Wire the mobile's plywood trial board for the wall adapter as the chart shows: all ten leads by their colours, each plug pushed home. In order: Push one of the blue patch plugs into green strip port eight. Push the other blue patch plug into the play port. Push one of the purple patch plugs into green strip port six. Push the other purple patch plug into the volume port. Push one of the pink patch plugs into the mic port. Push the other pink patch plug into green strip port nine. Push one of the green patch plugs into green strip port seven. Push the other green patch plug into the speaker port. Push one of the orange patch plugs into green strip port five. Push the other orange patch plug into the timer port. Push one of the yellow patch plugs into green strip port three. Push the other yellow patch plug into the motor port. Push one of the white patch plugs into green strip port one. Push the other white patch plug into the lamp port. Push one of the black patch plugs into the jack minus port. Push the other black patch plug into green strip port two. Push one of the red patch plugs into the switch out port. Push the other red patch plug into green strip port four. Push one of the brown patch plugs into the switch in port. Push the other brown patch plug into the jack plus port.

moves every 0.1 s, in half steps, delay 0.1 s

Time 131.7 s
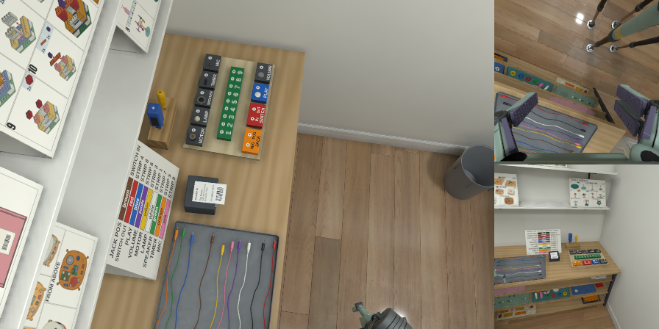C567 R599844267499600500527500404120e545805198

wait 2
B500498499
B500496499
B500493499
B500491498
B500489497
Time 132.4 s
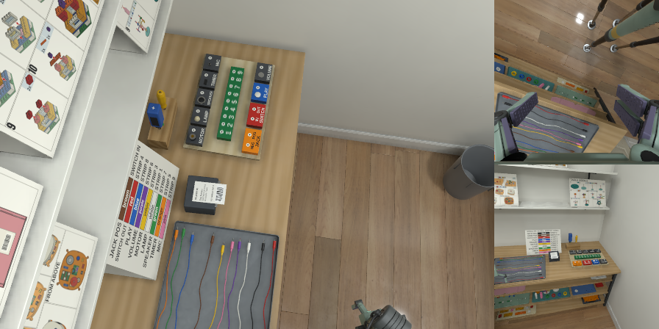C567 R598844270499600500526500404120e544805201

B500488496
B500486496
B500483496
B501481495
B501479495
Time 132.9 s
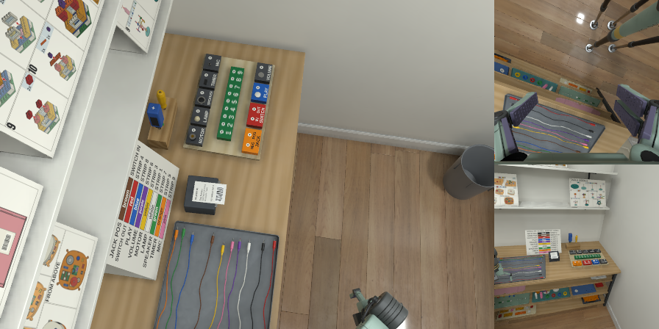C567 R597844277499600500525500403120e542805208

B500477494
B500476494
B500474493
B500473493
B500471492
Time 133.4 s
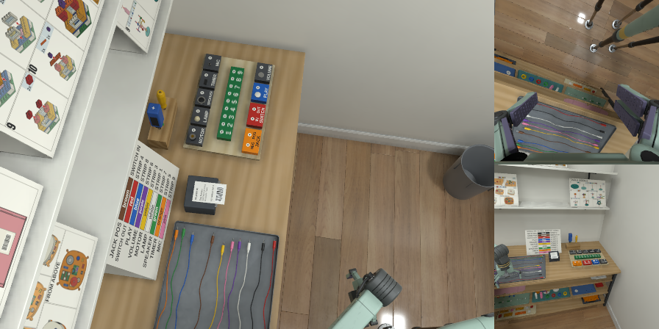C567 R595844292499600500523500403120e539805223

B500469492
B500467492
B500466491
B501465491
B501464490
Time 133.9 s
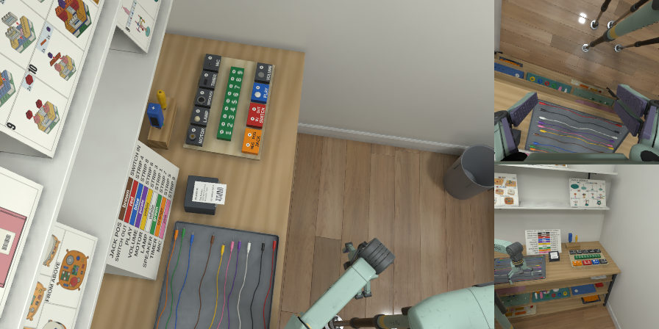C567 R593844313499600500519500402120e534805248

B500461490
B500460490
B500459490
B500459489
B500458489
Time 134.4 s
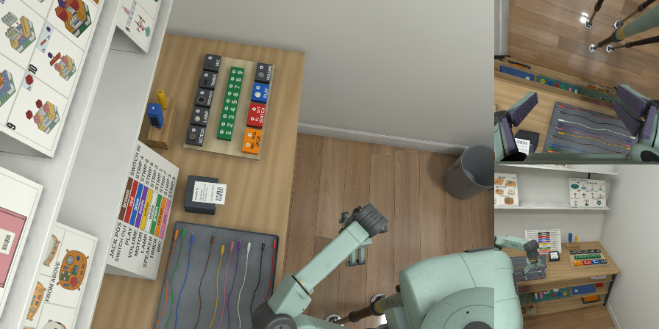C567 R591844337499600500516500401120e530805274

B500456488
B500455488
B500455488
B500454488
B500454488
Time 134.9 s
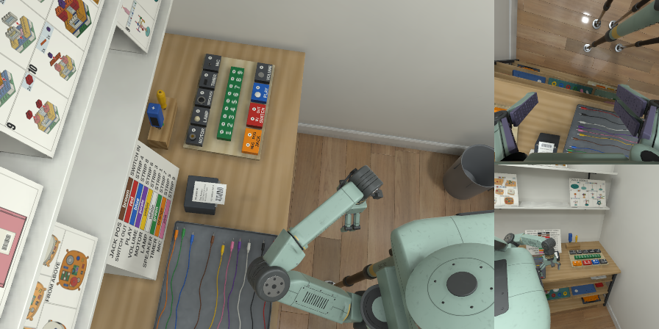C567 R591844361499600500512500401120e527805298

B500454488
B501453488
B501453488
B500452488
B500452488
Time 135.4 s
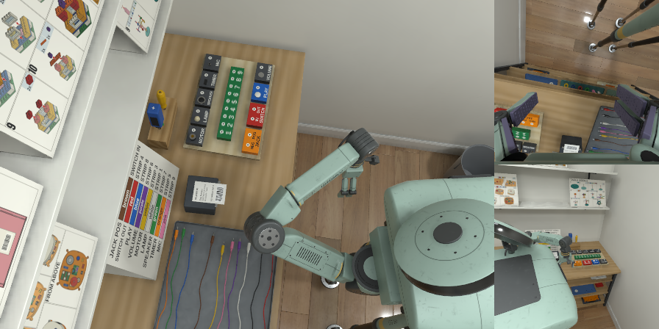C567 R591844392499600500507500400120e525805335

B500453487
B500453487
B500453488
B500453488
B500453488
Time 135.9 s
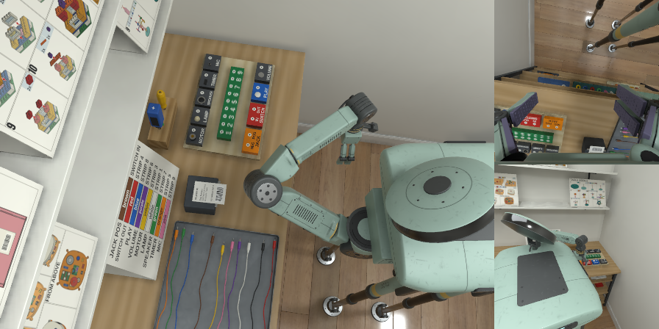C567 R593844420499600500502500400120e524805366

B500454488
B500456488
B500456488
B500457489
B501456489
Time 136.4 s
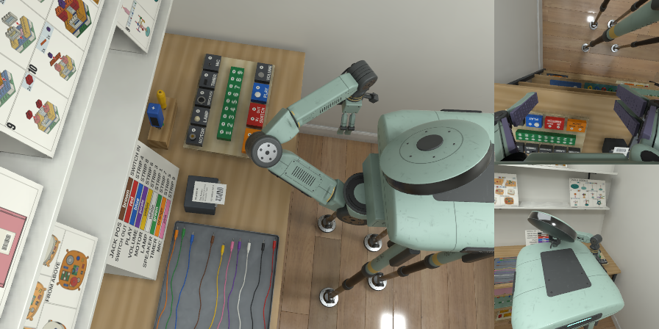C567 R596844444499600500498500400120e525805390

B501458489
B500459489
B500461490
B500461490
B500463490
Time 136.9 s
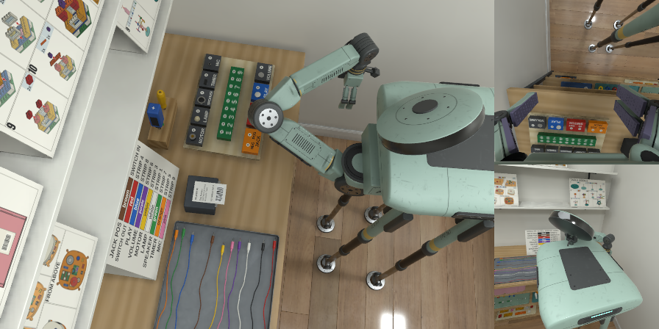C567 R600844471499600500494500400120e527805423

B500464491
B500465491
B500467492
B500469492
B501470492
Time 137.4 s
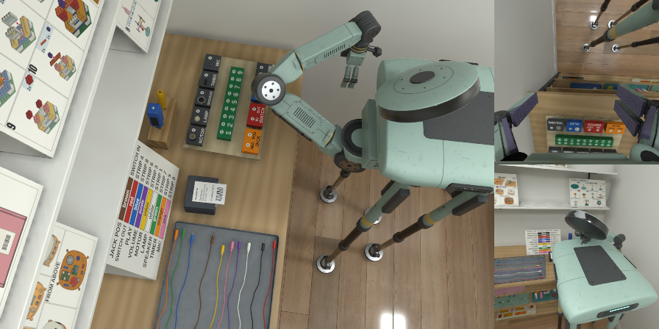C567 R604844491499600500491500400120e529805446

B501472492
B500474493
B500475494
B500477494
B500479494
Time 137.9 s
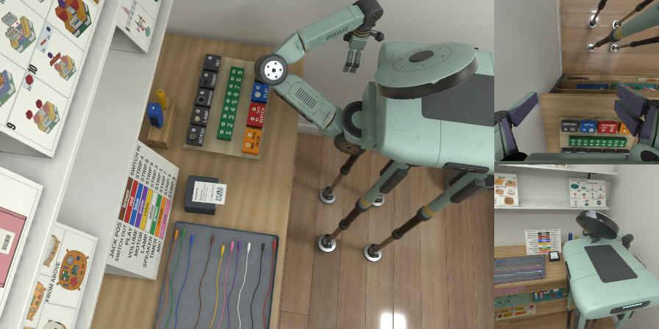C567 R608844507499600500488500401120e531805463

B500481495
B500483496
B500485496
B500487496
B500489497
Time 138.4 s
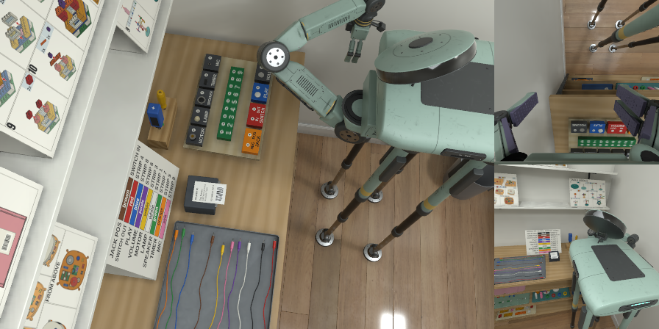C567 R610844515499600500486500401120e533805472

B500491498
B501493499
B501495499
hold
hold
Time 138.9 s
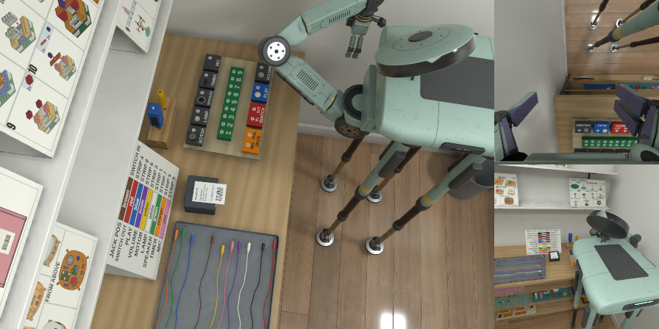C567 R611844520499600500486500401120e534805478

hold
R488500492500496498460
R474500484500490494460
R456498472500482488460
R438498457498472484460
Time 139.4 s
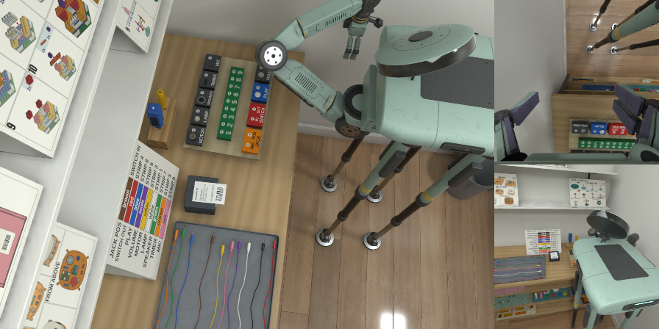C567 R606844516504600500493501400111e529808471

R420500443500464482460
R409500433502458480460
R405500425502452480460
R399500417504444480460
R399502411506440482460
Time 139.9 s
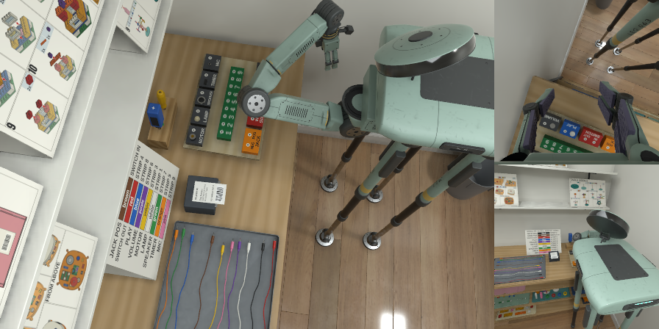C567 R584844501519598507529501404071e518822441

R399504405506436486460
R401506399506432488465
R405508397506430492500
R407510393504426494500
R411510391504424496500
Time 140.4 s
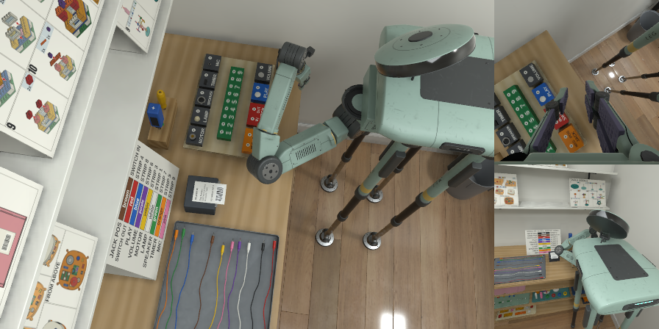C567 R555846472520593530583500444022e534848386

R413512389502422498500e621530379
R415514391500422500500e649486377
R415516385498418502500e677450383
R417518383496416502500e685422410
R415520377494412500500e667426437
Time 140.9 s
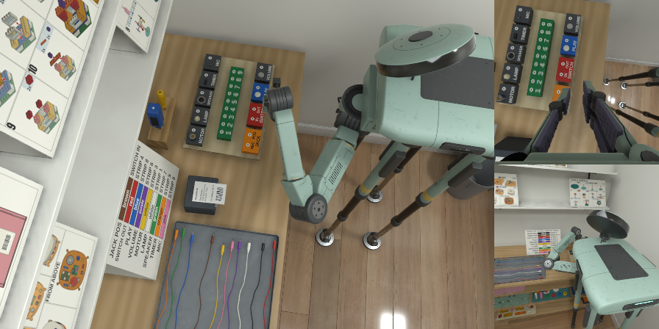C567 R532850443495593537599499515022e574844356

R417522375494412500500e618456469
R417524373494410498500
R421526375494410496500
R423526377494412496500
R423528373492412494500
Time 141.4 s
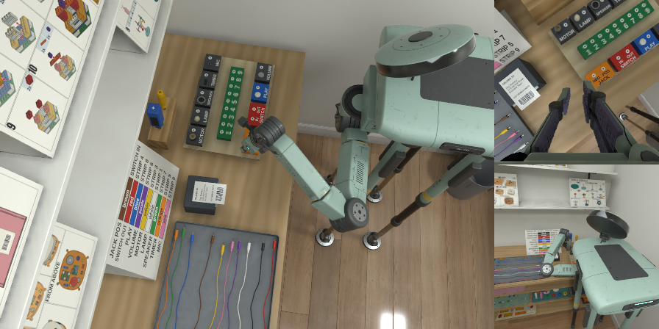C567 R513856413476595522564498577022e593837352

R425530375494414492500
R427530381496416492500
R429530383496418492500
R431532387496420492500
R433534397498422492500
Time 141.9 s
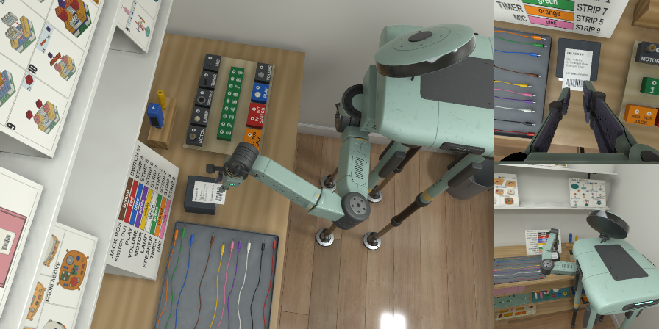C567 R492864378477597498485499599022e589829353

R437536407500424492500
R441540421502424490500
R445544434504424490500
R450546454506428492500
R456550470506432492500
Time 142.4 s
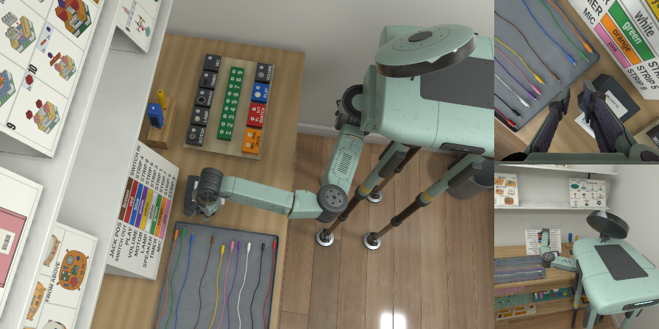C567 R478874360490599491430499572022e575828357

R462550486508436492500
R468548500508442494500
R474544508508450496500
R478538510508458498500
R484530510506470498500e478526510
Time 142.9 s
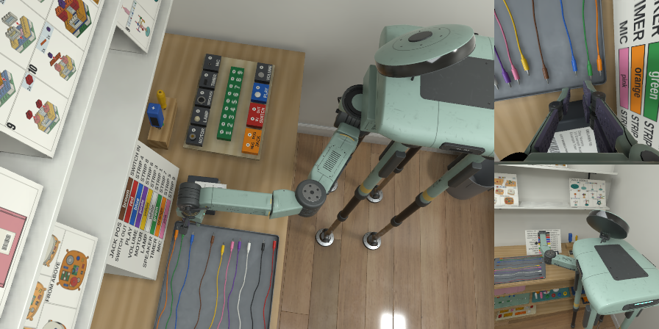C567 R470886358499600497403500526022e561833363

R492518508504482500500
R496508506502490500500
hold
hold
hold
R500510476504500500500
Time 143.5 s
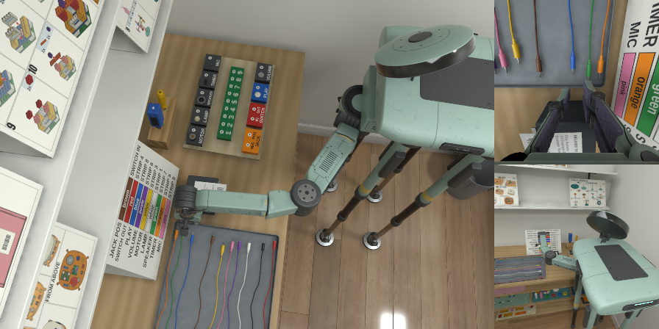C567 R468890359500600500401500514022e558837364

R500520452508500500500
R501530434512500500500
R499532436512502500500
R500536448508500498500
R500536470
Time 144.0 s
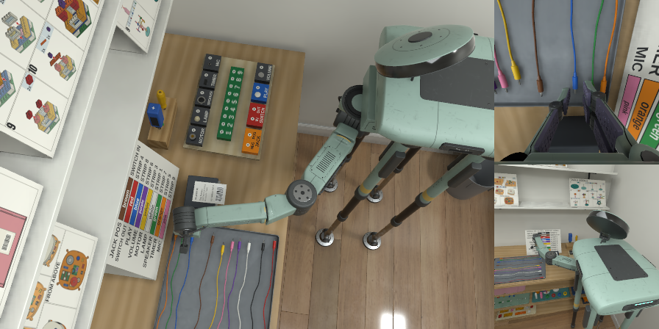C567 R468896346501600509401500514022e553842367

R500534486500500500500
R498528496
R498516500
hold
hold
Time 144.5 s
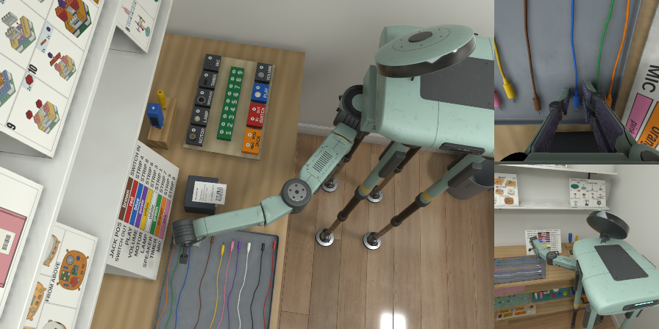C567 R468902343501600509401500514022e552844368

R500506500
R500504500502500498487
hold
R500504500500500500500
hold
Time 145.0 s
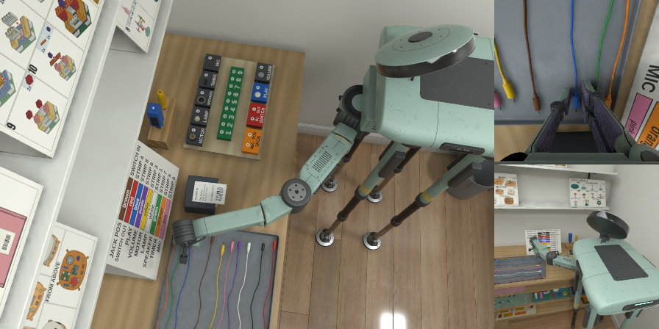C567 R468902343501600510401500514016e552844368

hold
R502502500500500498497
hold
hold
R500500500
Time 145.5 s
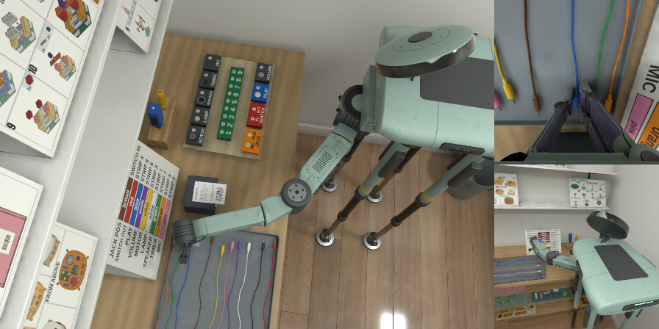C567 R468902343501600509401500514009e552844368

R500484496498500500500
R500464492496502500500
R502438484490506502500
R502422474482510504500
R504408462476514504500
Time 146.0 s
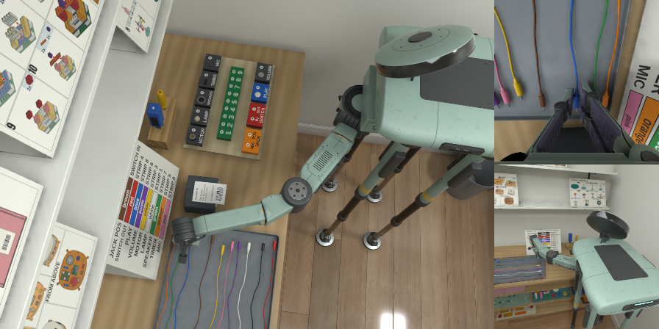C567 R468895341501600506401500516009e553840368

R504406458474514506500
R504404458472514508500
R504404456470516508500
R504402454470516508500
R504404456472516510500
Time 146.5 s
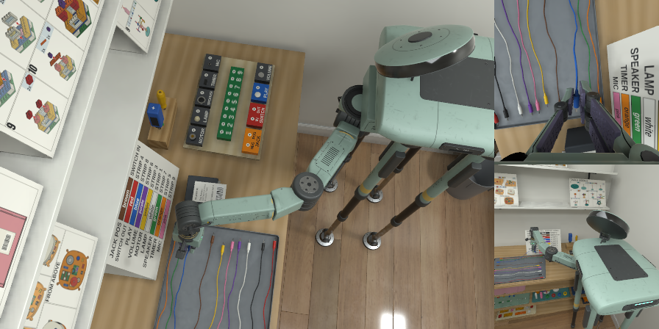C567 R469869330494598481404499529009e559825366

R504404456472516510500
R502402456472516512500
R502402456472514512500
R504402456472514512500
R502406456474516514500
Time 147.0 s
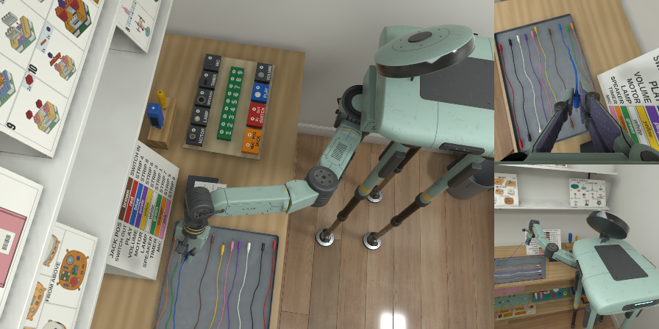C567 R470843318480589459410500543009e567813366

R502406456474516514500e532480492
R502416462478512514500e526494490
R502438472484510512500e520500490
R500464484490506506500e514498498
R500488494
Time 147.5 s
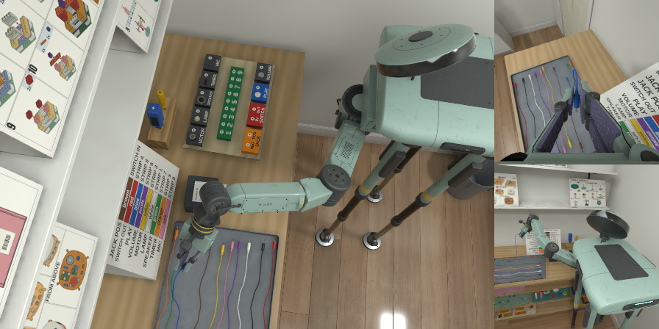C567 R471820308464575445416499554009e574808364

hold
hold
hold
hold
hold
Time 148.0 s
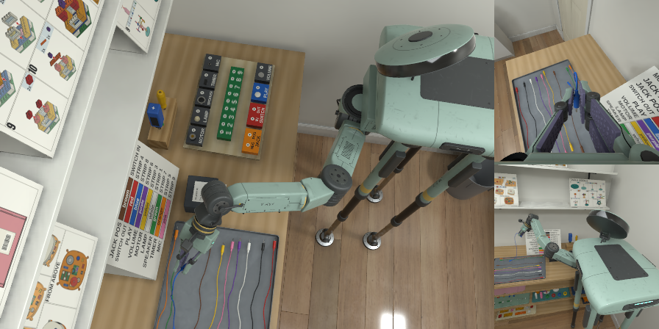C567 R471819308464574444416500554009e574808365

hold
hold
hold
hold
R500484498492502506500
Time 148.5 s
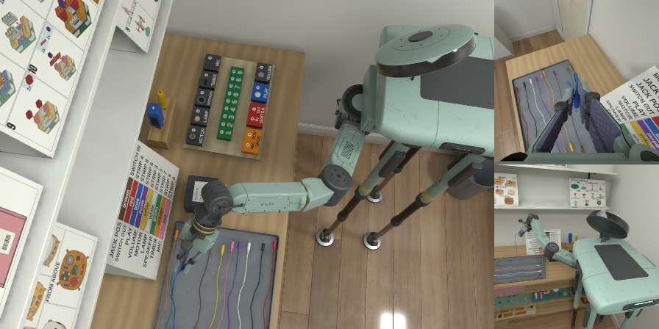C567 R471819308464574444416500554009e574808365

R502468498484506512500e532506484
R504442500474510518500e546512478
R506424504466514524500e562510477
R508410516462518530500e570518475
R510402532460520534500e572520477
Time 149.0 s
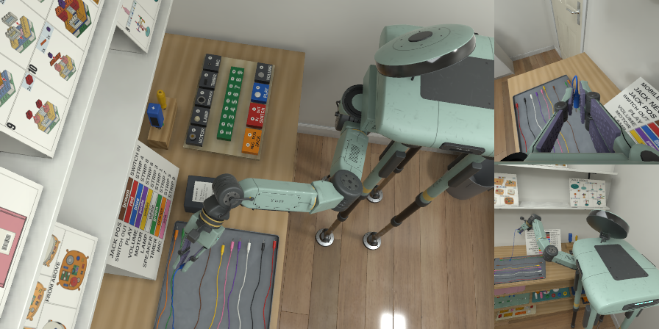C567 R472805309448554434421500561009e587810359

R512404556466524532500e570514483
R513408582472528528500
R517418606480530522500
R519430624488530516500
R519442644492530510500
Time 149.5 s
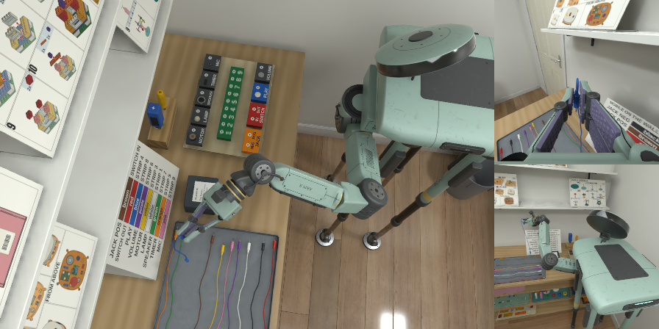C567 R476782329423522440438500578009e603812356

R521454654496530504500
R523464660498532502500e520482508
R523470662500532502500e514482508
R523478664500530500500e502480508
R521486664500530500500e492482508
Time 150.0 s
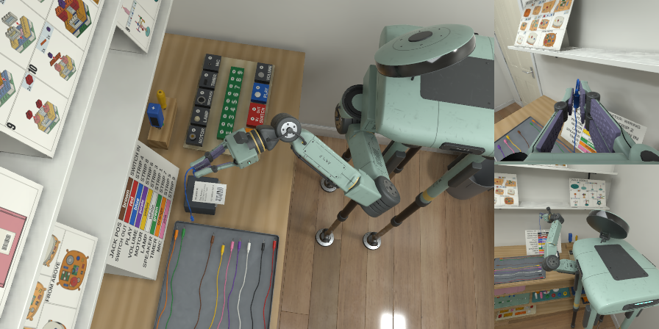C567 R482772366410516460459500591009e608809358

R517496664502530500500e474488506
R513502658502528498500e444502500
R505506658500528496500e432496503
R497512664500530496500e414494511
R487516666502530494500e398490521
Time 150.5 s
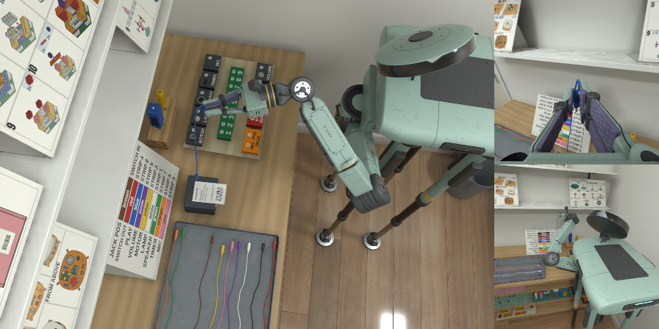C567 R487771412402517486486501599009e594805360

R477520666502532494500e374500531
R467526664500530492500e358508543
R461532658500526490500e364504557
R455538652498522490500e365508573
R451542642498518490500e369518583
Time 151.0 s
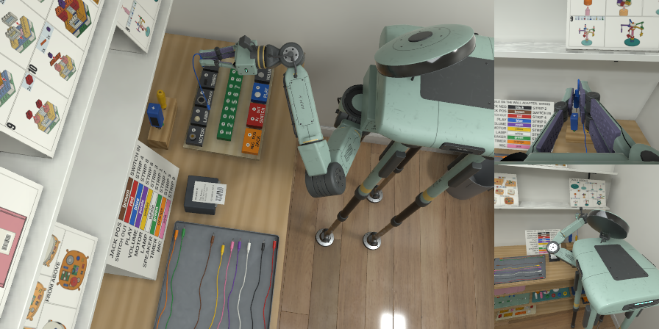C567 R481777452403523510510500600009e566805370

R445554634498510488500e381514593
R443560616498502486500e399516595
R447566602498498488500e413522593
R451576590498494488500e433514587
R457586580498488488500
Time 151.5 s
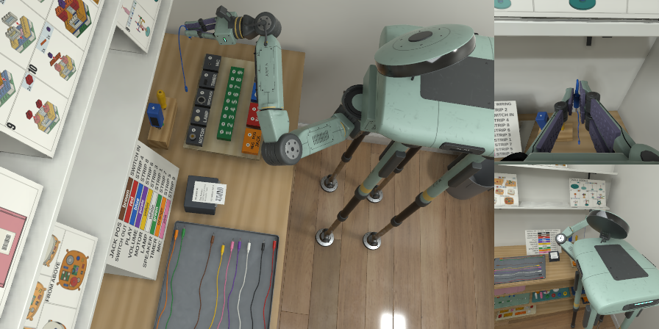C567 R466793488407535515517500599009e534810399

R469594570498488488500
R486606558500488490500
R502612546500490492500
R522622540500494492500
R538626536500498492500
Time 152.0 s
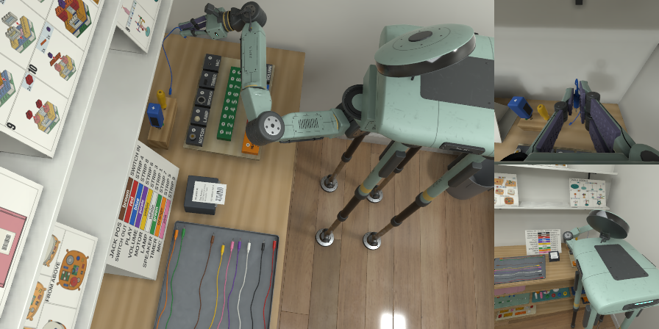C567 R461817503410543506507500600009e526813412

R552630528500500494500e486530514
R562624525500500494500e488526516
R568616519500498494500
R572610515500498492500
R574600511498496490500e490506530
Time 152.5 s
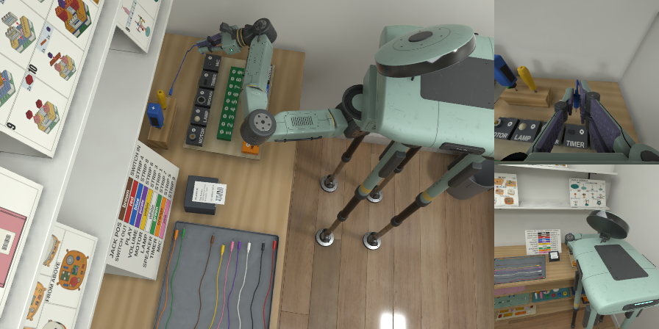C567 R475850511412547505506500600009e521823417

R570586507498494488500e494488534
R564572505500494490500e496484536
R554564504500494490500e494494534
R540552502498496492500e494502528
R526544500500496494500e498498522
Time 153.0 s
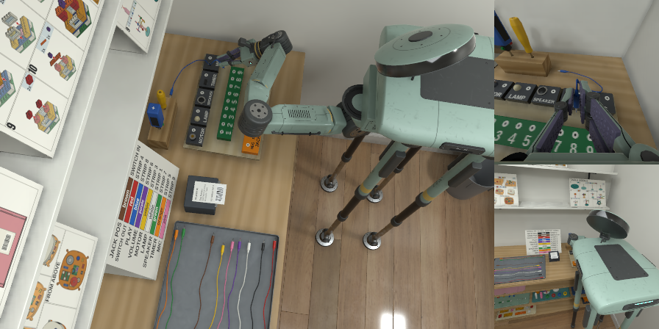C567 R494874512416555501501500600009e519823428

R512540500500498496500e502484518
R504532500e500492510
R500518500e500498506
Re500500502
hold
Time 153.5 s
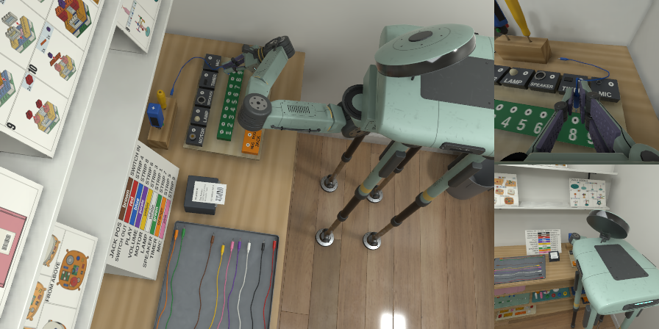C567 R497882512417556500500500600009e519822430

hold
R508516496500500496500
R514530494
R512528496500500498500
R506518500
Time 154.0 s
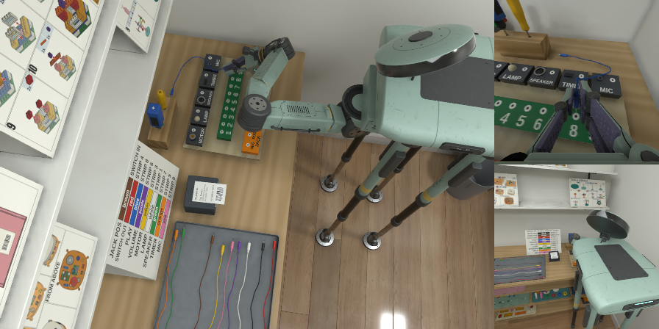C567 R498886511418558500500500600009e518824431

R504514500
R506510500
R508502500
R512500500500500498500
R514500498
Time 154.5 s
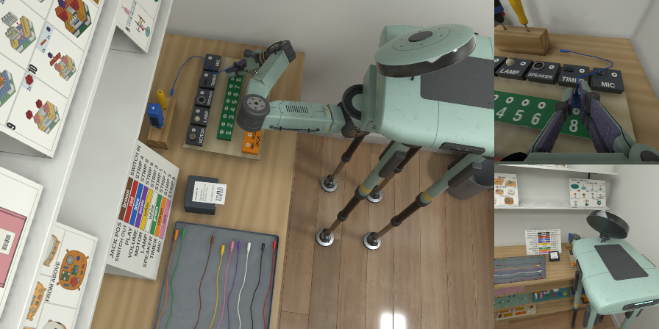C567 R499888512418558500500500600009e518825431

R514504498500500498495
R514508500
R512514500
R510520500e500500510
R510524500e500492508
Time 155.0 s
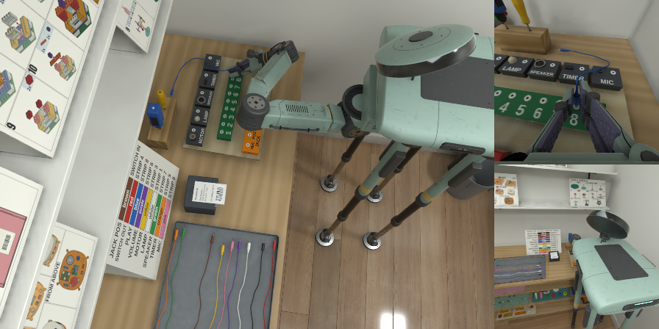C567 R502888511418557500499499600009e518825433

R508528500e502490512
R506528500e502490510
R506522500
R504518500
R500518500
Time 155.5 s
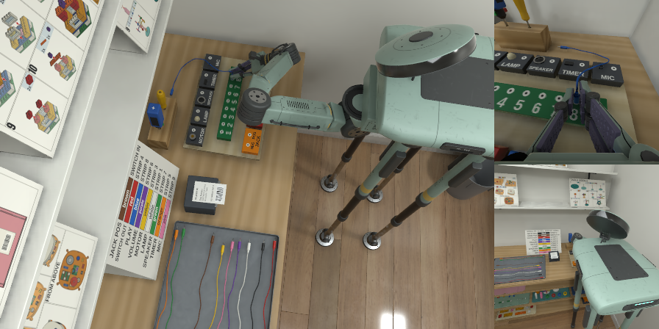C567 R503890511417556500499499600009e518822436

R496518500
hold
R496518500
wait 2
R498510500
R500502500498500496510
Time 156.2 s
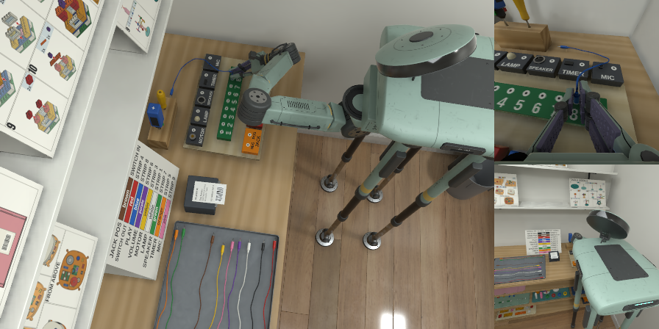C567 R503890511418557500500499600009e518822435

R502500500
hold
hold
hold
R508494500
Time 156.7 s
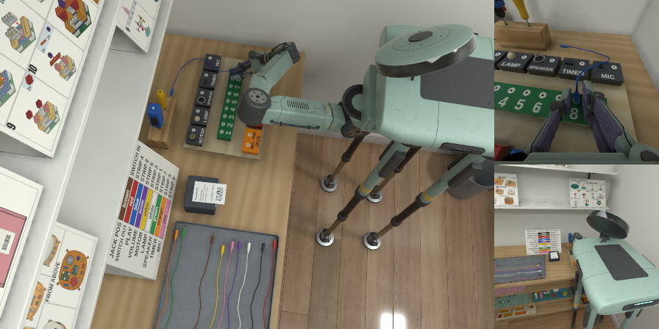C567 R504890511418558499500500600019e519822435

R516486500
R526474500
R532466500500502498500
R532462502500504494500
R524458504500508486500
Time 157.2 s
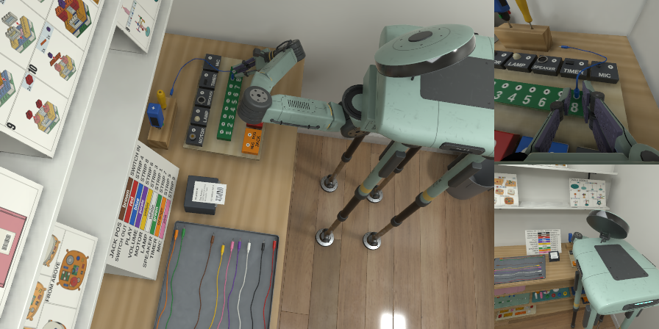C567 R510884511419559500501500600019e520818435

R512460506498516476500
R500462506498524468500
R486464504496530462500
R476468502494536460500
R464472500492540462500
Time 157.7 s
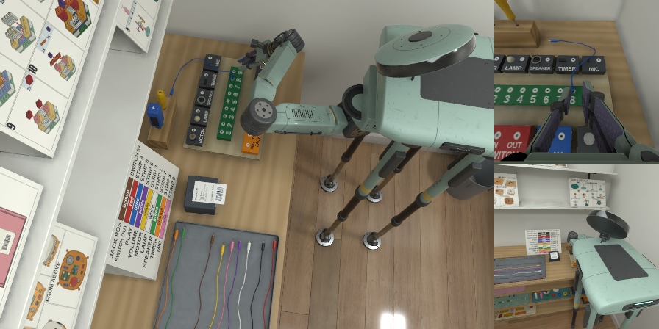C567 R511875513436576511517501599019e522816421

R456478494490544466500
R446484490488548472500
R440492487488548476500
R434500487488550478500
R428506485486554482500
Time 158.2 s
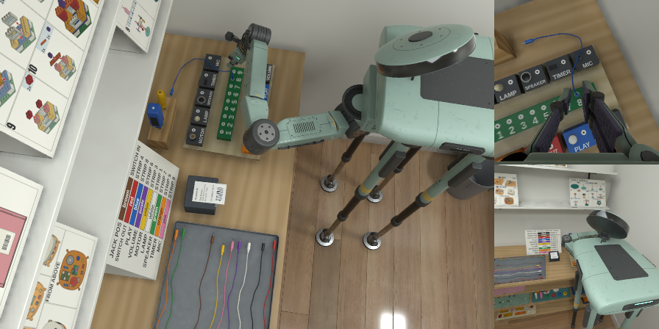C567 R497869511471593521558500581019e524825409

R422514487484556486500
R416520489484556490527
R414524491486556492500
R414528491486558494500
R414532493484558496500
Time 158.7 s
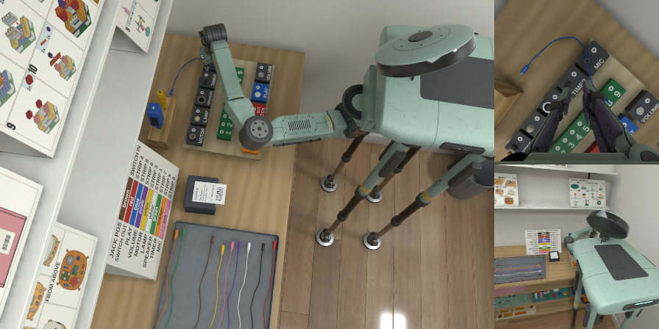C567 R478873508492598518588499547024e520829417

R412534497484560500500
R416536497486558502500
R422536497486556502500
R430532499488552504500
R440528501490544506500
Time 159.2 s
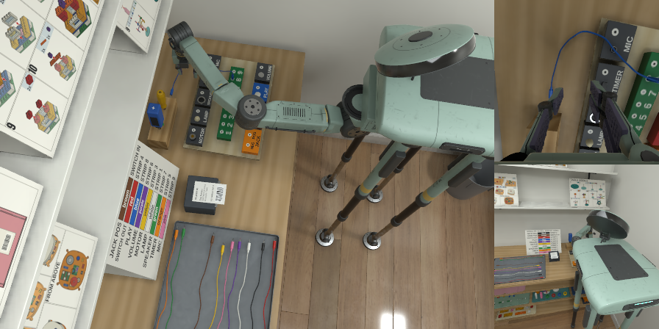C567 R454882507503600505600498491046e516834444

R454520502492532506500
R470512500494520504500
R486504500498510504500
hold
R498500500
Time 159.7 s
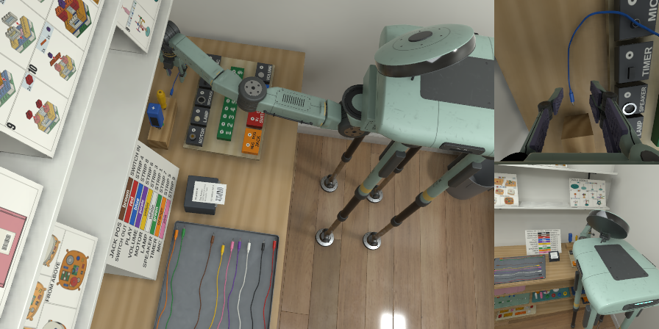C567 R445886507501600500595499470046e517835454

hold
hold
R492518492494504502482
R484536482490506504500
R482548478488508504500
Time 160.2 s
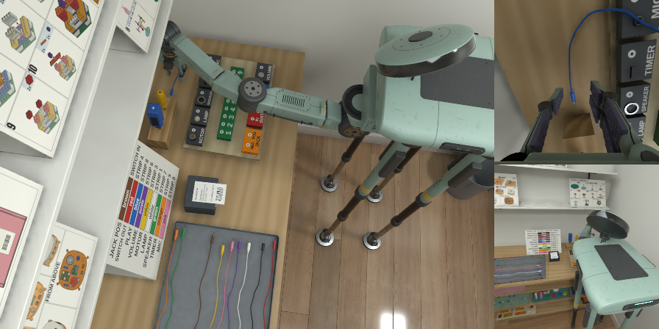C567 R444889506499600498595500468043e517836455

R482552478488508504500
R486548486
R492540492496502502500
R496530496
R500522500
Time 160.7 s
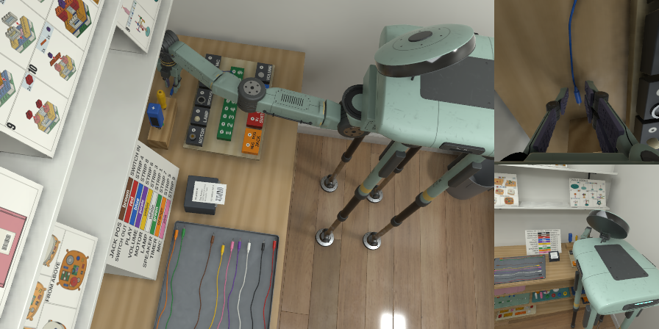C567 R440901502497600490593499464028e517842457

R500512500
hold
R500504500
R500504500500500500480
hold
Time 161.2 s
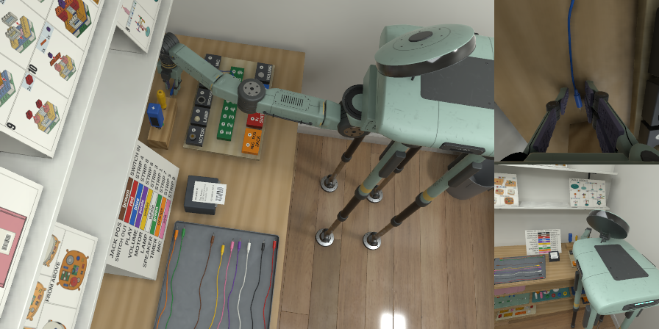C567 R440902502497600491593500464028e517842457

hold
hold
hold
hold
hold
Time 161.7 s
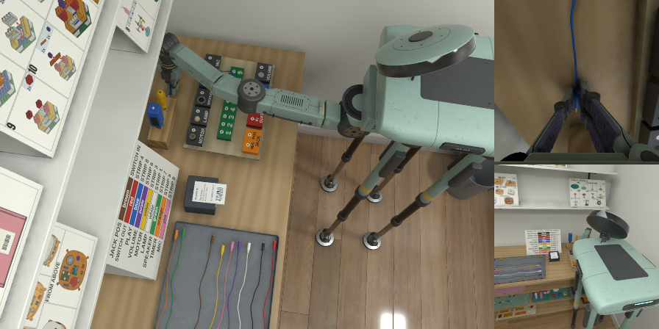C567 R440903502497600491593500464009e517842457

hold
R500486500
R502470500
R516458500504502500500
R536452498508506498500
R564446497514510494500
R590442497520512490500
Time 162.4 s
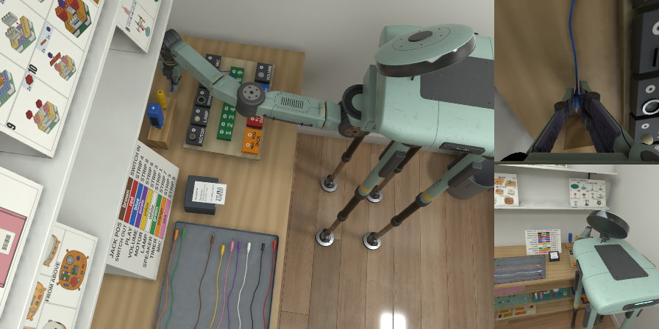C567 R444895502497600493593500462009e516838449

R610436497524514488500
R624434497528516484500
R628434501530514482500e519512400
R634436503530514480500
R636440505530512478500
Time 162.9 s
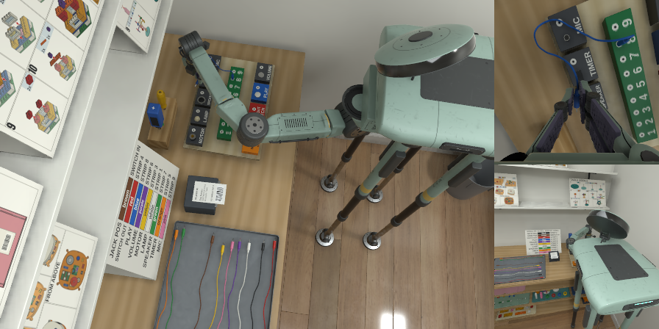C567 R473879501507599515587501451009e519836419

R638444509530510478500
R638452517530506478500
R640460523530504478500
R642466527528502478500
R636472529528500480500
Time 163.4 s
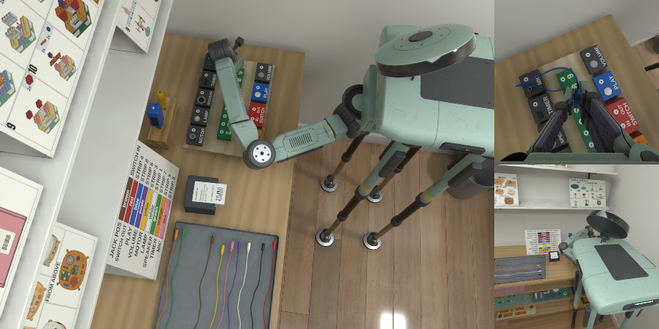C567 R509866504524589539584501445009e525843401

R624482531526496480500
R612488531524494482500
R594494529522494484500
R574502523520492486500
R550512514520490488500
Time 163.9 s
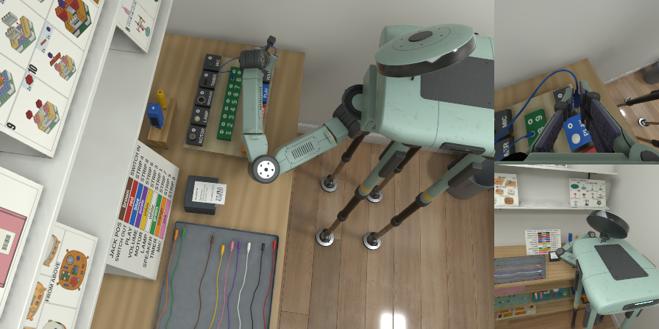C567 R542862512535573559586500449009e530857394

R524518504518490490500
R490526492516490490500
R460534482514490492500
R436542471510490494500
R426546467506492496500
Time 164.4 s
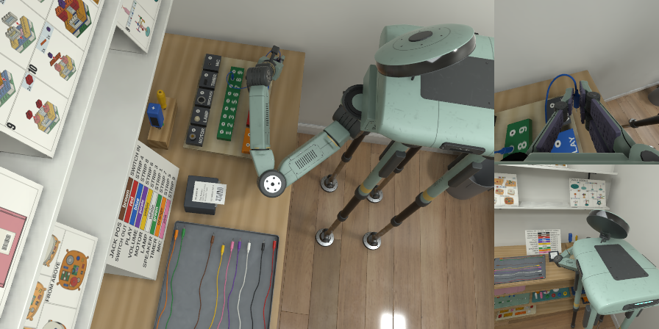C567 R543868511534561572590500457009e538870387

R434546471504494498500
R452540480502494500500
R474534490
R492528496
R500518500500500500500
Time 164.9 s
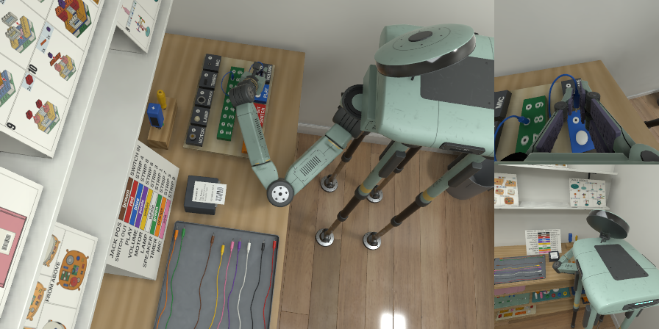C567 R529879505531557576593500462009e546881384

hold
hold
hold
Re498486494
Re496464482
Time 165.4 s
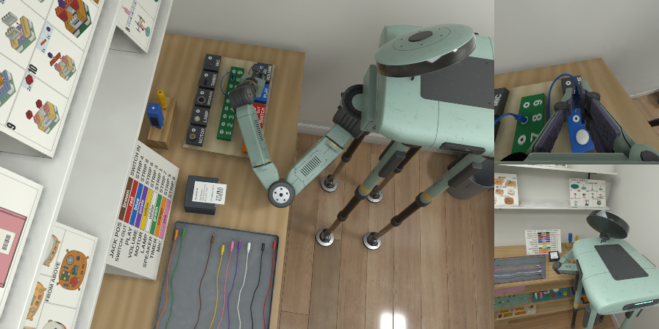C567 R529881505531557576593500462009e546881383

Re494448476
Re494444478
Re496454484
hold
hold
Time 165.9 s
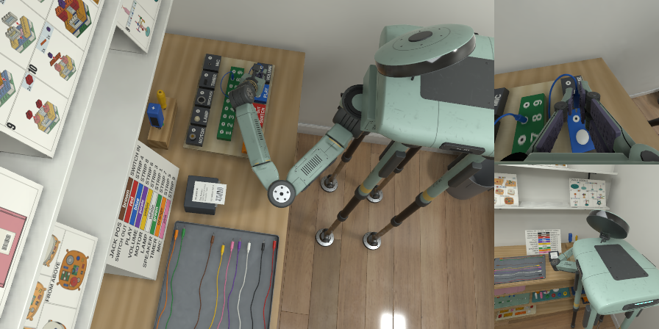C567 R529881505531557576593500462009e545869379

hold
R498520496502500500500
R496540492504500500500
R496538494
R498524496
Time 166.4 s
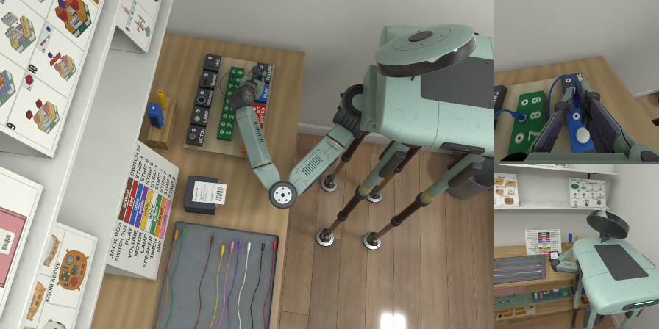C567 R528886504531556577593500462009e548874378

R498512496
R498508494
R496504492
R496500490
R494500486
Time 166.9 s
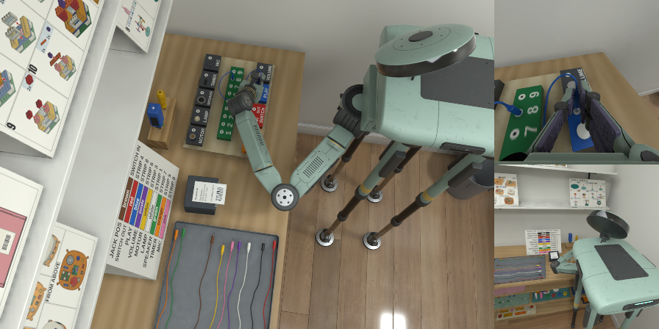C567 R528888503532555577592500462010e549875377

R494502484498500502495
R494508486498500502495
R494514490498500500495
R494522492
R494528492
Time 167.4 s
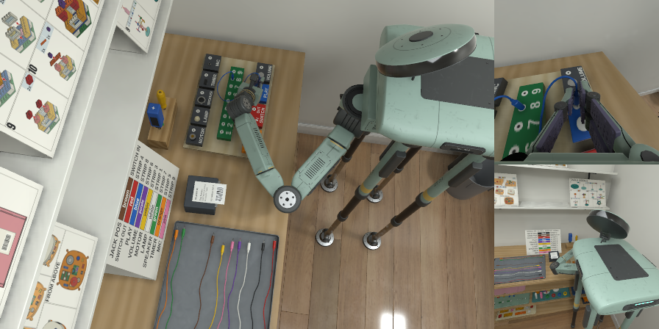C567 R527888500531554578593501462009e551876376

R496532494
R496536494492500502500
R496534496
R498530498
R500528506
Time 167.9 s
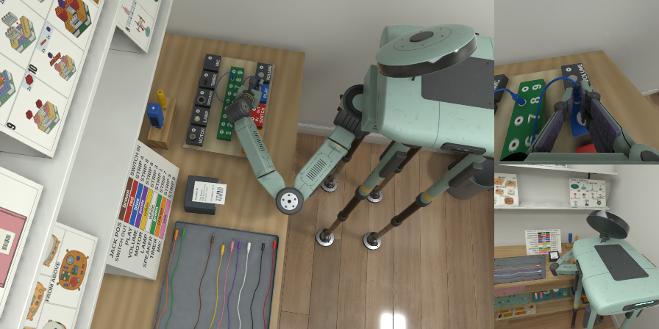C567 R526889498531553579593501462009e553878375

R502528510
hold
hold
hold
hold
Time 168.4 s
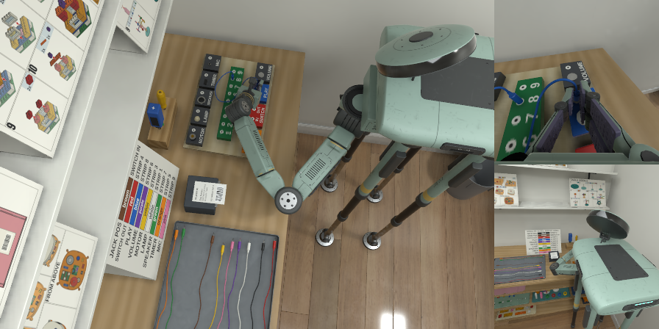C567 R526891499531555577593501462009e552877376

hold
R500516504
R498518502
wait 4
R498510502
R498502500496500500510
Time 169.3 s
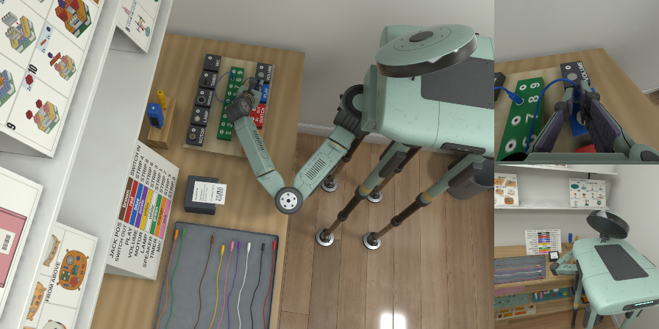C567 R526891499532555578593501462009e552877376

hold
R500500500
hold
hold
hold
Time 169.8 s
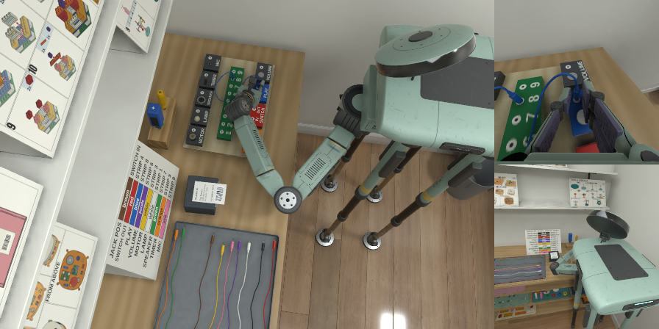C567 R526891499531556577593500462019e552876376

R500500500494500504500
R500498502488500506500
R502496504484500506500
R502496504482500508500
R502494504482500508500
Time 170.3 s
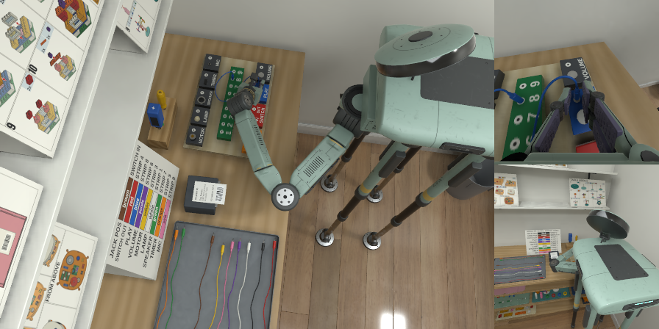C567 R526890500529564571592500462019e548871376

R502496502486500506500
R500498502492500502500
R500500500
hold
R500500500500500500481
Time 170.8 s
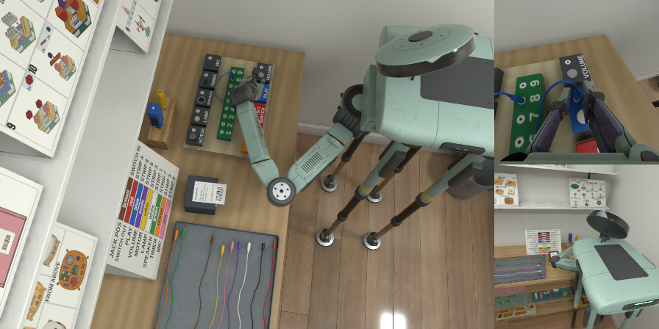C567 R526889500527571566592500462019e544863377

hold
hold
hold
hold
hold
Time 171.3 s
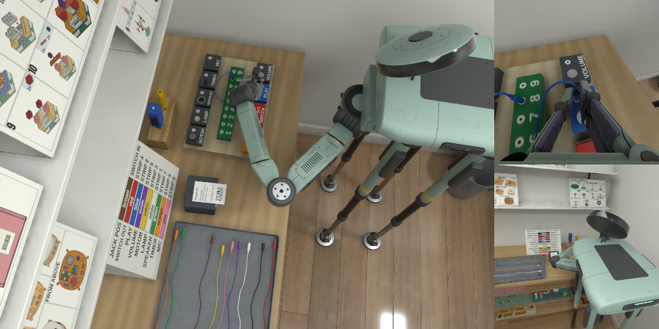C567 R526889500527571565592500462009e544863378

hold
hold
R500502500
R500504502
R502510502
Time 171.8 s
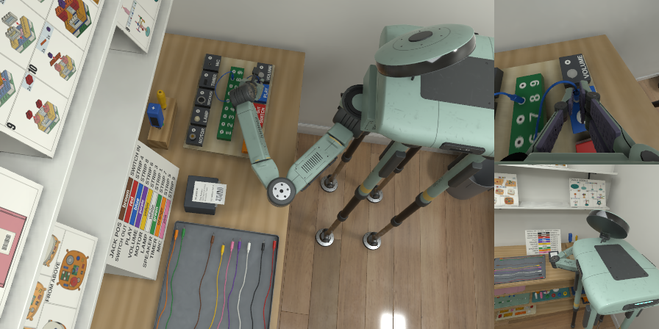C567 R526889500527571566592500462009e544863378

R502514504
R502516506
R502518508
R502520508
R500520506
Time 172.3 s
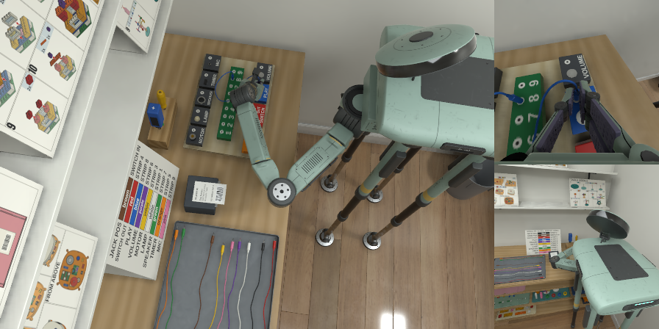C567 R527890500527570566593500462009e544864378

R500522502
R500522504
R502522506
hold
hold
R502518508
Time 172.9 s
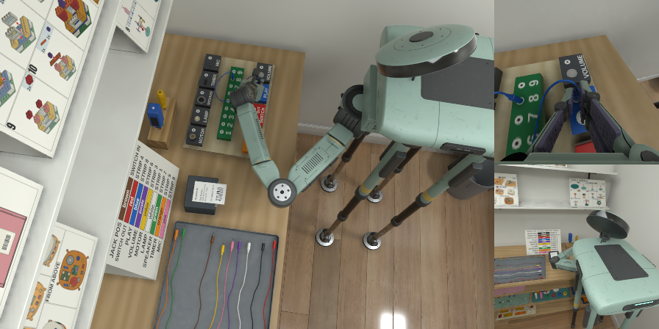C567 R527890500527570567593500462009e545864377

R502516510
R504514512
R504516514
hold
R506518514
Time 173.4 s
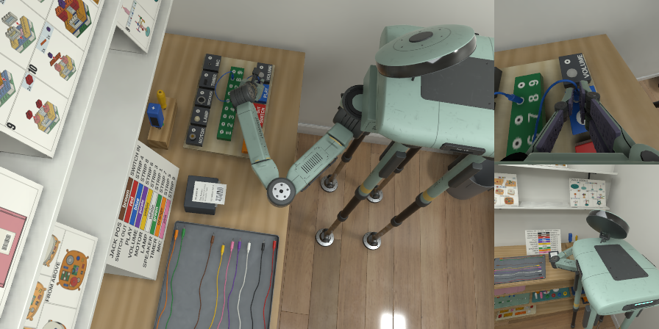C567 R527890500527571566593500462009e544863378

R506520514
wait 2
R502512506
R500504500500500500510
R500502500500500500509
R500498500
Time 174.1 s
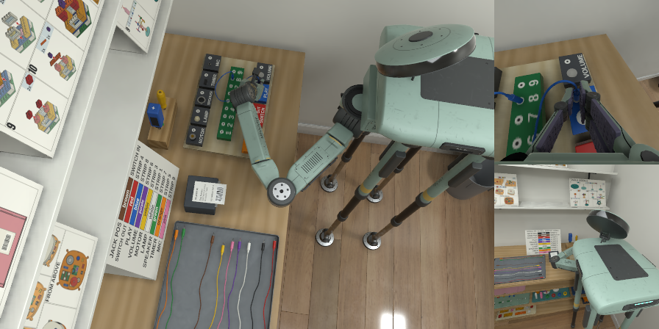C567 R527891500527571566593500462011e544864378

hold
hold
hold
R500498502
R502498504498500500500
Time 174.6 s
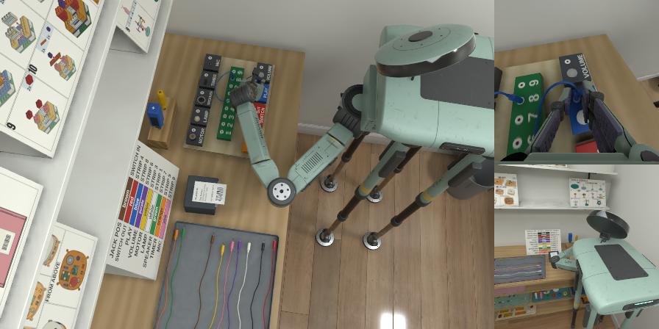C567 R527890500527570566593500462018e544863378

R502498504
hold
hold
R500500500500500500482
hold
hold
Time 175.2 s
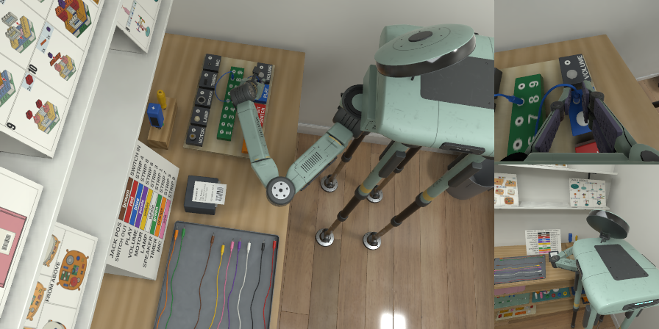C567 R527890501527571565593500462016e543862378

hold
hold
hold
hold
hold
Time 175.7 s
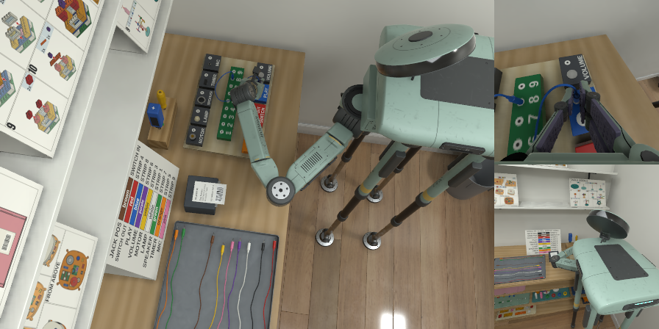C567 R527890501527571565593500462009e543862378

hold
R500502500
R500504498
R498506498
R498510498
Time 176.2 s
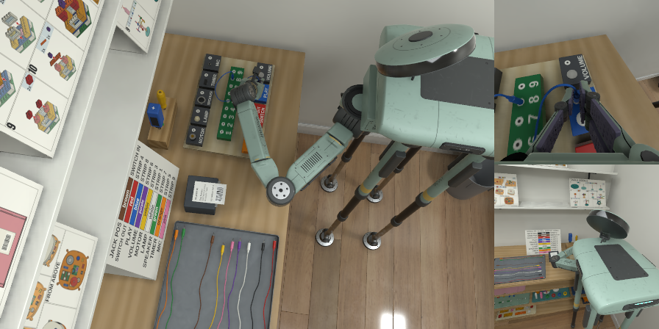C567 R527890501527571566593500462009e544863378

R500512498
R500516500
R500518502
R500518504
R500514502
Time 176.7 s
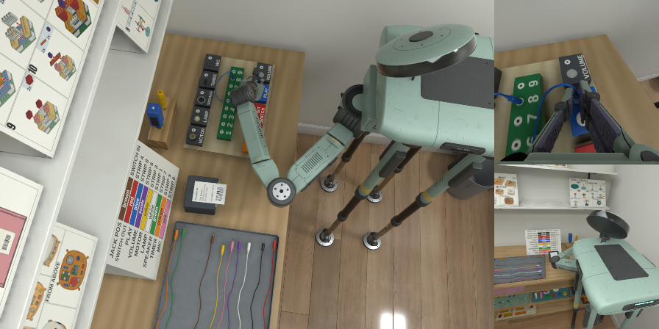C567 R527891501527570566593500462009e544864378

R500514500
R500516500
R500516502
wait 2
R500510500
R500504498496500502510
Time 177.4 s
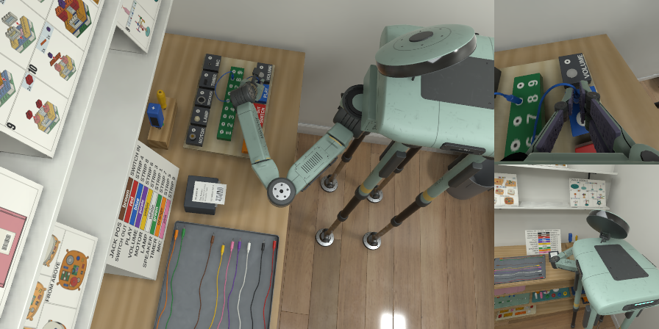C567 R527891501527570566593500462009e544864378

hold
R500500500
hold
R500498500
R498492494
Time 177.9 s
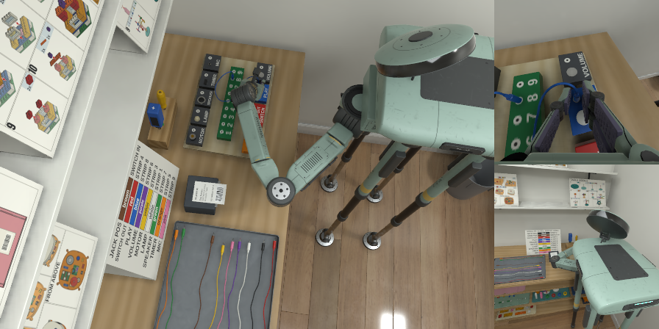C567 R527891501526572565593500462019e544863378

R496482486
R490470478
R488462470
R486458460498494502500
R484462450494486502500
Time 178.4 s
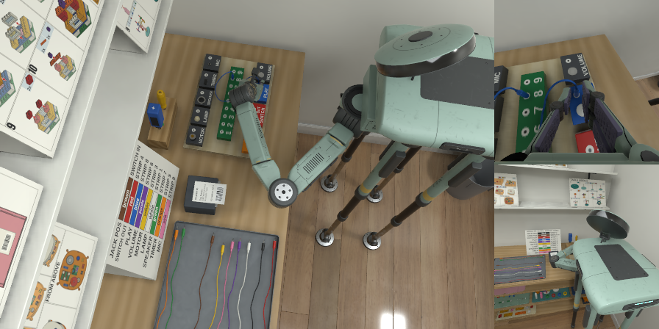C567 R525885496526572565593500463019e545860376

R481468434488472504500
R477472420482460504500
R475476404478450502500
R473480392476442500500
R475486384474434498500
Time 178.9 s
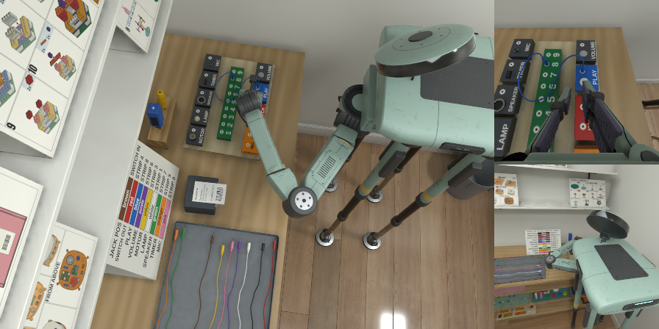C567 R519877477505580560600501491019e560847363

R475492374472428496500
R481496372474422492500
R483500368476418488500
R487504364480412484500
R491508358484406482500
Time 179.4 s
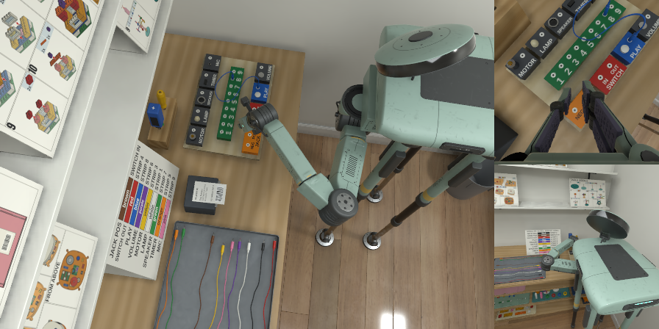C567 R513875440476593528578501563019e589823354

R497512360488404482500
R499514358490398480500e546462506
R501518362496398480500e530488502
R503522364500398482503e526490502
R505524370502400484500e520496500
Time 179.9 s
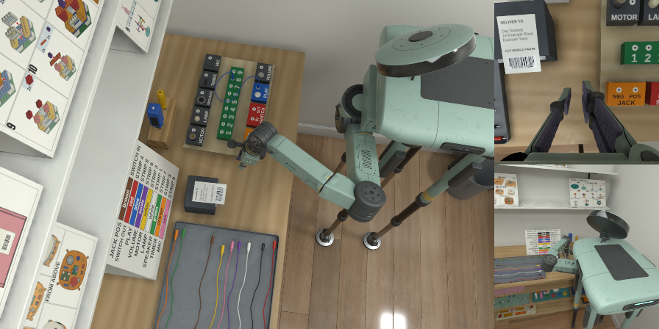C567 R512877406479598502507500600019e600815355

R505524378504404486500e512522492
R503524388506410488500e504526492
R503528392506412490500
R501526398506416492500
R499524410508424494500
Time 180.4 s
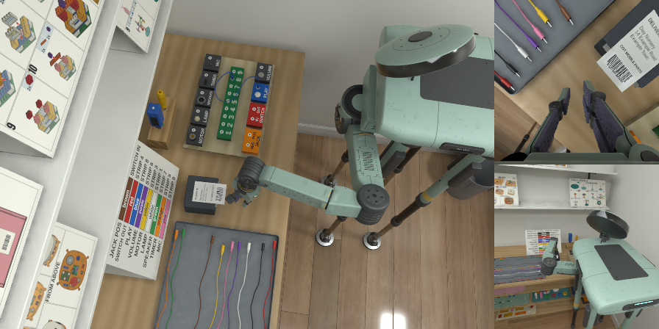C567 R513884371495600495423499563022e604818354

R495524424508434496500
R495522436506444498500
R494516454504460500500
R496510472502474500500
R496506488500488500500
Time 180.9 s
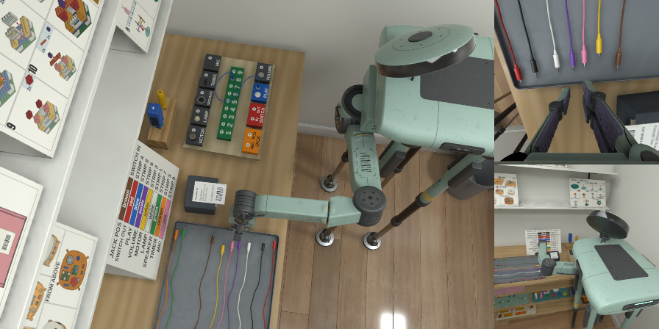C567 R512889354499600500401499517022e602821353

hold
hold
hold
hold
R500504478504500498495
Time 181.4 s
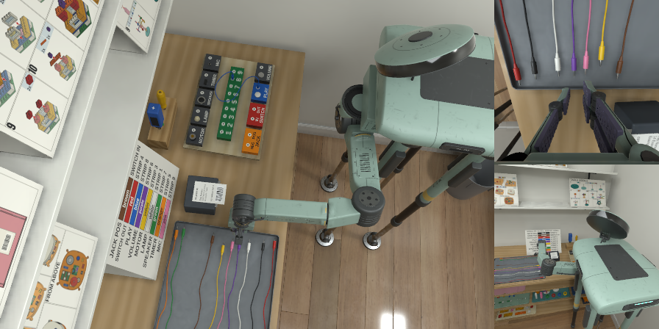C567 R511890353499600499401499514022e602821353

R500510454508500498500
R501518438512500498500
R501522436512500498500
R500528452508500500500
R500532470504500500500
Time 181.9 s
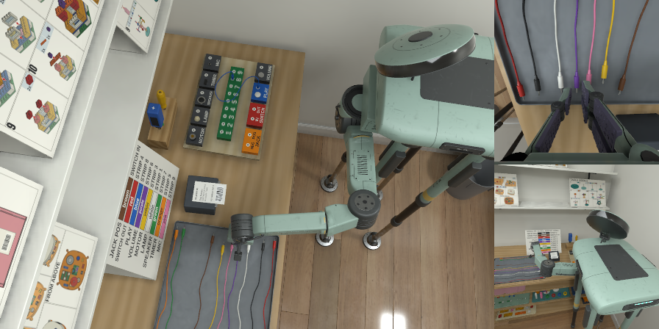C567 R511893341501600507401500514017e600826352

R500530488
R500526496
R502518500
R504512500
R504508500
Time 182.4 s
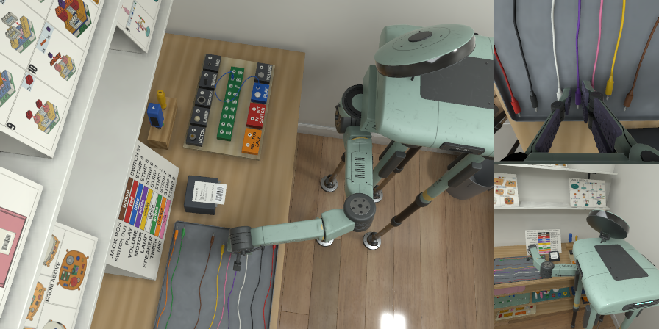C567 R511900337501600509401500514017e599831352

R502508500
R500506500
R500508500
R502508500500500500492
hold
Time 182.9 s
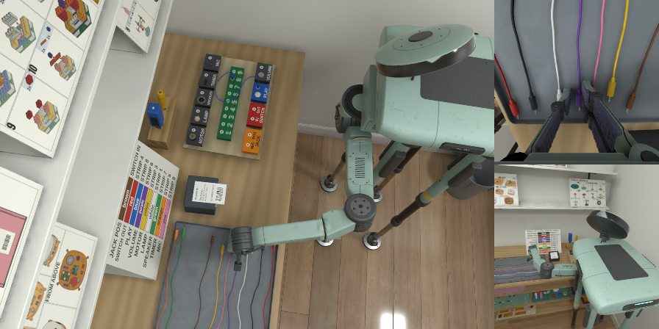C567 R511901337500600509401499514017e599831351

hold
hold
R498496500500502500497
R498480496498502500500
R498460492496502500500
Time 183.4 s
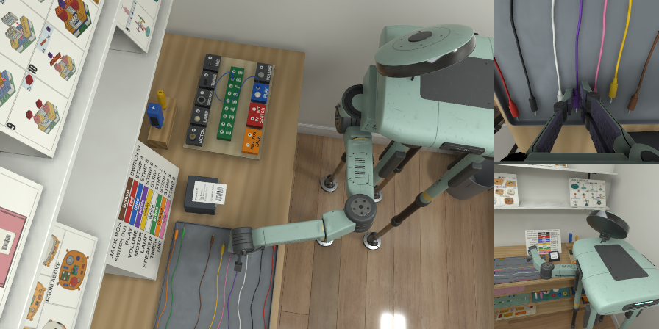C567 R512901337501600509401499515010e599831352

R498438480488506502500
R496422468482510502500
R496410456476512504500
R494404450472514506500
R494404450472516508500
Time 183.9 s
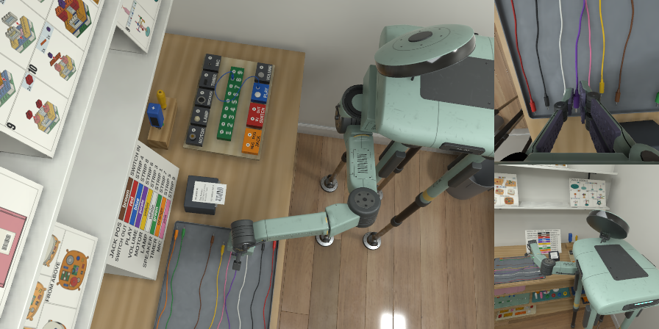C567 R511882329498600494402500522010e600818354

R492402448470516508500e512460512
R492404448470516508500e512484504
R492402446470516510500e510490502
R492402448472514510500e512498502
R494404448472514512500e510492502
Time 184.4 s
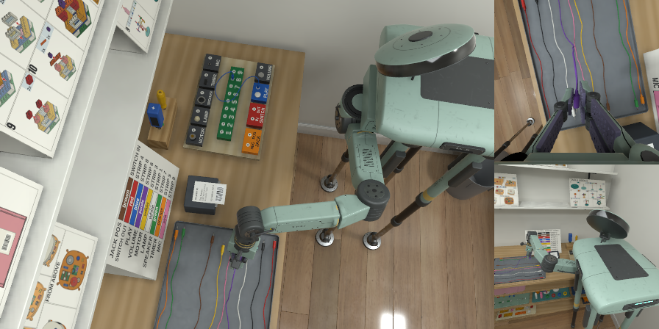C567 R509856316487594469407500536010e604813356

R492406448472516512500e514484506
R492404448472516512500e512496502
R492402450472514514500e510498500
R492406450474514514500
R494416456476514514500
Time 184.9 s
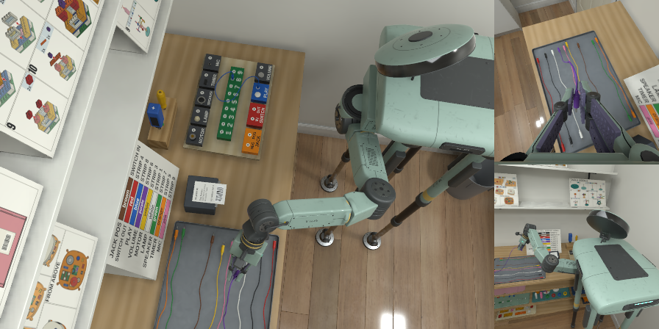C567 R506830303472582450413500549010e606810357

R496434466482510512500
R498462480490506506500
R498488492496502502500
hold
hold
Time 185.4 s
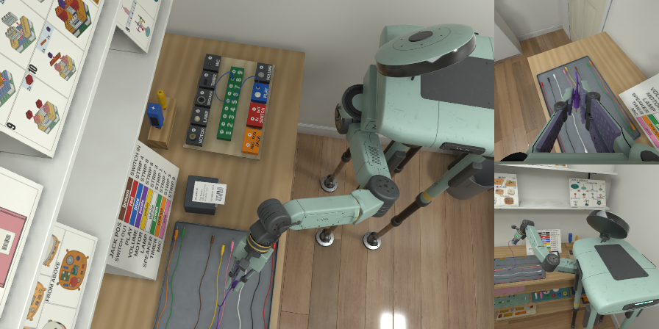C567 R506818296463574444416500555010e607809358

hold
hold
hold
hold
hold
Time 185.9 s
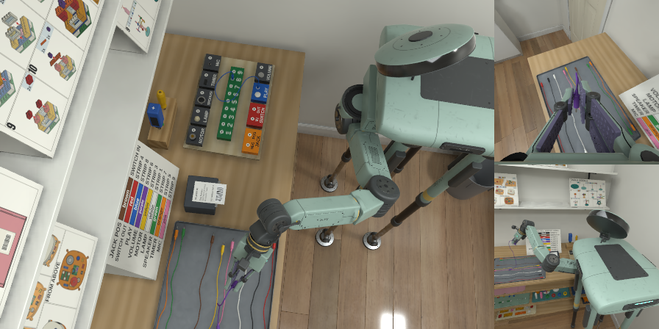C567 R506819296463574444416500555010e607809358

hold
hold
hold
R496478508492500506500e506508498
R494454516482498512500e514512496
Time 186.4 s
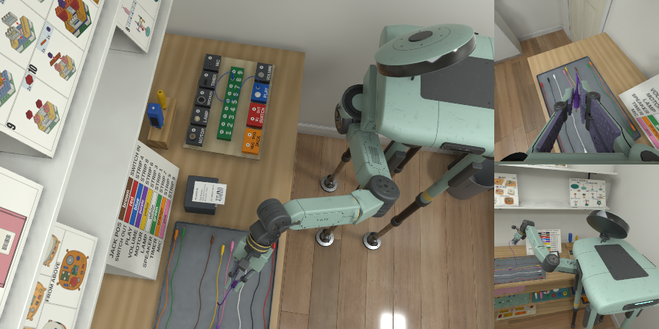C567 R506818297463574443416500555010e607809358

R490422530468496520500e526498502
R484396546458496526500e522502500
R481380566454500528500e520496504
R477378582454504530500e510500500
R477386600460510526500e504504498
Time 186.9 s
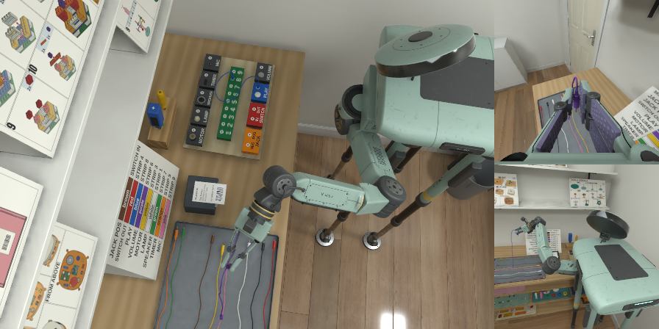C567 R501791311450537422416500554010e613809358

R477406616468516522500
R477430634478524516500
R479448648486532512500
R479466660494540506500
R481482664498544500500
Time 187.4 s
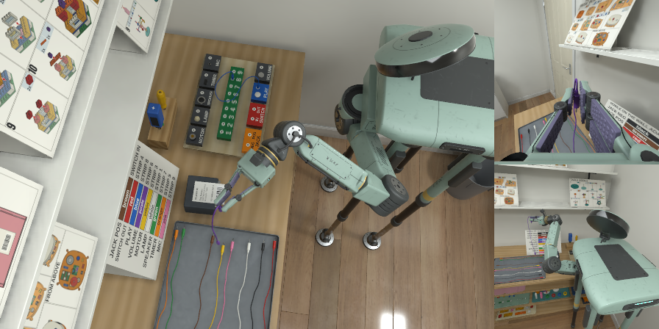C567 R496773348428515432431500573010e613808358

R483492672500550498500e490504498
R485496672500554498500e484508496
R487498670500556498500e474516492
R487502668502558498500e462518490
R485504670502560498500
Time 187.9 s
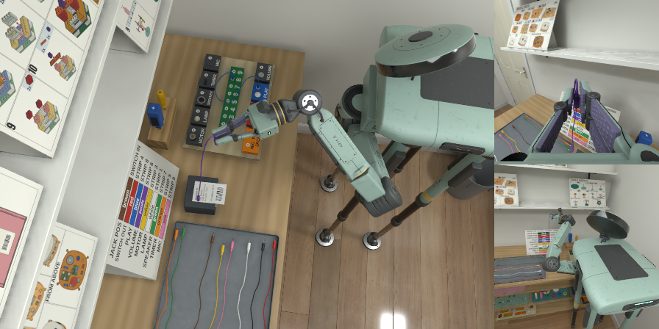C567 R494772388407516468467501595010e610810357

R481506668500558498500
R475512670500556496500
R467516664500550492500
R457520666498546490500
R449526666498542486500
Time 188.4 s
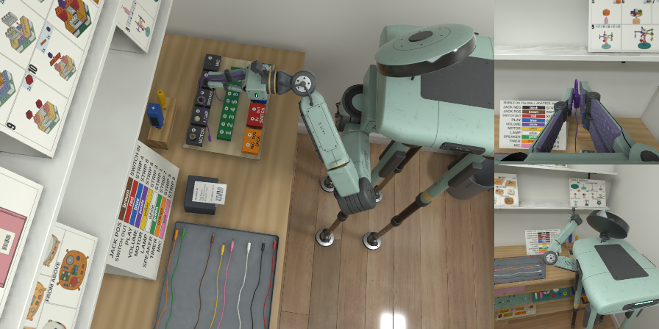C567 R486775437404521518519501598010e586809360

R441536658496536484500
R437544649496532484500
R435554637494528484500e361520565
R435566627494526486500e355548569
R437582615494524488500e387546563
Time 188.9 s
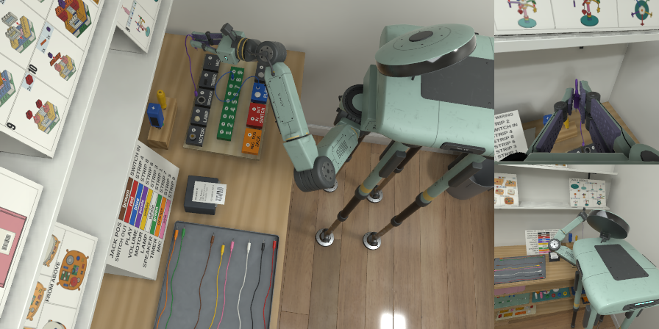C567 R471787475416535542545501589010e554809376

R447590602496522492500
R457596584496520494500
R465606568498522496500
R478610552498526496500e472558506
R492612542498530496500e484558496
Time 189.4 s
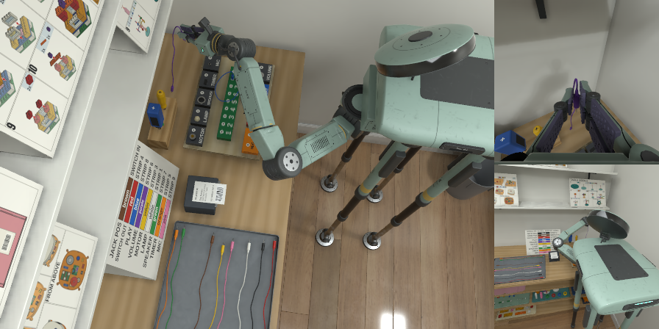C567 R461813497429542557563501578010e539821385

R510610530496536494500
R524608520492542494500
R538602510490550492500
R552600504488556492500
R562592499486562492500
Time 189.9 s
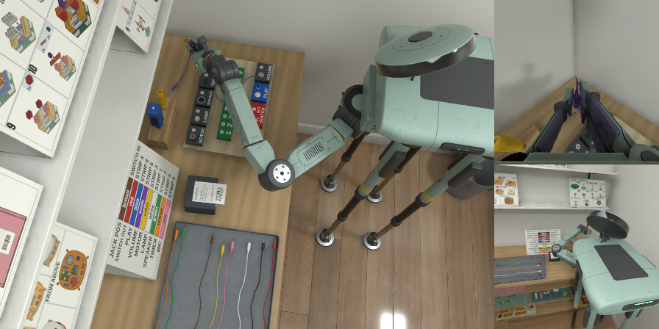C567 R468841502459550576588501547010e537841382

R572588495486568494500
R578582491488572496500
R580580489490576498500
R576572491494576498500
R574572491496576498500
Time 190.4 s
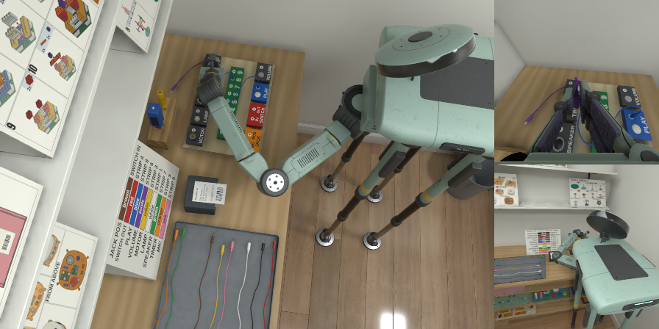C567 R486861500507558581600501491010e536857384

R564566491498570498500
R554560492500560498500
R540554494502546498500
R524546494500530498500
R512538496
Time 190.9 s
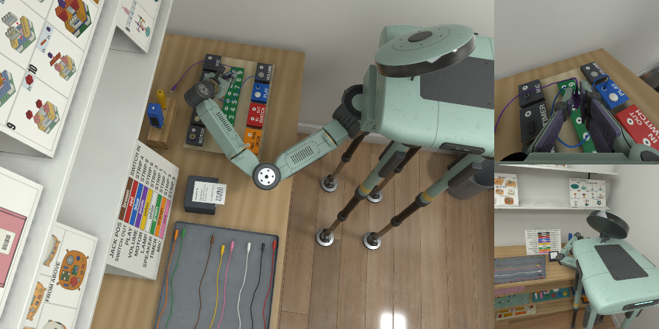C567 R500878498549557566580500440010e532869395

R504532500498504500500
R500518500
R500506500
hold
hold
R496518494502500500500
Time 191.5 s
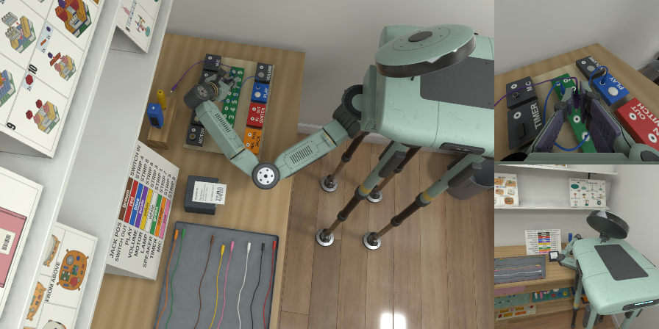C567 R501882498550558565579500439010e532871396

R496532490
R496532492
R498520496
R498512498
R496508496
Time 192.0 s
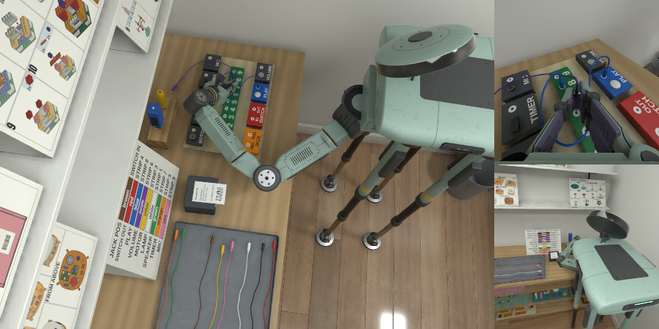C567 R500888496550557565579501439010e534874395

R494504492
R492504490
R490504488
R490506488498500500495
R490512488
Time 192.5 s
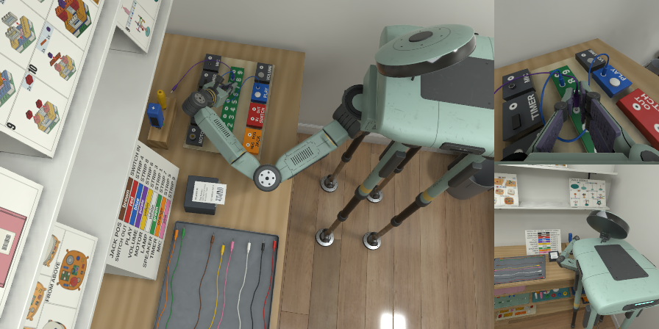C567 R499888494550556565579501439010e534874395

R492516492
R494522494
R496524496
R496526494
R496528496
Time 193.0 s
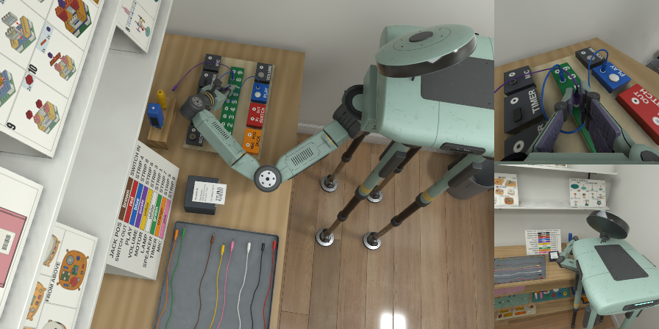C567 R498889492550556566579501439009e534876395

R496522496
R496520496
R498520498
R500520502
R502520502
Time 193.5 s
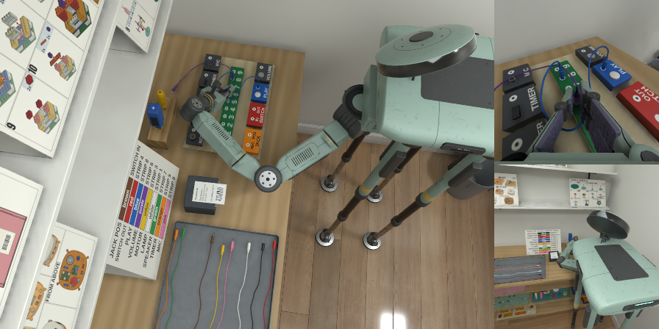C567 R497891492551555566579501439009e534876395

hold
hold
R500512500
R498504498496500500510
R498502498
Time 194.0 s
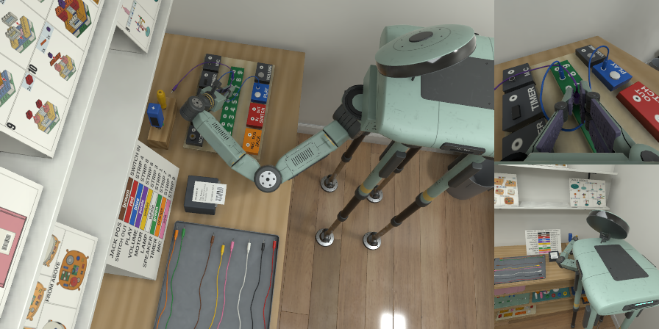C567 R497891492550556566579501439011e534876395

hold
hold
R500498500
R496494494
R490486486
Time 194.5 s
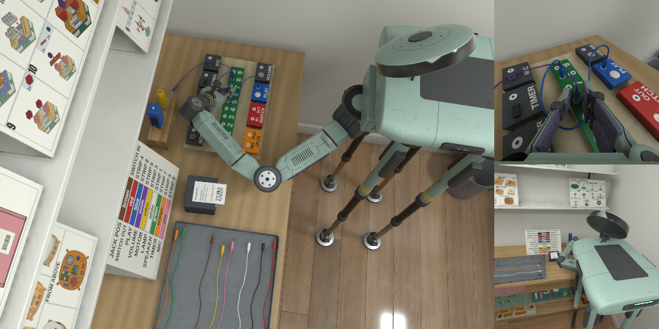C567 R497890492550557565579500439019e534875395

R484476478
R478466474498500502500
R470464474494498506500
R464468480488498510500
R456474492478496514500
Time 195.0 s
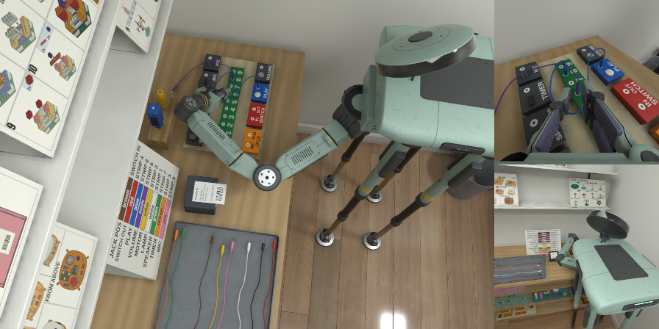C567 R491883486548560564580501440019e533870394

R446478502470494520500
R438484513466492524500
R430488523464492526527
R424492533464494526500
R420498537464496526500
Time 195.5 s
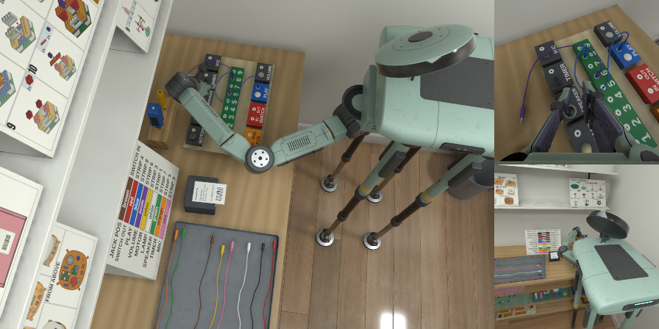C567 R475878489531583546583500444020e524851402

R420506539466496524500
R418514539466496524500
R422524533466496522500
R426528525468496522500
R434528511472498520500
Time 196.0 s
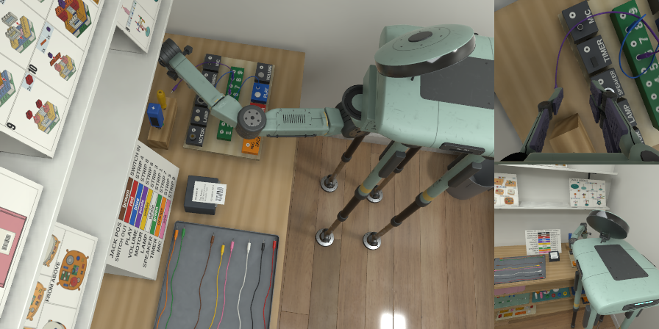C567 R452881499510598515584500446046e516835434

R442530502474498518500
R456526496480498514500
R472518496486498510500
R484510496
R494506500498500504500
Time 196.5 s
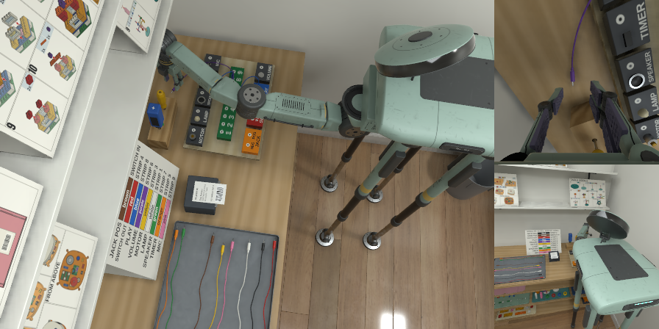C567 R442886499500600500585500448046e516835447

hold
hold
R504516512496498502482
R510534524492498504500
R512548534488498506500
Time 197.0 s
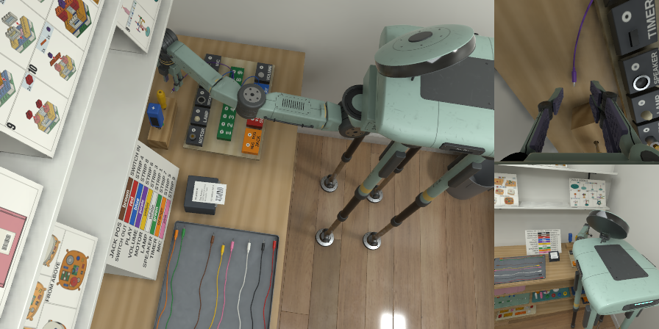C567 R442889500498600498586500448044e516835448

R510552532488498506500
R508550524492498504500
R504544514
R502534506
R502524502
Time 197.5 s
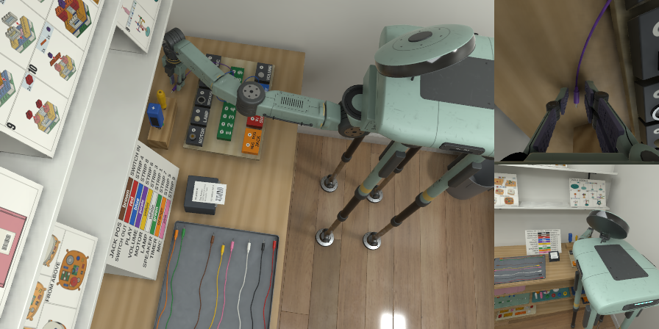C567 R445902507495599491586500450028e516841453

R500512498500500502500
hold
hold
R498508500500500500481
hold
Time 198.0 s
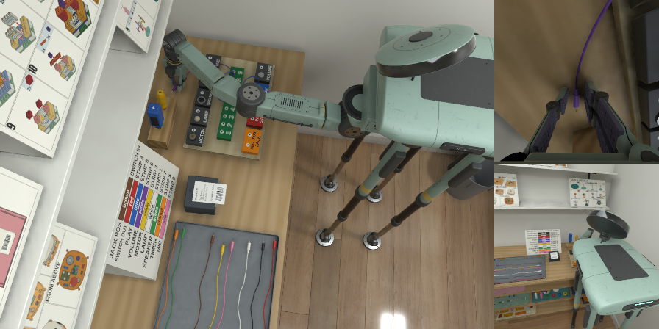C567 R445902507495599491586500450027e516842453

hold
hold
hold
hold
hold
R498506500500500500497
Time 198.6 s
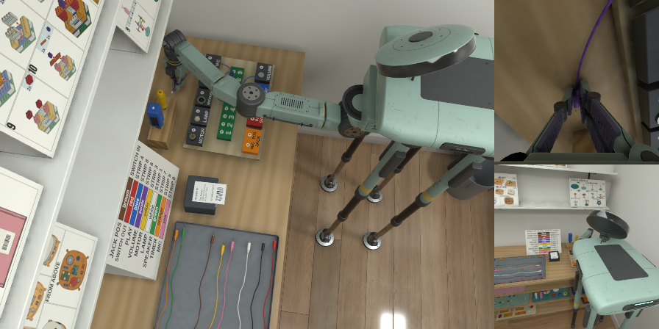C567 R445903506495599491586500449010e516842453

hold
hold
hold
hold
R498490502
R500474502
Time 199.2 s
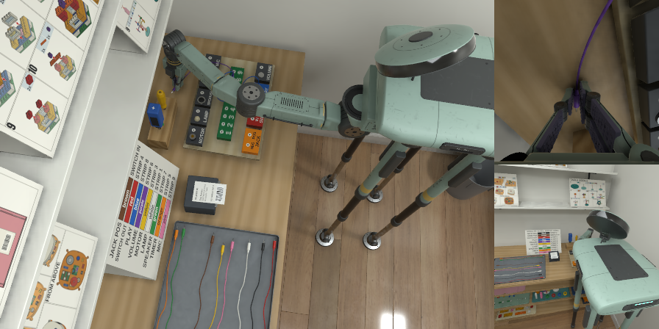C567 R445902506495599491586500449010e516841453

R514454500504504500500
R530442498508510496500
R552432498512520492500
R576424499518526486500
R600420497522532482500
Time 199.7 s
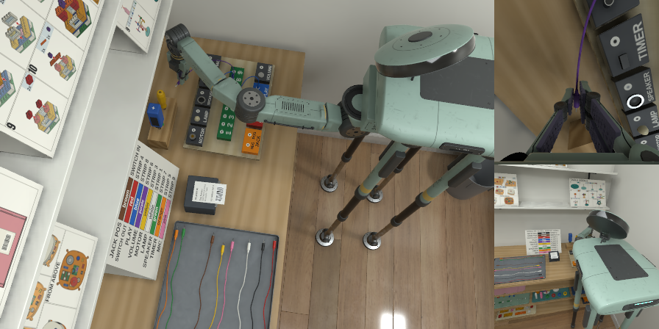C567 R455887506499600500579501439010e516834439

R612422495524536478500
R624432495522538474500
R634440495522540470500
R640450495522540466500e510512446
R642458495520540464500e510504456
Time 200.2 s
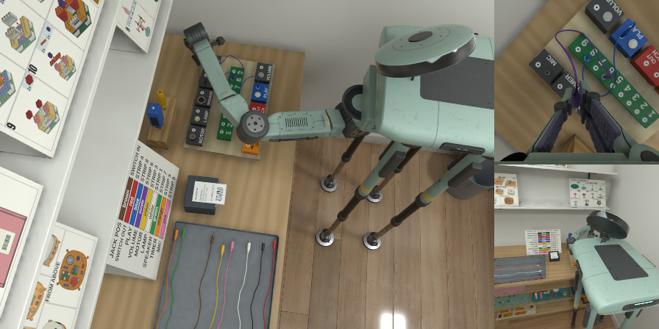C567 R488870505524596516554501416010e519833419

R646468495518542460500e508512466
R642476499516540460500e506510476
R636486503514540460500e500518492
R632490505510538460500e494534508
R618496511506534462500e490544522
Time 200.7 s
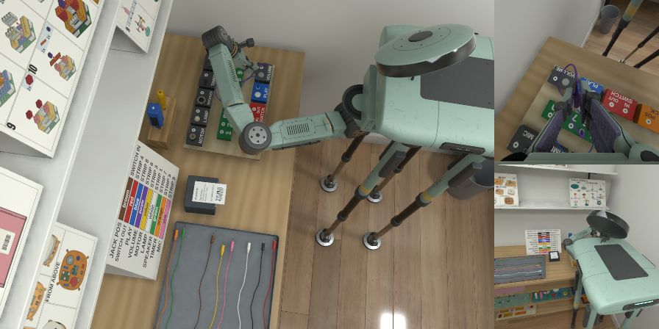C567 R522865504556582514524500403010e520835414

R602502517504530466500e486542530
R580508525502526472500
R558514532502520476500
R530524544502516480500
R502532554500514486500
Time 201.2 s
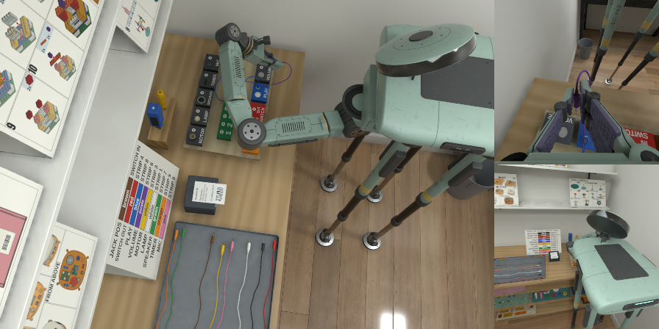C567 R544868511577563500500499400010e517847425

R477540560500510488500
R463546560500506492500
R462548550500504496500e497504562
R470542536500502498500e498486546
R482536520e500492522
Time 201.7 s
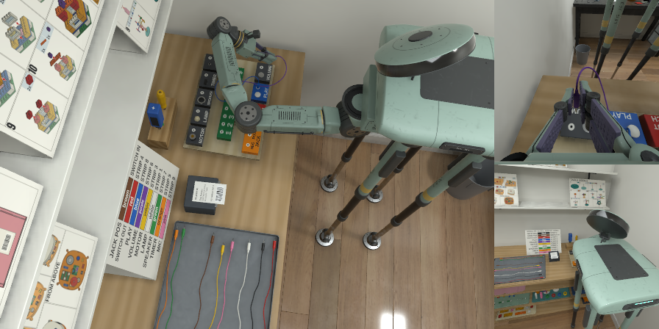C567 R536879525582557494493499400010e516850444

R494528506e500504506
R500518500e500506498
hold
hold
hold
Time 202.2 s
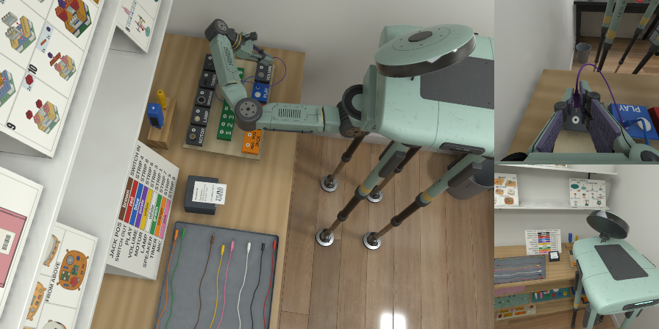C567 R536883526581558494494499400010e516851444

R492514502500500502500
R484528502502500504500
R488530502
R496520500
R496512500
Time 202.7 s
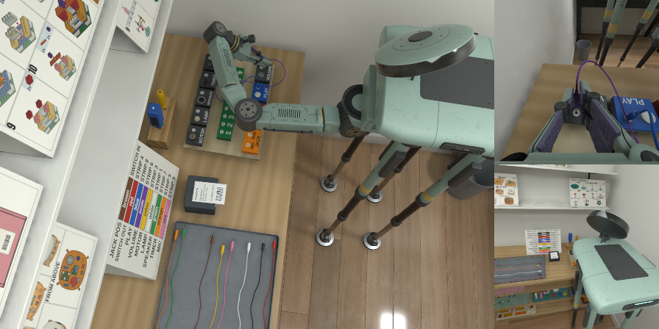C567 R533887526580559495494500400010e516853445

R494508500
R492504502
R488502502
R484502502
R482504502500500502495
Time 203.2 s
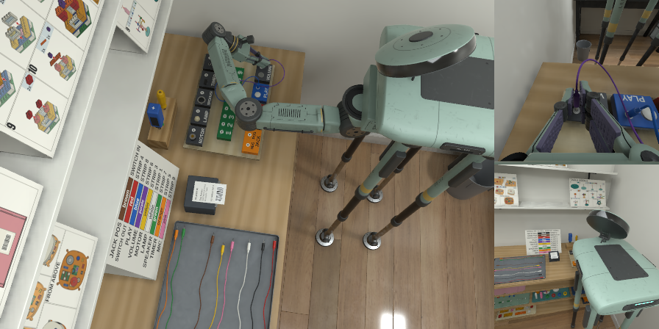C567 R532888526581559495493500400010e516854446

R486510502
R488514500
R492520500
R494522502
R492524502
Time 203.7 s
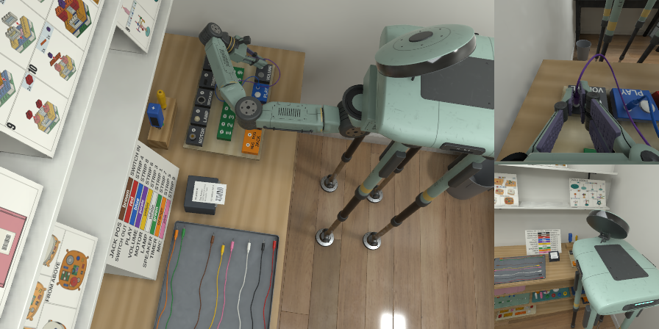C567 R529890527581558495493500400009e516854447

R492524502
R492518500
hold
R496520500
R500520500
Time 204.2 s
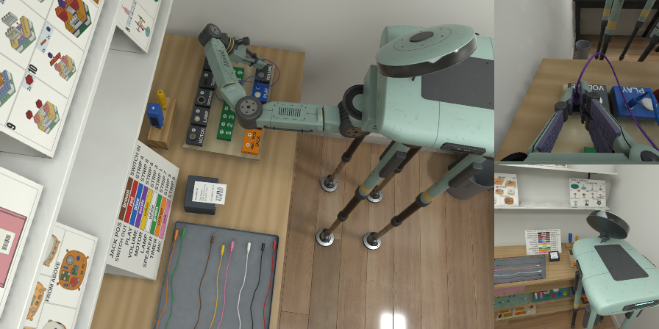C567 R529891527581558494493500400009e516855448

hold
hold
R498510500
R498502500498500504510
R498500500
hold
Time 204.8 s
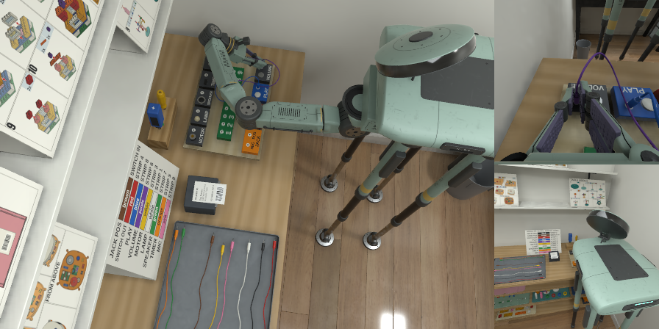C567 R529891527581559494493500400011e516855448

R500498500
R498498500
R492494500e498482504
R484486502e498468508
R474474502e498464516
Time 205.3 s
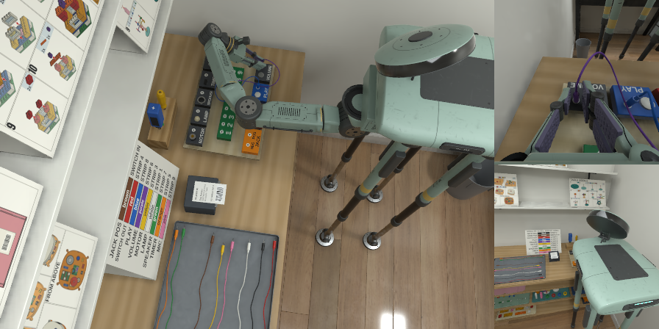C567 R527890527580559494493500400019e516851448

R466464502500498500500e500468516
R466452496500492506500e498462496
R470444488500484512500e498456466
R474432474500472520500
R480422460498460528500
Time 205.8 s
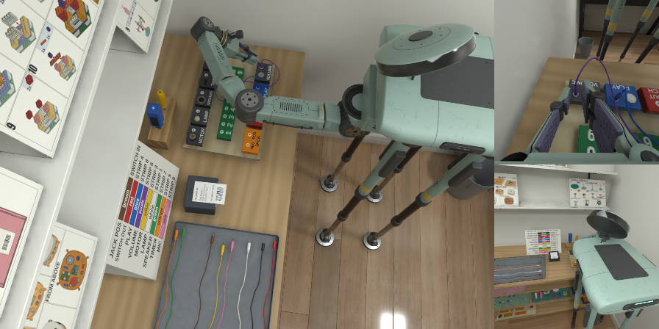C567 R520879526578563499499499400019e516843447

R486418442494448532500
R493422428492440530500
R497434412490432526500
R501444396490426520500
R505460384490424512500
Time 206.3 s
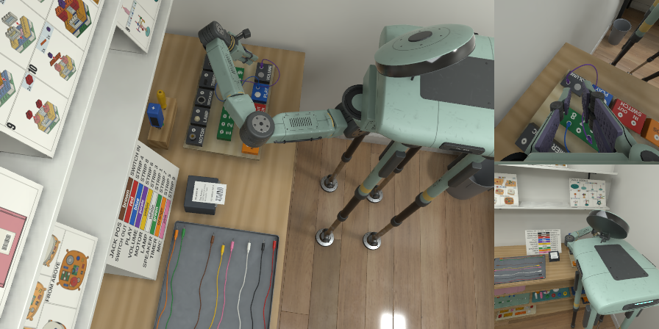C567 R517858507547583529552500415019e528818403

R507474372490420508500e623460345
R511488366492416506500e641478355
R511498358492414504500e655498365
R511506354492410500500e665504387
R509510354492406498500e679490416
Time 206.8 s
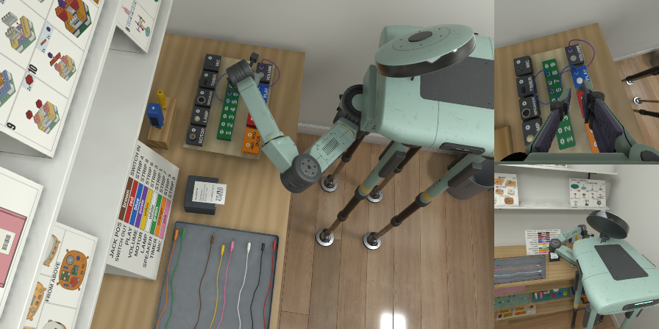C567 R519854472510588546597501476019e566813366

R507516358488404498500e664494443
R505520356486402496500e656490467
R503526358486402492500e632496481
R501530354488398490500e608506491
R499534354490396488500e586504499
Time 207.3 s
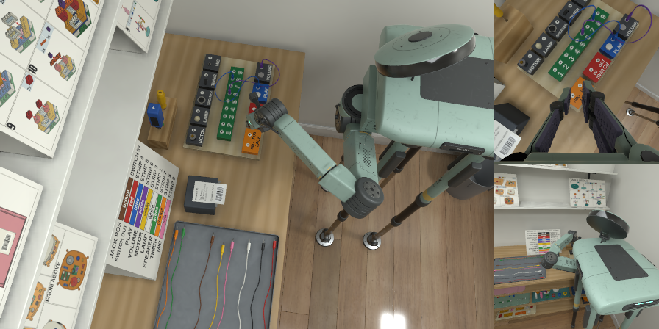C567 R520859437479592532585501553019e600812357

R497538354492396486500e562506501
R493542356494396486500e544496504
R489546358496398488503e520508500
R485548362498398486500e504504498
R481550370502400486500e484492502
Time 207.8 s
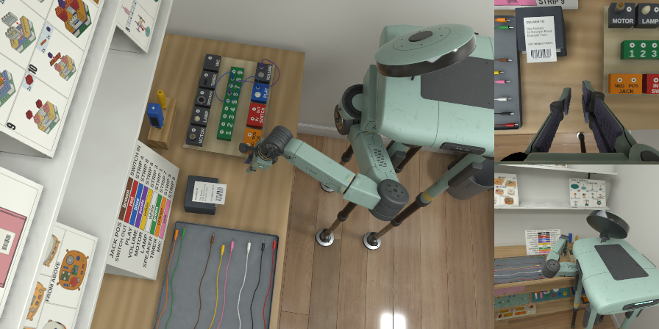C567 R518870395474596500497499600022e616815356

R479550378504402486500e468514492
R475552386506402486500e452530486
R471552396510406486500
R467548412512412486500
R467544426514420488500
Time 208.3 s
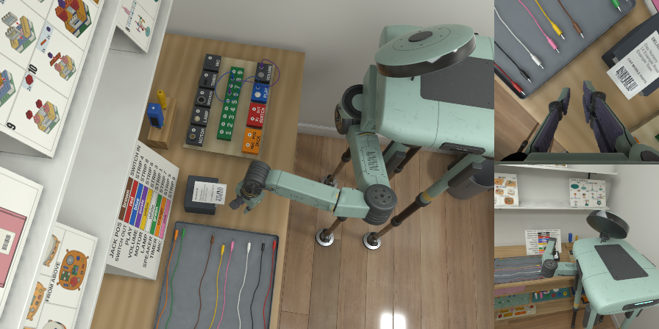C567 R512883365491599492420498560022e605819354

R470538442514434492500
R476530460510450496500
R484518476506468498500
R490508490504484498500
hold
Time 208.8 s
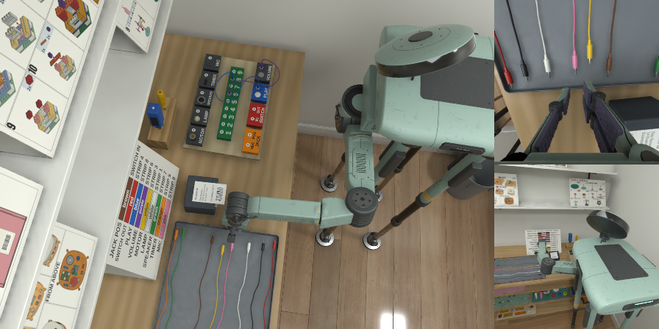C567 R506890353499600499402499518022e597823353

hold
hold
R498508478502500500494
R496518452506500500500
R495526436510502500500
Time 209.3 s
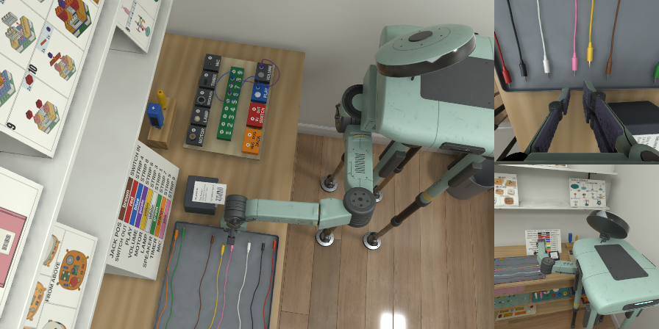C567 R505891350500600501401499515018e595825353

R495530436510502500500
R494534452508500498500
R496534470
R498532486502500500500
R500526496
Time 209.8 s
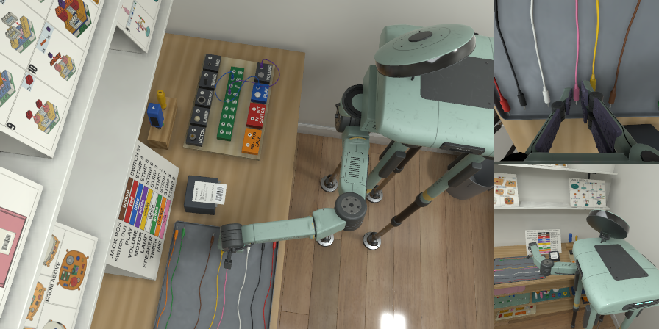C567 R504899337501600508401500516016e591832352

hold
R498504502
hold
R500500500500500500493
hold
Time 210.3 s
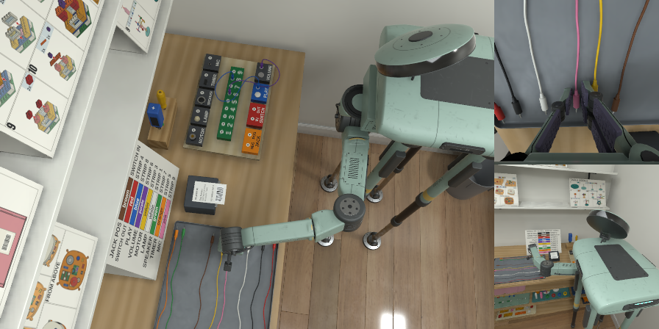C567 R504902337500600509401499516016e591833352

hold
hold
R500498500498500500497
R500482498
R500460492496502500500
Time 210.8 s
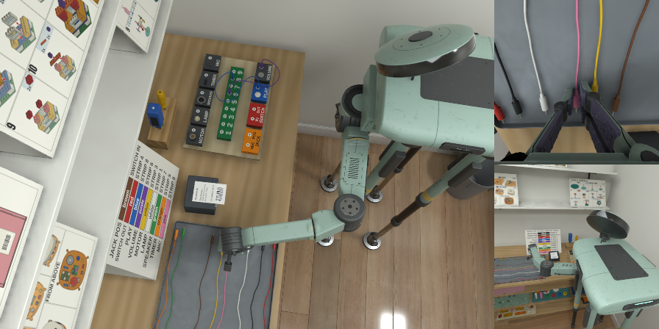C567 R504902337501600508401499516010e592832352

R498436478488506502500
R494420468482510504500
R494410458476514506500
R494408452472514506500
R492402448470514508500
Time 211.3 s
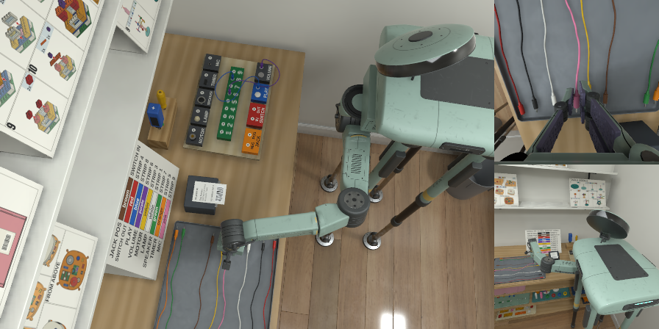C567 R503885331498600496403499523009e593823354

R492402448470516508500
R492404448472516508500e514464512
R492402450472516510500e514486504
R492404450472514510500e514492502
R492406448472514512500e514496500
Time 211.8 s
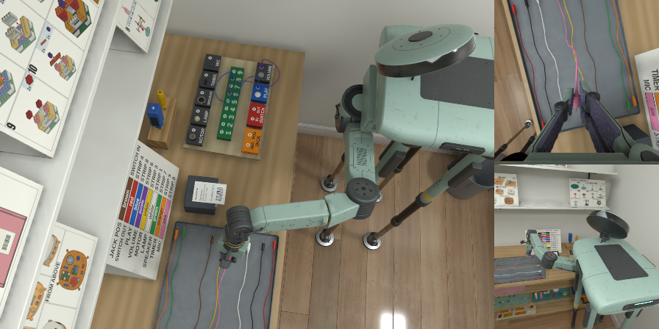C567 R501856316486594469408499538009e596812357

R492402448472516514500e514492500
R492402448472516514500e516488504
R492402450472514514500e510496500
R494406452474514514500e506500498
R494420456478512514500
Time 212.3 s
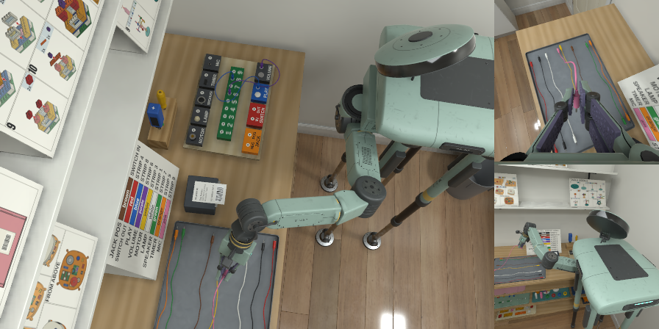C567 R499830303470581450414500551009e599811357

R494434464482510512500
R496462482490506506500
hold
hold
R500502500498500502500
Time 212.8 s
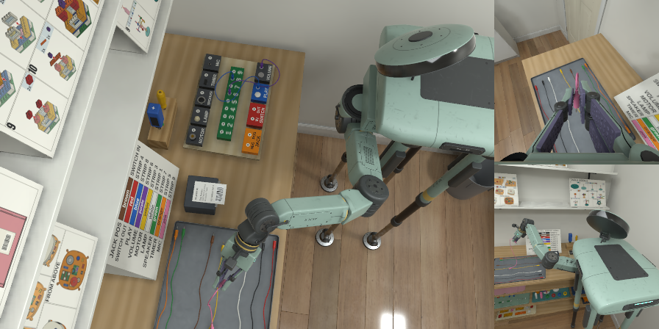C567 R498818297462574444417500556009e600809358

hold
hold
hold
hold
hold
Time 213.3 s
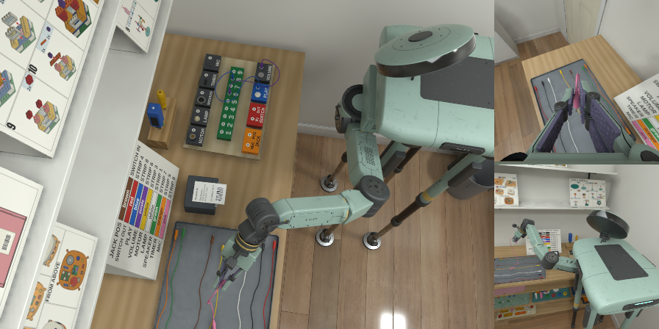C567 R498818297461573444417500556009e600809358

hold
R500484498494500504500
R502466496486502508500
R504442496476504516500e530510494
R504422500468504522500e540518492
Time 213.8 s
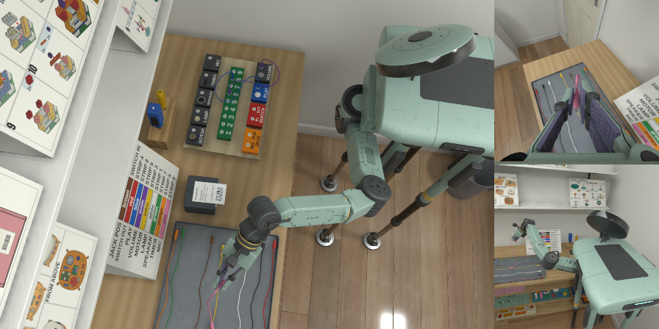C567 R498813297458567439418500557009e604810357

R502408514462506528500
R502400532460510530500
R500406556466514526500
R495414580472518524500
R491426608478522520500
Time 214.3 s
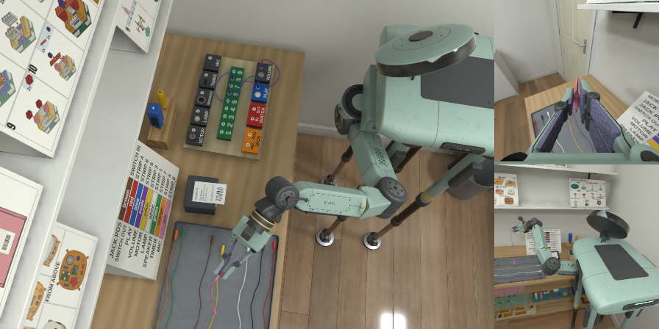C567 R498792303442537428422500563009e615810357

R489442628484524514500
R487452648490526510500
R487462660494528506500e500498502
R489468662498528504500e484506496
R491474660500526502500
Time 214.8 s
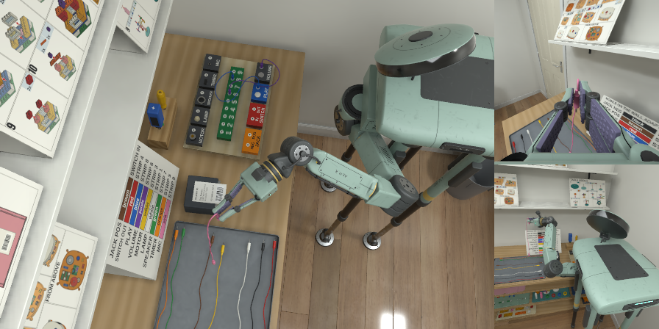C567 R496776343421518441440500580009e620810358

R493476662500528502500
R493480658500528500500e460488500
R493484656500528500500e442496496
R491488652500528500500e442486502
R491492658500530498500e428488503
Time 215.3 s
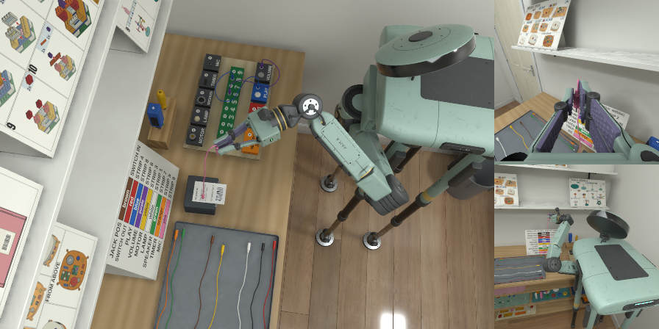C567 R495770385409516462461500592009e609807359

R489494662500532498500e412490505
R481500660502536496500e394498509
R477506666502538494500e384496519
R473512660500536494500
R465516662500538494500e402480539
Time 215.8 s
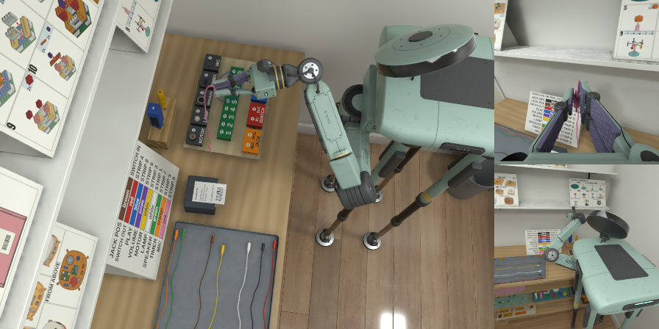C567 R491770428402519491491500600009e583804363

R459524652500532490500e368506549
R451534644500526488500e351520565
R441544636500520486500e359522579
R439548621498512486500e377518587
R437558605498502484500e397514589
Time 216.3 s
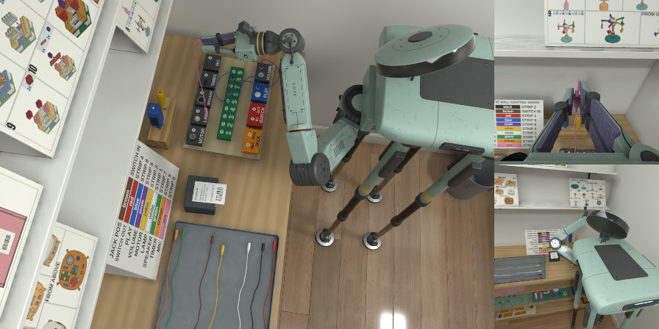C567 R479778466405529514515500599009e549806382

R435568593498496484500e433490581
R439578587498492484500e455478576
R449584580498490486500
R459598580498490486500
R469610578498490488500
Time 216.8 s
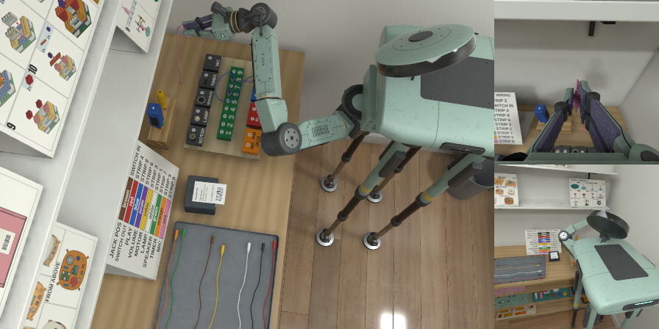C567 R465798491410543509510500600009e534804404

R485618576500492492500
R499620574500494494500
R511630576500496494500
R519632576500496496500
R527634576500498496500
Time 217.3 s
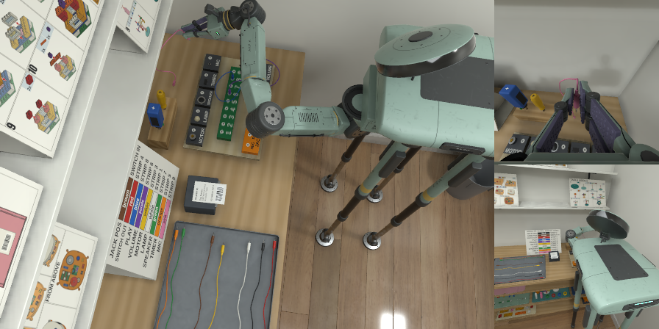C567 R463830511413549503503500600009e523812422

R529626572500498494500
R527622570500498492500
R525616566500498492500
R524606556500498492500
R520590546500498492500
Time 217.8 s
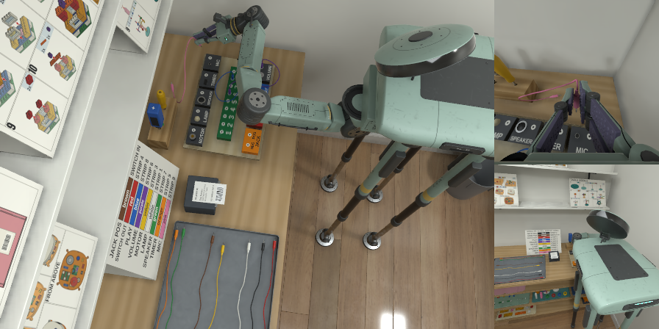C567 R471863530416554501501500600009e517826441

R514574534
R510560522500500496500
R506546508
R502534502
R500520500
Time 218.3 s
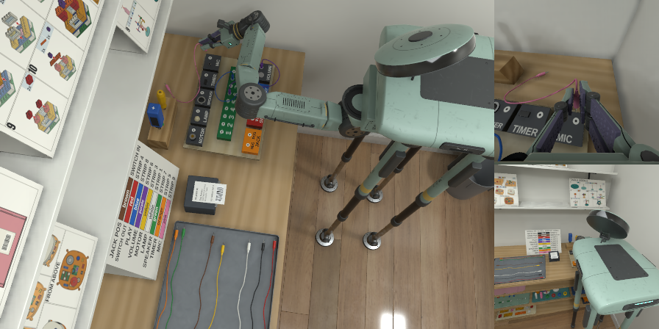C567 R473880536418557500500501600009e516834447

hold
hold
hold
hold
hold
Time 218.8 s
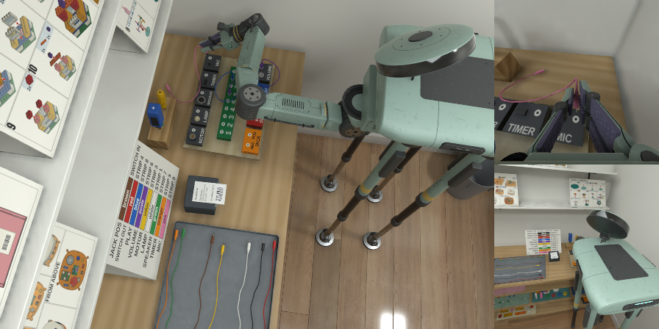C567 R473881536418557500500500600009e516835447

hold
hold
R506516500
R510532498
R510534498
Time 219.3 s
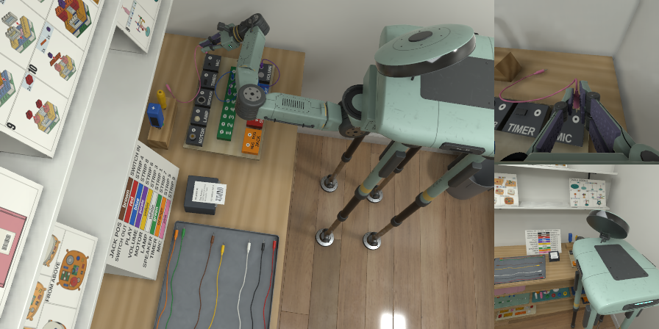C567 R474883536418557500500500600009e516837447

R504522500
R504514500
R506508500
R508504500
R512502500
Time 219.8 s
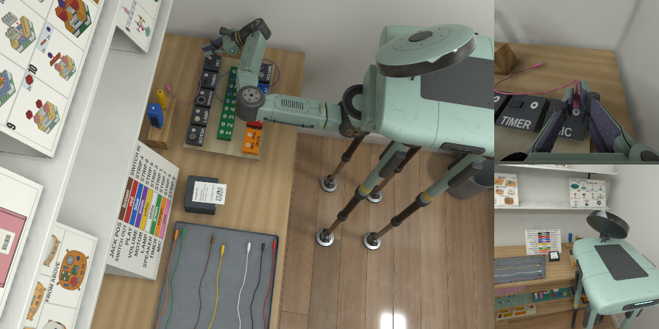C567 R475888536417556500500500600009e516838448

R516502500500500498500
R516504500500500498495
R516510500
R512516500
R510522500
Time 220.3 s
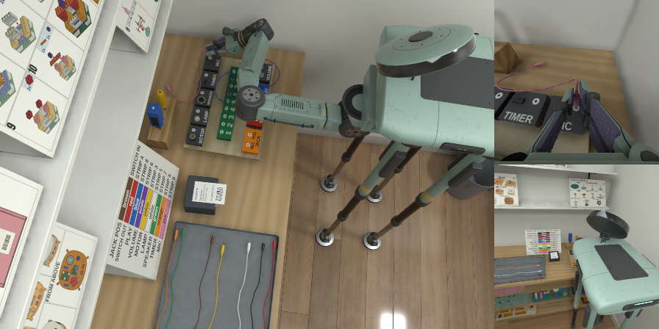C567 R478887536417555500500500600009e516839448

R508526500
R508530500
R508532500
R508530500
R506522500
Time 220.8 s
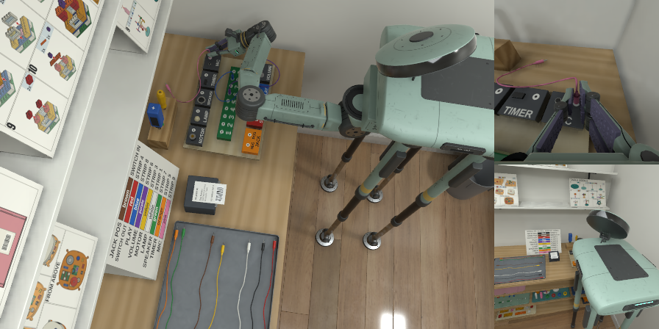C567 R480890536416554500500500600009e516840449

R502520500
R498520500
R496520500
hold
hold
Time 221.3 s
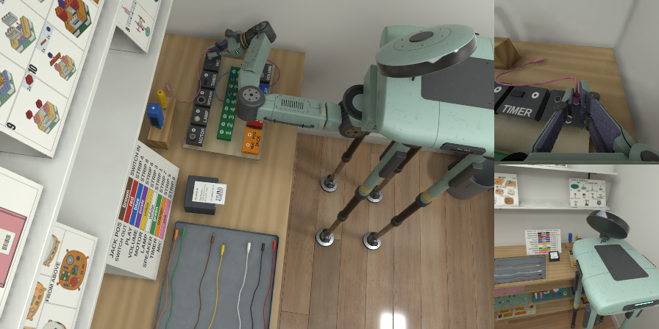C567 R480890536416555500500500600009e516840449

hold
hold
hold
R500510500
R500502500500500496510
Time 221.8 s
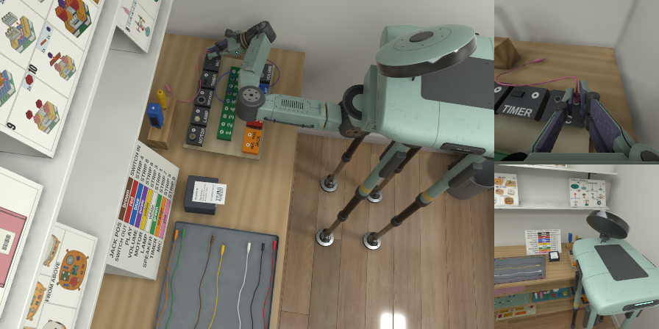C567 R480890536416555500500500600009e516840449

R502500500
hold
R500498500
hold
R508494500e502482506
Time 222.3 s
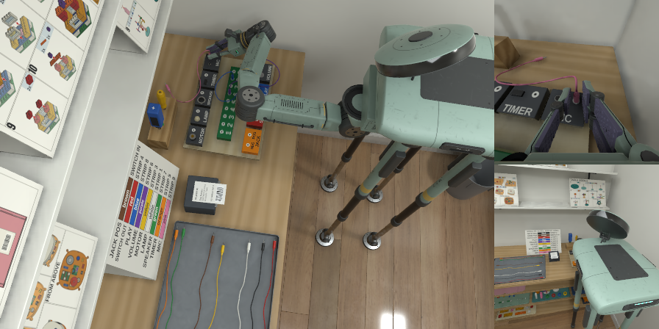C567 R480890536417556500500500600019e516840448

R518486500e502472504
R528474500e504462506
R532468500500498498500e504464506
R532466494500494492500e504474504
R522472486500490482500
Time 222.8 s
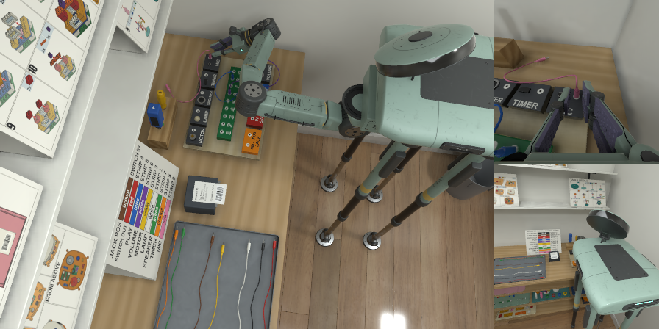C567 R485885536417556500500500600019e517833450

R508482474502480470500e502486492
R494488464504470462500e502478486
R480492456506464456500e504470482
R468496450510458454500e504474478
R454498446516450454500
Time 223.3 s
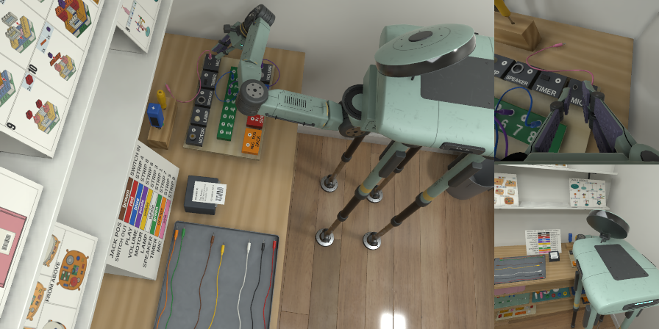C567 R485880527442580485475500597019e518826445

R446498446520444458500
R440502443524438462500e498508476
R436502443526434466527e500500478
R432496445528426472500
R434498451528424480500
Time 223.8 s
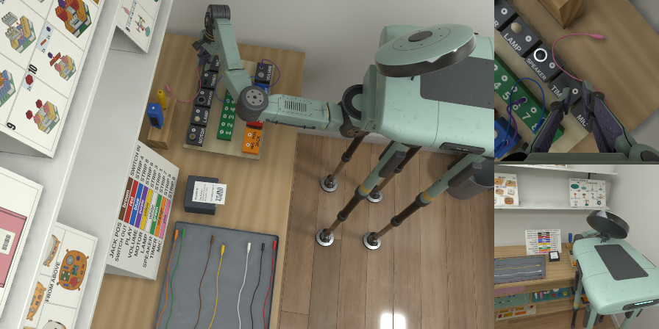C567 R472880514481597483431499573020e517828440

R432496453526420486500
R432496455522418492500
R430494461516418498500
R428492467510420500500
R430492473504430502500
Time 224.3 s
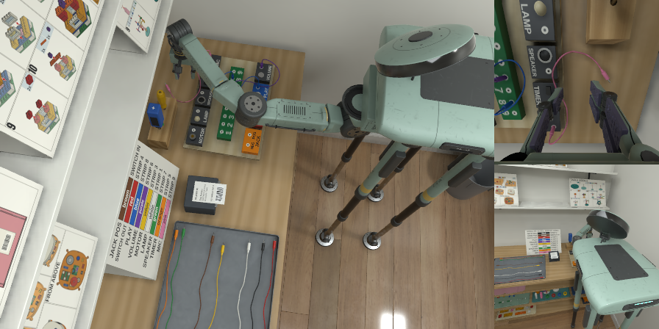C567 R453878502500600500400500507046e517831438

R436494477498440502500
R450494486496456502500
R466496492496472500500
R482498498496486502500
hold
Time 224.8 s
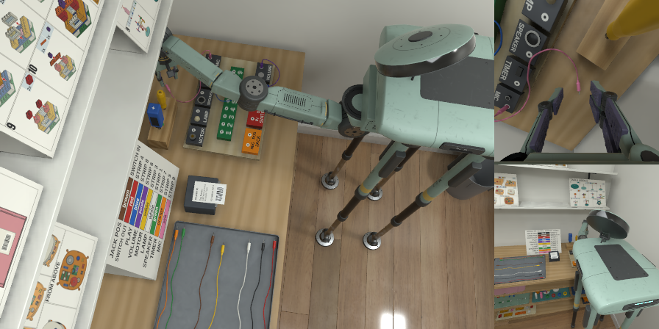C567 R438877497501600501410501457046e518830457

hold
hold
R500500500 B501497500
B504490500
B507480500
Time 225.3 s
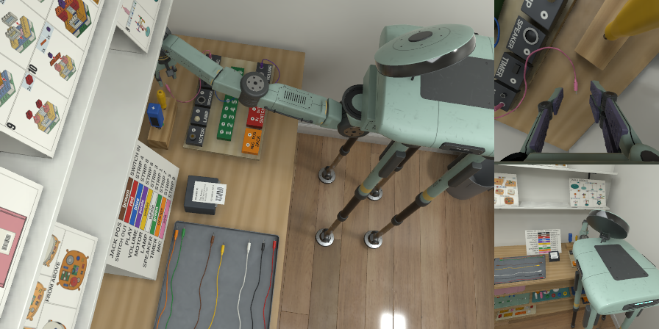C567 R438876497499600500410499456046e518830457

B509474500
B509473500
B507480500
B503489500
hold
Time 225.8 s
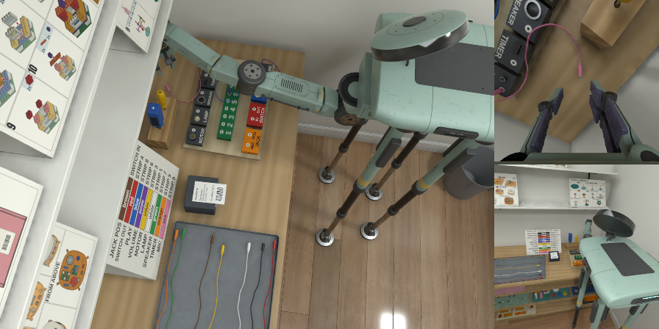C567 R436877509499600500410499457046e516830469

hold
hold
hold
hold
hold
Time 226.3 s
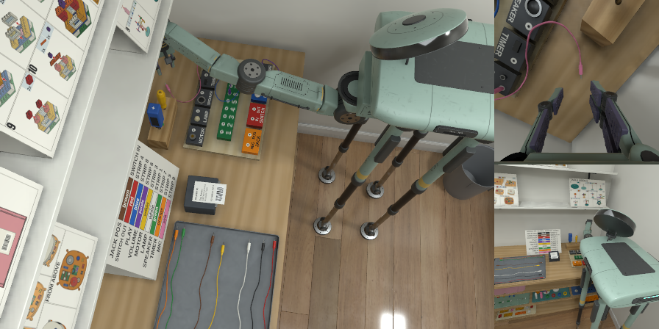C567 R436876510499600500410499457046e516830469

R502520490502498502482
R502542480504496502500
R504560468508494502500
R506566468510494504500
R508568468508494504500
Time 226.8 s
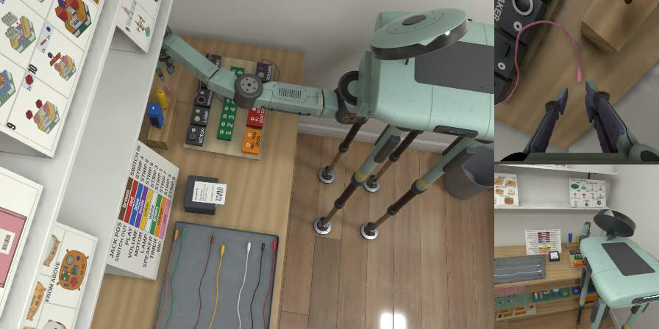C567 R436888504496600504412499453028e514836452

R506566472508494502500
R504556480506496502500
R502544488
R502532496
R500524500
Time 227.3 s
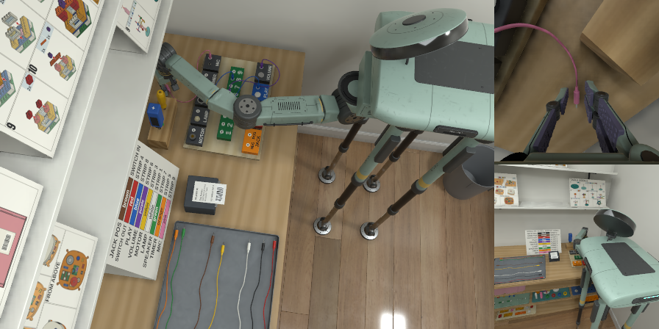C567 R437902500495600508413499451028e514844442

R500514500
hold
R500506500500500500481
hold
hold
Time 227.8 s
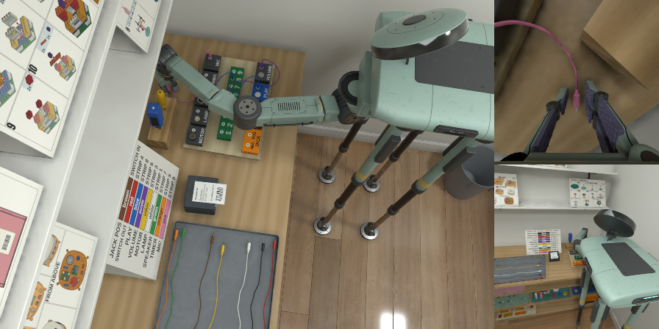C567 R437903500494600508413499451027e514844442

hold
hold
hold
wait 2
R502488500
R502472502
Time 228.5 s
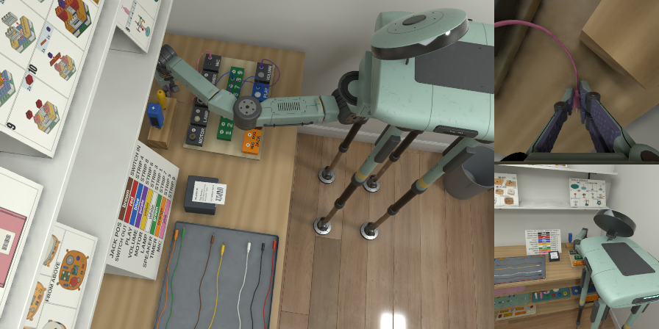C567 R437903500494600508413499451010e514844442

R506456510500508498500
R512450522498518498500
R522444536496530498500
R530440548496542498500
R538434558494552498500
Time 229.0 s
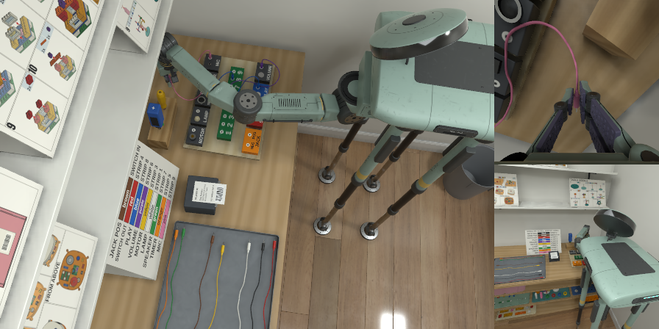C567 R442889507497600507405499470010e514837446

R543434564494560498500
R547436564492564500500
R549440562488568500500
R551448560484568502500
R555452562482572506500
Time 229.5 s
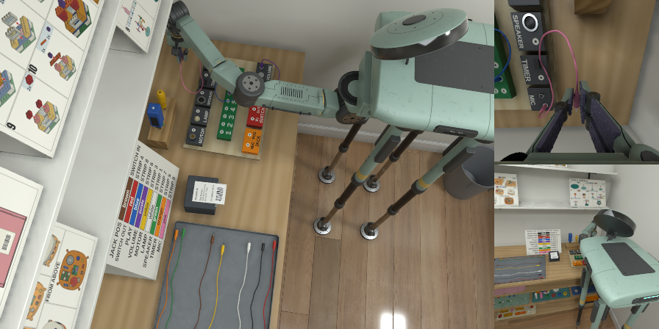C567 R455872523499600497404499529010e515827458

R558458558480570510500
R558466550476568514500
R562480537476564520500
R566494523476560524500
R568508501478550528500e502482464
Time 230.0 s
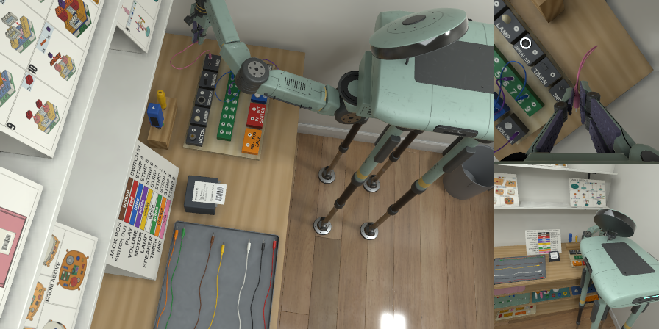C567 R471865535476596483439499579010e517818461

R572520487478544532500
R574530471480536538500
R574534459480530544500
R572536451480522546500
R566534447482516546500
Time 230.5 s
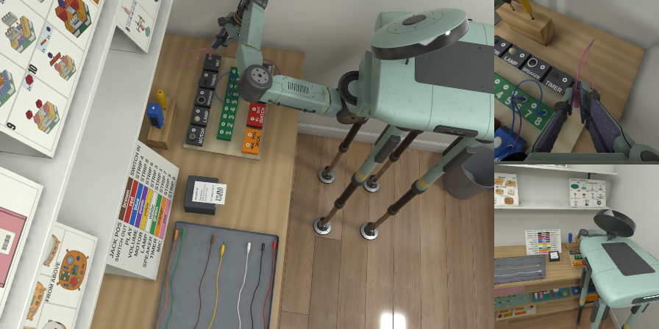C567 R488872528441578479466499594010e519814452

R552532454486510538500
R534530466490506528500
R516530484494500514500
R506528496
R502518500
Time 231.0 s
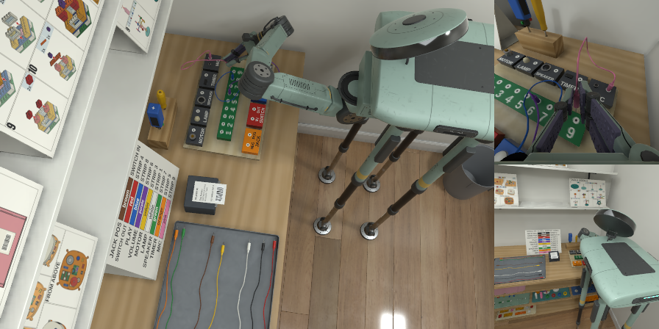C567 R498881519422558477472500596010e519812453

hold
R500500500500500500500
hold
hold
hold
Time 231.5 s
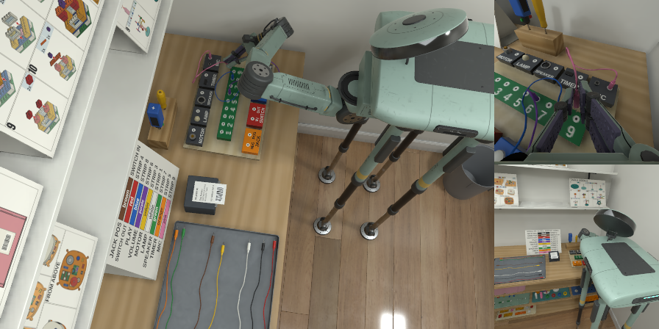C567 R498882519422558477472500596010e519812454

hold
R504518502500500498500
R508534502
R508534502
R504522502
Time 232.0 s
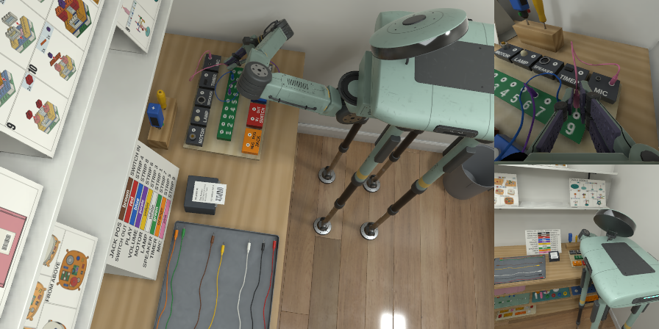C567 R499887519422559477472500596010e518815456

R504512502
R506508502
R508504502
R512502502500500498497
R512500504
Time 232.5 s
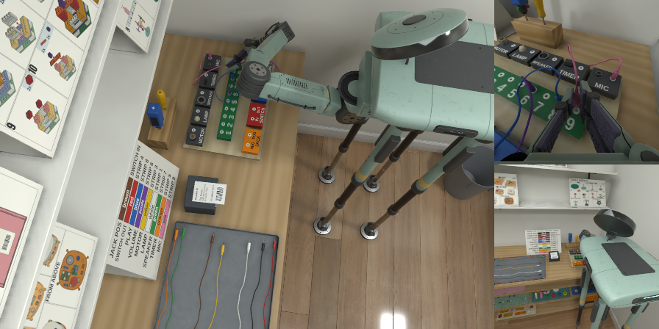C567 R501888520422558477472500596010e518816457

R514502504500500498495
R514508504
R514514502
R512522502
R512528502
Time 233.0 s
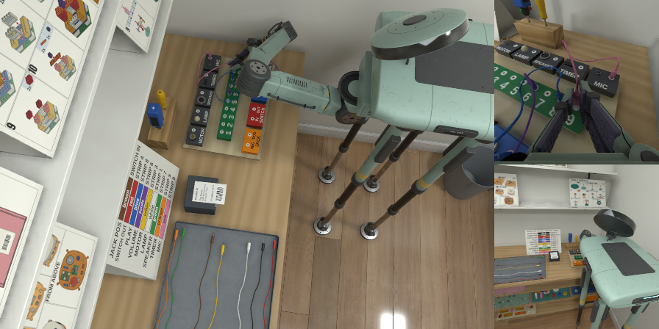C567 R503888520421556477472499596009e518817459

R512534502
R512536502
R512534504
R512534504
R508534502
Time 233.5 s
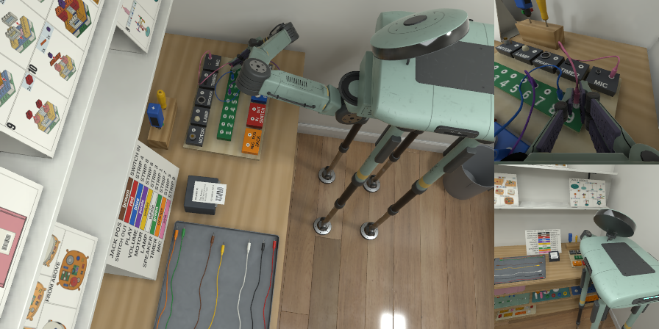C567 R504889521419554476471499596009e517818461

R502534500
hold
hold
R504528502502502490495
R506526502502502490495
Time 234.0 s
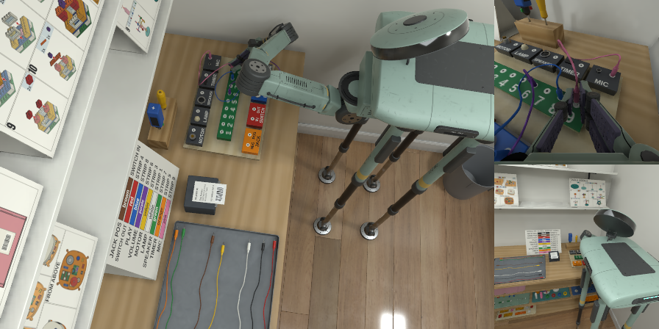C567 R503889520420555476471500596009e517818460

R506526502502502490495
hold
hold
R504520502
R502514502
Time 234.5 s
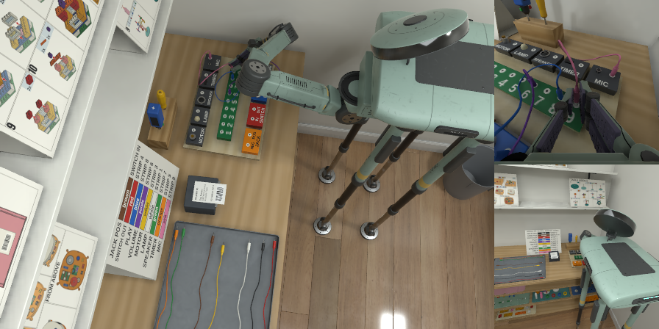C567 R503889520420556477472499596009e517818460

R504510502
R508508502
R510506504
R514506504
R516506506
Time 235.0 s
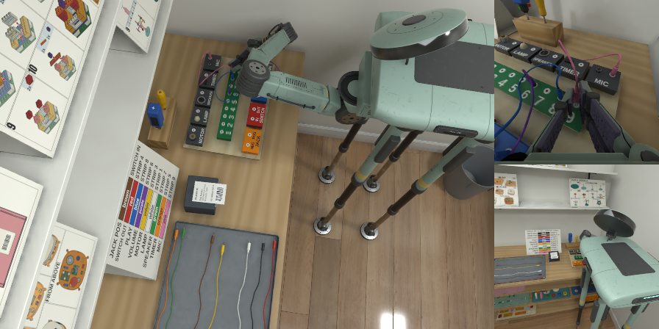C567 R503889520421557477472500596009e517818459

R516508506
R514510504
R510514504
hold
R506516504
hold
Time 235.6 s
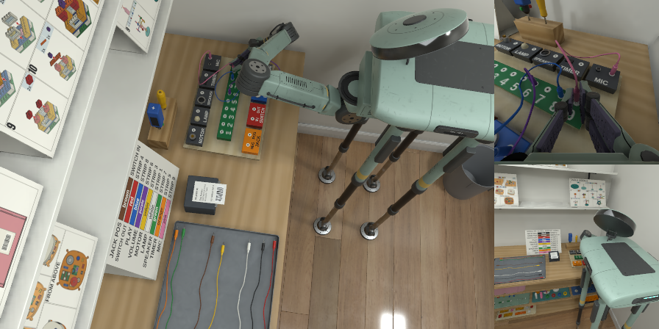C567 R504889521421557477472500596009e517818460

hold
R502514502
R500512500
R496512500
R494512500
R496512500
hold
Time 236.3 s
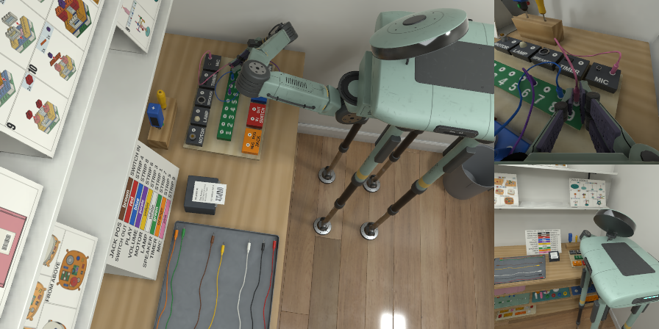C567 R504890520422558477472500596009e517818459

R498512500
R500512502
hold
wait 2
R502508502
R506506502
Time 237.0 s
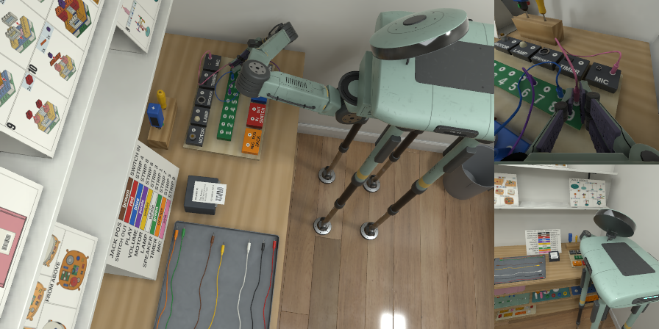C567 R504890521422558477472500596009e517818459

R510506504
R514506504
R514506506
hold
R506508502
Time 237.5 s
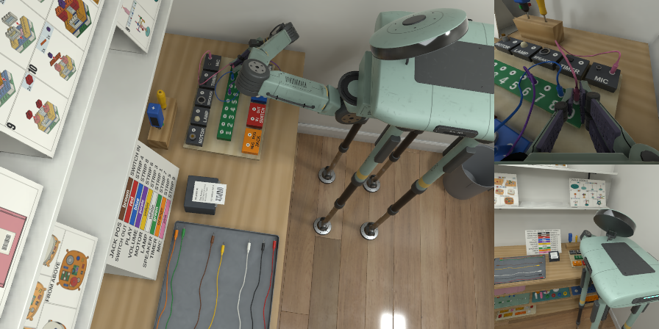C567 R505890521421557477472500596009e517818461

R502510502
R500510500
R498508500
hold
hold
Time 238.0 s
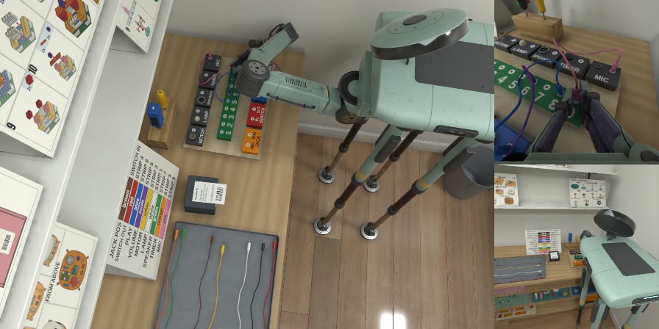C567 R504891521422558477472500596009e517819460

hold
R500504500
R500502500500500498510
R500500500500500498508
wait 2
R498500500
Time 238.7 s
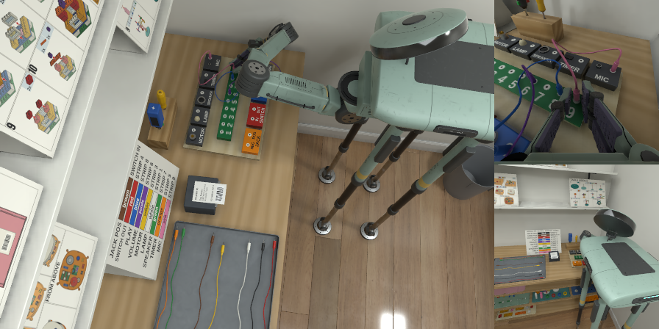C567 R504891521423559477472500596017e517818459

R496496500502500492500
R494490498504500486500
R492488498506500482500
R494490498506500482500
R496492500504500488500
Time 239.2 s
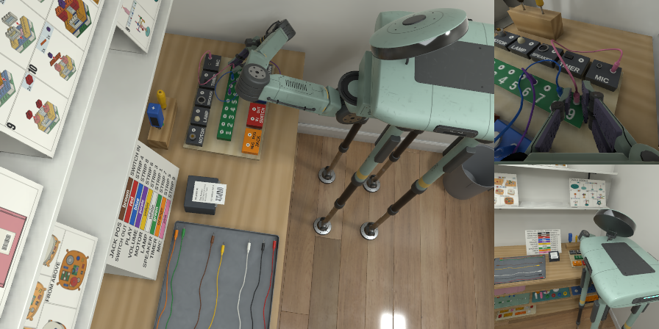C567 R503889520429567479472500596017e517817452

hold
R500500500
R500500500500500500483
hold
hold
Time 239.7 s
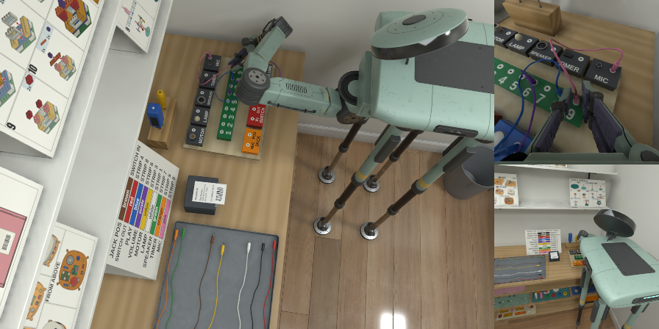C567 R503888520432570480472500596017e517817451

hold
hold
hold
hold
hold
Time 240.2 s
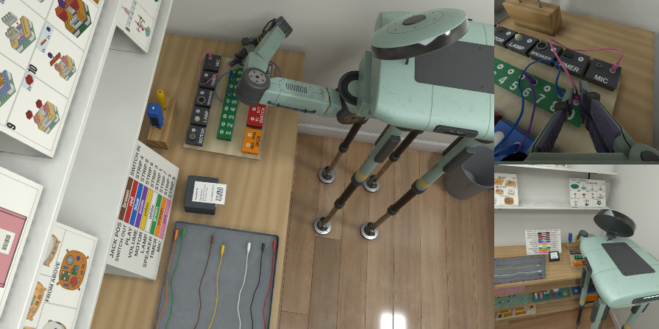C567 R503888520432570480472500596009e517817451

R500502500
R502502500
R504504500
R504508500
R504514500
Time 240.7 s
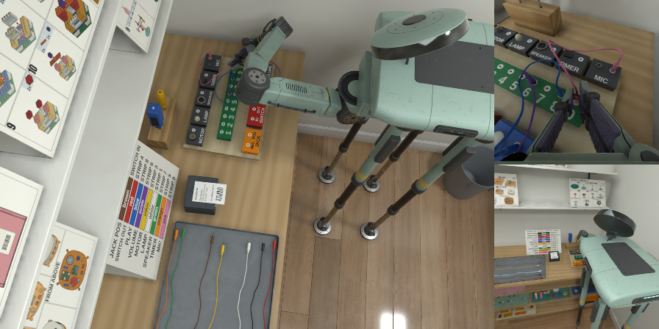C567 R503888520431569480472500596009e517817452

R502516500
R502518500
R498520500
R498522498
hold
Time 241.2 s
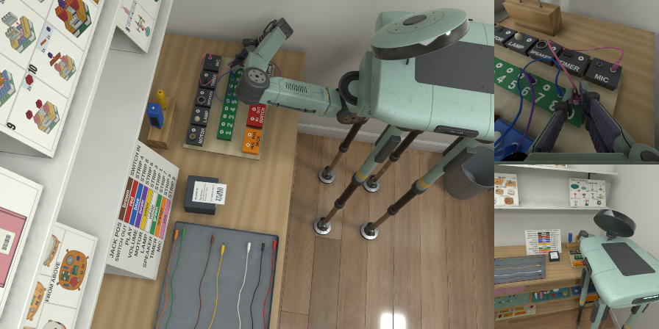C567 R503890520431569480472500596009e517818452

R500516500
R500518500
R498518500
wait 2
R498510500
R500504500500500496510
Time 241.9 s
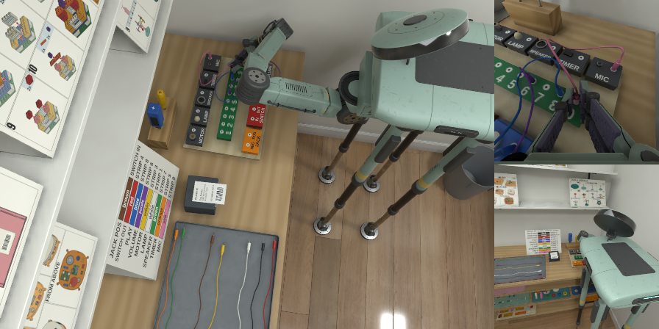C567 R503890520430569480472500596009e517818452

R500502500
hold
hold
R502498500
R506492502
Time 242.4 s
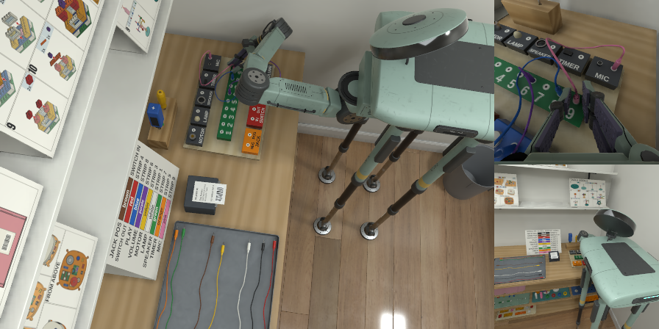C567 R503890521432570480472500596019e517818452

R514484504
R522472506
R528460508
R526450504502500494500
R518442498504500486500
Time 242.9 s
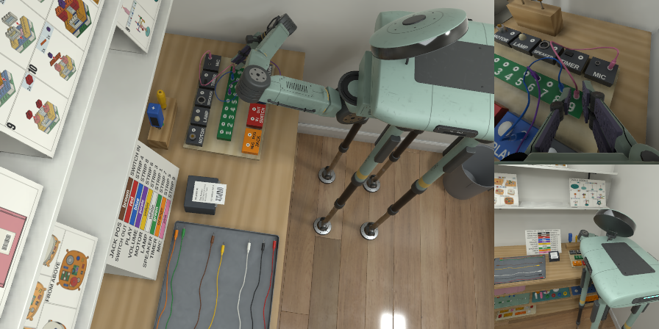C567 R507884522432570480472500596019e518816453

R504438482508498476500
R494436466510494470500
R482442442510490468500
R475452422510488470500
R467470400510482474500
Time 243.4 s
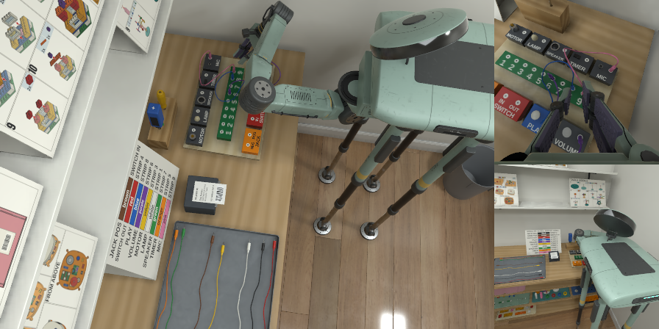C567 R508867513451586484468500595019e522812431

R461482382508476478500
R459492368508472480500
R459500364508470484500e567502389
R457504362508466486500e573498399
R457506364510464486500
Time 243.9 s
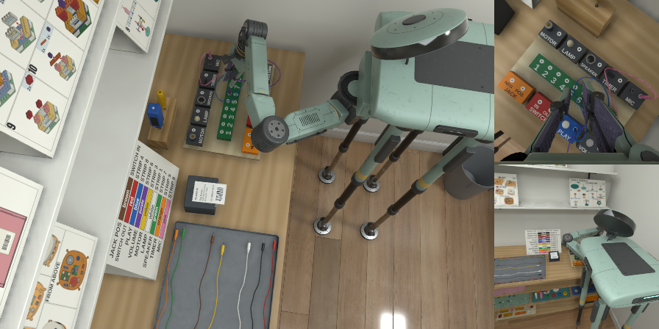C567 R497864480472595483447500585019e537815400

R457510362512462486500
R459514362510462488503
R459516362510462488500e564498447
R459518368512462490500e556496458
R457518366510462492500
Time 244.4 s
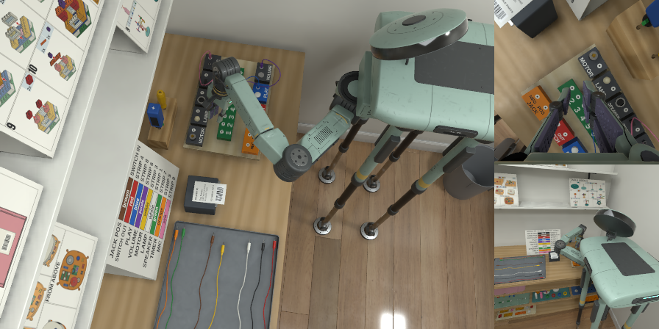C567 R487867447488598487423500564022e550819385

R459522370510466494500
R461526376510468496500
R463530382510468498500
R467528398508472498500
R471528410506476498500
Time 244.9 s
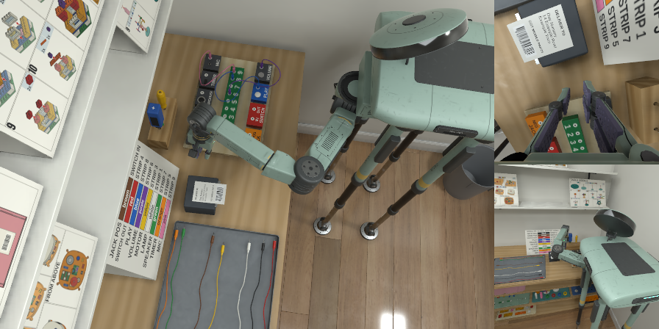C567 R476873413497600495407499536022e559825378

R479524434504482498500
R486518460502488500500
R492508484
R496502494
hold
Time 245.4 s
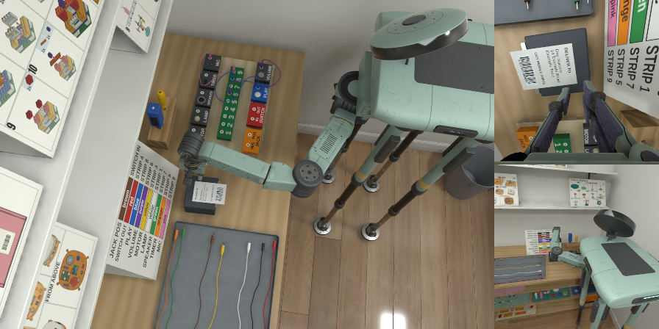C567 R471878397499600500402499522022e558829377

R498500502500500500500
hold
hold
B500501500
B500506500
B500515500
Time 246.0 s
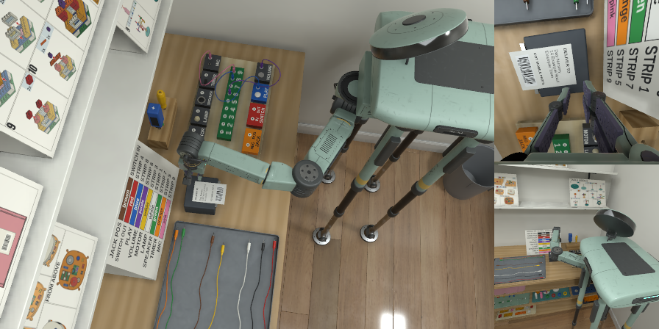C567 R470878397499600499403499522022e558829376

R500500498 B500524500
B500529500
B500527500
B500520500
B500509500
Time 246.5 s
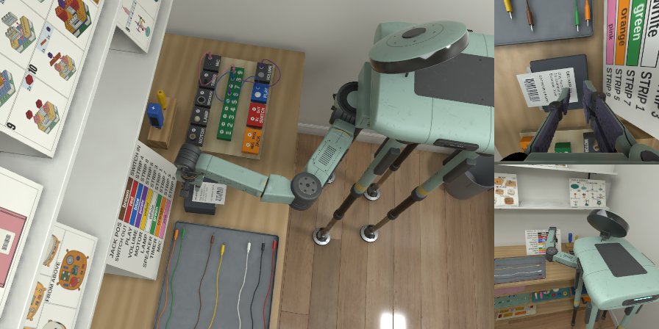C567 R469878384499600500403499522022e556829364

hold
hold
hold
hold
hold
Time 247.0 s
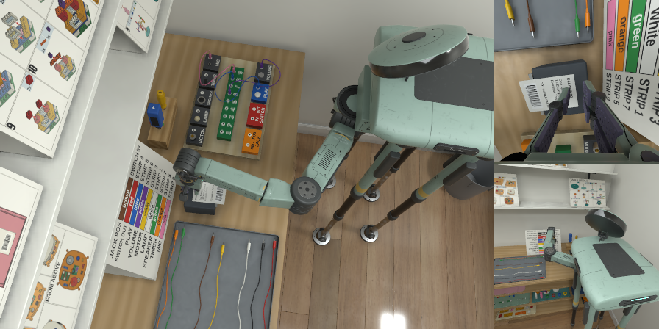C567 R468878383499600499403499522022e556829363

hold
R498496488
R494490472500498500500
R492486456500496500500
R490488446
R489494440498496500500
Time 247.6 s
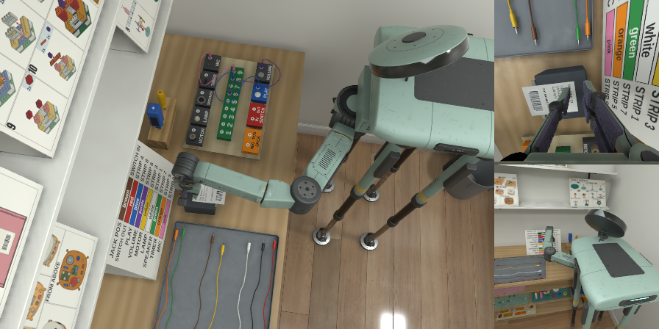C567 R467876377499600500402499521022e556828364

R487502440498496500500
R486514446498496500500
R488524450500496500500
R490534460500494500500
R490540470
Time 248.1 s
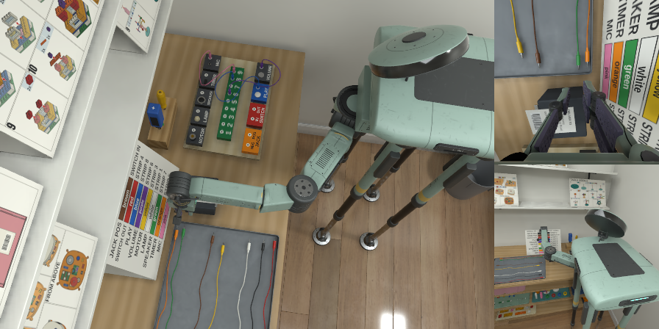C567 R464878363500600499402500518022e554829365

R492544488498496500500
R494544502500496502500
R498536510500496502500
R500528510
R500514508500498500500
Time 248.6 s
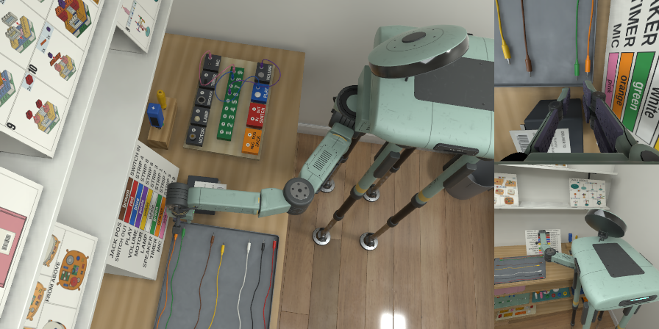C567 R462888360499600499401499514022e553834364

R500506502
hold
hold
R498504480504502500495
R496510458510502498500
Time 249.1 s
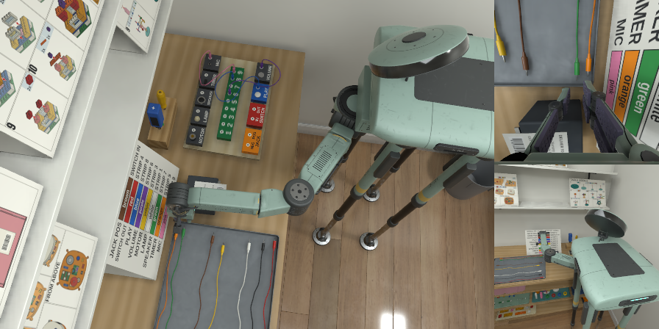C567 R462890361499600500401499513022e552836365

R496516446512500498500
R496520446512500498500
R496526460
R498530478504500500500
R498530490
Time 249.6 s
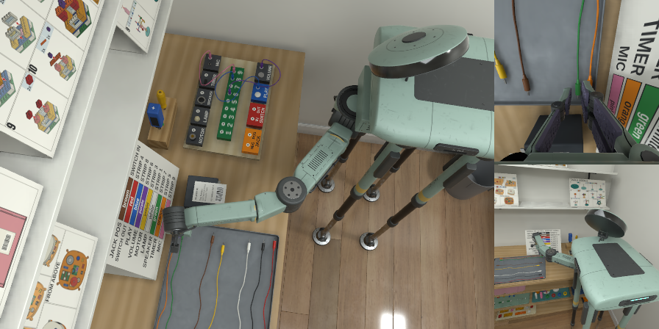C567 R461895349501600509401500514017e547840368

R500524496
R502516500
R504512500
R504508500
R502508500
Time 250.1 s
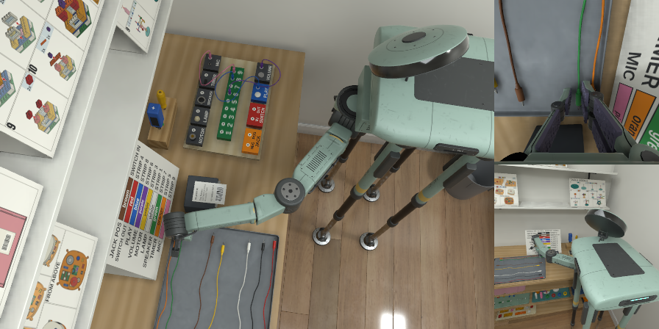C567 R461901348501600510401500513017e548842367

R502508500
R500510500
hold
R502508500500500498492
hold
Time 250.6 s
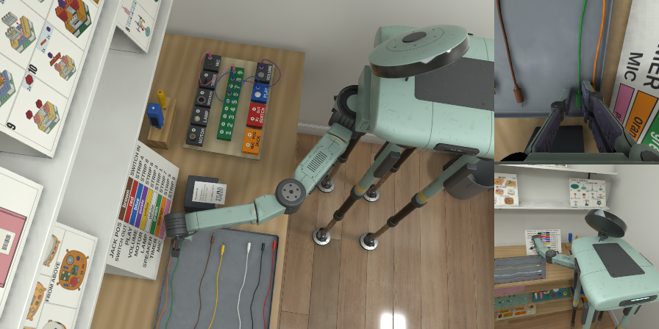C567 R461901348500600510401499513017e548843367

hold
hold
R500500500500502500497
hold
R500498500
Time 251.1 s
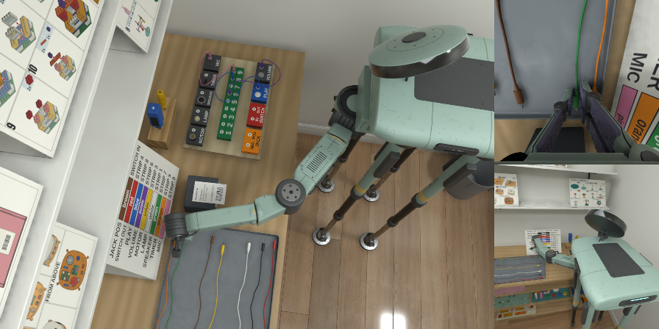C567 R462902348501600510401500514010e548843367

R500482498498500500500
R500462492494502500500
R502436480488506502500
R504422468482510504500
R504410456476512506500
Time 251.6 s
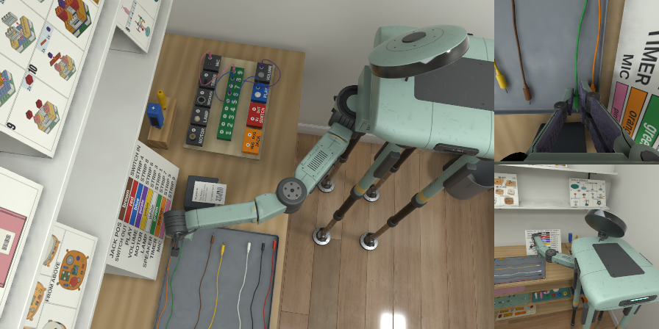C567 R462892345500600503401500517010e549836367

R504404448472514506500
R504404448472516506500
R504402446470516508500
R506404448472516508500
R506402448472516510500
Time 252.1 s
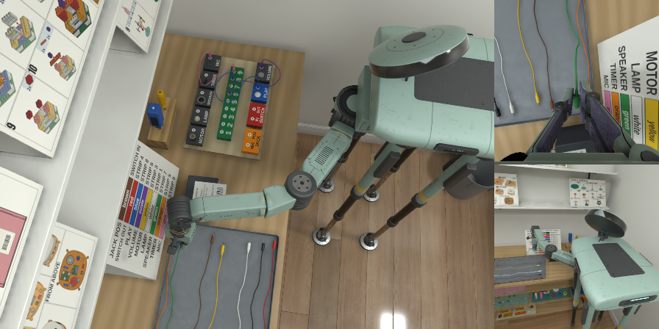C567 R463866332493597478405499531010e555821366

R504406450472514510500
R504402448472514512500
R504402448472516512500
R504402448472516512500
R504404450472516514500e532474494
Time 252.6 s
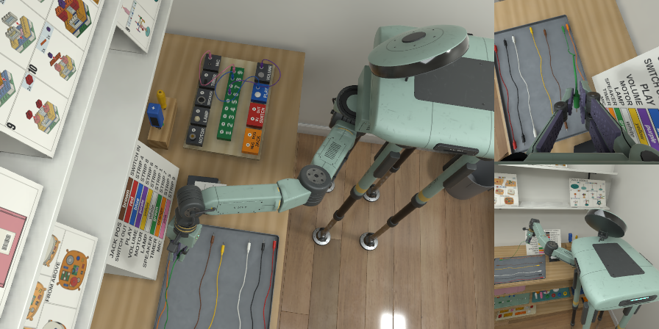C567 R464843319480589459409500543010e561812366

R504408452474514514500e528490490
R504418454478512514500e524494492
R502434464482510512500e520492496
R502462480490506506500
R500488494496502502500
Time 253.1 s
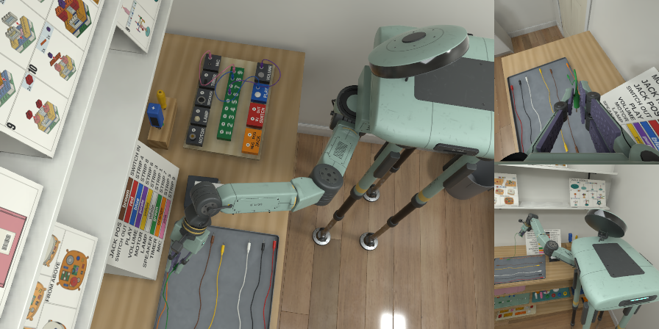C567 R465820308465575445416500554010e568807365

hold
hold
hold
hold
R500500500
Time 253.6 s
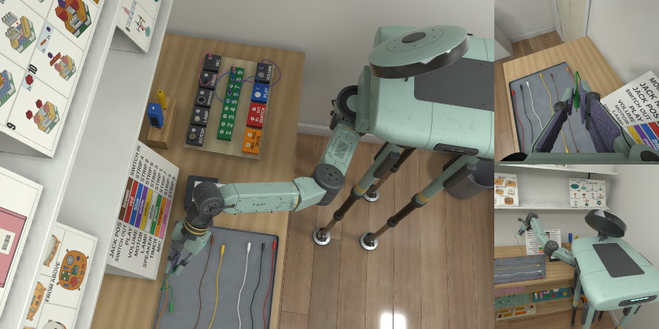C567 R465819307463574444416500554010e568807365

hold
hold
hold
hold
hold
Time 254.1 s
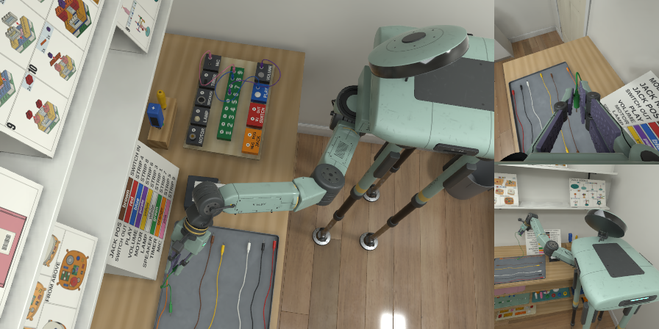C567 R465819307463574444416500554010e568807365

hold
hold
hold
R500486498492504506500e514508488
R500468498484508512500e530512480
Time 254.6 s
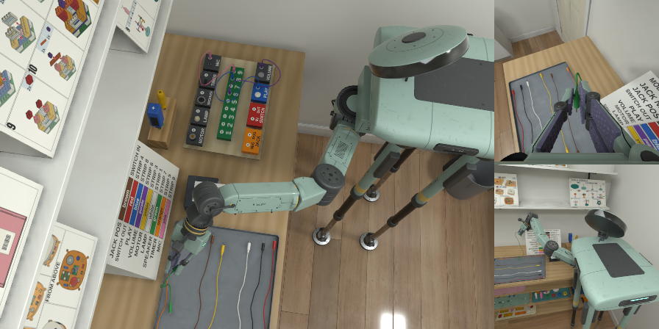C567 R465819307463574444416500554010e568807365

R504446498474512520500e552512474
R504426506466518526500e564518471
R506408518460524532500e576520471
R506402534462528534500
R509404560468532532500
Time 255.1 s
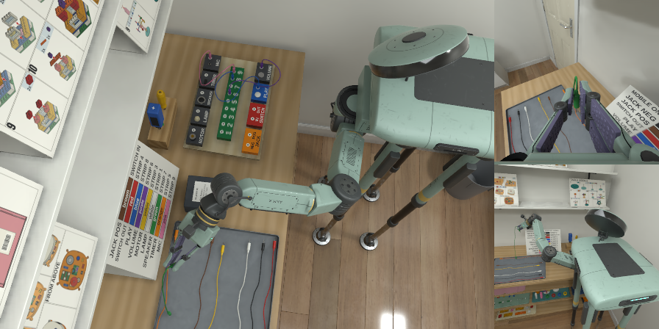C567 R466800309440545434426500567010e586811357

R511408584474536530500
R515418608482538524500
R517430628488538516500
R519444644494536510500
R523452656496536506500
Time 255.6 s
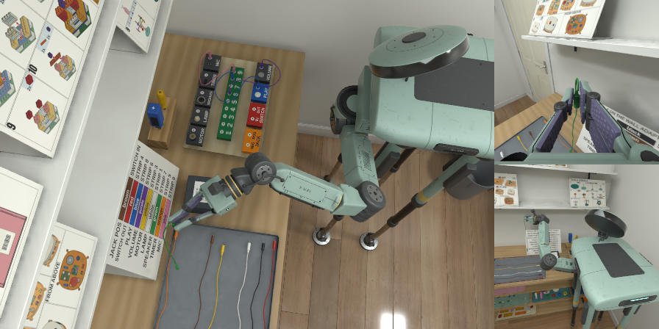C567 R470780332416520450449500586010e599814355

R527462662498536502500e524488504
R529474660500532500500e518484506
R531482662500530500500e510484506
R531490658500528500500e502486506
R529498658502526500500
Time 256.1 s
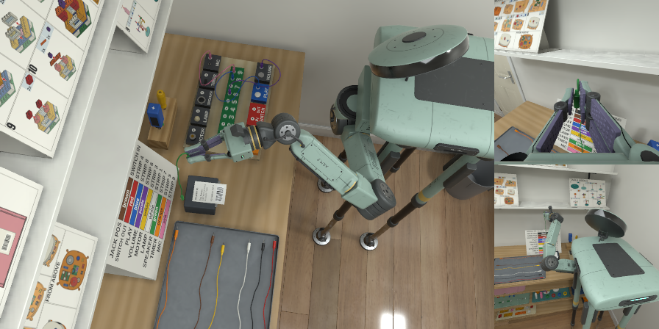C567 R479771378404516478478501598010e605810356

R525504658502524500500
R515510656500526498500
R507516656500528498500e442488506
R495522660500530498500e414494507
R485526662500530496500e388498513
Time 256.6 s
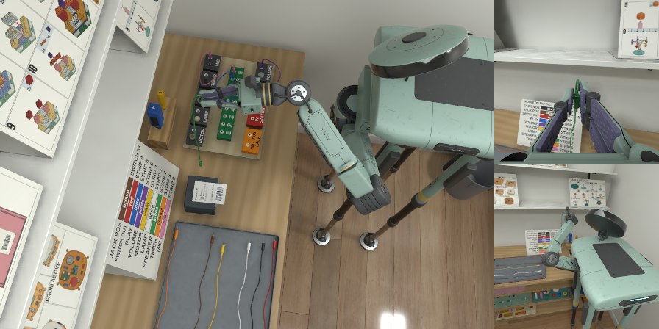C567 R484773420401516501501501600010e594806358

R473530664500530494500e376494527
R465534662500530494500
R457536650500524494500e396474551
R449540644498520494500e363502563
R441548636498512494500e331542579
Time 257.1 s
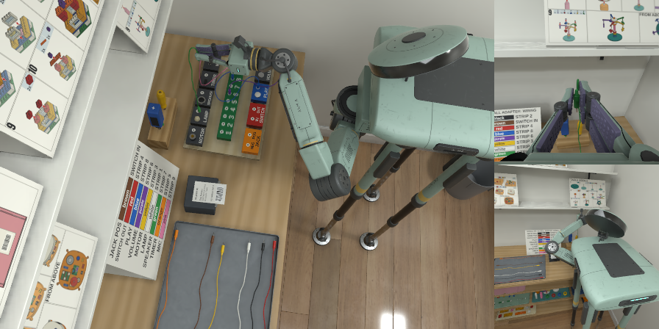C567 R477781459405520523524501597010e569802367

R433560635498506494500e327558603
R435566625498496494500e369534609
R439572615498490494500
R449578594498486494500
R459588580498484492500
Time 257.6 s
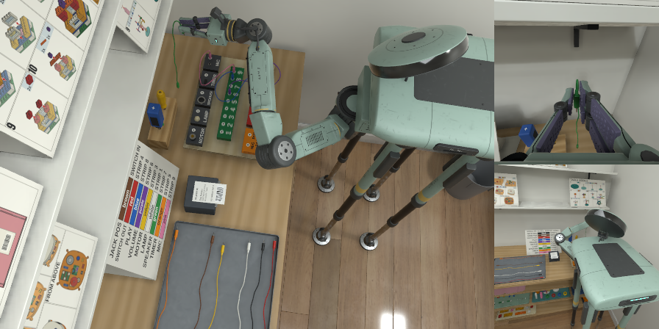C567 R460798496407527524525501597010e530809398

R477600562498486490500
R498610546498486488500
R520620526498488486500
R540624514498492484500
R558628502498494484500
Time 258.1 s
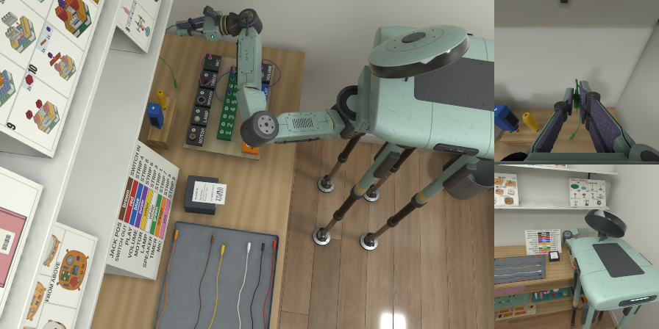C567 R458823509407535513514501599010e522813411

R570630497498494482500e486534504
R578620489498494482500e494516502
R582614485498494484500e494516506
R582600483498492486500
R578588483500490486500e490516520
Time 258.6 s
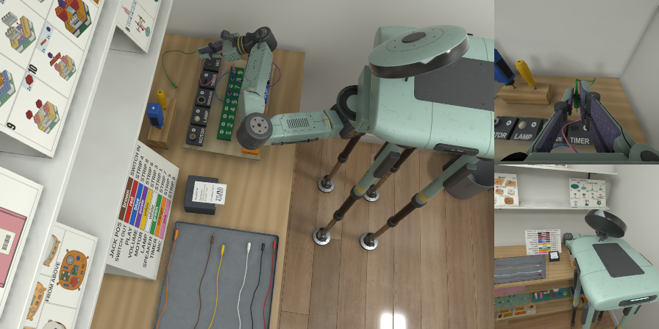C567 R479858507413549507509501600010e518823413

R568574485500490488500e494494526
R558564486498490492500e492494528
R542552492498492494500e494492530
R528546494500494494500e498486524
R514538498e498492516
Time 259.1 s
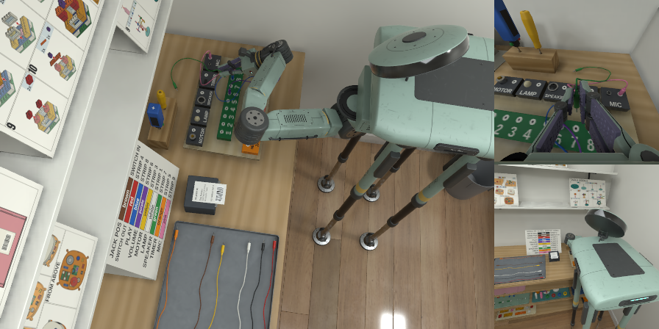C567 R494875503416555501501501600010e517822419

R506534498
R500522500
hold
hold
hold
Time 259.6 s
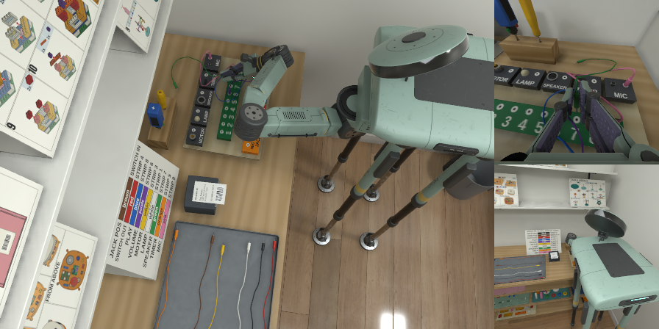C567 R496882503417556500500500600010e516822421

hold
hold
hold
hold
hold
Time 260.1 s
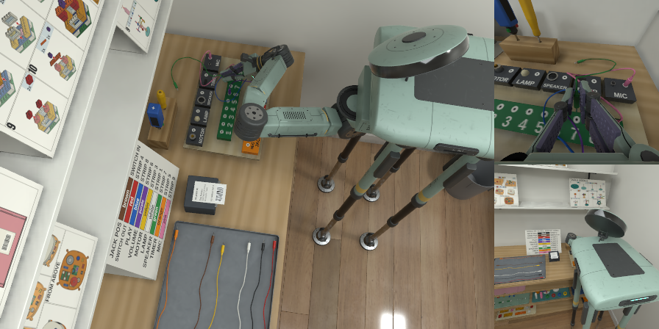C567 R496882503417556500500500600010e516822421

hold
hold
hold
hold
hold
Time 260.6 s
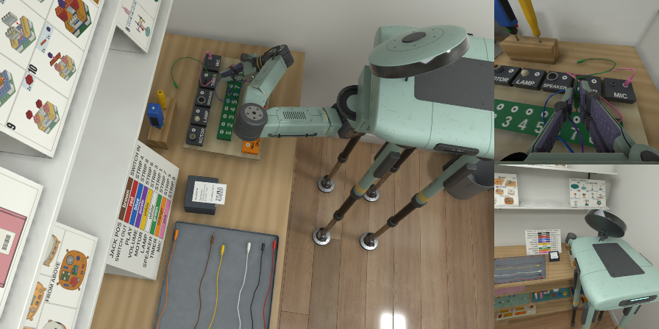C567 R496882503417556500500500600010e516822421

R506516500500500498500
R512530500
R510530500
R504522500
R504514500
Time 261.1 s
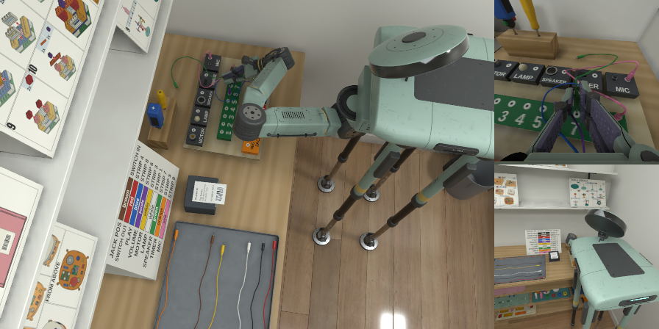C567 R497887503418557500500500600010e515825423

R506510500500500498500
R508506500e502490508
R512502500e504478512
R516502500e504476514
R516504500e504482514
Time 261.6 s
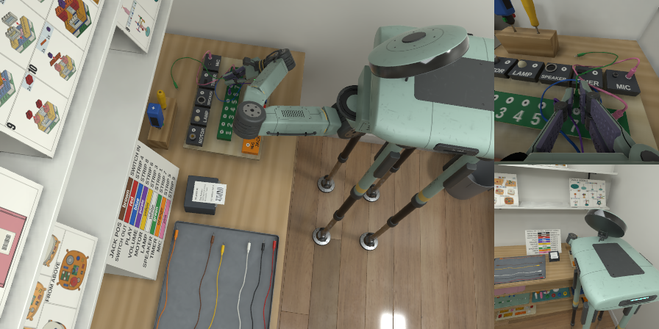C567 R498888503418557500500500600010e515823425

R518506500e502488512
R518510500
R510512498
R502516500
R498516500
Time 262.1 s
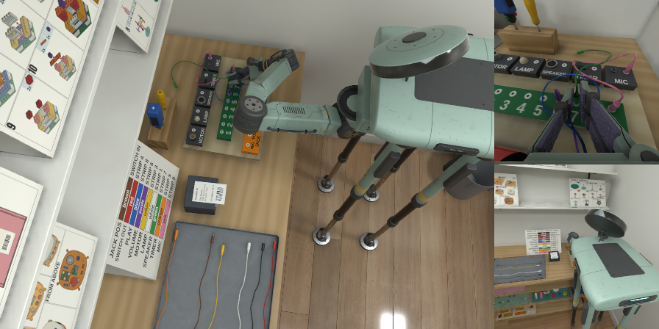C567 R502888503418557500500500600009e515821427

R498520500498500498495
R496522500498500498495
R498524498500500496495
R500522498
R502520498
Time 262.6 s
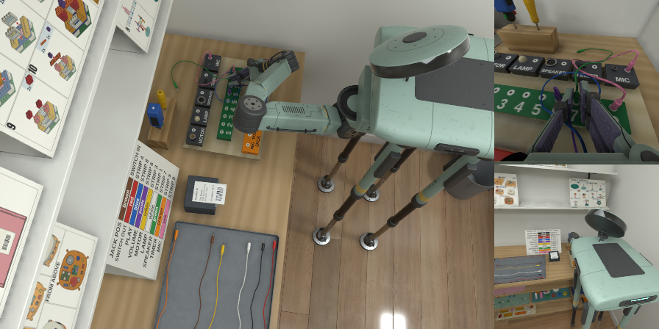C567 R502890503417556500500500600010e515822428

R500514500
R496510500
hold
hold
R498512498
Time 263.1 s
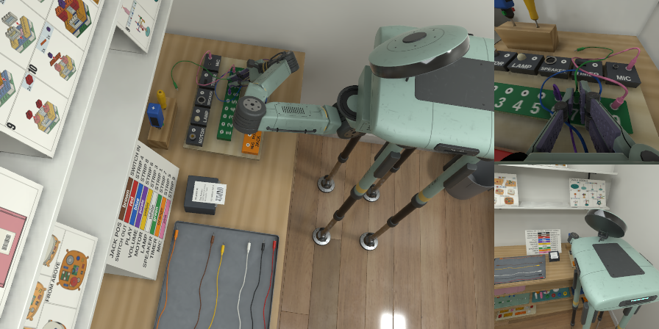C567 R502891503418557500500500600009e515823428

R500512498
R500514500
R498516500
hold
hold
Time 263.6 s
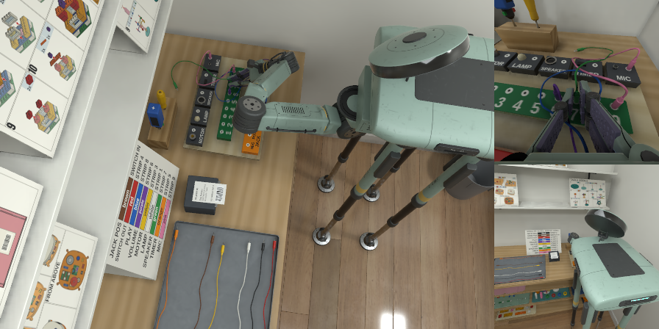C567 R502891503417556500500500600009e515823428

R498508498
R500502500498500496510
R500500500
hold
hold
hold
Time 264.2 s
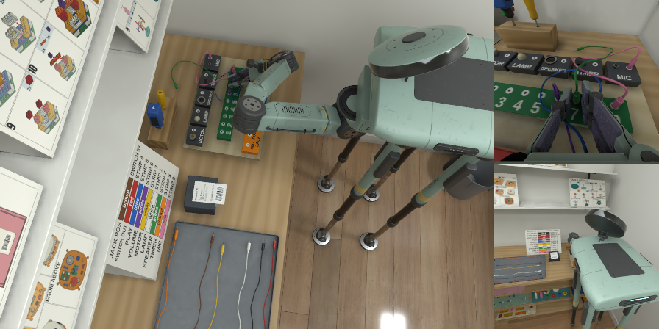C567 R502891503418557499500501600019e515823428

R508494500
R516486500
R528474500
R532466500
R528460500500502494500
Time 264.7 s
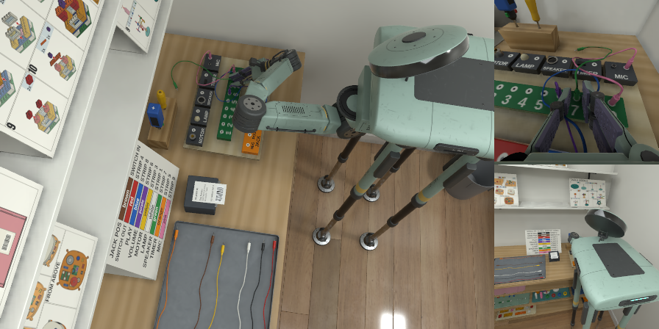C567 R506887503418557500500501600019e515820429

R514456500500506484500
R492452498500510474500
R474450500498516466500
R456454498496522462500
R446460498496528462500
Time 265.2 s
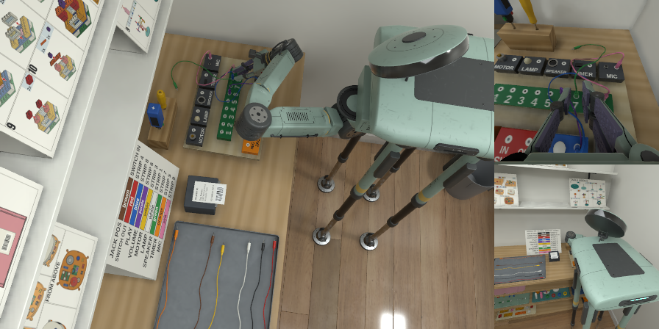C567 R507876503429571504507501600019e519817417

R434470495494534462500
R428480493492538466500
R420492491490544470500
R416504491490546472527
R412516489488546474500
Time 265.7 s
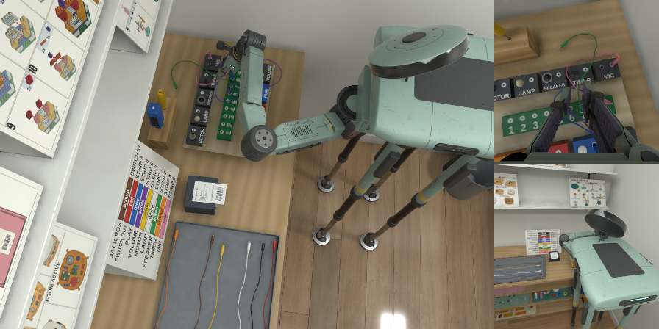C567 R487869501463592516542501591019e522824403

R412524489484546476500
R416532489484544482500
R416538489484542484500
R420540487482542486500
R424544487480542488500
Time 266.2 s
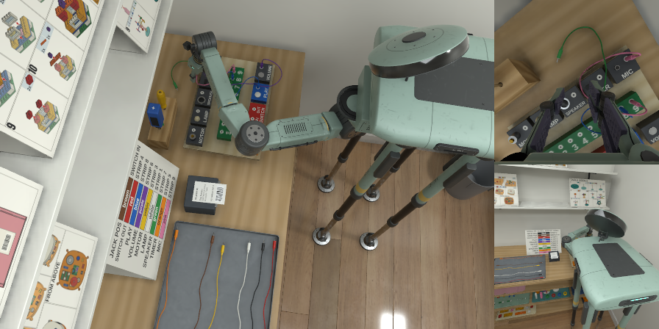C567 R464877499490599512574500567046e515830416

R432542489482538490500
R440536489484532494500
R458526492488522498500
R472518496492516500500
R486510498
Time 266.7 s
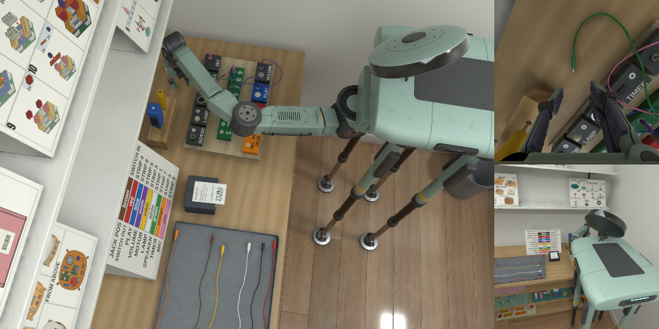C567 R449886496500600501590500543046e512834433

hold
hold
hold
R490516520496500498482
R482532542492500496500
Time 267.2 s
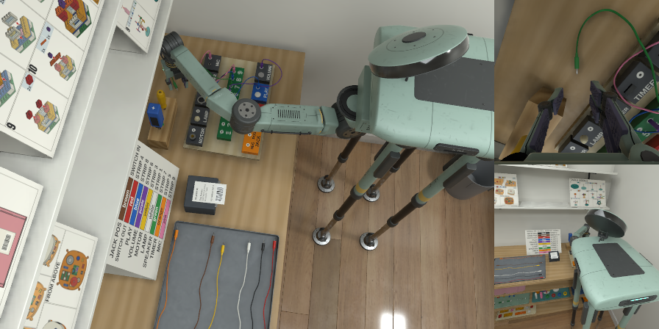C567 R448886496499600500591501541046e512834433

R476546556488498496500
R474548558488498496500
R482548544492498498500
R488546530494498500500
R492538514
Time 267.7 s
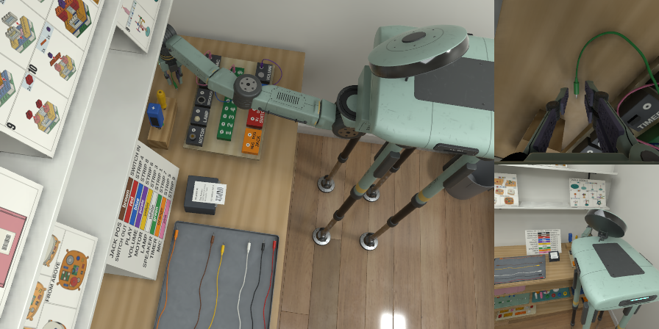C567 R442898509504600491591500543028e515841465

R496530508
R498518500
hold
R500510500500500500481
hold
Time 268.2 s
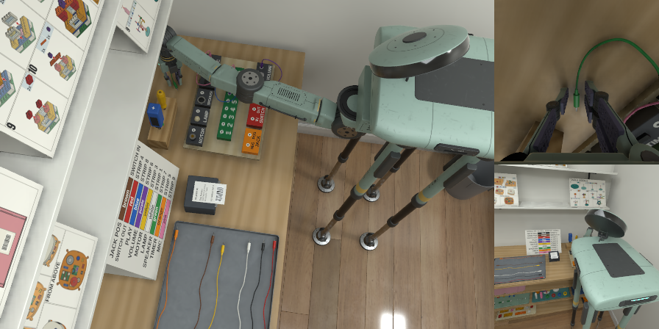C567 R441902510503600491590501543028e515843467

R500508500498500500500
hold
R496508498
hold
hold
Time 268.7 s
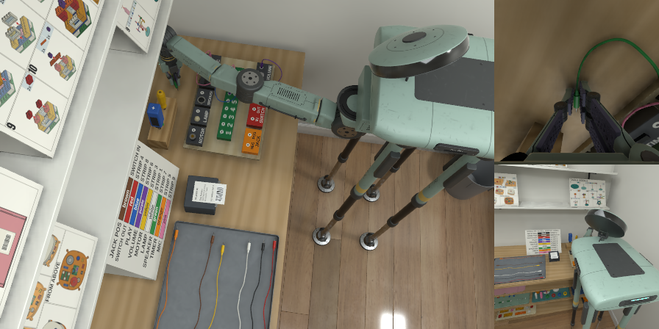C567 R441903510504600491591500542010e516843468

hold
R498492498
R500474500
R512456506504502502500
R528446510508504504500
R544438512512506506500
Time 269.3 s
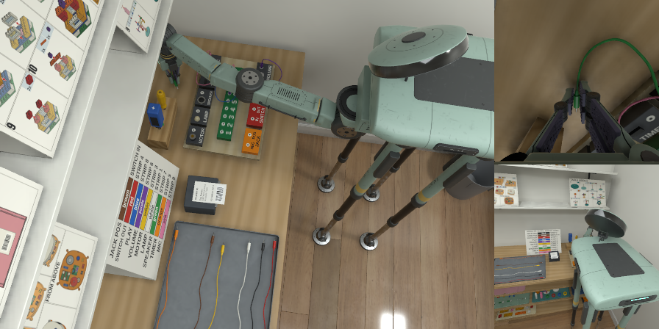C567 R442898511503600492591501542010e515840465

R562434521518508506500
R576430523522508508500
R586426525526510508500
R594426525528512508500e509486400
R596430523530512508500
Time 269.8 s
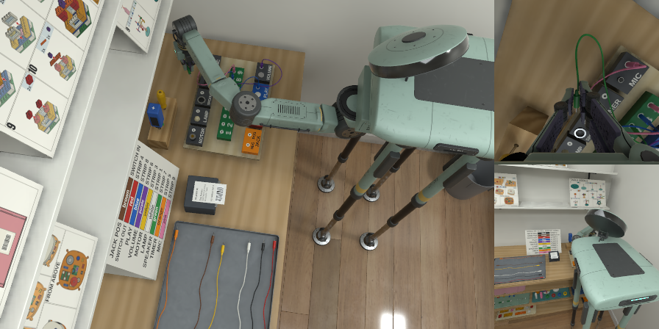C567 R461879516494599510594502534010e513831431

R598438521534514508500
R594448517534514508500
R588460511536512506500
R580470505536512506500
R560480493536510506500
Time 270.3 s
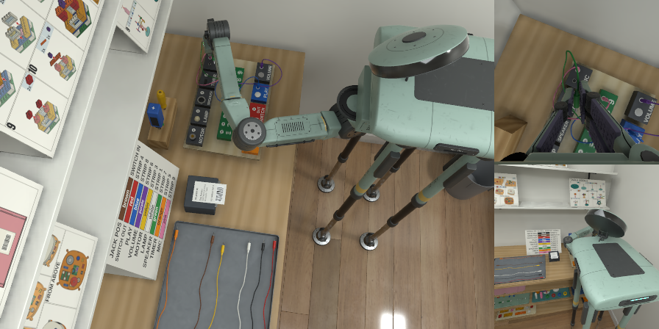C567 R484866520488592537597502525010e516833413

R538488480534510504500
R510496468532508504500
R484504456530506504500
R460516448528504504500
R442528444526502504500
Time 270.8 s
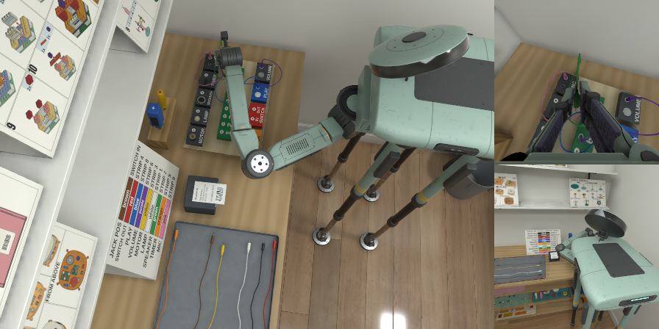C567 R491864514487577563598501518010e524848394

R430540445526500504500
R428548449524500504500
R436550459518500502500
R454546474512500502500
R474538486508500502500
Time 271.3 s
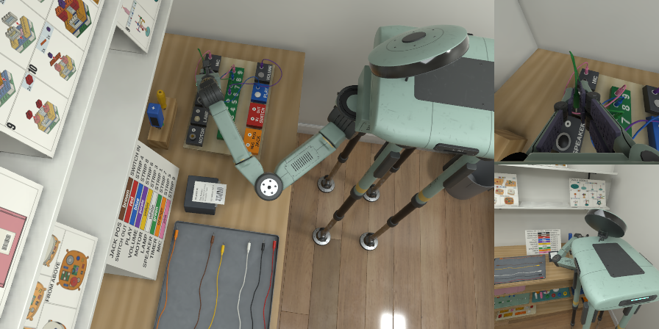C567 R473876500486560579599500517010e535873386

R488532494
R498520500
hold
hold
hold
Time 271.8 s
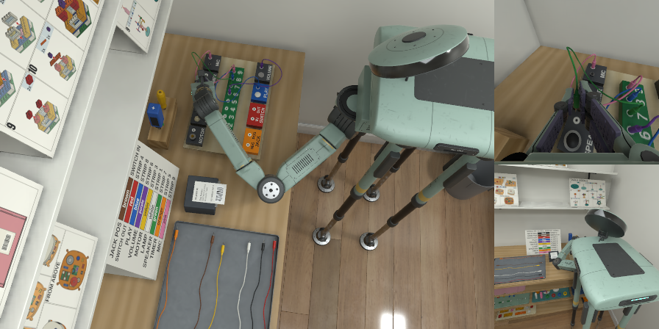C567 R471881499486558581599501517010e537876386

R500516492492500500500e500502500
R502532488488500498500
R502532492
R500520496
R500514496498500500500
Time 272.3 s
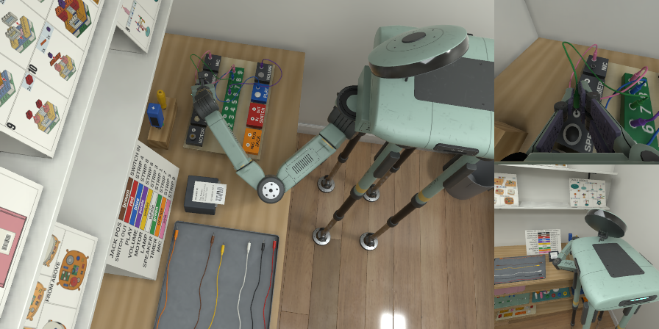C567 R471887497486562577599501517010e537877386

R502510494
R502504490
R502498488
R502500486
R502502486500500500497
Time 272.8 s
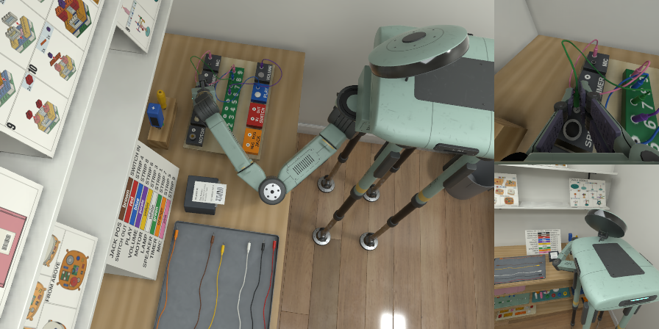C567 R471887495486562577599501517010e538878385

R504504484500500500507
R504508484
R502512490498500498500
R500516500
R500522504
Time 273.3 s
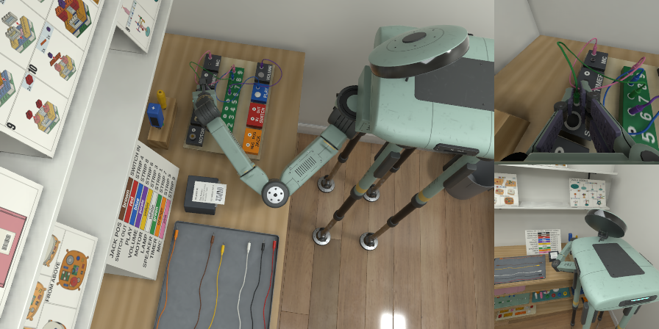C567 R472887492486561578599501517010e540879383

R500524506496500498490
R500526504
R500524502
R500524498
R502524496
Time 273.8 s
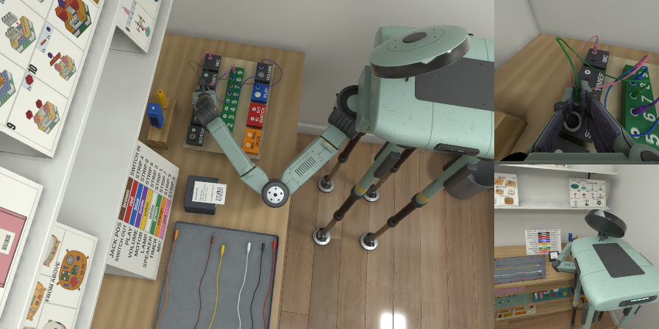C567 R472889492485561578598501517009e541880383

R500524498
R500524502
hold
hold
R500514500498500498500
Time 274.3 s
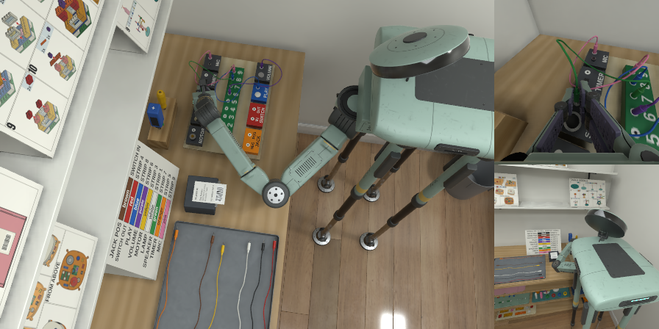C567 R472889492485561578598501517009e541880383

R500504498500500498500
R500500498504500500500
R500496496510500502500
R500496496512500502500
R500498498512500502500
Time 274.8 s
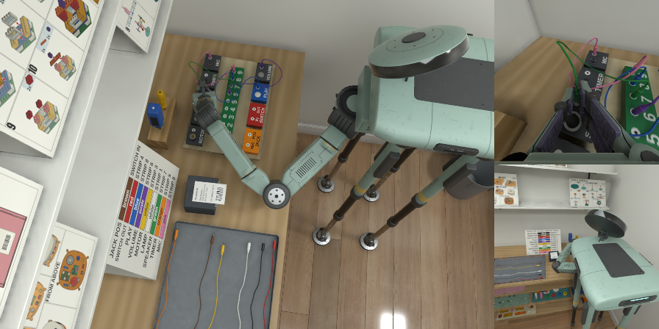C567 R472889492485557581598501518009e543883383

R502502502508500502500
R502506502504500500500
R500508500
R500510498
R500510500
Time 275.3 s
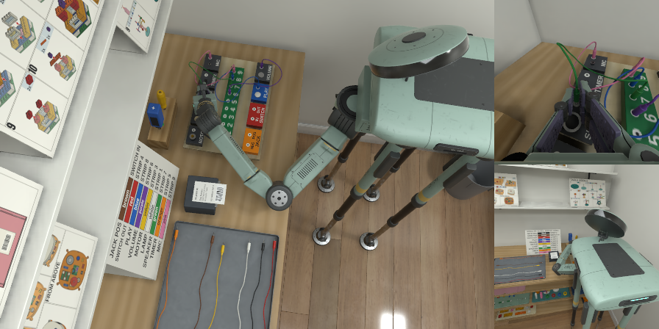C567 R472890492485552584598501517009e545887383

R500512500
hold
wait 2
R500502498
R500500498498500500510
R500498498498500500508
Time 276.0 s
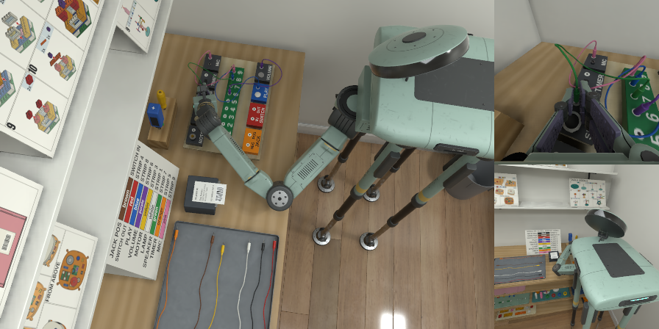C567 R472890492485551584598501517009e546888383

hold
hold
R500500502
R500498504492500498500
R498494504484500498500
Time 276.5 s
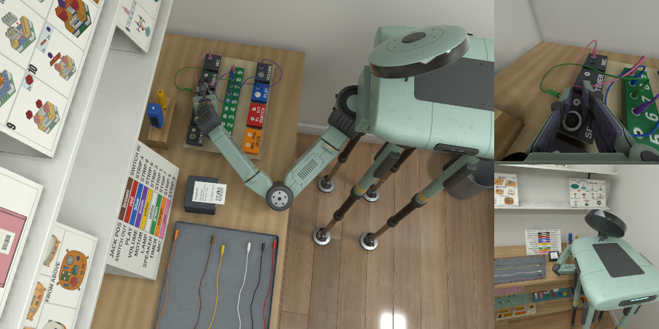C567 R472890492485552584598501517017e546887383

R498492504478500496500
R498490504476500496500
R500490504476500496500
R500492504480500496500
R500496504
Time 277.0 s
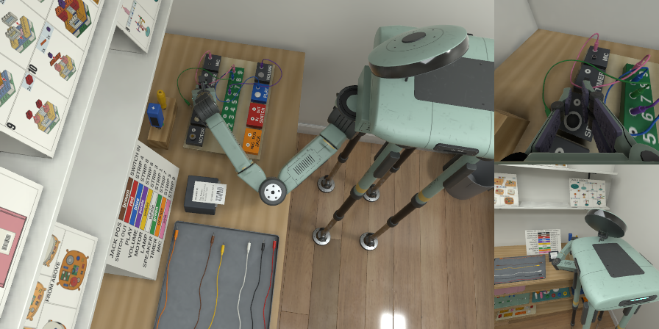C567 R472888493487567573598501517017e537874384

R500500502496500500500
hold
R500500500500500500483
hold
hold
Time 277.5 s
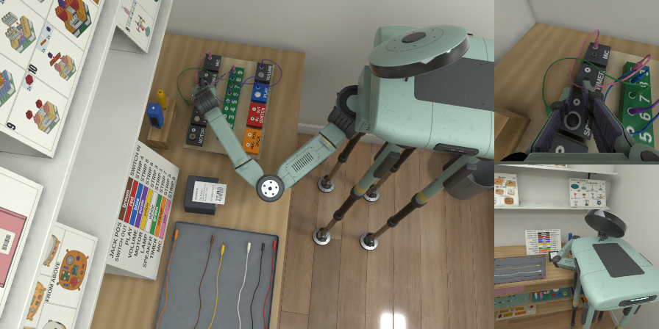C567 R472888493487571569598501517017e535871384

hold
hold
hold
hold
R500502496
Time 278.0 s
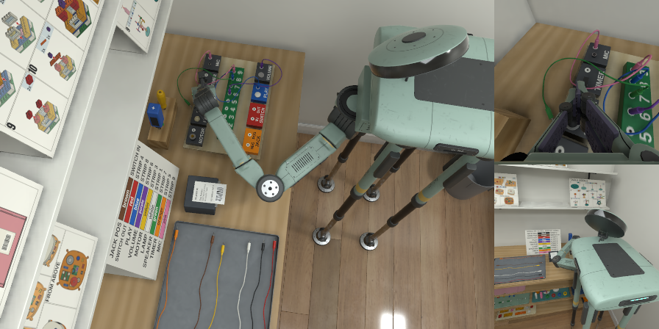C567 R472888493487571569598501517000e535871384

R500504494
R502506496
R502510498
R500512500
R498514502
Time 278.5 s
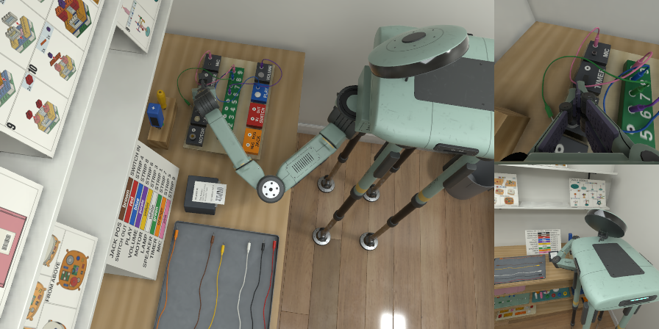C567 R472889492487571569598501517000e536872384

R498512504
R500510504
R500508500
hold
R500502498
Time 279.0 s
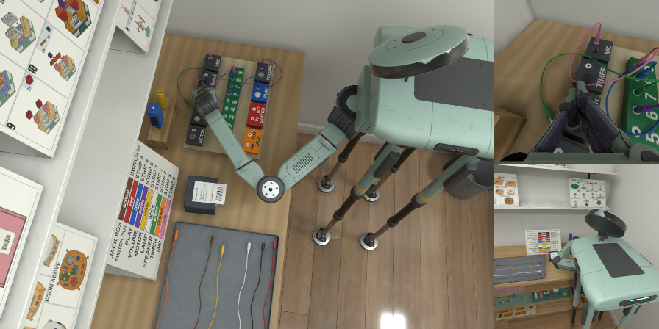C567 R472892493487571569598501517000e536873384

R500502502
hold
hold
hold
R502492492
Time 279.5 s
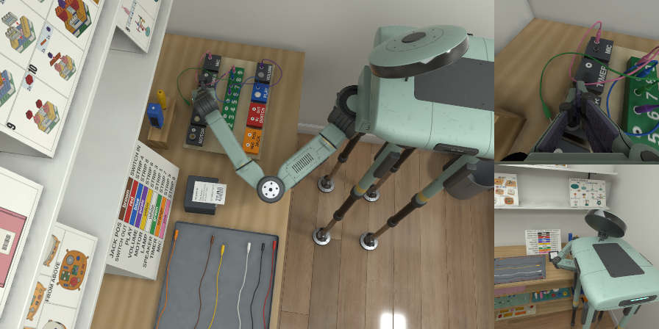C567 R471892493487571569598501517000e536873384

R504482486
R504468476
R504462472498500498500
R500466470492494498500
R496478474484488496540
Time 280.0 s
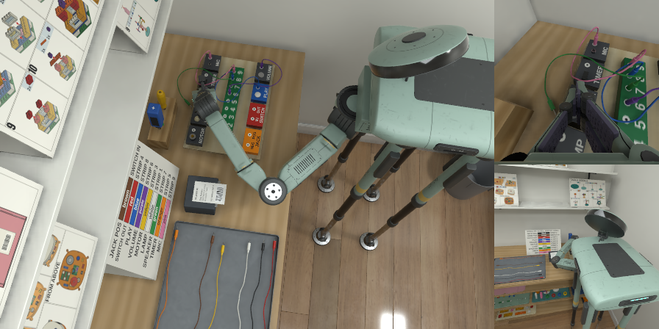C567 R472885487486573567598501519000e537868381

R490490478472480492540
R488502482464474488540
R484510482460472486540
R484512484458470484535
R484514484458468480500
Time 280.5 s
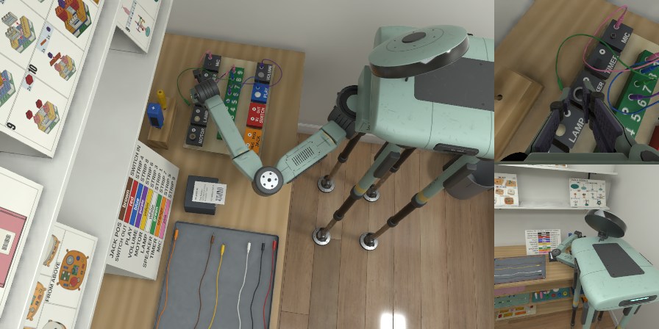C567 R469885482483591537591500541028e529849386

R484516486460470478500
R484518488462470478500
R486518492466472478500
R490516494474478482500
R494512494482484488500
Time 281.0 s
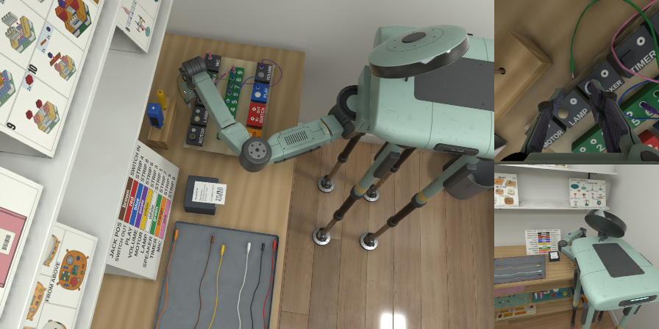C567 R465889479496600506578500562046e521838400

R498506496490492494500
hold
R500500500500500500500
hold
R496502504500500500476
R484510518498506498500
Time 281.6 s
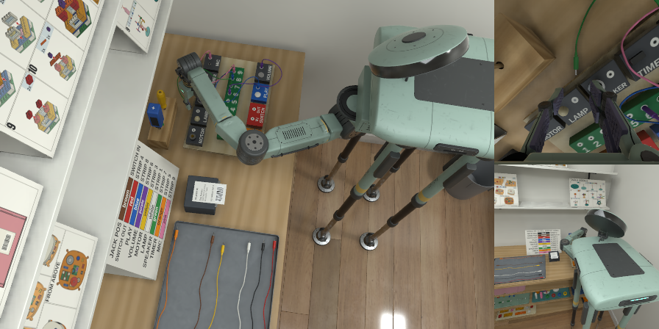C567 R464890478499600499575501566046e518836406

R470522534494510494500
R460532546492514492500
R458536548492514494500
R468536536492510496500
R478546524496506498500
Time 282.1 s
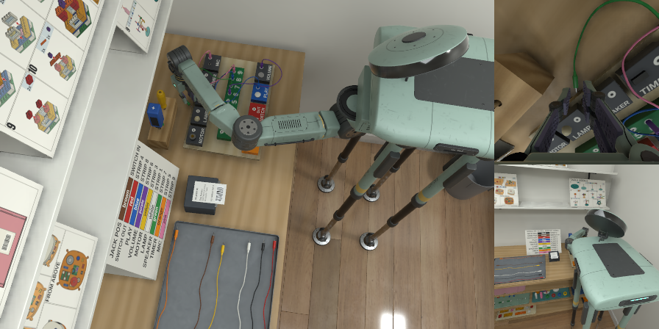C567 R457895487505600494580500559022e513838422

R490536510
R496524502
R500514502
hold
R500506500500500500487
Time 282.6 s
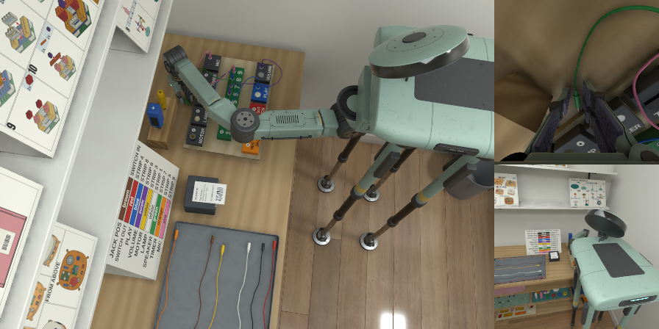C567 R454903490505600492582500557021e512842428

hold
R500506500498500500500
hold
hold
hold
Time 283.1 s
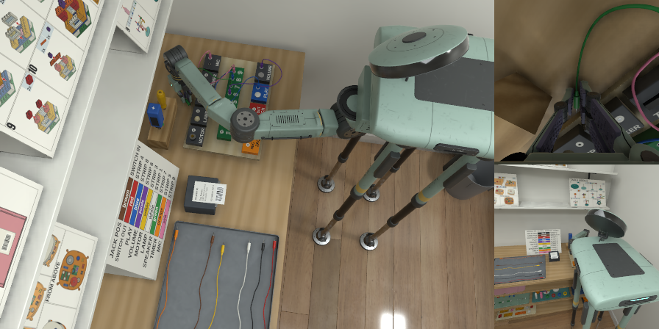C567 R454903490505600492582500557010e512842429

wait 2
R498488498
R498472498500500502500
R500458504508502506500
R502452508514506510500
R502450512524510516500
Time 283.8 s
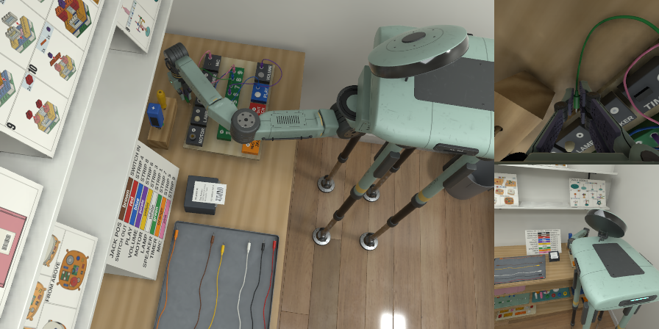C567 R454895491501600497583501555010e513838424

R506450518532512520500e517506428
R512450516538512522500
R518452516544514524500
R522456514548516524500
R528462514550516524500
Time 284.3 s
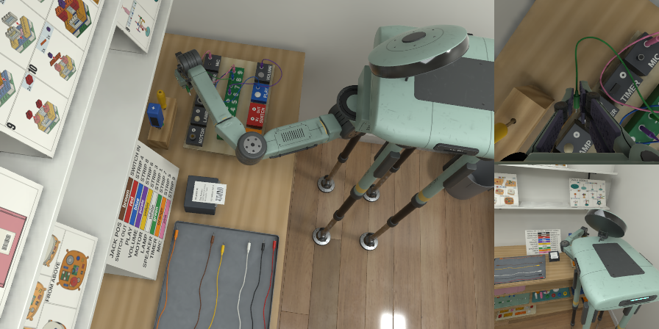C567 R458883495483593533590501545010e519843402

R532470514550514522500
R536478512550514520500
R536486508546512518500
R534492506542512514500
R528500504534510510500
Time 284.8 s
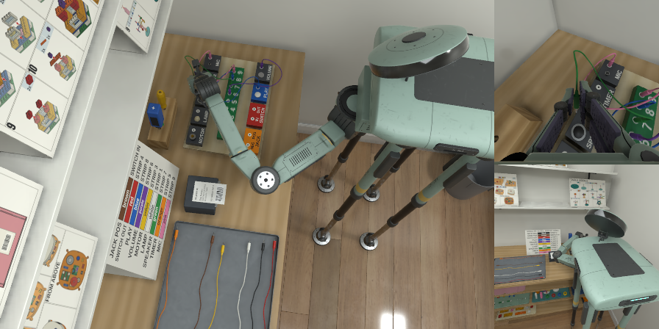C567 R467877498474567570594501534010e533865385

R520508502524506508500
R512518502512504504500
R504524502
R500518500
hold
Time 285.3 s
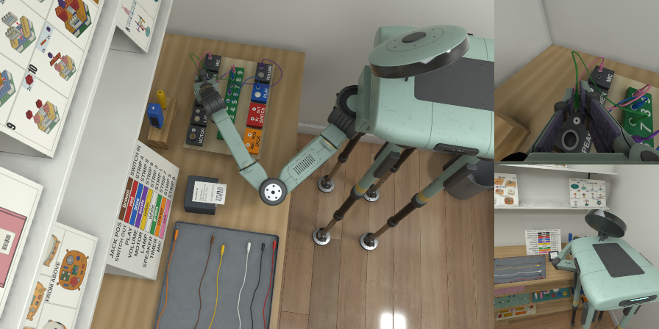C567 R470881498475558578595501531010e538875383

R500500500
hold
R500504500
R502518494
R504534490
R504534492
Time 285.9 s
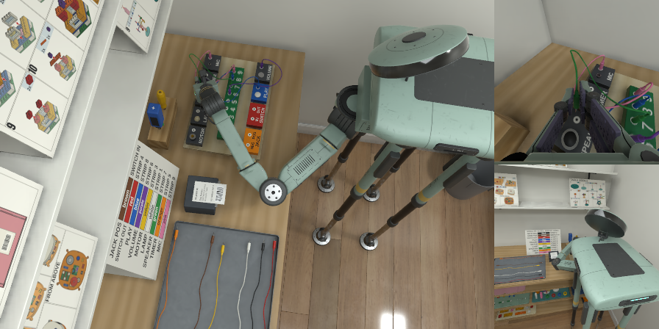C567 R470884498475558577595501531010e540877382

R502522496502500500500
R502512496
R502510496
R502510496
R500506496
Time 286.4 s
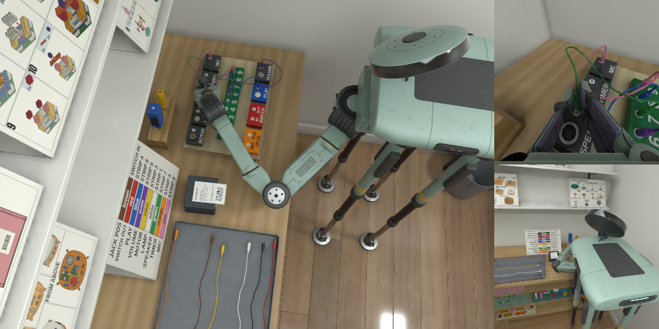C567 R471888496475557578595500531010e542880382

R502504492
R504504488
R504502486
R504504486
R504506484
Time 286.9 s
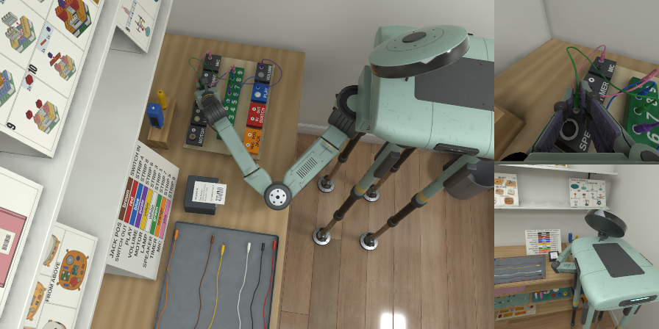C567 R471888494474556579595500531010e544880380

R504508484
R502512492
R500516500498500500495
R498518502498500500495
R500518502498500498495
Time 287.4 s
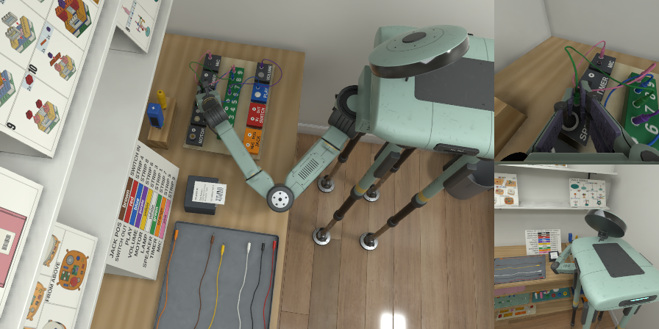C567 R472889492474556578595501531010e545882379

R500522498
R500524498496500498500
R500522500
R498516502
R498518504
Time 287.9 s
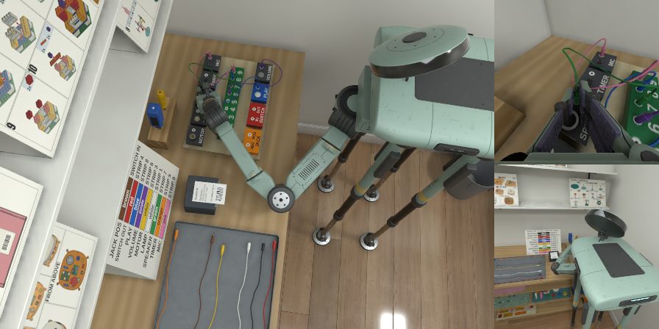C567 R472891492474556579595501531009e546883379

hold
hold
R498510502
R500504500496500498510
R500502500
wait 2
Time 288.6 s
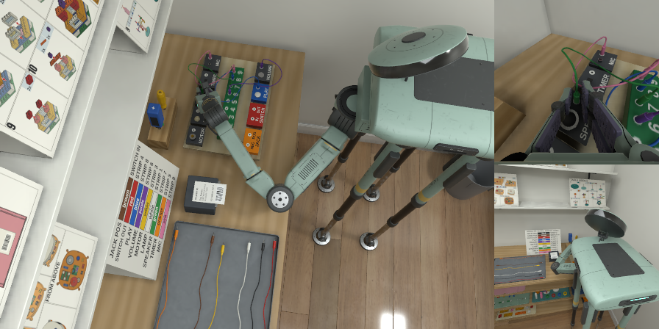C567 R472891492474557578595500531019e545882379

hold
R502494492
R506486484
R508474474
R510466466
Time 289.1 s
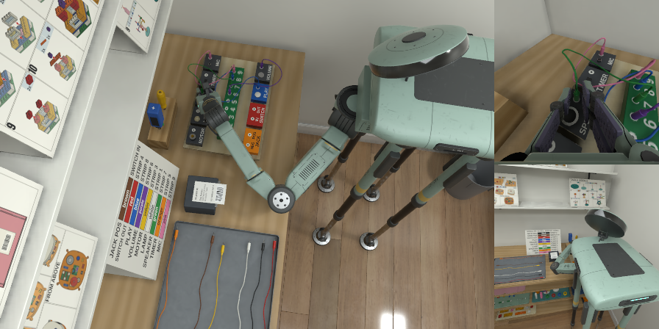C567 R473888489474558578595500531019e547880377

R508462456498494500500
R504462446496486498500
R499462432492472496500
R491464420488462494500e530458460
R485466406486452490500
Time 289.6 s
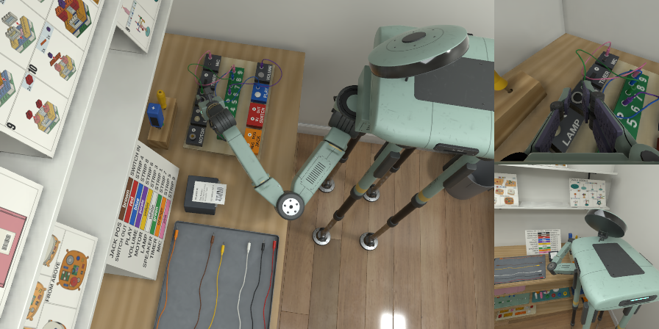C567 R474879475464561570589501545019e552874370

R481470396486444488500
R477474388484438486500
R473476380484432482500
R471478372486426478500
R471484368490422476500
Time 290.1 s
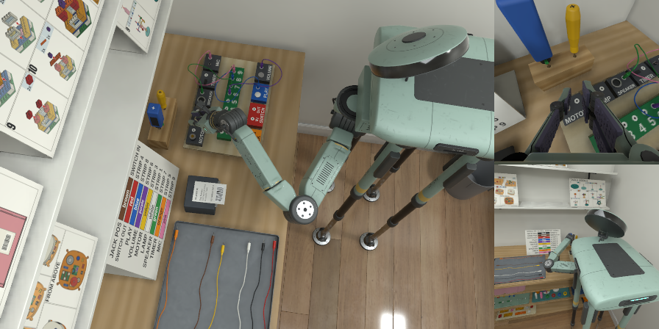C567 R467871442443576530545500589019e559854361

R471490366492422474500
R471494364494420472500
R471500364500418470500
R471504366504416470500
R471510368508418472500e466474522
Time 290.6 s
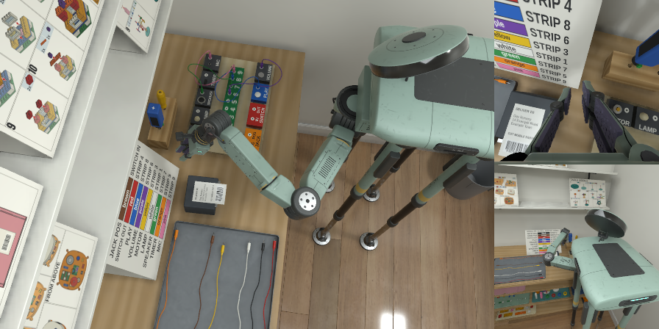C567 R460869410454589493481498598019e557841361

R473514370510418474503e460486526
R475524376514422476500
R477528388516428480500
R483534400516432484500
R489540414518436486500
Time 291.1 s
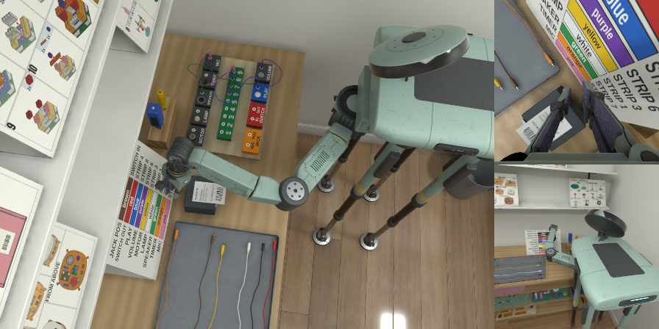C567 R452873377485597483421499562019e548837367

R497548432518444490500
R506554448518452492500
R516554470516462494500
R522550484514470496500
R518538492510480498500
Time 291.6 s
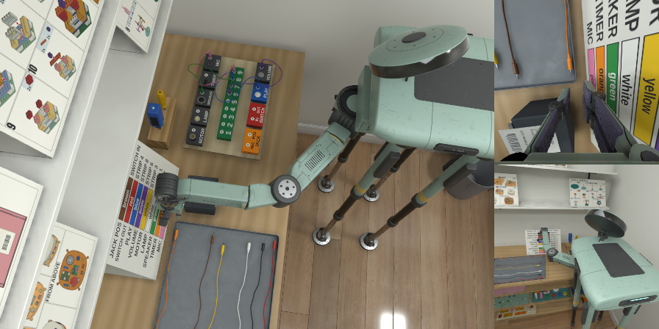C567 R454886363499600496402500521022e543842371

R514528498506488500500
R508514502502494500500
hold
hold
hold
R500514478500500500494
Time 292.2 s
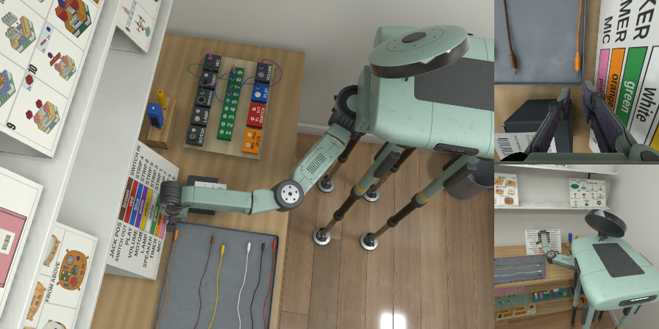C567 R456891363499600500401499513022e546846369

R502526456
R504534444
R502532450500502500500
R502526468
R500522490
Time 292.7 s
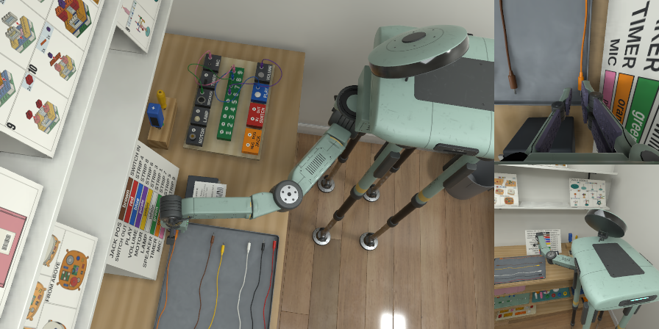C567 R457897352500600500401500513016e545847369

R500518498
R500512500
hold
hold
R502508500
R506508500
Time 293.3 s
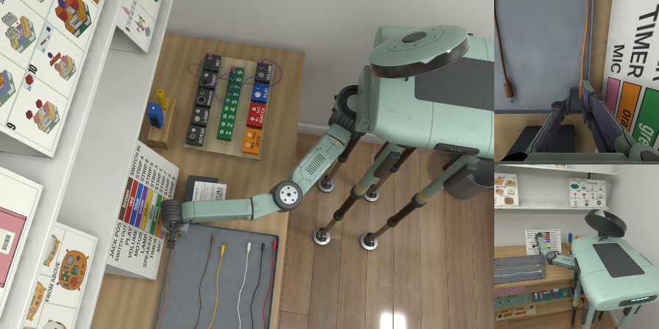C567 R457900351499600500401499513016e545849369

R510508498
R514508498
R516508498
R514508498
R514508498
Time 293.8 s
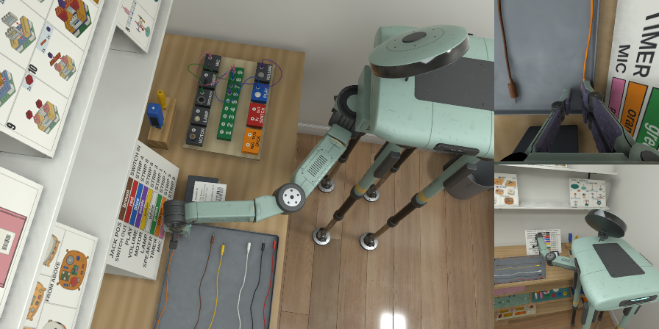C567 R459900351499600500401499514016e549850366

R512510498
R508510498
hold
R502508500
hold
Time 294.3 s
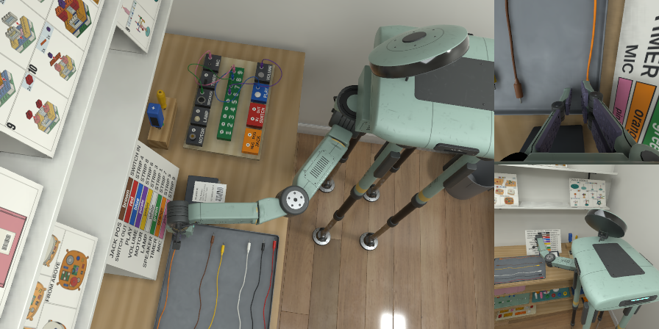C567 R461900350499600500401499513016e551850365

hold
hold
hold
R500498500
R500488504500500498506
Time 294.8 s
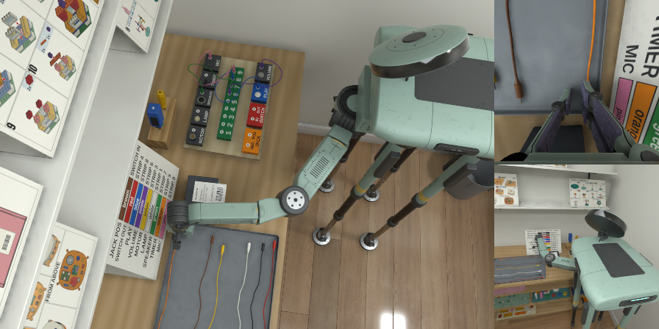C567 R461900350499600500401499513016e551850365

R494476520
R488470540
R484470550
R484472546
R490482528
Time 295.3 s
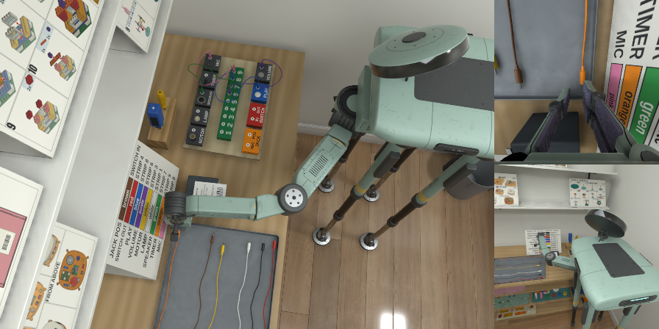C567 R459894359500600499401500514022e548847367

hold
hold
R500500500
hold
hold
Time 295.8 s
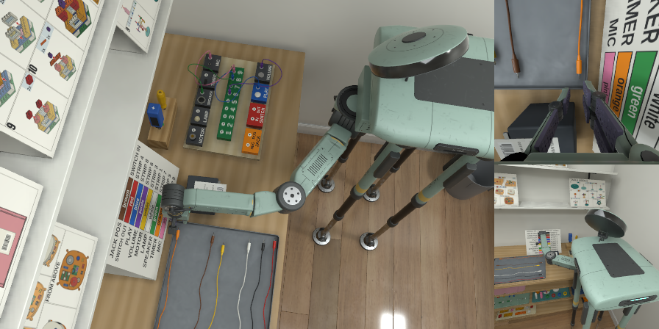C567 R458892361500600500401500513022e547846367

hold
R500510480500500500494
R500522462
R500528454
R498526458
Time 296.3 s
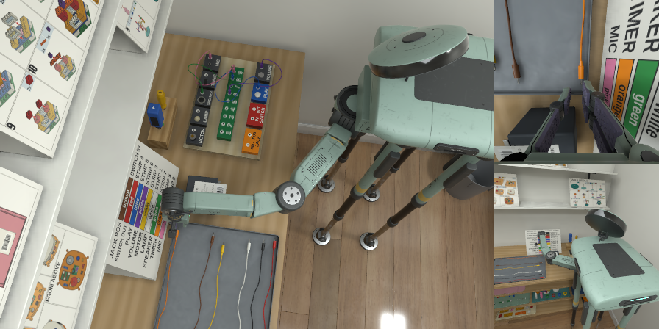C567 R458895356500600500401500513016e547847368

R498522474
R498520490
R500516500
R500512500
R500508500
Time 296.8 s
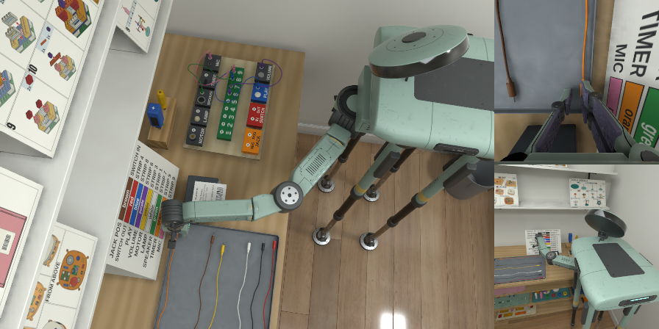C567 R458900351500600500401500514016e546849368

R502508500
R506508500
R510508500
R514508498
R516508498
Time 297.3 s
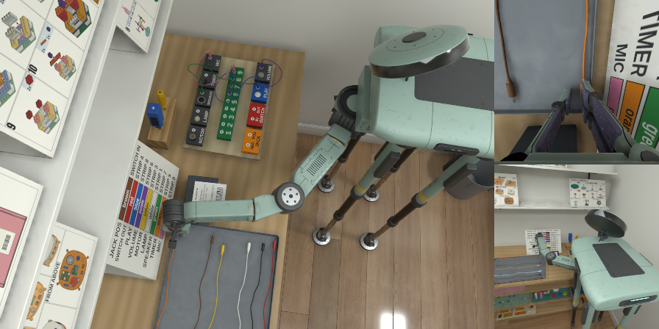C567 R459900351499600500401499513016e548849367

R516508498
R518508498
R516508498
R512506498
hold
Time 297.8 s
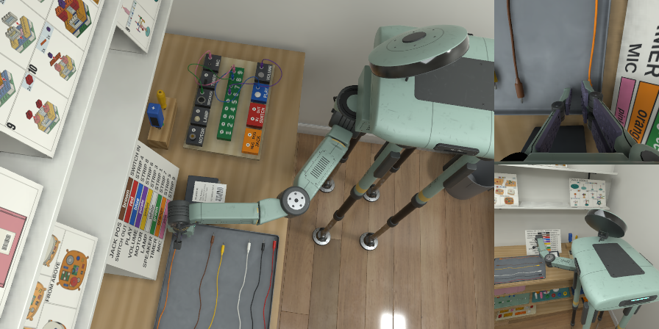C567 R462901351499600499401499514016e552850365

R506500500
hold
hold
hold
hold
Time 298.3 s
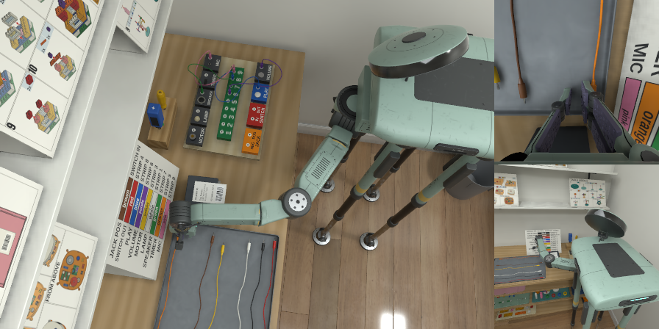C567 R464901350500600500401500513016e553850364

R500490500
R498480502500500500506
R492474520e494498506
R486472538500498500500e490494508
R484472548e486492510
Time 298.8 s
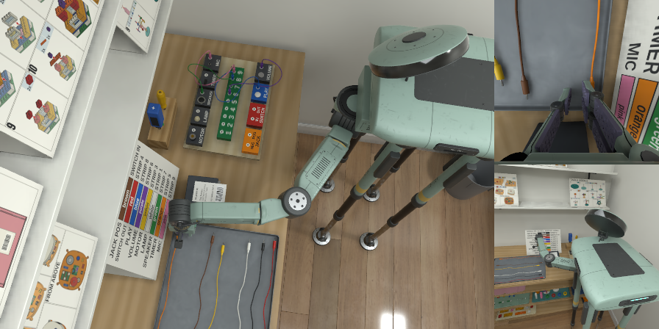C567 R462896353499600500401499513022e551849365

R486474544e486490508
R490482530
hold
hold
hold
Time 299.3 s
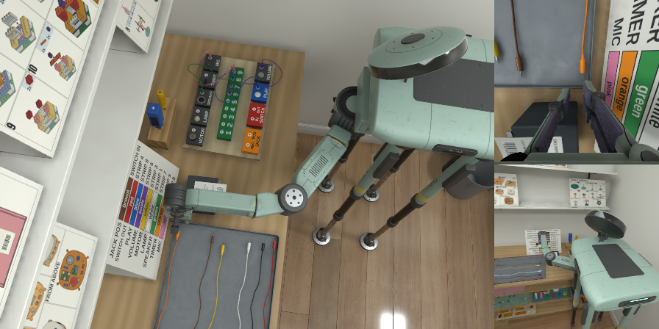C567 R460892361500600499401500513022e549847366

hold
hold
hold
hold
R496512482500500500494
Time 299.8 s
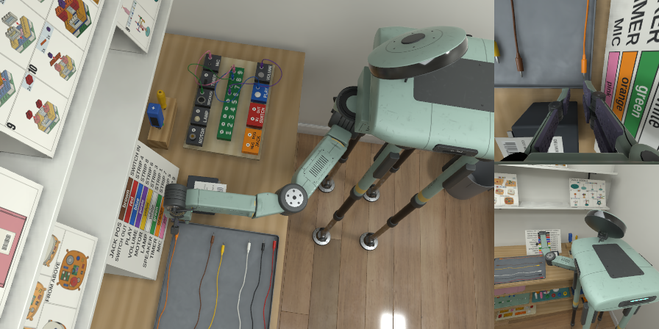C567 R460892361500600500401500513022e549847366

R490522462
R488528452
R488524458500500502500
R492522472
R498520490
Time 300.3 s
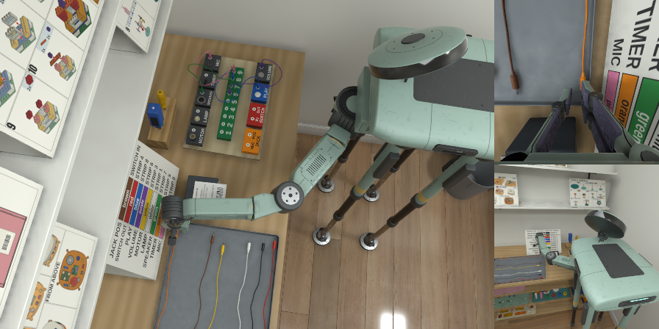C567 R458897352500600500401500513016e546848368

R498518500
R500512502
R500508502
hold
R504508500
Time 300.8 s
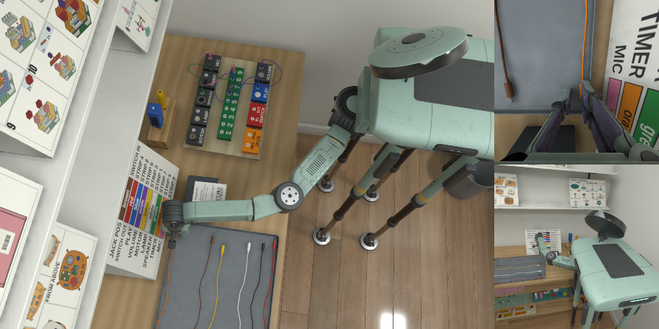C567 R457900351499600500401499513016e546849368

R508508500
R514508500
R518508498
R518510498
R516508498
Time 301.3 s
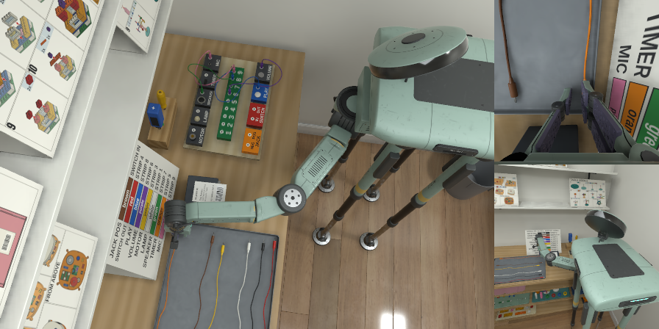C567 R460900351498600500401498513016e550850366

R516510498
R512508498
R508506500
R504502500
hold
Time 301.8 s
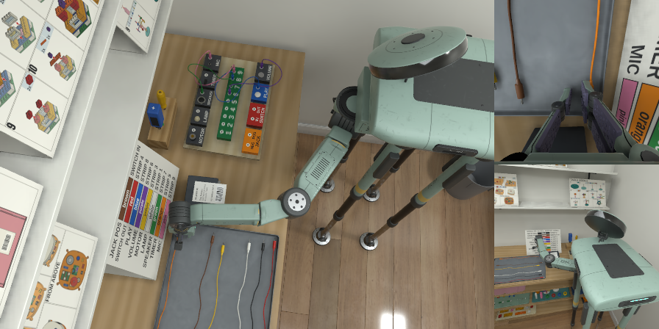C567 R463901350499600500401499513016e552851364

hold
hold
hold
R500490500
R500480504500500500506
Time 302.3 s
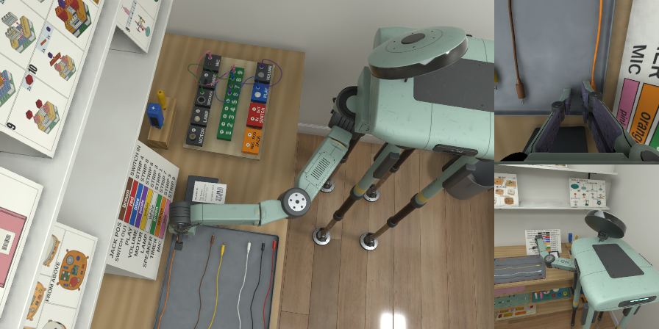C567 R463901350499600500401499513016e552851364

R494474520
R486472538500498500500
R482472548
R484472546
R490482532
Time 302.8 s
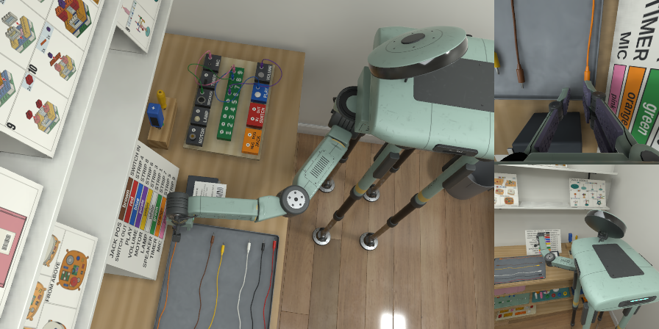C567 R460894358499600500401499512022e549848366

hold
R500500500
hold
R500500500500498500500
hold
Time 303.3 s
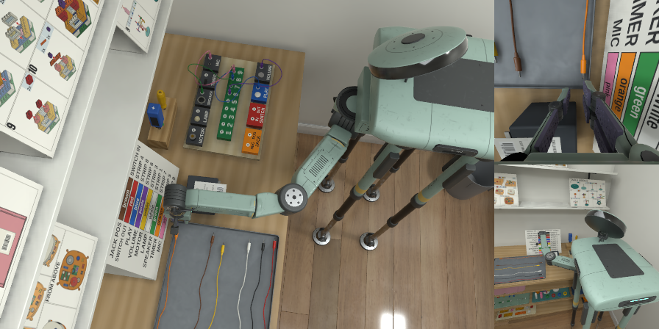C567 R459892361499600500401499512022e549847366

hold
R496510480500502498494
R492520462
R490524454
R490524458500502500500
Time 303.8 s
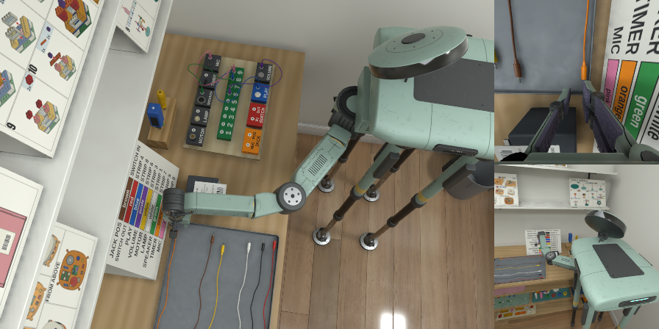C567 R459894357500600500401500512017e547847367

R494522472
R498522492
R500516500
R500510500
R500508500
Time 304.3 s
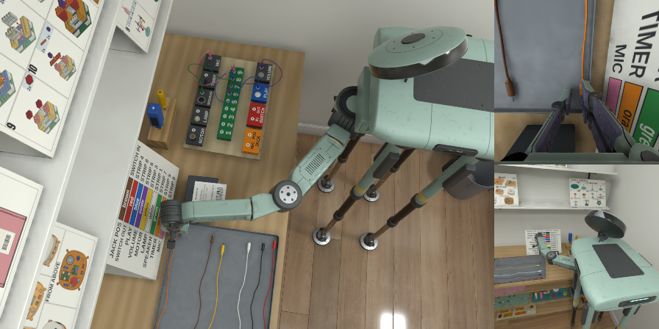C567 R457900351500600500401500513016e545849369

hold
R502508498
R506506498
R512506498
R516508498
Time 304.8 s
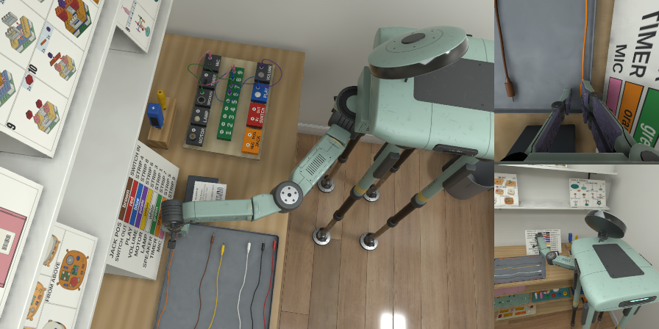C567 R458900351499600500401499513016e546849369

R518508496
R516508496
R514508496
R512508498
R508506500
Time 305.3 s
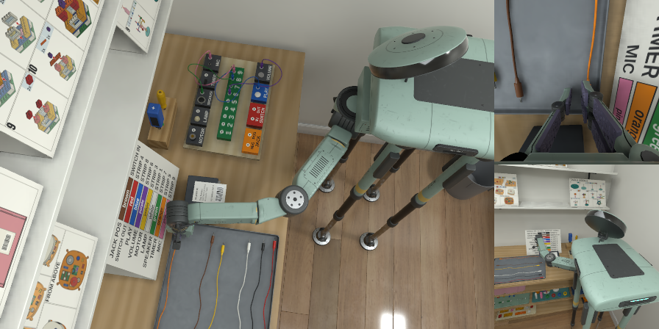C567 R462900350500600500401500513016e551850365

R504502500
hold
hold
hold
hold
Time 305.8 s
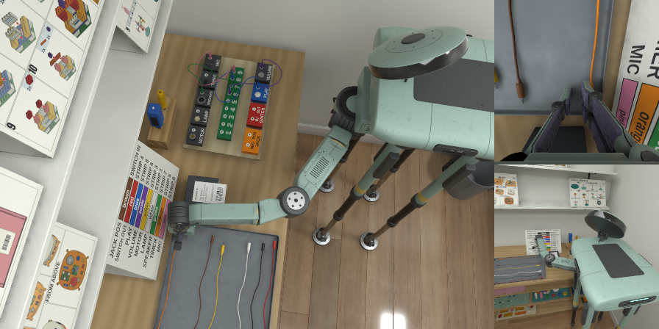C567 R462901350500600500401500513016e551850365

R500490500
R500482504500500500506
R492474520500498500500
R486472538
R482470550500498500500
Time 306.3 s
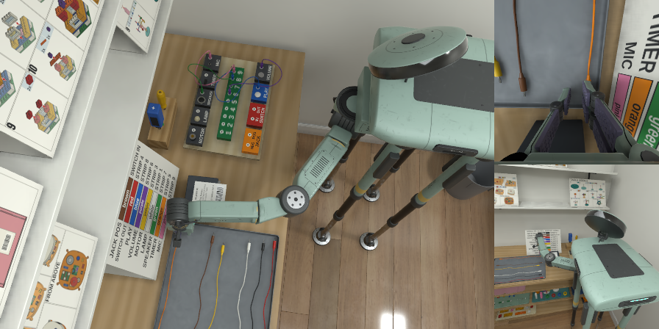C567 R461896354500600500401500512022e550848366

R484472548500496500500
R490482528
R496494510
hold
hold
R500512482500502502494
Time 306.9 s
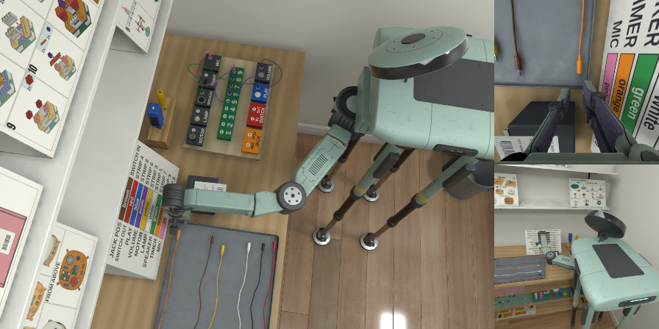C567 R459892361500600500400500510022e548846367

R498522462500504502500
R498528452500504500500
R498526458500504500500
R500524472
R500522488
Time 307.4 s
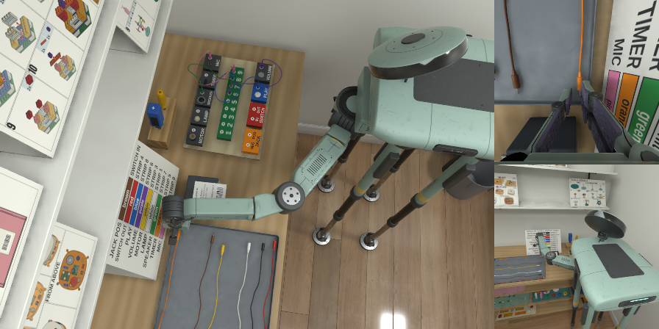C567 R458897351500600500401500513016e547848368

R500516500
R500512500
hold
R502508500
R504508500
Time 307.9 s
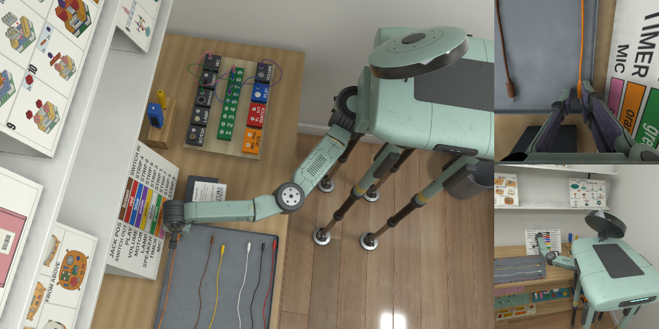C567 R458900351499600500401499513016e547849368

R508508500
R514508498
R518508498
R518508498
R516508498
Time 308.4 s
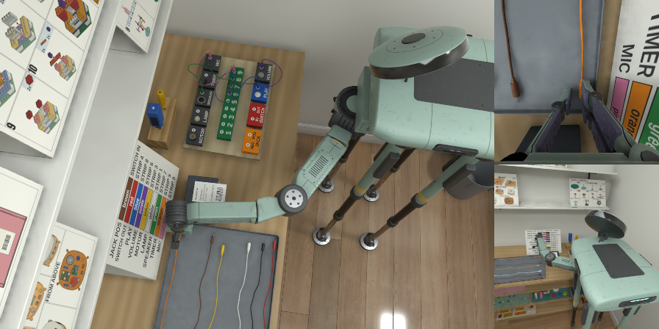C567 R460900351498600500401499513016e550850366

R514508498e512516494
R512508498e510516496
R510510498e508506496
R508510498
hold
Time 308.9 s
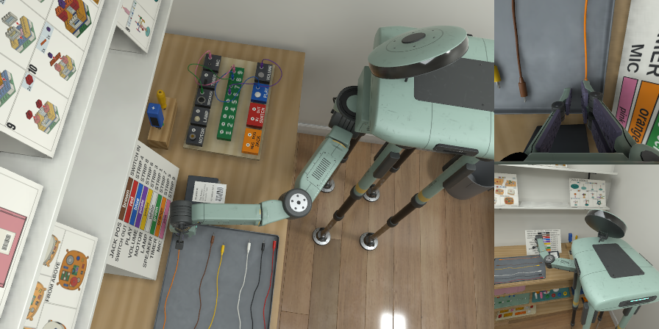C567 R464900351498600500401498513016e553851364

hold
hold
R498498500
R498488502500500500506
R492478520500500500500
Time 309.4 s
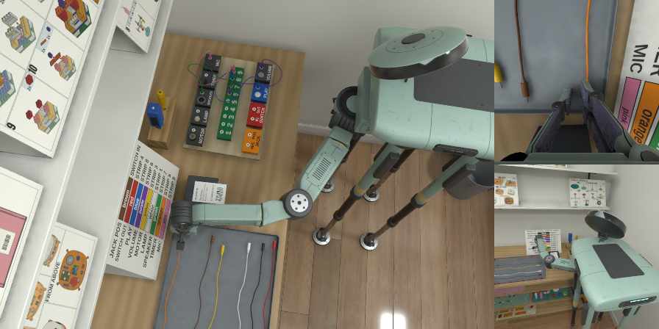C567 R464899350499600500401499513016e553851363

R486470540500498500500
R482470550500496500500
R484474546
R490482528
hold
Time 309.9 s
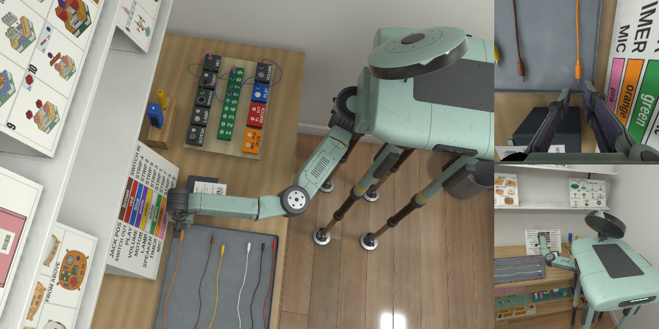C567 R461892360499600500401499511022e550848365

R500500500
hold
R500502498500500498497
R498506478504500498500
R496510458508500498500
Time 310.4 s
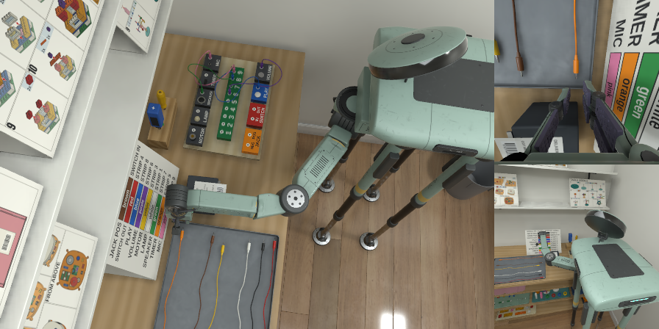C567 R460892360500600500401499511020e549847366

R496516444510500498500
R496522442510500498500
R496528454508500500500
R496530474504500500500
R498530488
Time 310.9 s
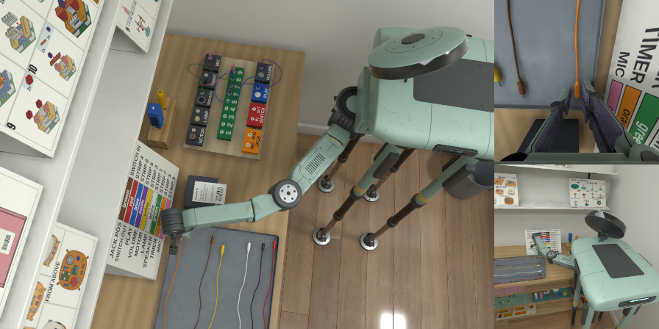C567 R459898347501600509401500511019e543848371

R500524498
R500514500
R500504500
hold
R500504500500500500490
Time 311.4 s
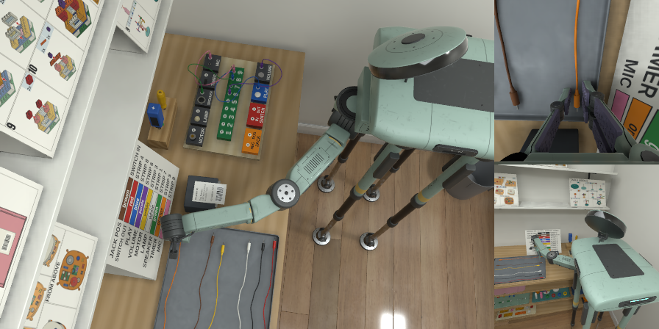C567 R459901346501600509401500511019e544849371

hold
hold
hold
R500498500
R502482496500502500500
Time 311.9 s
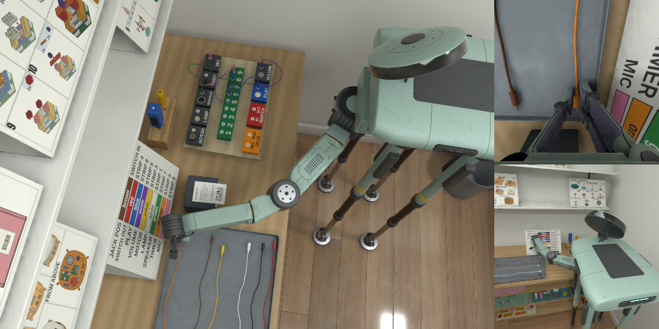C567 R459902346501600509401500511010e544849370

R502462492496504500500
R504436480488506502500
R506420468482508502500
R510408456476512504500
R510406452472516504500
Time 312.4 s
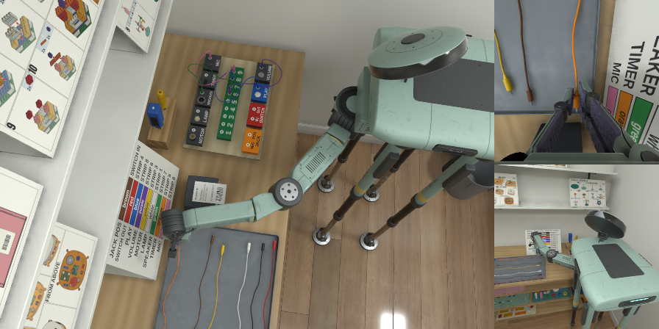C567 R460887341500600499401500516010e546840369

R510404450470516506500
R510404450472516508500
R512402448472516508500
R512404448472514508500
R508404450472514510500
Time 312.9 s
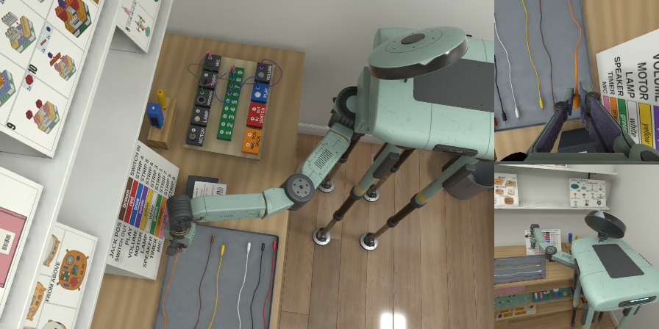C567 R463864329492597476404500530010e552829366

R510402448470516510500
R510404450472516512500
R510404448472516512500
R510402450474516514500
R510404452474514514500
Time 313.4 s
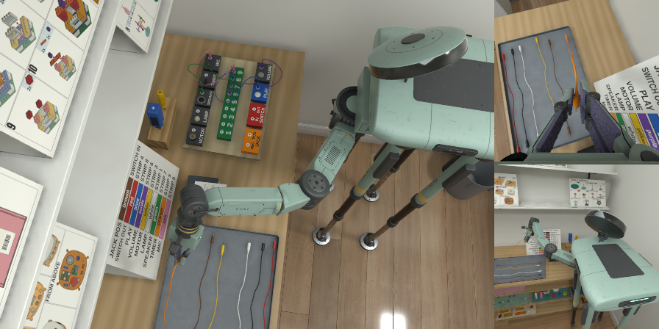C567 R465838316478586454410500543010e561817364

R508418458478512512500
R506434466482510510500
R504462480488506506500
hold
R498500500
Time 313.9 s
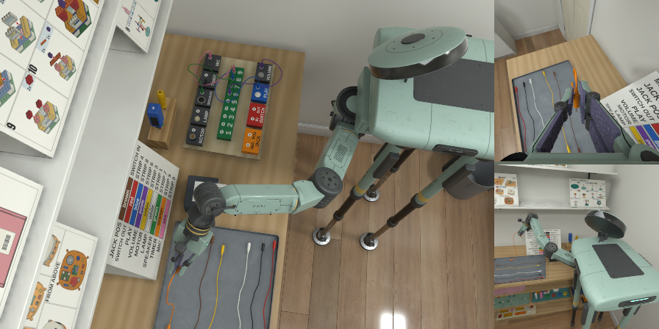C567 R468819306466574443414500552010e568811364

hold
hold
hold
hold
hold
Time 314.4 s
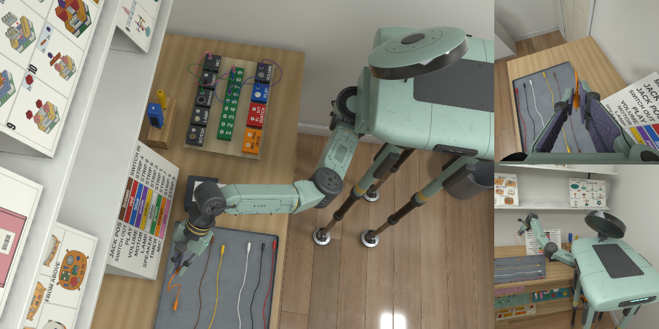C567 R467819306465574442415500552010e568811364

hold
hold
hold
B500497500
B500489500
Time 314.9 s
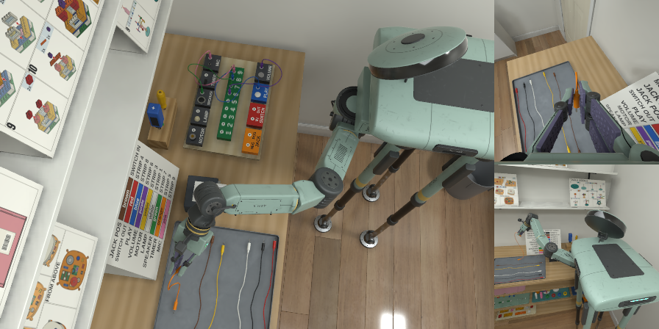C567 R467819306465574442414500552010e568811364

B500479500
B500472500
B500468500
B500469500
B500476500
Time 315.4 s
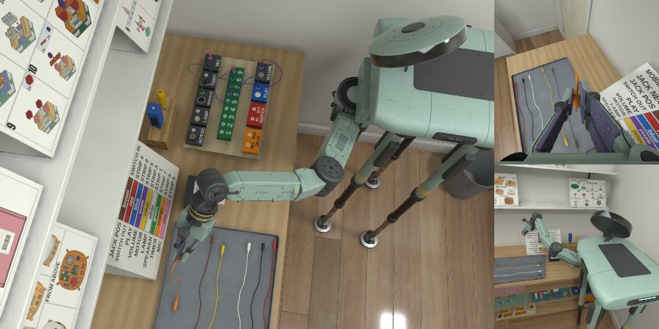C567 R469819319465574443415500552010e570811378

B500485500
hold
hold
hold
hold
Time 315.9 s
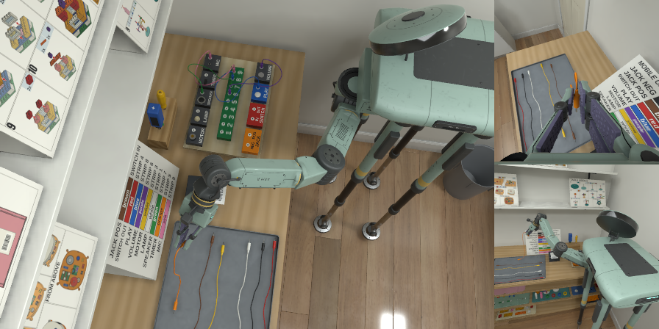C567 R470819324466574442414500552010e570811381

hold
hold
hold
R500488496494500504500
R498476490486500510500
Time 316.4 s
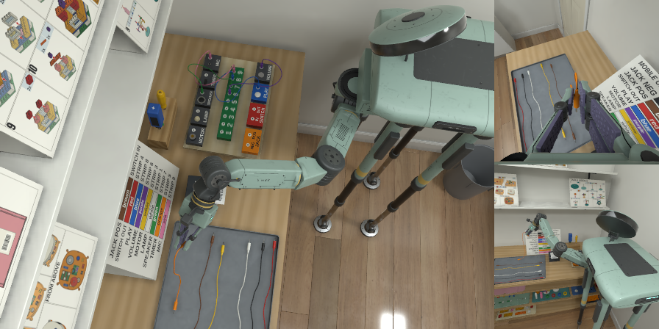C567 R470818324465573441415500552010e571811381

R498456484474500516500
R500440484466500522500
R504426496460502524500e550506480
R512416510458502526500e552510480
R520412532462506524500
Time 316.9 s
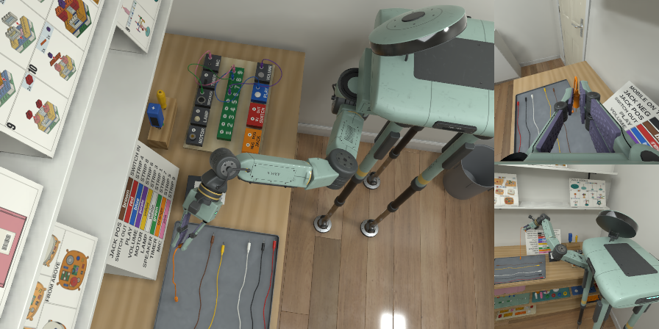C567 R470804322454548425415500553010e579810378

R528412556468508522500
R535414586474512518500e552502488
R541420606482514512500e546504492
R545428624488516508500
R547436638492518506500e530498498
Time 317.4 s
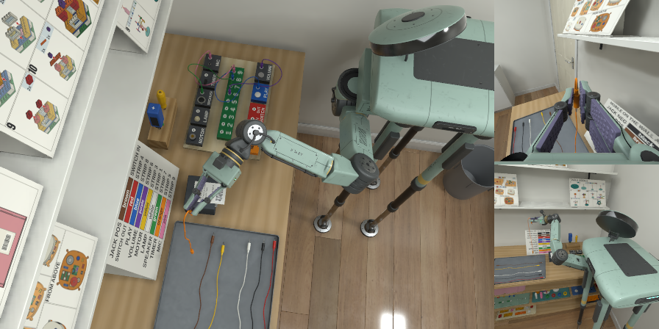C567 R481780346439519423422500562010e597809376

R547448648496520504500e516504496
R545460652498524502500e514494502
R537472652498526500500
R529484654500526500500
R521496656502528498500e460504500
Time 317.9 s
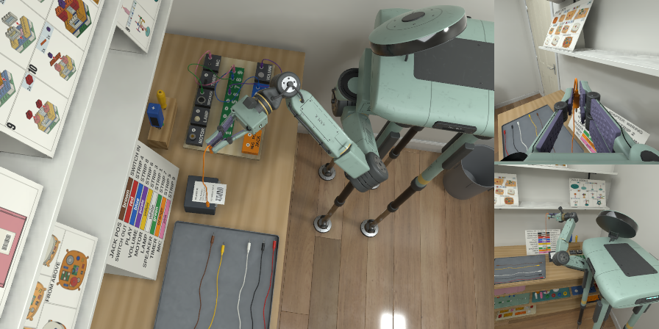C567 R491770382425515436435500576010e601808376

R511504656502532498500e444508500
R497510654502534496500e444496508
R487514654502536494500
R475520660502538494500e414496519
R461524660502540494500e390506525
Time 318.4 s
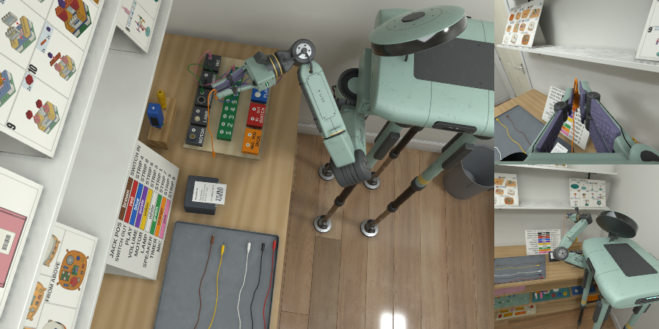C567 R493772423410517461460501592010e589807378

R447530660502542492500e392504533
R441532652502540492500
R433538651502540494500
R425544645500540494500
R421554635500536496500
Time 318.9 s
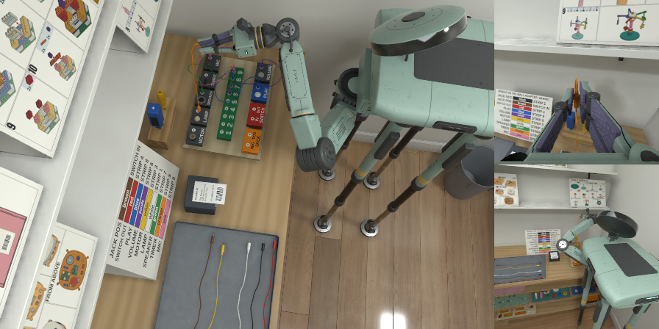C567 R476782468403524498499501600010e559806390

R421560623500532498500
R423568611500530498500
R427574597500528500500
R439580581502526500500
R453586568500528498500
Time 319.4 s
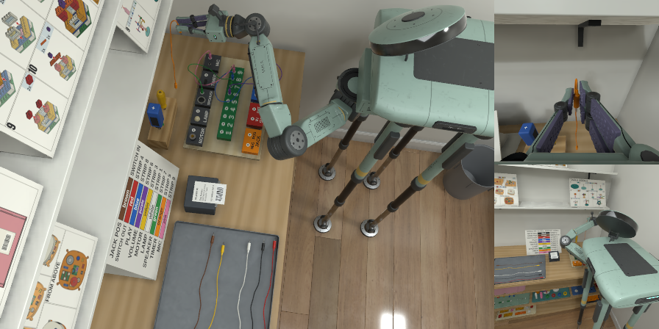C567 R459798495405525521522501598010e543813400

R476588548500530498500
R494590532498534496500
R518592512498536494500e520570456
R538594498496540492500e540562444
R556598486494542490500e559558434
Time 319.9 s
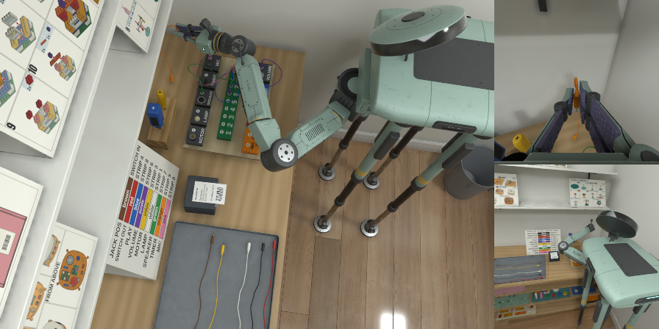C567 R459824504419530550553501585010e542833394

R570602477490544488500
R580608469488548486500
R586610465486548486500
R586614465486546486500
R586616465484544488500
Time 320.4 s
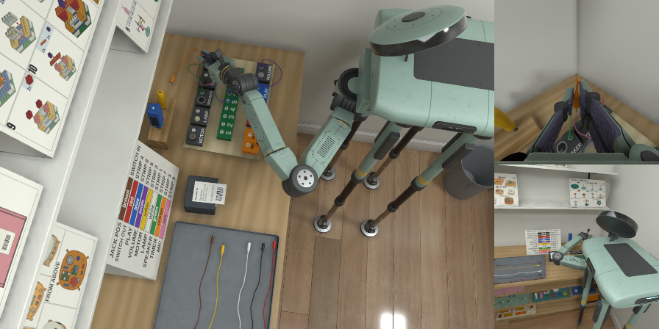C567 R478849497445543572580502560010e557843381

R578610469484540490500
R570604473484536490500
R552588478486528492500
R532568484490518496500
R514550490494510498500
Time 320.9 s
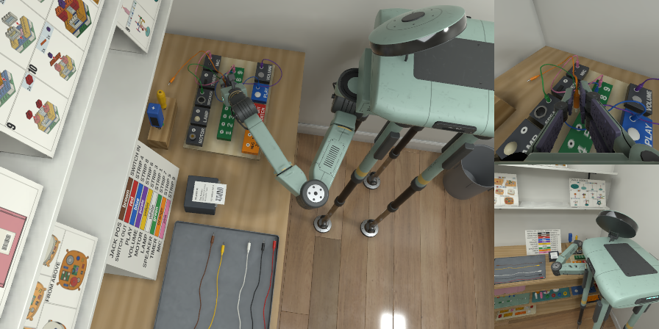C567 R495875490471555578594501534010e570861376

R504536496
R500520500
R500508500
hold
hold
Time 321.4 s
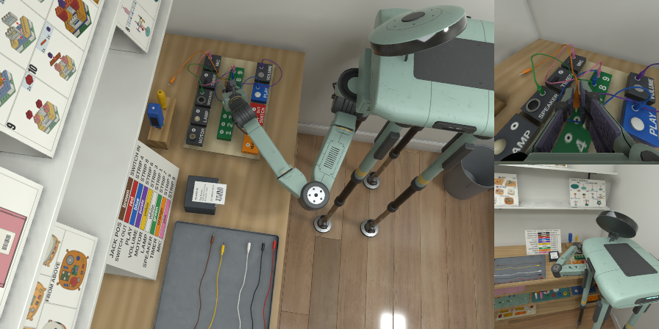C567 R496882490474557578595501531010e571865376

hold
hold
hold
hold
hold
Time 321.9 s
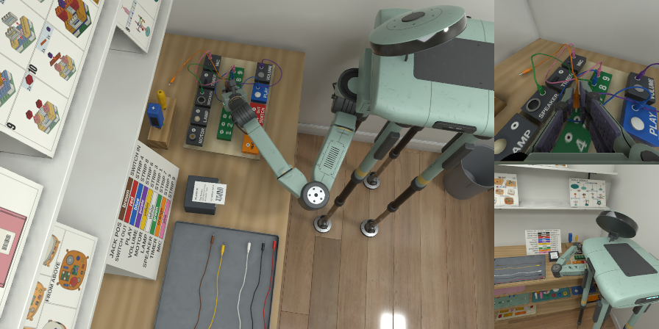C567 R496882489474557578595501531010e571865376

hold
R504524494
R506542488500500498500
R504534490
R502514492
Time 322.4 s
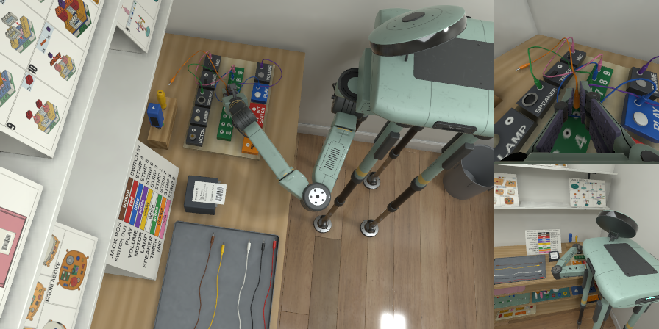C567 R497887488475557578595500531010e573867375

R502504490
R502500486
R502500486
R502500486
R502500488
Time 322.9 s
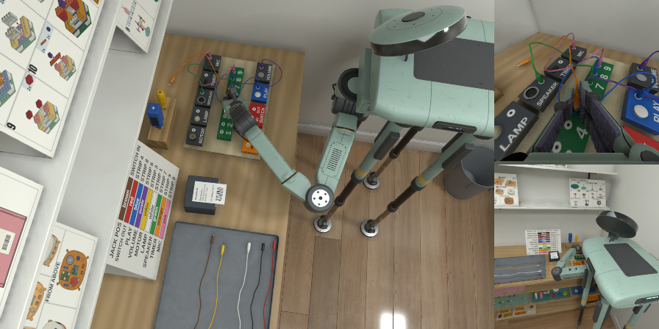C567 R497888485474557578595500531010e576869375

R502500492
R500498502
R498498512
R496496520
R496494524
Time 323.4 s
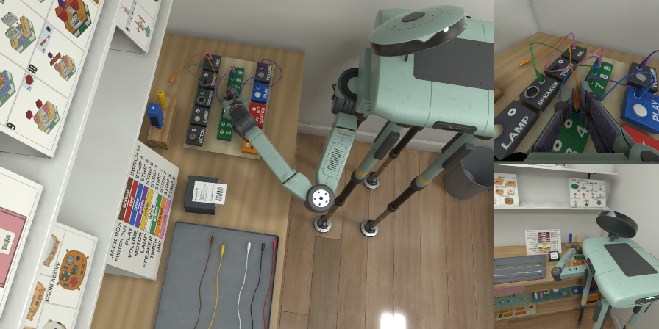C567 R497888485475557578595500531010e577869375

R498494516
hold
R500500500
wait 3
R498502500
R498508500
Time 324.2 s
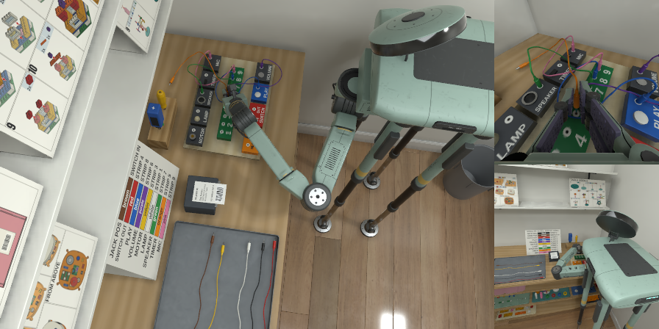C567 R497887488475557578595500531010e574868375

R500514500
R502514498
R502514496
R502514494
R502512494
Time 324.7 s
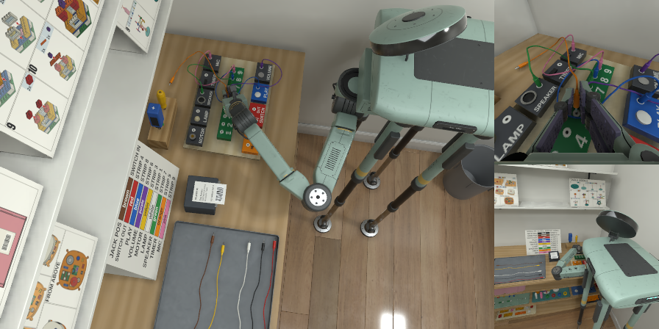C567 R497889488474556578595501531010e574869376

R502506492
R504504486
R504504484
R504504484
R504506484
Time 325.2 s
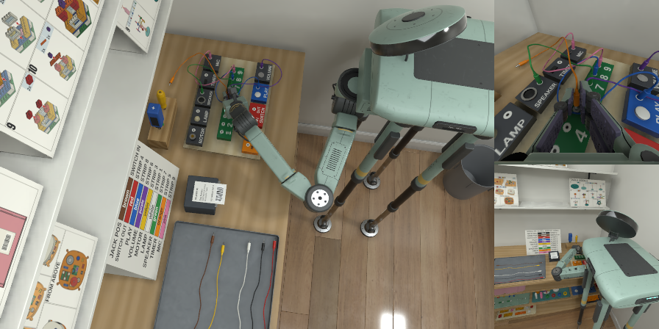C567 R498889486474556579595500531010e577870375

R504508484
R502512490
R500516498498500500495
R500518502498500500495
R500518502498500500495
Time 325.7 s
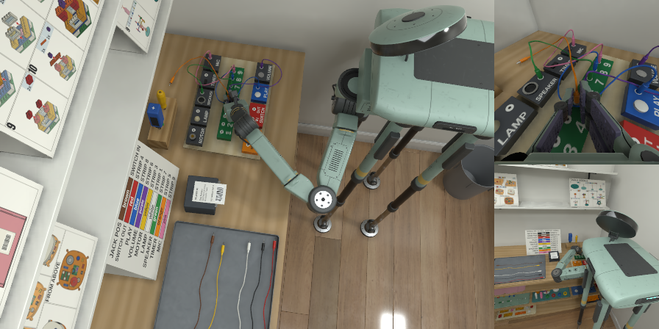C567 R498890484474556579595501531010e579871374

R500522498
R500524496
R498520500
R498516502
hold
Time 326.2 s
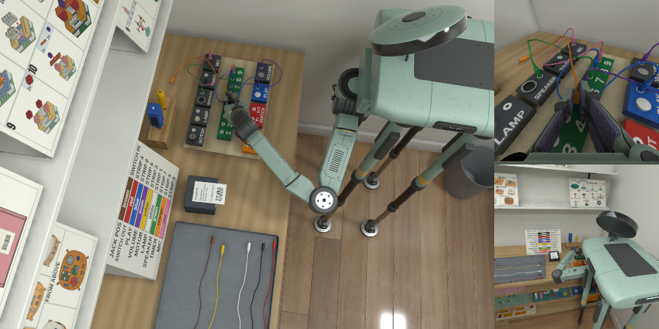C567 R498892483474555579595501531009e580872375

hold
R500508502
R500502500496500498510
R500502500496500498500
R500500500
hold
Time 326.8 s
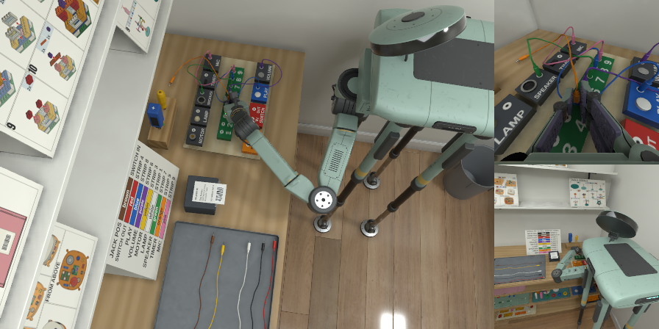C567 R498892483474557578595500531017e579871374

R500500498
R502494492
R506486484
R510474474
R510468468
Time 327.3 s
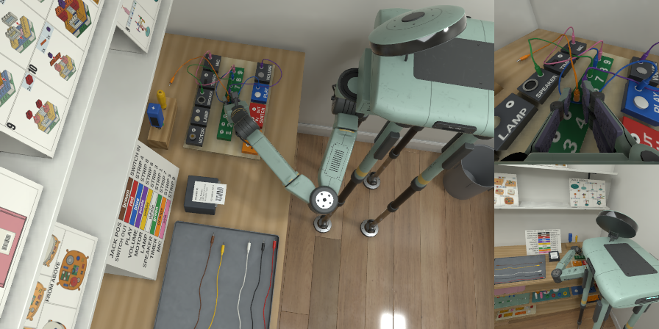C567 R499890481474557578595501531019e582870373

R502466466496504498500
R490470470490506496500
R472474476482510494500
R458478484476516494500
R444478496472520494500
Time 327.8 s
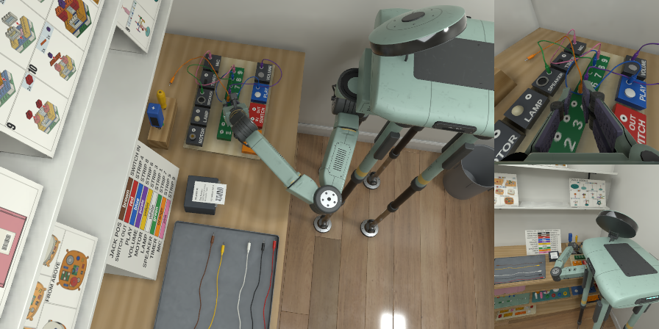C567 R497882474479563574596500527019e579863372

R434478507468522494500
R426478519466522494500
R422480529464522496500
R418482539464524498500
R414488549464526500527
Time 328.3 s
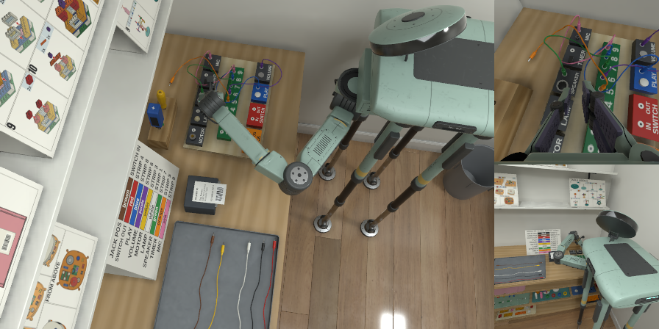C567 R477875477498585553600500505019e544838391

R415498559466524502500
R415506567466524504500
R415516567468524506500
R419526561472522508500
R424534551472520508500
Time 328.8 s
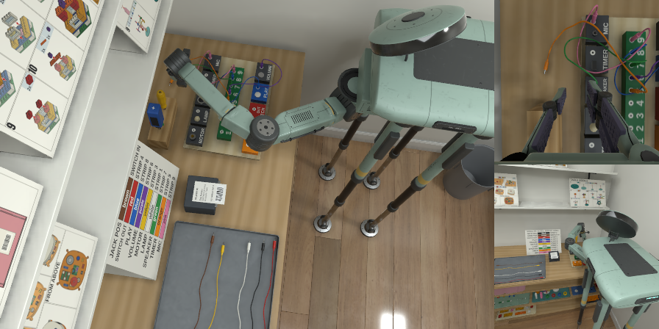C567 R455875494506597525598499481045e521829427

R430538537472518508500
R440540519474516510500
R450540508478514510500
R462534498482510508500
R474526496488506506500
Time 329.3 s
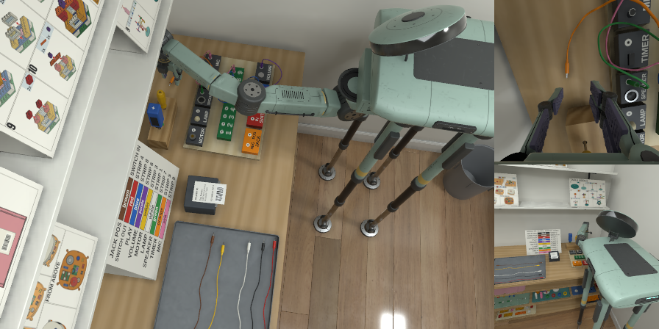C567 R441883501503600505594499467046e515831451

R486516494
hold
R498502498498500502500
hold
R502502504500500502482
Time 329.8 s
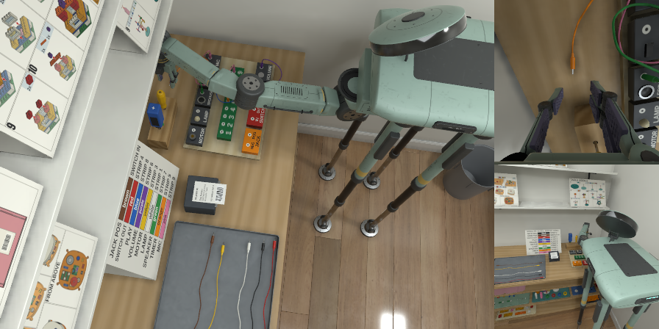C567 R437886501500600500594500465046e515832456

R506516520496500502500
R510530540492500504500
R511544560490502506500
R513550562490502506500
R512550548492500504500
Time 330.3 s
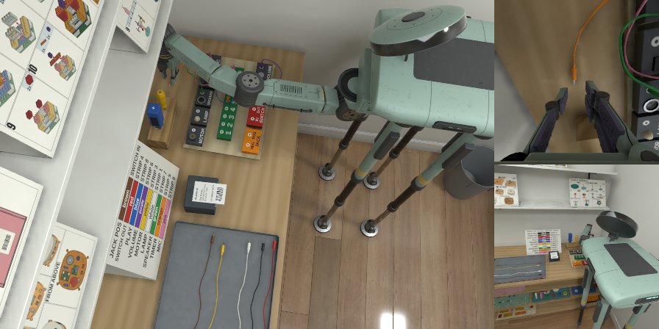C567 R439892508497600495593501464028e515834460

R506544530494500502500
R502536512
R502528504
R500514500
R500510500500500500481
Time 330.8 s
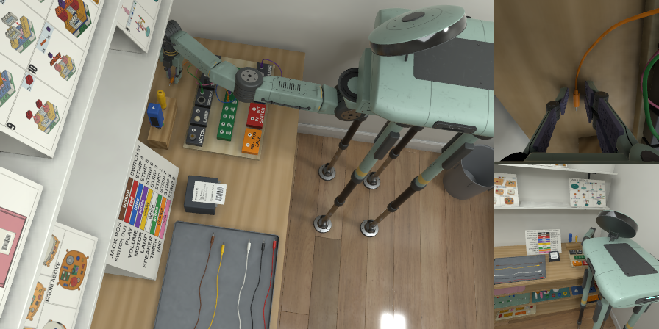C567 R440902516495599490593501464028e514839466

hold
hold
hold
hold
hold
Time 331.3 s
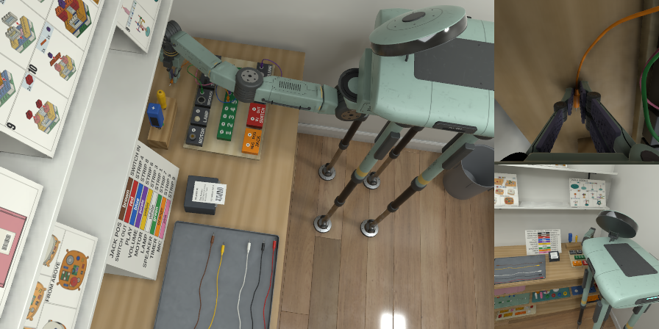C567 R441903516496599490593500464010e514839466

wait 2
R496492502
R498474502502498502500
R506448498506490500500
R514428494512480498500
R524408490520466494500
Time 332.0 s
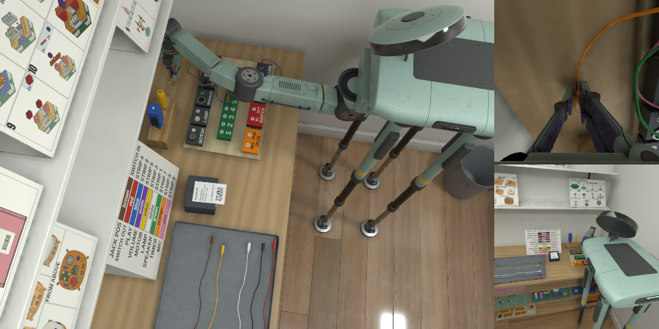C567 R441897516496600492594501466010e514836465

R532394490528452494500
R536382484536444496500
R536380482540440500500
R534384482540438504500
R534386482542434508500
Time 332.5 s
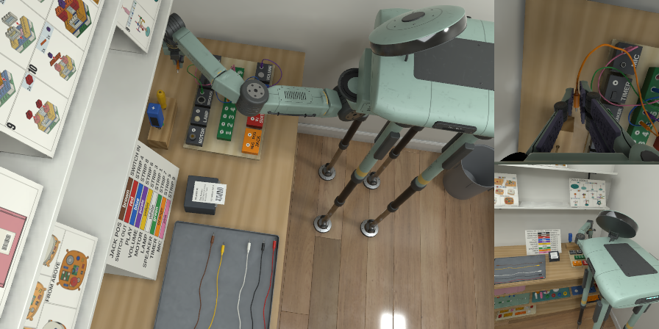C567 R449870512496598517600503509010e518824442

R530396480540436514500
R524406478538436518500
R518428478536436520500e561474411
R510454476532438522500e549498424
R498494476524444522500e528520446
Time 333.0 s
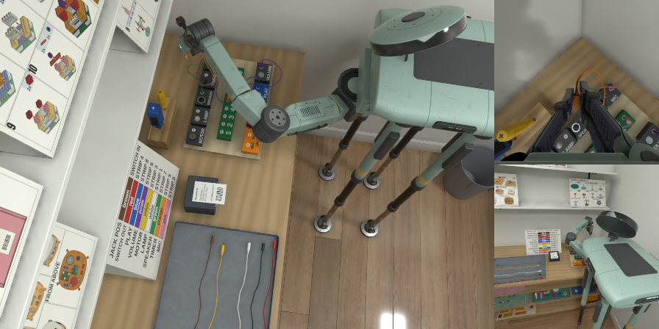C567 R457843506460583539573502568010e535813410

R488522476518446522500e520518462
R484550480512448520500e510508482
R486568486510450518500
R498578496506452516500
R510582506504454512500
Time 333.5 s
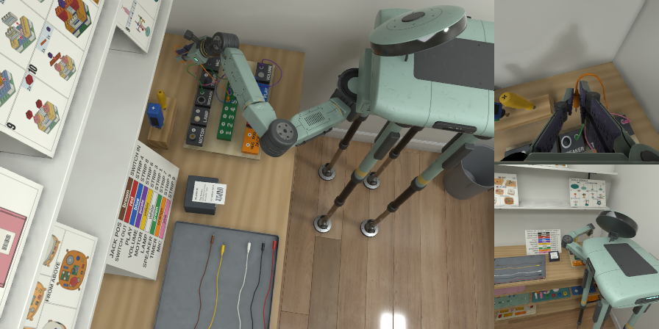C567 R454854501430568523532501595010e536816407

R524576522502458510500
R538572532502460508500
R552564542500464506500
R560560549500466504500
R552552542498474504500
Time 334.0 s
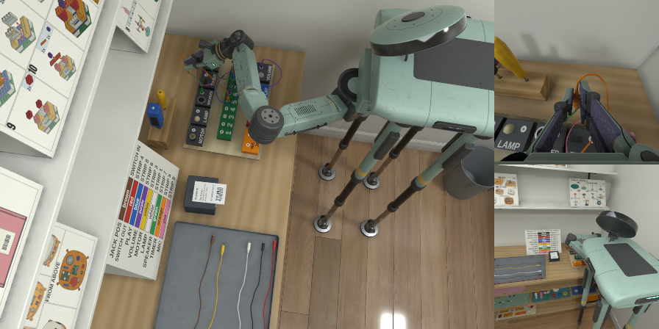C567 R463872509421561497497500600010e524820425

R540544532498484502500
R522536514500492500500
R508530504500496498500
R500518500
hold
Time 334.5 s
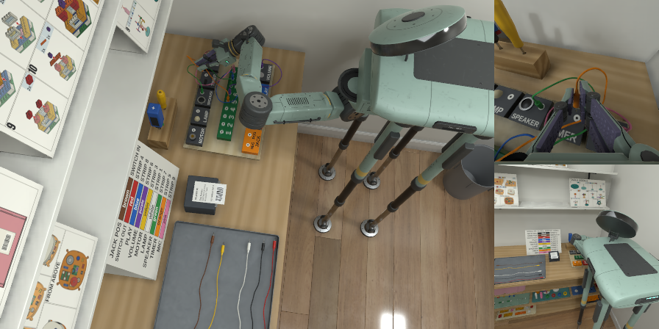C567 R470882514421560488486501599010e520824433

hold
hold
R506512502
R510524502502500498500
R508526502
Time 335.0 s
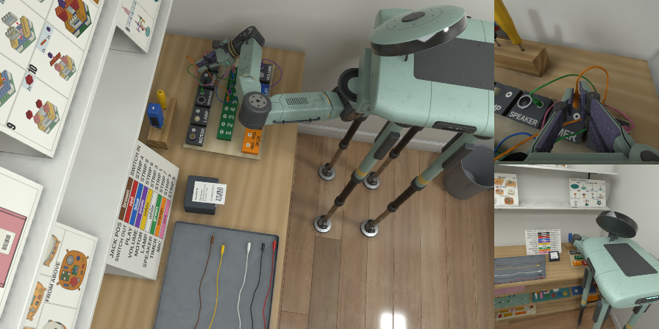C567 R471884514421560488486501599010e520825434

R502520500
R502514500
R504510500
R504506500
R506506500
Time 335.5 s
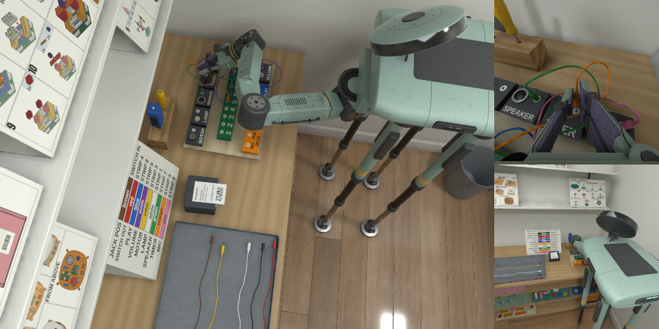C567 R472888515421560489486500599010e519828434

R508504502500500498497e498492504
R512502502e498492504
R514502502
R514504502
R516506502
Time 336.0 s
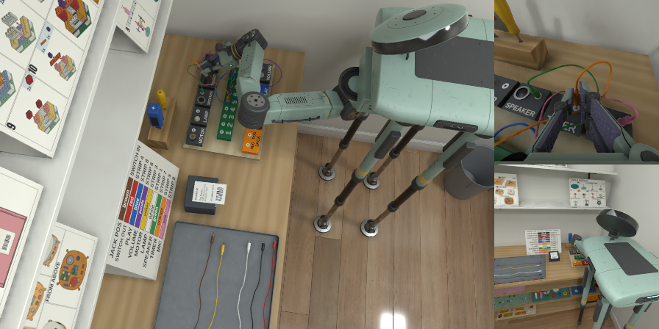C567 R474888515421560489486500599009e518827435

R516508502
R510512500
R504516500498500498495
R500518500
R498520500
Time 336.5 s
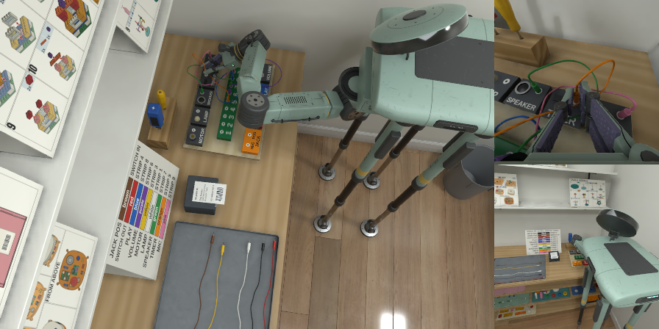C567 R476889515420559488486500599009e518827436

R500524500
R502526500
R500524498
R496518498
hold
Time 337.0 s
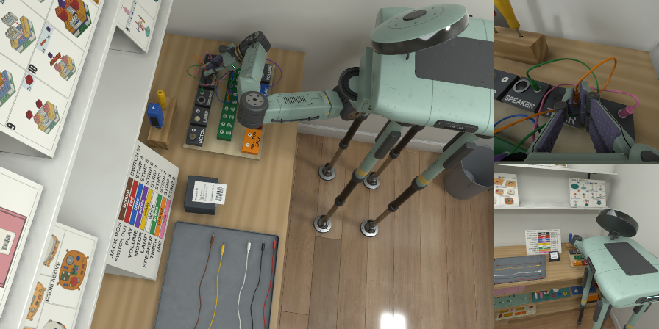C567 R476891515420559488486500599009e518828436

hold
R498510500
R500502500500500496510
R502500500
hold
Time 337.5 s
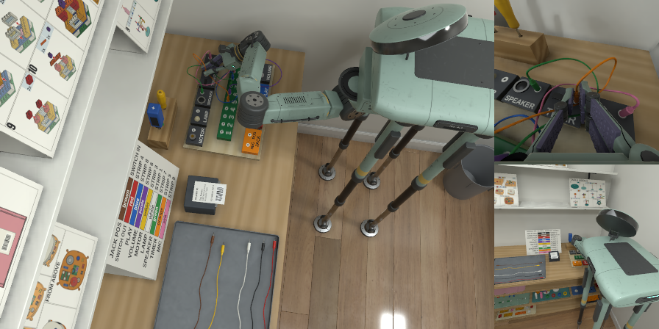C567 R477891515421560488486500599013e518828436

hold
R500498500
R506492500
R514484502
R526474504
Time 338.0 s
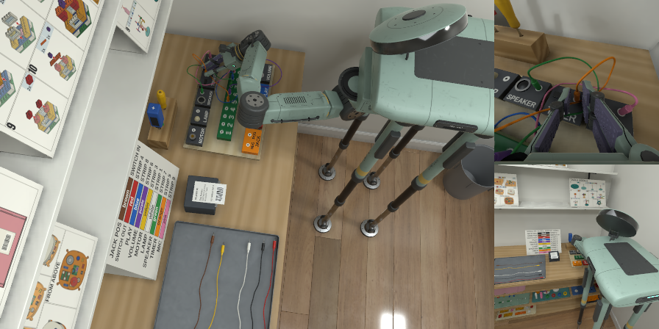C567 R478889515421561488486500599019e518828436

R534464504
R538454494500500496500
R538442482500498492500
R538432462502494486500
R541422440504492480500
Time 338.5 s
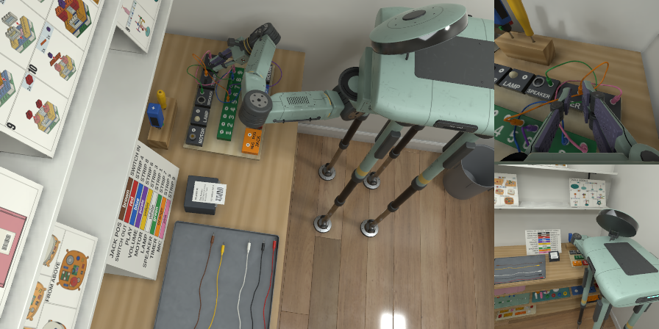C567 R487877513424564488485500599019e520822434

R541420418504490478500
R539424402504488476500
R535438390504486476500
R531452378506484478500e583482393
R525470370504482480500e597478397
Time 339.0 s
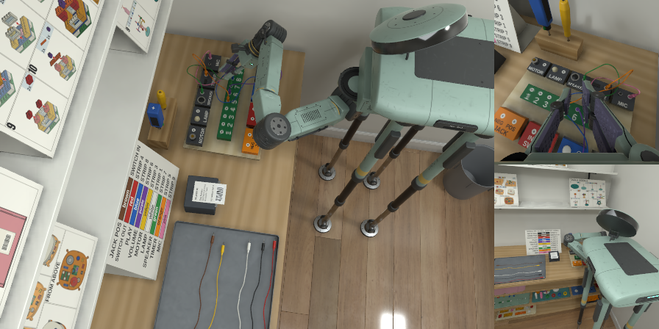C567 R498858486441579485474499597019e537815405

R523484362504480482500e603500397
R521498356506478484500e613514401
R519506352506476484500e625508411
R519512352506474484500e623516425
R517516354506474486500
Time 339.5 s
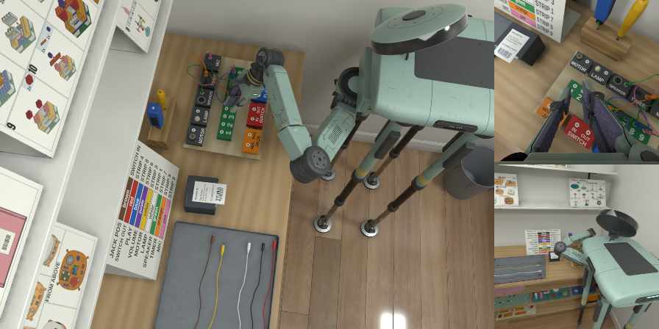C567 R503857448457588479455500590019e567817380

R515522358506474486500e612516455
R515526358508472486500e612504467
R517526360508470488500e596516475
R517528362508470488500
R515532360510472488500
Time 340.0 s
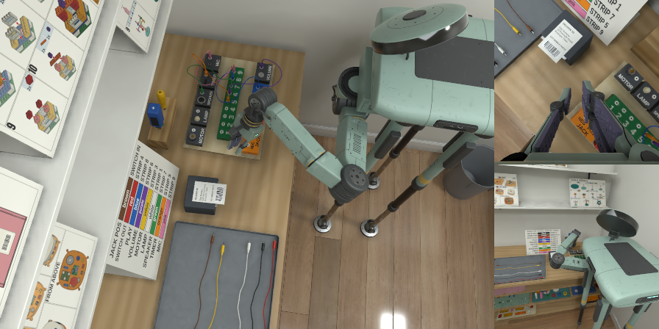C567 R507864411474594478434500575019e594823370

R515534358510472490500
R511536362508472492500
R509540364508472492503
R505542372510472492500
R499542384510472492500
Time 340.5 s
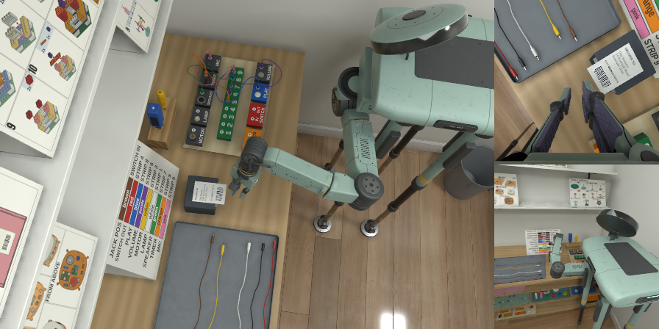C567 R510872377486597482419499558020e604830368

R489544396510470492500
R481544410512468494500
R473542432512466494500
R466542452512468496500
R460538470510470496500
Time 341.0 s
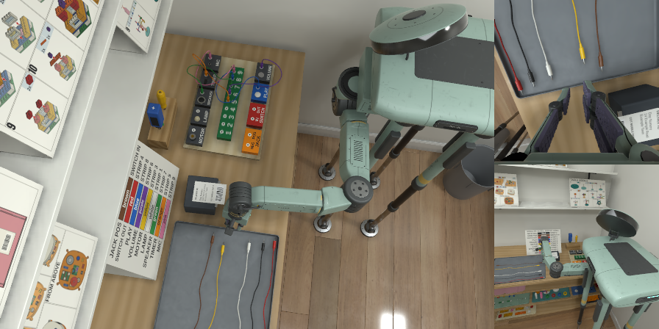C567 R505883354497600492405500533022e598836368

R460534480510472498500
R468524492508480498500
R478516498506486500500
R488506502
hold
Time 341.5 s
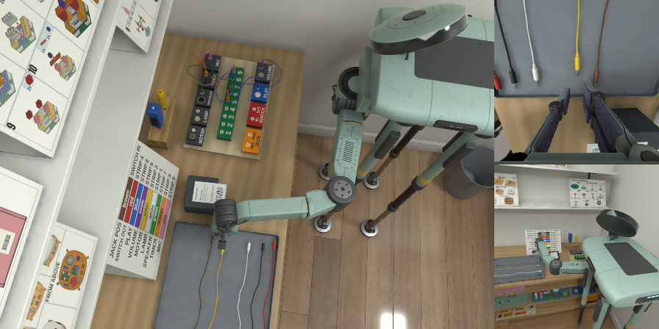C567 R498890349500600500401499513022e586840369

hold
hold
R496508476504500500500
R492516452508500498500
R493524438510498498500
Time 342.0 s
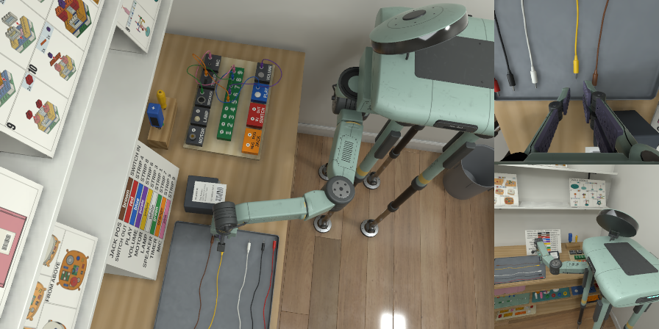C567 R497892344500600503401500513022e583841370

R493528438510500498500
R494532452508500500500
R496536472
R498534488500500500500
R500526496
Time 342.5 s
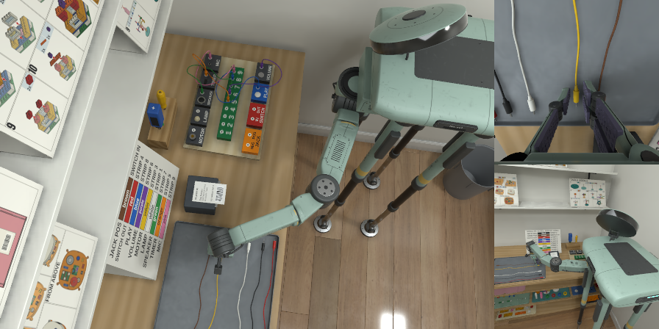C567 R496899334501600509401499513022e575844372

R498514500
R500504500
R500502500
R500502500500500500487
hold
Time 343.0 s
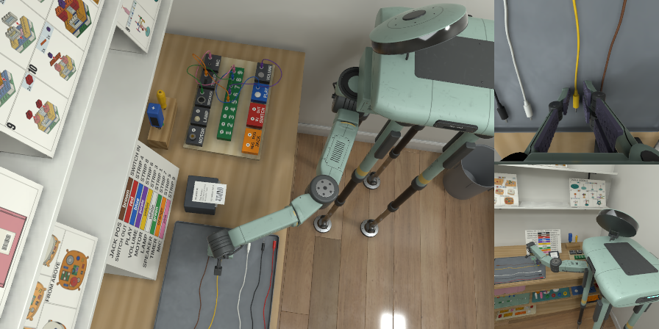C567 R495902334500600509401499513022e574845372

hold
hold
hold
hold
R500498500
R500482498498500500500
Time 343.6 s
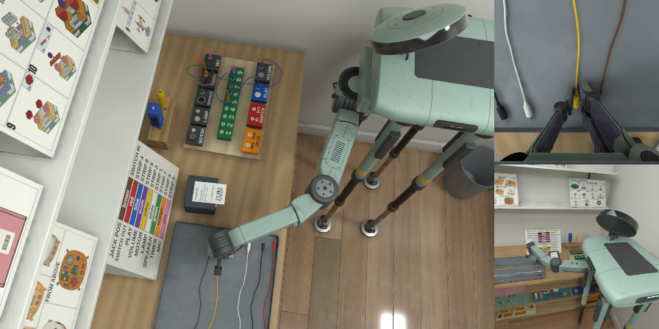C567 R495902334500600509401499513010e574845372

R500462492496502500500
R500438482488506502500
R500422474482510502500
R500410466476512504500
R500406460472514506500
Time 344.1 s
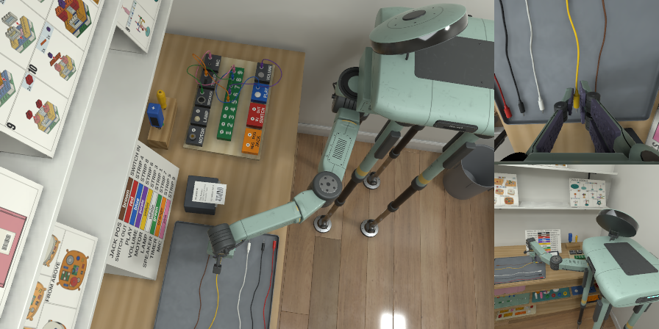C567 R496885329499600496402500519010e576836372

R500402456470516506500
R500402458472516506500e518454504
R498404458472516508500e522462504
R498404458472516510500
R500404458472516510500
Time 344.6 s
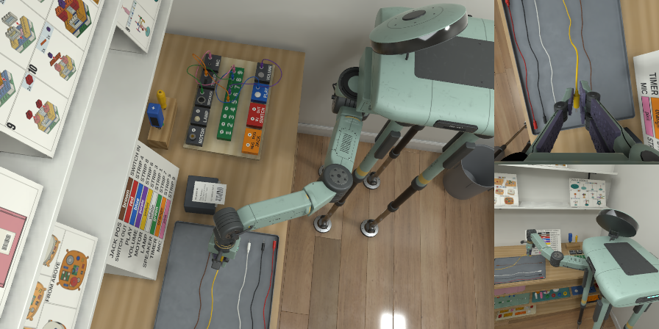C567 R495859317489595471406500534010e581823373

R500404458472514512500
R498400456472516512500
R500402458472516512500
R500402458472516514500
R500406458474514514500
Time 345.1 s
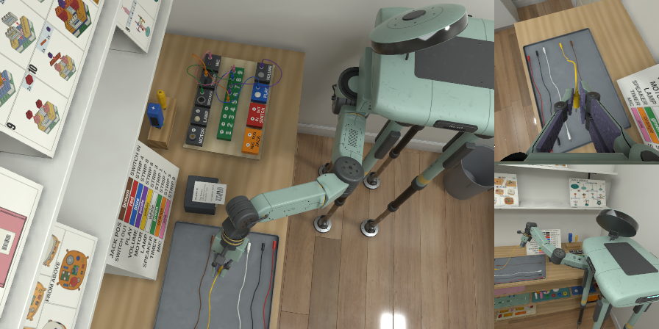C567 R495833306474583451412500547010e587814375

R498416462476512514500
R498436472482510510500
R500464486490506506500
R500488496
R500500498
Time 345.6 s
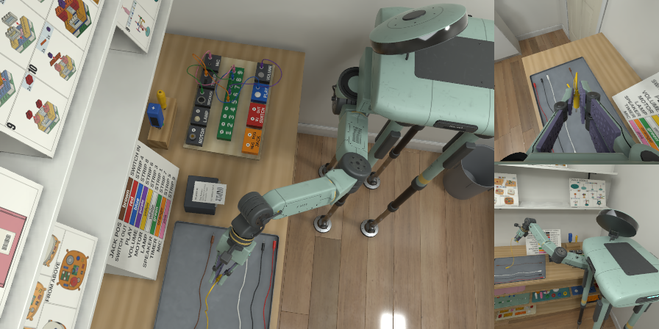C567 R495818300464574443416500554010e589810376

hold
hold
hold
hold
hold
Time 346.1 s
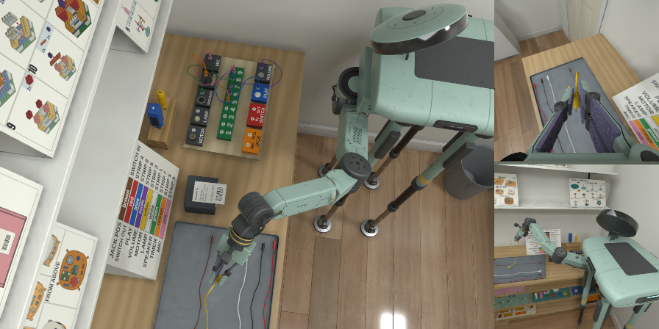C567 R495818300464574443415500553010e589810375

R500500500
hold
hold
hold
hold
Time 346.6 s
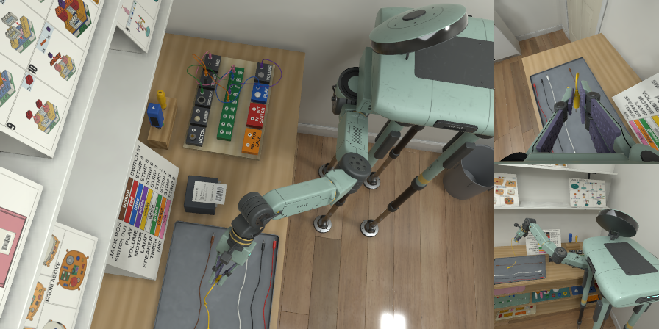C567 R495818300464574443415500553010e589810375

hold
hold
hold
hold
hold
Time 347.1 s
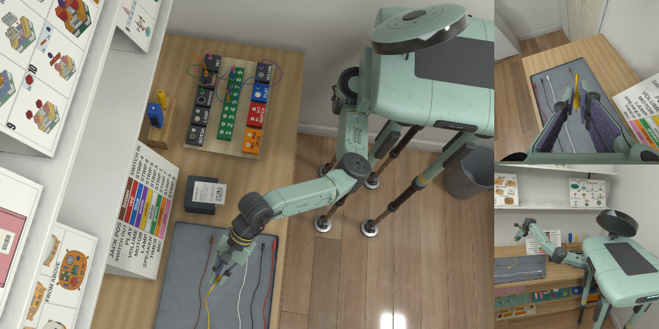C567 R495818300464574443415500553010e589810375

hold
hold
hold
hold
R500498500498500500500
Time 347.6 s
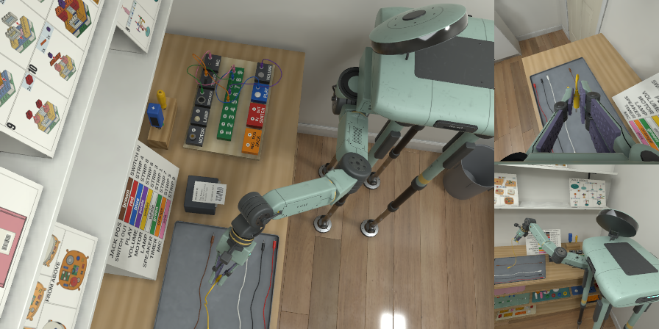C567 R495818300464574443415500553010e589810375

R506482494496504504500
R512462488492508506500
R522434482488514508500
R530412484484520512500
R538398496484528514500e548494498
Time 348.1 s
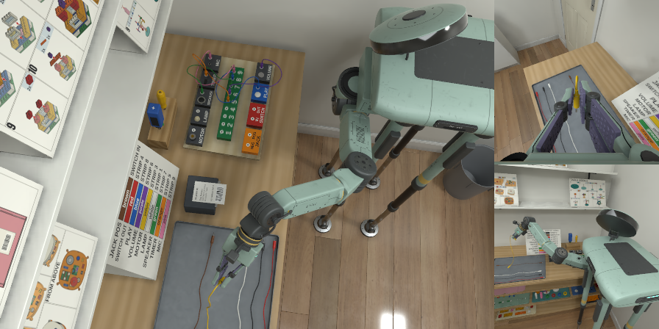C567 R499806297454567441421500561010e595808376

R542394514484536514500e548508494
R544402544488542514500e556510494
R545416572492546510500e560508497
R545428602494552506500e560506499
R543444620498554504500
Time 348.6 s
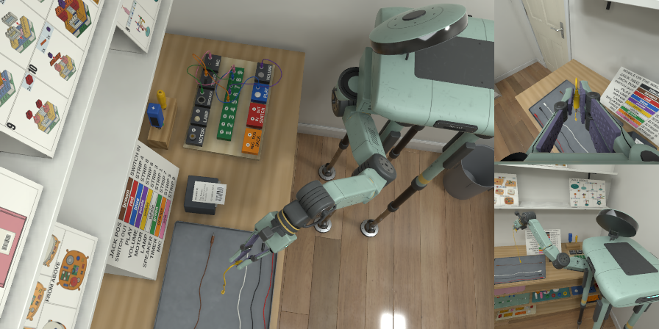C567 R510783309430556455446500584010e607809375

R543462632500556500500
R543474636502554496500
R545488632502552492500
R543498622502550490500
R541512612502546488500e522508502
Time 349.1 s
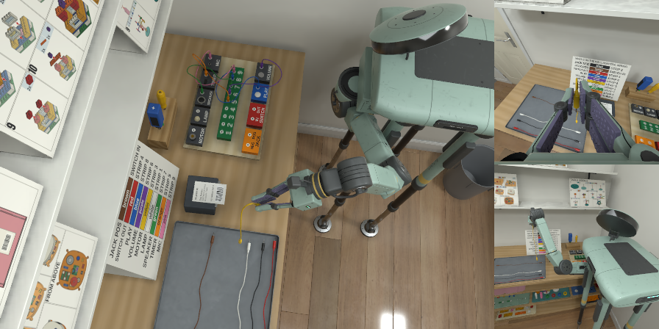C567 R522775343419557491491502600010e619812375

R541524608502544488500
R537536596500540486500
R533550592498538482500
R527566588498536480500
R521578584496534480500e514530494
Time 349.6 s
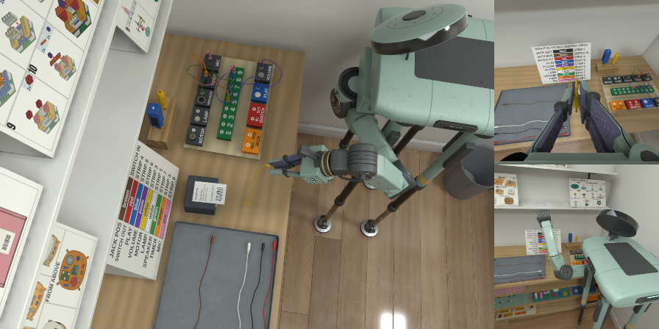C567 R533785371430568520530502595010e625819374

R511588582494532480500e516530496
R505596582494532480500e516524498
R495602586494532480500e512522498
R485606590494534484500e496530492
R473606596494536488500e478538486
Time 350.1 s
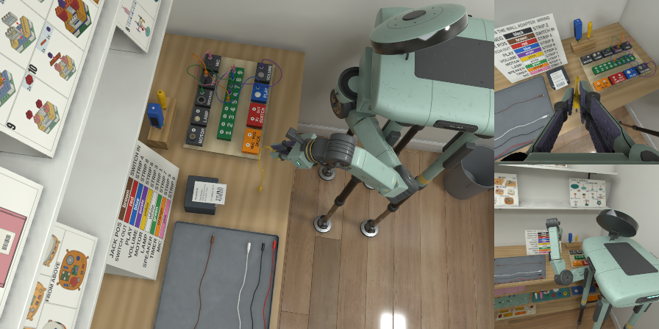C567 R534810393449580532556502583010e629826373

R465604602494536492500e460544482
R457600606498538494500e442546480
R449598608500540498500e432550479
R445594608504542500500
R445592608506544502500
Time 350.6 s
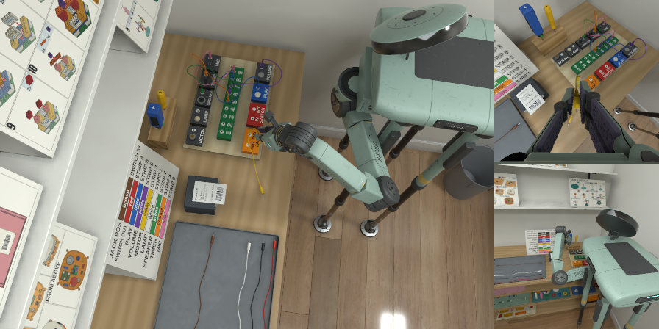C567 R523836421466582546581502558010e614839368

R447586602508546504500
R447586602510548504500
R449580596512548504500
R451576592516550504500
R455568586518548502500
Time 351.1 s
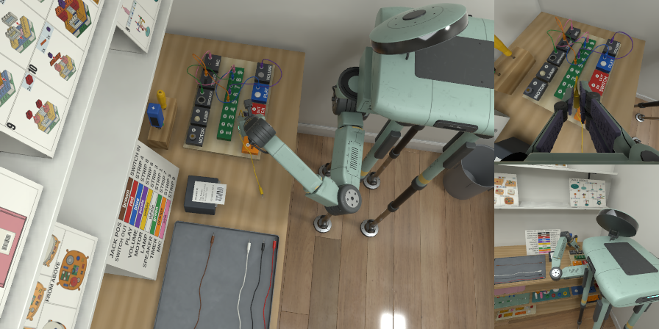C567 R510857446487576564598501518010e587855370

R457564582518548500500
R459558576518548500500
R463552570518546500500
R465546564518540498500
R472540552516534496500
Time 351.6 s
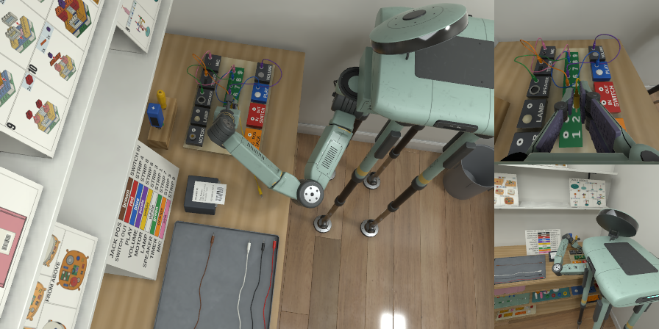C567 R499872466519563575597500476010e562869382

R480538536512526496500
R488536524508516498500
R494534512
R498530504
R498516498
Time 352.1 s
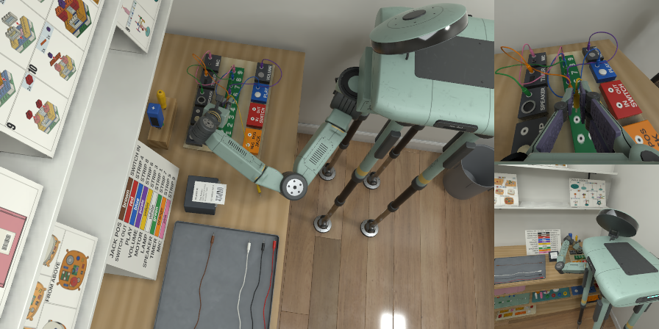C567 R496881472530558576593500462010e555874388

R500506498
hold
hold
R500516496
R498532494
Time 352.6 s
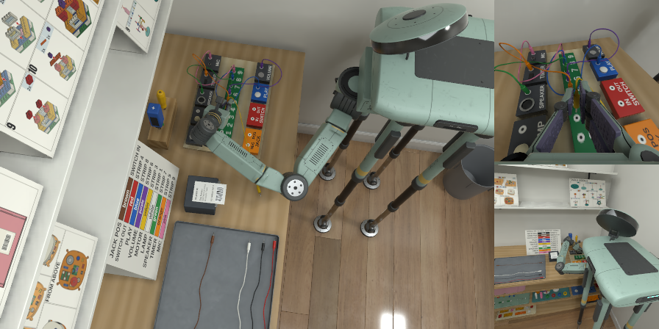C567 R496883472530558576593501463010e556875388

R498530496
R500520498
R500514496
R498512494
hold
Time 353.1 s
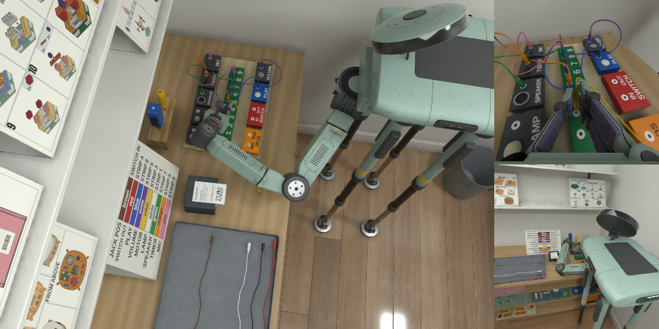C567 R496889470530558576593501463010e557878388

R498506496500500500497
R496506492
R494504488498500500500
R492502484
R492504482
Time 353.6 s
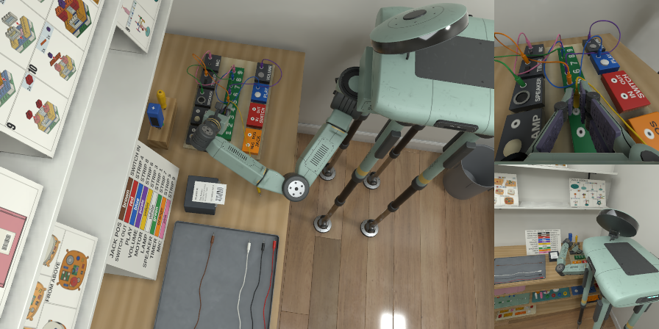C567 R496888469531557577593501462009e557878389

R490506482
R492508482
R494512490
R498516498498500500495
R500516502
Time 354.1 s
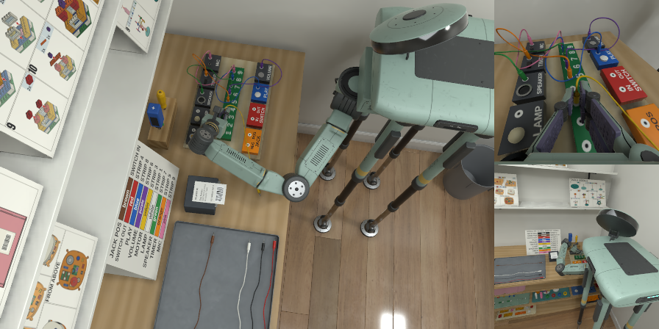C567 R494889466530557576593500463009e557878388

R500520502
R498522500
R498524498
R500518500
R500518502
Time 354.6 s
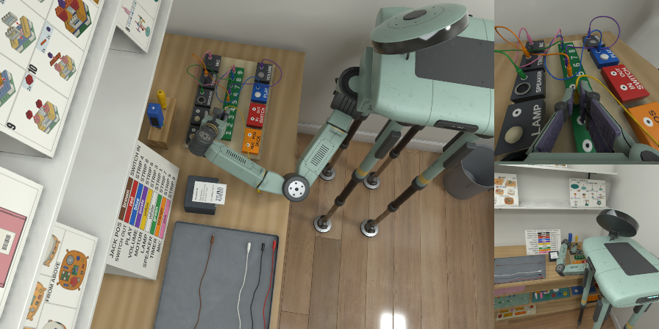C567 R494891466530556577593501463009e558879389

R500518504
hold
hold
R500510502
R500502500496500500510
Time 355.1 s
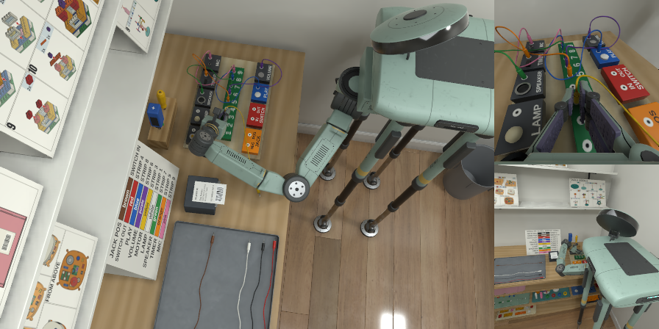C567 R494891466530556577593501463009e558879389

hold
R500498500
R500498500498500502500
R498498498
R496494492
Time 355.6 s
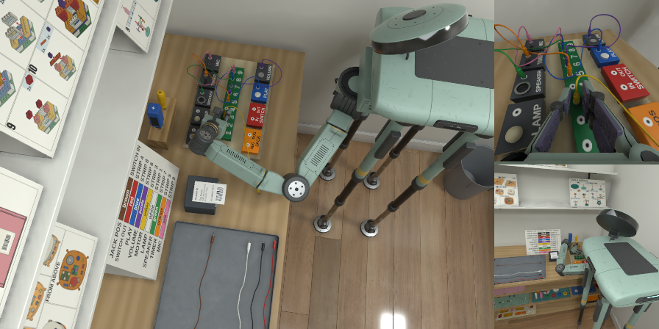C567 R494891466530557576593501463019e558879388

R494486484
R490474476
R488466468e494470490
R488466458496496502500
R490472448490492504500
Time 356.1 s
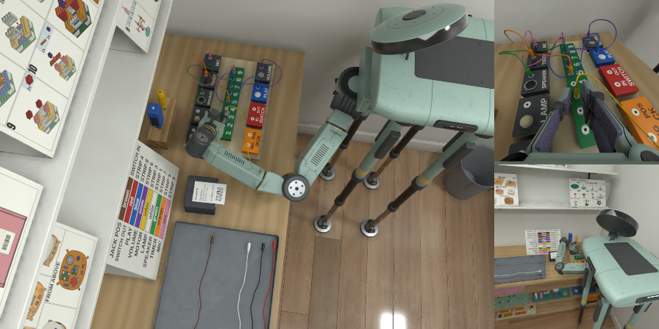C567 R492885460530558576593501463019e557875387

R497476434482484506500
R505482424474478506500
R519486414468474508500
R531490406466472508500
R545494404464470506500
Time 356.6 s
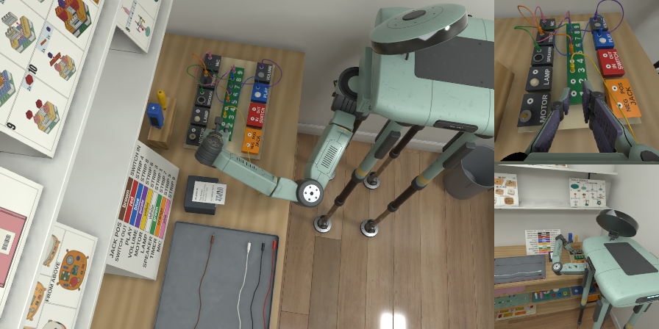C567 R494879438510576564599501483019e570863376

R555494400462468502540
R563496401462468500540
R569500403464468498540
R573502403462468496539e598452483
R573504407462470494500
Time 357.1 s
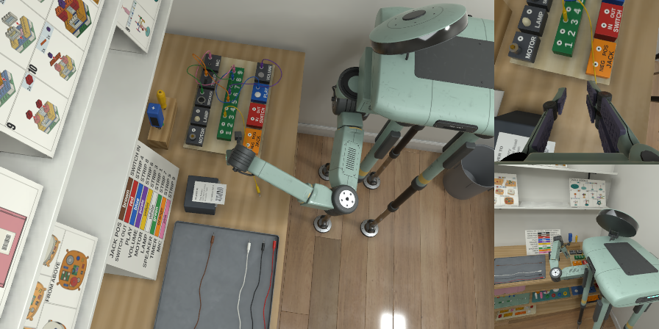C567 R509879414495592538599501510039e591855369

R573506411464472492500
R571506417468472490500
R563504429472474490500e570426507
R559504436474478490500e568414511
R544504452480484492500e546424514
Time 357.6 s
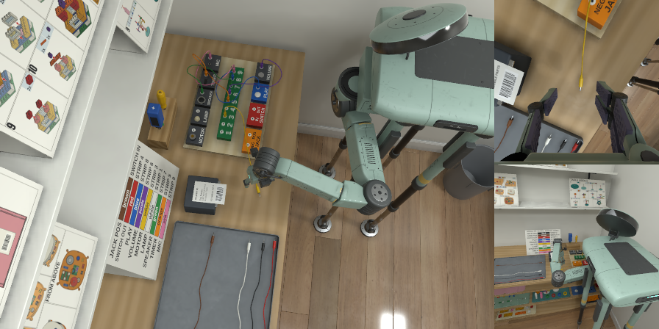C567 R528880390497600505593501537066e617837369

R528502468488490494500e526454510
R512502486494494496500
R504500496
R500500500500500500500
hold
R498504504500502500462
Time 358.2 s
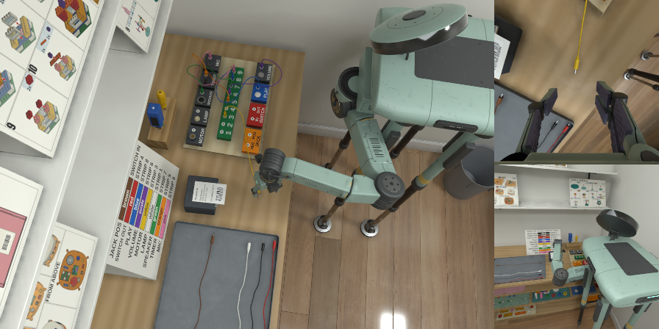C567 R532881386500600499591501542066e621831370

R492522518496506498500
R486544536494512498500
R480562550492518496500
R478570554490520496500
R482566544490516498500
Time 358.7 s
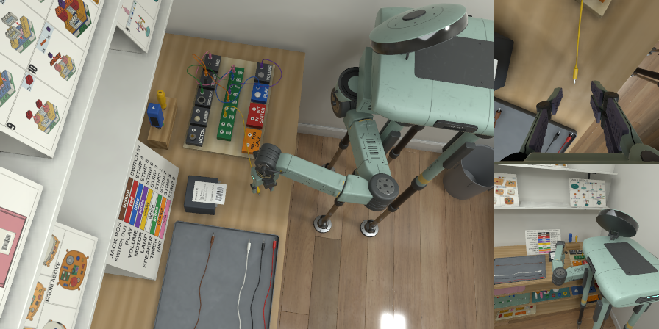C567 R529891394502600495595500532040e612834368

R490556528494510500500
R496542512498504500500
R498532504
hold
R500504500
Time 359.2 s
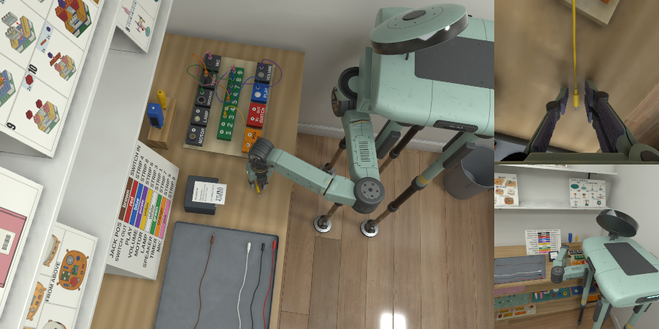C567 R527903399502600490597501526028e608838368

R500502500500500500481
hold
hold
hold
hold
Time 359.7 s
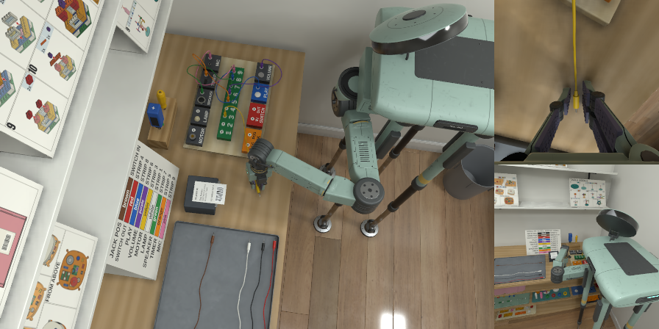C567 R527903399502600491597500526011e608838368

hold
hold
R502500500500500500497
hold
R500500500
hold
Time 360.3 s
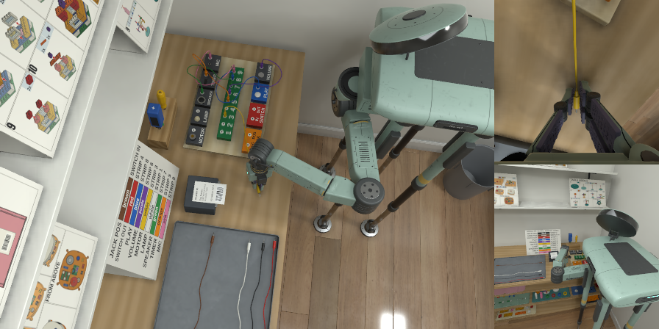C567 R527903399502600490597501526010e608838368

hold
hold
R500484500
R498468502
R488460514504500502500
R474458532508500502500
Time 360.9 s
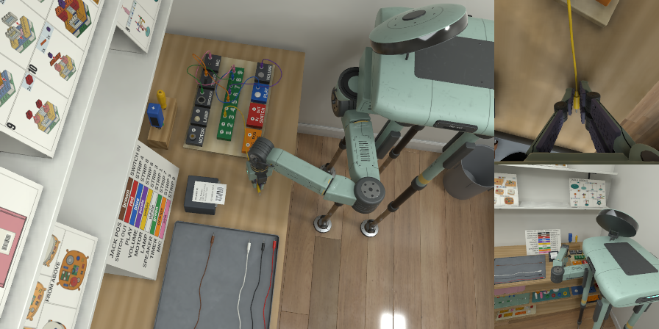C567 R527899400502600491597501526010e607835368

R454452558514498504500
R437452579520498504500
R423450597524500506500
R415450603528500508500
R413452607530498510500
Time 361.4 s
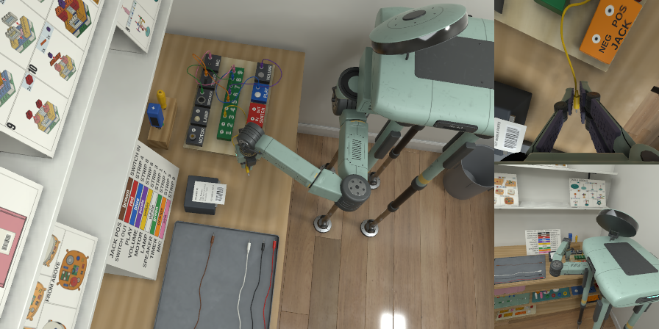C567 R511886419498600507596500527010e588834369

R411454611532498510500
R411456611534498510500
R413458607534498510500
R413460609534496512500
R411464609534496512500
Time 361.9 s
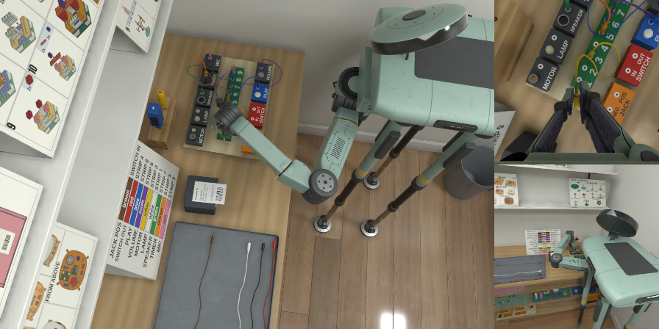C567 R488874449490593535596500529010e565838377

R409466607536498514500
R415470597534498512500
R421474587532498512500
R429482571530498512500
R442490548526496512500
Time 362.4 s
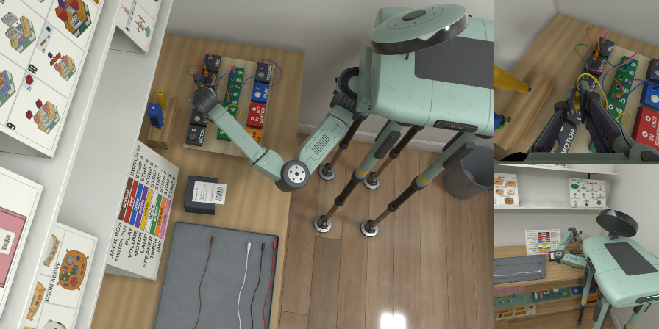C567 R467866476481577561595500530010e547847388

R452496528524496510500
R468506504520498508500
R482514480518500508500
R498522454514500506500
R511530434512500504500
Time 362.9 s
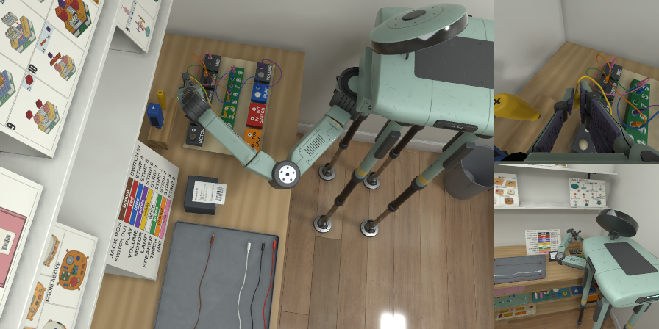C567 R458867478476563574595501531010e548858388

R523538418508500504500
R529542416506500502500
R527540430
R518538452502502500500
R510536474
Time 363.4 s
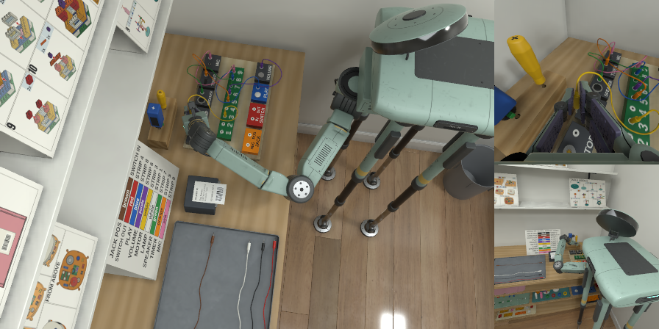C567 R463875460474557578595501531010e560868383

R502528492500500500500
R500516500
hold
hold
hold
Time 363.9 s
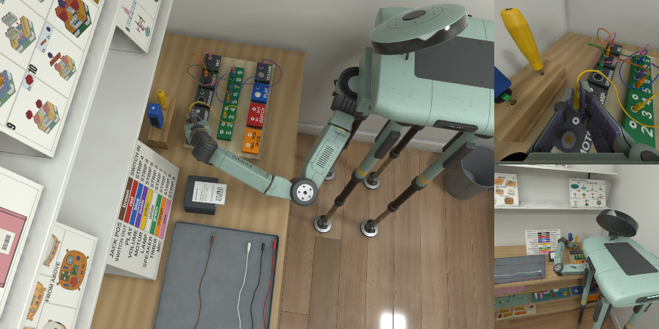C567 R464881457474557578595501531010e563872382

R500518494498500500500
R502536488
R502534488
R500522494
R500514496
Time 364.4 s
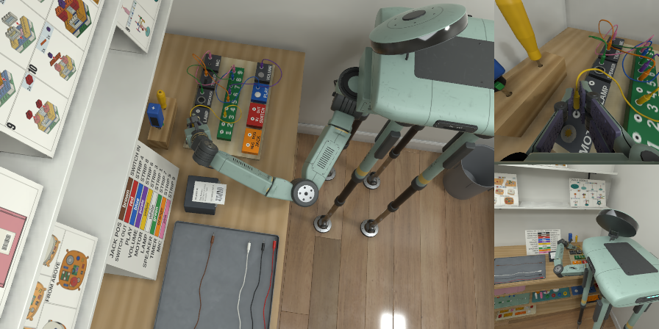C567 R464887455474558578595501531010e564875383

R502512496
R502508496
R502508496
R502506492
R504506488
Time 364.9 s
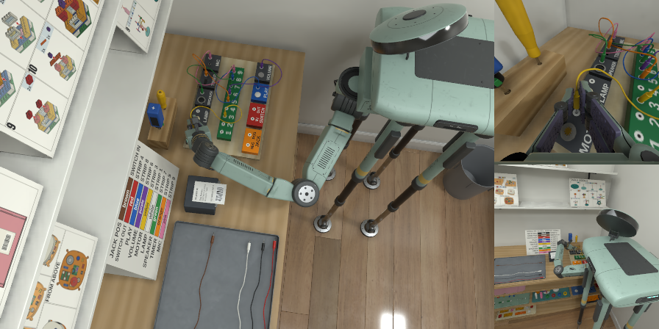C567 R465888454474557578595501531010e565876383

R504504484
R504506484
R504508482
R504510482
R502514490
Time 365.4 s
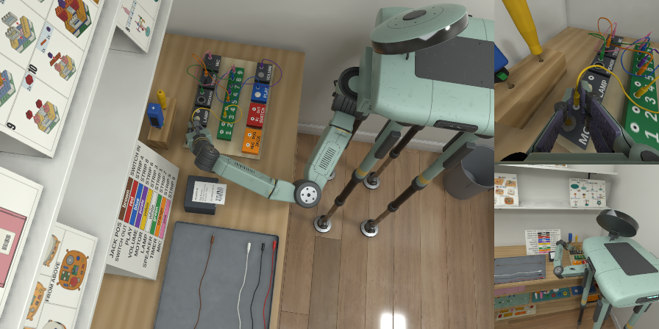C567 R466888450474557578595501531010e567876382

R500516498498500498495
R498516502
R498522502
R500524500
R500526498
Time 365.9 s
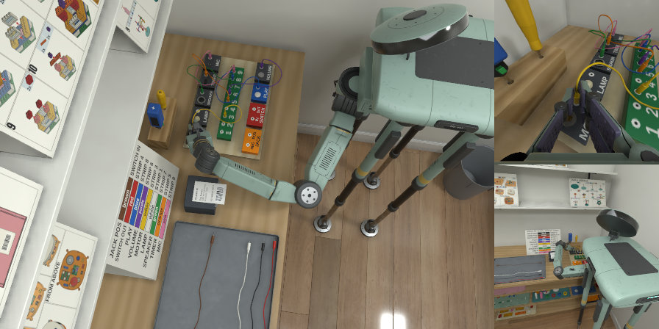C567 R466890450474557578595501531009e567877382

R500520500
R498520502
R498520504
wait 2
R500512502
R500504500496500498510
R500502500
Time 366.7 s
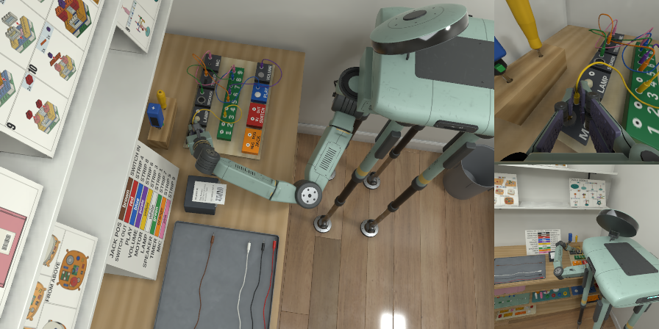C567 R466890450474557578595501531010e567877382

R500500500
hold
R500498498
R502494492
R506486484
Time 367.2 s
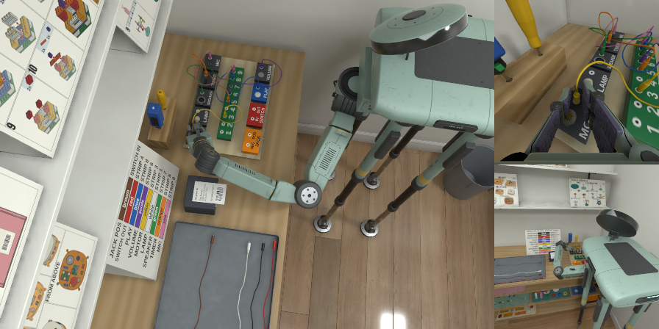C567 R466890449474558578595501531019e567877382

R508474474
R512466466
R516462458496492498500
R522462450492482496500
R531460438486466494500
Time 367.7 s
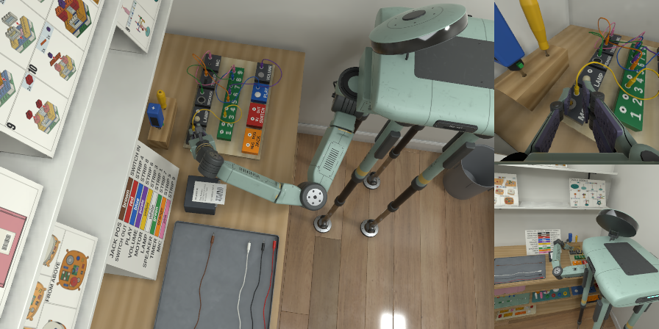C567 R470881440470560574593501537019e573871377

R537462428482454490500
R545464418480442486500
R549468412478434480500
R555472406478426476500e582408477
R557478404482422472500
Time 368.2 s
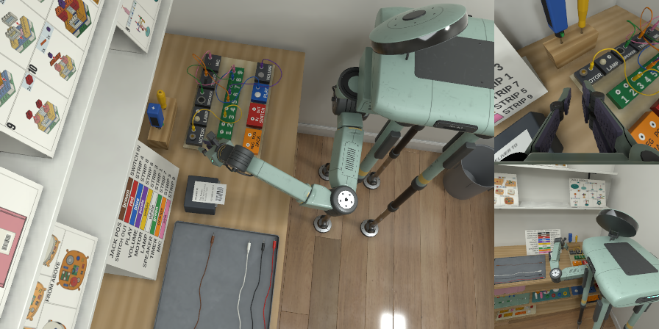C567 R482872417449577537560501580019e595852368

R561486399486414468500
R561494399492412466500
R563504395496406466500
R563514397502406466503
R563522399508408468500
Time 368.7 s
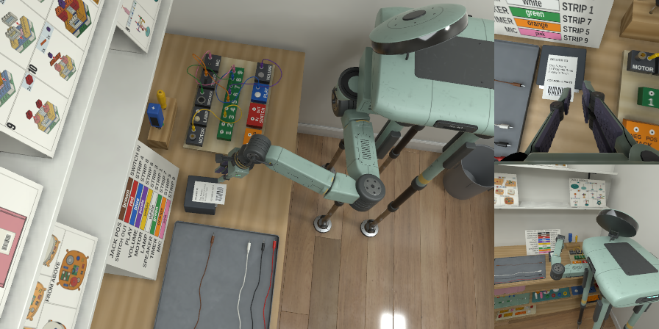C567 R498872390463592493482500598019e607829369

R563530401512408470500
R561536407516410474500
R555540414518416478500
R551544420518422484500
R547546426516428488500
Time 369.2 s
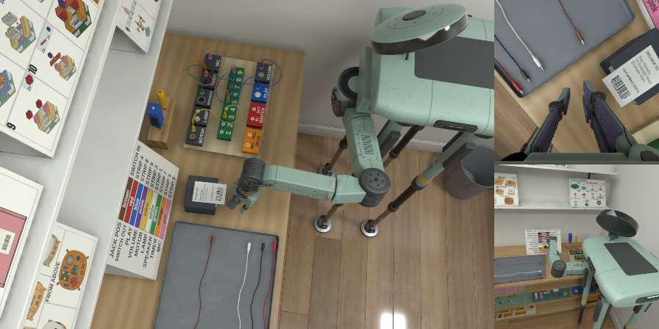C567 R513881365492599489417499556022e608825370

R541542436516438492500
R534538444514446494500
R522528460510462496500
R514518476506476498500
R508508488502488500500
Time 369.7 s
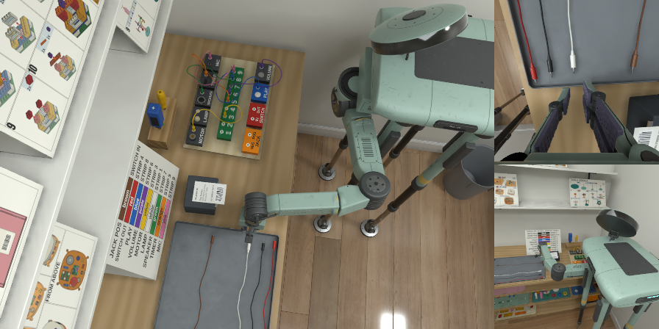C567 R520889353499600499402500517022e610829369

R502504496500496500500
R500500500
hold
R500500496500500500500
R496508478504500500500
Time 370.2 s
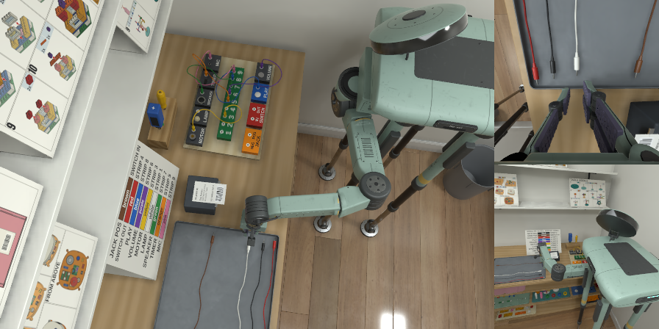C567 R521890352499600499401500514022e611830369

R494518456508500498500
R492526442510500498500
R493530438512500498500
R494534450508500500500
R494536470504500500500
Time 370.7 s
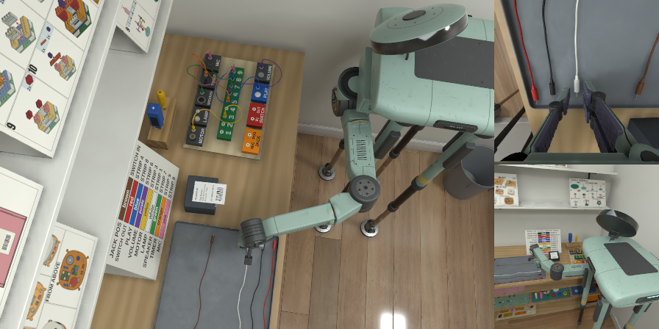C567 R519897338501600509401500513022e602836368

R498532488
R500528496
R500514500
R500504500
hold
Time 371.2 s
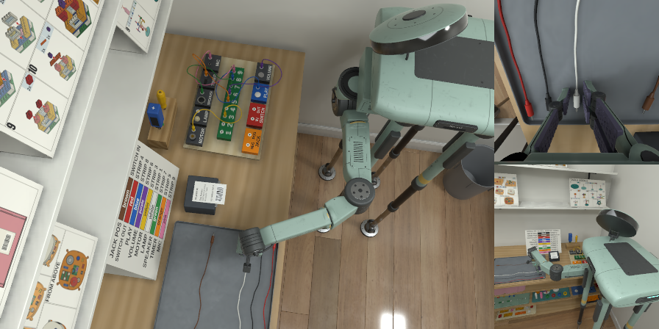C567 R519902337501600509401500514022e601838368

R500500500500500500487
hold
hold
hold
hold
R500500500500500500497
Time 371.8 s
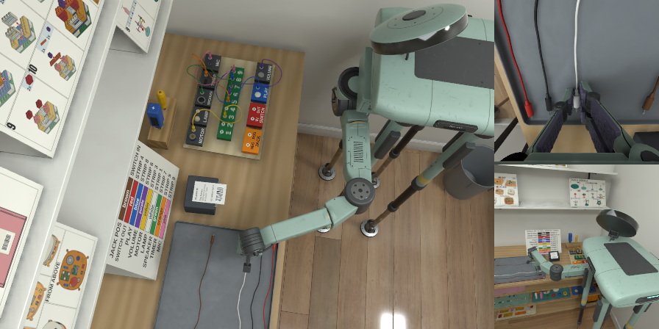C567 R519902337501600509401500514010e601838368

R500498500
R498482498498502500500
R498460492496502500500
R498436480488506502500
R496422466482510504500e502462504
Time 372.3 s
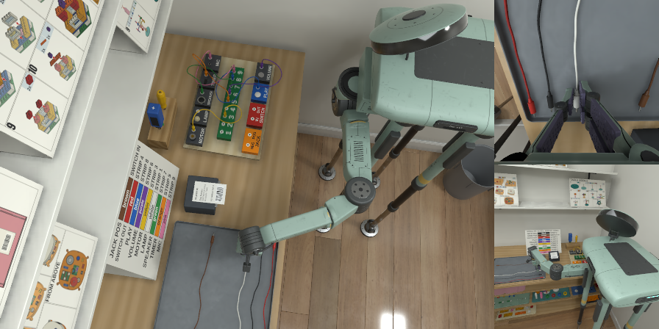C567 R519896335501600506401500515009e601834368

R494410456476512504500
R494408452472514506500
R494404450470516506500
R494402446470516508500
R492402446472516508500
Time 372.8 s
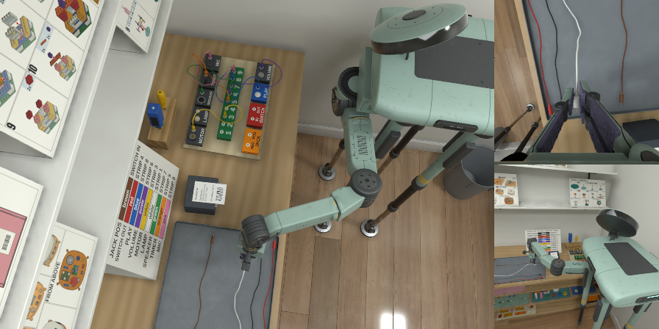C567 R517872323495598483404500528009e603821370

R494404448472514510500
R492402448470516512500
R492404450472516512500
R492402448472514512500
R494400448472514512500
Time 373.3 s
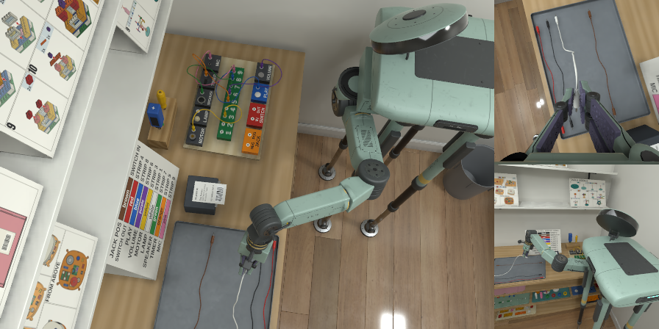C567 R515849311483591463408500540009e605813373

R494406450472516514500
R492404450474516514500e506494504
R494416456476512512500e500510496
R494438468482510510500
R496464480488506508500
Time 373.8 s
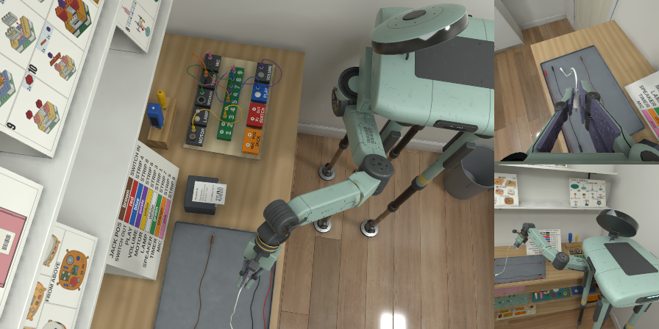C567 R513822297466576445415500553009e606810374

hold
hold
hold
hold
R500500500
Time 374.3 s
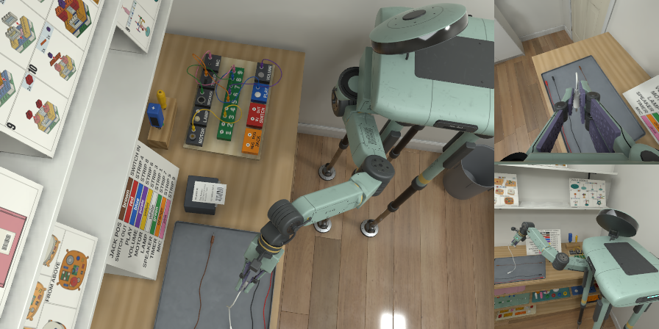C567 R513819296463574443416500554009e606810374

hold
hold
hold
hold
hold
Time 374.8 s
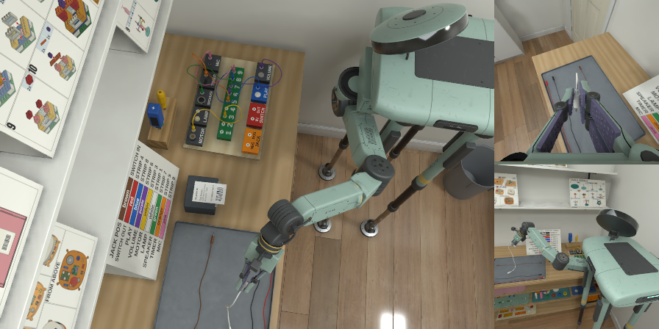C567 R513819296463574443416500554009e606810374

hold
hold
hold
R502486494496504504500
R504468488488510508500
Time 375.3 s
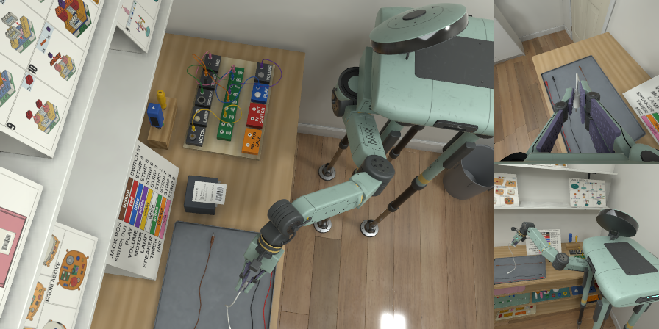C567 R513818296463573443416500554009e607810374

R508446482480518514500
R510430482476524520500
R514418492474532524500
R516414506474538526500
R518416528478546526500
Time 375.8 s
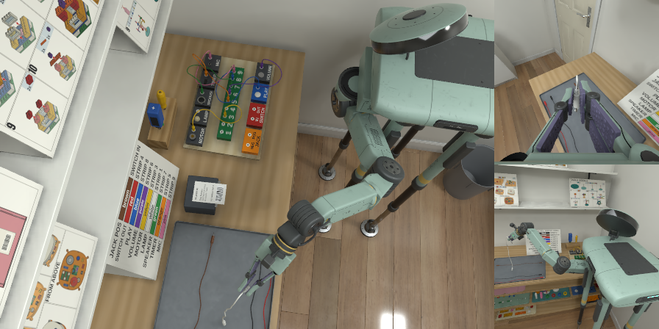C567 R515804293443557440427500569009e615813374

R520422548482552524500
R519434568488554520500
R517444584492558516500
R515456596496562512500
R511466604498564510500
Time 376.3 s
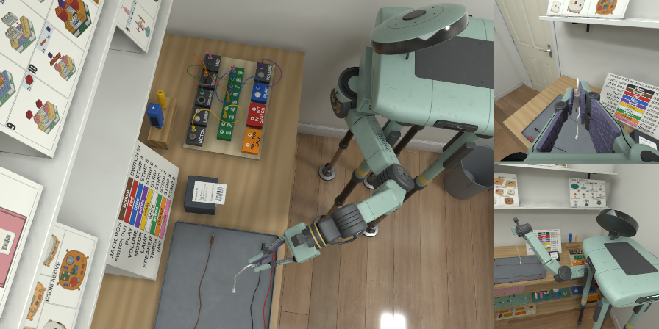C567 R521783309410535473471500596009e624824372

R509478604500562508500
R507486604500562504500
R505498604500564504500
R505510598502560504500
R509524592504558504500
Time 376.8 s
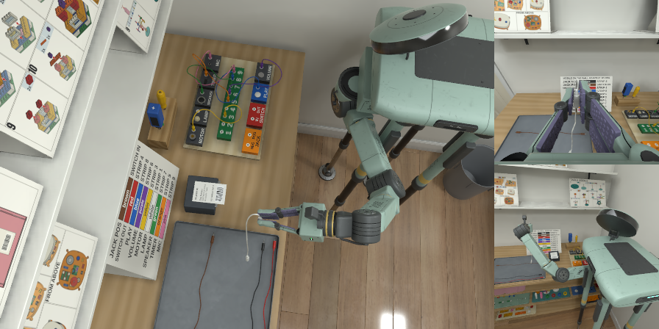C567 R523779334406530519520501598009e619827370

R511532586504556506500
R515546580506554508500
R515558576508552508500
R515568572508548508500
R511574572506546506500
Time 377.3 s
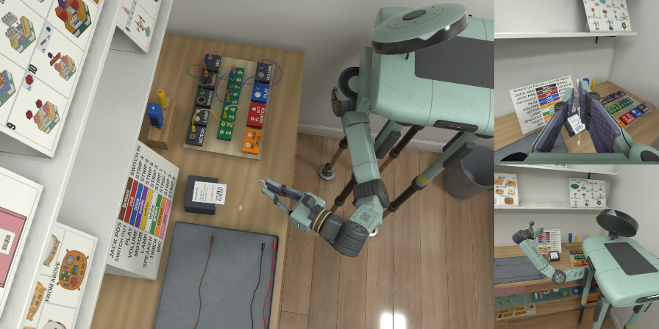C567 R528790357427521565566501575009e611845368

R503582578506544502500
R493590586502542500500
R483596594498538498500
R475600602494538494500
R467604610488538492500
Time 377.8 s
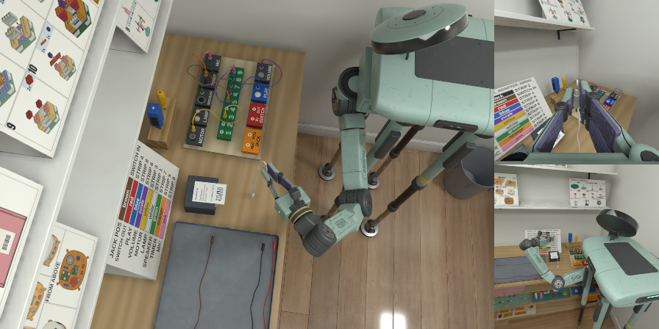C567 R528809376450517585586502550009e605862369

R459602612486536492500e460550516
R453602616484534494500e456544516
R451602618482534494500
R447598618480534494500
R445596618478534496500
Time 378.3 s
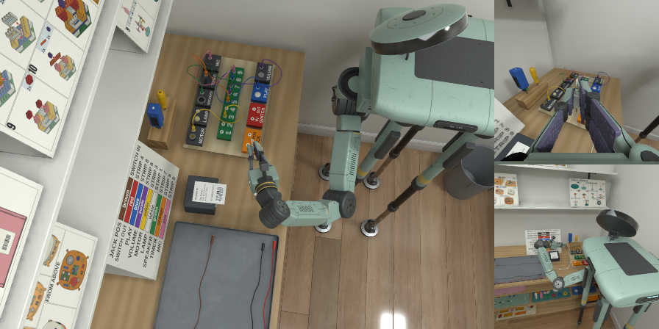C567 R518836406480530593598501521009e594877374

R445594616480532498500e444498512
R445590612480530498500e444488510
R445586608480528500500e432494517
R445584604480526502500e424500525
R451576592484522502500
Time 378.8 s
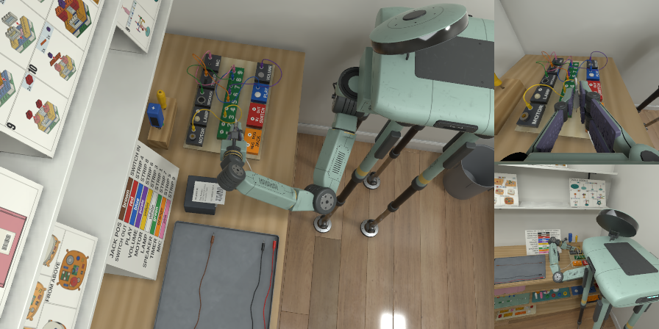C567 R502863439509548587599501489009e572878380

R457566576486516502500
R468558556490512502500
R480550536492508502500
R490540516
R496532504
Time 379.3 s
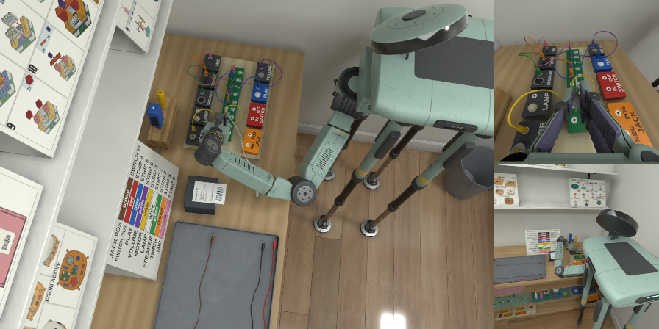C567 R494878454520557580597501476009e562880386

R500518500
R500508500
hold
hold
hold
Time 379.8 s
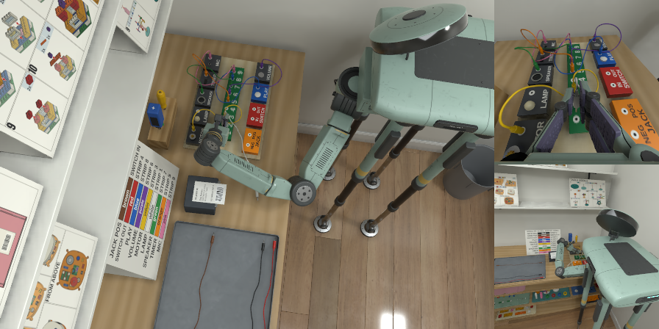C567 R493882455519557580597501476009e563882386

R498516494
R498532490
R498532492
R498520496
R498514498498500500500
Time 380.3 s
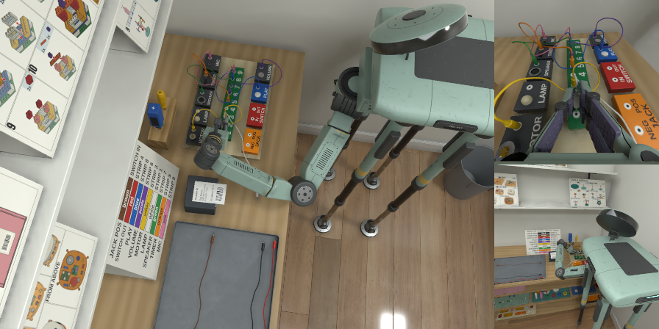C567 R493887453519557580597501476009e564884387

R500512496
R498510496
R498508496
R496508492
R496506488
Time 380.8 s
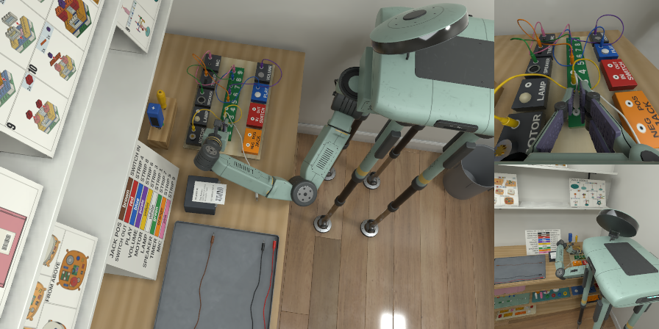C567 R493888453519557580597501476009e564885387

R494504484
R494504480
R494508480
R494510484
R496512490
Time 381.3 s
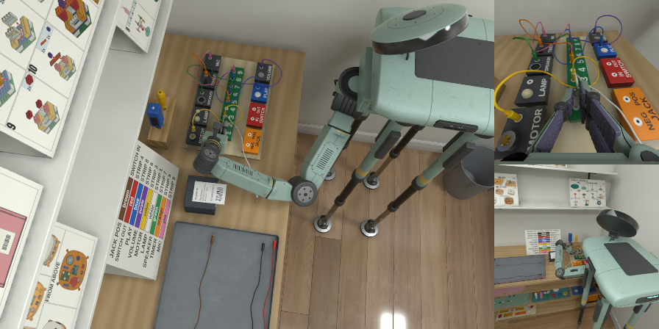C567 R492888450519557580597501476010e565884387

R498514498498500500495
R500516502
R500520502
R500522500
R498522498
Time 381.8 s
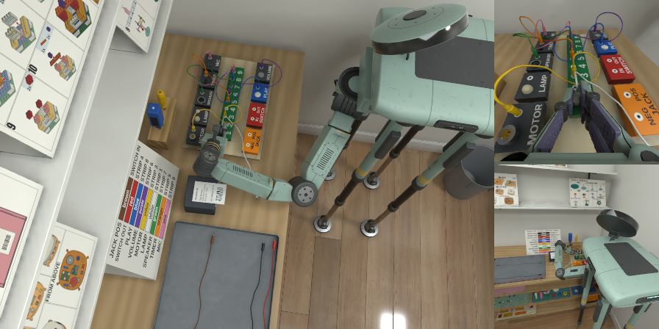C567 R492890449519557580597501476009e565885387

R500520500
R500520504
hold
hold
R500510502
R500502500494500498510
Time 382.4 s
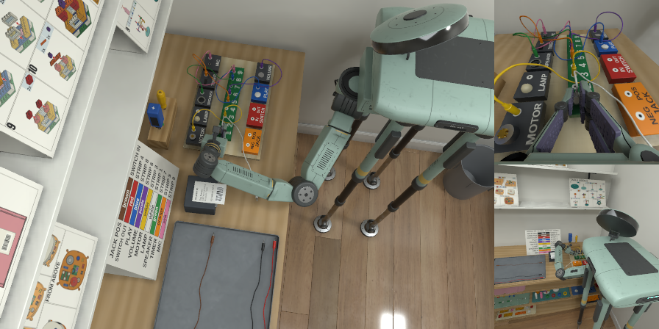C567 R492891449519556581597501476009e565885387

R500500498
hold
hold
hold
R498494494e500486492
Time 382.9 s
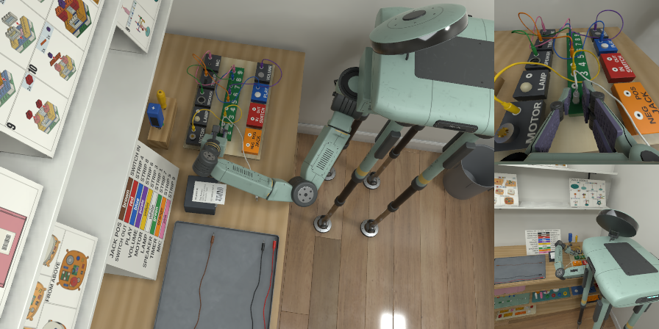C567 R492891448520558579597500476019e565884387

R496486484e500474486
R494474472e500460480
R492466464e498458482
R492462458496496502500
R494462452490492502500
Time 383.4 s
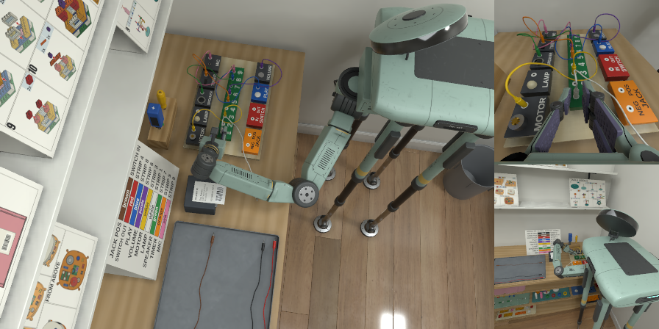C567 R491886443520558579597500476019e565877383

R501462440482486504500e526438466
R509462432476480504500e544426458
R523466426470476504500e558436460
R535474422466474502500
R549478418464472500500
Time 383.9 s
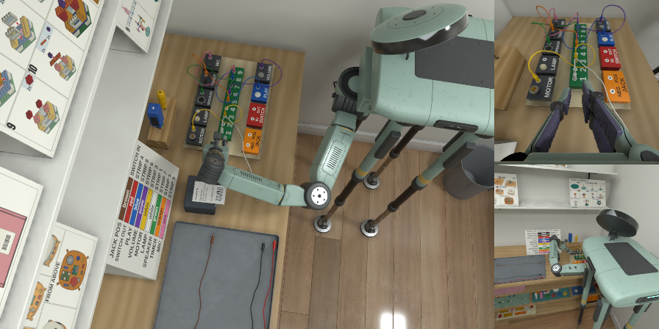C567 R493875425505574567600500493019e577859373

R559482416464472500540
R567492415462472498540
R571500413460470494540e600434483
R571508415462472492540e594424491
R571514415464474490535e586440499
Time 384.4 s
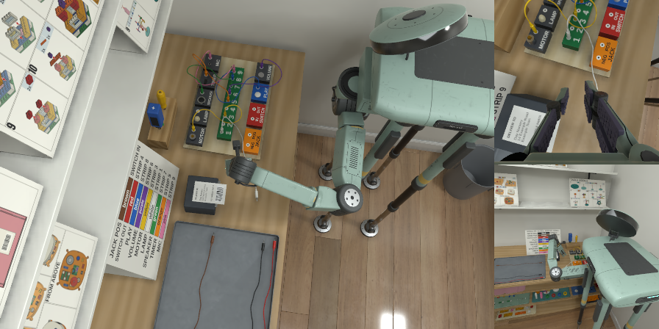C567 R509873402492592537598501520035e602844367

R569520419466474488500
R565524425468476488500
R561526431470478488500
R555524440474482488500
R540518456482486490500
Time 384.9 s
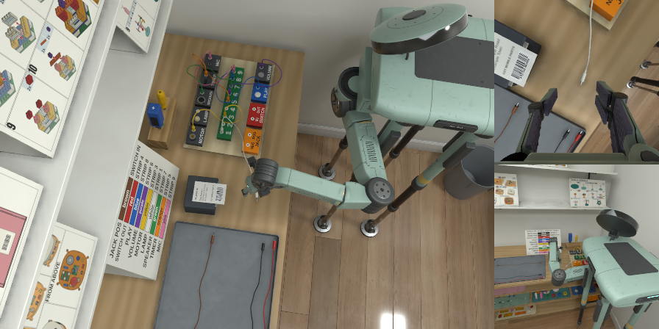C567 R525878383495599510592501540066e616838368

R526512472488492494500e520478506
R514506486494496496500e512478504
R504500496e504486502
hold
hold
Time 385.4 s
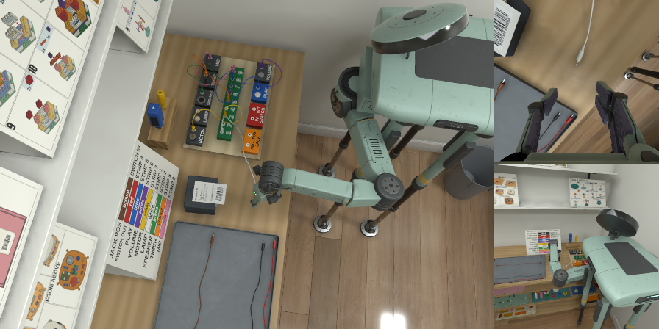C567 R532880376500600500589500546066e621833370

hold
hold
R494516518496510500462
R490532536494522500500
R486546554492532498500
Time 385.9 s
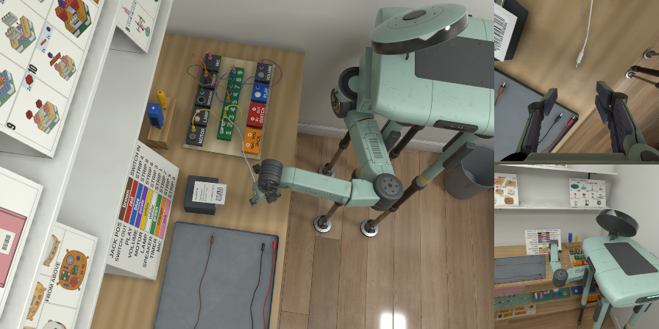C567 R530884380500600498592501539066e620834369

R483554560492538498500
R481556560492538498500
R486552552492532498500
R490548538494524500500
R494544522498514500500
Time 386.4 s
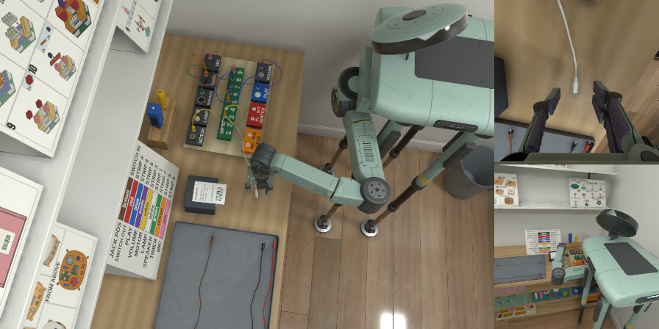C567 R527898394500599490600501510047e611838368

R496534508
R498526502500502500470
R500514500
hold
hold
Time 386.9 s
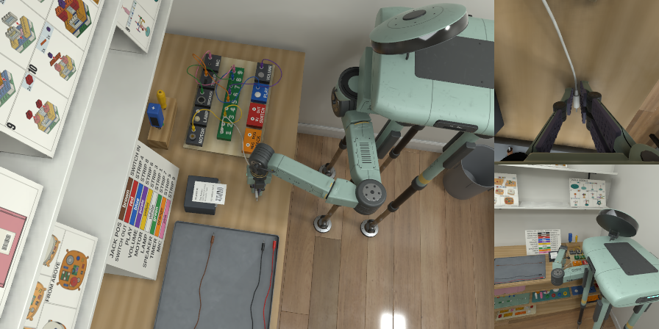C567 R526903395500599490600501507011e610841368

hold
hold
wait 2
R500486500
R500470502500498500500
R494458508504490500500
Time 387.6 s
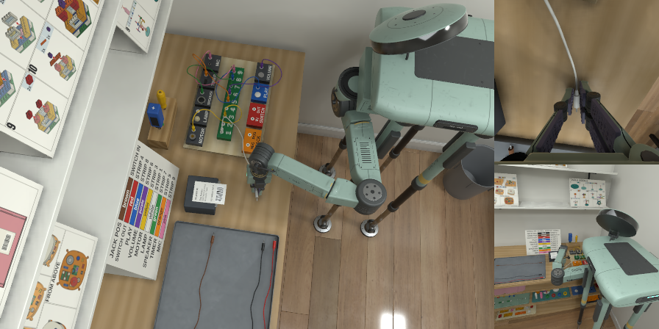C567 R526900395500599490600501508010e610839368

R486454516510482502500
R472450526516468504500
R458446538520456504500
R446444546526446508500
R434442549528440514500
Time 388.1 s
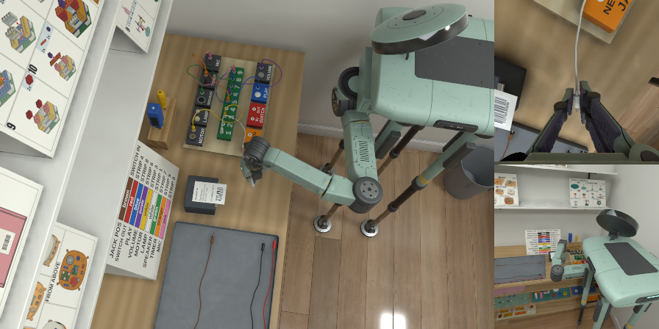C567 R517886403497600505592501540010e604836368

R422444551528436518500
R412446553528434522500
R408452551526436524500
R400452553522434528500
R398460553516438530500e454492506
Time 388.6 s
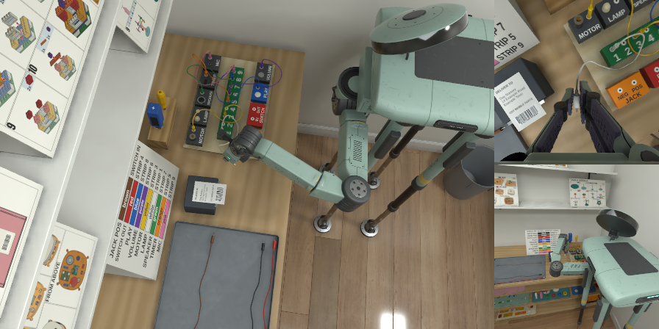C567 R494873417470594518553501585010e593834369

R398464555514442532500
R404470557510448532500
R407474563508450532500
R419480571504454530500
R433488577500458528500
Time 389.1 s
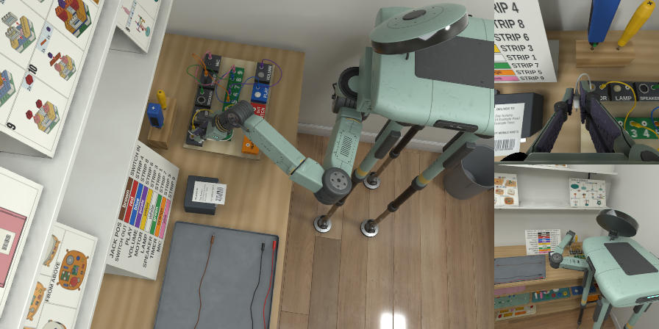C567 R469865434440580504507500600010e575828374

R447496586498464528500
R463506590498466526500
R481520592496468522500
R493532592494468520500
R505544588494470520500
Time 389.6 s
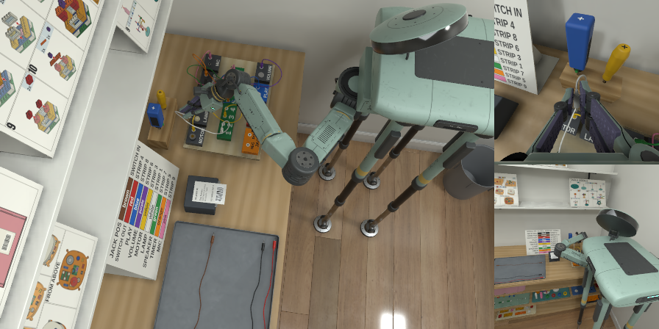C567 R461867455427567483478501598010e554823385

R513550576494474518500
R516550558496480512500
R512546540496484508500
R506538520
R504530506
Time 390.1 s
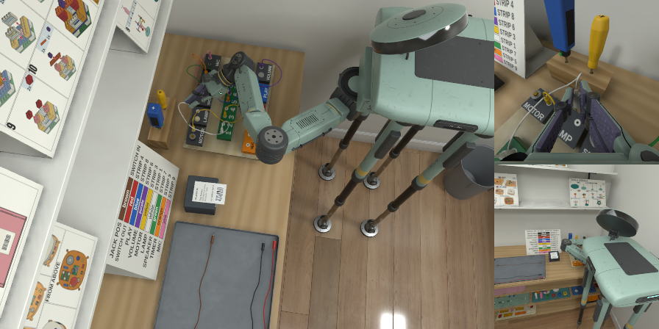C567 R464879471425556466459501591010e533828404

R502518500
R500506500
hold
hold
hold
R506518502502500500500
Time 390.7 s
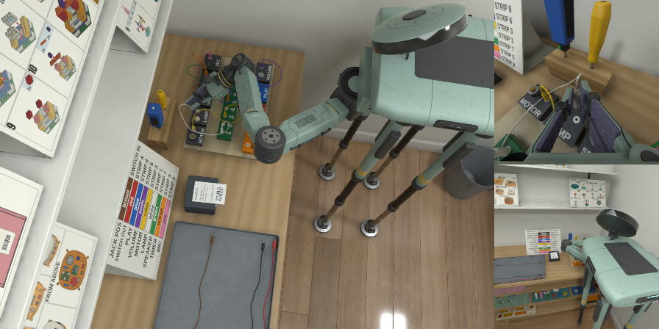C567 R464882471425556466459501591010e532830406

R510534504
R508532504
R504522502
R504514502
R506514502
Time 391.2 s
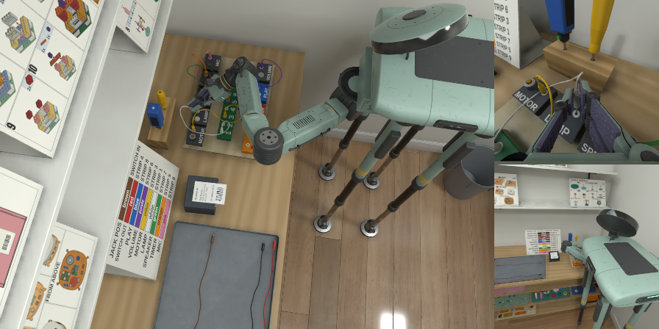C567 R466888472425556466459500591007e531834406

R504510502
R502504500
R502500500
R502500500
hold
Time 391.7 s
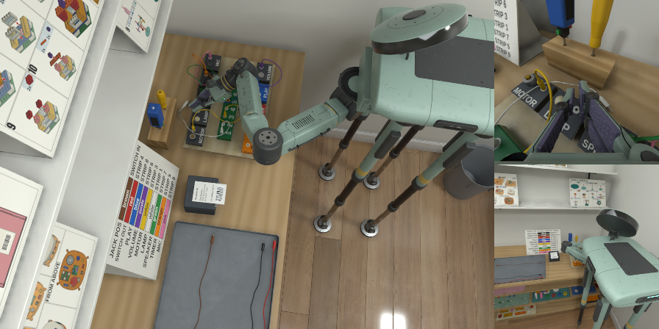C567 R467890472425557466459500591007e530834406

hold
hold
hold
hold
R500486500
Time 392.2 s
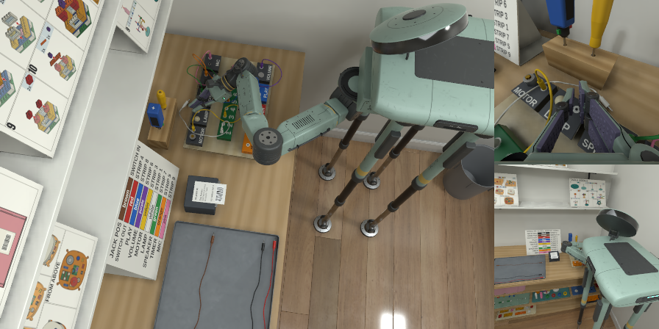C567 R467890472425557466459500591007e530834406

R498472500
R490464502502496494500
R478466502506490488514
R464468508510482482500
R456468518514476476500
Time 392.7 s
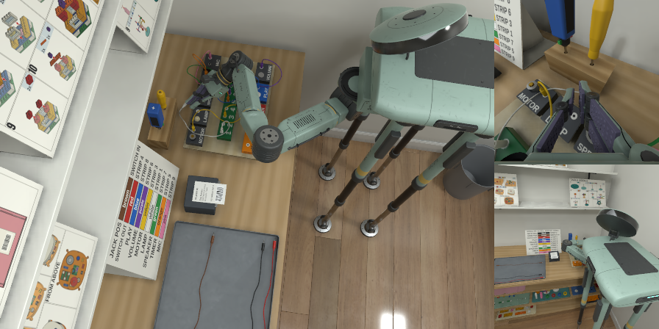C567 R462881473432564463452500588013e529831409

R460476532518472470500e465492560
R466484542522470468500e465476572
R472492552524468472500e467474578
R476500558524466474500e469482582
R480512558526464476500e471504576
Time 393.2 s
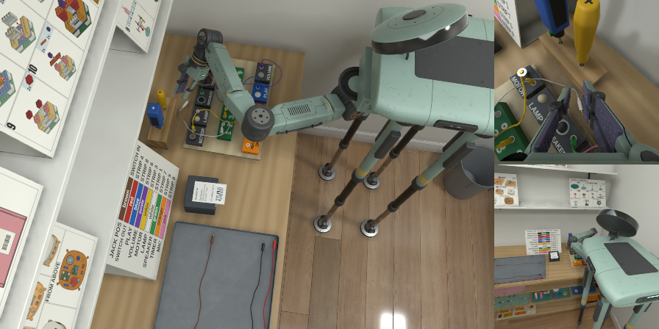C567 R453878485464586463429500571021e520827428

R484522552526462478500e477520564
R490530544528462480500
R498532534530464484500
R510536520532466486500
R520534512532470486500
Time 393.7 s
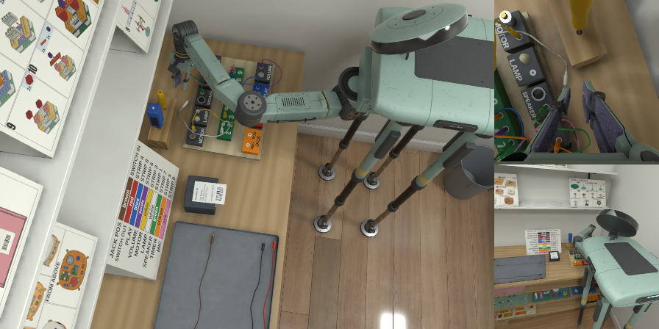C567 R452885495490598480410500543021e516835439

R520528504526478490500
R518518500520486494500
hold
R504502498504498498500
hold
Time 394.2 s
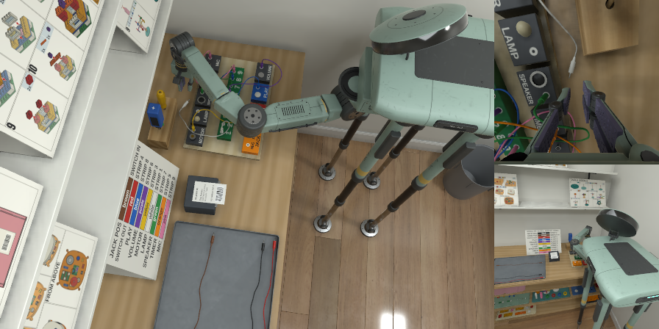C567 R456889496497600495405499532021e517840432

R500502500
hold
hold
R500514486498504500500
R502530474498506502500
R502542466498508502500
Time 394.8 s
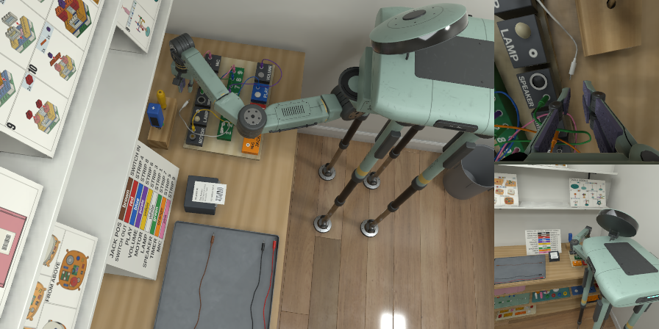C567 R456893493497600494406499534021e518842430

R502542468498508500500
R500538474498506500500
R498532482
R496526488
R496518492
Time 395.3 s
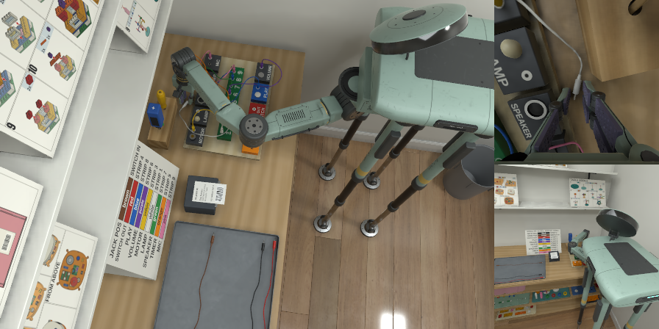C567 R456901487497600493407500538021e520846426

R498512496
hold
R500504500
R500504500500500500488
hold
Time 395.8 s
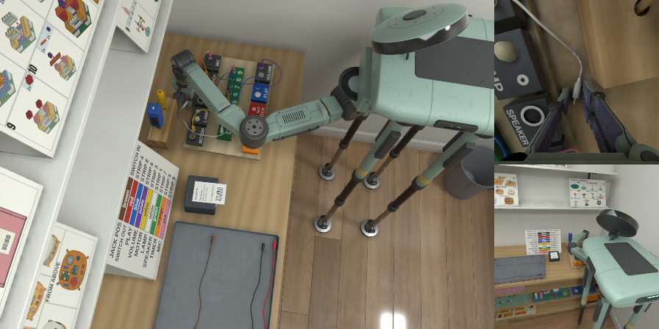C567 R455903487496600493407499538021e520847425

hold
hold
R502502500498500498497
hold
R502502502
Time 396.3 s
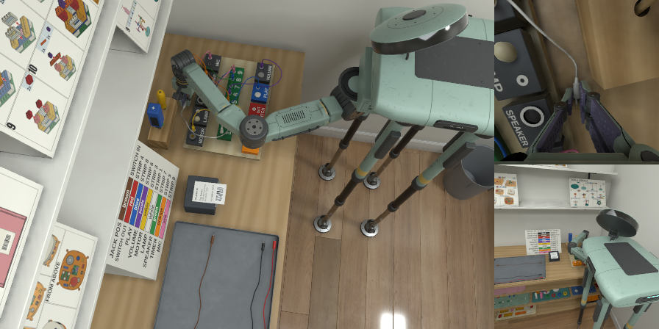C567 R455903486497600493407500538010e520847425

R500500512500494500500
R500498526500484500500
R498496540500472500500
R498498546500466500500
R498502542500470500500
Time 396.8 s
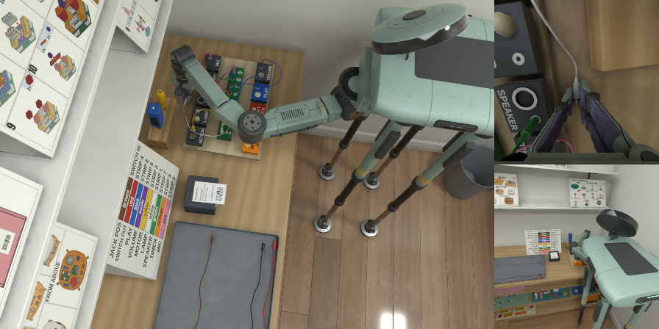C567 R455903493498600493403500524009e518846430

R498504530500480500515
R498504516500490500500
hold
hold
hold
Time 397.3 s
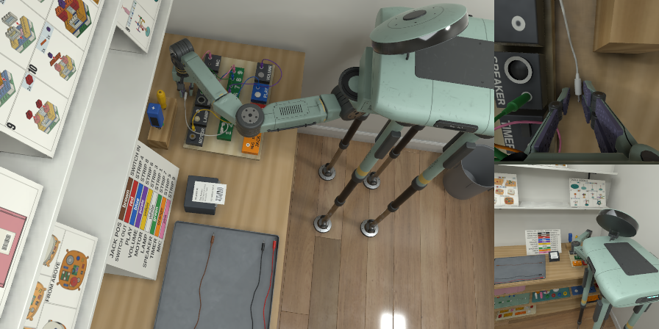C567 R455903498499600492401500511024e516847436

hold
R500500502502500500500
R500484502506500500500
R500464502510500500500
R500452502514500500500
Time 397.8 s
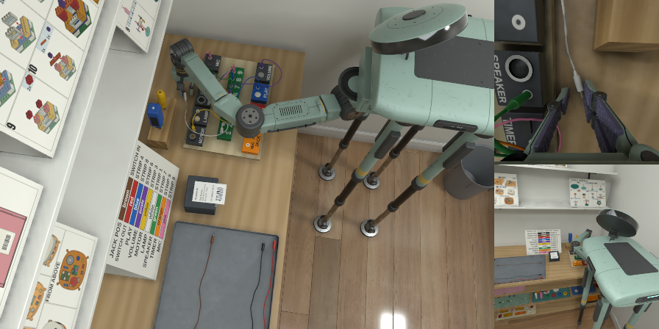C567 R455901498499600495401499511025e517846435

R500456502514500498500
R500472502
hold
hold
hold
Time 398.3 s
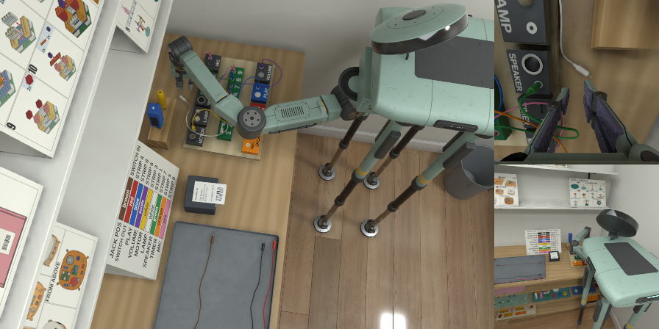C567 R455893499500600503401499511025e517844432

R498504490502484500500
R498508478504466500500
R496512468506450500500
R496514466508444500500e514522462
R496516466506446500500e514526466
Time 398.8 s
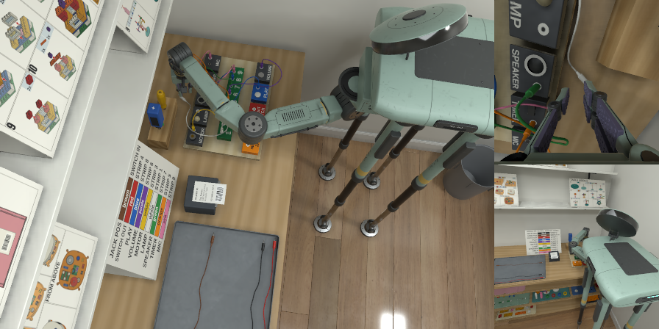C567 R454895494498600506401499483024e519845428

R496520470506452502500
R496524480504468502500
R500530488502482500500
R500526496
R500522498500498500484
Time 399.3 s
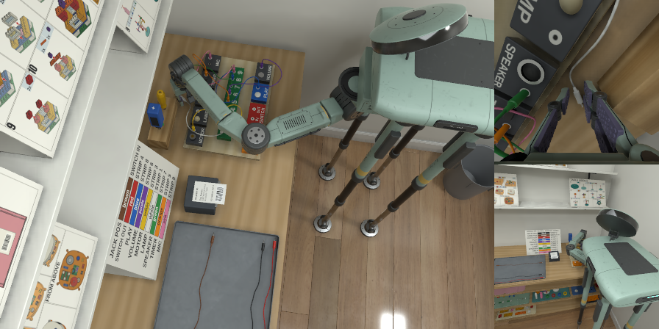C567 R454902488495599509411500454025e522852421

R500514500
hold
hold
hold
hold
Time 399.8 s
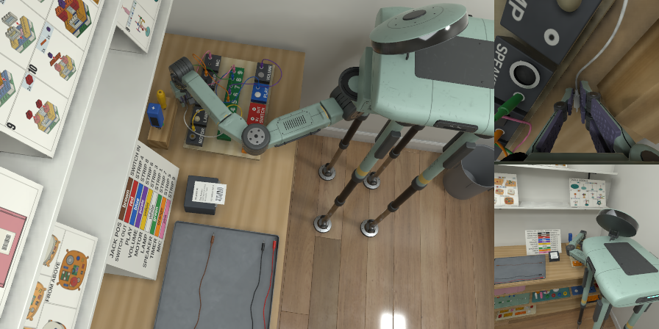C567 R453903488494599508412499453010e522852421

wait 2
R502490502
R502474504500502498500
R494462510494506496500
R488462518486512494500
R484464528478522492500
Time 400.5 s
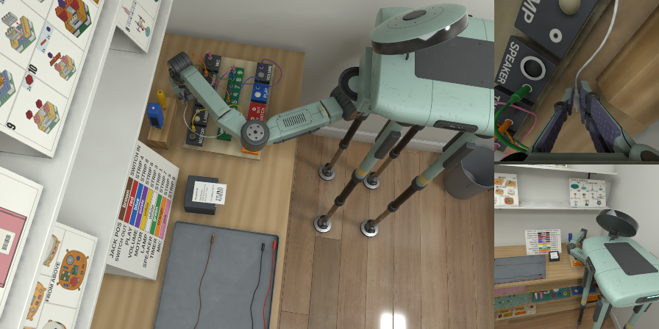C567 R452896490498600504409499458010e519847426

R482462530472532490500
R486458524472546492500
R492454514472556494500
R500454496472566498500e502442530
R508456482474574502500e510440490
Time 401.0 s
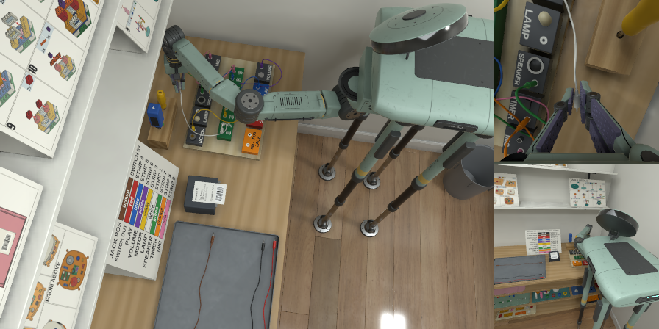C567 R449886495501598481400500494010e515837444

R514460466472574508500e518434460
R516468458468574512500e524434448
R518476450464572518500e531440436
R522484448462566522500e533460428
R526488446462560530500e539468420
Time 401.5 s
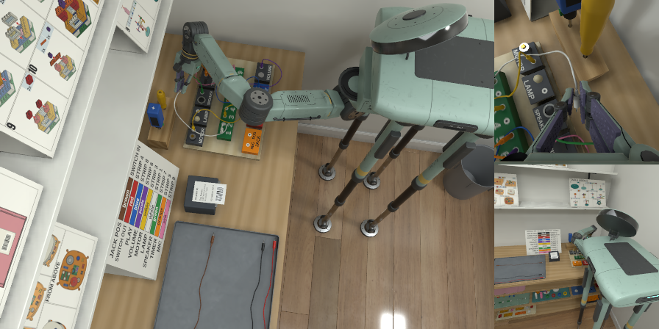C567 R453878485470587461419498559010e520821435

R530492450466556534500
R534500458474548532500e545476426
R538504462478542530500e541502424
R532510474486530524500e531516438
R522516484492520516500
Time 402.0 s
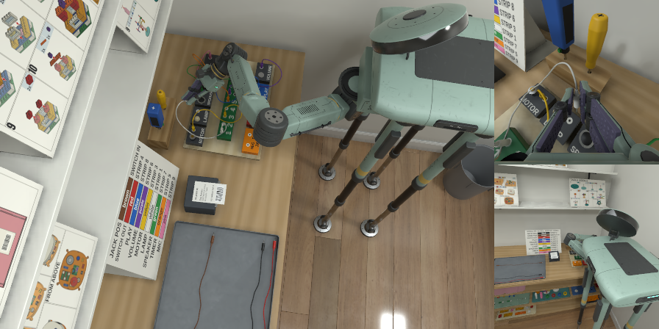C567 R462877473430561464454500589010e531815414

R510522494
R504526498498502502500
R500518500
hold
hold
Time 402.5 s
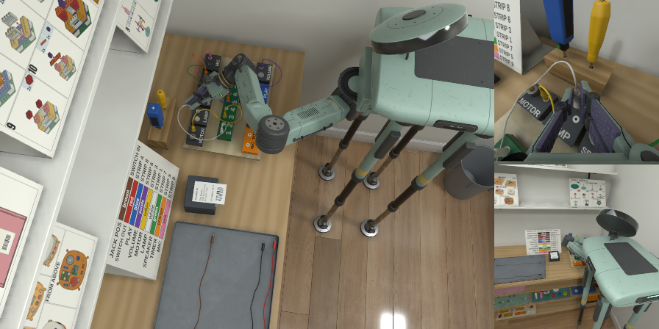C567 R464882471425557467460500592010e533818409

R504508500500500498495
R506518500500500498495
R506522502500500500495
R506520502
R504514502
hold
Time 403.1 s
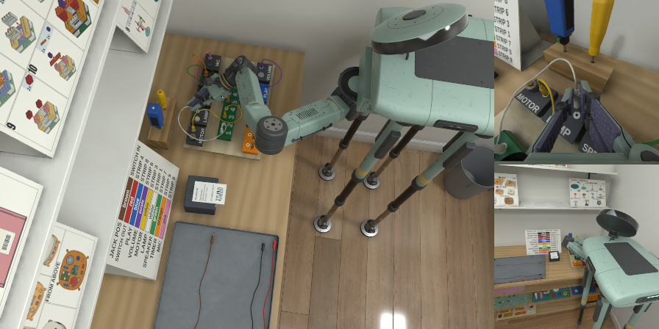C567 R466886471425557467460500592009e532820409

R500500500
hold
hold
R502506500
R502512500
R502514502
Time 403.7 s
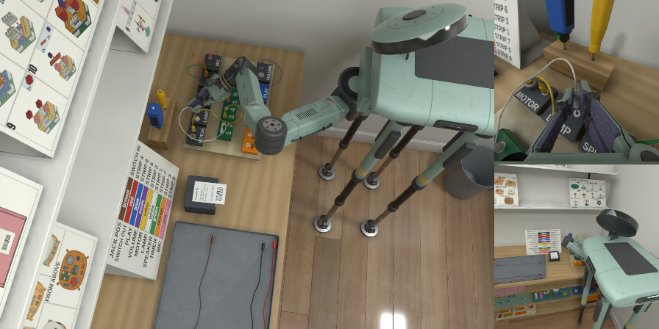C567 R466887471425557467460500592009e531821409

R504514502
R504514502
hold
R508510502
R512508504
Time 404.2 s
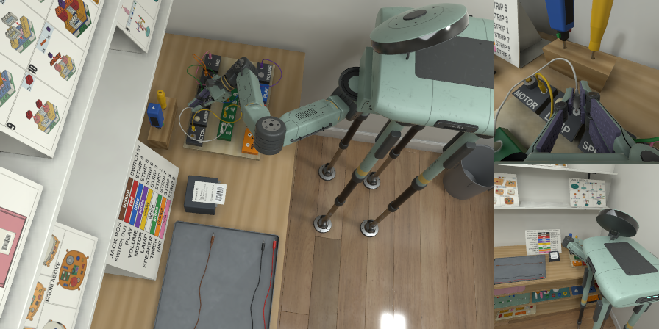C567 R466888472424556467460500591009e531822410

R518508506
R520508508
R520510508
R518514506
R512518504
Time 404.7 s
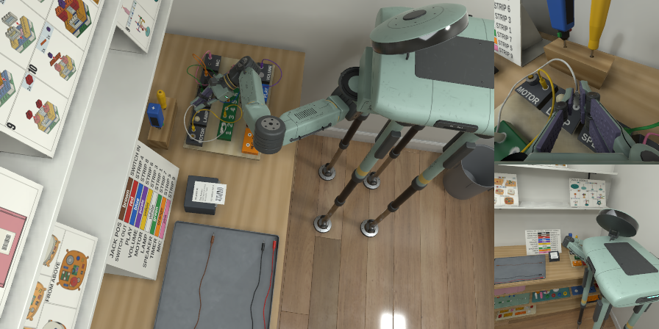C567 R469888473424555467460500592009e530822411

R506520500
R502522498
R500526498
R502528500
R504526500
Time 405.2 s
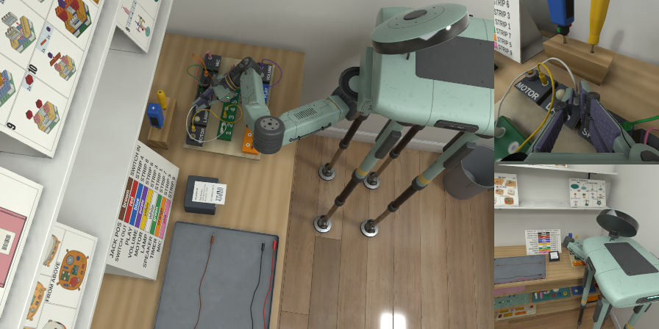C567 R470890474424555467460500592009e530823411

R502524498
R498524498
hold
hold
R500514498
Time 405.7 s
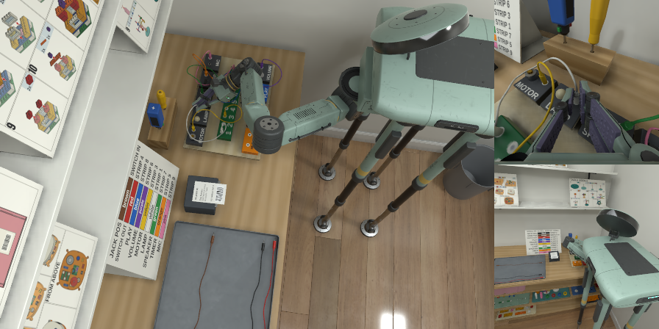C567 R470890474423555466460500592009e529823411

R502504500502500494510
R502502500
hold
hold
R502498500
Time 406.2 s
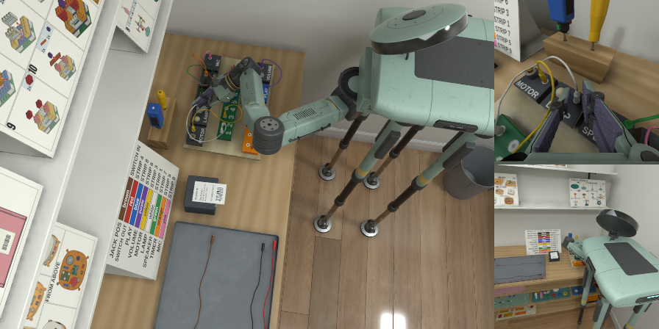C567 R470890474425557467460500592019e530823411

R508492502
R514484506e502484504
R524474512
R532466514500500498500
R538454510502498496500
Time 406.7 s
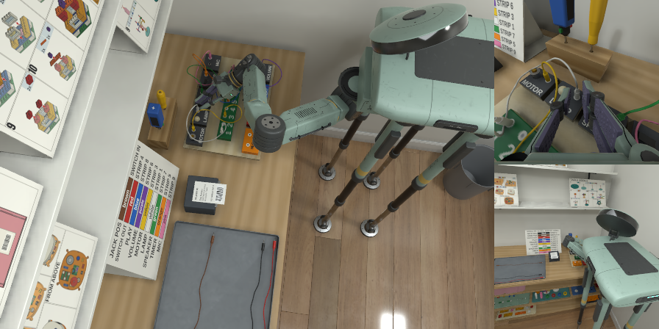C567 R475885476425557467460500592019e531819411

R542442500504494492500
R548430486506490486500
R550424470510486480500
R552432450512482476500
R553440432514480476500
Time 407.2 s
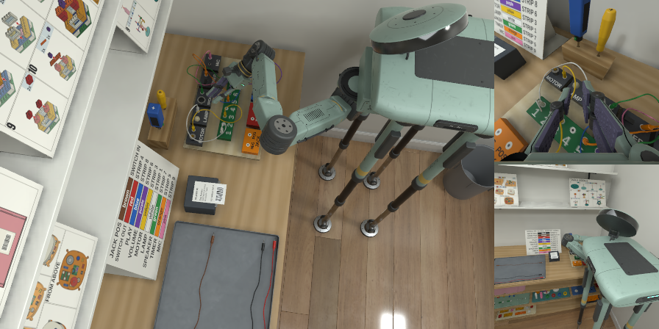C567 R488868470437570465451500587019e540812403

R551458416512478478500
R551476400512476480500
R549494386514474480500
R547504378514472482500e607524423
R547514372516472482500e625506435
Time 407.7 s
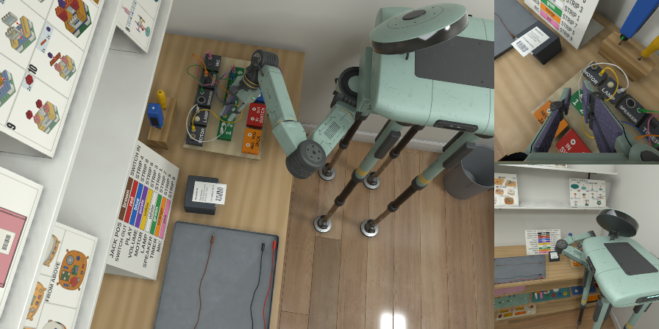C567 R501862444459584464434499575019e563815383

R549522370516470482500e631512441
R551526364518470484500
R549530368518472484500e620542461
R547534368520470484500e620516479
R547538370520472486503e610514489
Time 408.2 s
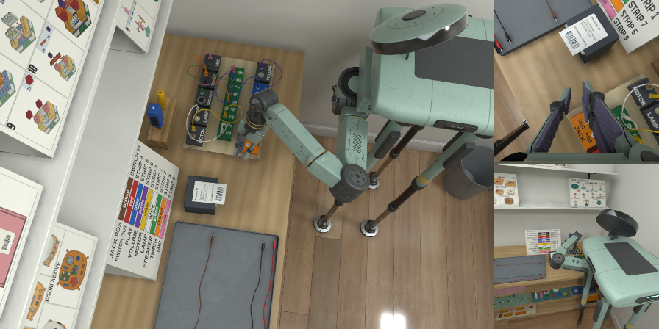C567 R514869408481594472416500555019e597821371

R545540370518472488500
R545544372518474490500
R543544378518474492500
R541544384518476492500
R537542394516478494500
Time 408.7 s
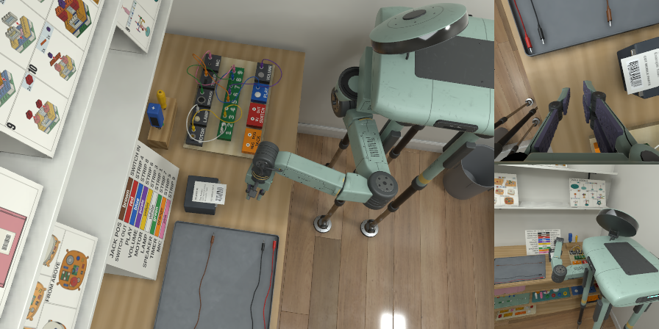C567 R524879378494599485406499535022e615829369

R535542400516478496500
R531536416514482496500
R527530430510484496500
R520522450506488498500
R514516468504492500500
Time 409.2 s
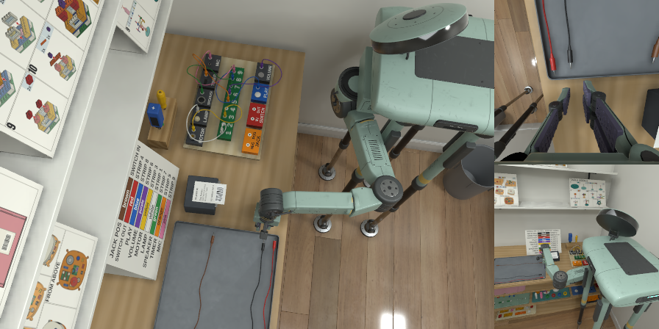C567 R533889354500600499402500517022e622837369

R506508486
hold
hold
hold
hold
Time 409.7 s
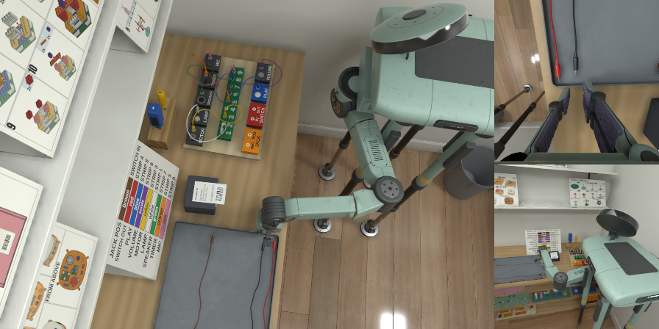C567 R534890352499600500401499516022e623838369

R496508476504500498500
R492516454508500498500
R493524440512500498500
R493528438510500498500
R494534452506500498500
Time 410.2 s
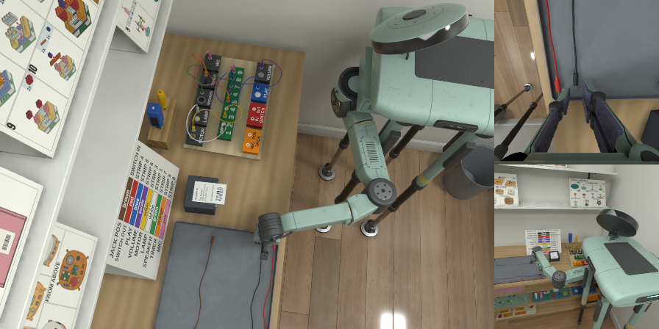C567 R532894342501600506401500516022e618840368

R496536470504500500500
R498532486
R500526496
R500516500
hold
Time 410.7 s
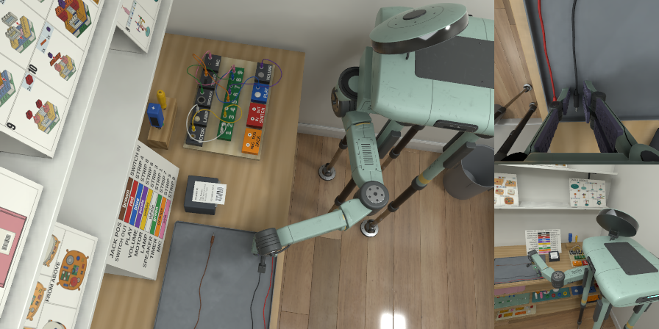C567 R532902337501600509401500516022e613844368

hold
R500502500500500500487
hold
hold
hold
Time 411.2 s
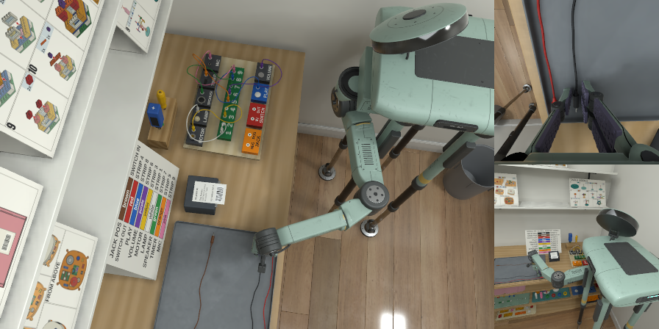C567 R532902337501600509401500516010e614845368

hold
R500500500500500500497
hold
hold
R500496500e500504500
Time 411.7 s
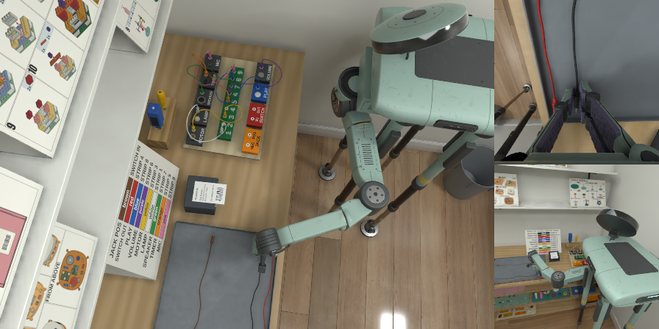C567 R532902337501600509401500516009e614845368

R498480498498500500500e500496500
R498462492496500500500
R498438480488500500500
R496424466482500502500
R492408456476500504500
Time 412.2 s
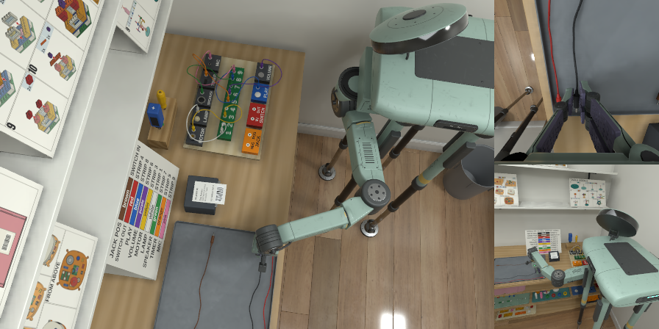C567 R531890332500600501401500516009e613838368

R492406452472500504500
R492402448470500504500
R494406448470498504500
R492402448470500506500
R492404448470500506500
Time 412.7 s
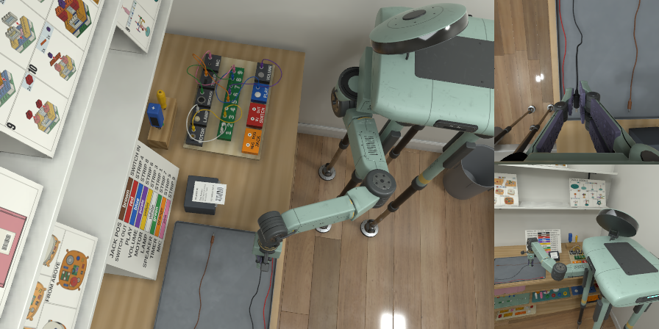C567 R529867320497597478401500515009e613826370

R492402448470500504500
R492402448470500504500
R492404448470500504500
R494404448470500504500
R492402448470500506500e488472510
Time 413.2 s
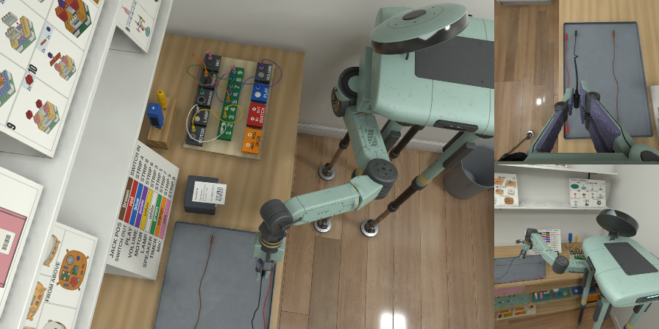C567 R527838305492586450401500516009e609812374

R492406452470500506500e484490502
R494420458474500504500e484494502
R494436466478500502500
R498462480486500502500
R498488494
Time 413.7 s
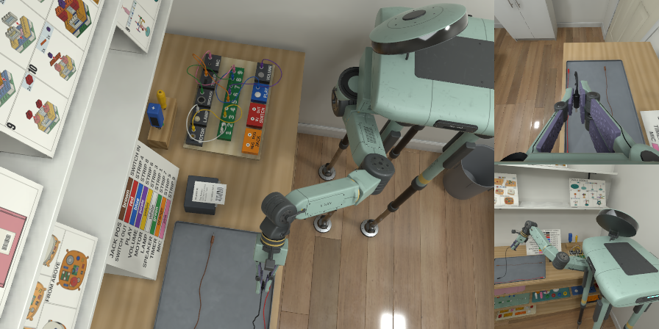C567 R525819296489575434401500516009e606808375

hold
hold
hold
hold
hold
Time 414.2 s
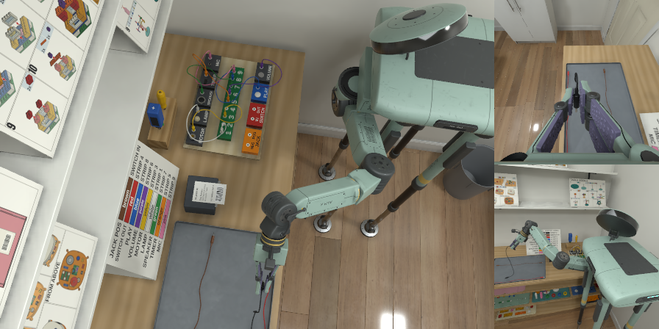C567 R525819296489574434401500516009e606808375

hold
R498486494496504500500e496508496
R494468490494510502500e494514494
R490450490492518502500e498504498
R492436496492526502500
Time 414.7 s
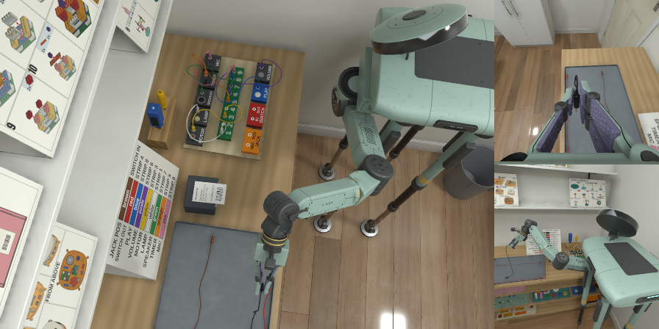C567 R524813294484571432403500523009e605810374

R500430514494530502500
R508434536500534500500e518500502
R515448564508536496500e524504500
R525462588514538492500e536498504
R529474612516540490500
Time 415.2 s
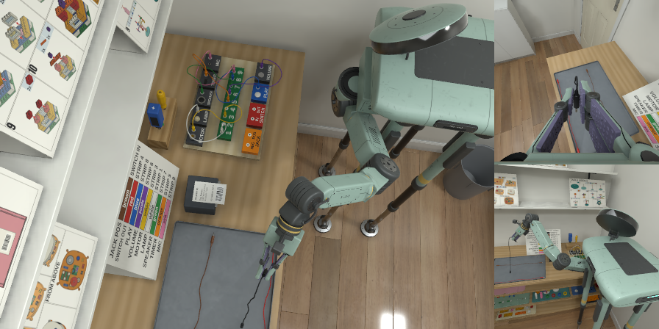C567 R526798304467573440413500549009e609808375

R529486630518542488500
R521498640516548486500
R513510646514554486500e538508504
R501522648510560488500e530520498
R493532646508564490500e528520498
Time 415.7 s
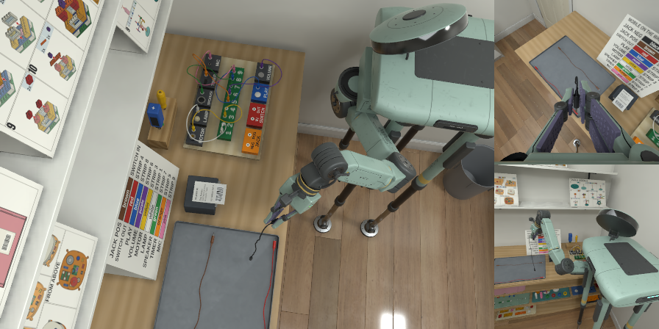C567 R532797339455583466441501581009e621809376

R489544644506568490500e524524496
R487556642504572492500e516532492
R485566636504576492500e506540488
R487574634502580492500e502538488
R489580628502582494500e486548482
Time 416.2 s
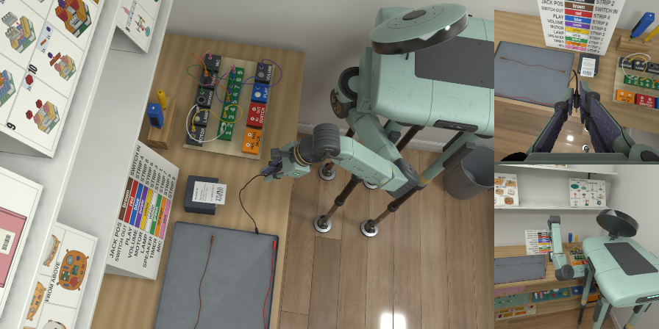C567 R529813379451587502508502600009e627818374

R491584628502586494500e468560476
R493584624502588494500e448572472
R495578618500584496500
R497574614502584498500e446546484
R499570612504584500500e448540488
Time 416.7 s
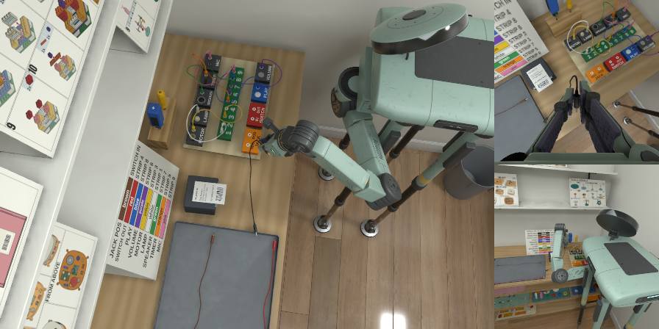C567 R527833411469589533576502566009e616833369

R499566610508582502500e430548489
R497562604510578502500
R493558596514572502500
R491556586518564502500
R487556572524560500500
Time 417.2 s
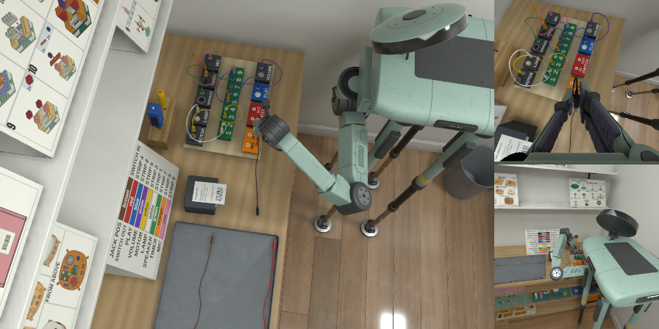C567 R527850437498584555600501502009e594849368

R486558554526554496500e428570517
R482564534528548494500e452550516
R480570514528542492500e470530512
R480572494528534490500e482518508
R480576482526528490500e484510506
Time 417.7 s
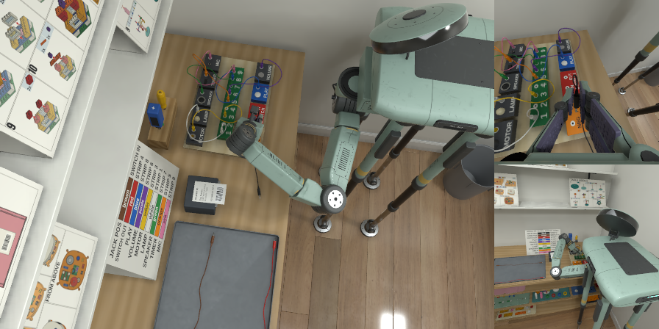C567 R522867445530566568592500460009e582861372

R484568480518520492500e492502502
R490556484512514496500e492498502
R496544490506506498500e500500500
R498536496e504506500
R500520498e504506500
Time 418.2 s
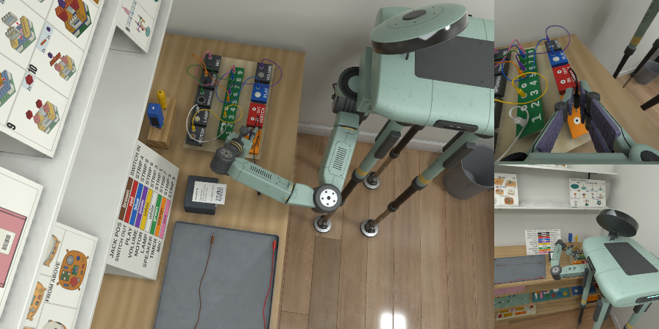C567 R520881441541557572587500450009e580862372

Re502502500
hold
hold
hold
hold
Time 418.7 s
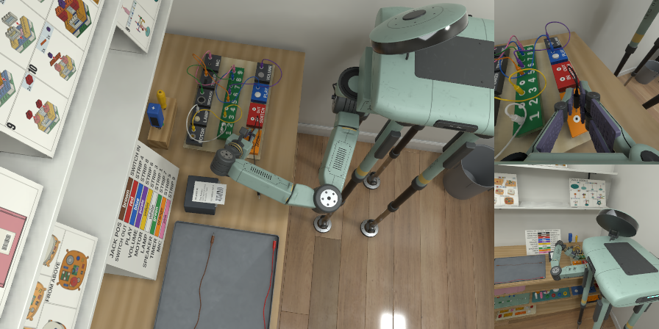C567 R520882441540557571587500451009e581863372

hold
hold
R498516496
R496532492498500500500
R496532492
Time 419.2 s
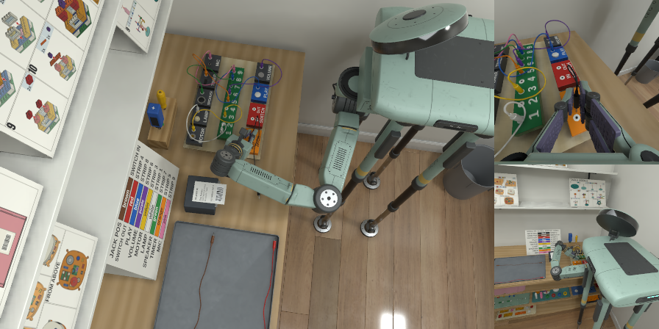C567 R519886440540558571587500451009e581864373

R498520496
R500514498
R498512498
R498508498
R496510496
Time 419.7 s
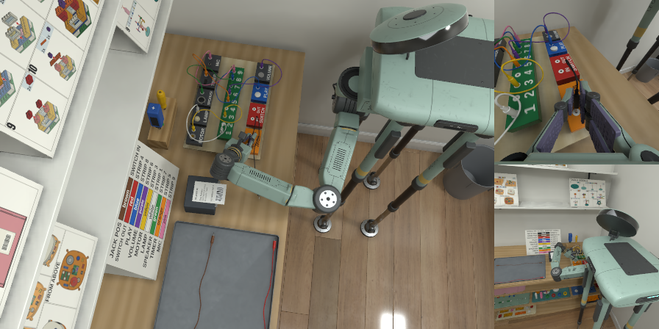C567 R519888440540558571587500450009e581865373

R494508492
R492506488
R490506484498500502500e498490498
R488506484e498480496
R488508484e500474494
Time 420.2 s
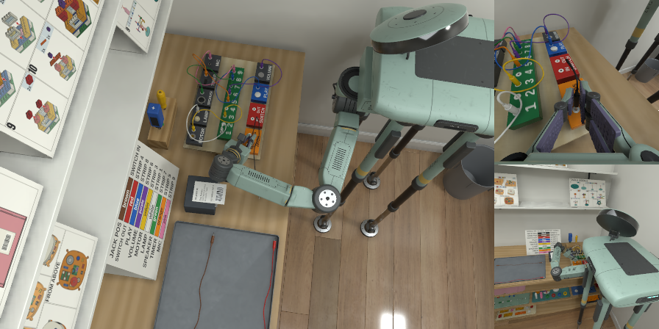C567 R518888438541557571587500450010e580865373

R490510486e498478496
R494512492e500490498
R498514498498500502495e500500500
R500518500e502504500
R500520500
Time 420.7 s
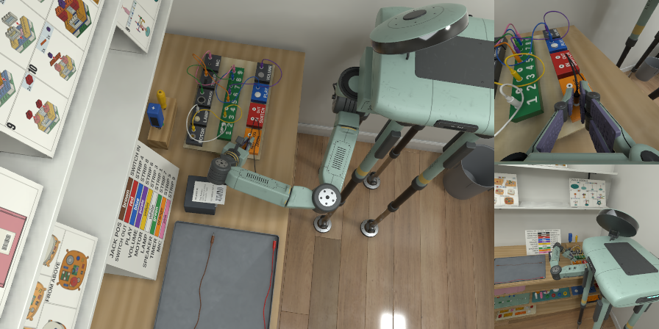C567 R517890436541557571587501450009e580862372

R498522500
R498520498
R498520500
R500520502
hold
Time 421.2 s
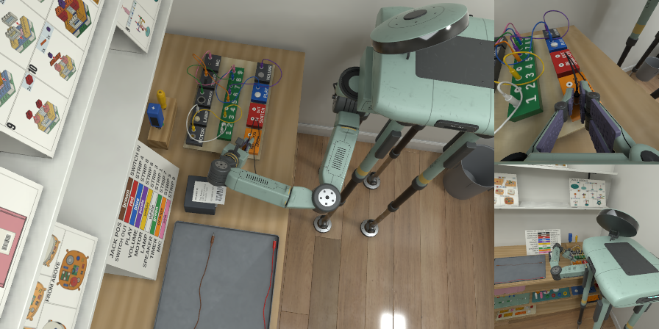C567 R517891436541556572587501450009e580862373

hold
R500510500
R500502500494498500510
R500500500
R500498500
hold
R498498498
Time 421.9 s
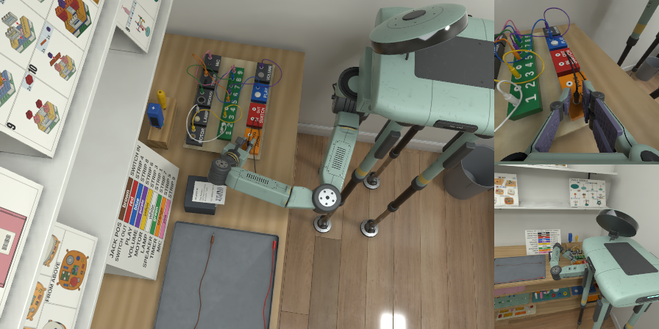C567 R517891436540558571587500451019e580862372

R496494492
R492486486
R488476478
R482466470e490456496
R478462464498498502500e492436494
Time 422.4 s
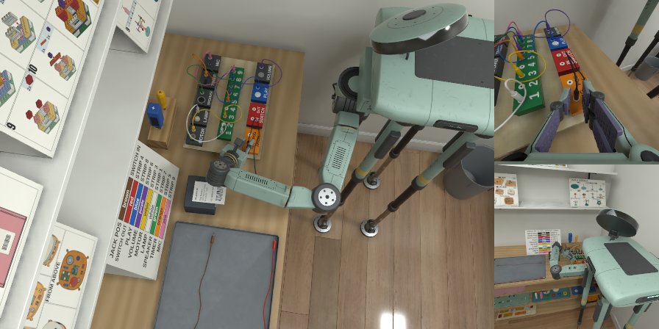C567 R515887432540558571587500451019e578857372

R476462460492494504500
R478466452484488508500
R480468444478484510500
R491472434474480512500
R501478426470476512500
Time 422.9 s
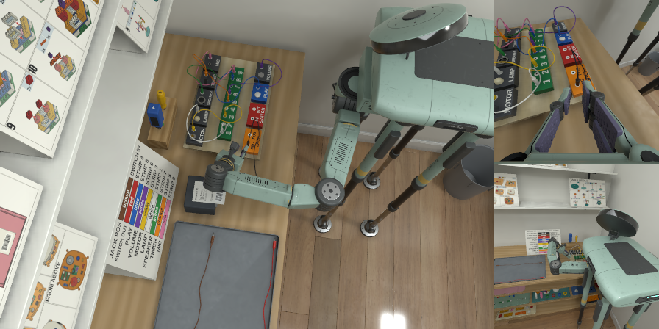C567 R509878421531567567591500458019e580846371

R515486418466476512500e564446491
R525492412464476512540
R531498406462474510540
R535502406462474508540
R535508406460474506540
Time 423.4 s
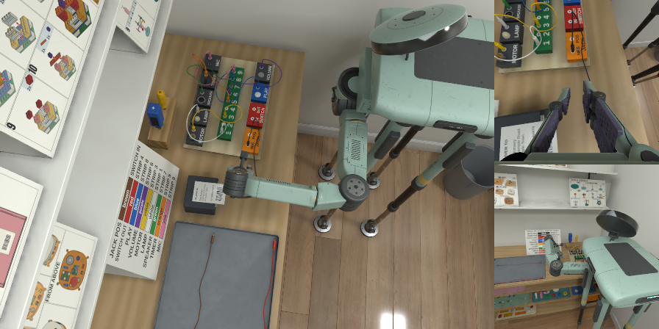C567 R514875396508589545598500481029e601831368

R535512408462476504533
R533514412462476502500
R533516414464476500500
R531516426468480500500e538468510
R529516432472482498500e528474508
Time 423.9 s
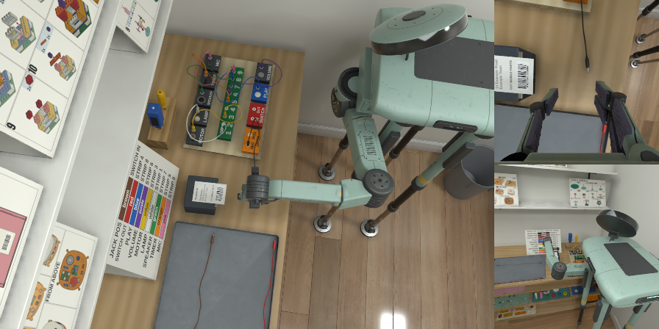C567 R522878375499599516600501501066e612825370

R520510452480488498500e518484506
R512508468486492500500
R506504486492496500500
R502502496
R500500500
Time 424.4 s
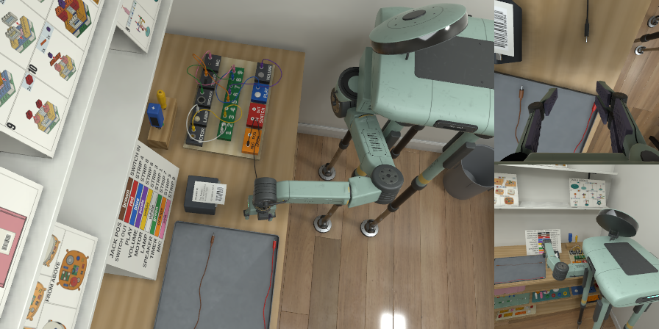C567 R527880363499600499599501512065e617821371

hold
R500500502500500500480
R502506510
R504512520
R506516532500498498500
R508520538
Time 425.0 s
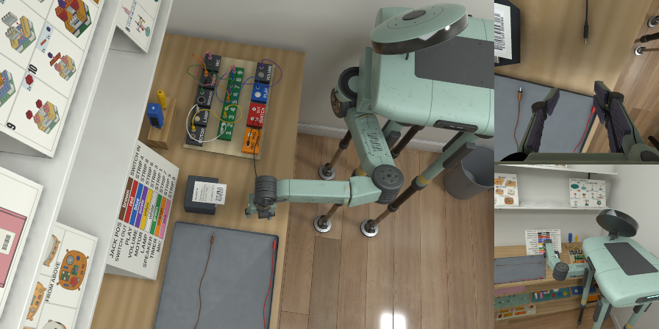C567 R527882366499600499599501512051e618821371

R508522540
R508522542
R508522542502498500500
R508522540
R506518534
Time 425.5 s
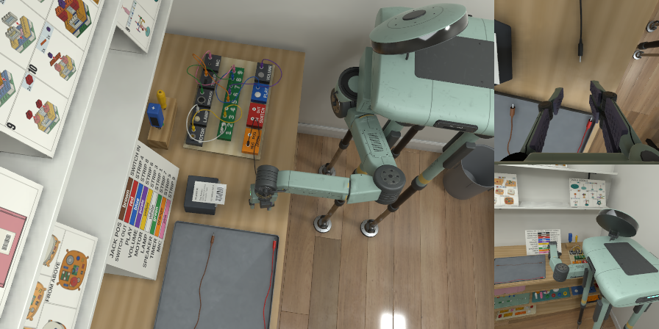C567 R529888377500600499599500514045e620822371

R504512526
R502506514
R502502504
hold
hold
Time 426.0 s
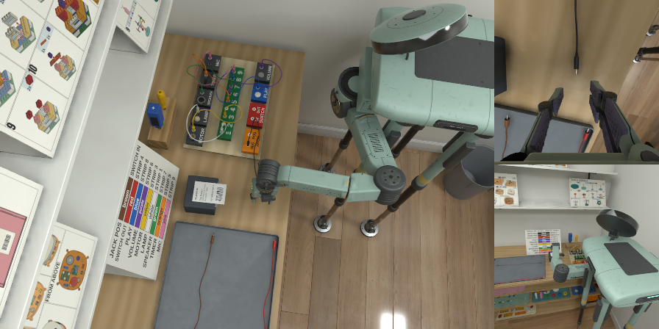C567 R530890381500600500599500514045e620823371

R496510522496500500482
R492520548492500500500
R489530564490502500500
R491534566490502500500
R494536550492502500500
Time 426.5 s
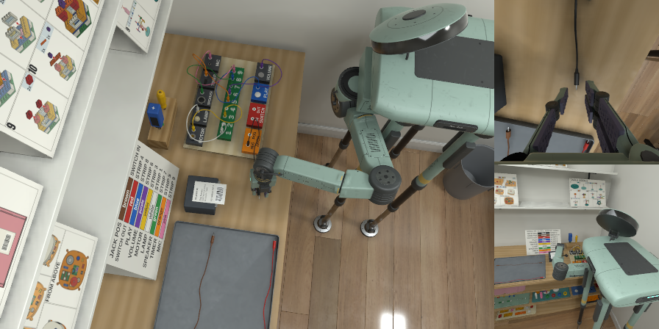C567 R529896393500600493599501513027e614822371

R496536532494502500500
R498532514
R500526504
R500516500
hold
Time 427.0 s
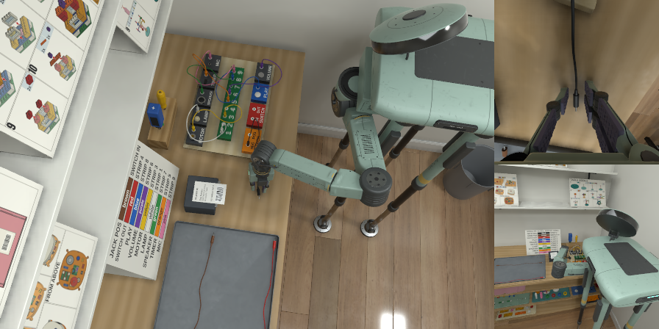C567 R528903397500600490599501512027e610824370

R500502500500500500481
hold
hold
hold
hold
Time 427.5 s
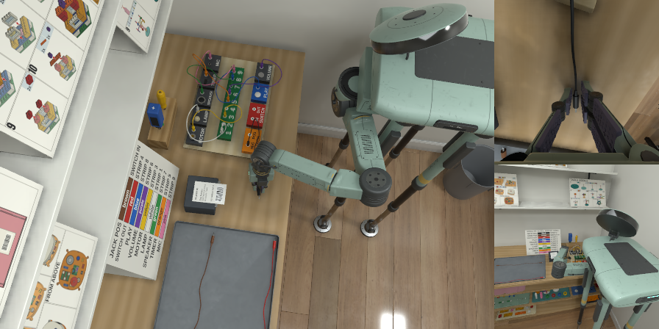C567 R528903397500600490599501512011e610824370

hold
hold
hold
R500484500
R500468502
R506454514504500500500
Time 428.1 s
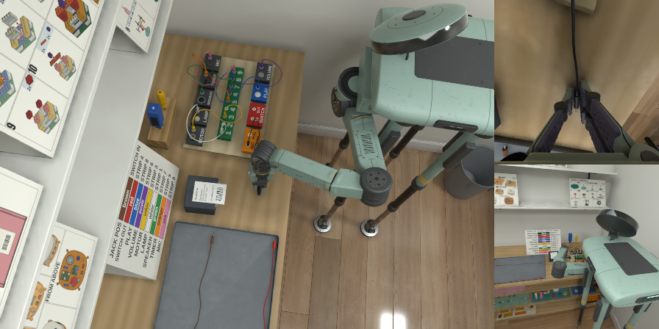C567 R528900397500600490599501512010e611822370

R514446532510502500500
R520438556518502502500
R521432578524504502500
R515432600528506502500
R505438612530506502500
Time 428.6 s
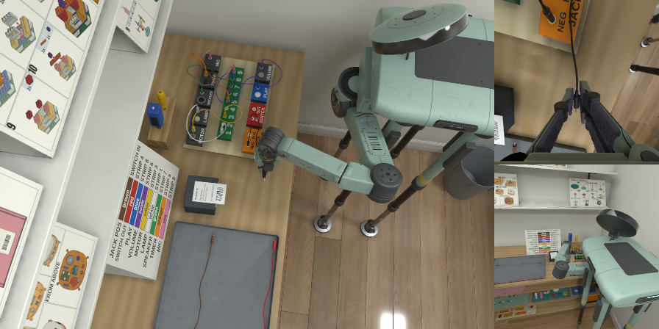C567 R532885411498600504600501510010e616819372

R489444622534506502500
R477450632536508502500
R465456638538508500500
R457462638538506500500
R451468634538506500500e400520501
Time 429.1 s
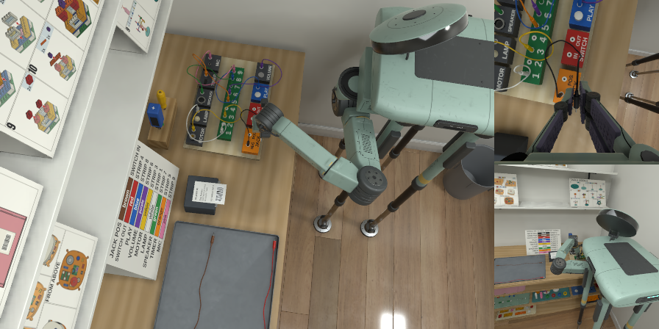C567 R526871448498593536600501504010e598823370

R449472628538508502500
R447476616536508502500
R445478602536506500500
R445484578534506500500
R446490550530506500500
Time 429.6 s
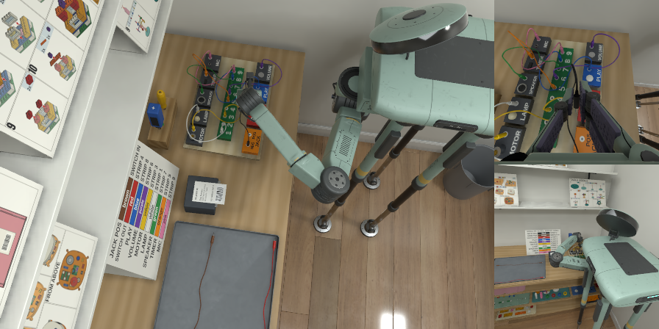C567 R513865477502577563600500497010e574832373

R448498520526506500500
R450506498524504500500
R454520474520504500500
R456532458516504500500
R460544448514504500500
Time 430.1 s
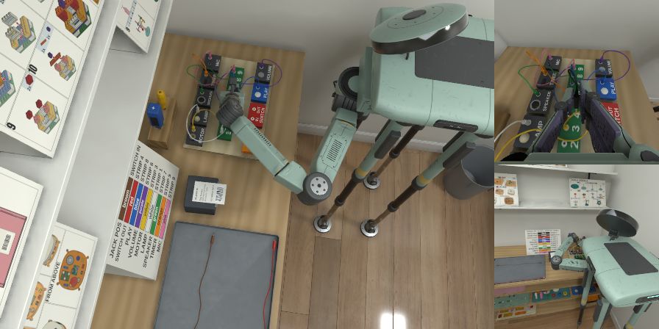C567 R501866476505564576600501493010e568845375

R466552444512504500500
R474550452508502500500
R484546466504502500500e504524502
R492538484
R498528494
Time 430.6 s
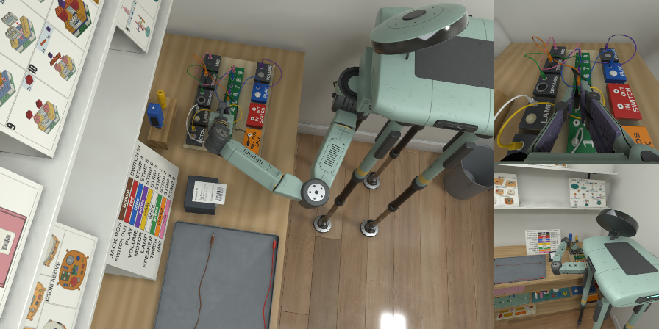C567 R494879464508558581599501490010e570858375

R498516498
R500506500
hold
hold
R500518494500500498500
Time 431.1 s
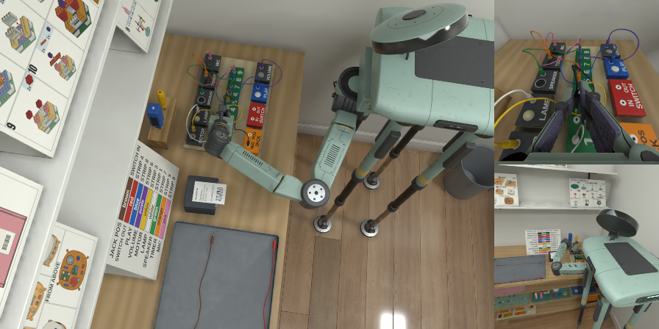C567 R494882464508558581599501490010e570860375

R500534490
R500532492
R500520496
R500514498
R500512496
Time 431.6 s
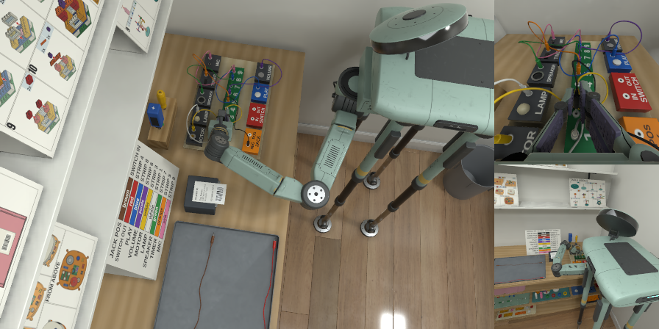C567 R494888462508558581599500490010e571863376

R500508496
R500506494
R498506490
R498504486
R498502484
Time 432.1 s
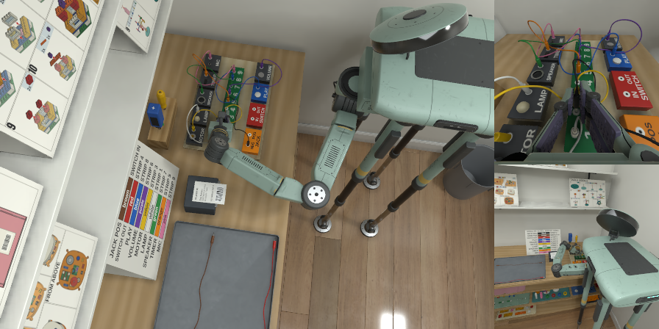C567 R494889461508557582599501490010e572864376

R498502484
R498506484
R498508484
R498512490
R500514496498500500495
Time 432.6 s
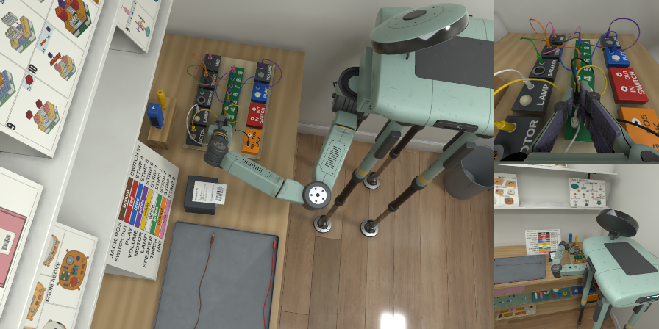C567 R494889458508557581599501490010e573864375

R500516500498500500495
R500518502498500498495
R500522500
R500524496
R500522500496500500500
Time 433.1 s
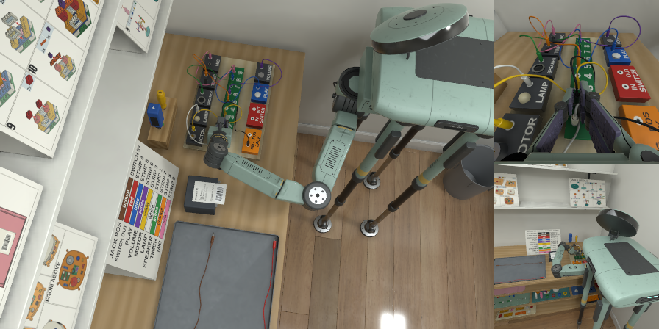C567 R494891457508557582599500490009e573865375

R500516502
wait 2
R500508500
R500502500496500500510
hold
R500500500
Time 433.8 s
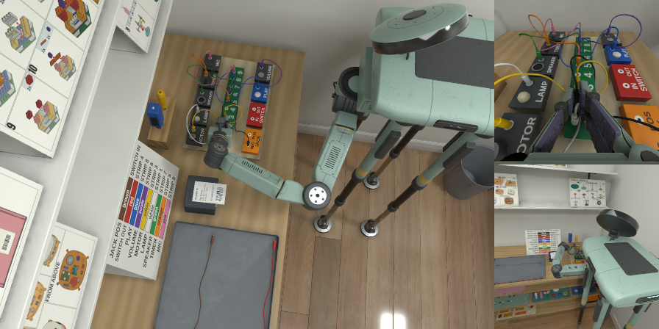C567 R494891457508558581599500490013e573865375

hold
R500498498
R500492492
R498484482
R496476472
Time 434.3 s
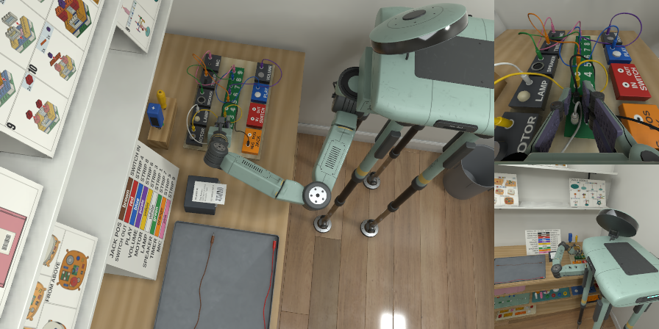C567 R494891457508558581599501490019e573864375

R498466466500498500500
R502458454494492500500
R508454444488484500500
R517452428480472498500
R525452412472460498500e588418473
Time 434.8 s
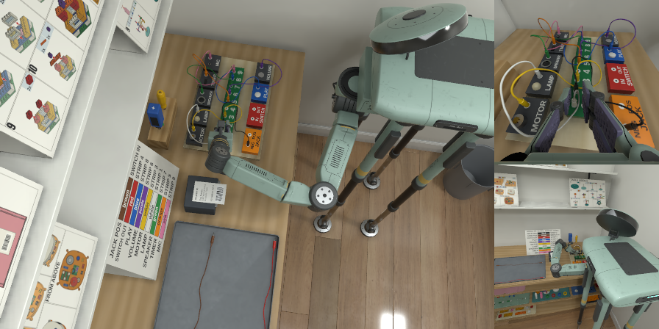C567 R494880444501563578600500499019e582854371

R533464402466448496500
R537476394464440492500
R539492384464432486500
R541504376466428480500
R545518372470422476500e584402525
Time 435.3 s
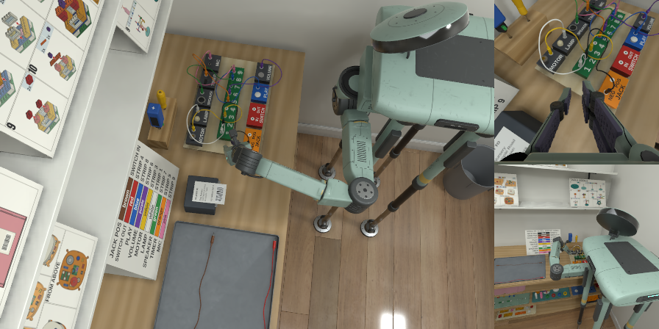C567 R503873416473585546586500550019e610829369

R547524372474420474500
R551528370480416472500e544424530
R553532366484410470500e528458518
R555534370490408470500e514502502
R555532374496408472503e502502500
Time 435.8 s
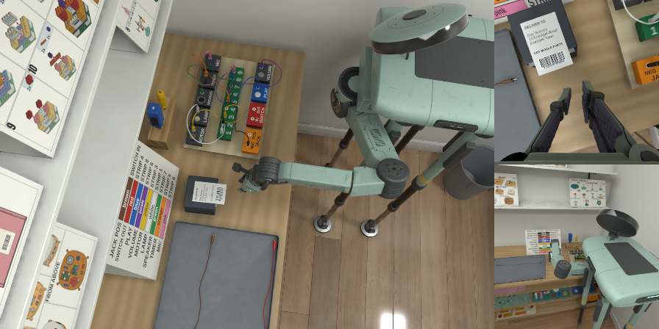C567 R515879385474596510535500594019e620815374

R555530380500404472500e492494500
R553526388504402474500e484510494
R549522404508406478500e484516492
R549522412510406482500
R545516424508410488500
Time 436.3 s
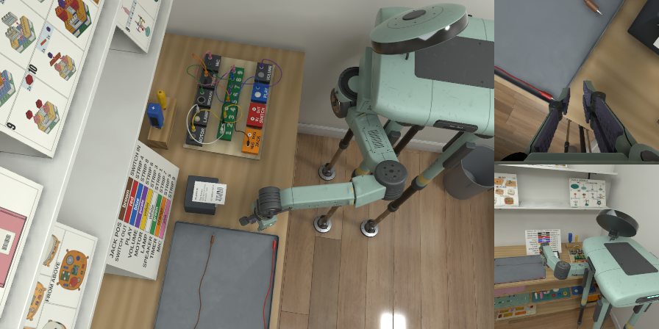C567 R529886354496600498450499587022e620817373

R541514434506416494500
R538512444502420498500
R532510456496432500500
R524506470494450500500
R516504482496468500500
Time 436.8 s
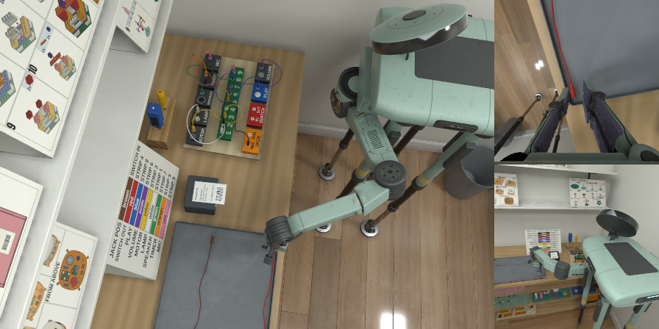C567 R540890336500600501403500524022e621816374

R508502490498484500500
R502500496498494500500
hold
hold
R502508512500500492478
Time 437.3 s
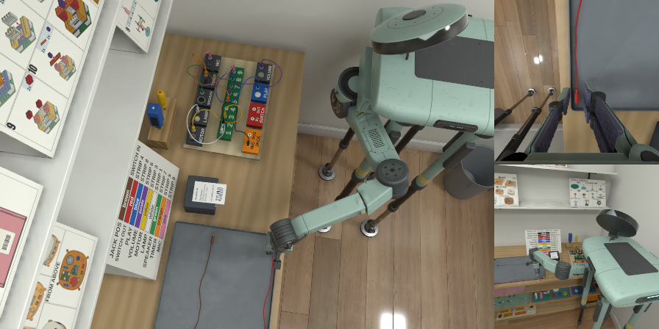C567 R542890334500600499401500513022e622816374

R504516522498498484500
R502524528496498474500
R504526528496500468500e450508490
R504524526498500472500e460524486
R504524522498500480500e470520490
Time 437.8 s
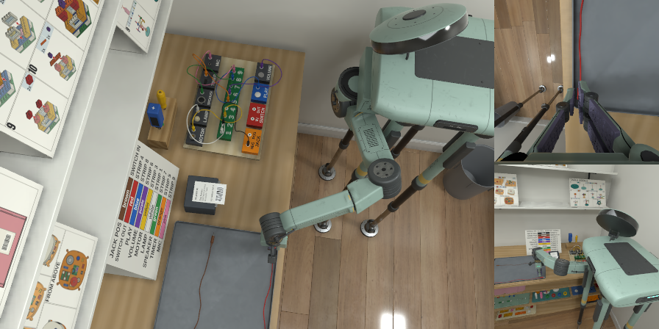C567 R542894340517599497402517512001e614815373

R502520514498500488500e482514494
R500518506e490510496
R500512500
R500510498
R496506500
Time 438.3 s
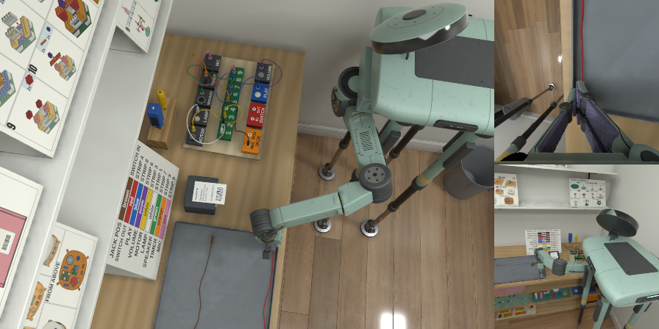C567 R543900343527596496404527512000e610819371

R492504500
R488502502500500502500
R484504502502500506500
R482502502502500512500
R484502502502500520500
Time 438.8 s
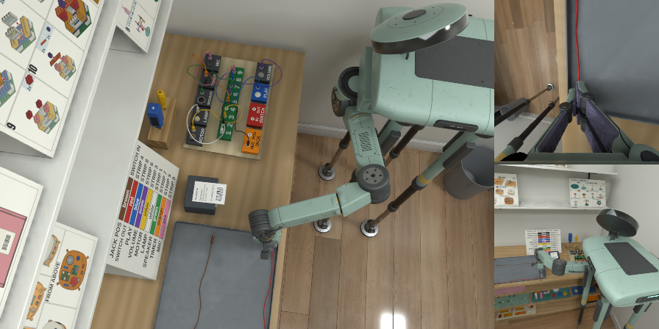C567 R540901343524597497404524512000e610820371

R486502502502500524500
R488498502502500524500
R490498502502500520500
R492500500502500516500
hold
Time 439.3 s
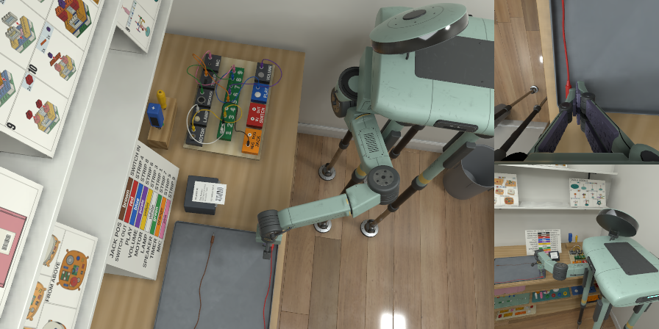C567 R537901343506600498401506512000e617822371

R498500500
hold
hold
hold
hold
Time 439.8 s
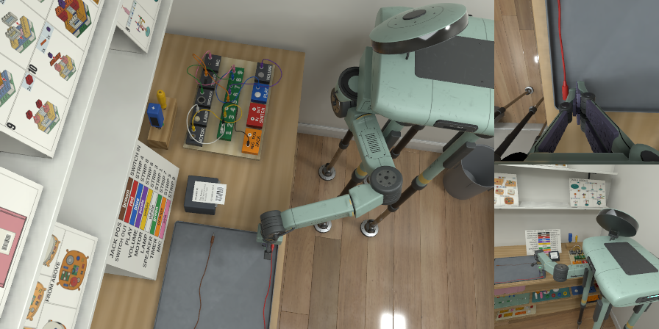C567 R536901343503600499401503512000e619823371

hold
hold
hold
R502488500502500504520
R504478496502500508500
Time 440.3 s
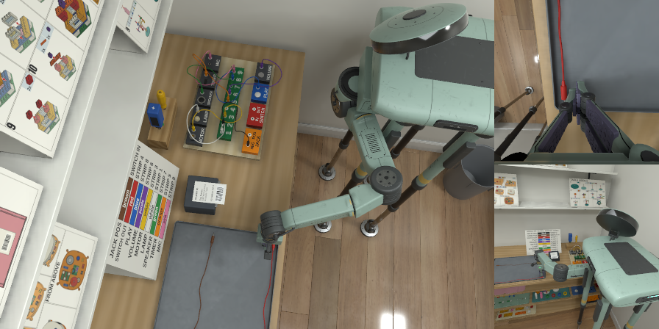C567 R536900343503600499401503512000e620823371

R508482482
R510496468
R510504466
R508506476
R506510488
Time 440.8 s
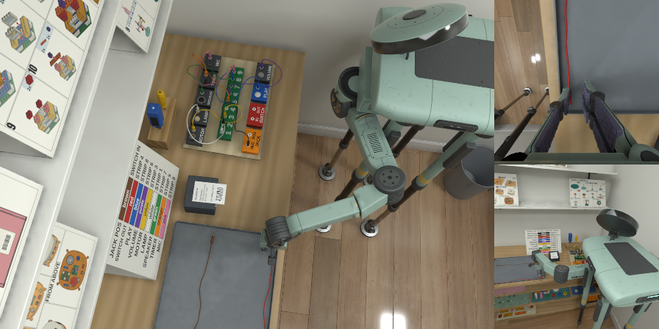C567 R538898338499600500401499512020e621823371

R502516496
R500518500
R498516500
R496510500
R494504502
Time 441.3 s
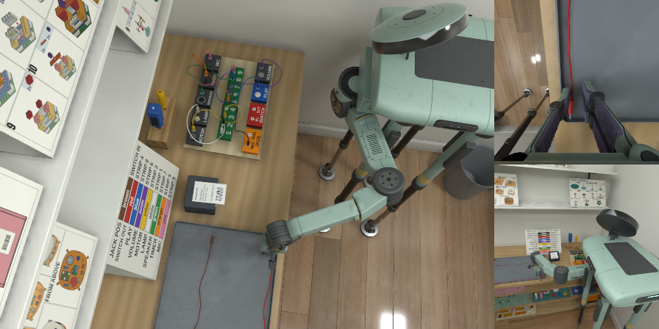C567 R538902336499600500401499512020e621825371

R492500502
R490500502
R490500500
R492500500
R496500500
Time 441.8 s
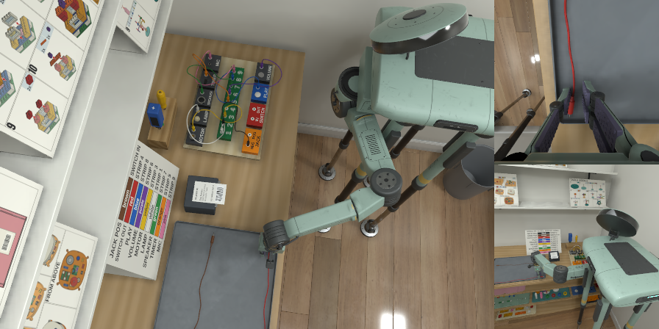C567 R536902337499600500401499512020e619825371

hold
hold
R500500500
R504500500502502500500
R510500500504506500500
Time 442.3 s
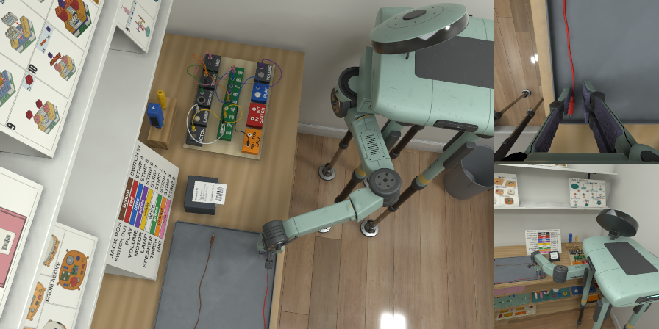C567 R536902337499600500401499512020e619826370

R512498502508510500500
R510498508510512498500
R506500512510512498500
R502500512508506498500
R500500506506502498500
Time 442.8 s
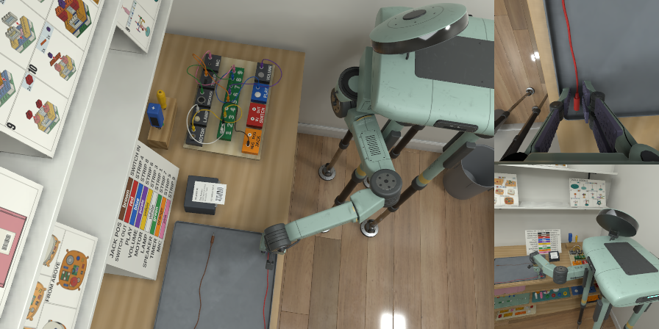C567 R538902338500600507402499521020e620827370

hold
hold
hold
R502502500
R502504502500500500489
hold
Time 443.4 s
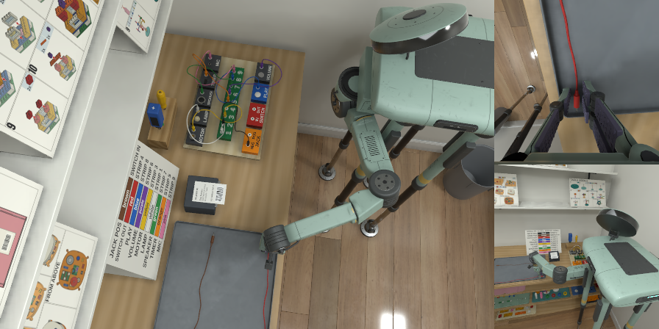C567 R538902339501600509402499521020e619828370

R500502500
hold
R500498500
R500482498498500500500
R498462492494500502500
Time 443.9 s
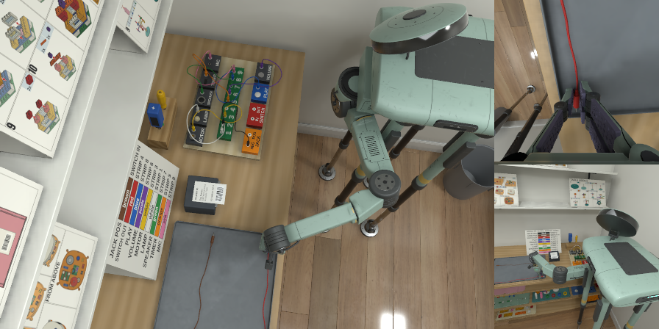C567 R538902339501600509402499521010e619827370

R496438480488500502500
R494420468482500504500
R490408456476500506500
R490404450472500506500
R490404450472500506500e502468512
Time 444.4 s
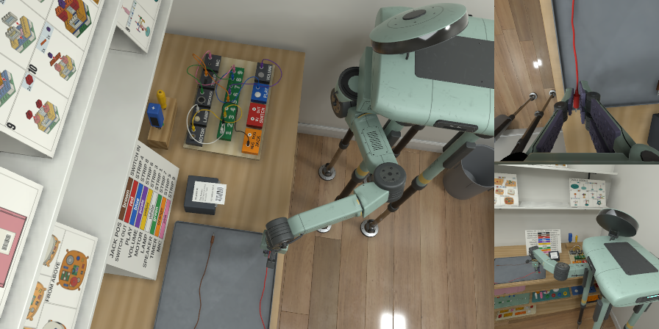C567 R537885333498600496402499521010e620818373

R488404448470500506500e504486506
R490406448470500506500e502500500
R490404448470500506500e498494502
R490404448470498506500e494496500
R488404450470498506500e492488504
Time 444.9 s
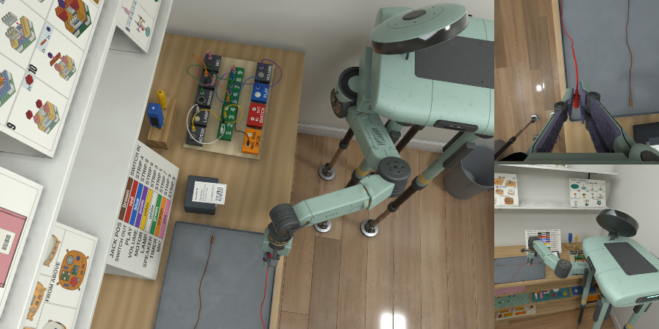C567 R534857318492594468402499522010e620813375

R490402448470500506500e490488502
R490402448470500506500e486490502
R488406450470500506500e482496498
R488408452470500506500e482498498
R490418456474500506500e484490502
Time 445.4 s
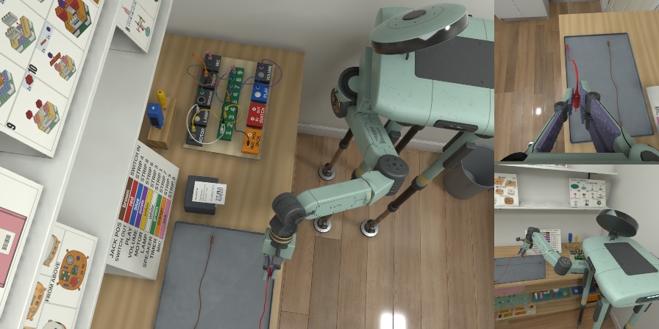C567 R531833306488583446402499522010e617811375

R494434466480500504500e484494500
R496462480488500502500
R498490494
hold
hold
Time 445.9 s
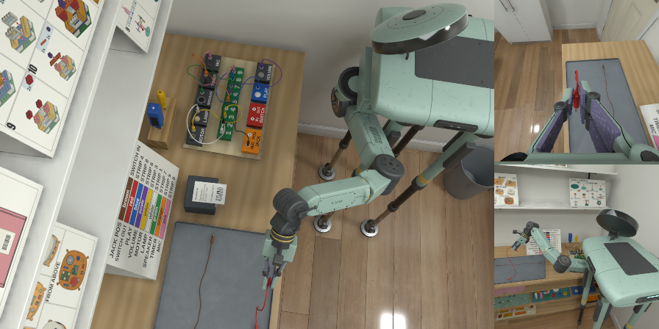C567 R529819299485574435402499522010e614810375

R500500500498500500500
hold
hold
hold
hold
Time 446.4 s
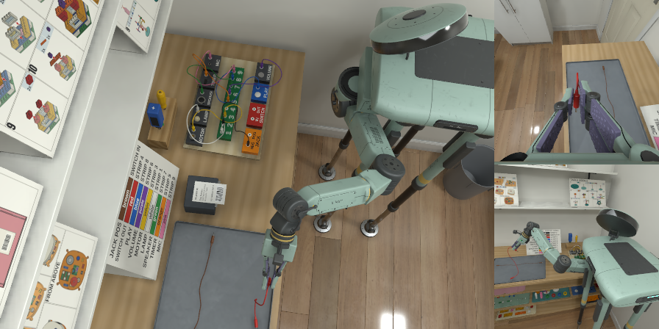C567 R530819299485574434402500522010e614810375

hold
hold
hold
R498502514504508500500
R496504530510518498500
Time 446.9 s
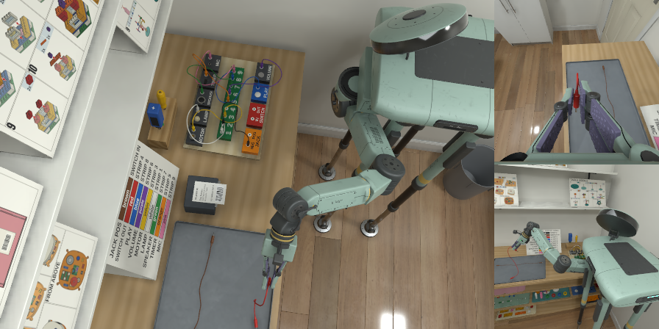C567 R530819299485574434402500522010e614810375

R496506552516532494500
R493510570520546492500
R493514590522558488500
R493518602520566486500
R493522614518574484500
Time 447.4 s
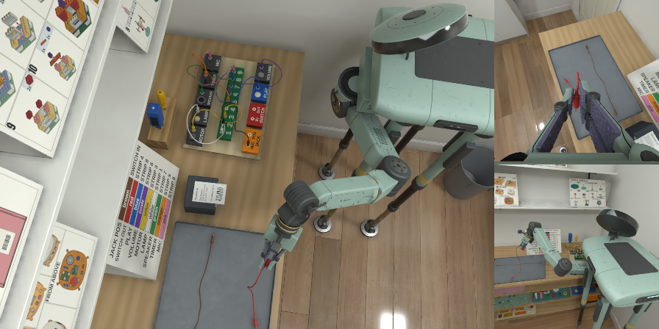C567 R528821314471583453415500553010e620812375

R495526624516582480500
R495528632512588480500
R497530638508592482500
R499536644504596484500e508520496
R501540650502600488500e514506502
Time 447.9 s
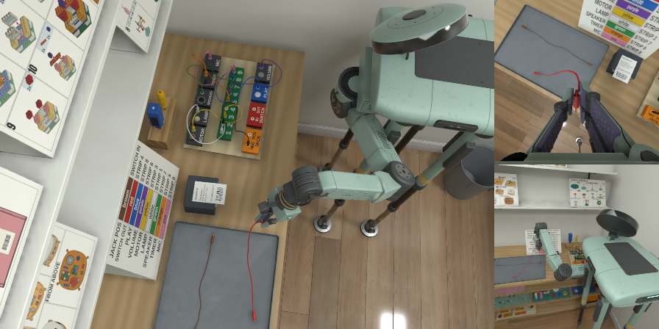C567 R527828347465593488473502596010e624819373

R503544648502598496500e514514500
R505548650504600500500e502540490
R507552652506598506500e482570480
R507556652510596508500e470582478
R507558650514592510500
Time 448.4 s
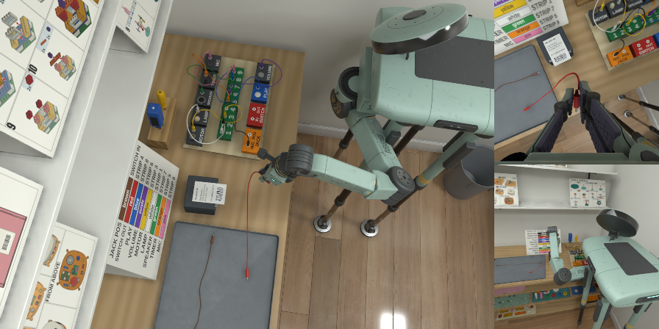C567 R529842391472594521566503575010e624832370

R505560650520590510500
R503560652524586508500
R501560648526582506500
R497558642528574502500e398574501
R495558640530568498500e388570511
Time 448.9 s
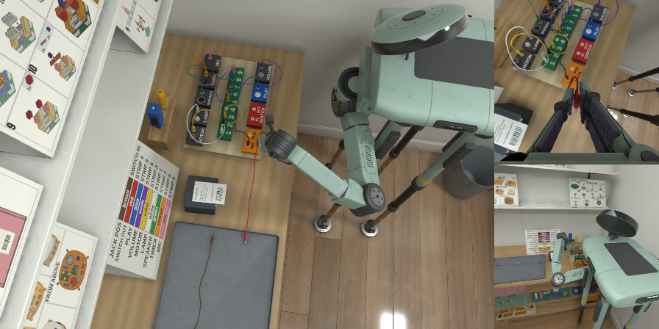C567 R531857430495585552600501508010e603854368

R491556632528562496500e386566519
R489552626528556494500e382562531
R487548618526550492500e386556539
R487544608522544490500e394550545
R487540594520536490500e408542547
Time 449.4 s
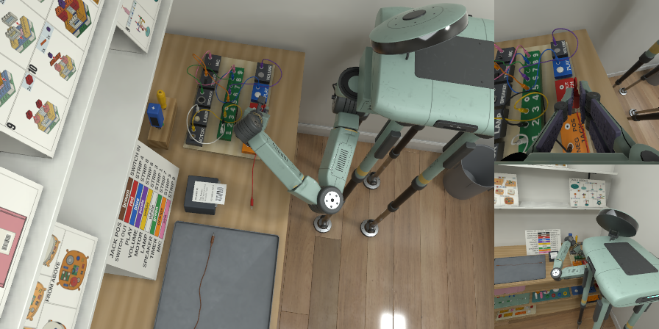C567 R528871463531569565590500457010e573869376

R487536584518528490500
R488532558512518492500
R492532540508512494500
R496532518504506498500
R498530506
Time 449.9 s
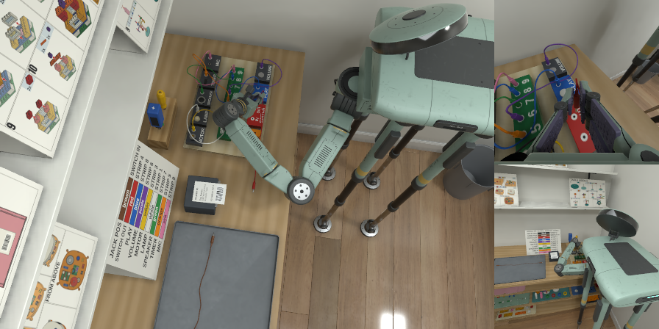C567 R526881480550558564579499439010e560877386

R500520500
hold
hold
hold
R496510496
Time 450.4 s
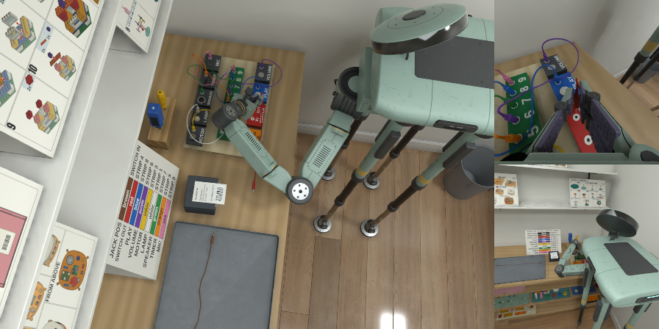C567 R526884480550558564579500439010e561878386

R496522494502500500500
R496524496
R498518498
R498514498
R498512496
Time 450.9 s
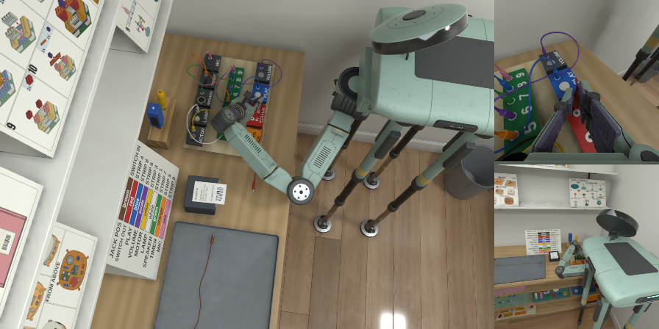C567 R525889479550557565579500438010e563881386

R496508496500500500497
R496508496
R494506492
R490504488
R488504486
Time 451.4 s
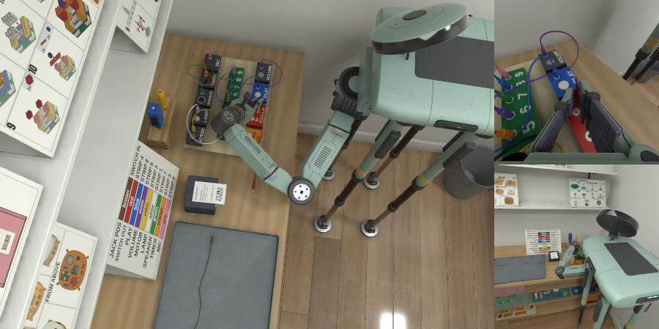C567 R525889478551556565579501438010e563882387

R486504486496498502500
R486506486
R488508486
R492512492
R498516498498500502495
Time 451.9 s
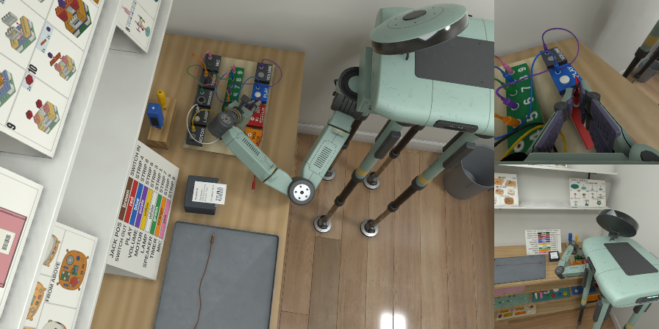C567 R522889475550557565579500439010e563881386

R500516502
R500518502
R498522500
R498522498
R498518500
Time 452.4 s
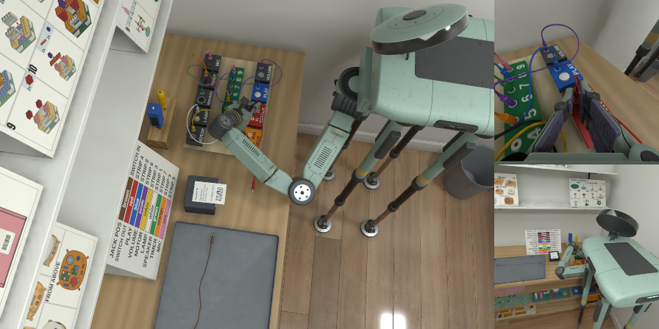C567 R522891475550556566579501439009e564882386

R500518502
hold
hold
R500510500
R498502498496500502510
R498500498
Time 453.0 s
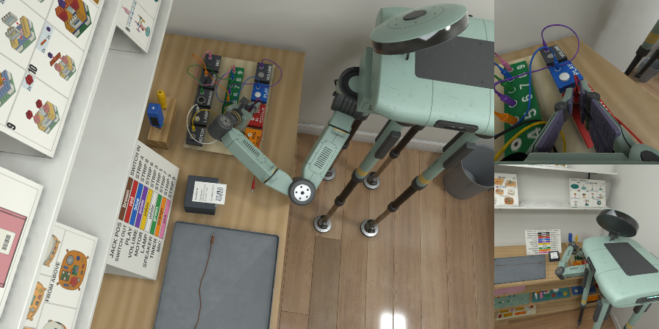C567 R522891475550556566579501439010e564882386

hold
hold
R500498500
R496494494
R490486486
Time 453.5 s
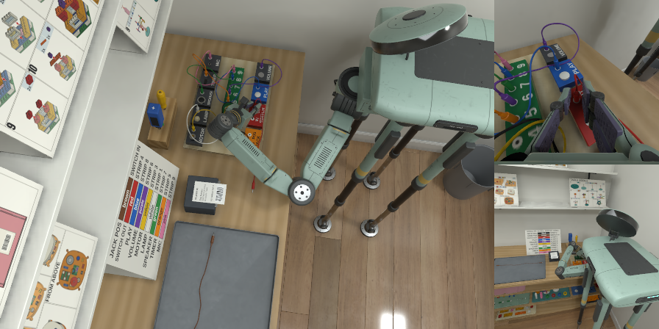C567 R522891475550557565579501439019e563882386

R484476478
R480466474498500500500
R482456470496498502500
R484448466494494504500
R492442458490490508500
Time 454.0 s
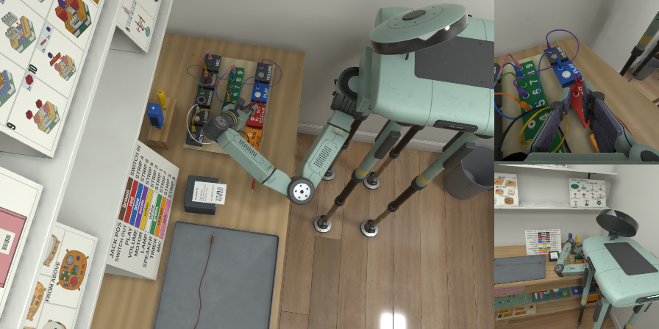C567 R517881467547560564580500440019e561874384

R498442450486486510500e526440466
R503446438482482512500e548410452
R507456426478480514500e560412455
R509472410472478514500e570426461
R511486402470478514500e584424465
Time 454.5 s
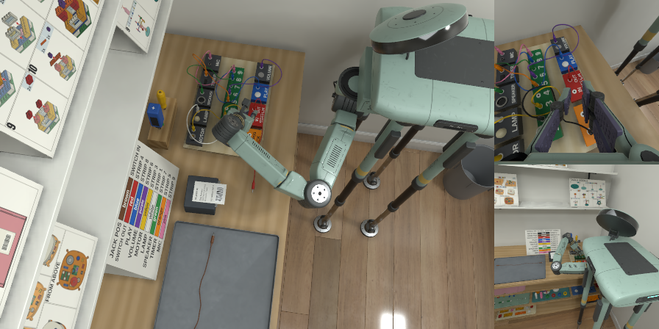C567 R518868452531574560588501453019e570858375

R511498392470476514500e592426471
R513508386468476512540e592442479
R515516388466476510540e588438489
R517520386464476510540e588438495
R517520394466476508540
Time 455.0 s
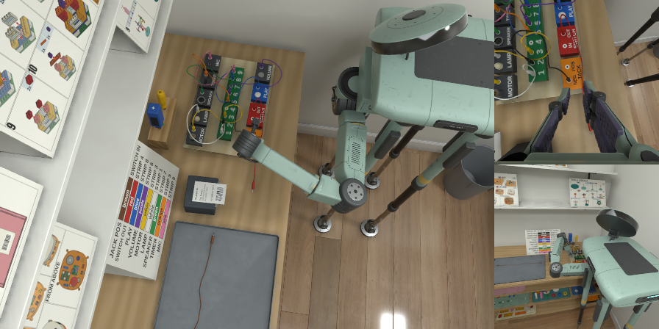C567 R521870422510591539596501473026e594840368

R517524396466476506537
R517526406466478504500
R517526412468480504500
R515526420470482502500
R511524430474484502500
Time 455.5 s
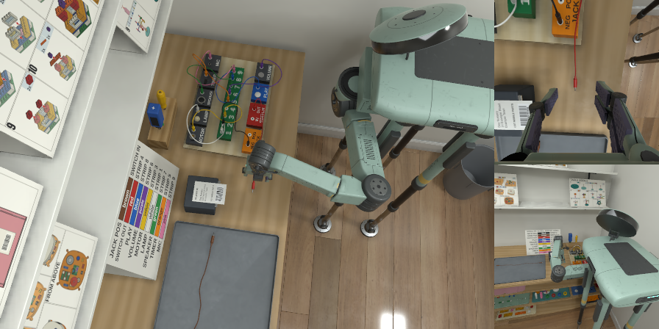C567 R525876396500599512600501493066e611833368

R508520450482488500500
R506512470488492500500
R502506486
R500502496
hold
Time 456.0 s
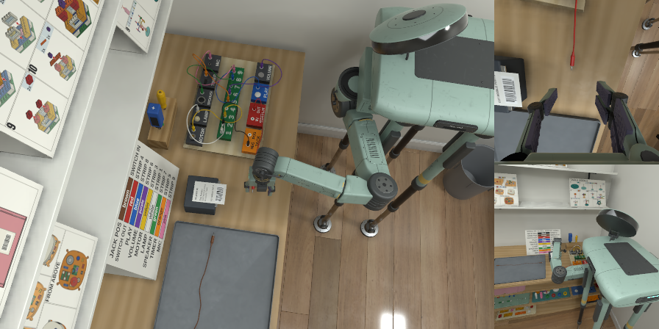C567 R527880386499600500600501501066e615831369

hold
R498516516498502500462
R494534534494506500500
R492550548492510500500
R492558554490510500500
R492560554490510500500
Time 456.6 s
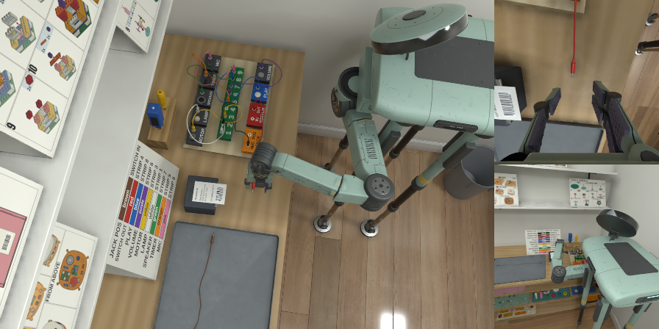C567 R526886392499600496600501497050e613833369

R492554546492510500500
R494546530496508500500
R498542516498504500500
R498534508
R500524502
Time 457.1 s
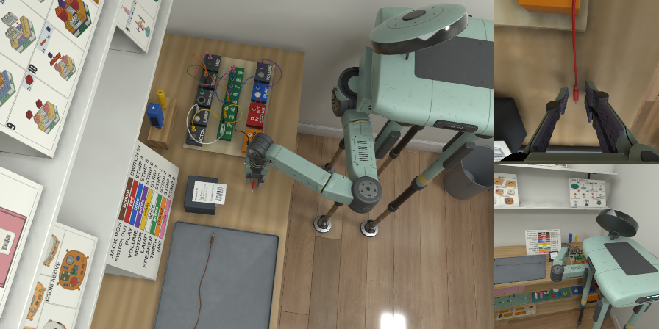C567 R524901403499599490599500490028e605837368

R500512500
hold
R500502500500500500481
hold
hold
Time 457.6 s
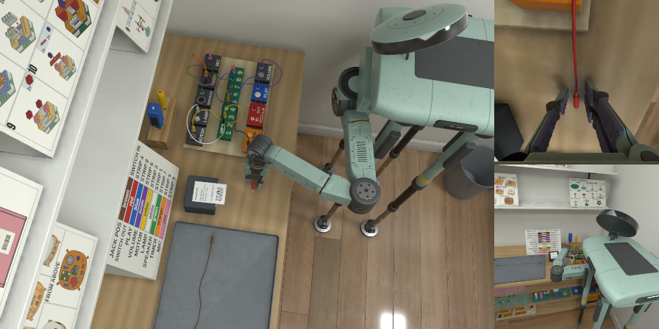C567 R524903403499599490599500490027e605838368

hold
hold
R500500500500500502497
hold
R500500500500500500500
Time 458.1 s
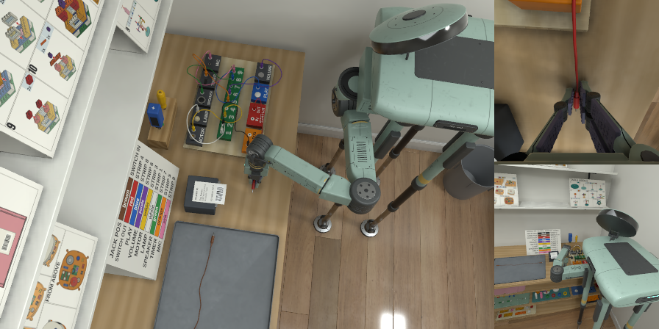C567 R524903403498599490599501490010e606838368

hold
hold
R500484500
R500468500
R500450502502500500500
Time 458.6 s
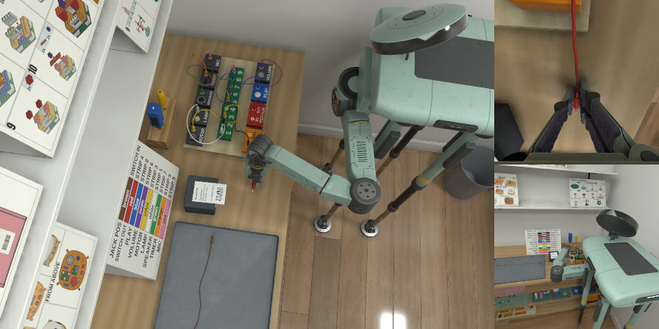C567 R524902403498599490599501490009e605838368

R500436508506500500500
R498416518510500498500
R498398524514500498500
R498388532518502498500
R500382538520502498500
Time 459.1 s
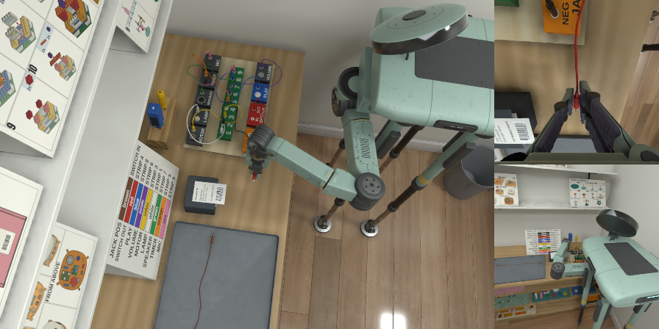C567 R524883406499600497599501490009e605829369

R500378548520500496500
R502384554520500496500
R503396564522502496500
R505408572524502498500
R509422586526502496500
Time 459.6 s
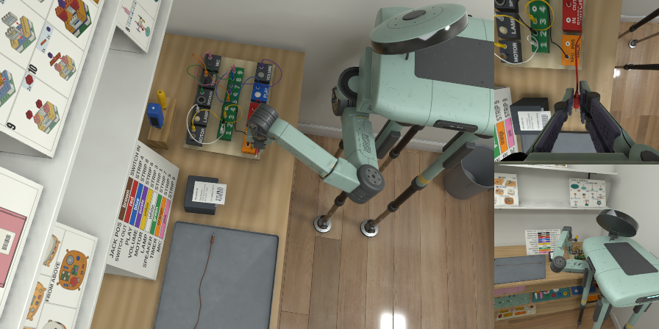C567 R524852419501599514599501489009e601819371

R513442598526502496500e472482508
R515464610526502496500e472488506
R517486618526502496500e470500502
R519510626528502496500e466512500
R519530630528500496500
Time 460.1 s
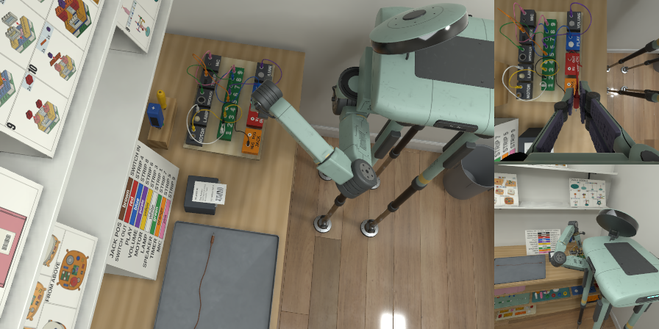C567 R528839446504593536599501488009e593815373

R517546632526500496500
R511556626524502498500
R499562614524502498500e442530506
R483564596522500498500
R465564576520500498500
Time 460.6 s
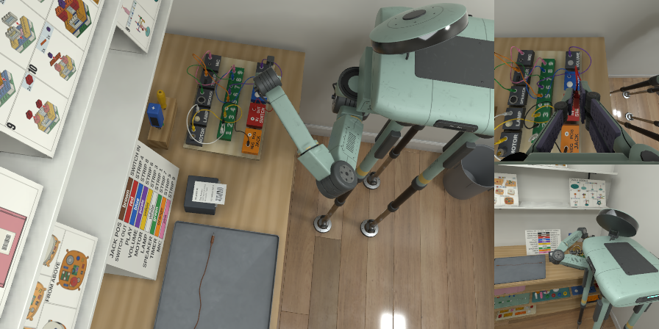C567 R531853481508582556599500486009e576822375

R448564554520498498500
R428564527518498498500
R410564503514496498500
R398562479510496500500
R398560465508494500500
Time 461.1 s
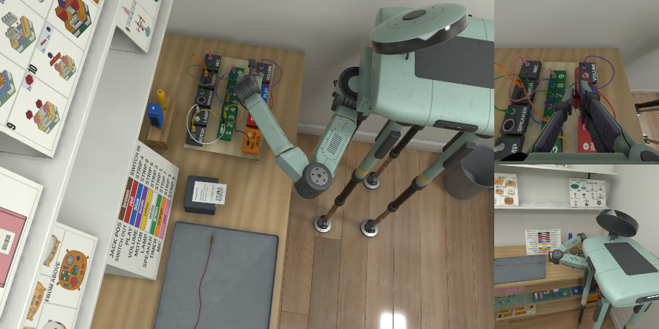C567 R513869490509573568599500487009e563837378

R414556463
R436550471502496502500
R466540484e494514502
R488530494e500506500
R500518500
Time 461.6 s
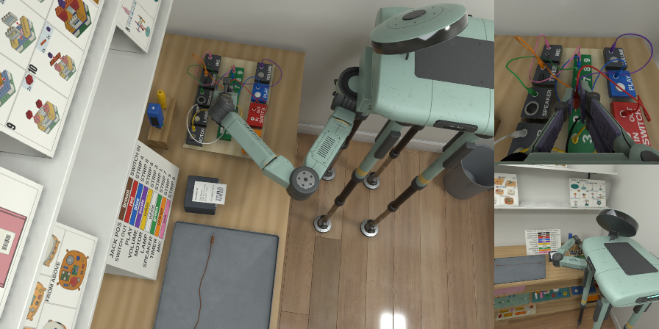C567 R497881483507570571599500490009e559845379

hold
R500500500
hold
R500504498
R500518490
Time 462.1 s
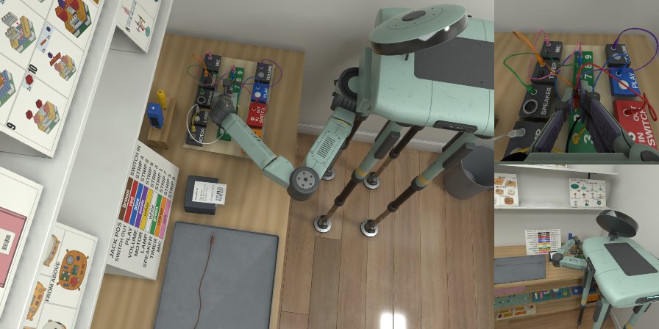C567 R497883483506571570600501490009e560845379

R502530482502500498500
R500530486
R500522494
R500514498
R500510496
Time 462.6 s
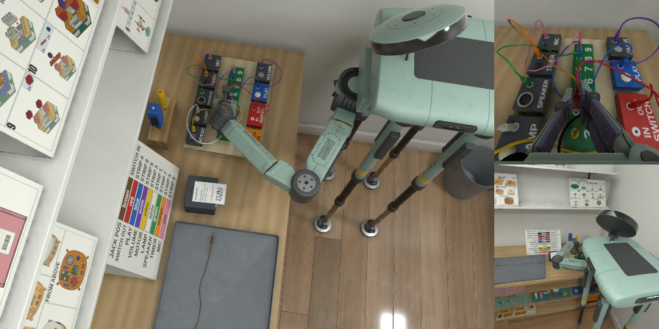C567 R497889481507570571600500490009e561849378

R498510496
R498510494
R498510490
R498508486
R496506482
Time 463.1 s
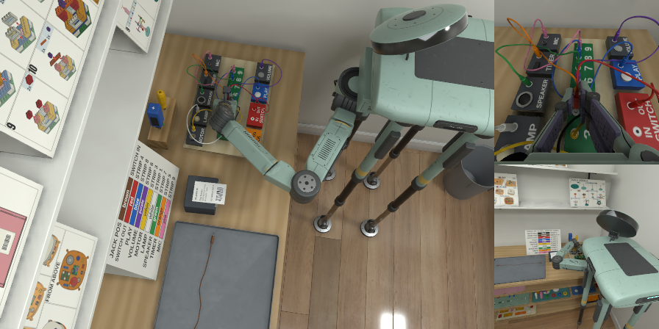C567 R497889480507569572599500490009e562850378

R496506480
R496510478
R498512480
R498516488
R500516498498500500495
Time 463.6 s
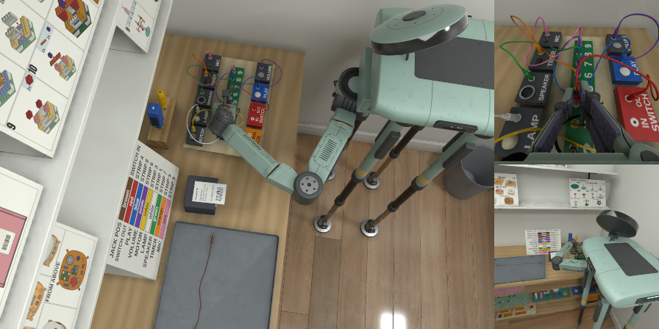C567 R496889476507569572600500490010e564851377

R500518500
R500522500
R500526498
R500524496
R500522498
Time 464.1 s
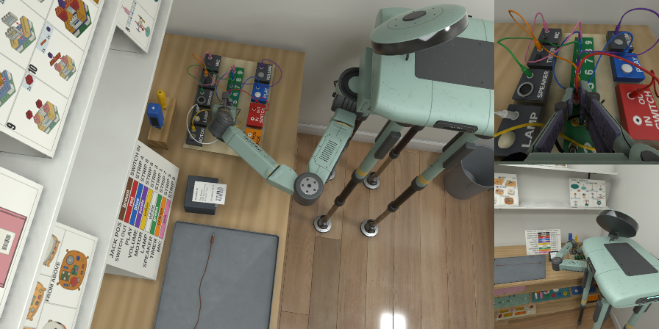C567 R496891476506569572600501490009e564852377

R500522502
hold
hold
R500512500
R500504498496500498510
R500502498
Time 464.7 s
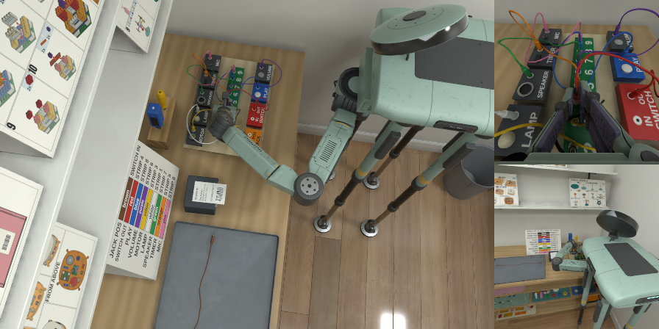C567 R496891476507569572600501490010e564852377

hold
hold
R500498500
R500492494
R498482486
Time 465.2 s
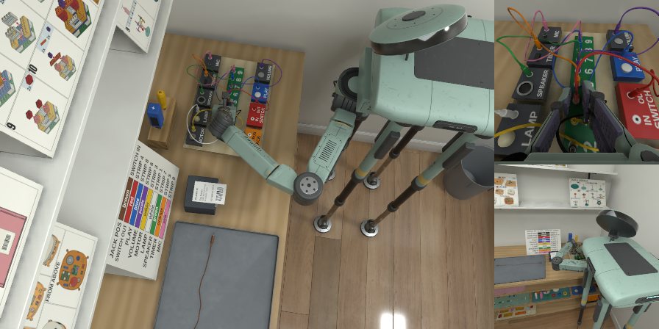C567 R496891476507570571600500490019e564851377

R496470476
R498462468
R498452462494494502500
R498448458486484502500
R498444450476470500500
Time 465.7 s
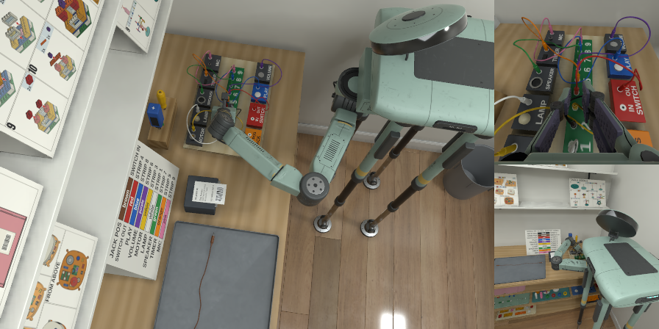C567 R496881468504572569600501494019e567847375

R499442438468460496500
R499448422466452494500e558376500
R499454408466446492500e564380509
R501466392472440490500e564414509
R499478382478438490500e558458502
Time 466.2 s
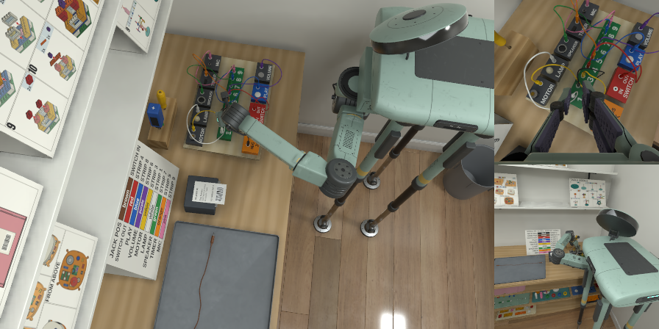C567 R495867445482590540591500541019e584815374

R495488368482436490500e550490494
R495496362486436488500e544496494
R495506358492432490500e538498496
R493512354494426490500e532506494
R491518354494422490500e520502498
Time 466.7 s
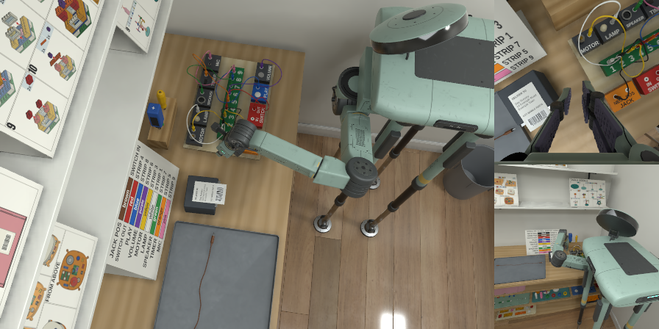C567 R494866408474595515550500587019e596814373

R491520362496422490500e506504498
R491524370496420490500e490508498
R491528376498416488503e478500502
R489532386500414486500e466494506
R491532400502414486500
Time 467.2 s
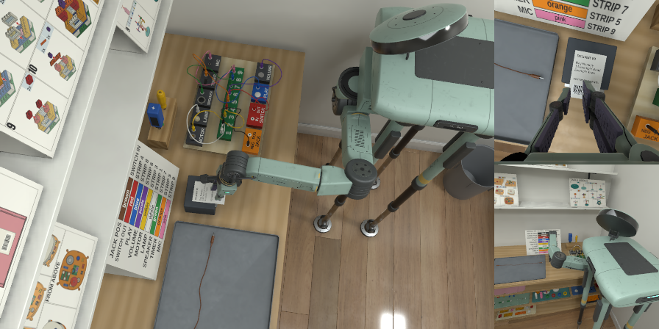C567 R491871376479598497484499599022e595815373

R491536414506414486500
R493540430508414486500
R494544452510418488500
R496548470510420490500
R496548490510428492500
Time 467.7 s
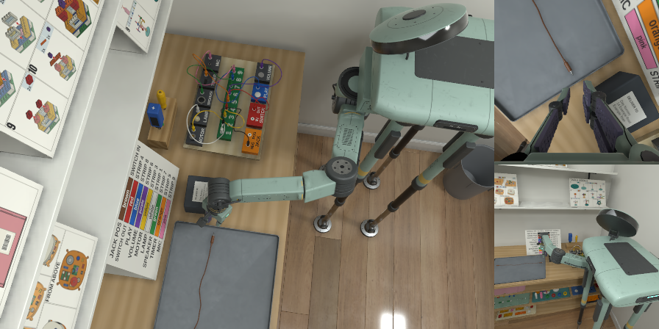C567 R489882357496600495415499553022e581817375

R496544502508440494500
R498534508506456498500
R500524508504470500500
R502512504502486500500
R500506502500496500500
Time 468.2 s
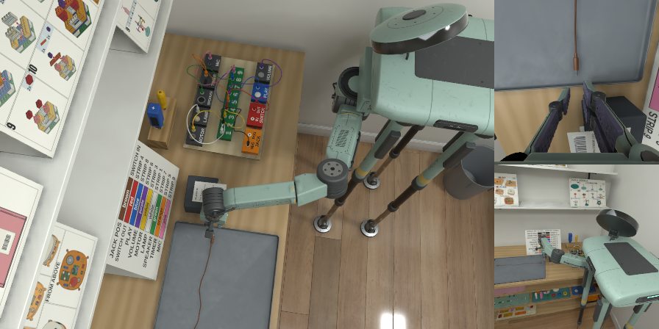C567 R489890358500600500402500519022e578820375

hold
R500500500
R500500496
R496508478504500500500
R492516456508500498500
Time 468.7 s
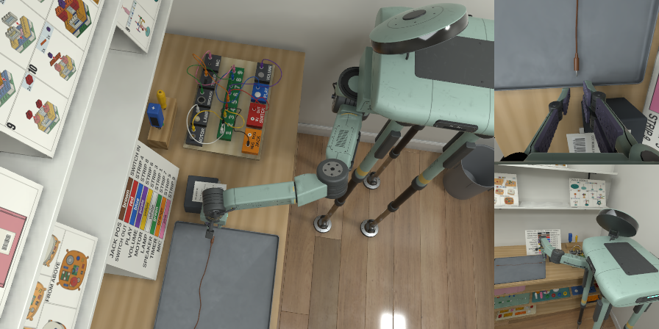C567 R489891356499600500402499518022e577821375

R491524440512502498500
R489530436512502498500
R492534452508500498500
R494536472
R496532488500500500500
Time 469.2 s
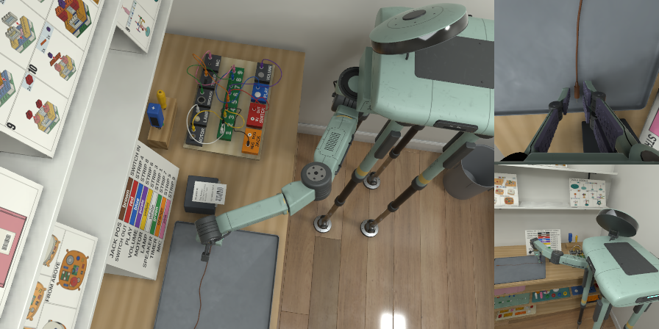C567 R486898343502600509402500519022e567832376

R500526496500500500487
R500516500
hold
hold
R500498498
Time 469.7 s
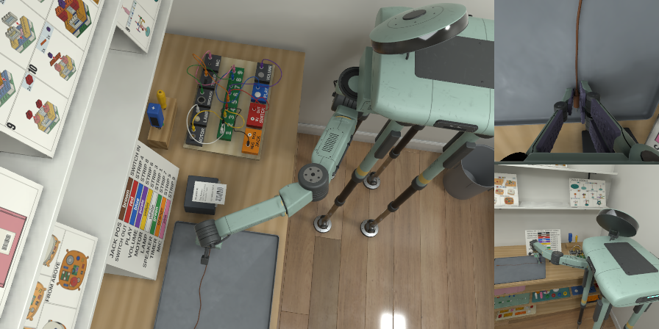C567 R486902342501600509402500519010e566834376

R500482496498502500500
R500462494496506502500
R500438486488512504500
R500424478482518504500
R498412470478524506500
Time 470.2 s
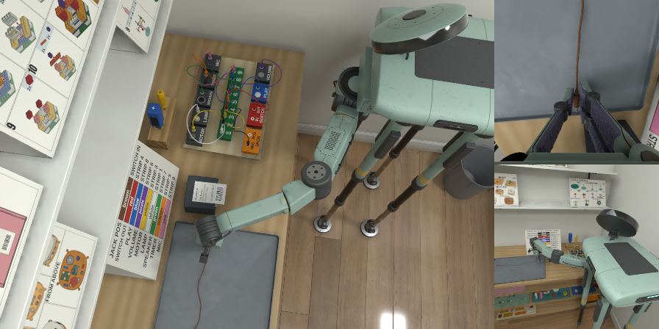C567 R486890339500600501404499527010e568827377

R498404464474530510500
R498402462472532512500
R500402460472530512500
R498402460474530514500
R498404462476530516500e542470498
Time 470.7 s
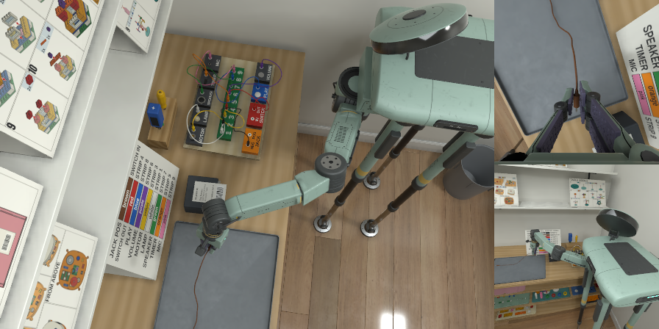C567 R486864329487597479415500553010e577813377

R498402462476532518500e546484494
R498400462476532520500e546496490
R496402462476530522500e540502488
R496404462478530522500
R498404462480532522500
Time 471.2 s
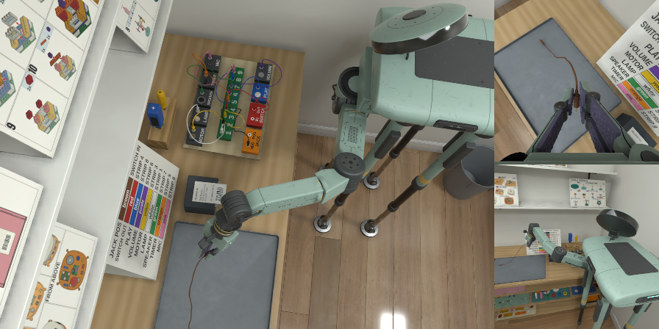C567 R485838320462586466434500575010e588810375

R498406464482530524500
R498416468486526522500
R498434474488522518500
R498464486
R500488494498504504500
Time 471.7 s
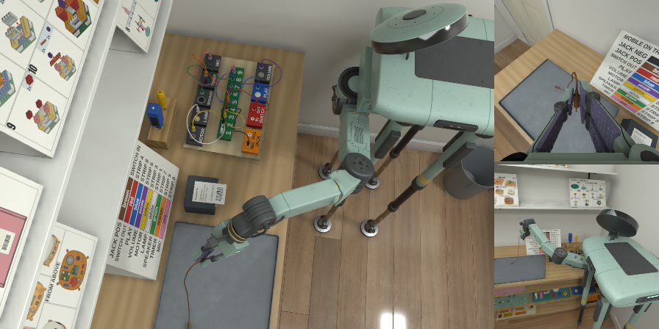C567 R485819313442575467451500587010e591810375

hold
hold
hold
hold
hold
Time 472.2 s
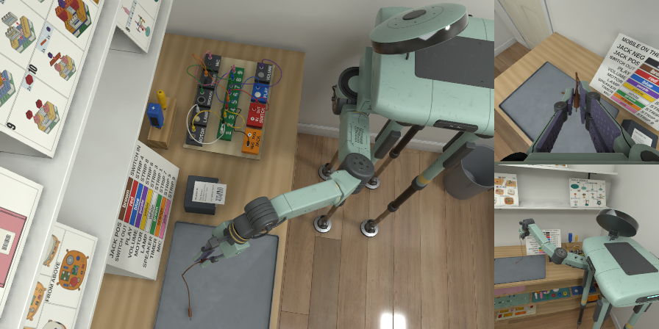C567 R485818312441574467452500588010e591810375

hold
hold
hold
hold
hold
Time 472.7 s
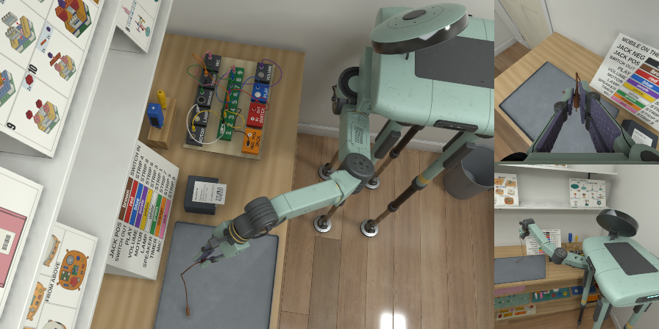C567 R485819312441574467452500587010e591810375

hold
hold
hold
hold
hold
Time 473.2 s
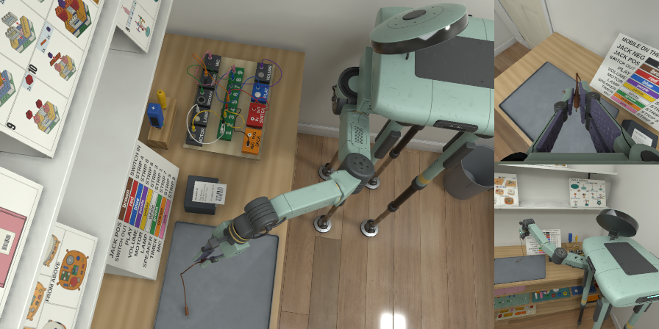C567 R485819312441574467452500587010e591810375

hold
hold
hold
hold
hold
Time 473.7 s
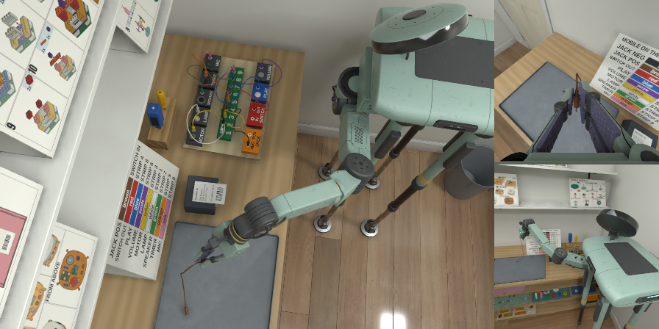C567 R485819312441574467452500587010e591810375

hold
hold
hold
hold
hold
hold
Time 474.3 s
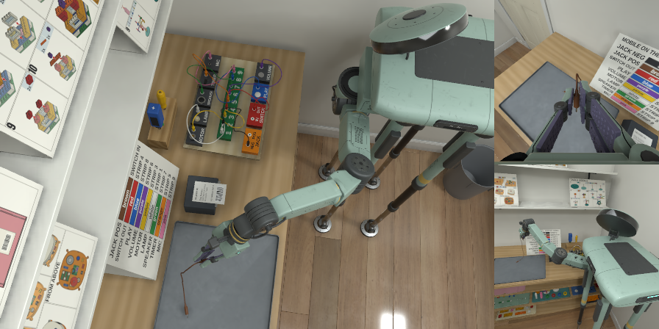C567 R485819312441574467452500587010e591810375

hold
hold
hold
hold
hold
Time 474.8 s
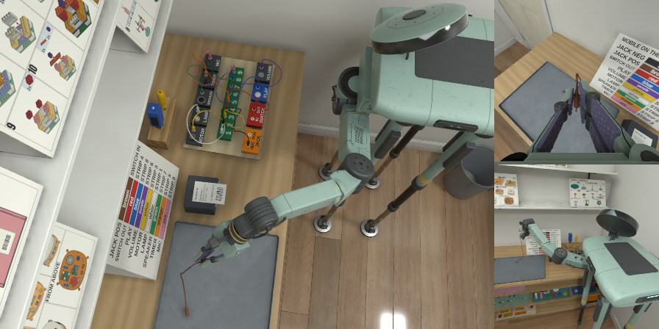C567 R485819312441574467452500587010e591810375

hold
hold
hold
hold
hold
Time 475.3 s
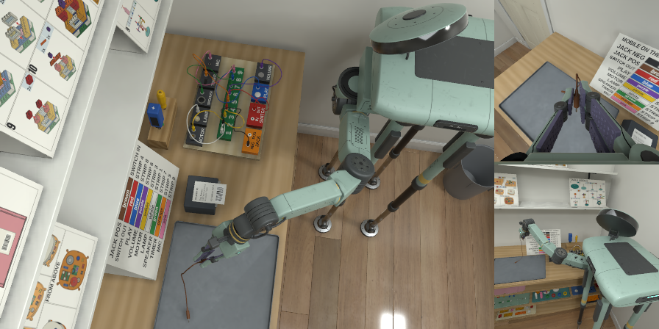C567 R485819312441574467452500587010e591810375

hold
hold
hold
hold
hold
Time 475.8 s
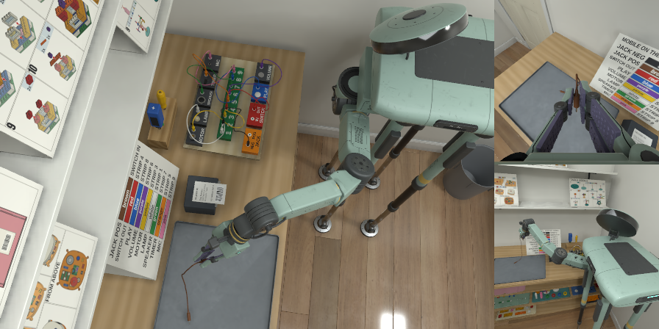C567 R485819312441574467452500587010e591810375

hold
hold
hold
R508484490494502510500
R518464480490506520500
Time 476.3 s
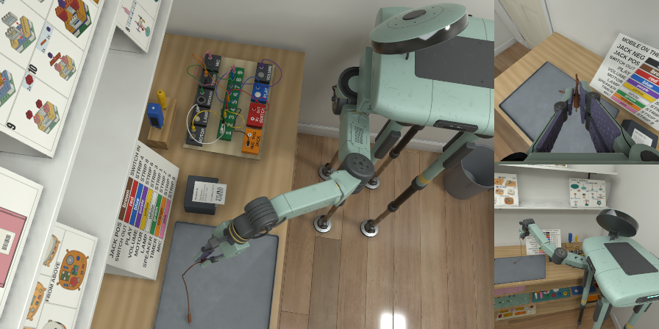C567 R485817312439572467452500588010e593810375

R534438474484514534500
R544420476480524542500
R556416496482534546500
R560418523486546544500
R562430559492556536500
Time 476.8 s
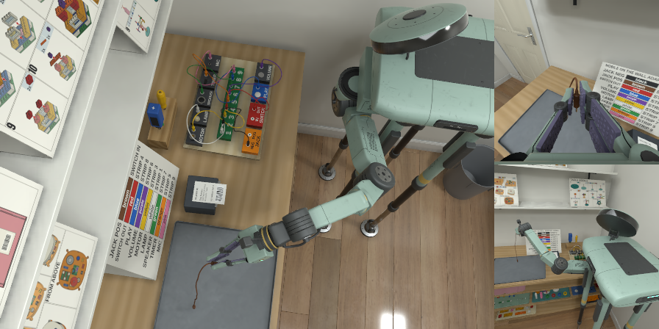C567 R497799310412542477475500597010e611821371

R559446591496566528500
R555466618498574520500
R551484630500576514500
R549500634504572512500
R549514632506570512500
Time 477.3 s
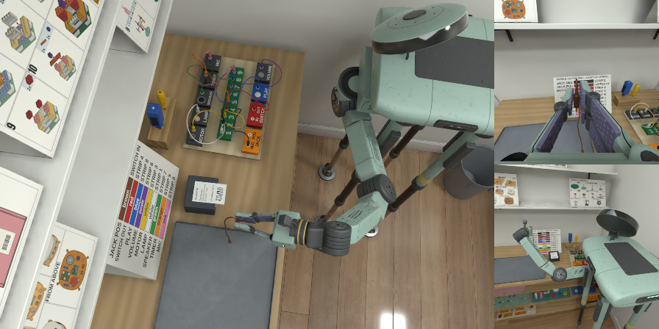C567 R510790336408527528530501595010e614832369

R545532624506566510500
R541544616506560510500
R537556608506554508500
R531568602506552504500
R525578598502546500500e490572508
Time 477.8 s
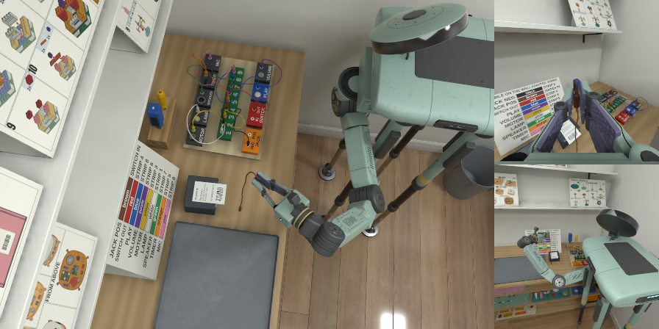C567 R523803369436516575576502565010e611854368

R519588598498542498500
R515592596494540496500
R509596600492540494500
R505598606488540494500
R505596612484542494500e476546514
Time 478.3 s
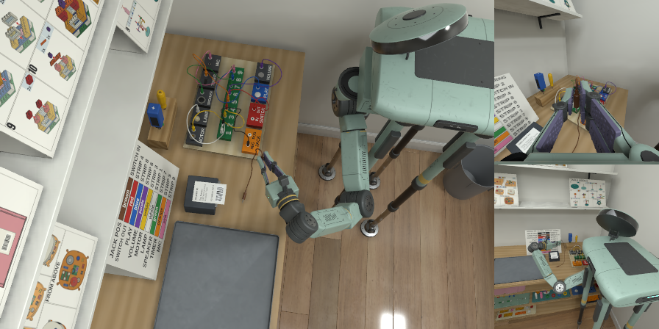C567 R527827395466522591594502535010e608873372

R501592616480542494500e470534512
R499590618478544494500e460528510
R497586620478546496500e448524510
R497582618480544498500e442520512
R495576616480544500500e446498504
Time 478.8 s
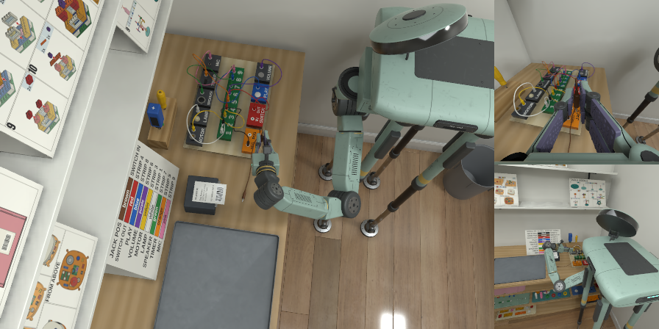C567 R527850426503539592600501496010e597881375

R493574612480544502500e444486500
R491570606482542502500e432490505
R491562598486540502500e428484507
R491556592488538504500e428472507
R491552588490536504500e424478513
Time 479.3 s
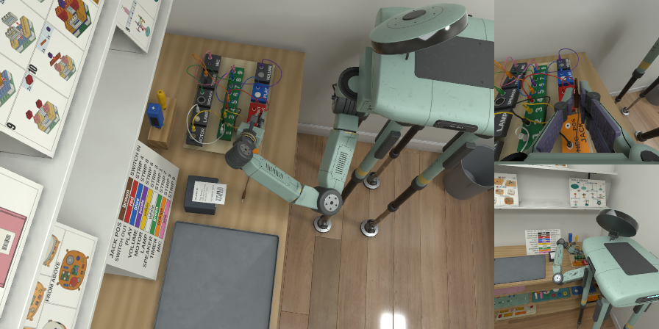C567 R525866451532551579592501462010e584878376

R491546576492532504500
R493542566492528504500
R496538550494520504500
R496534532498512504500
R498532514
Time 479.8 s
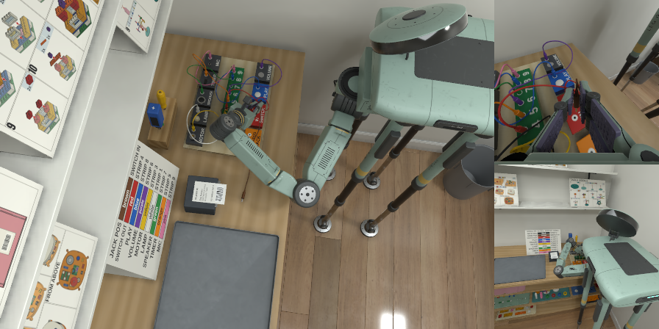C567 R524879469550558565579500439010e564877383

R498530504
R500520500
hold
R500500500498500500500
hold
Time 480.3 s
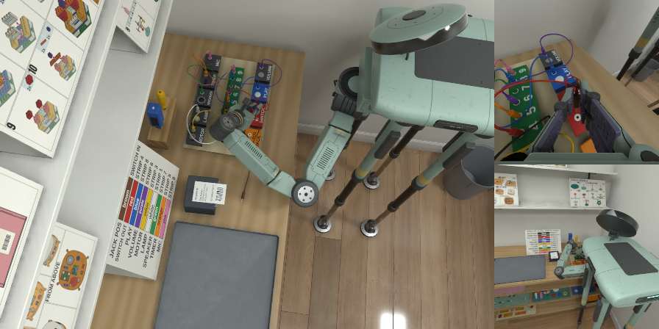C567 R524883469550558565579501439010e565879384

R500502498
R500514496e508488492
R500528494e512480486
R500526496500500498500e510488490
R500520496e506500496
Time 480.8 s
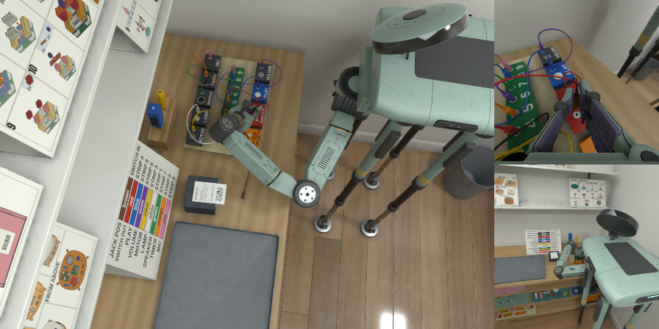C567 R524887468550558565579500439010e567877382

R498514498
R496512496
R496510496500500500497
R498506496
R496502494
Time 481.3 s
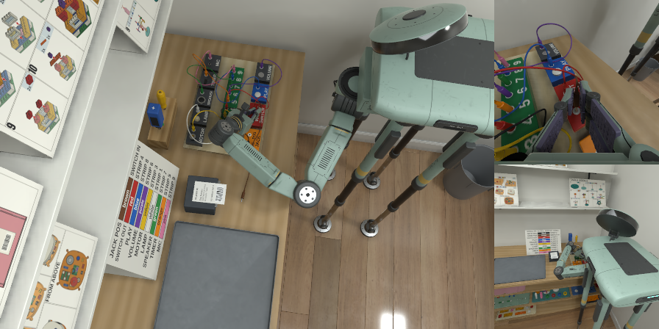C567 R523890468550557565579500439010e567878382

R492500490
R490498488
R488500486
R488504486
R488508486
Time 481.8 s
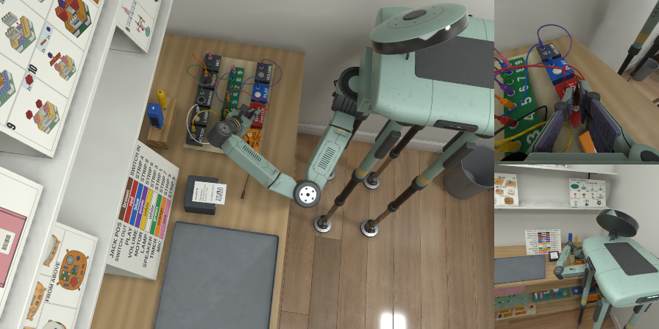C567 R522889466551556565579500439009e567877382

R492512492
R496518496496500502495
R500522500
R500516502
R498518500
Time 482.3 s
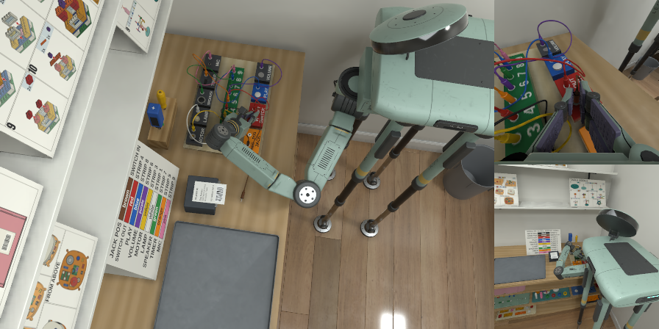C567 R521891464550557565579500439009e567878382

R498520498
R498520500
R502512502
hold
hold
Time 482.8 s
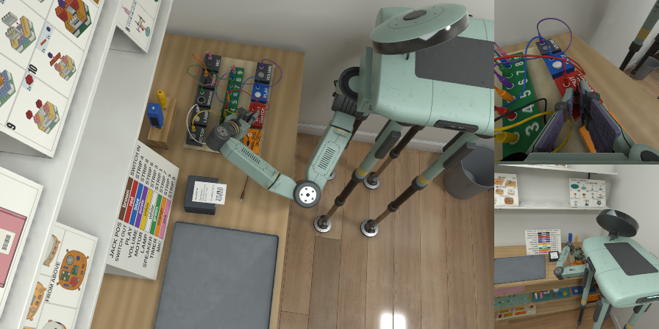C567 R521892464550557565579500439009e567878383

R500506500
R500502500496500502510
R500500498
hold
R500498500500500500500
R498498500
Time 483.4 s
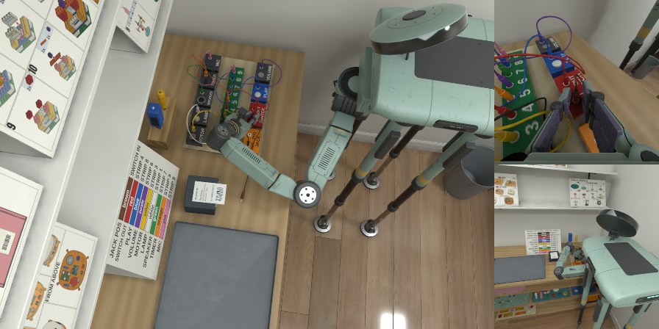C567 R521892464550558564579500439019e567878382

R494494494e498484494
R490486488e496470490
R484474478e494456486
R480464474e492454488
R484450474498498502500
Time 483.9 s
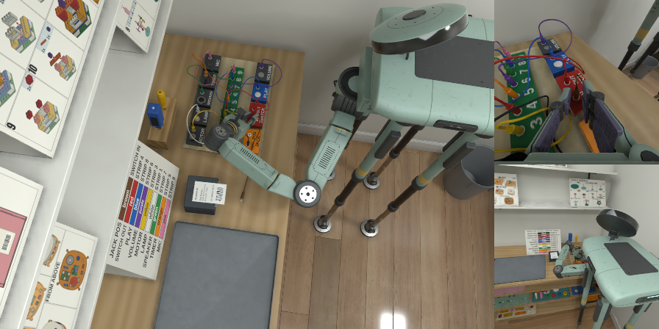C567 R519889462550558564579500439019e566872381

R490438478496496502500
R498424480494494504500
R506420478490492508500
R510428466486490510500
R510446452482490512500e534432476
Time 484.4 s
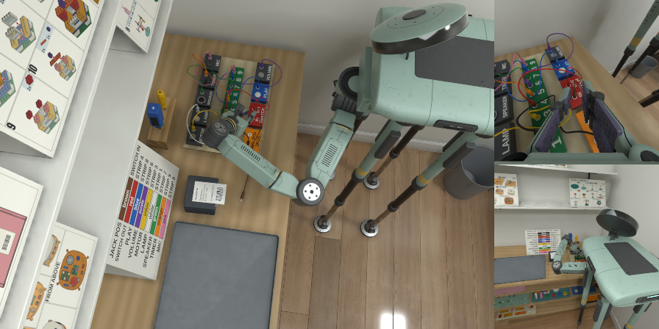C567 R517869455544564563582500443019e568857376

R509472432476488514500e558416470
R509494416472486516500e570422475
R507516402470486518500e584424477
R505532394468486518527e578442485
R503538390466486516500e572468489
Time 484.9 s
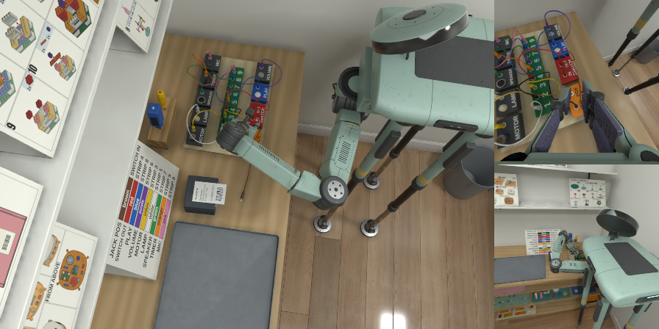C567 R519865436528581552588500452019e582840370

R503544388464486516500e564482493
R501546392464486516500
R499548396464486514500
R493548404466486512500
R485548410468488512500
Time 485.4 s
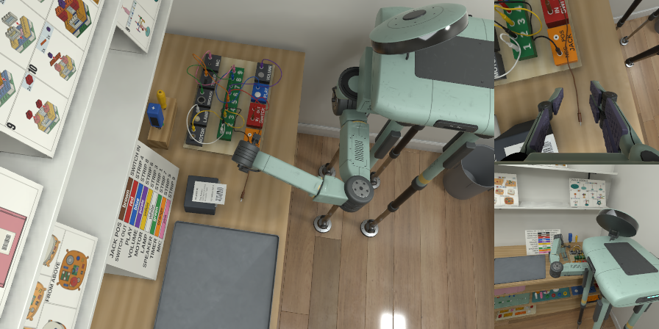C567 R519878405509597524594500465046e601835368

R481548418470488510500
R479542432472490508500
R480532450478492506500
R484522466486494504500
R490512486
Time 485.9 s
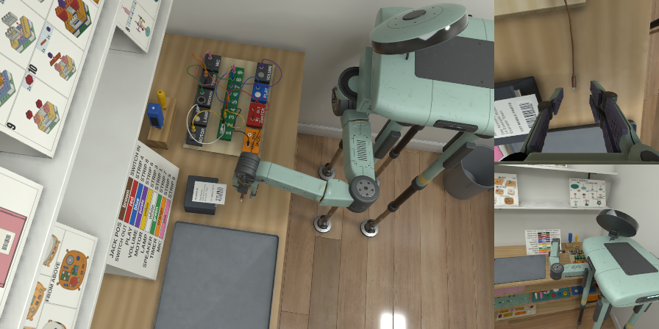C567 R514889386500600501596500474046e602835368

hold
hold
hold
R502512514494500502482
R506524528490500504500
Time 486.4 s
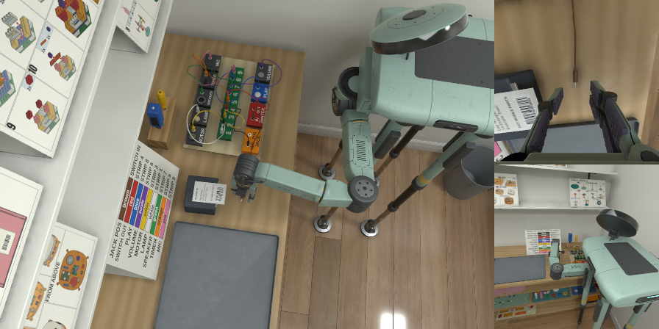C567 R513890385500600500597500474046e602835368

R506534536488498504500
R506538534490498504500
R504538526492500502500
R502536514
R500530506498500500500
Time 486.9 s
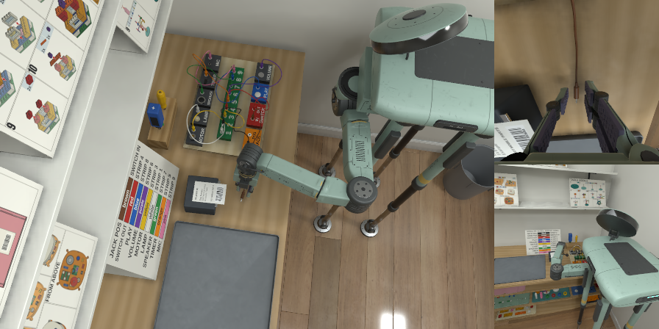C567 R515898393497599490597501475028e602837368

R500522502
R500512500
hold
hold
R500502500500500500481
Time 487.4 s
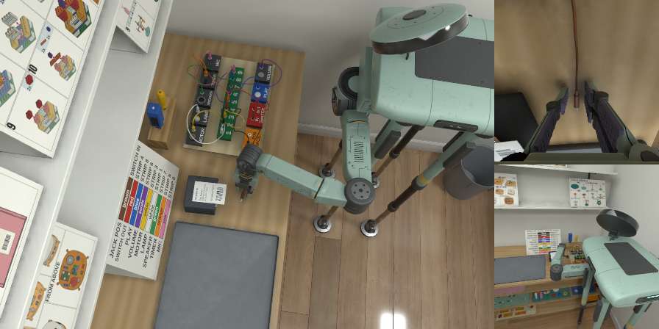C567 R515903394497599490597500475028e601838368

hold
hold
hold
hold
hold
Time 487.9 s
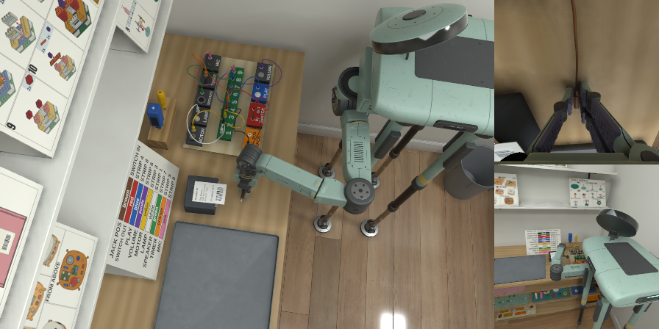C567 R515903394497599489597500475010e601839368

hold
R500500500500500500497
hold
hold
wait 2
R500484500
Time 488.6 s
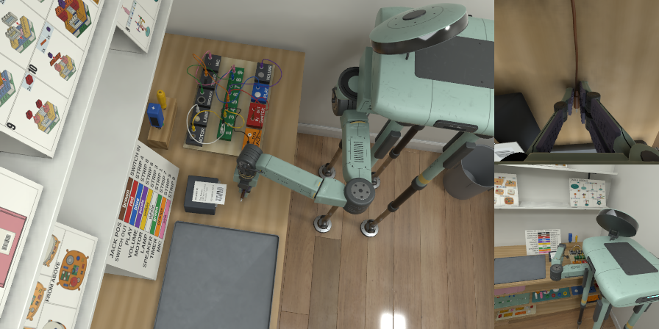C567 R515903394497599490597500475010e601839368

R502468502
R510458514506500500500
R518456530512500498500
R530452554520502494500
R539448574526502492500
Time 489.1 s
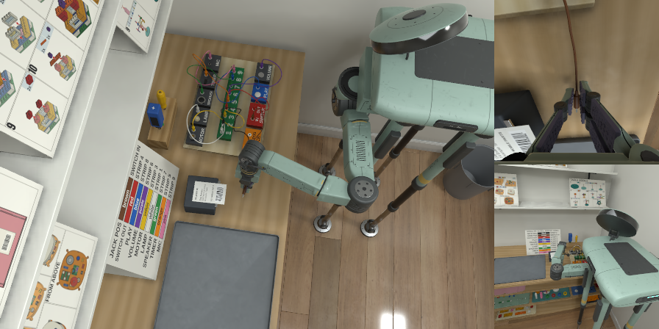C567 R517894398498600495597501475010e603835368

R547446590532502492500
R553446596536502490500
R555446604540502488500
R553446608540502488500
R551450612542502488500
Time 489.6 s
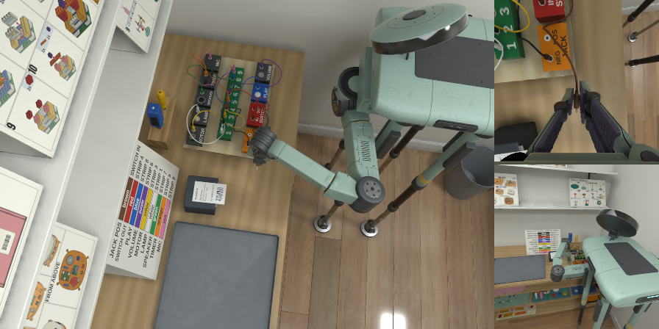C567 R531880423506597525596501474010e607837368

R549454610542502488500
R545458608544502486500
R537464600542500488500e490540500
R527470588540498488500e492540500
R517478574538496490500e494546502
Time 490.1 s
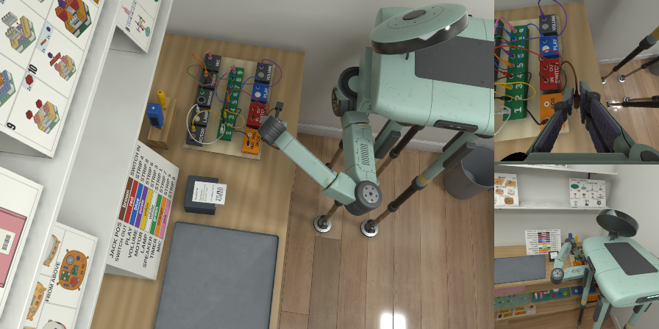C567 R543869451515581557596501473010e606846367

R500488554534494492500
R484498534528492494500
R462512512522490496500
R444524494516488496500
R424536477512486498500
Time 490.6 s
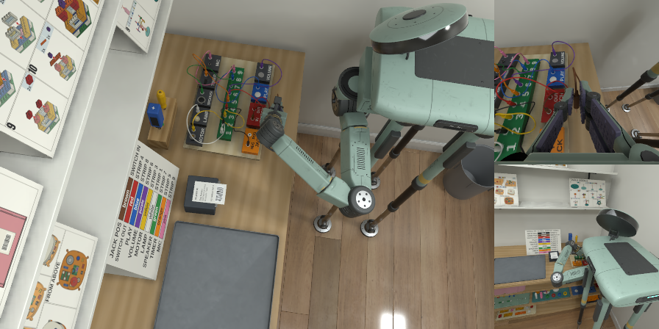C567 R539868460515563576598501480010e603858368

R414544467508488500500
R424548467504490500500e474518504
R444544474500492500500e478510504
R470536486
R488530496
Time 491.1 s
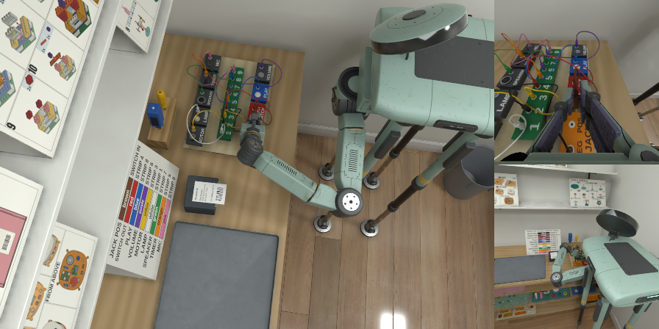C567 R521879453509558581599501489010e597864370

R498518500
hold
hold
hold
R500516492500500500496
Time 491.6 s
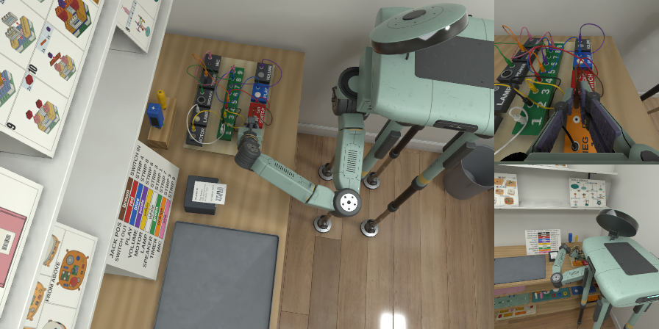C567 R520883453508559581599501489010e597865370

R500532488
R498530490
R498520496
R500514496
R500510496
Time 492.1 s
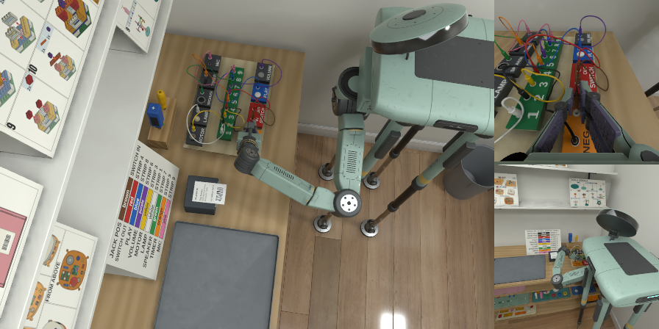C567 R520889451508558581599501489010e599868371

R500508496
R498510494
R498508490
R498506486
R498506482
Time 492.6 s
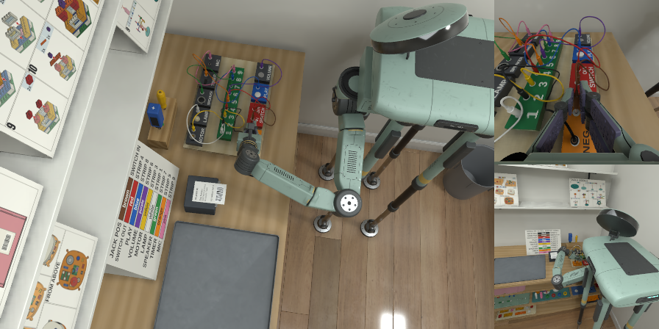C567 R520889451508557582599501489010e599869371

R496506480
R496508478
R496510480
R498514490
R500514498
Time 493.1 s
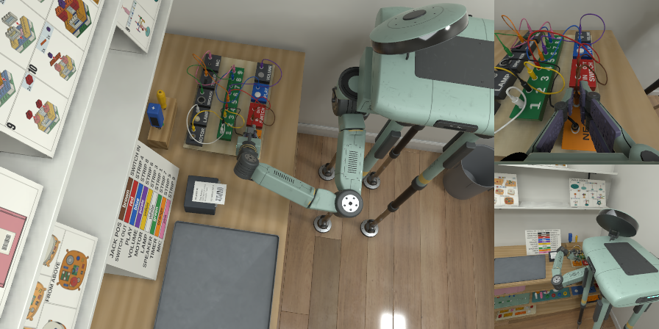C567 R519889447508558581599501489009e600869371

R500518500
R500522500
R500524498
R500520496
R500522498
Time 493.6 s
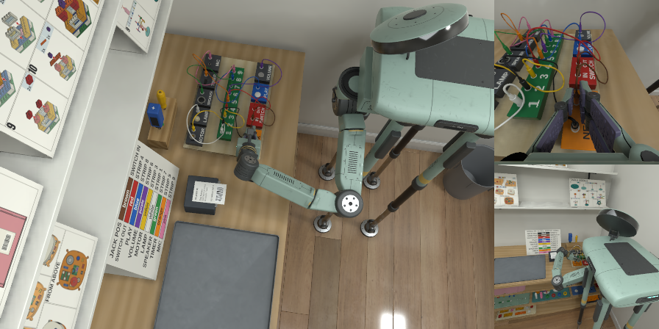C567 R519891447508557582599502490009e600870371

R500522502
hold
hold
R500510500
R500502498496500498510
R500500498
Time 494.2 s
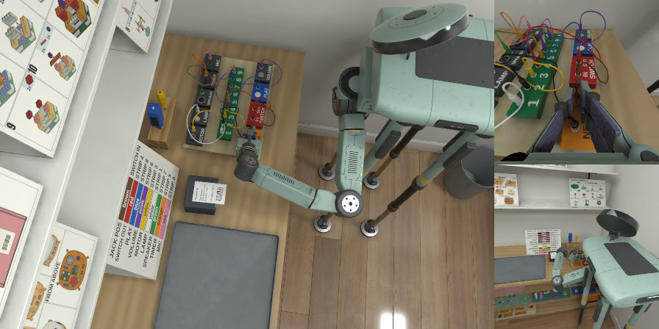C567 R519891447508558581599501490009e600870371

hold
hold
R500498500
R500494492
R500486484
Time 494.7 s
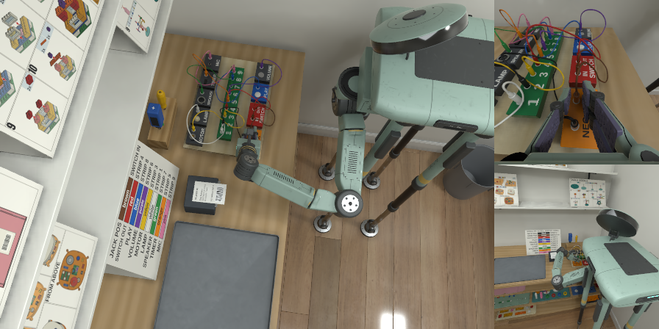C567 R519891446508559581599500490019e600869371

R498476474
R496464468
R498444472
R498428482498500502500e496454490
R500424494496500500500
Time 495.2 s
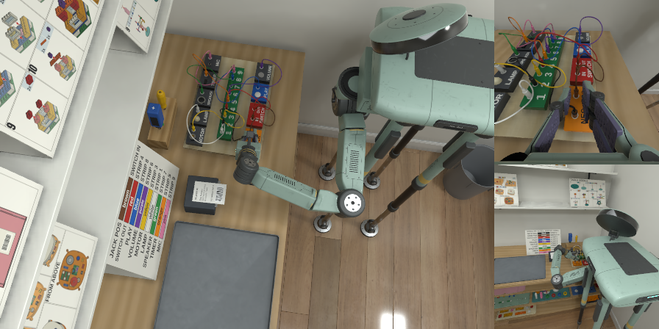C567 R519883440508559581599500490019e600865370

R500424500496500500540
R500430500496500500540
R500438502496502500540
R502444504496502500540
R502450506496500500540
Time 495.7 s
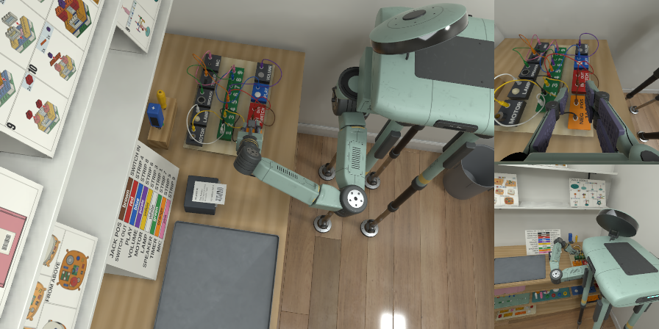C567 R519863439508562578599500490034e597852368

R500462506496500500533e498464498
R500472504496500500500e494474500
R500488502e498486498
Re502498500
R500500500
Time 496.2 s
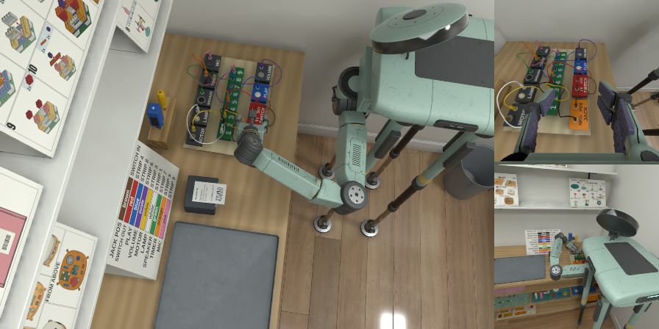C567 R519854440508565575599500489075e596844368

hold
hold
hold
hold
hold
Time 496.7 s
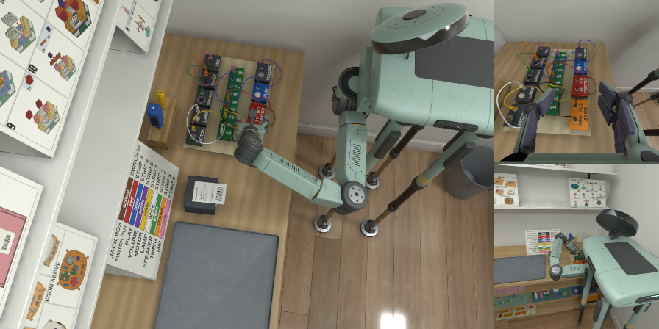C567 R519854440508565576599500489075e596844368

hold
hold
hold
hold
hold
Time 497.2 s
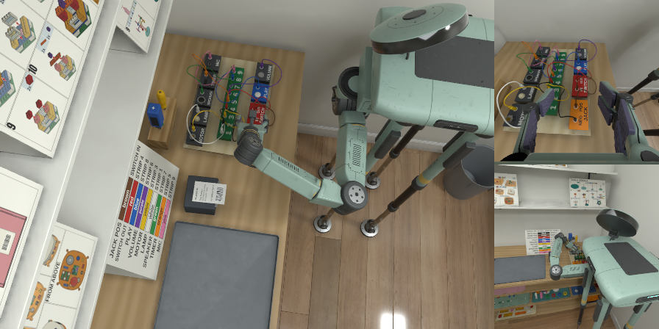C567 R519854440508565576599500489075e596844368

done
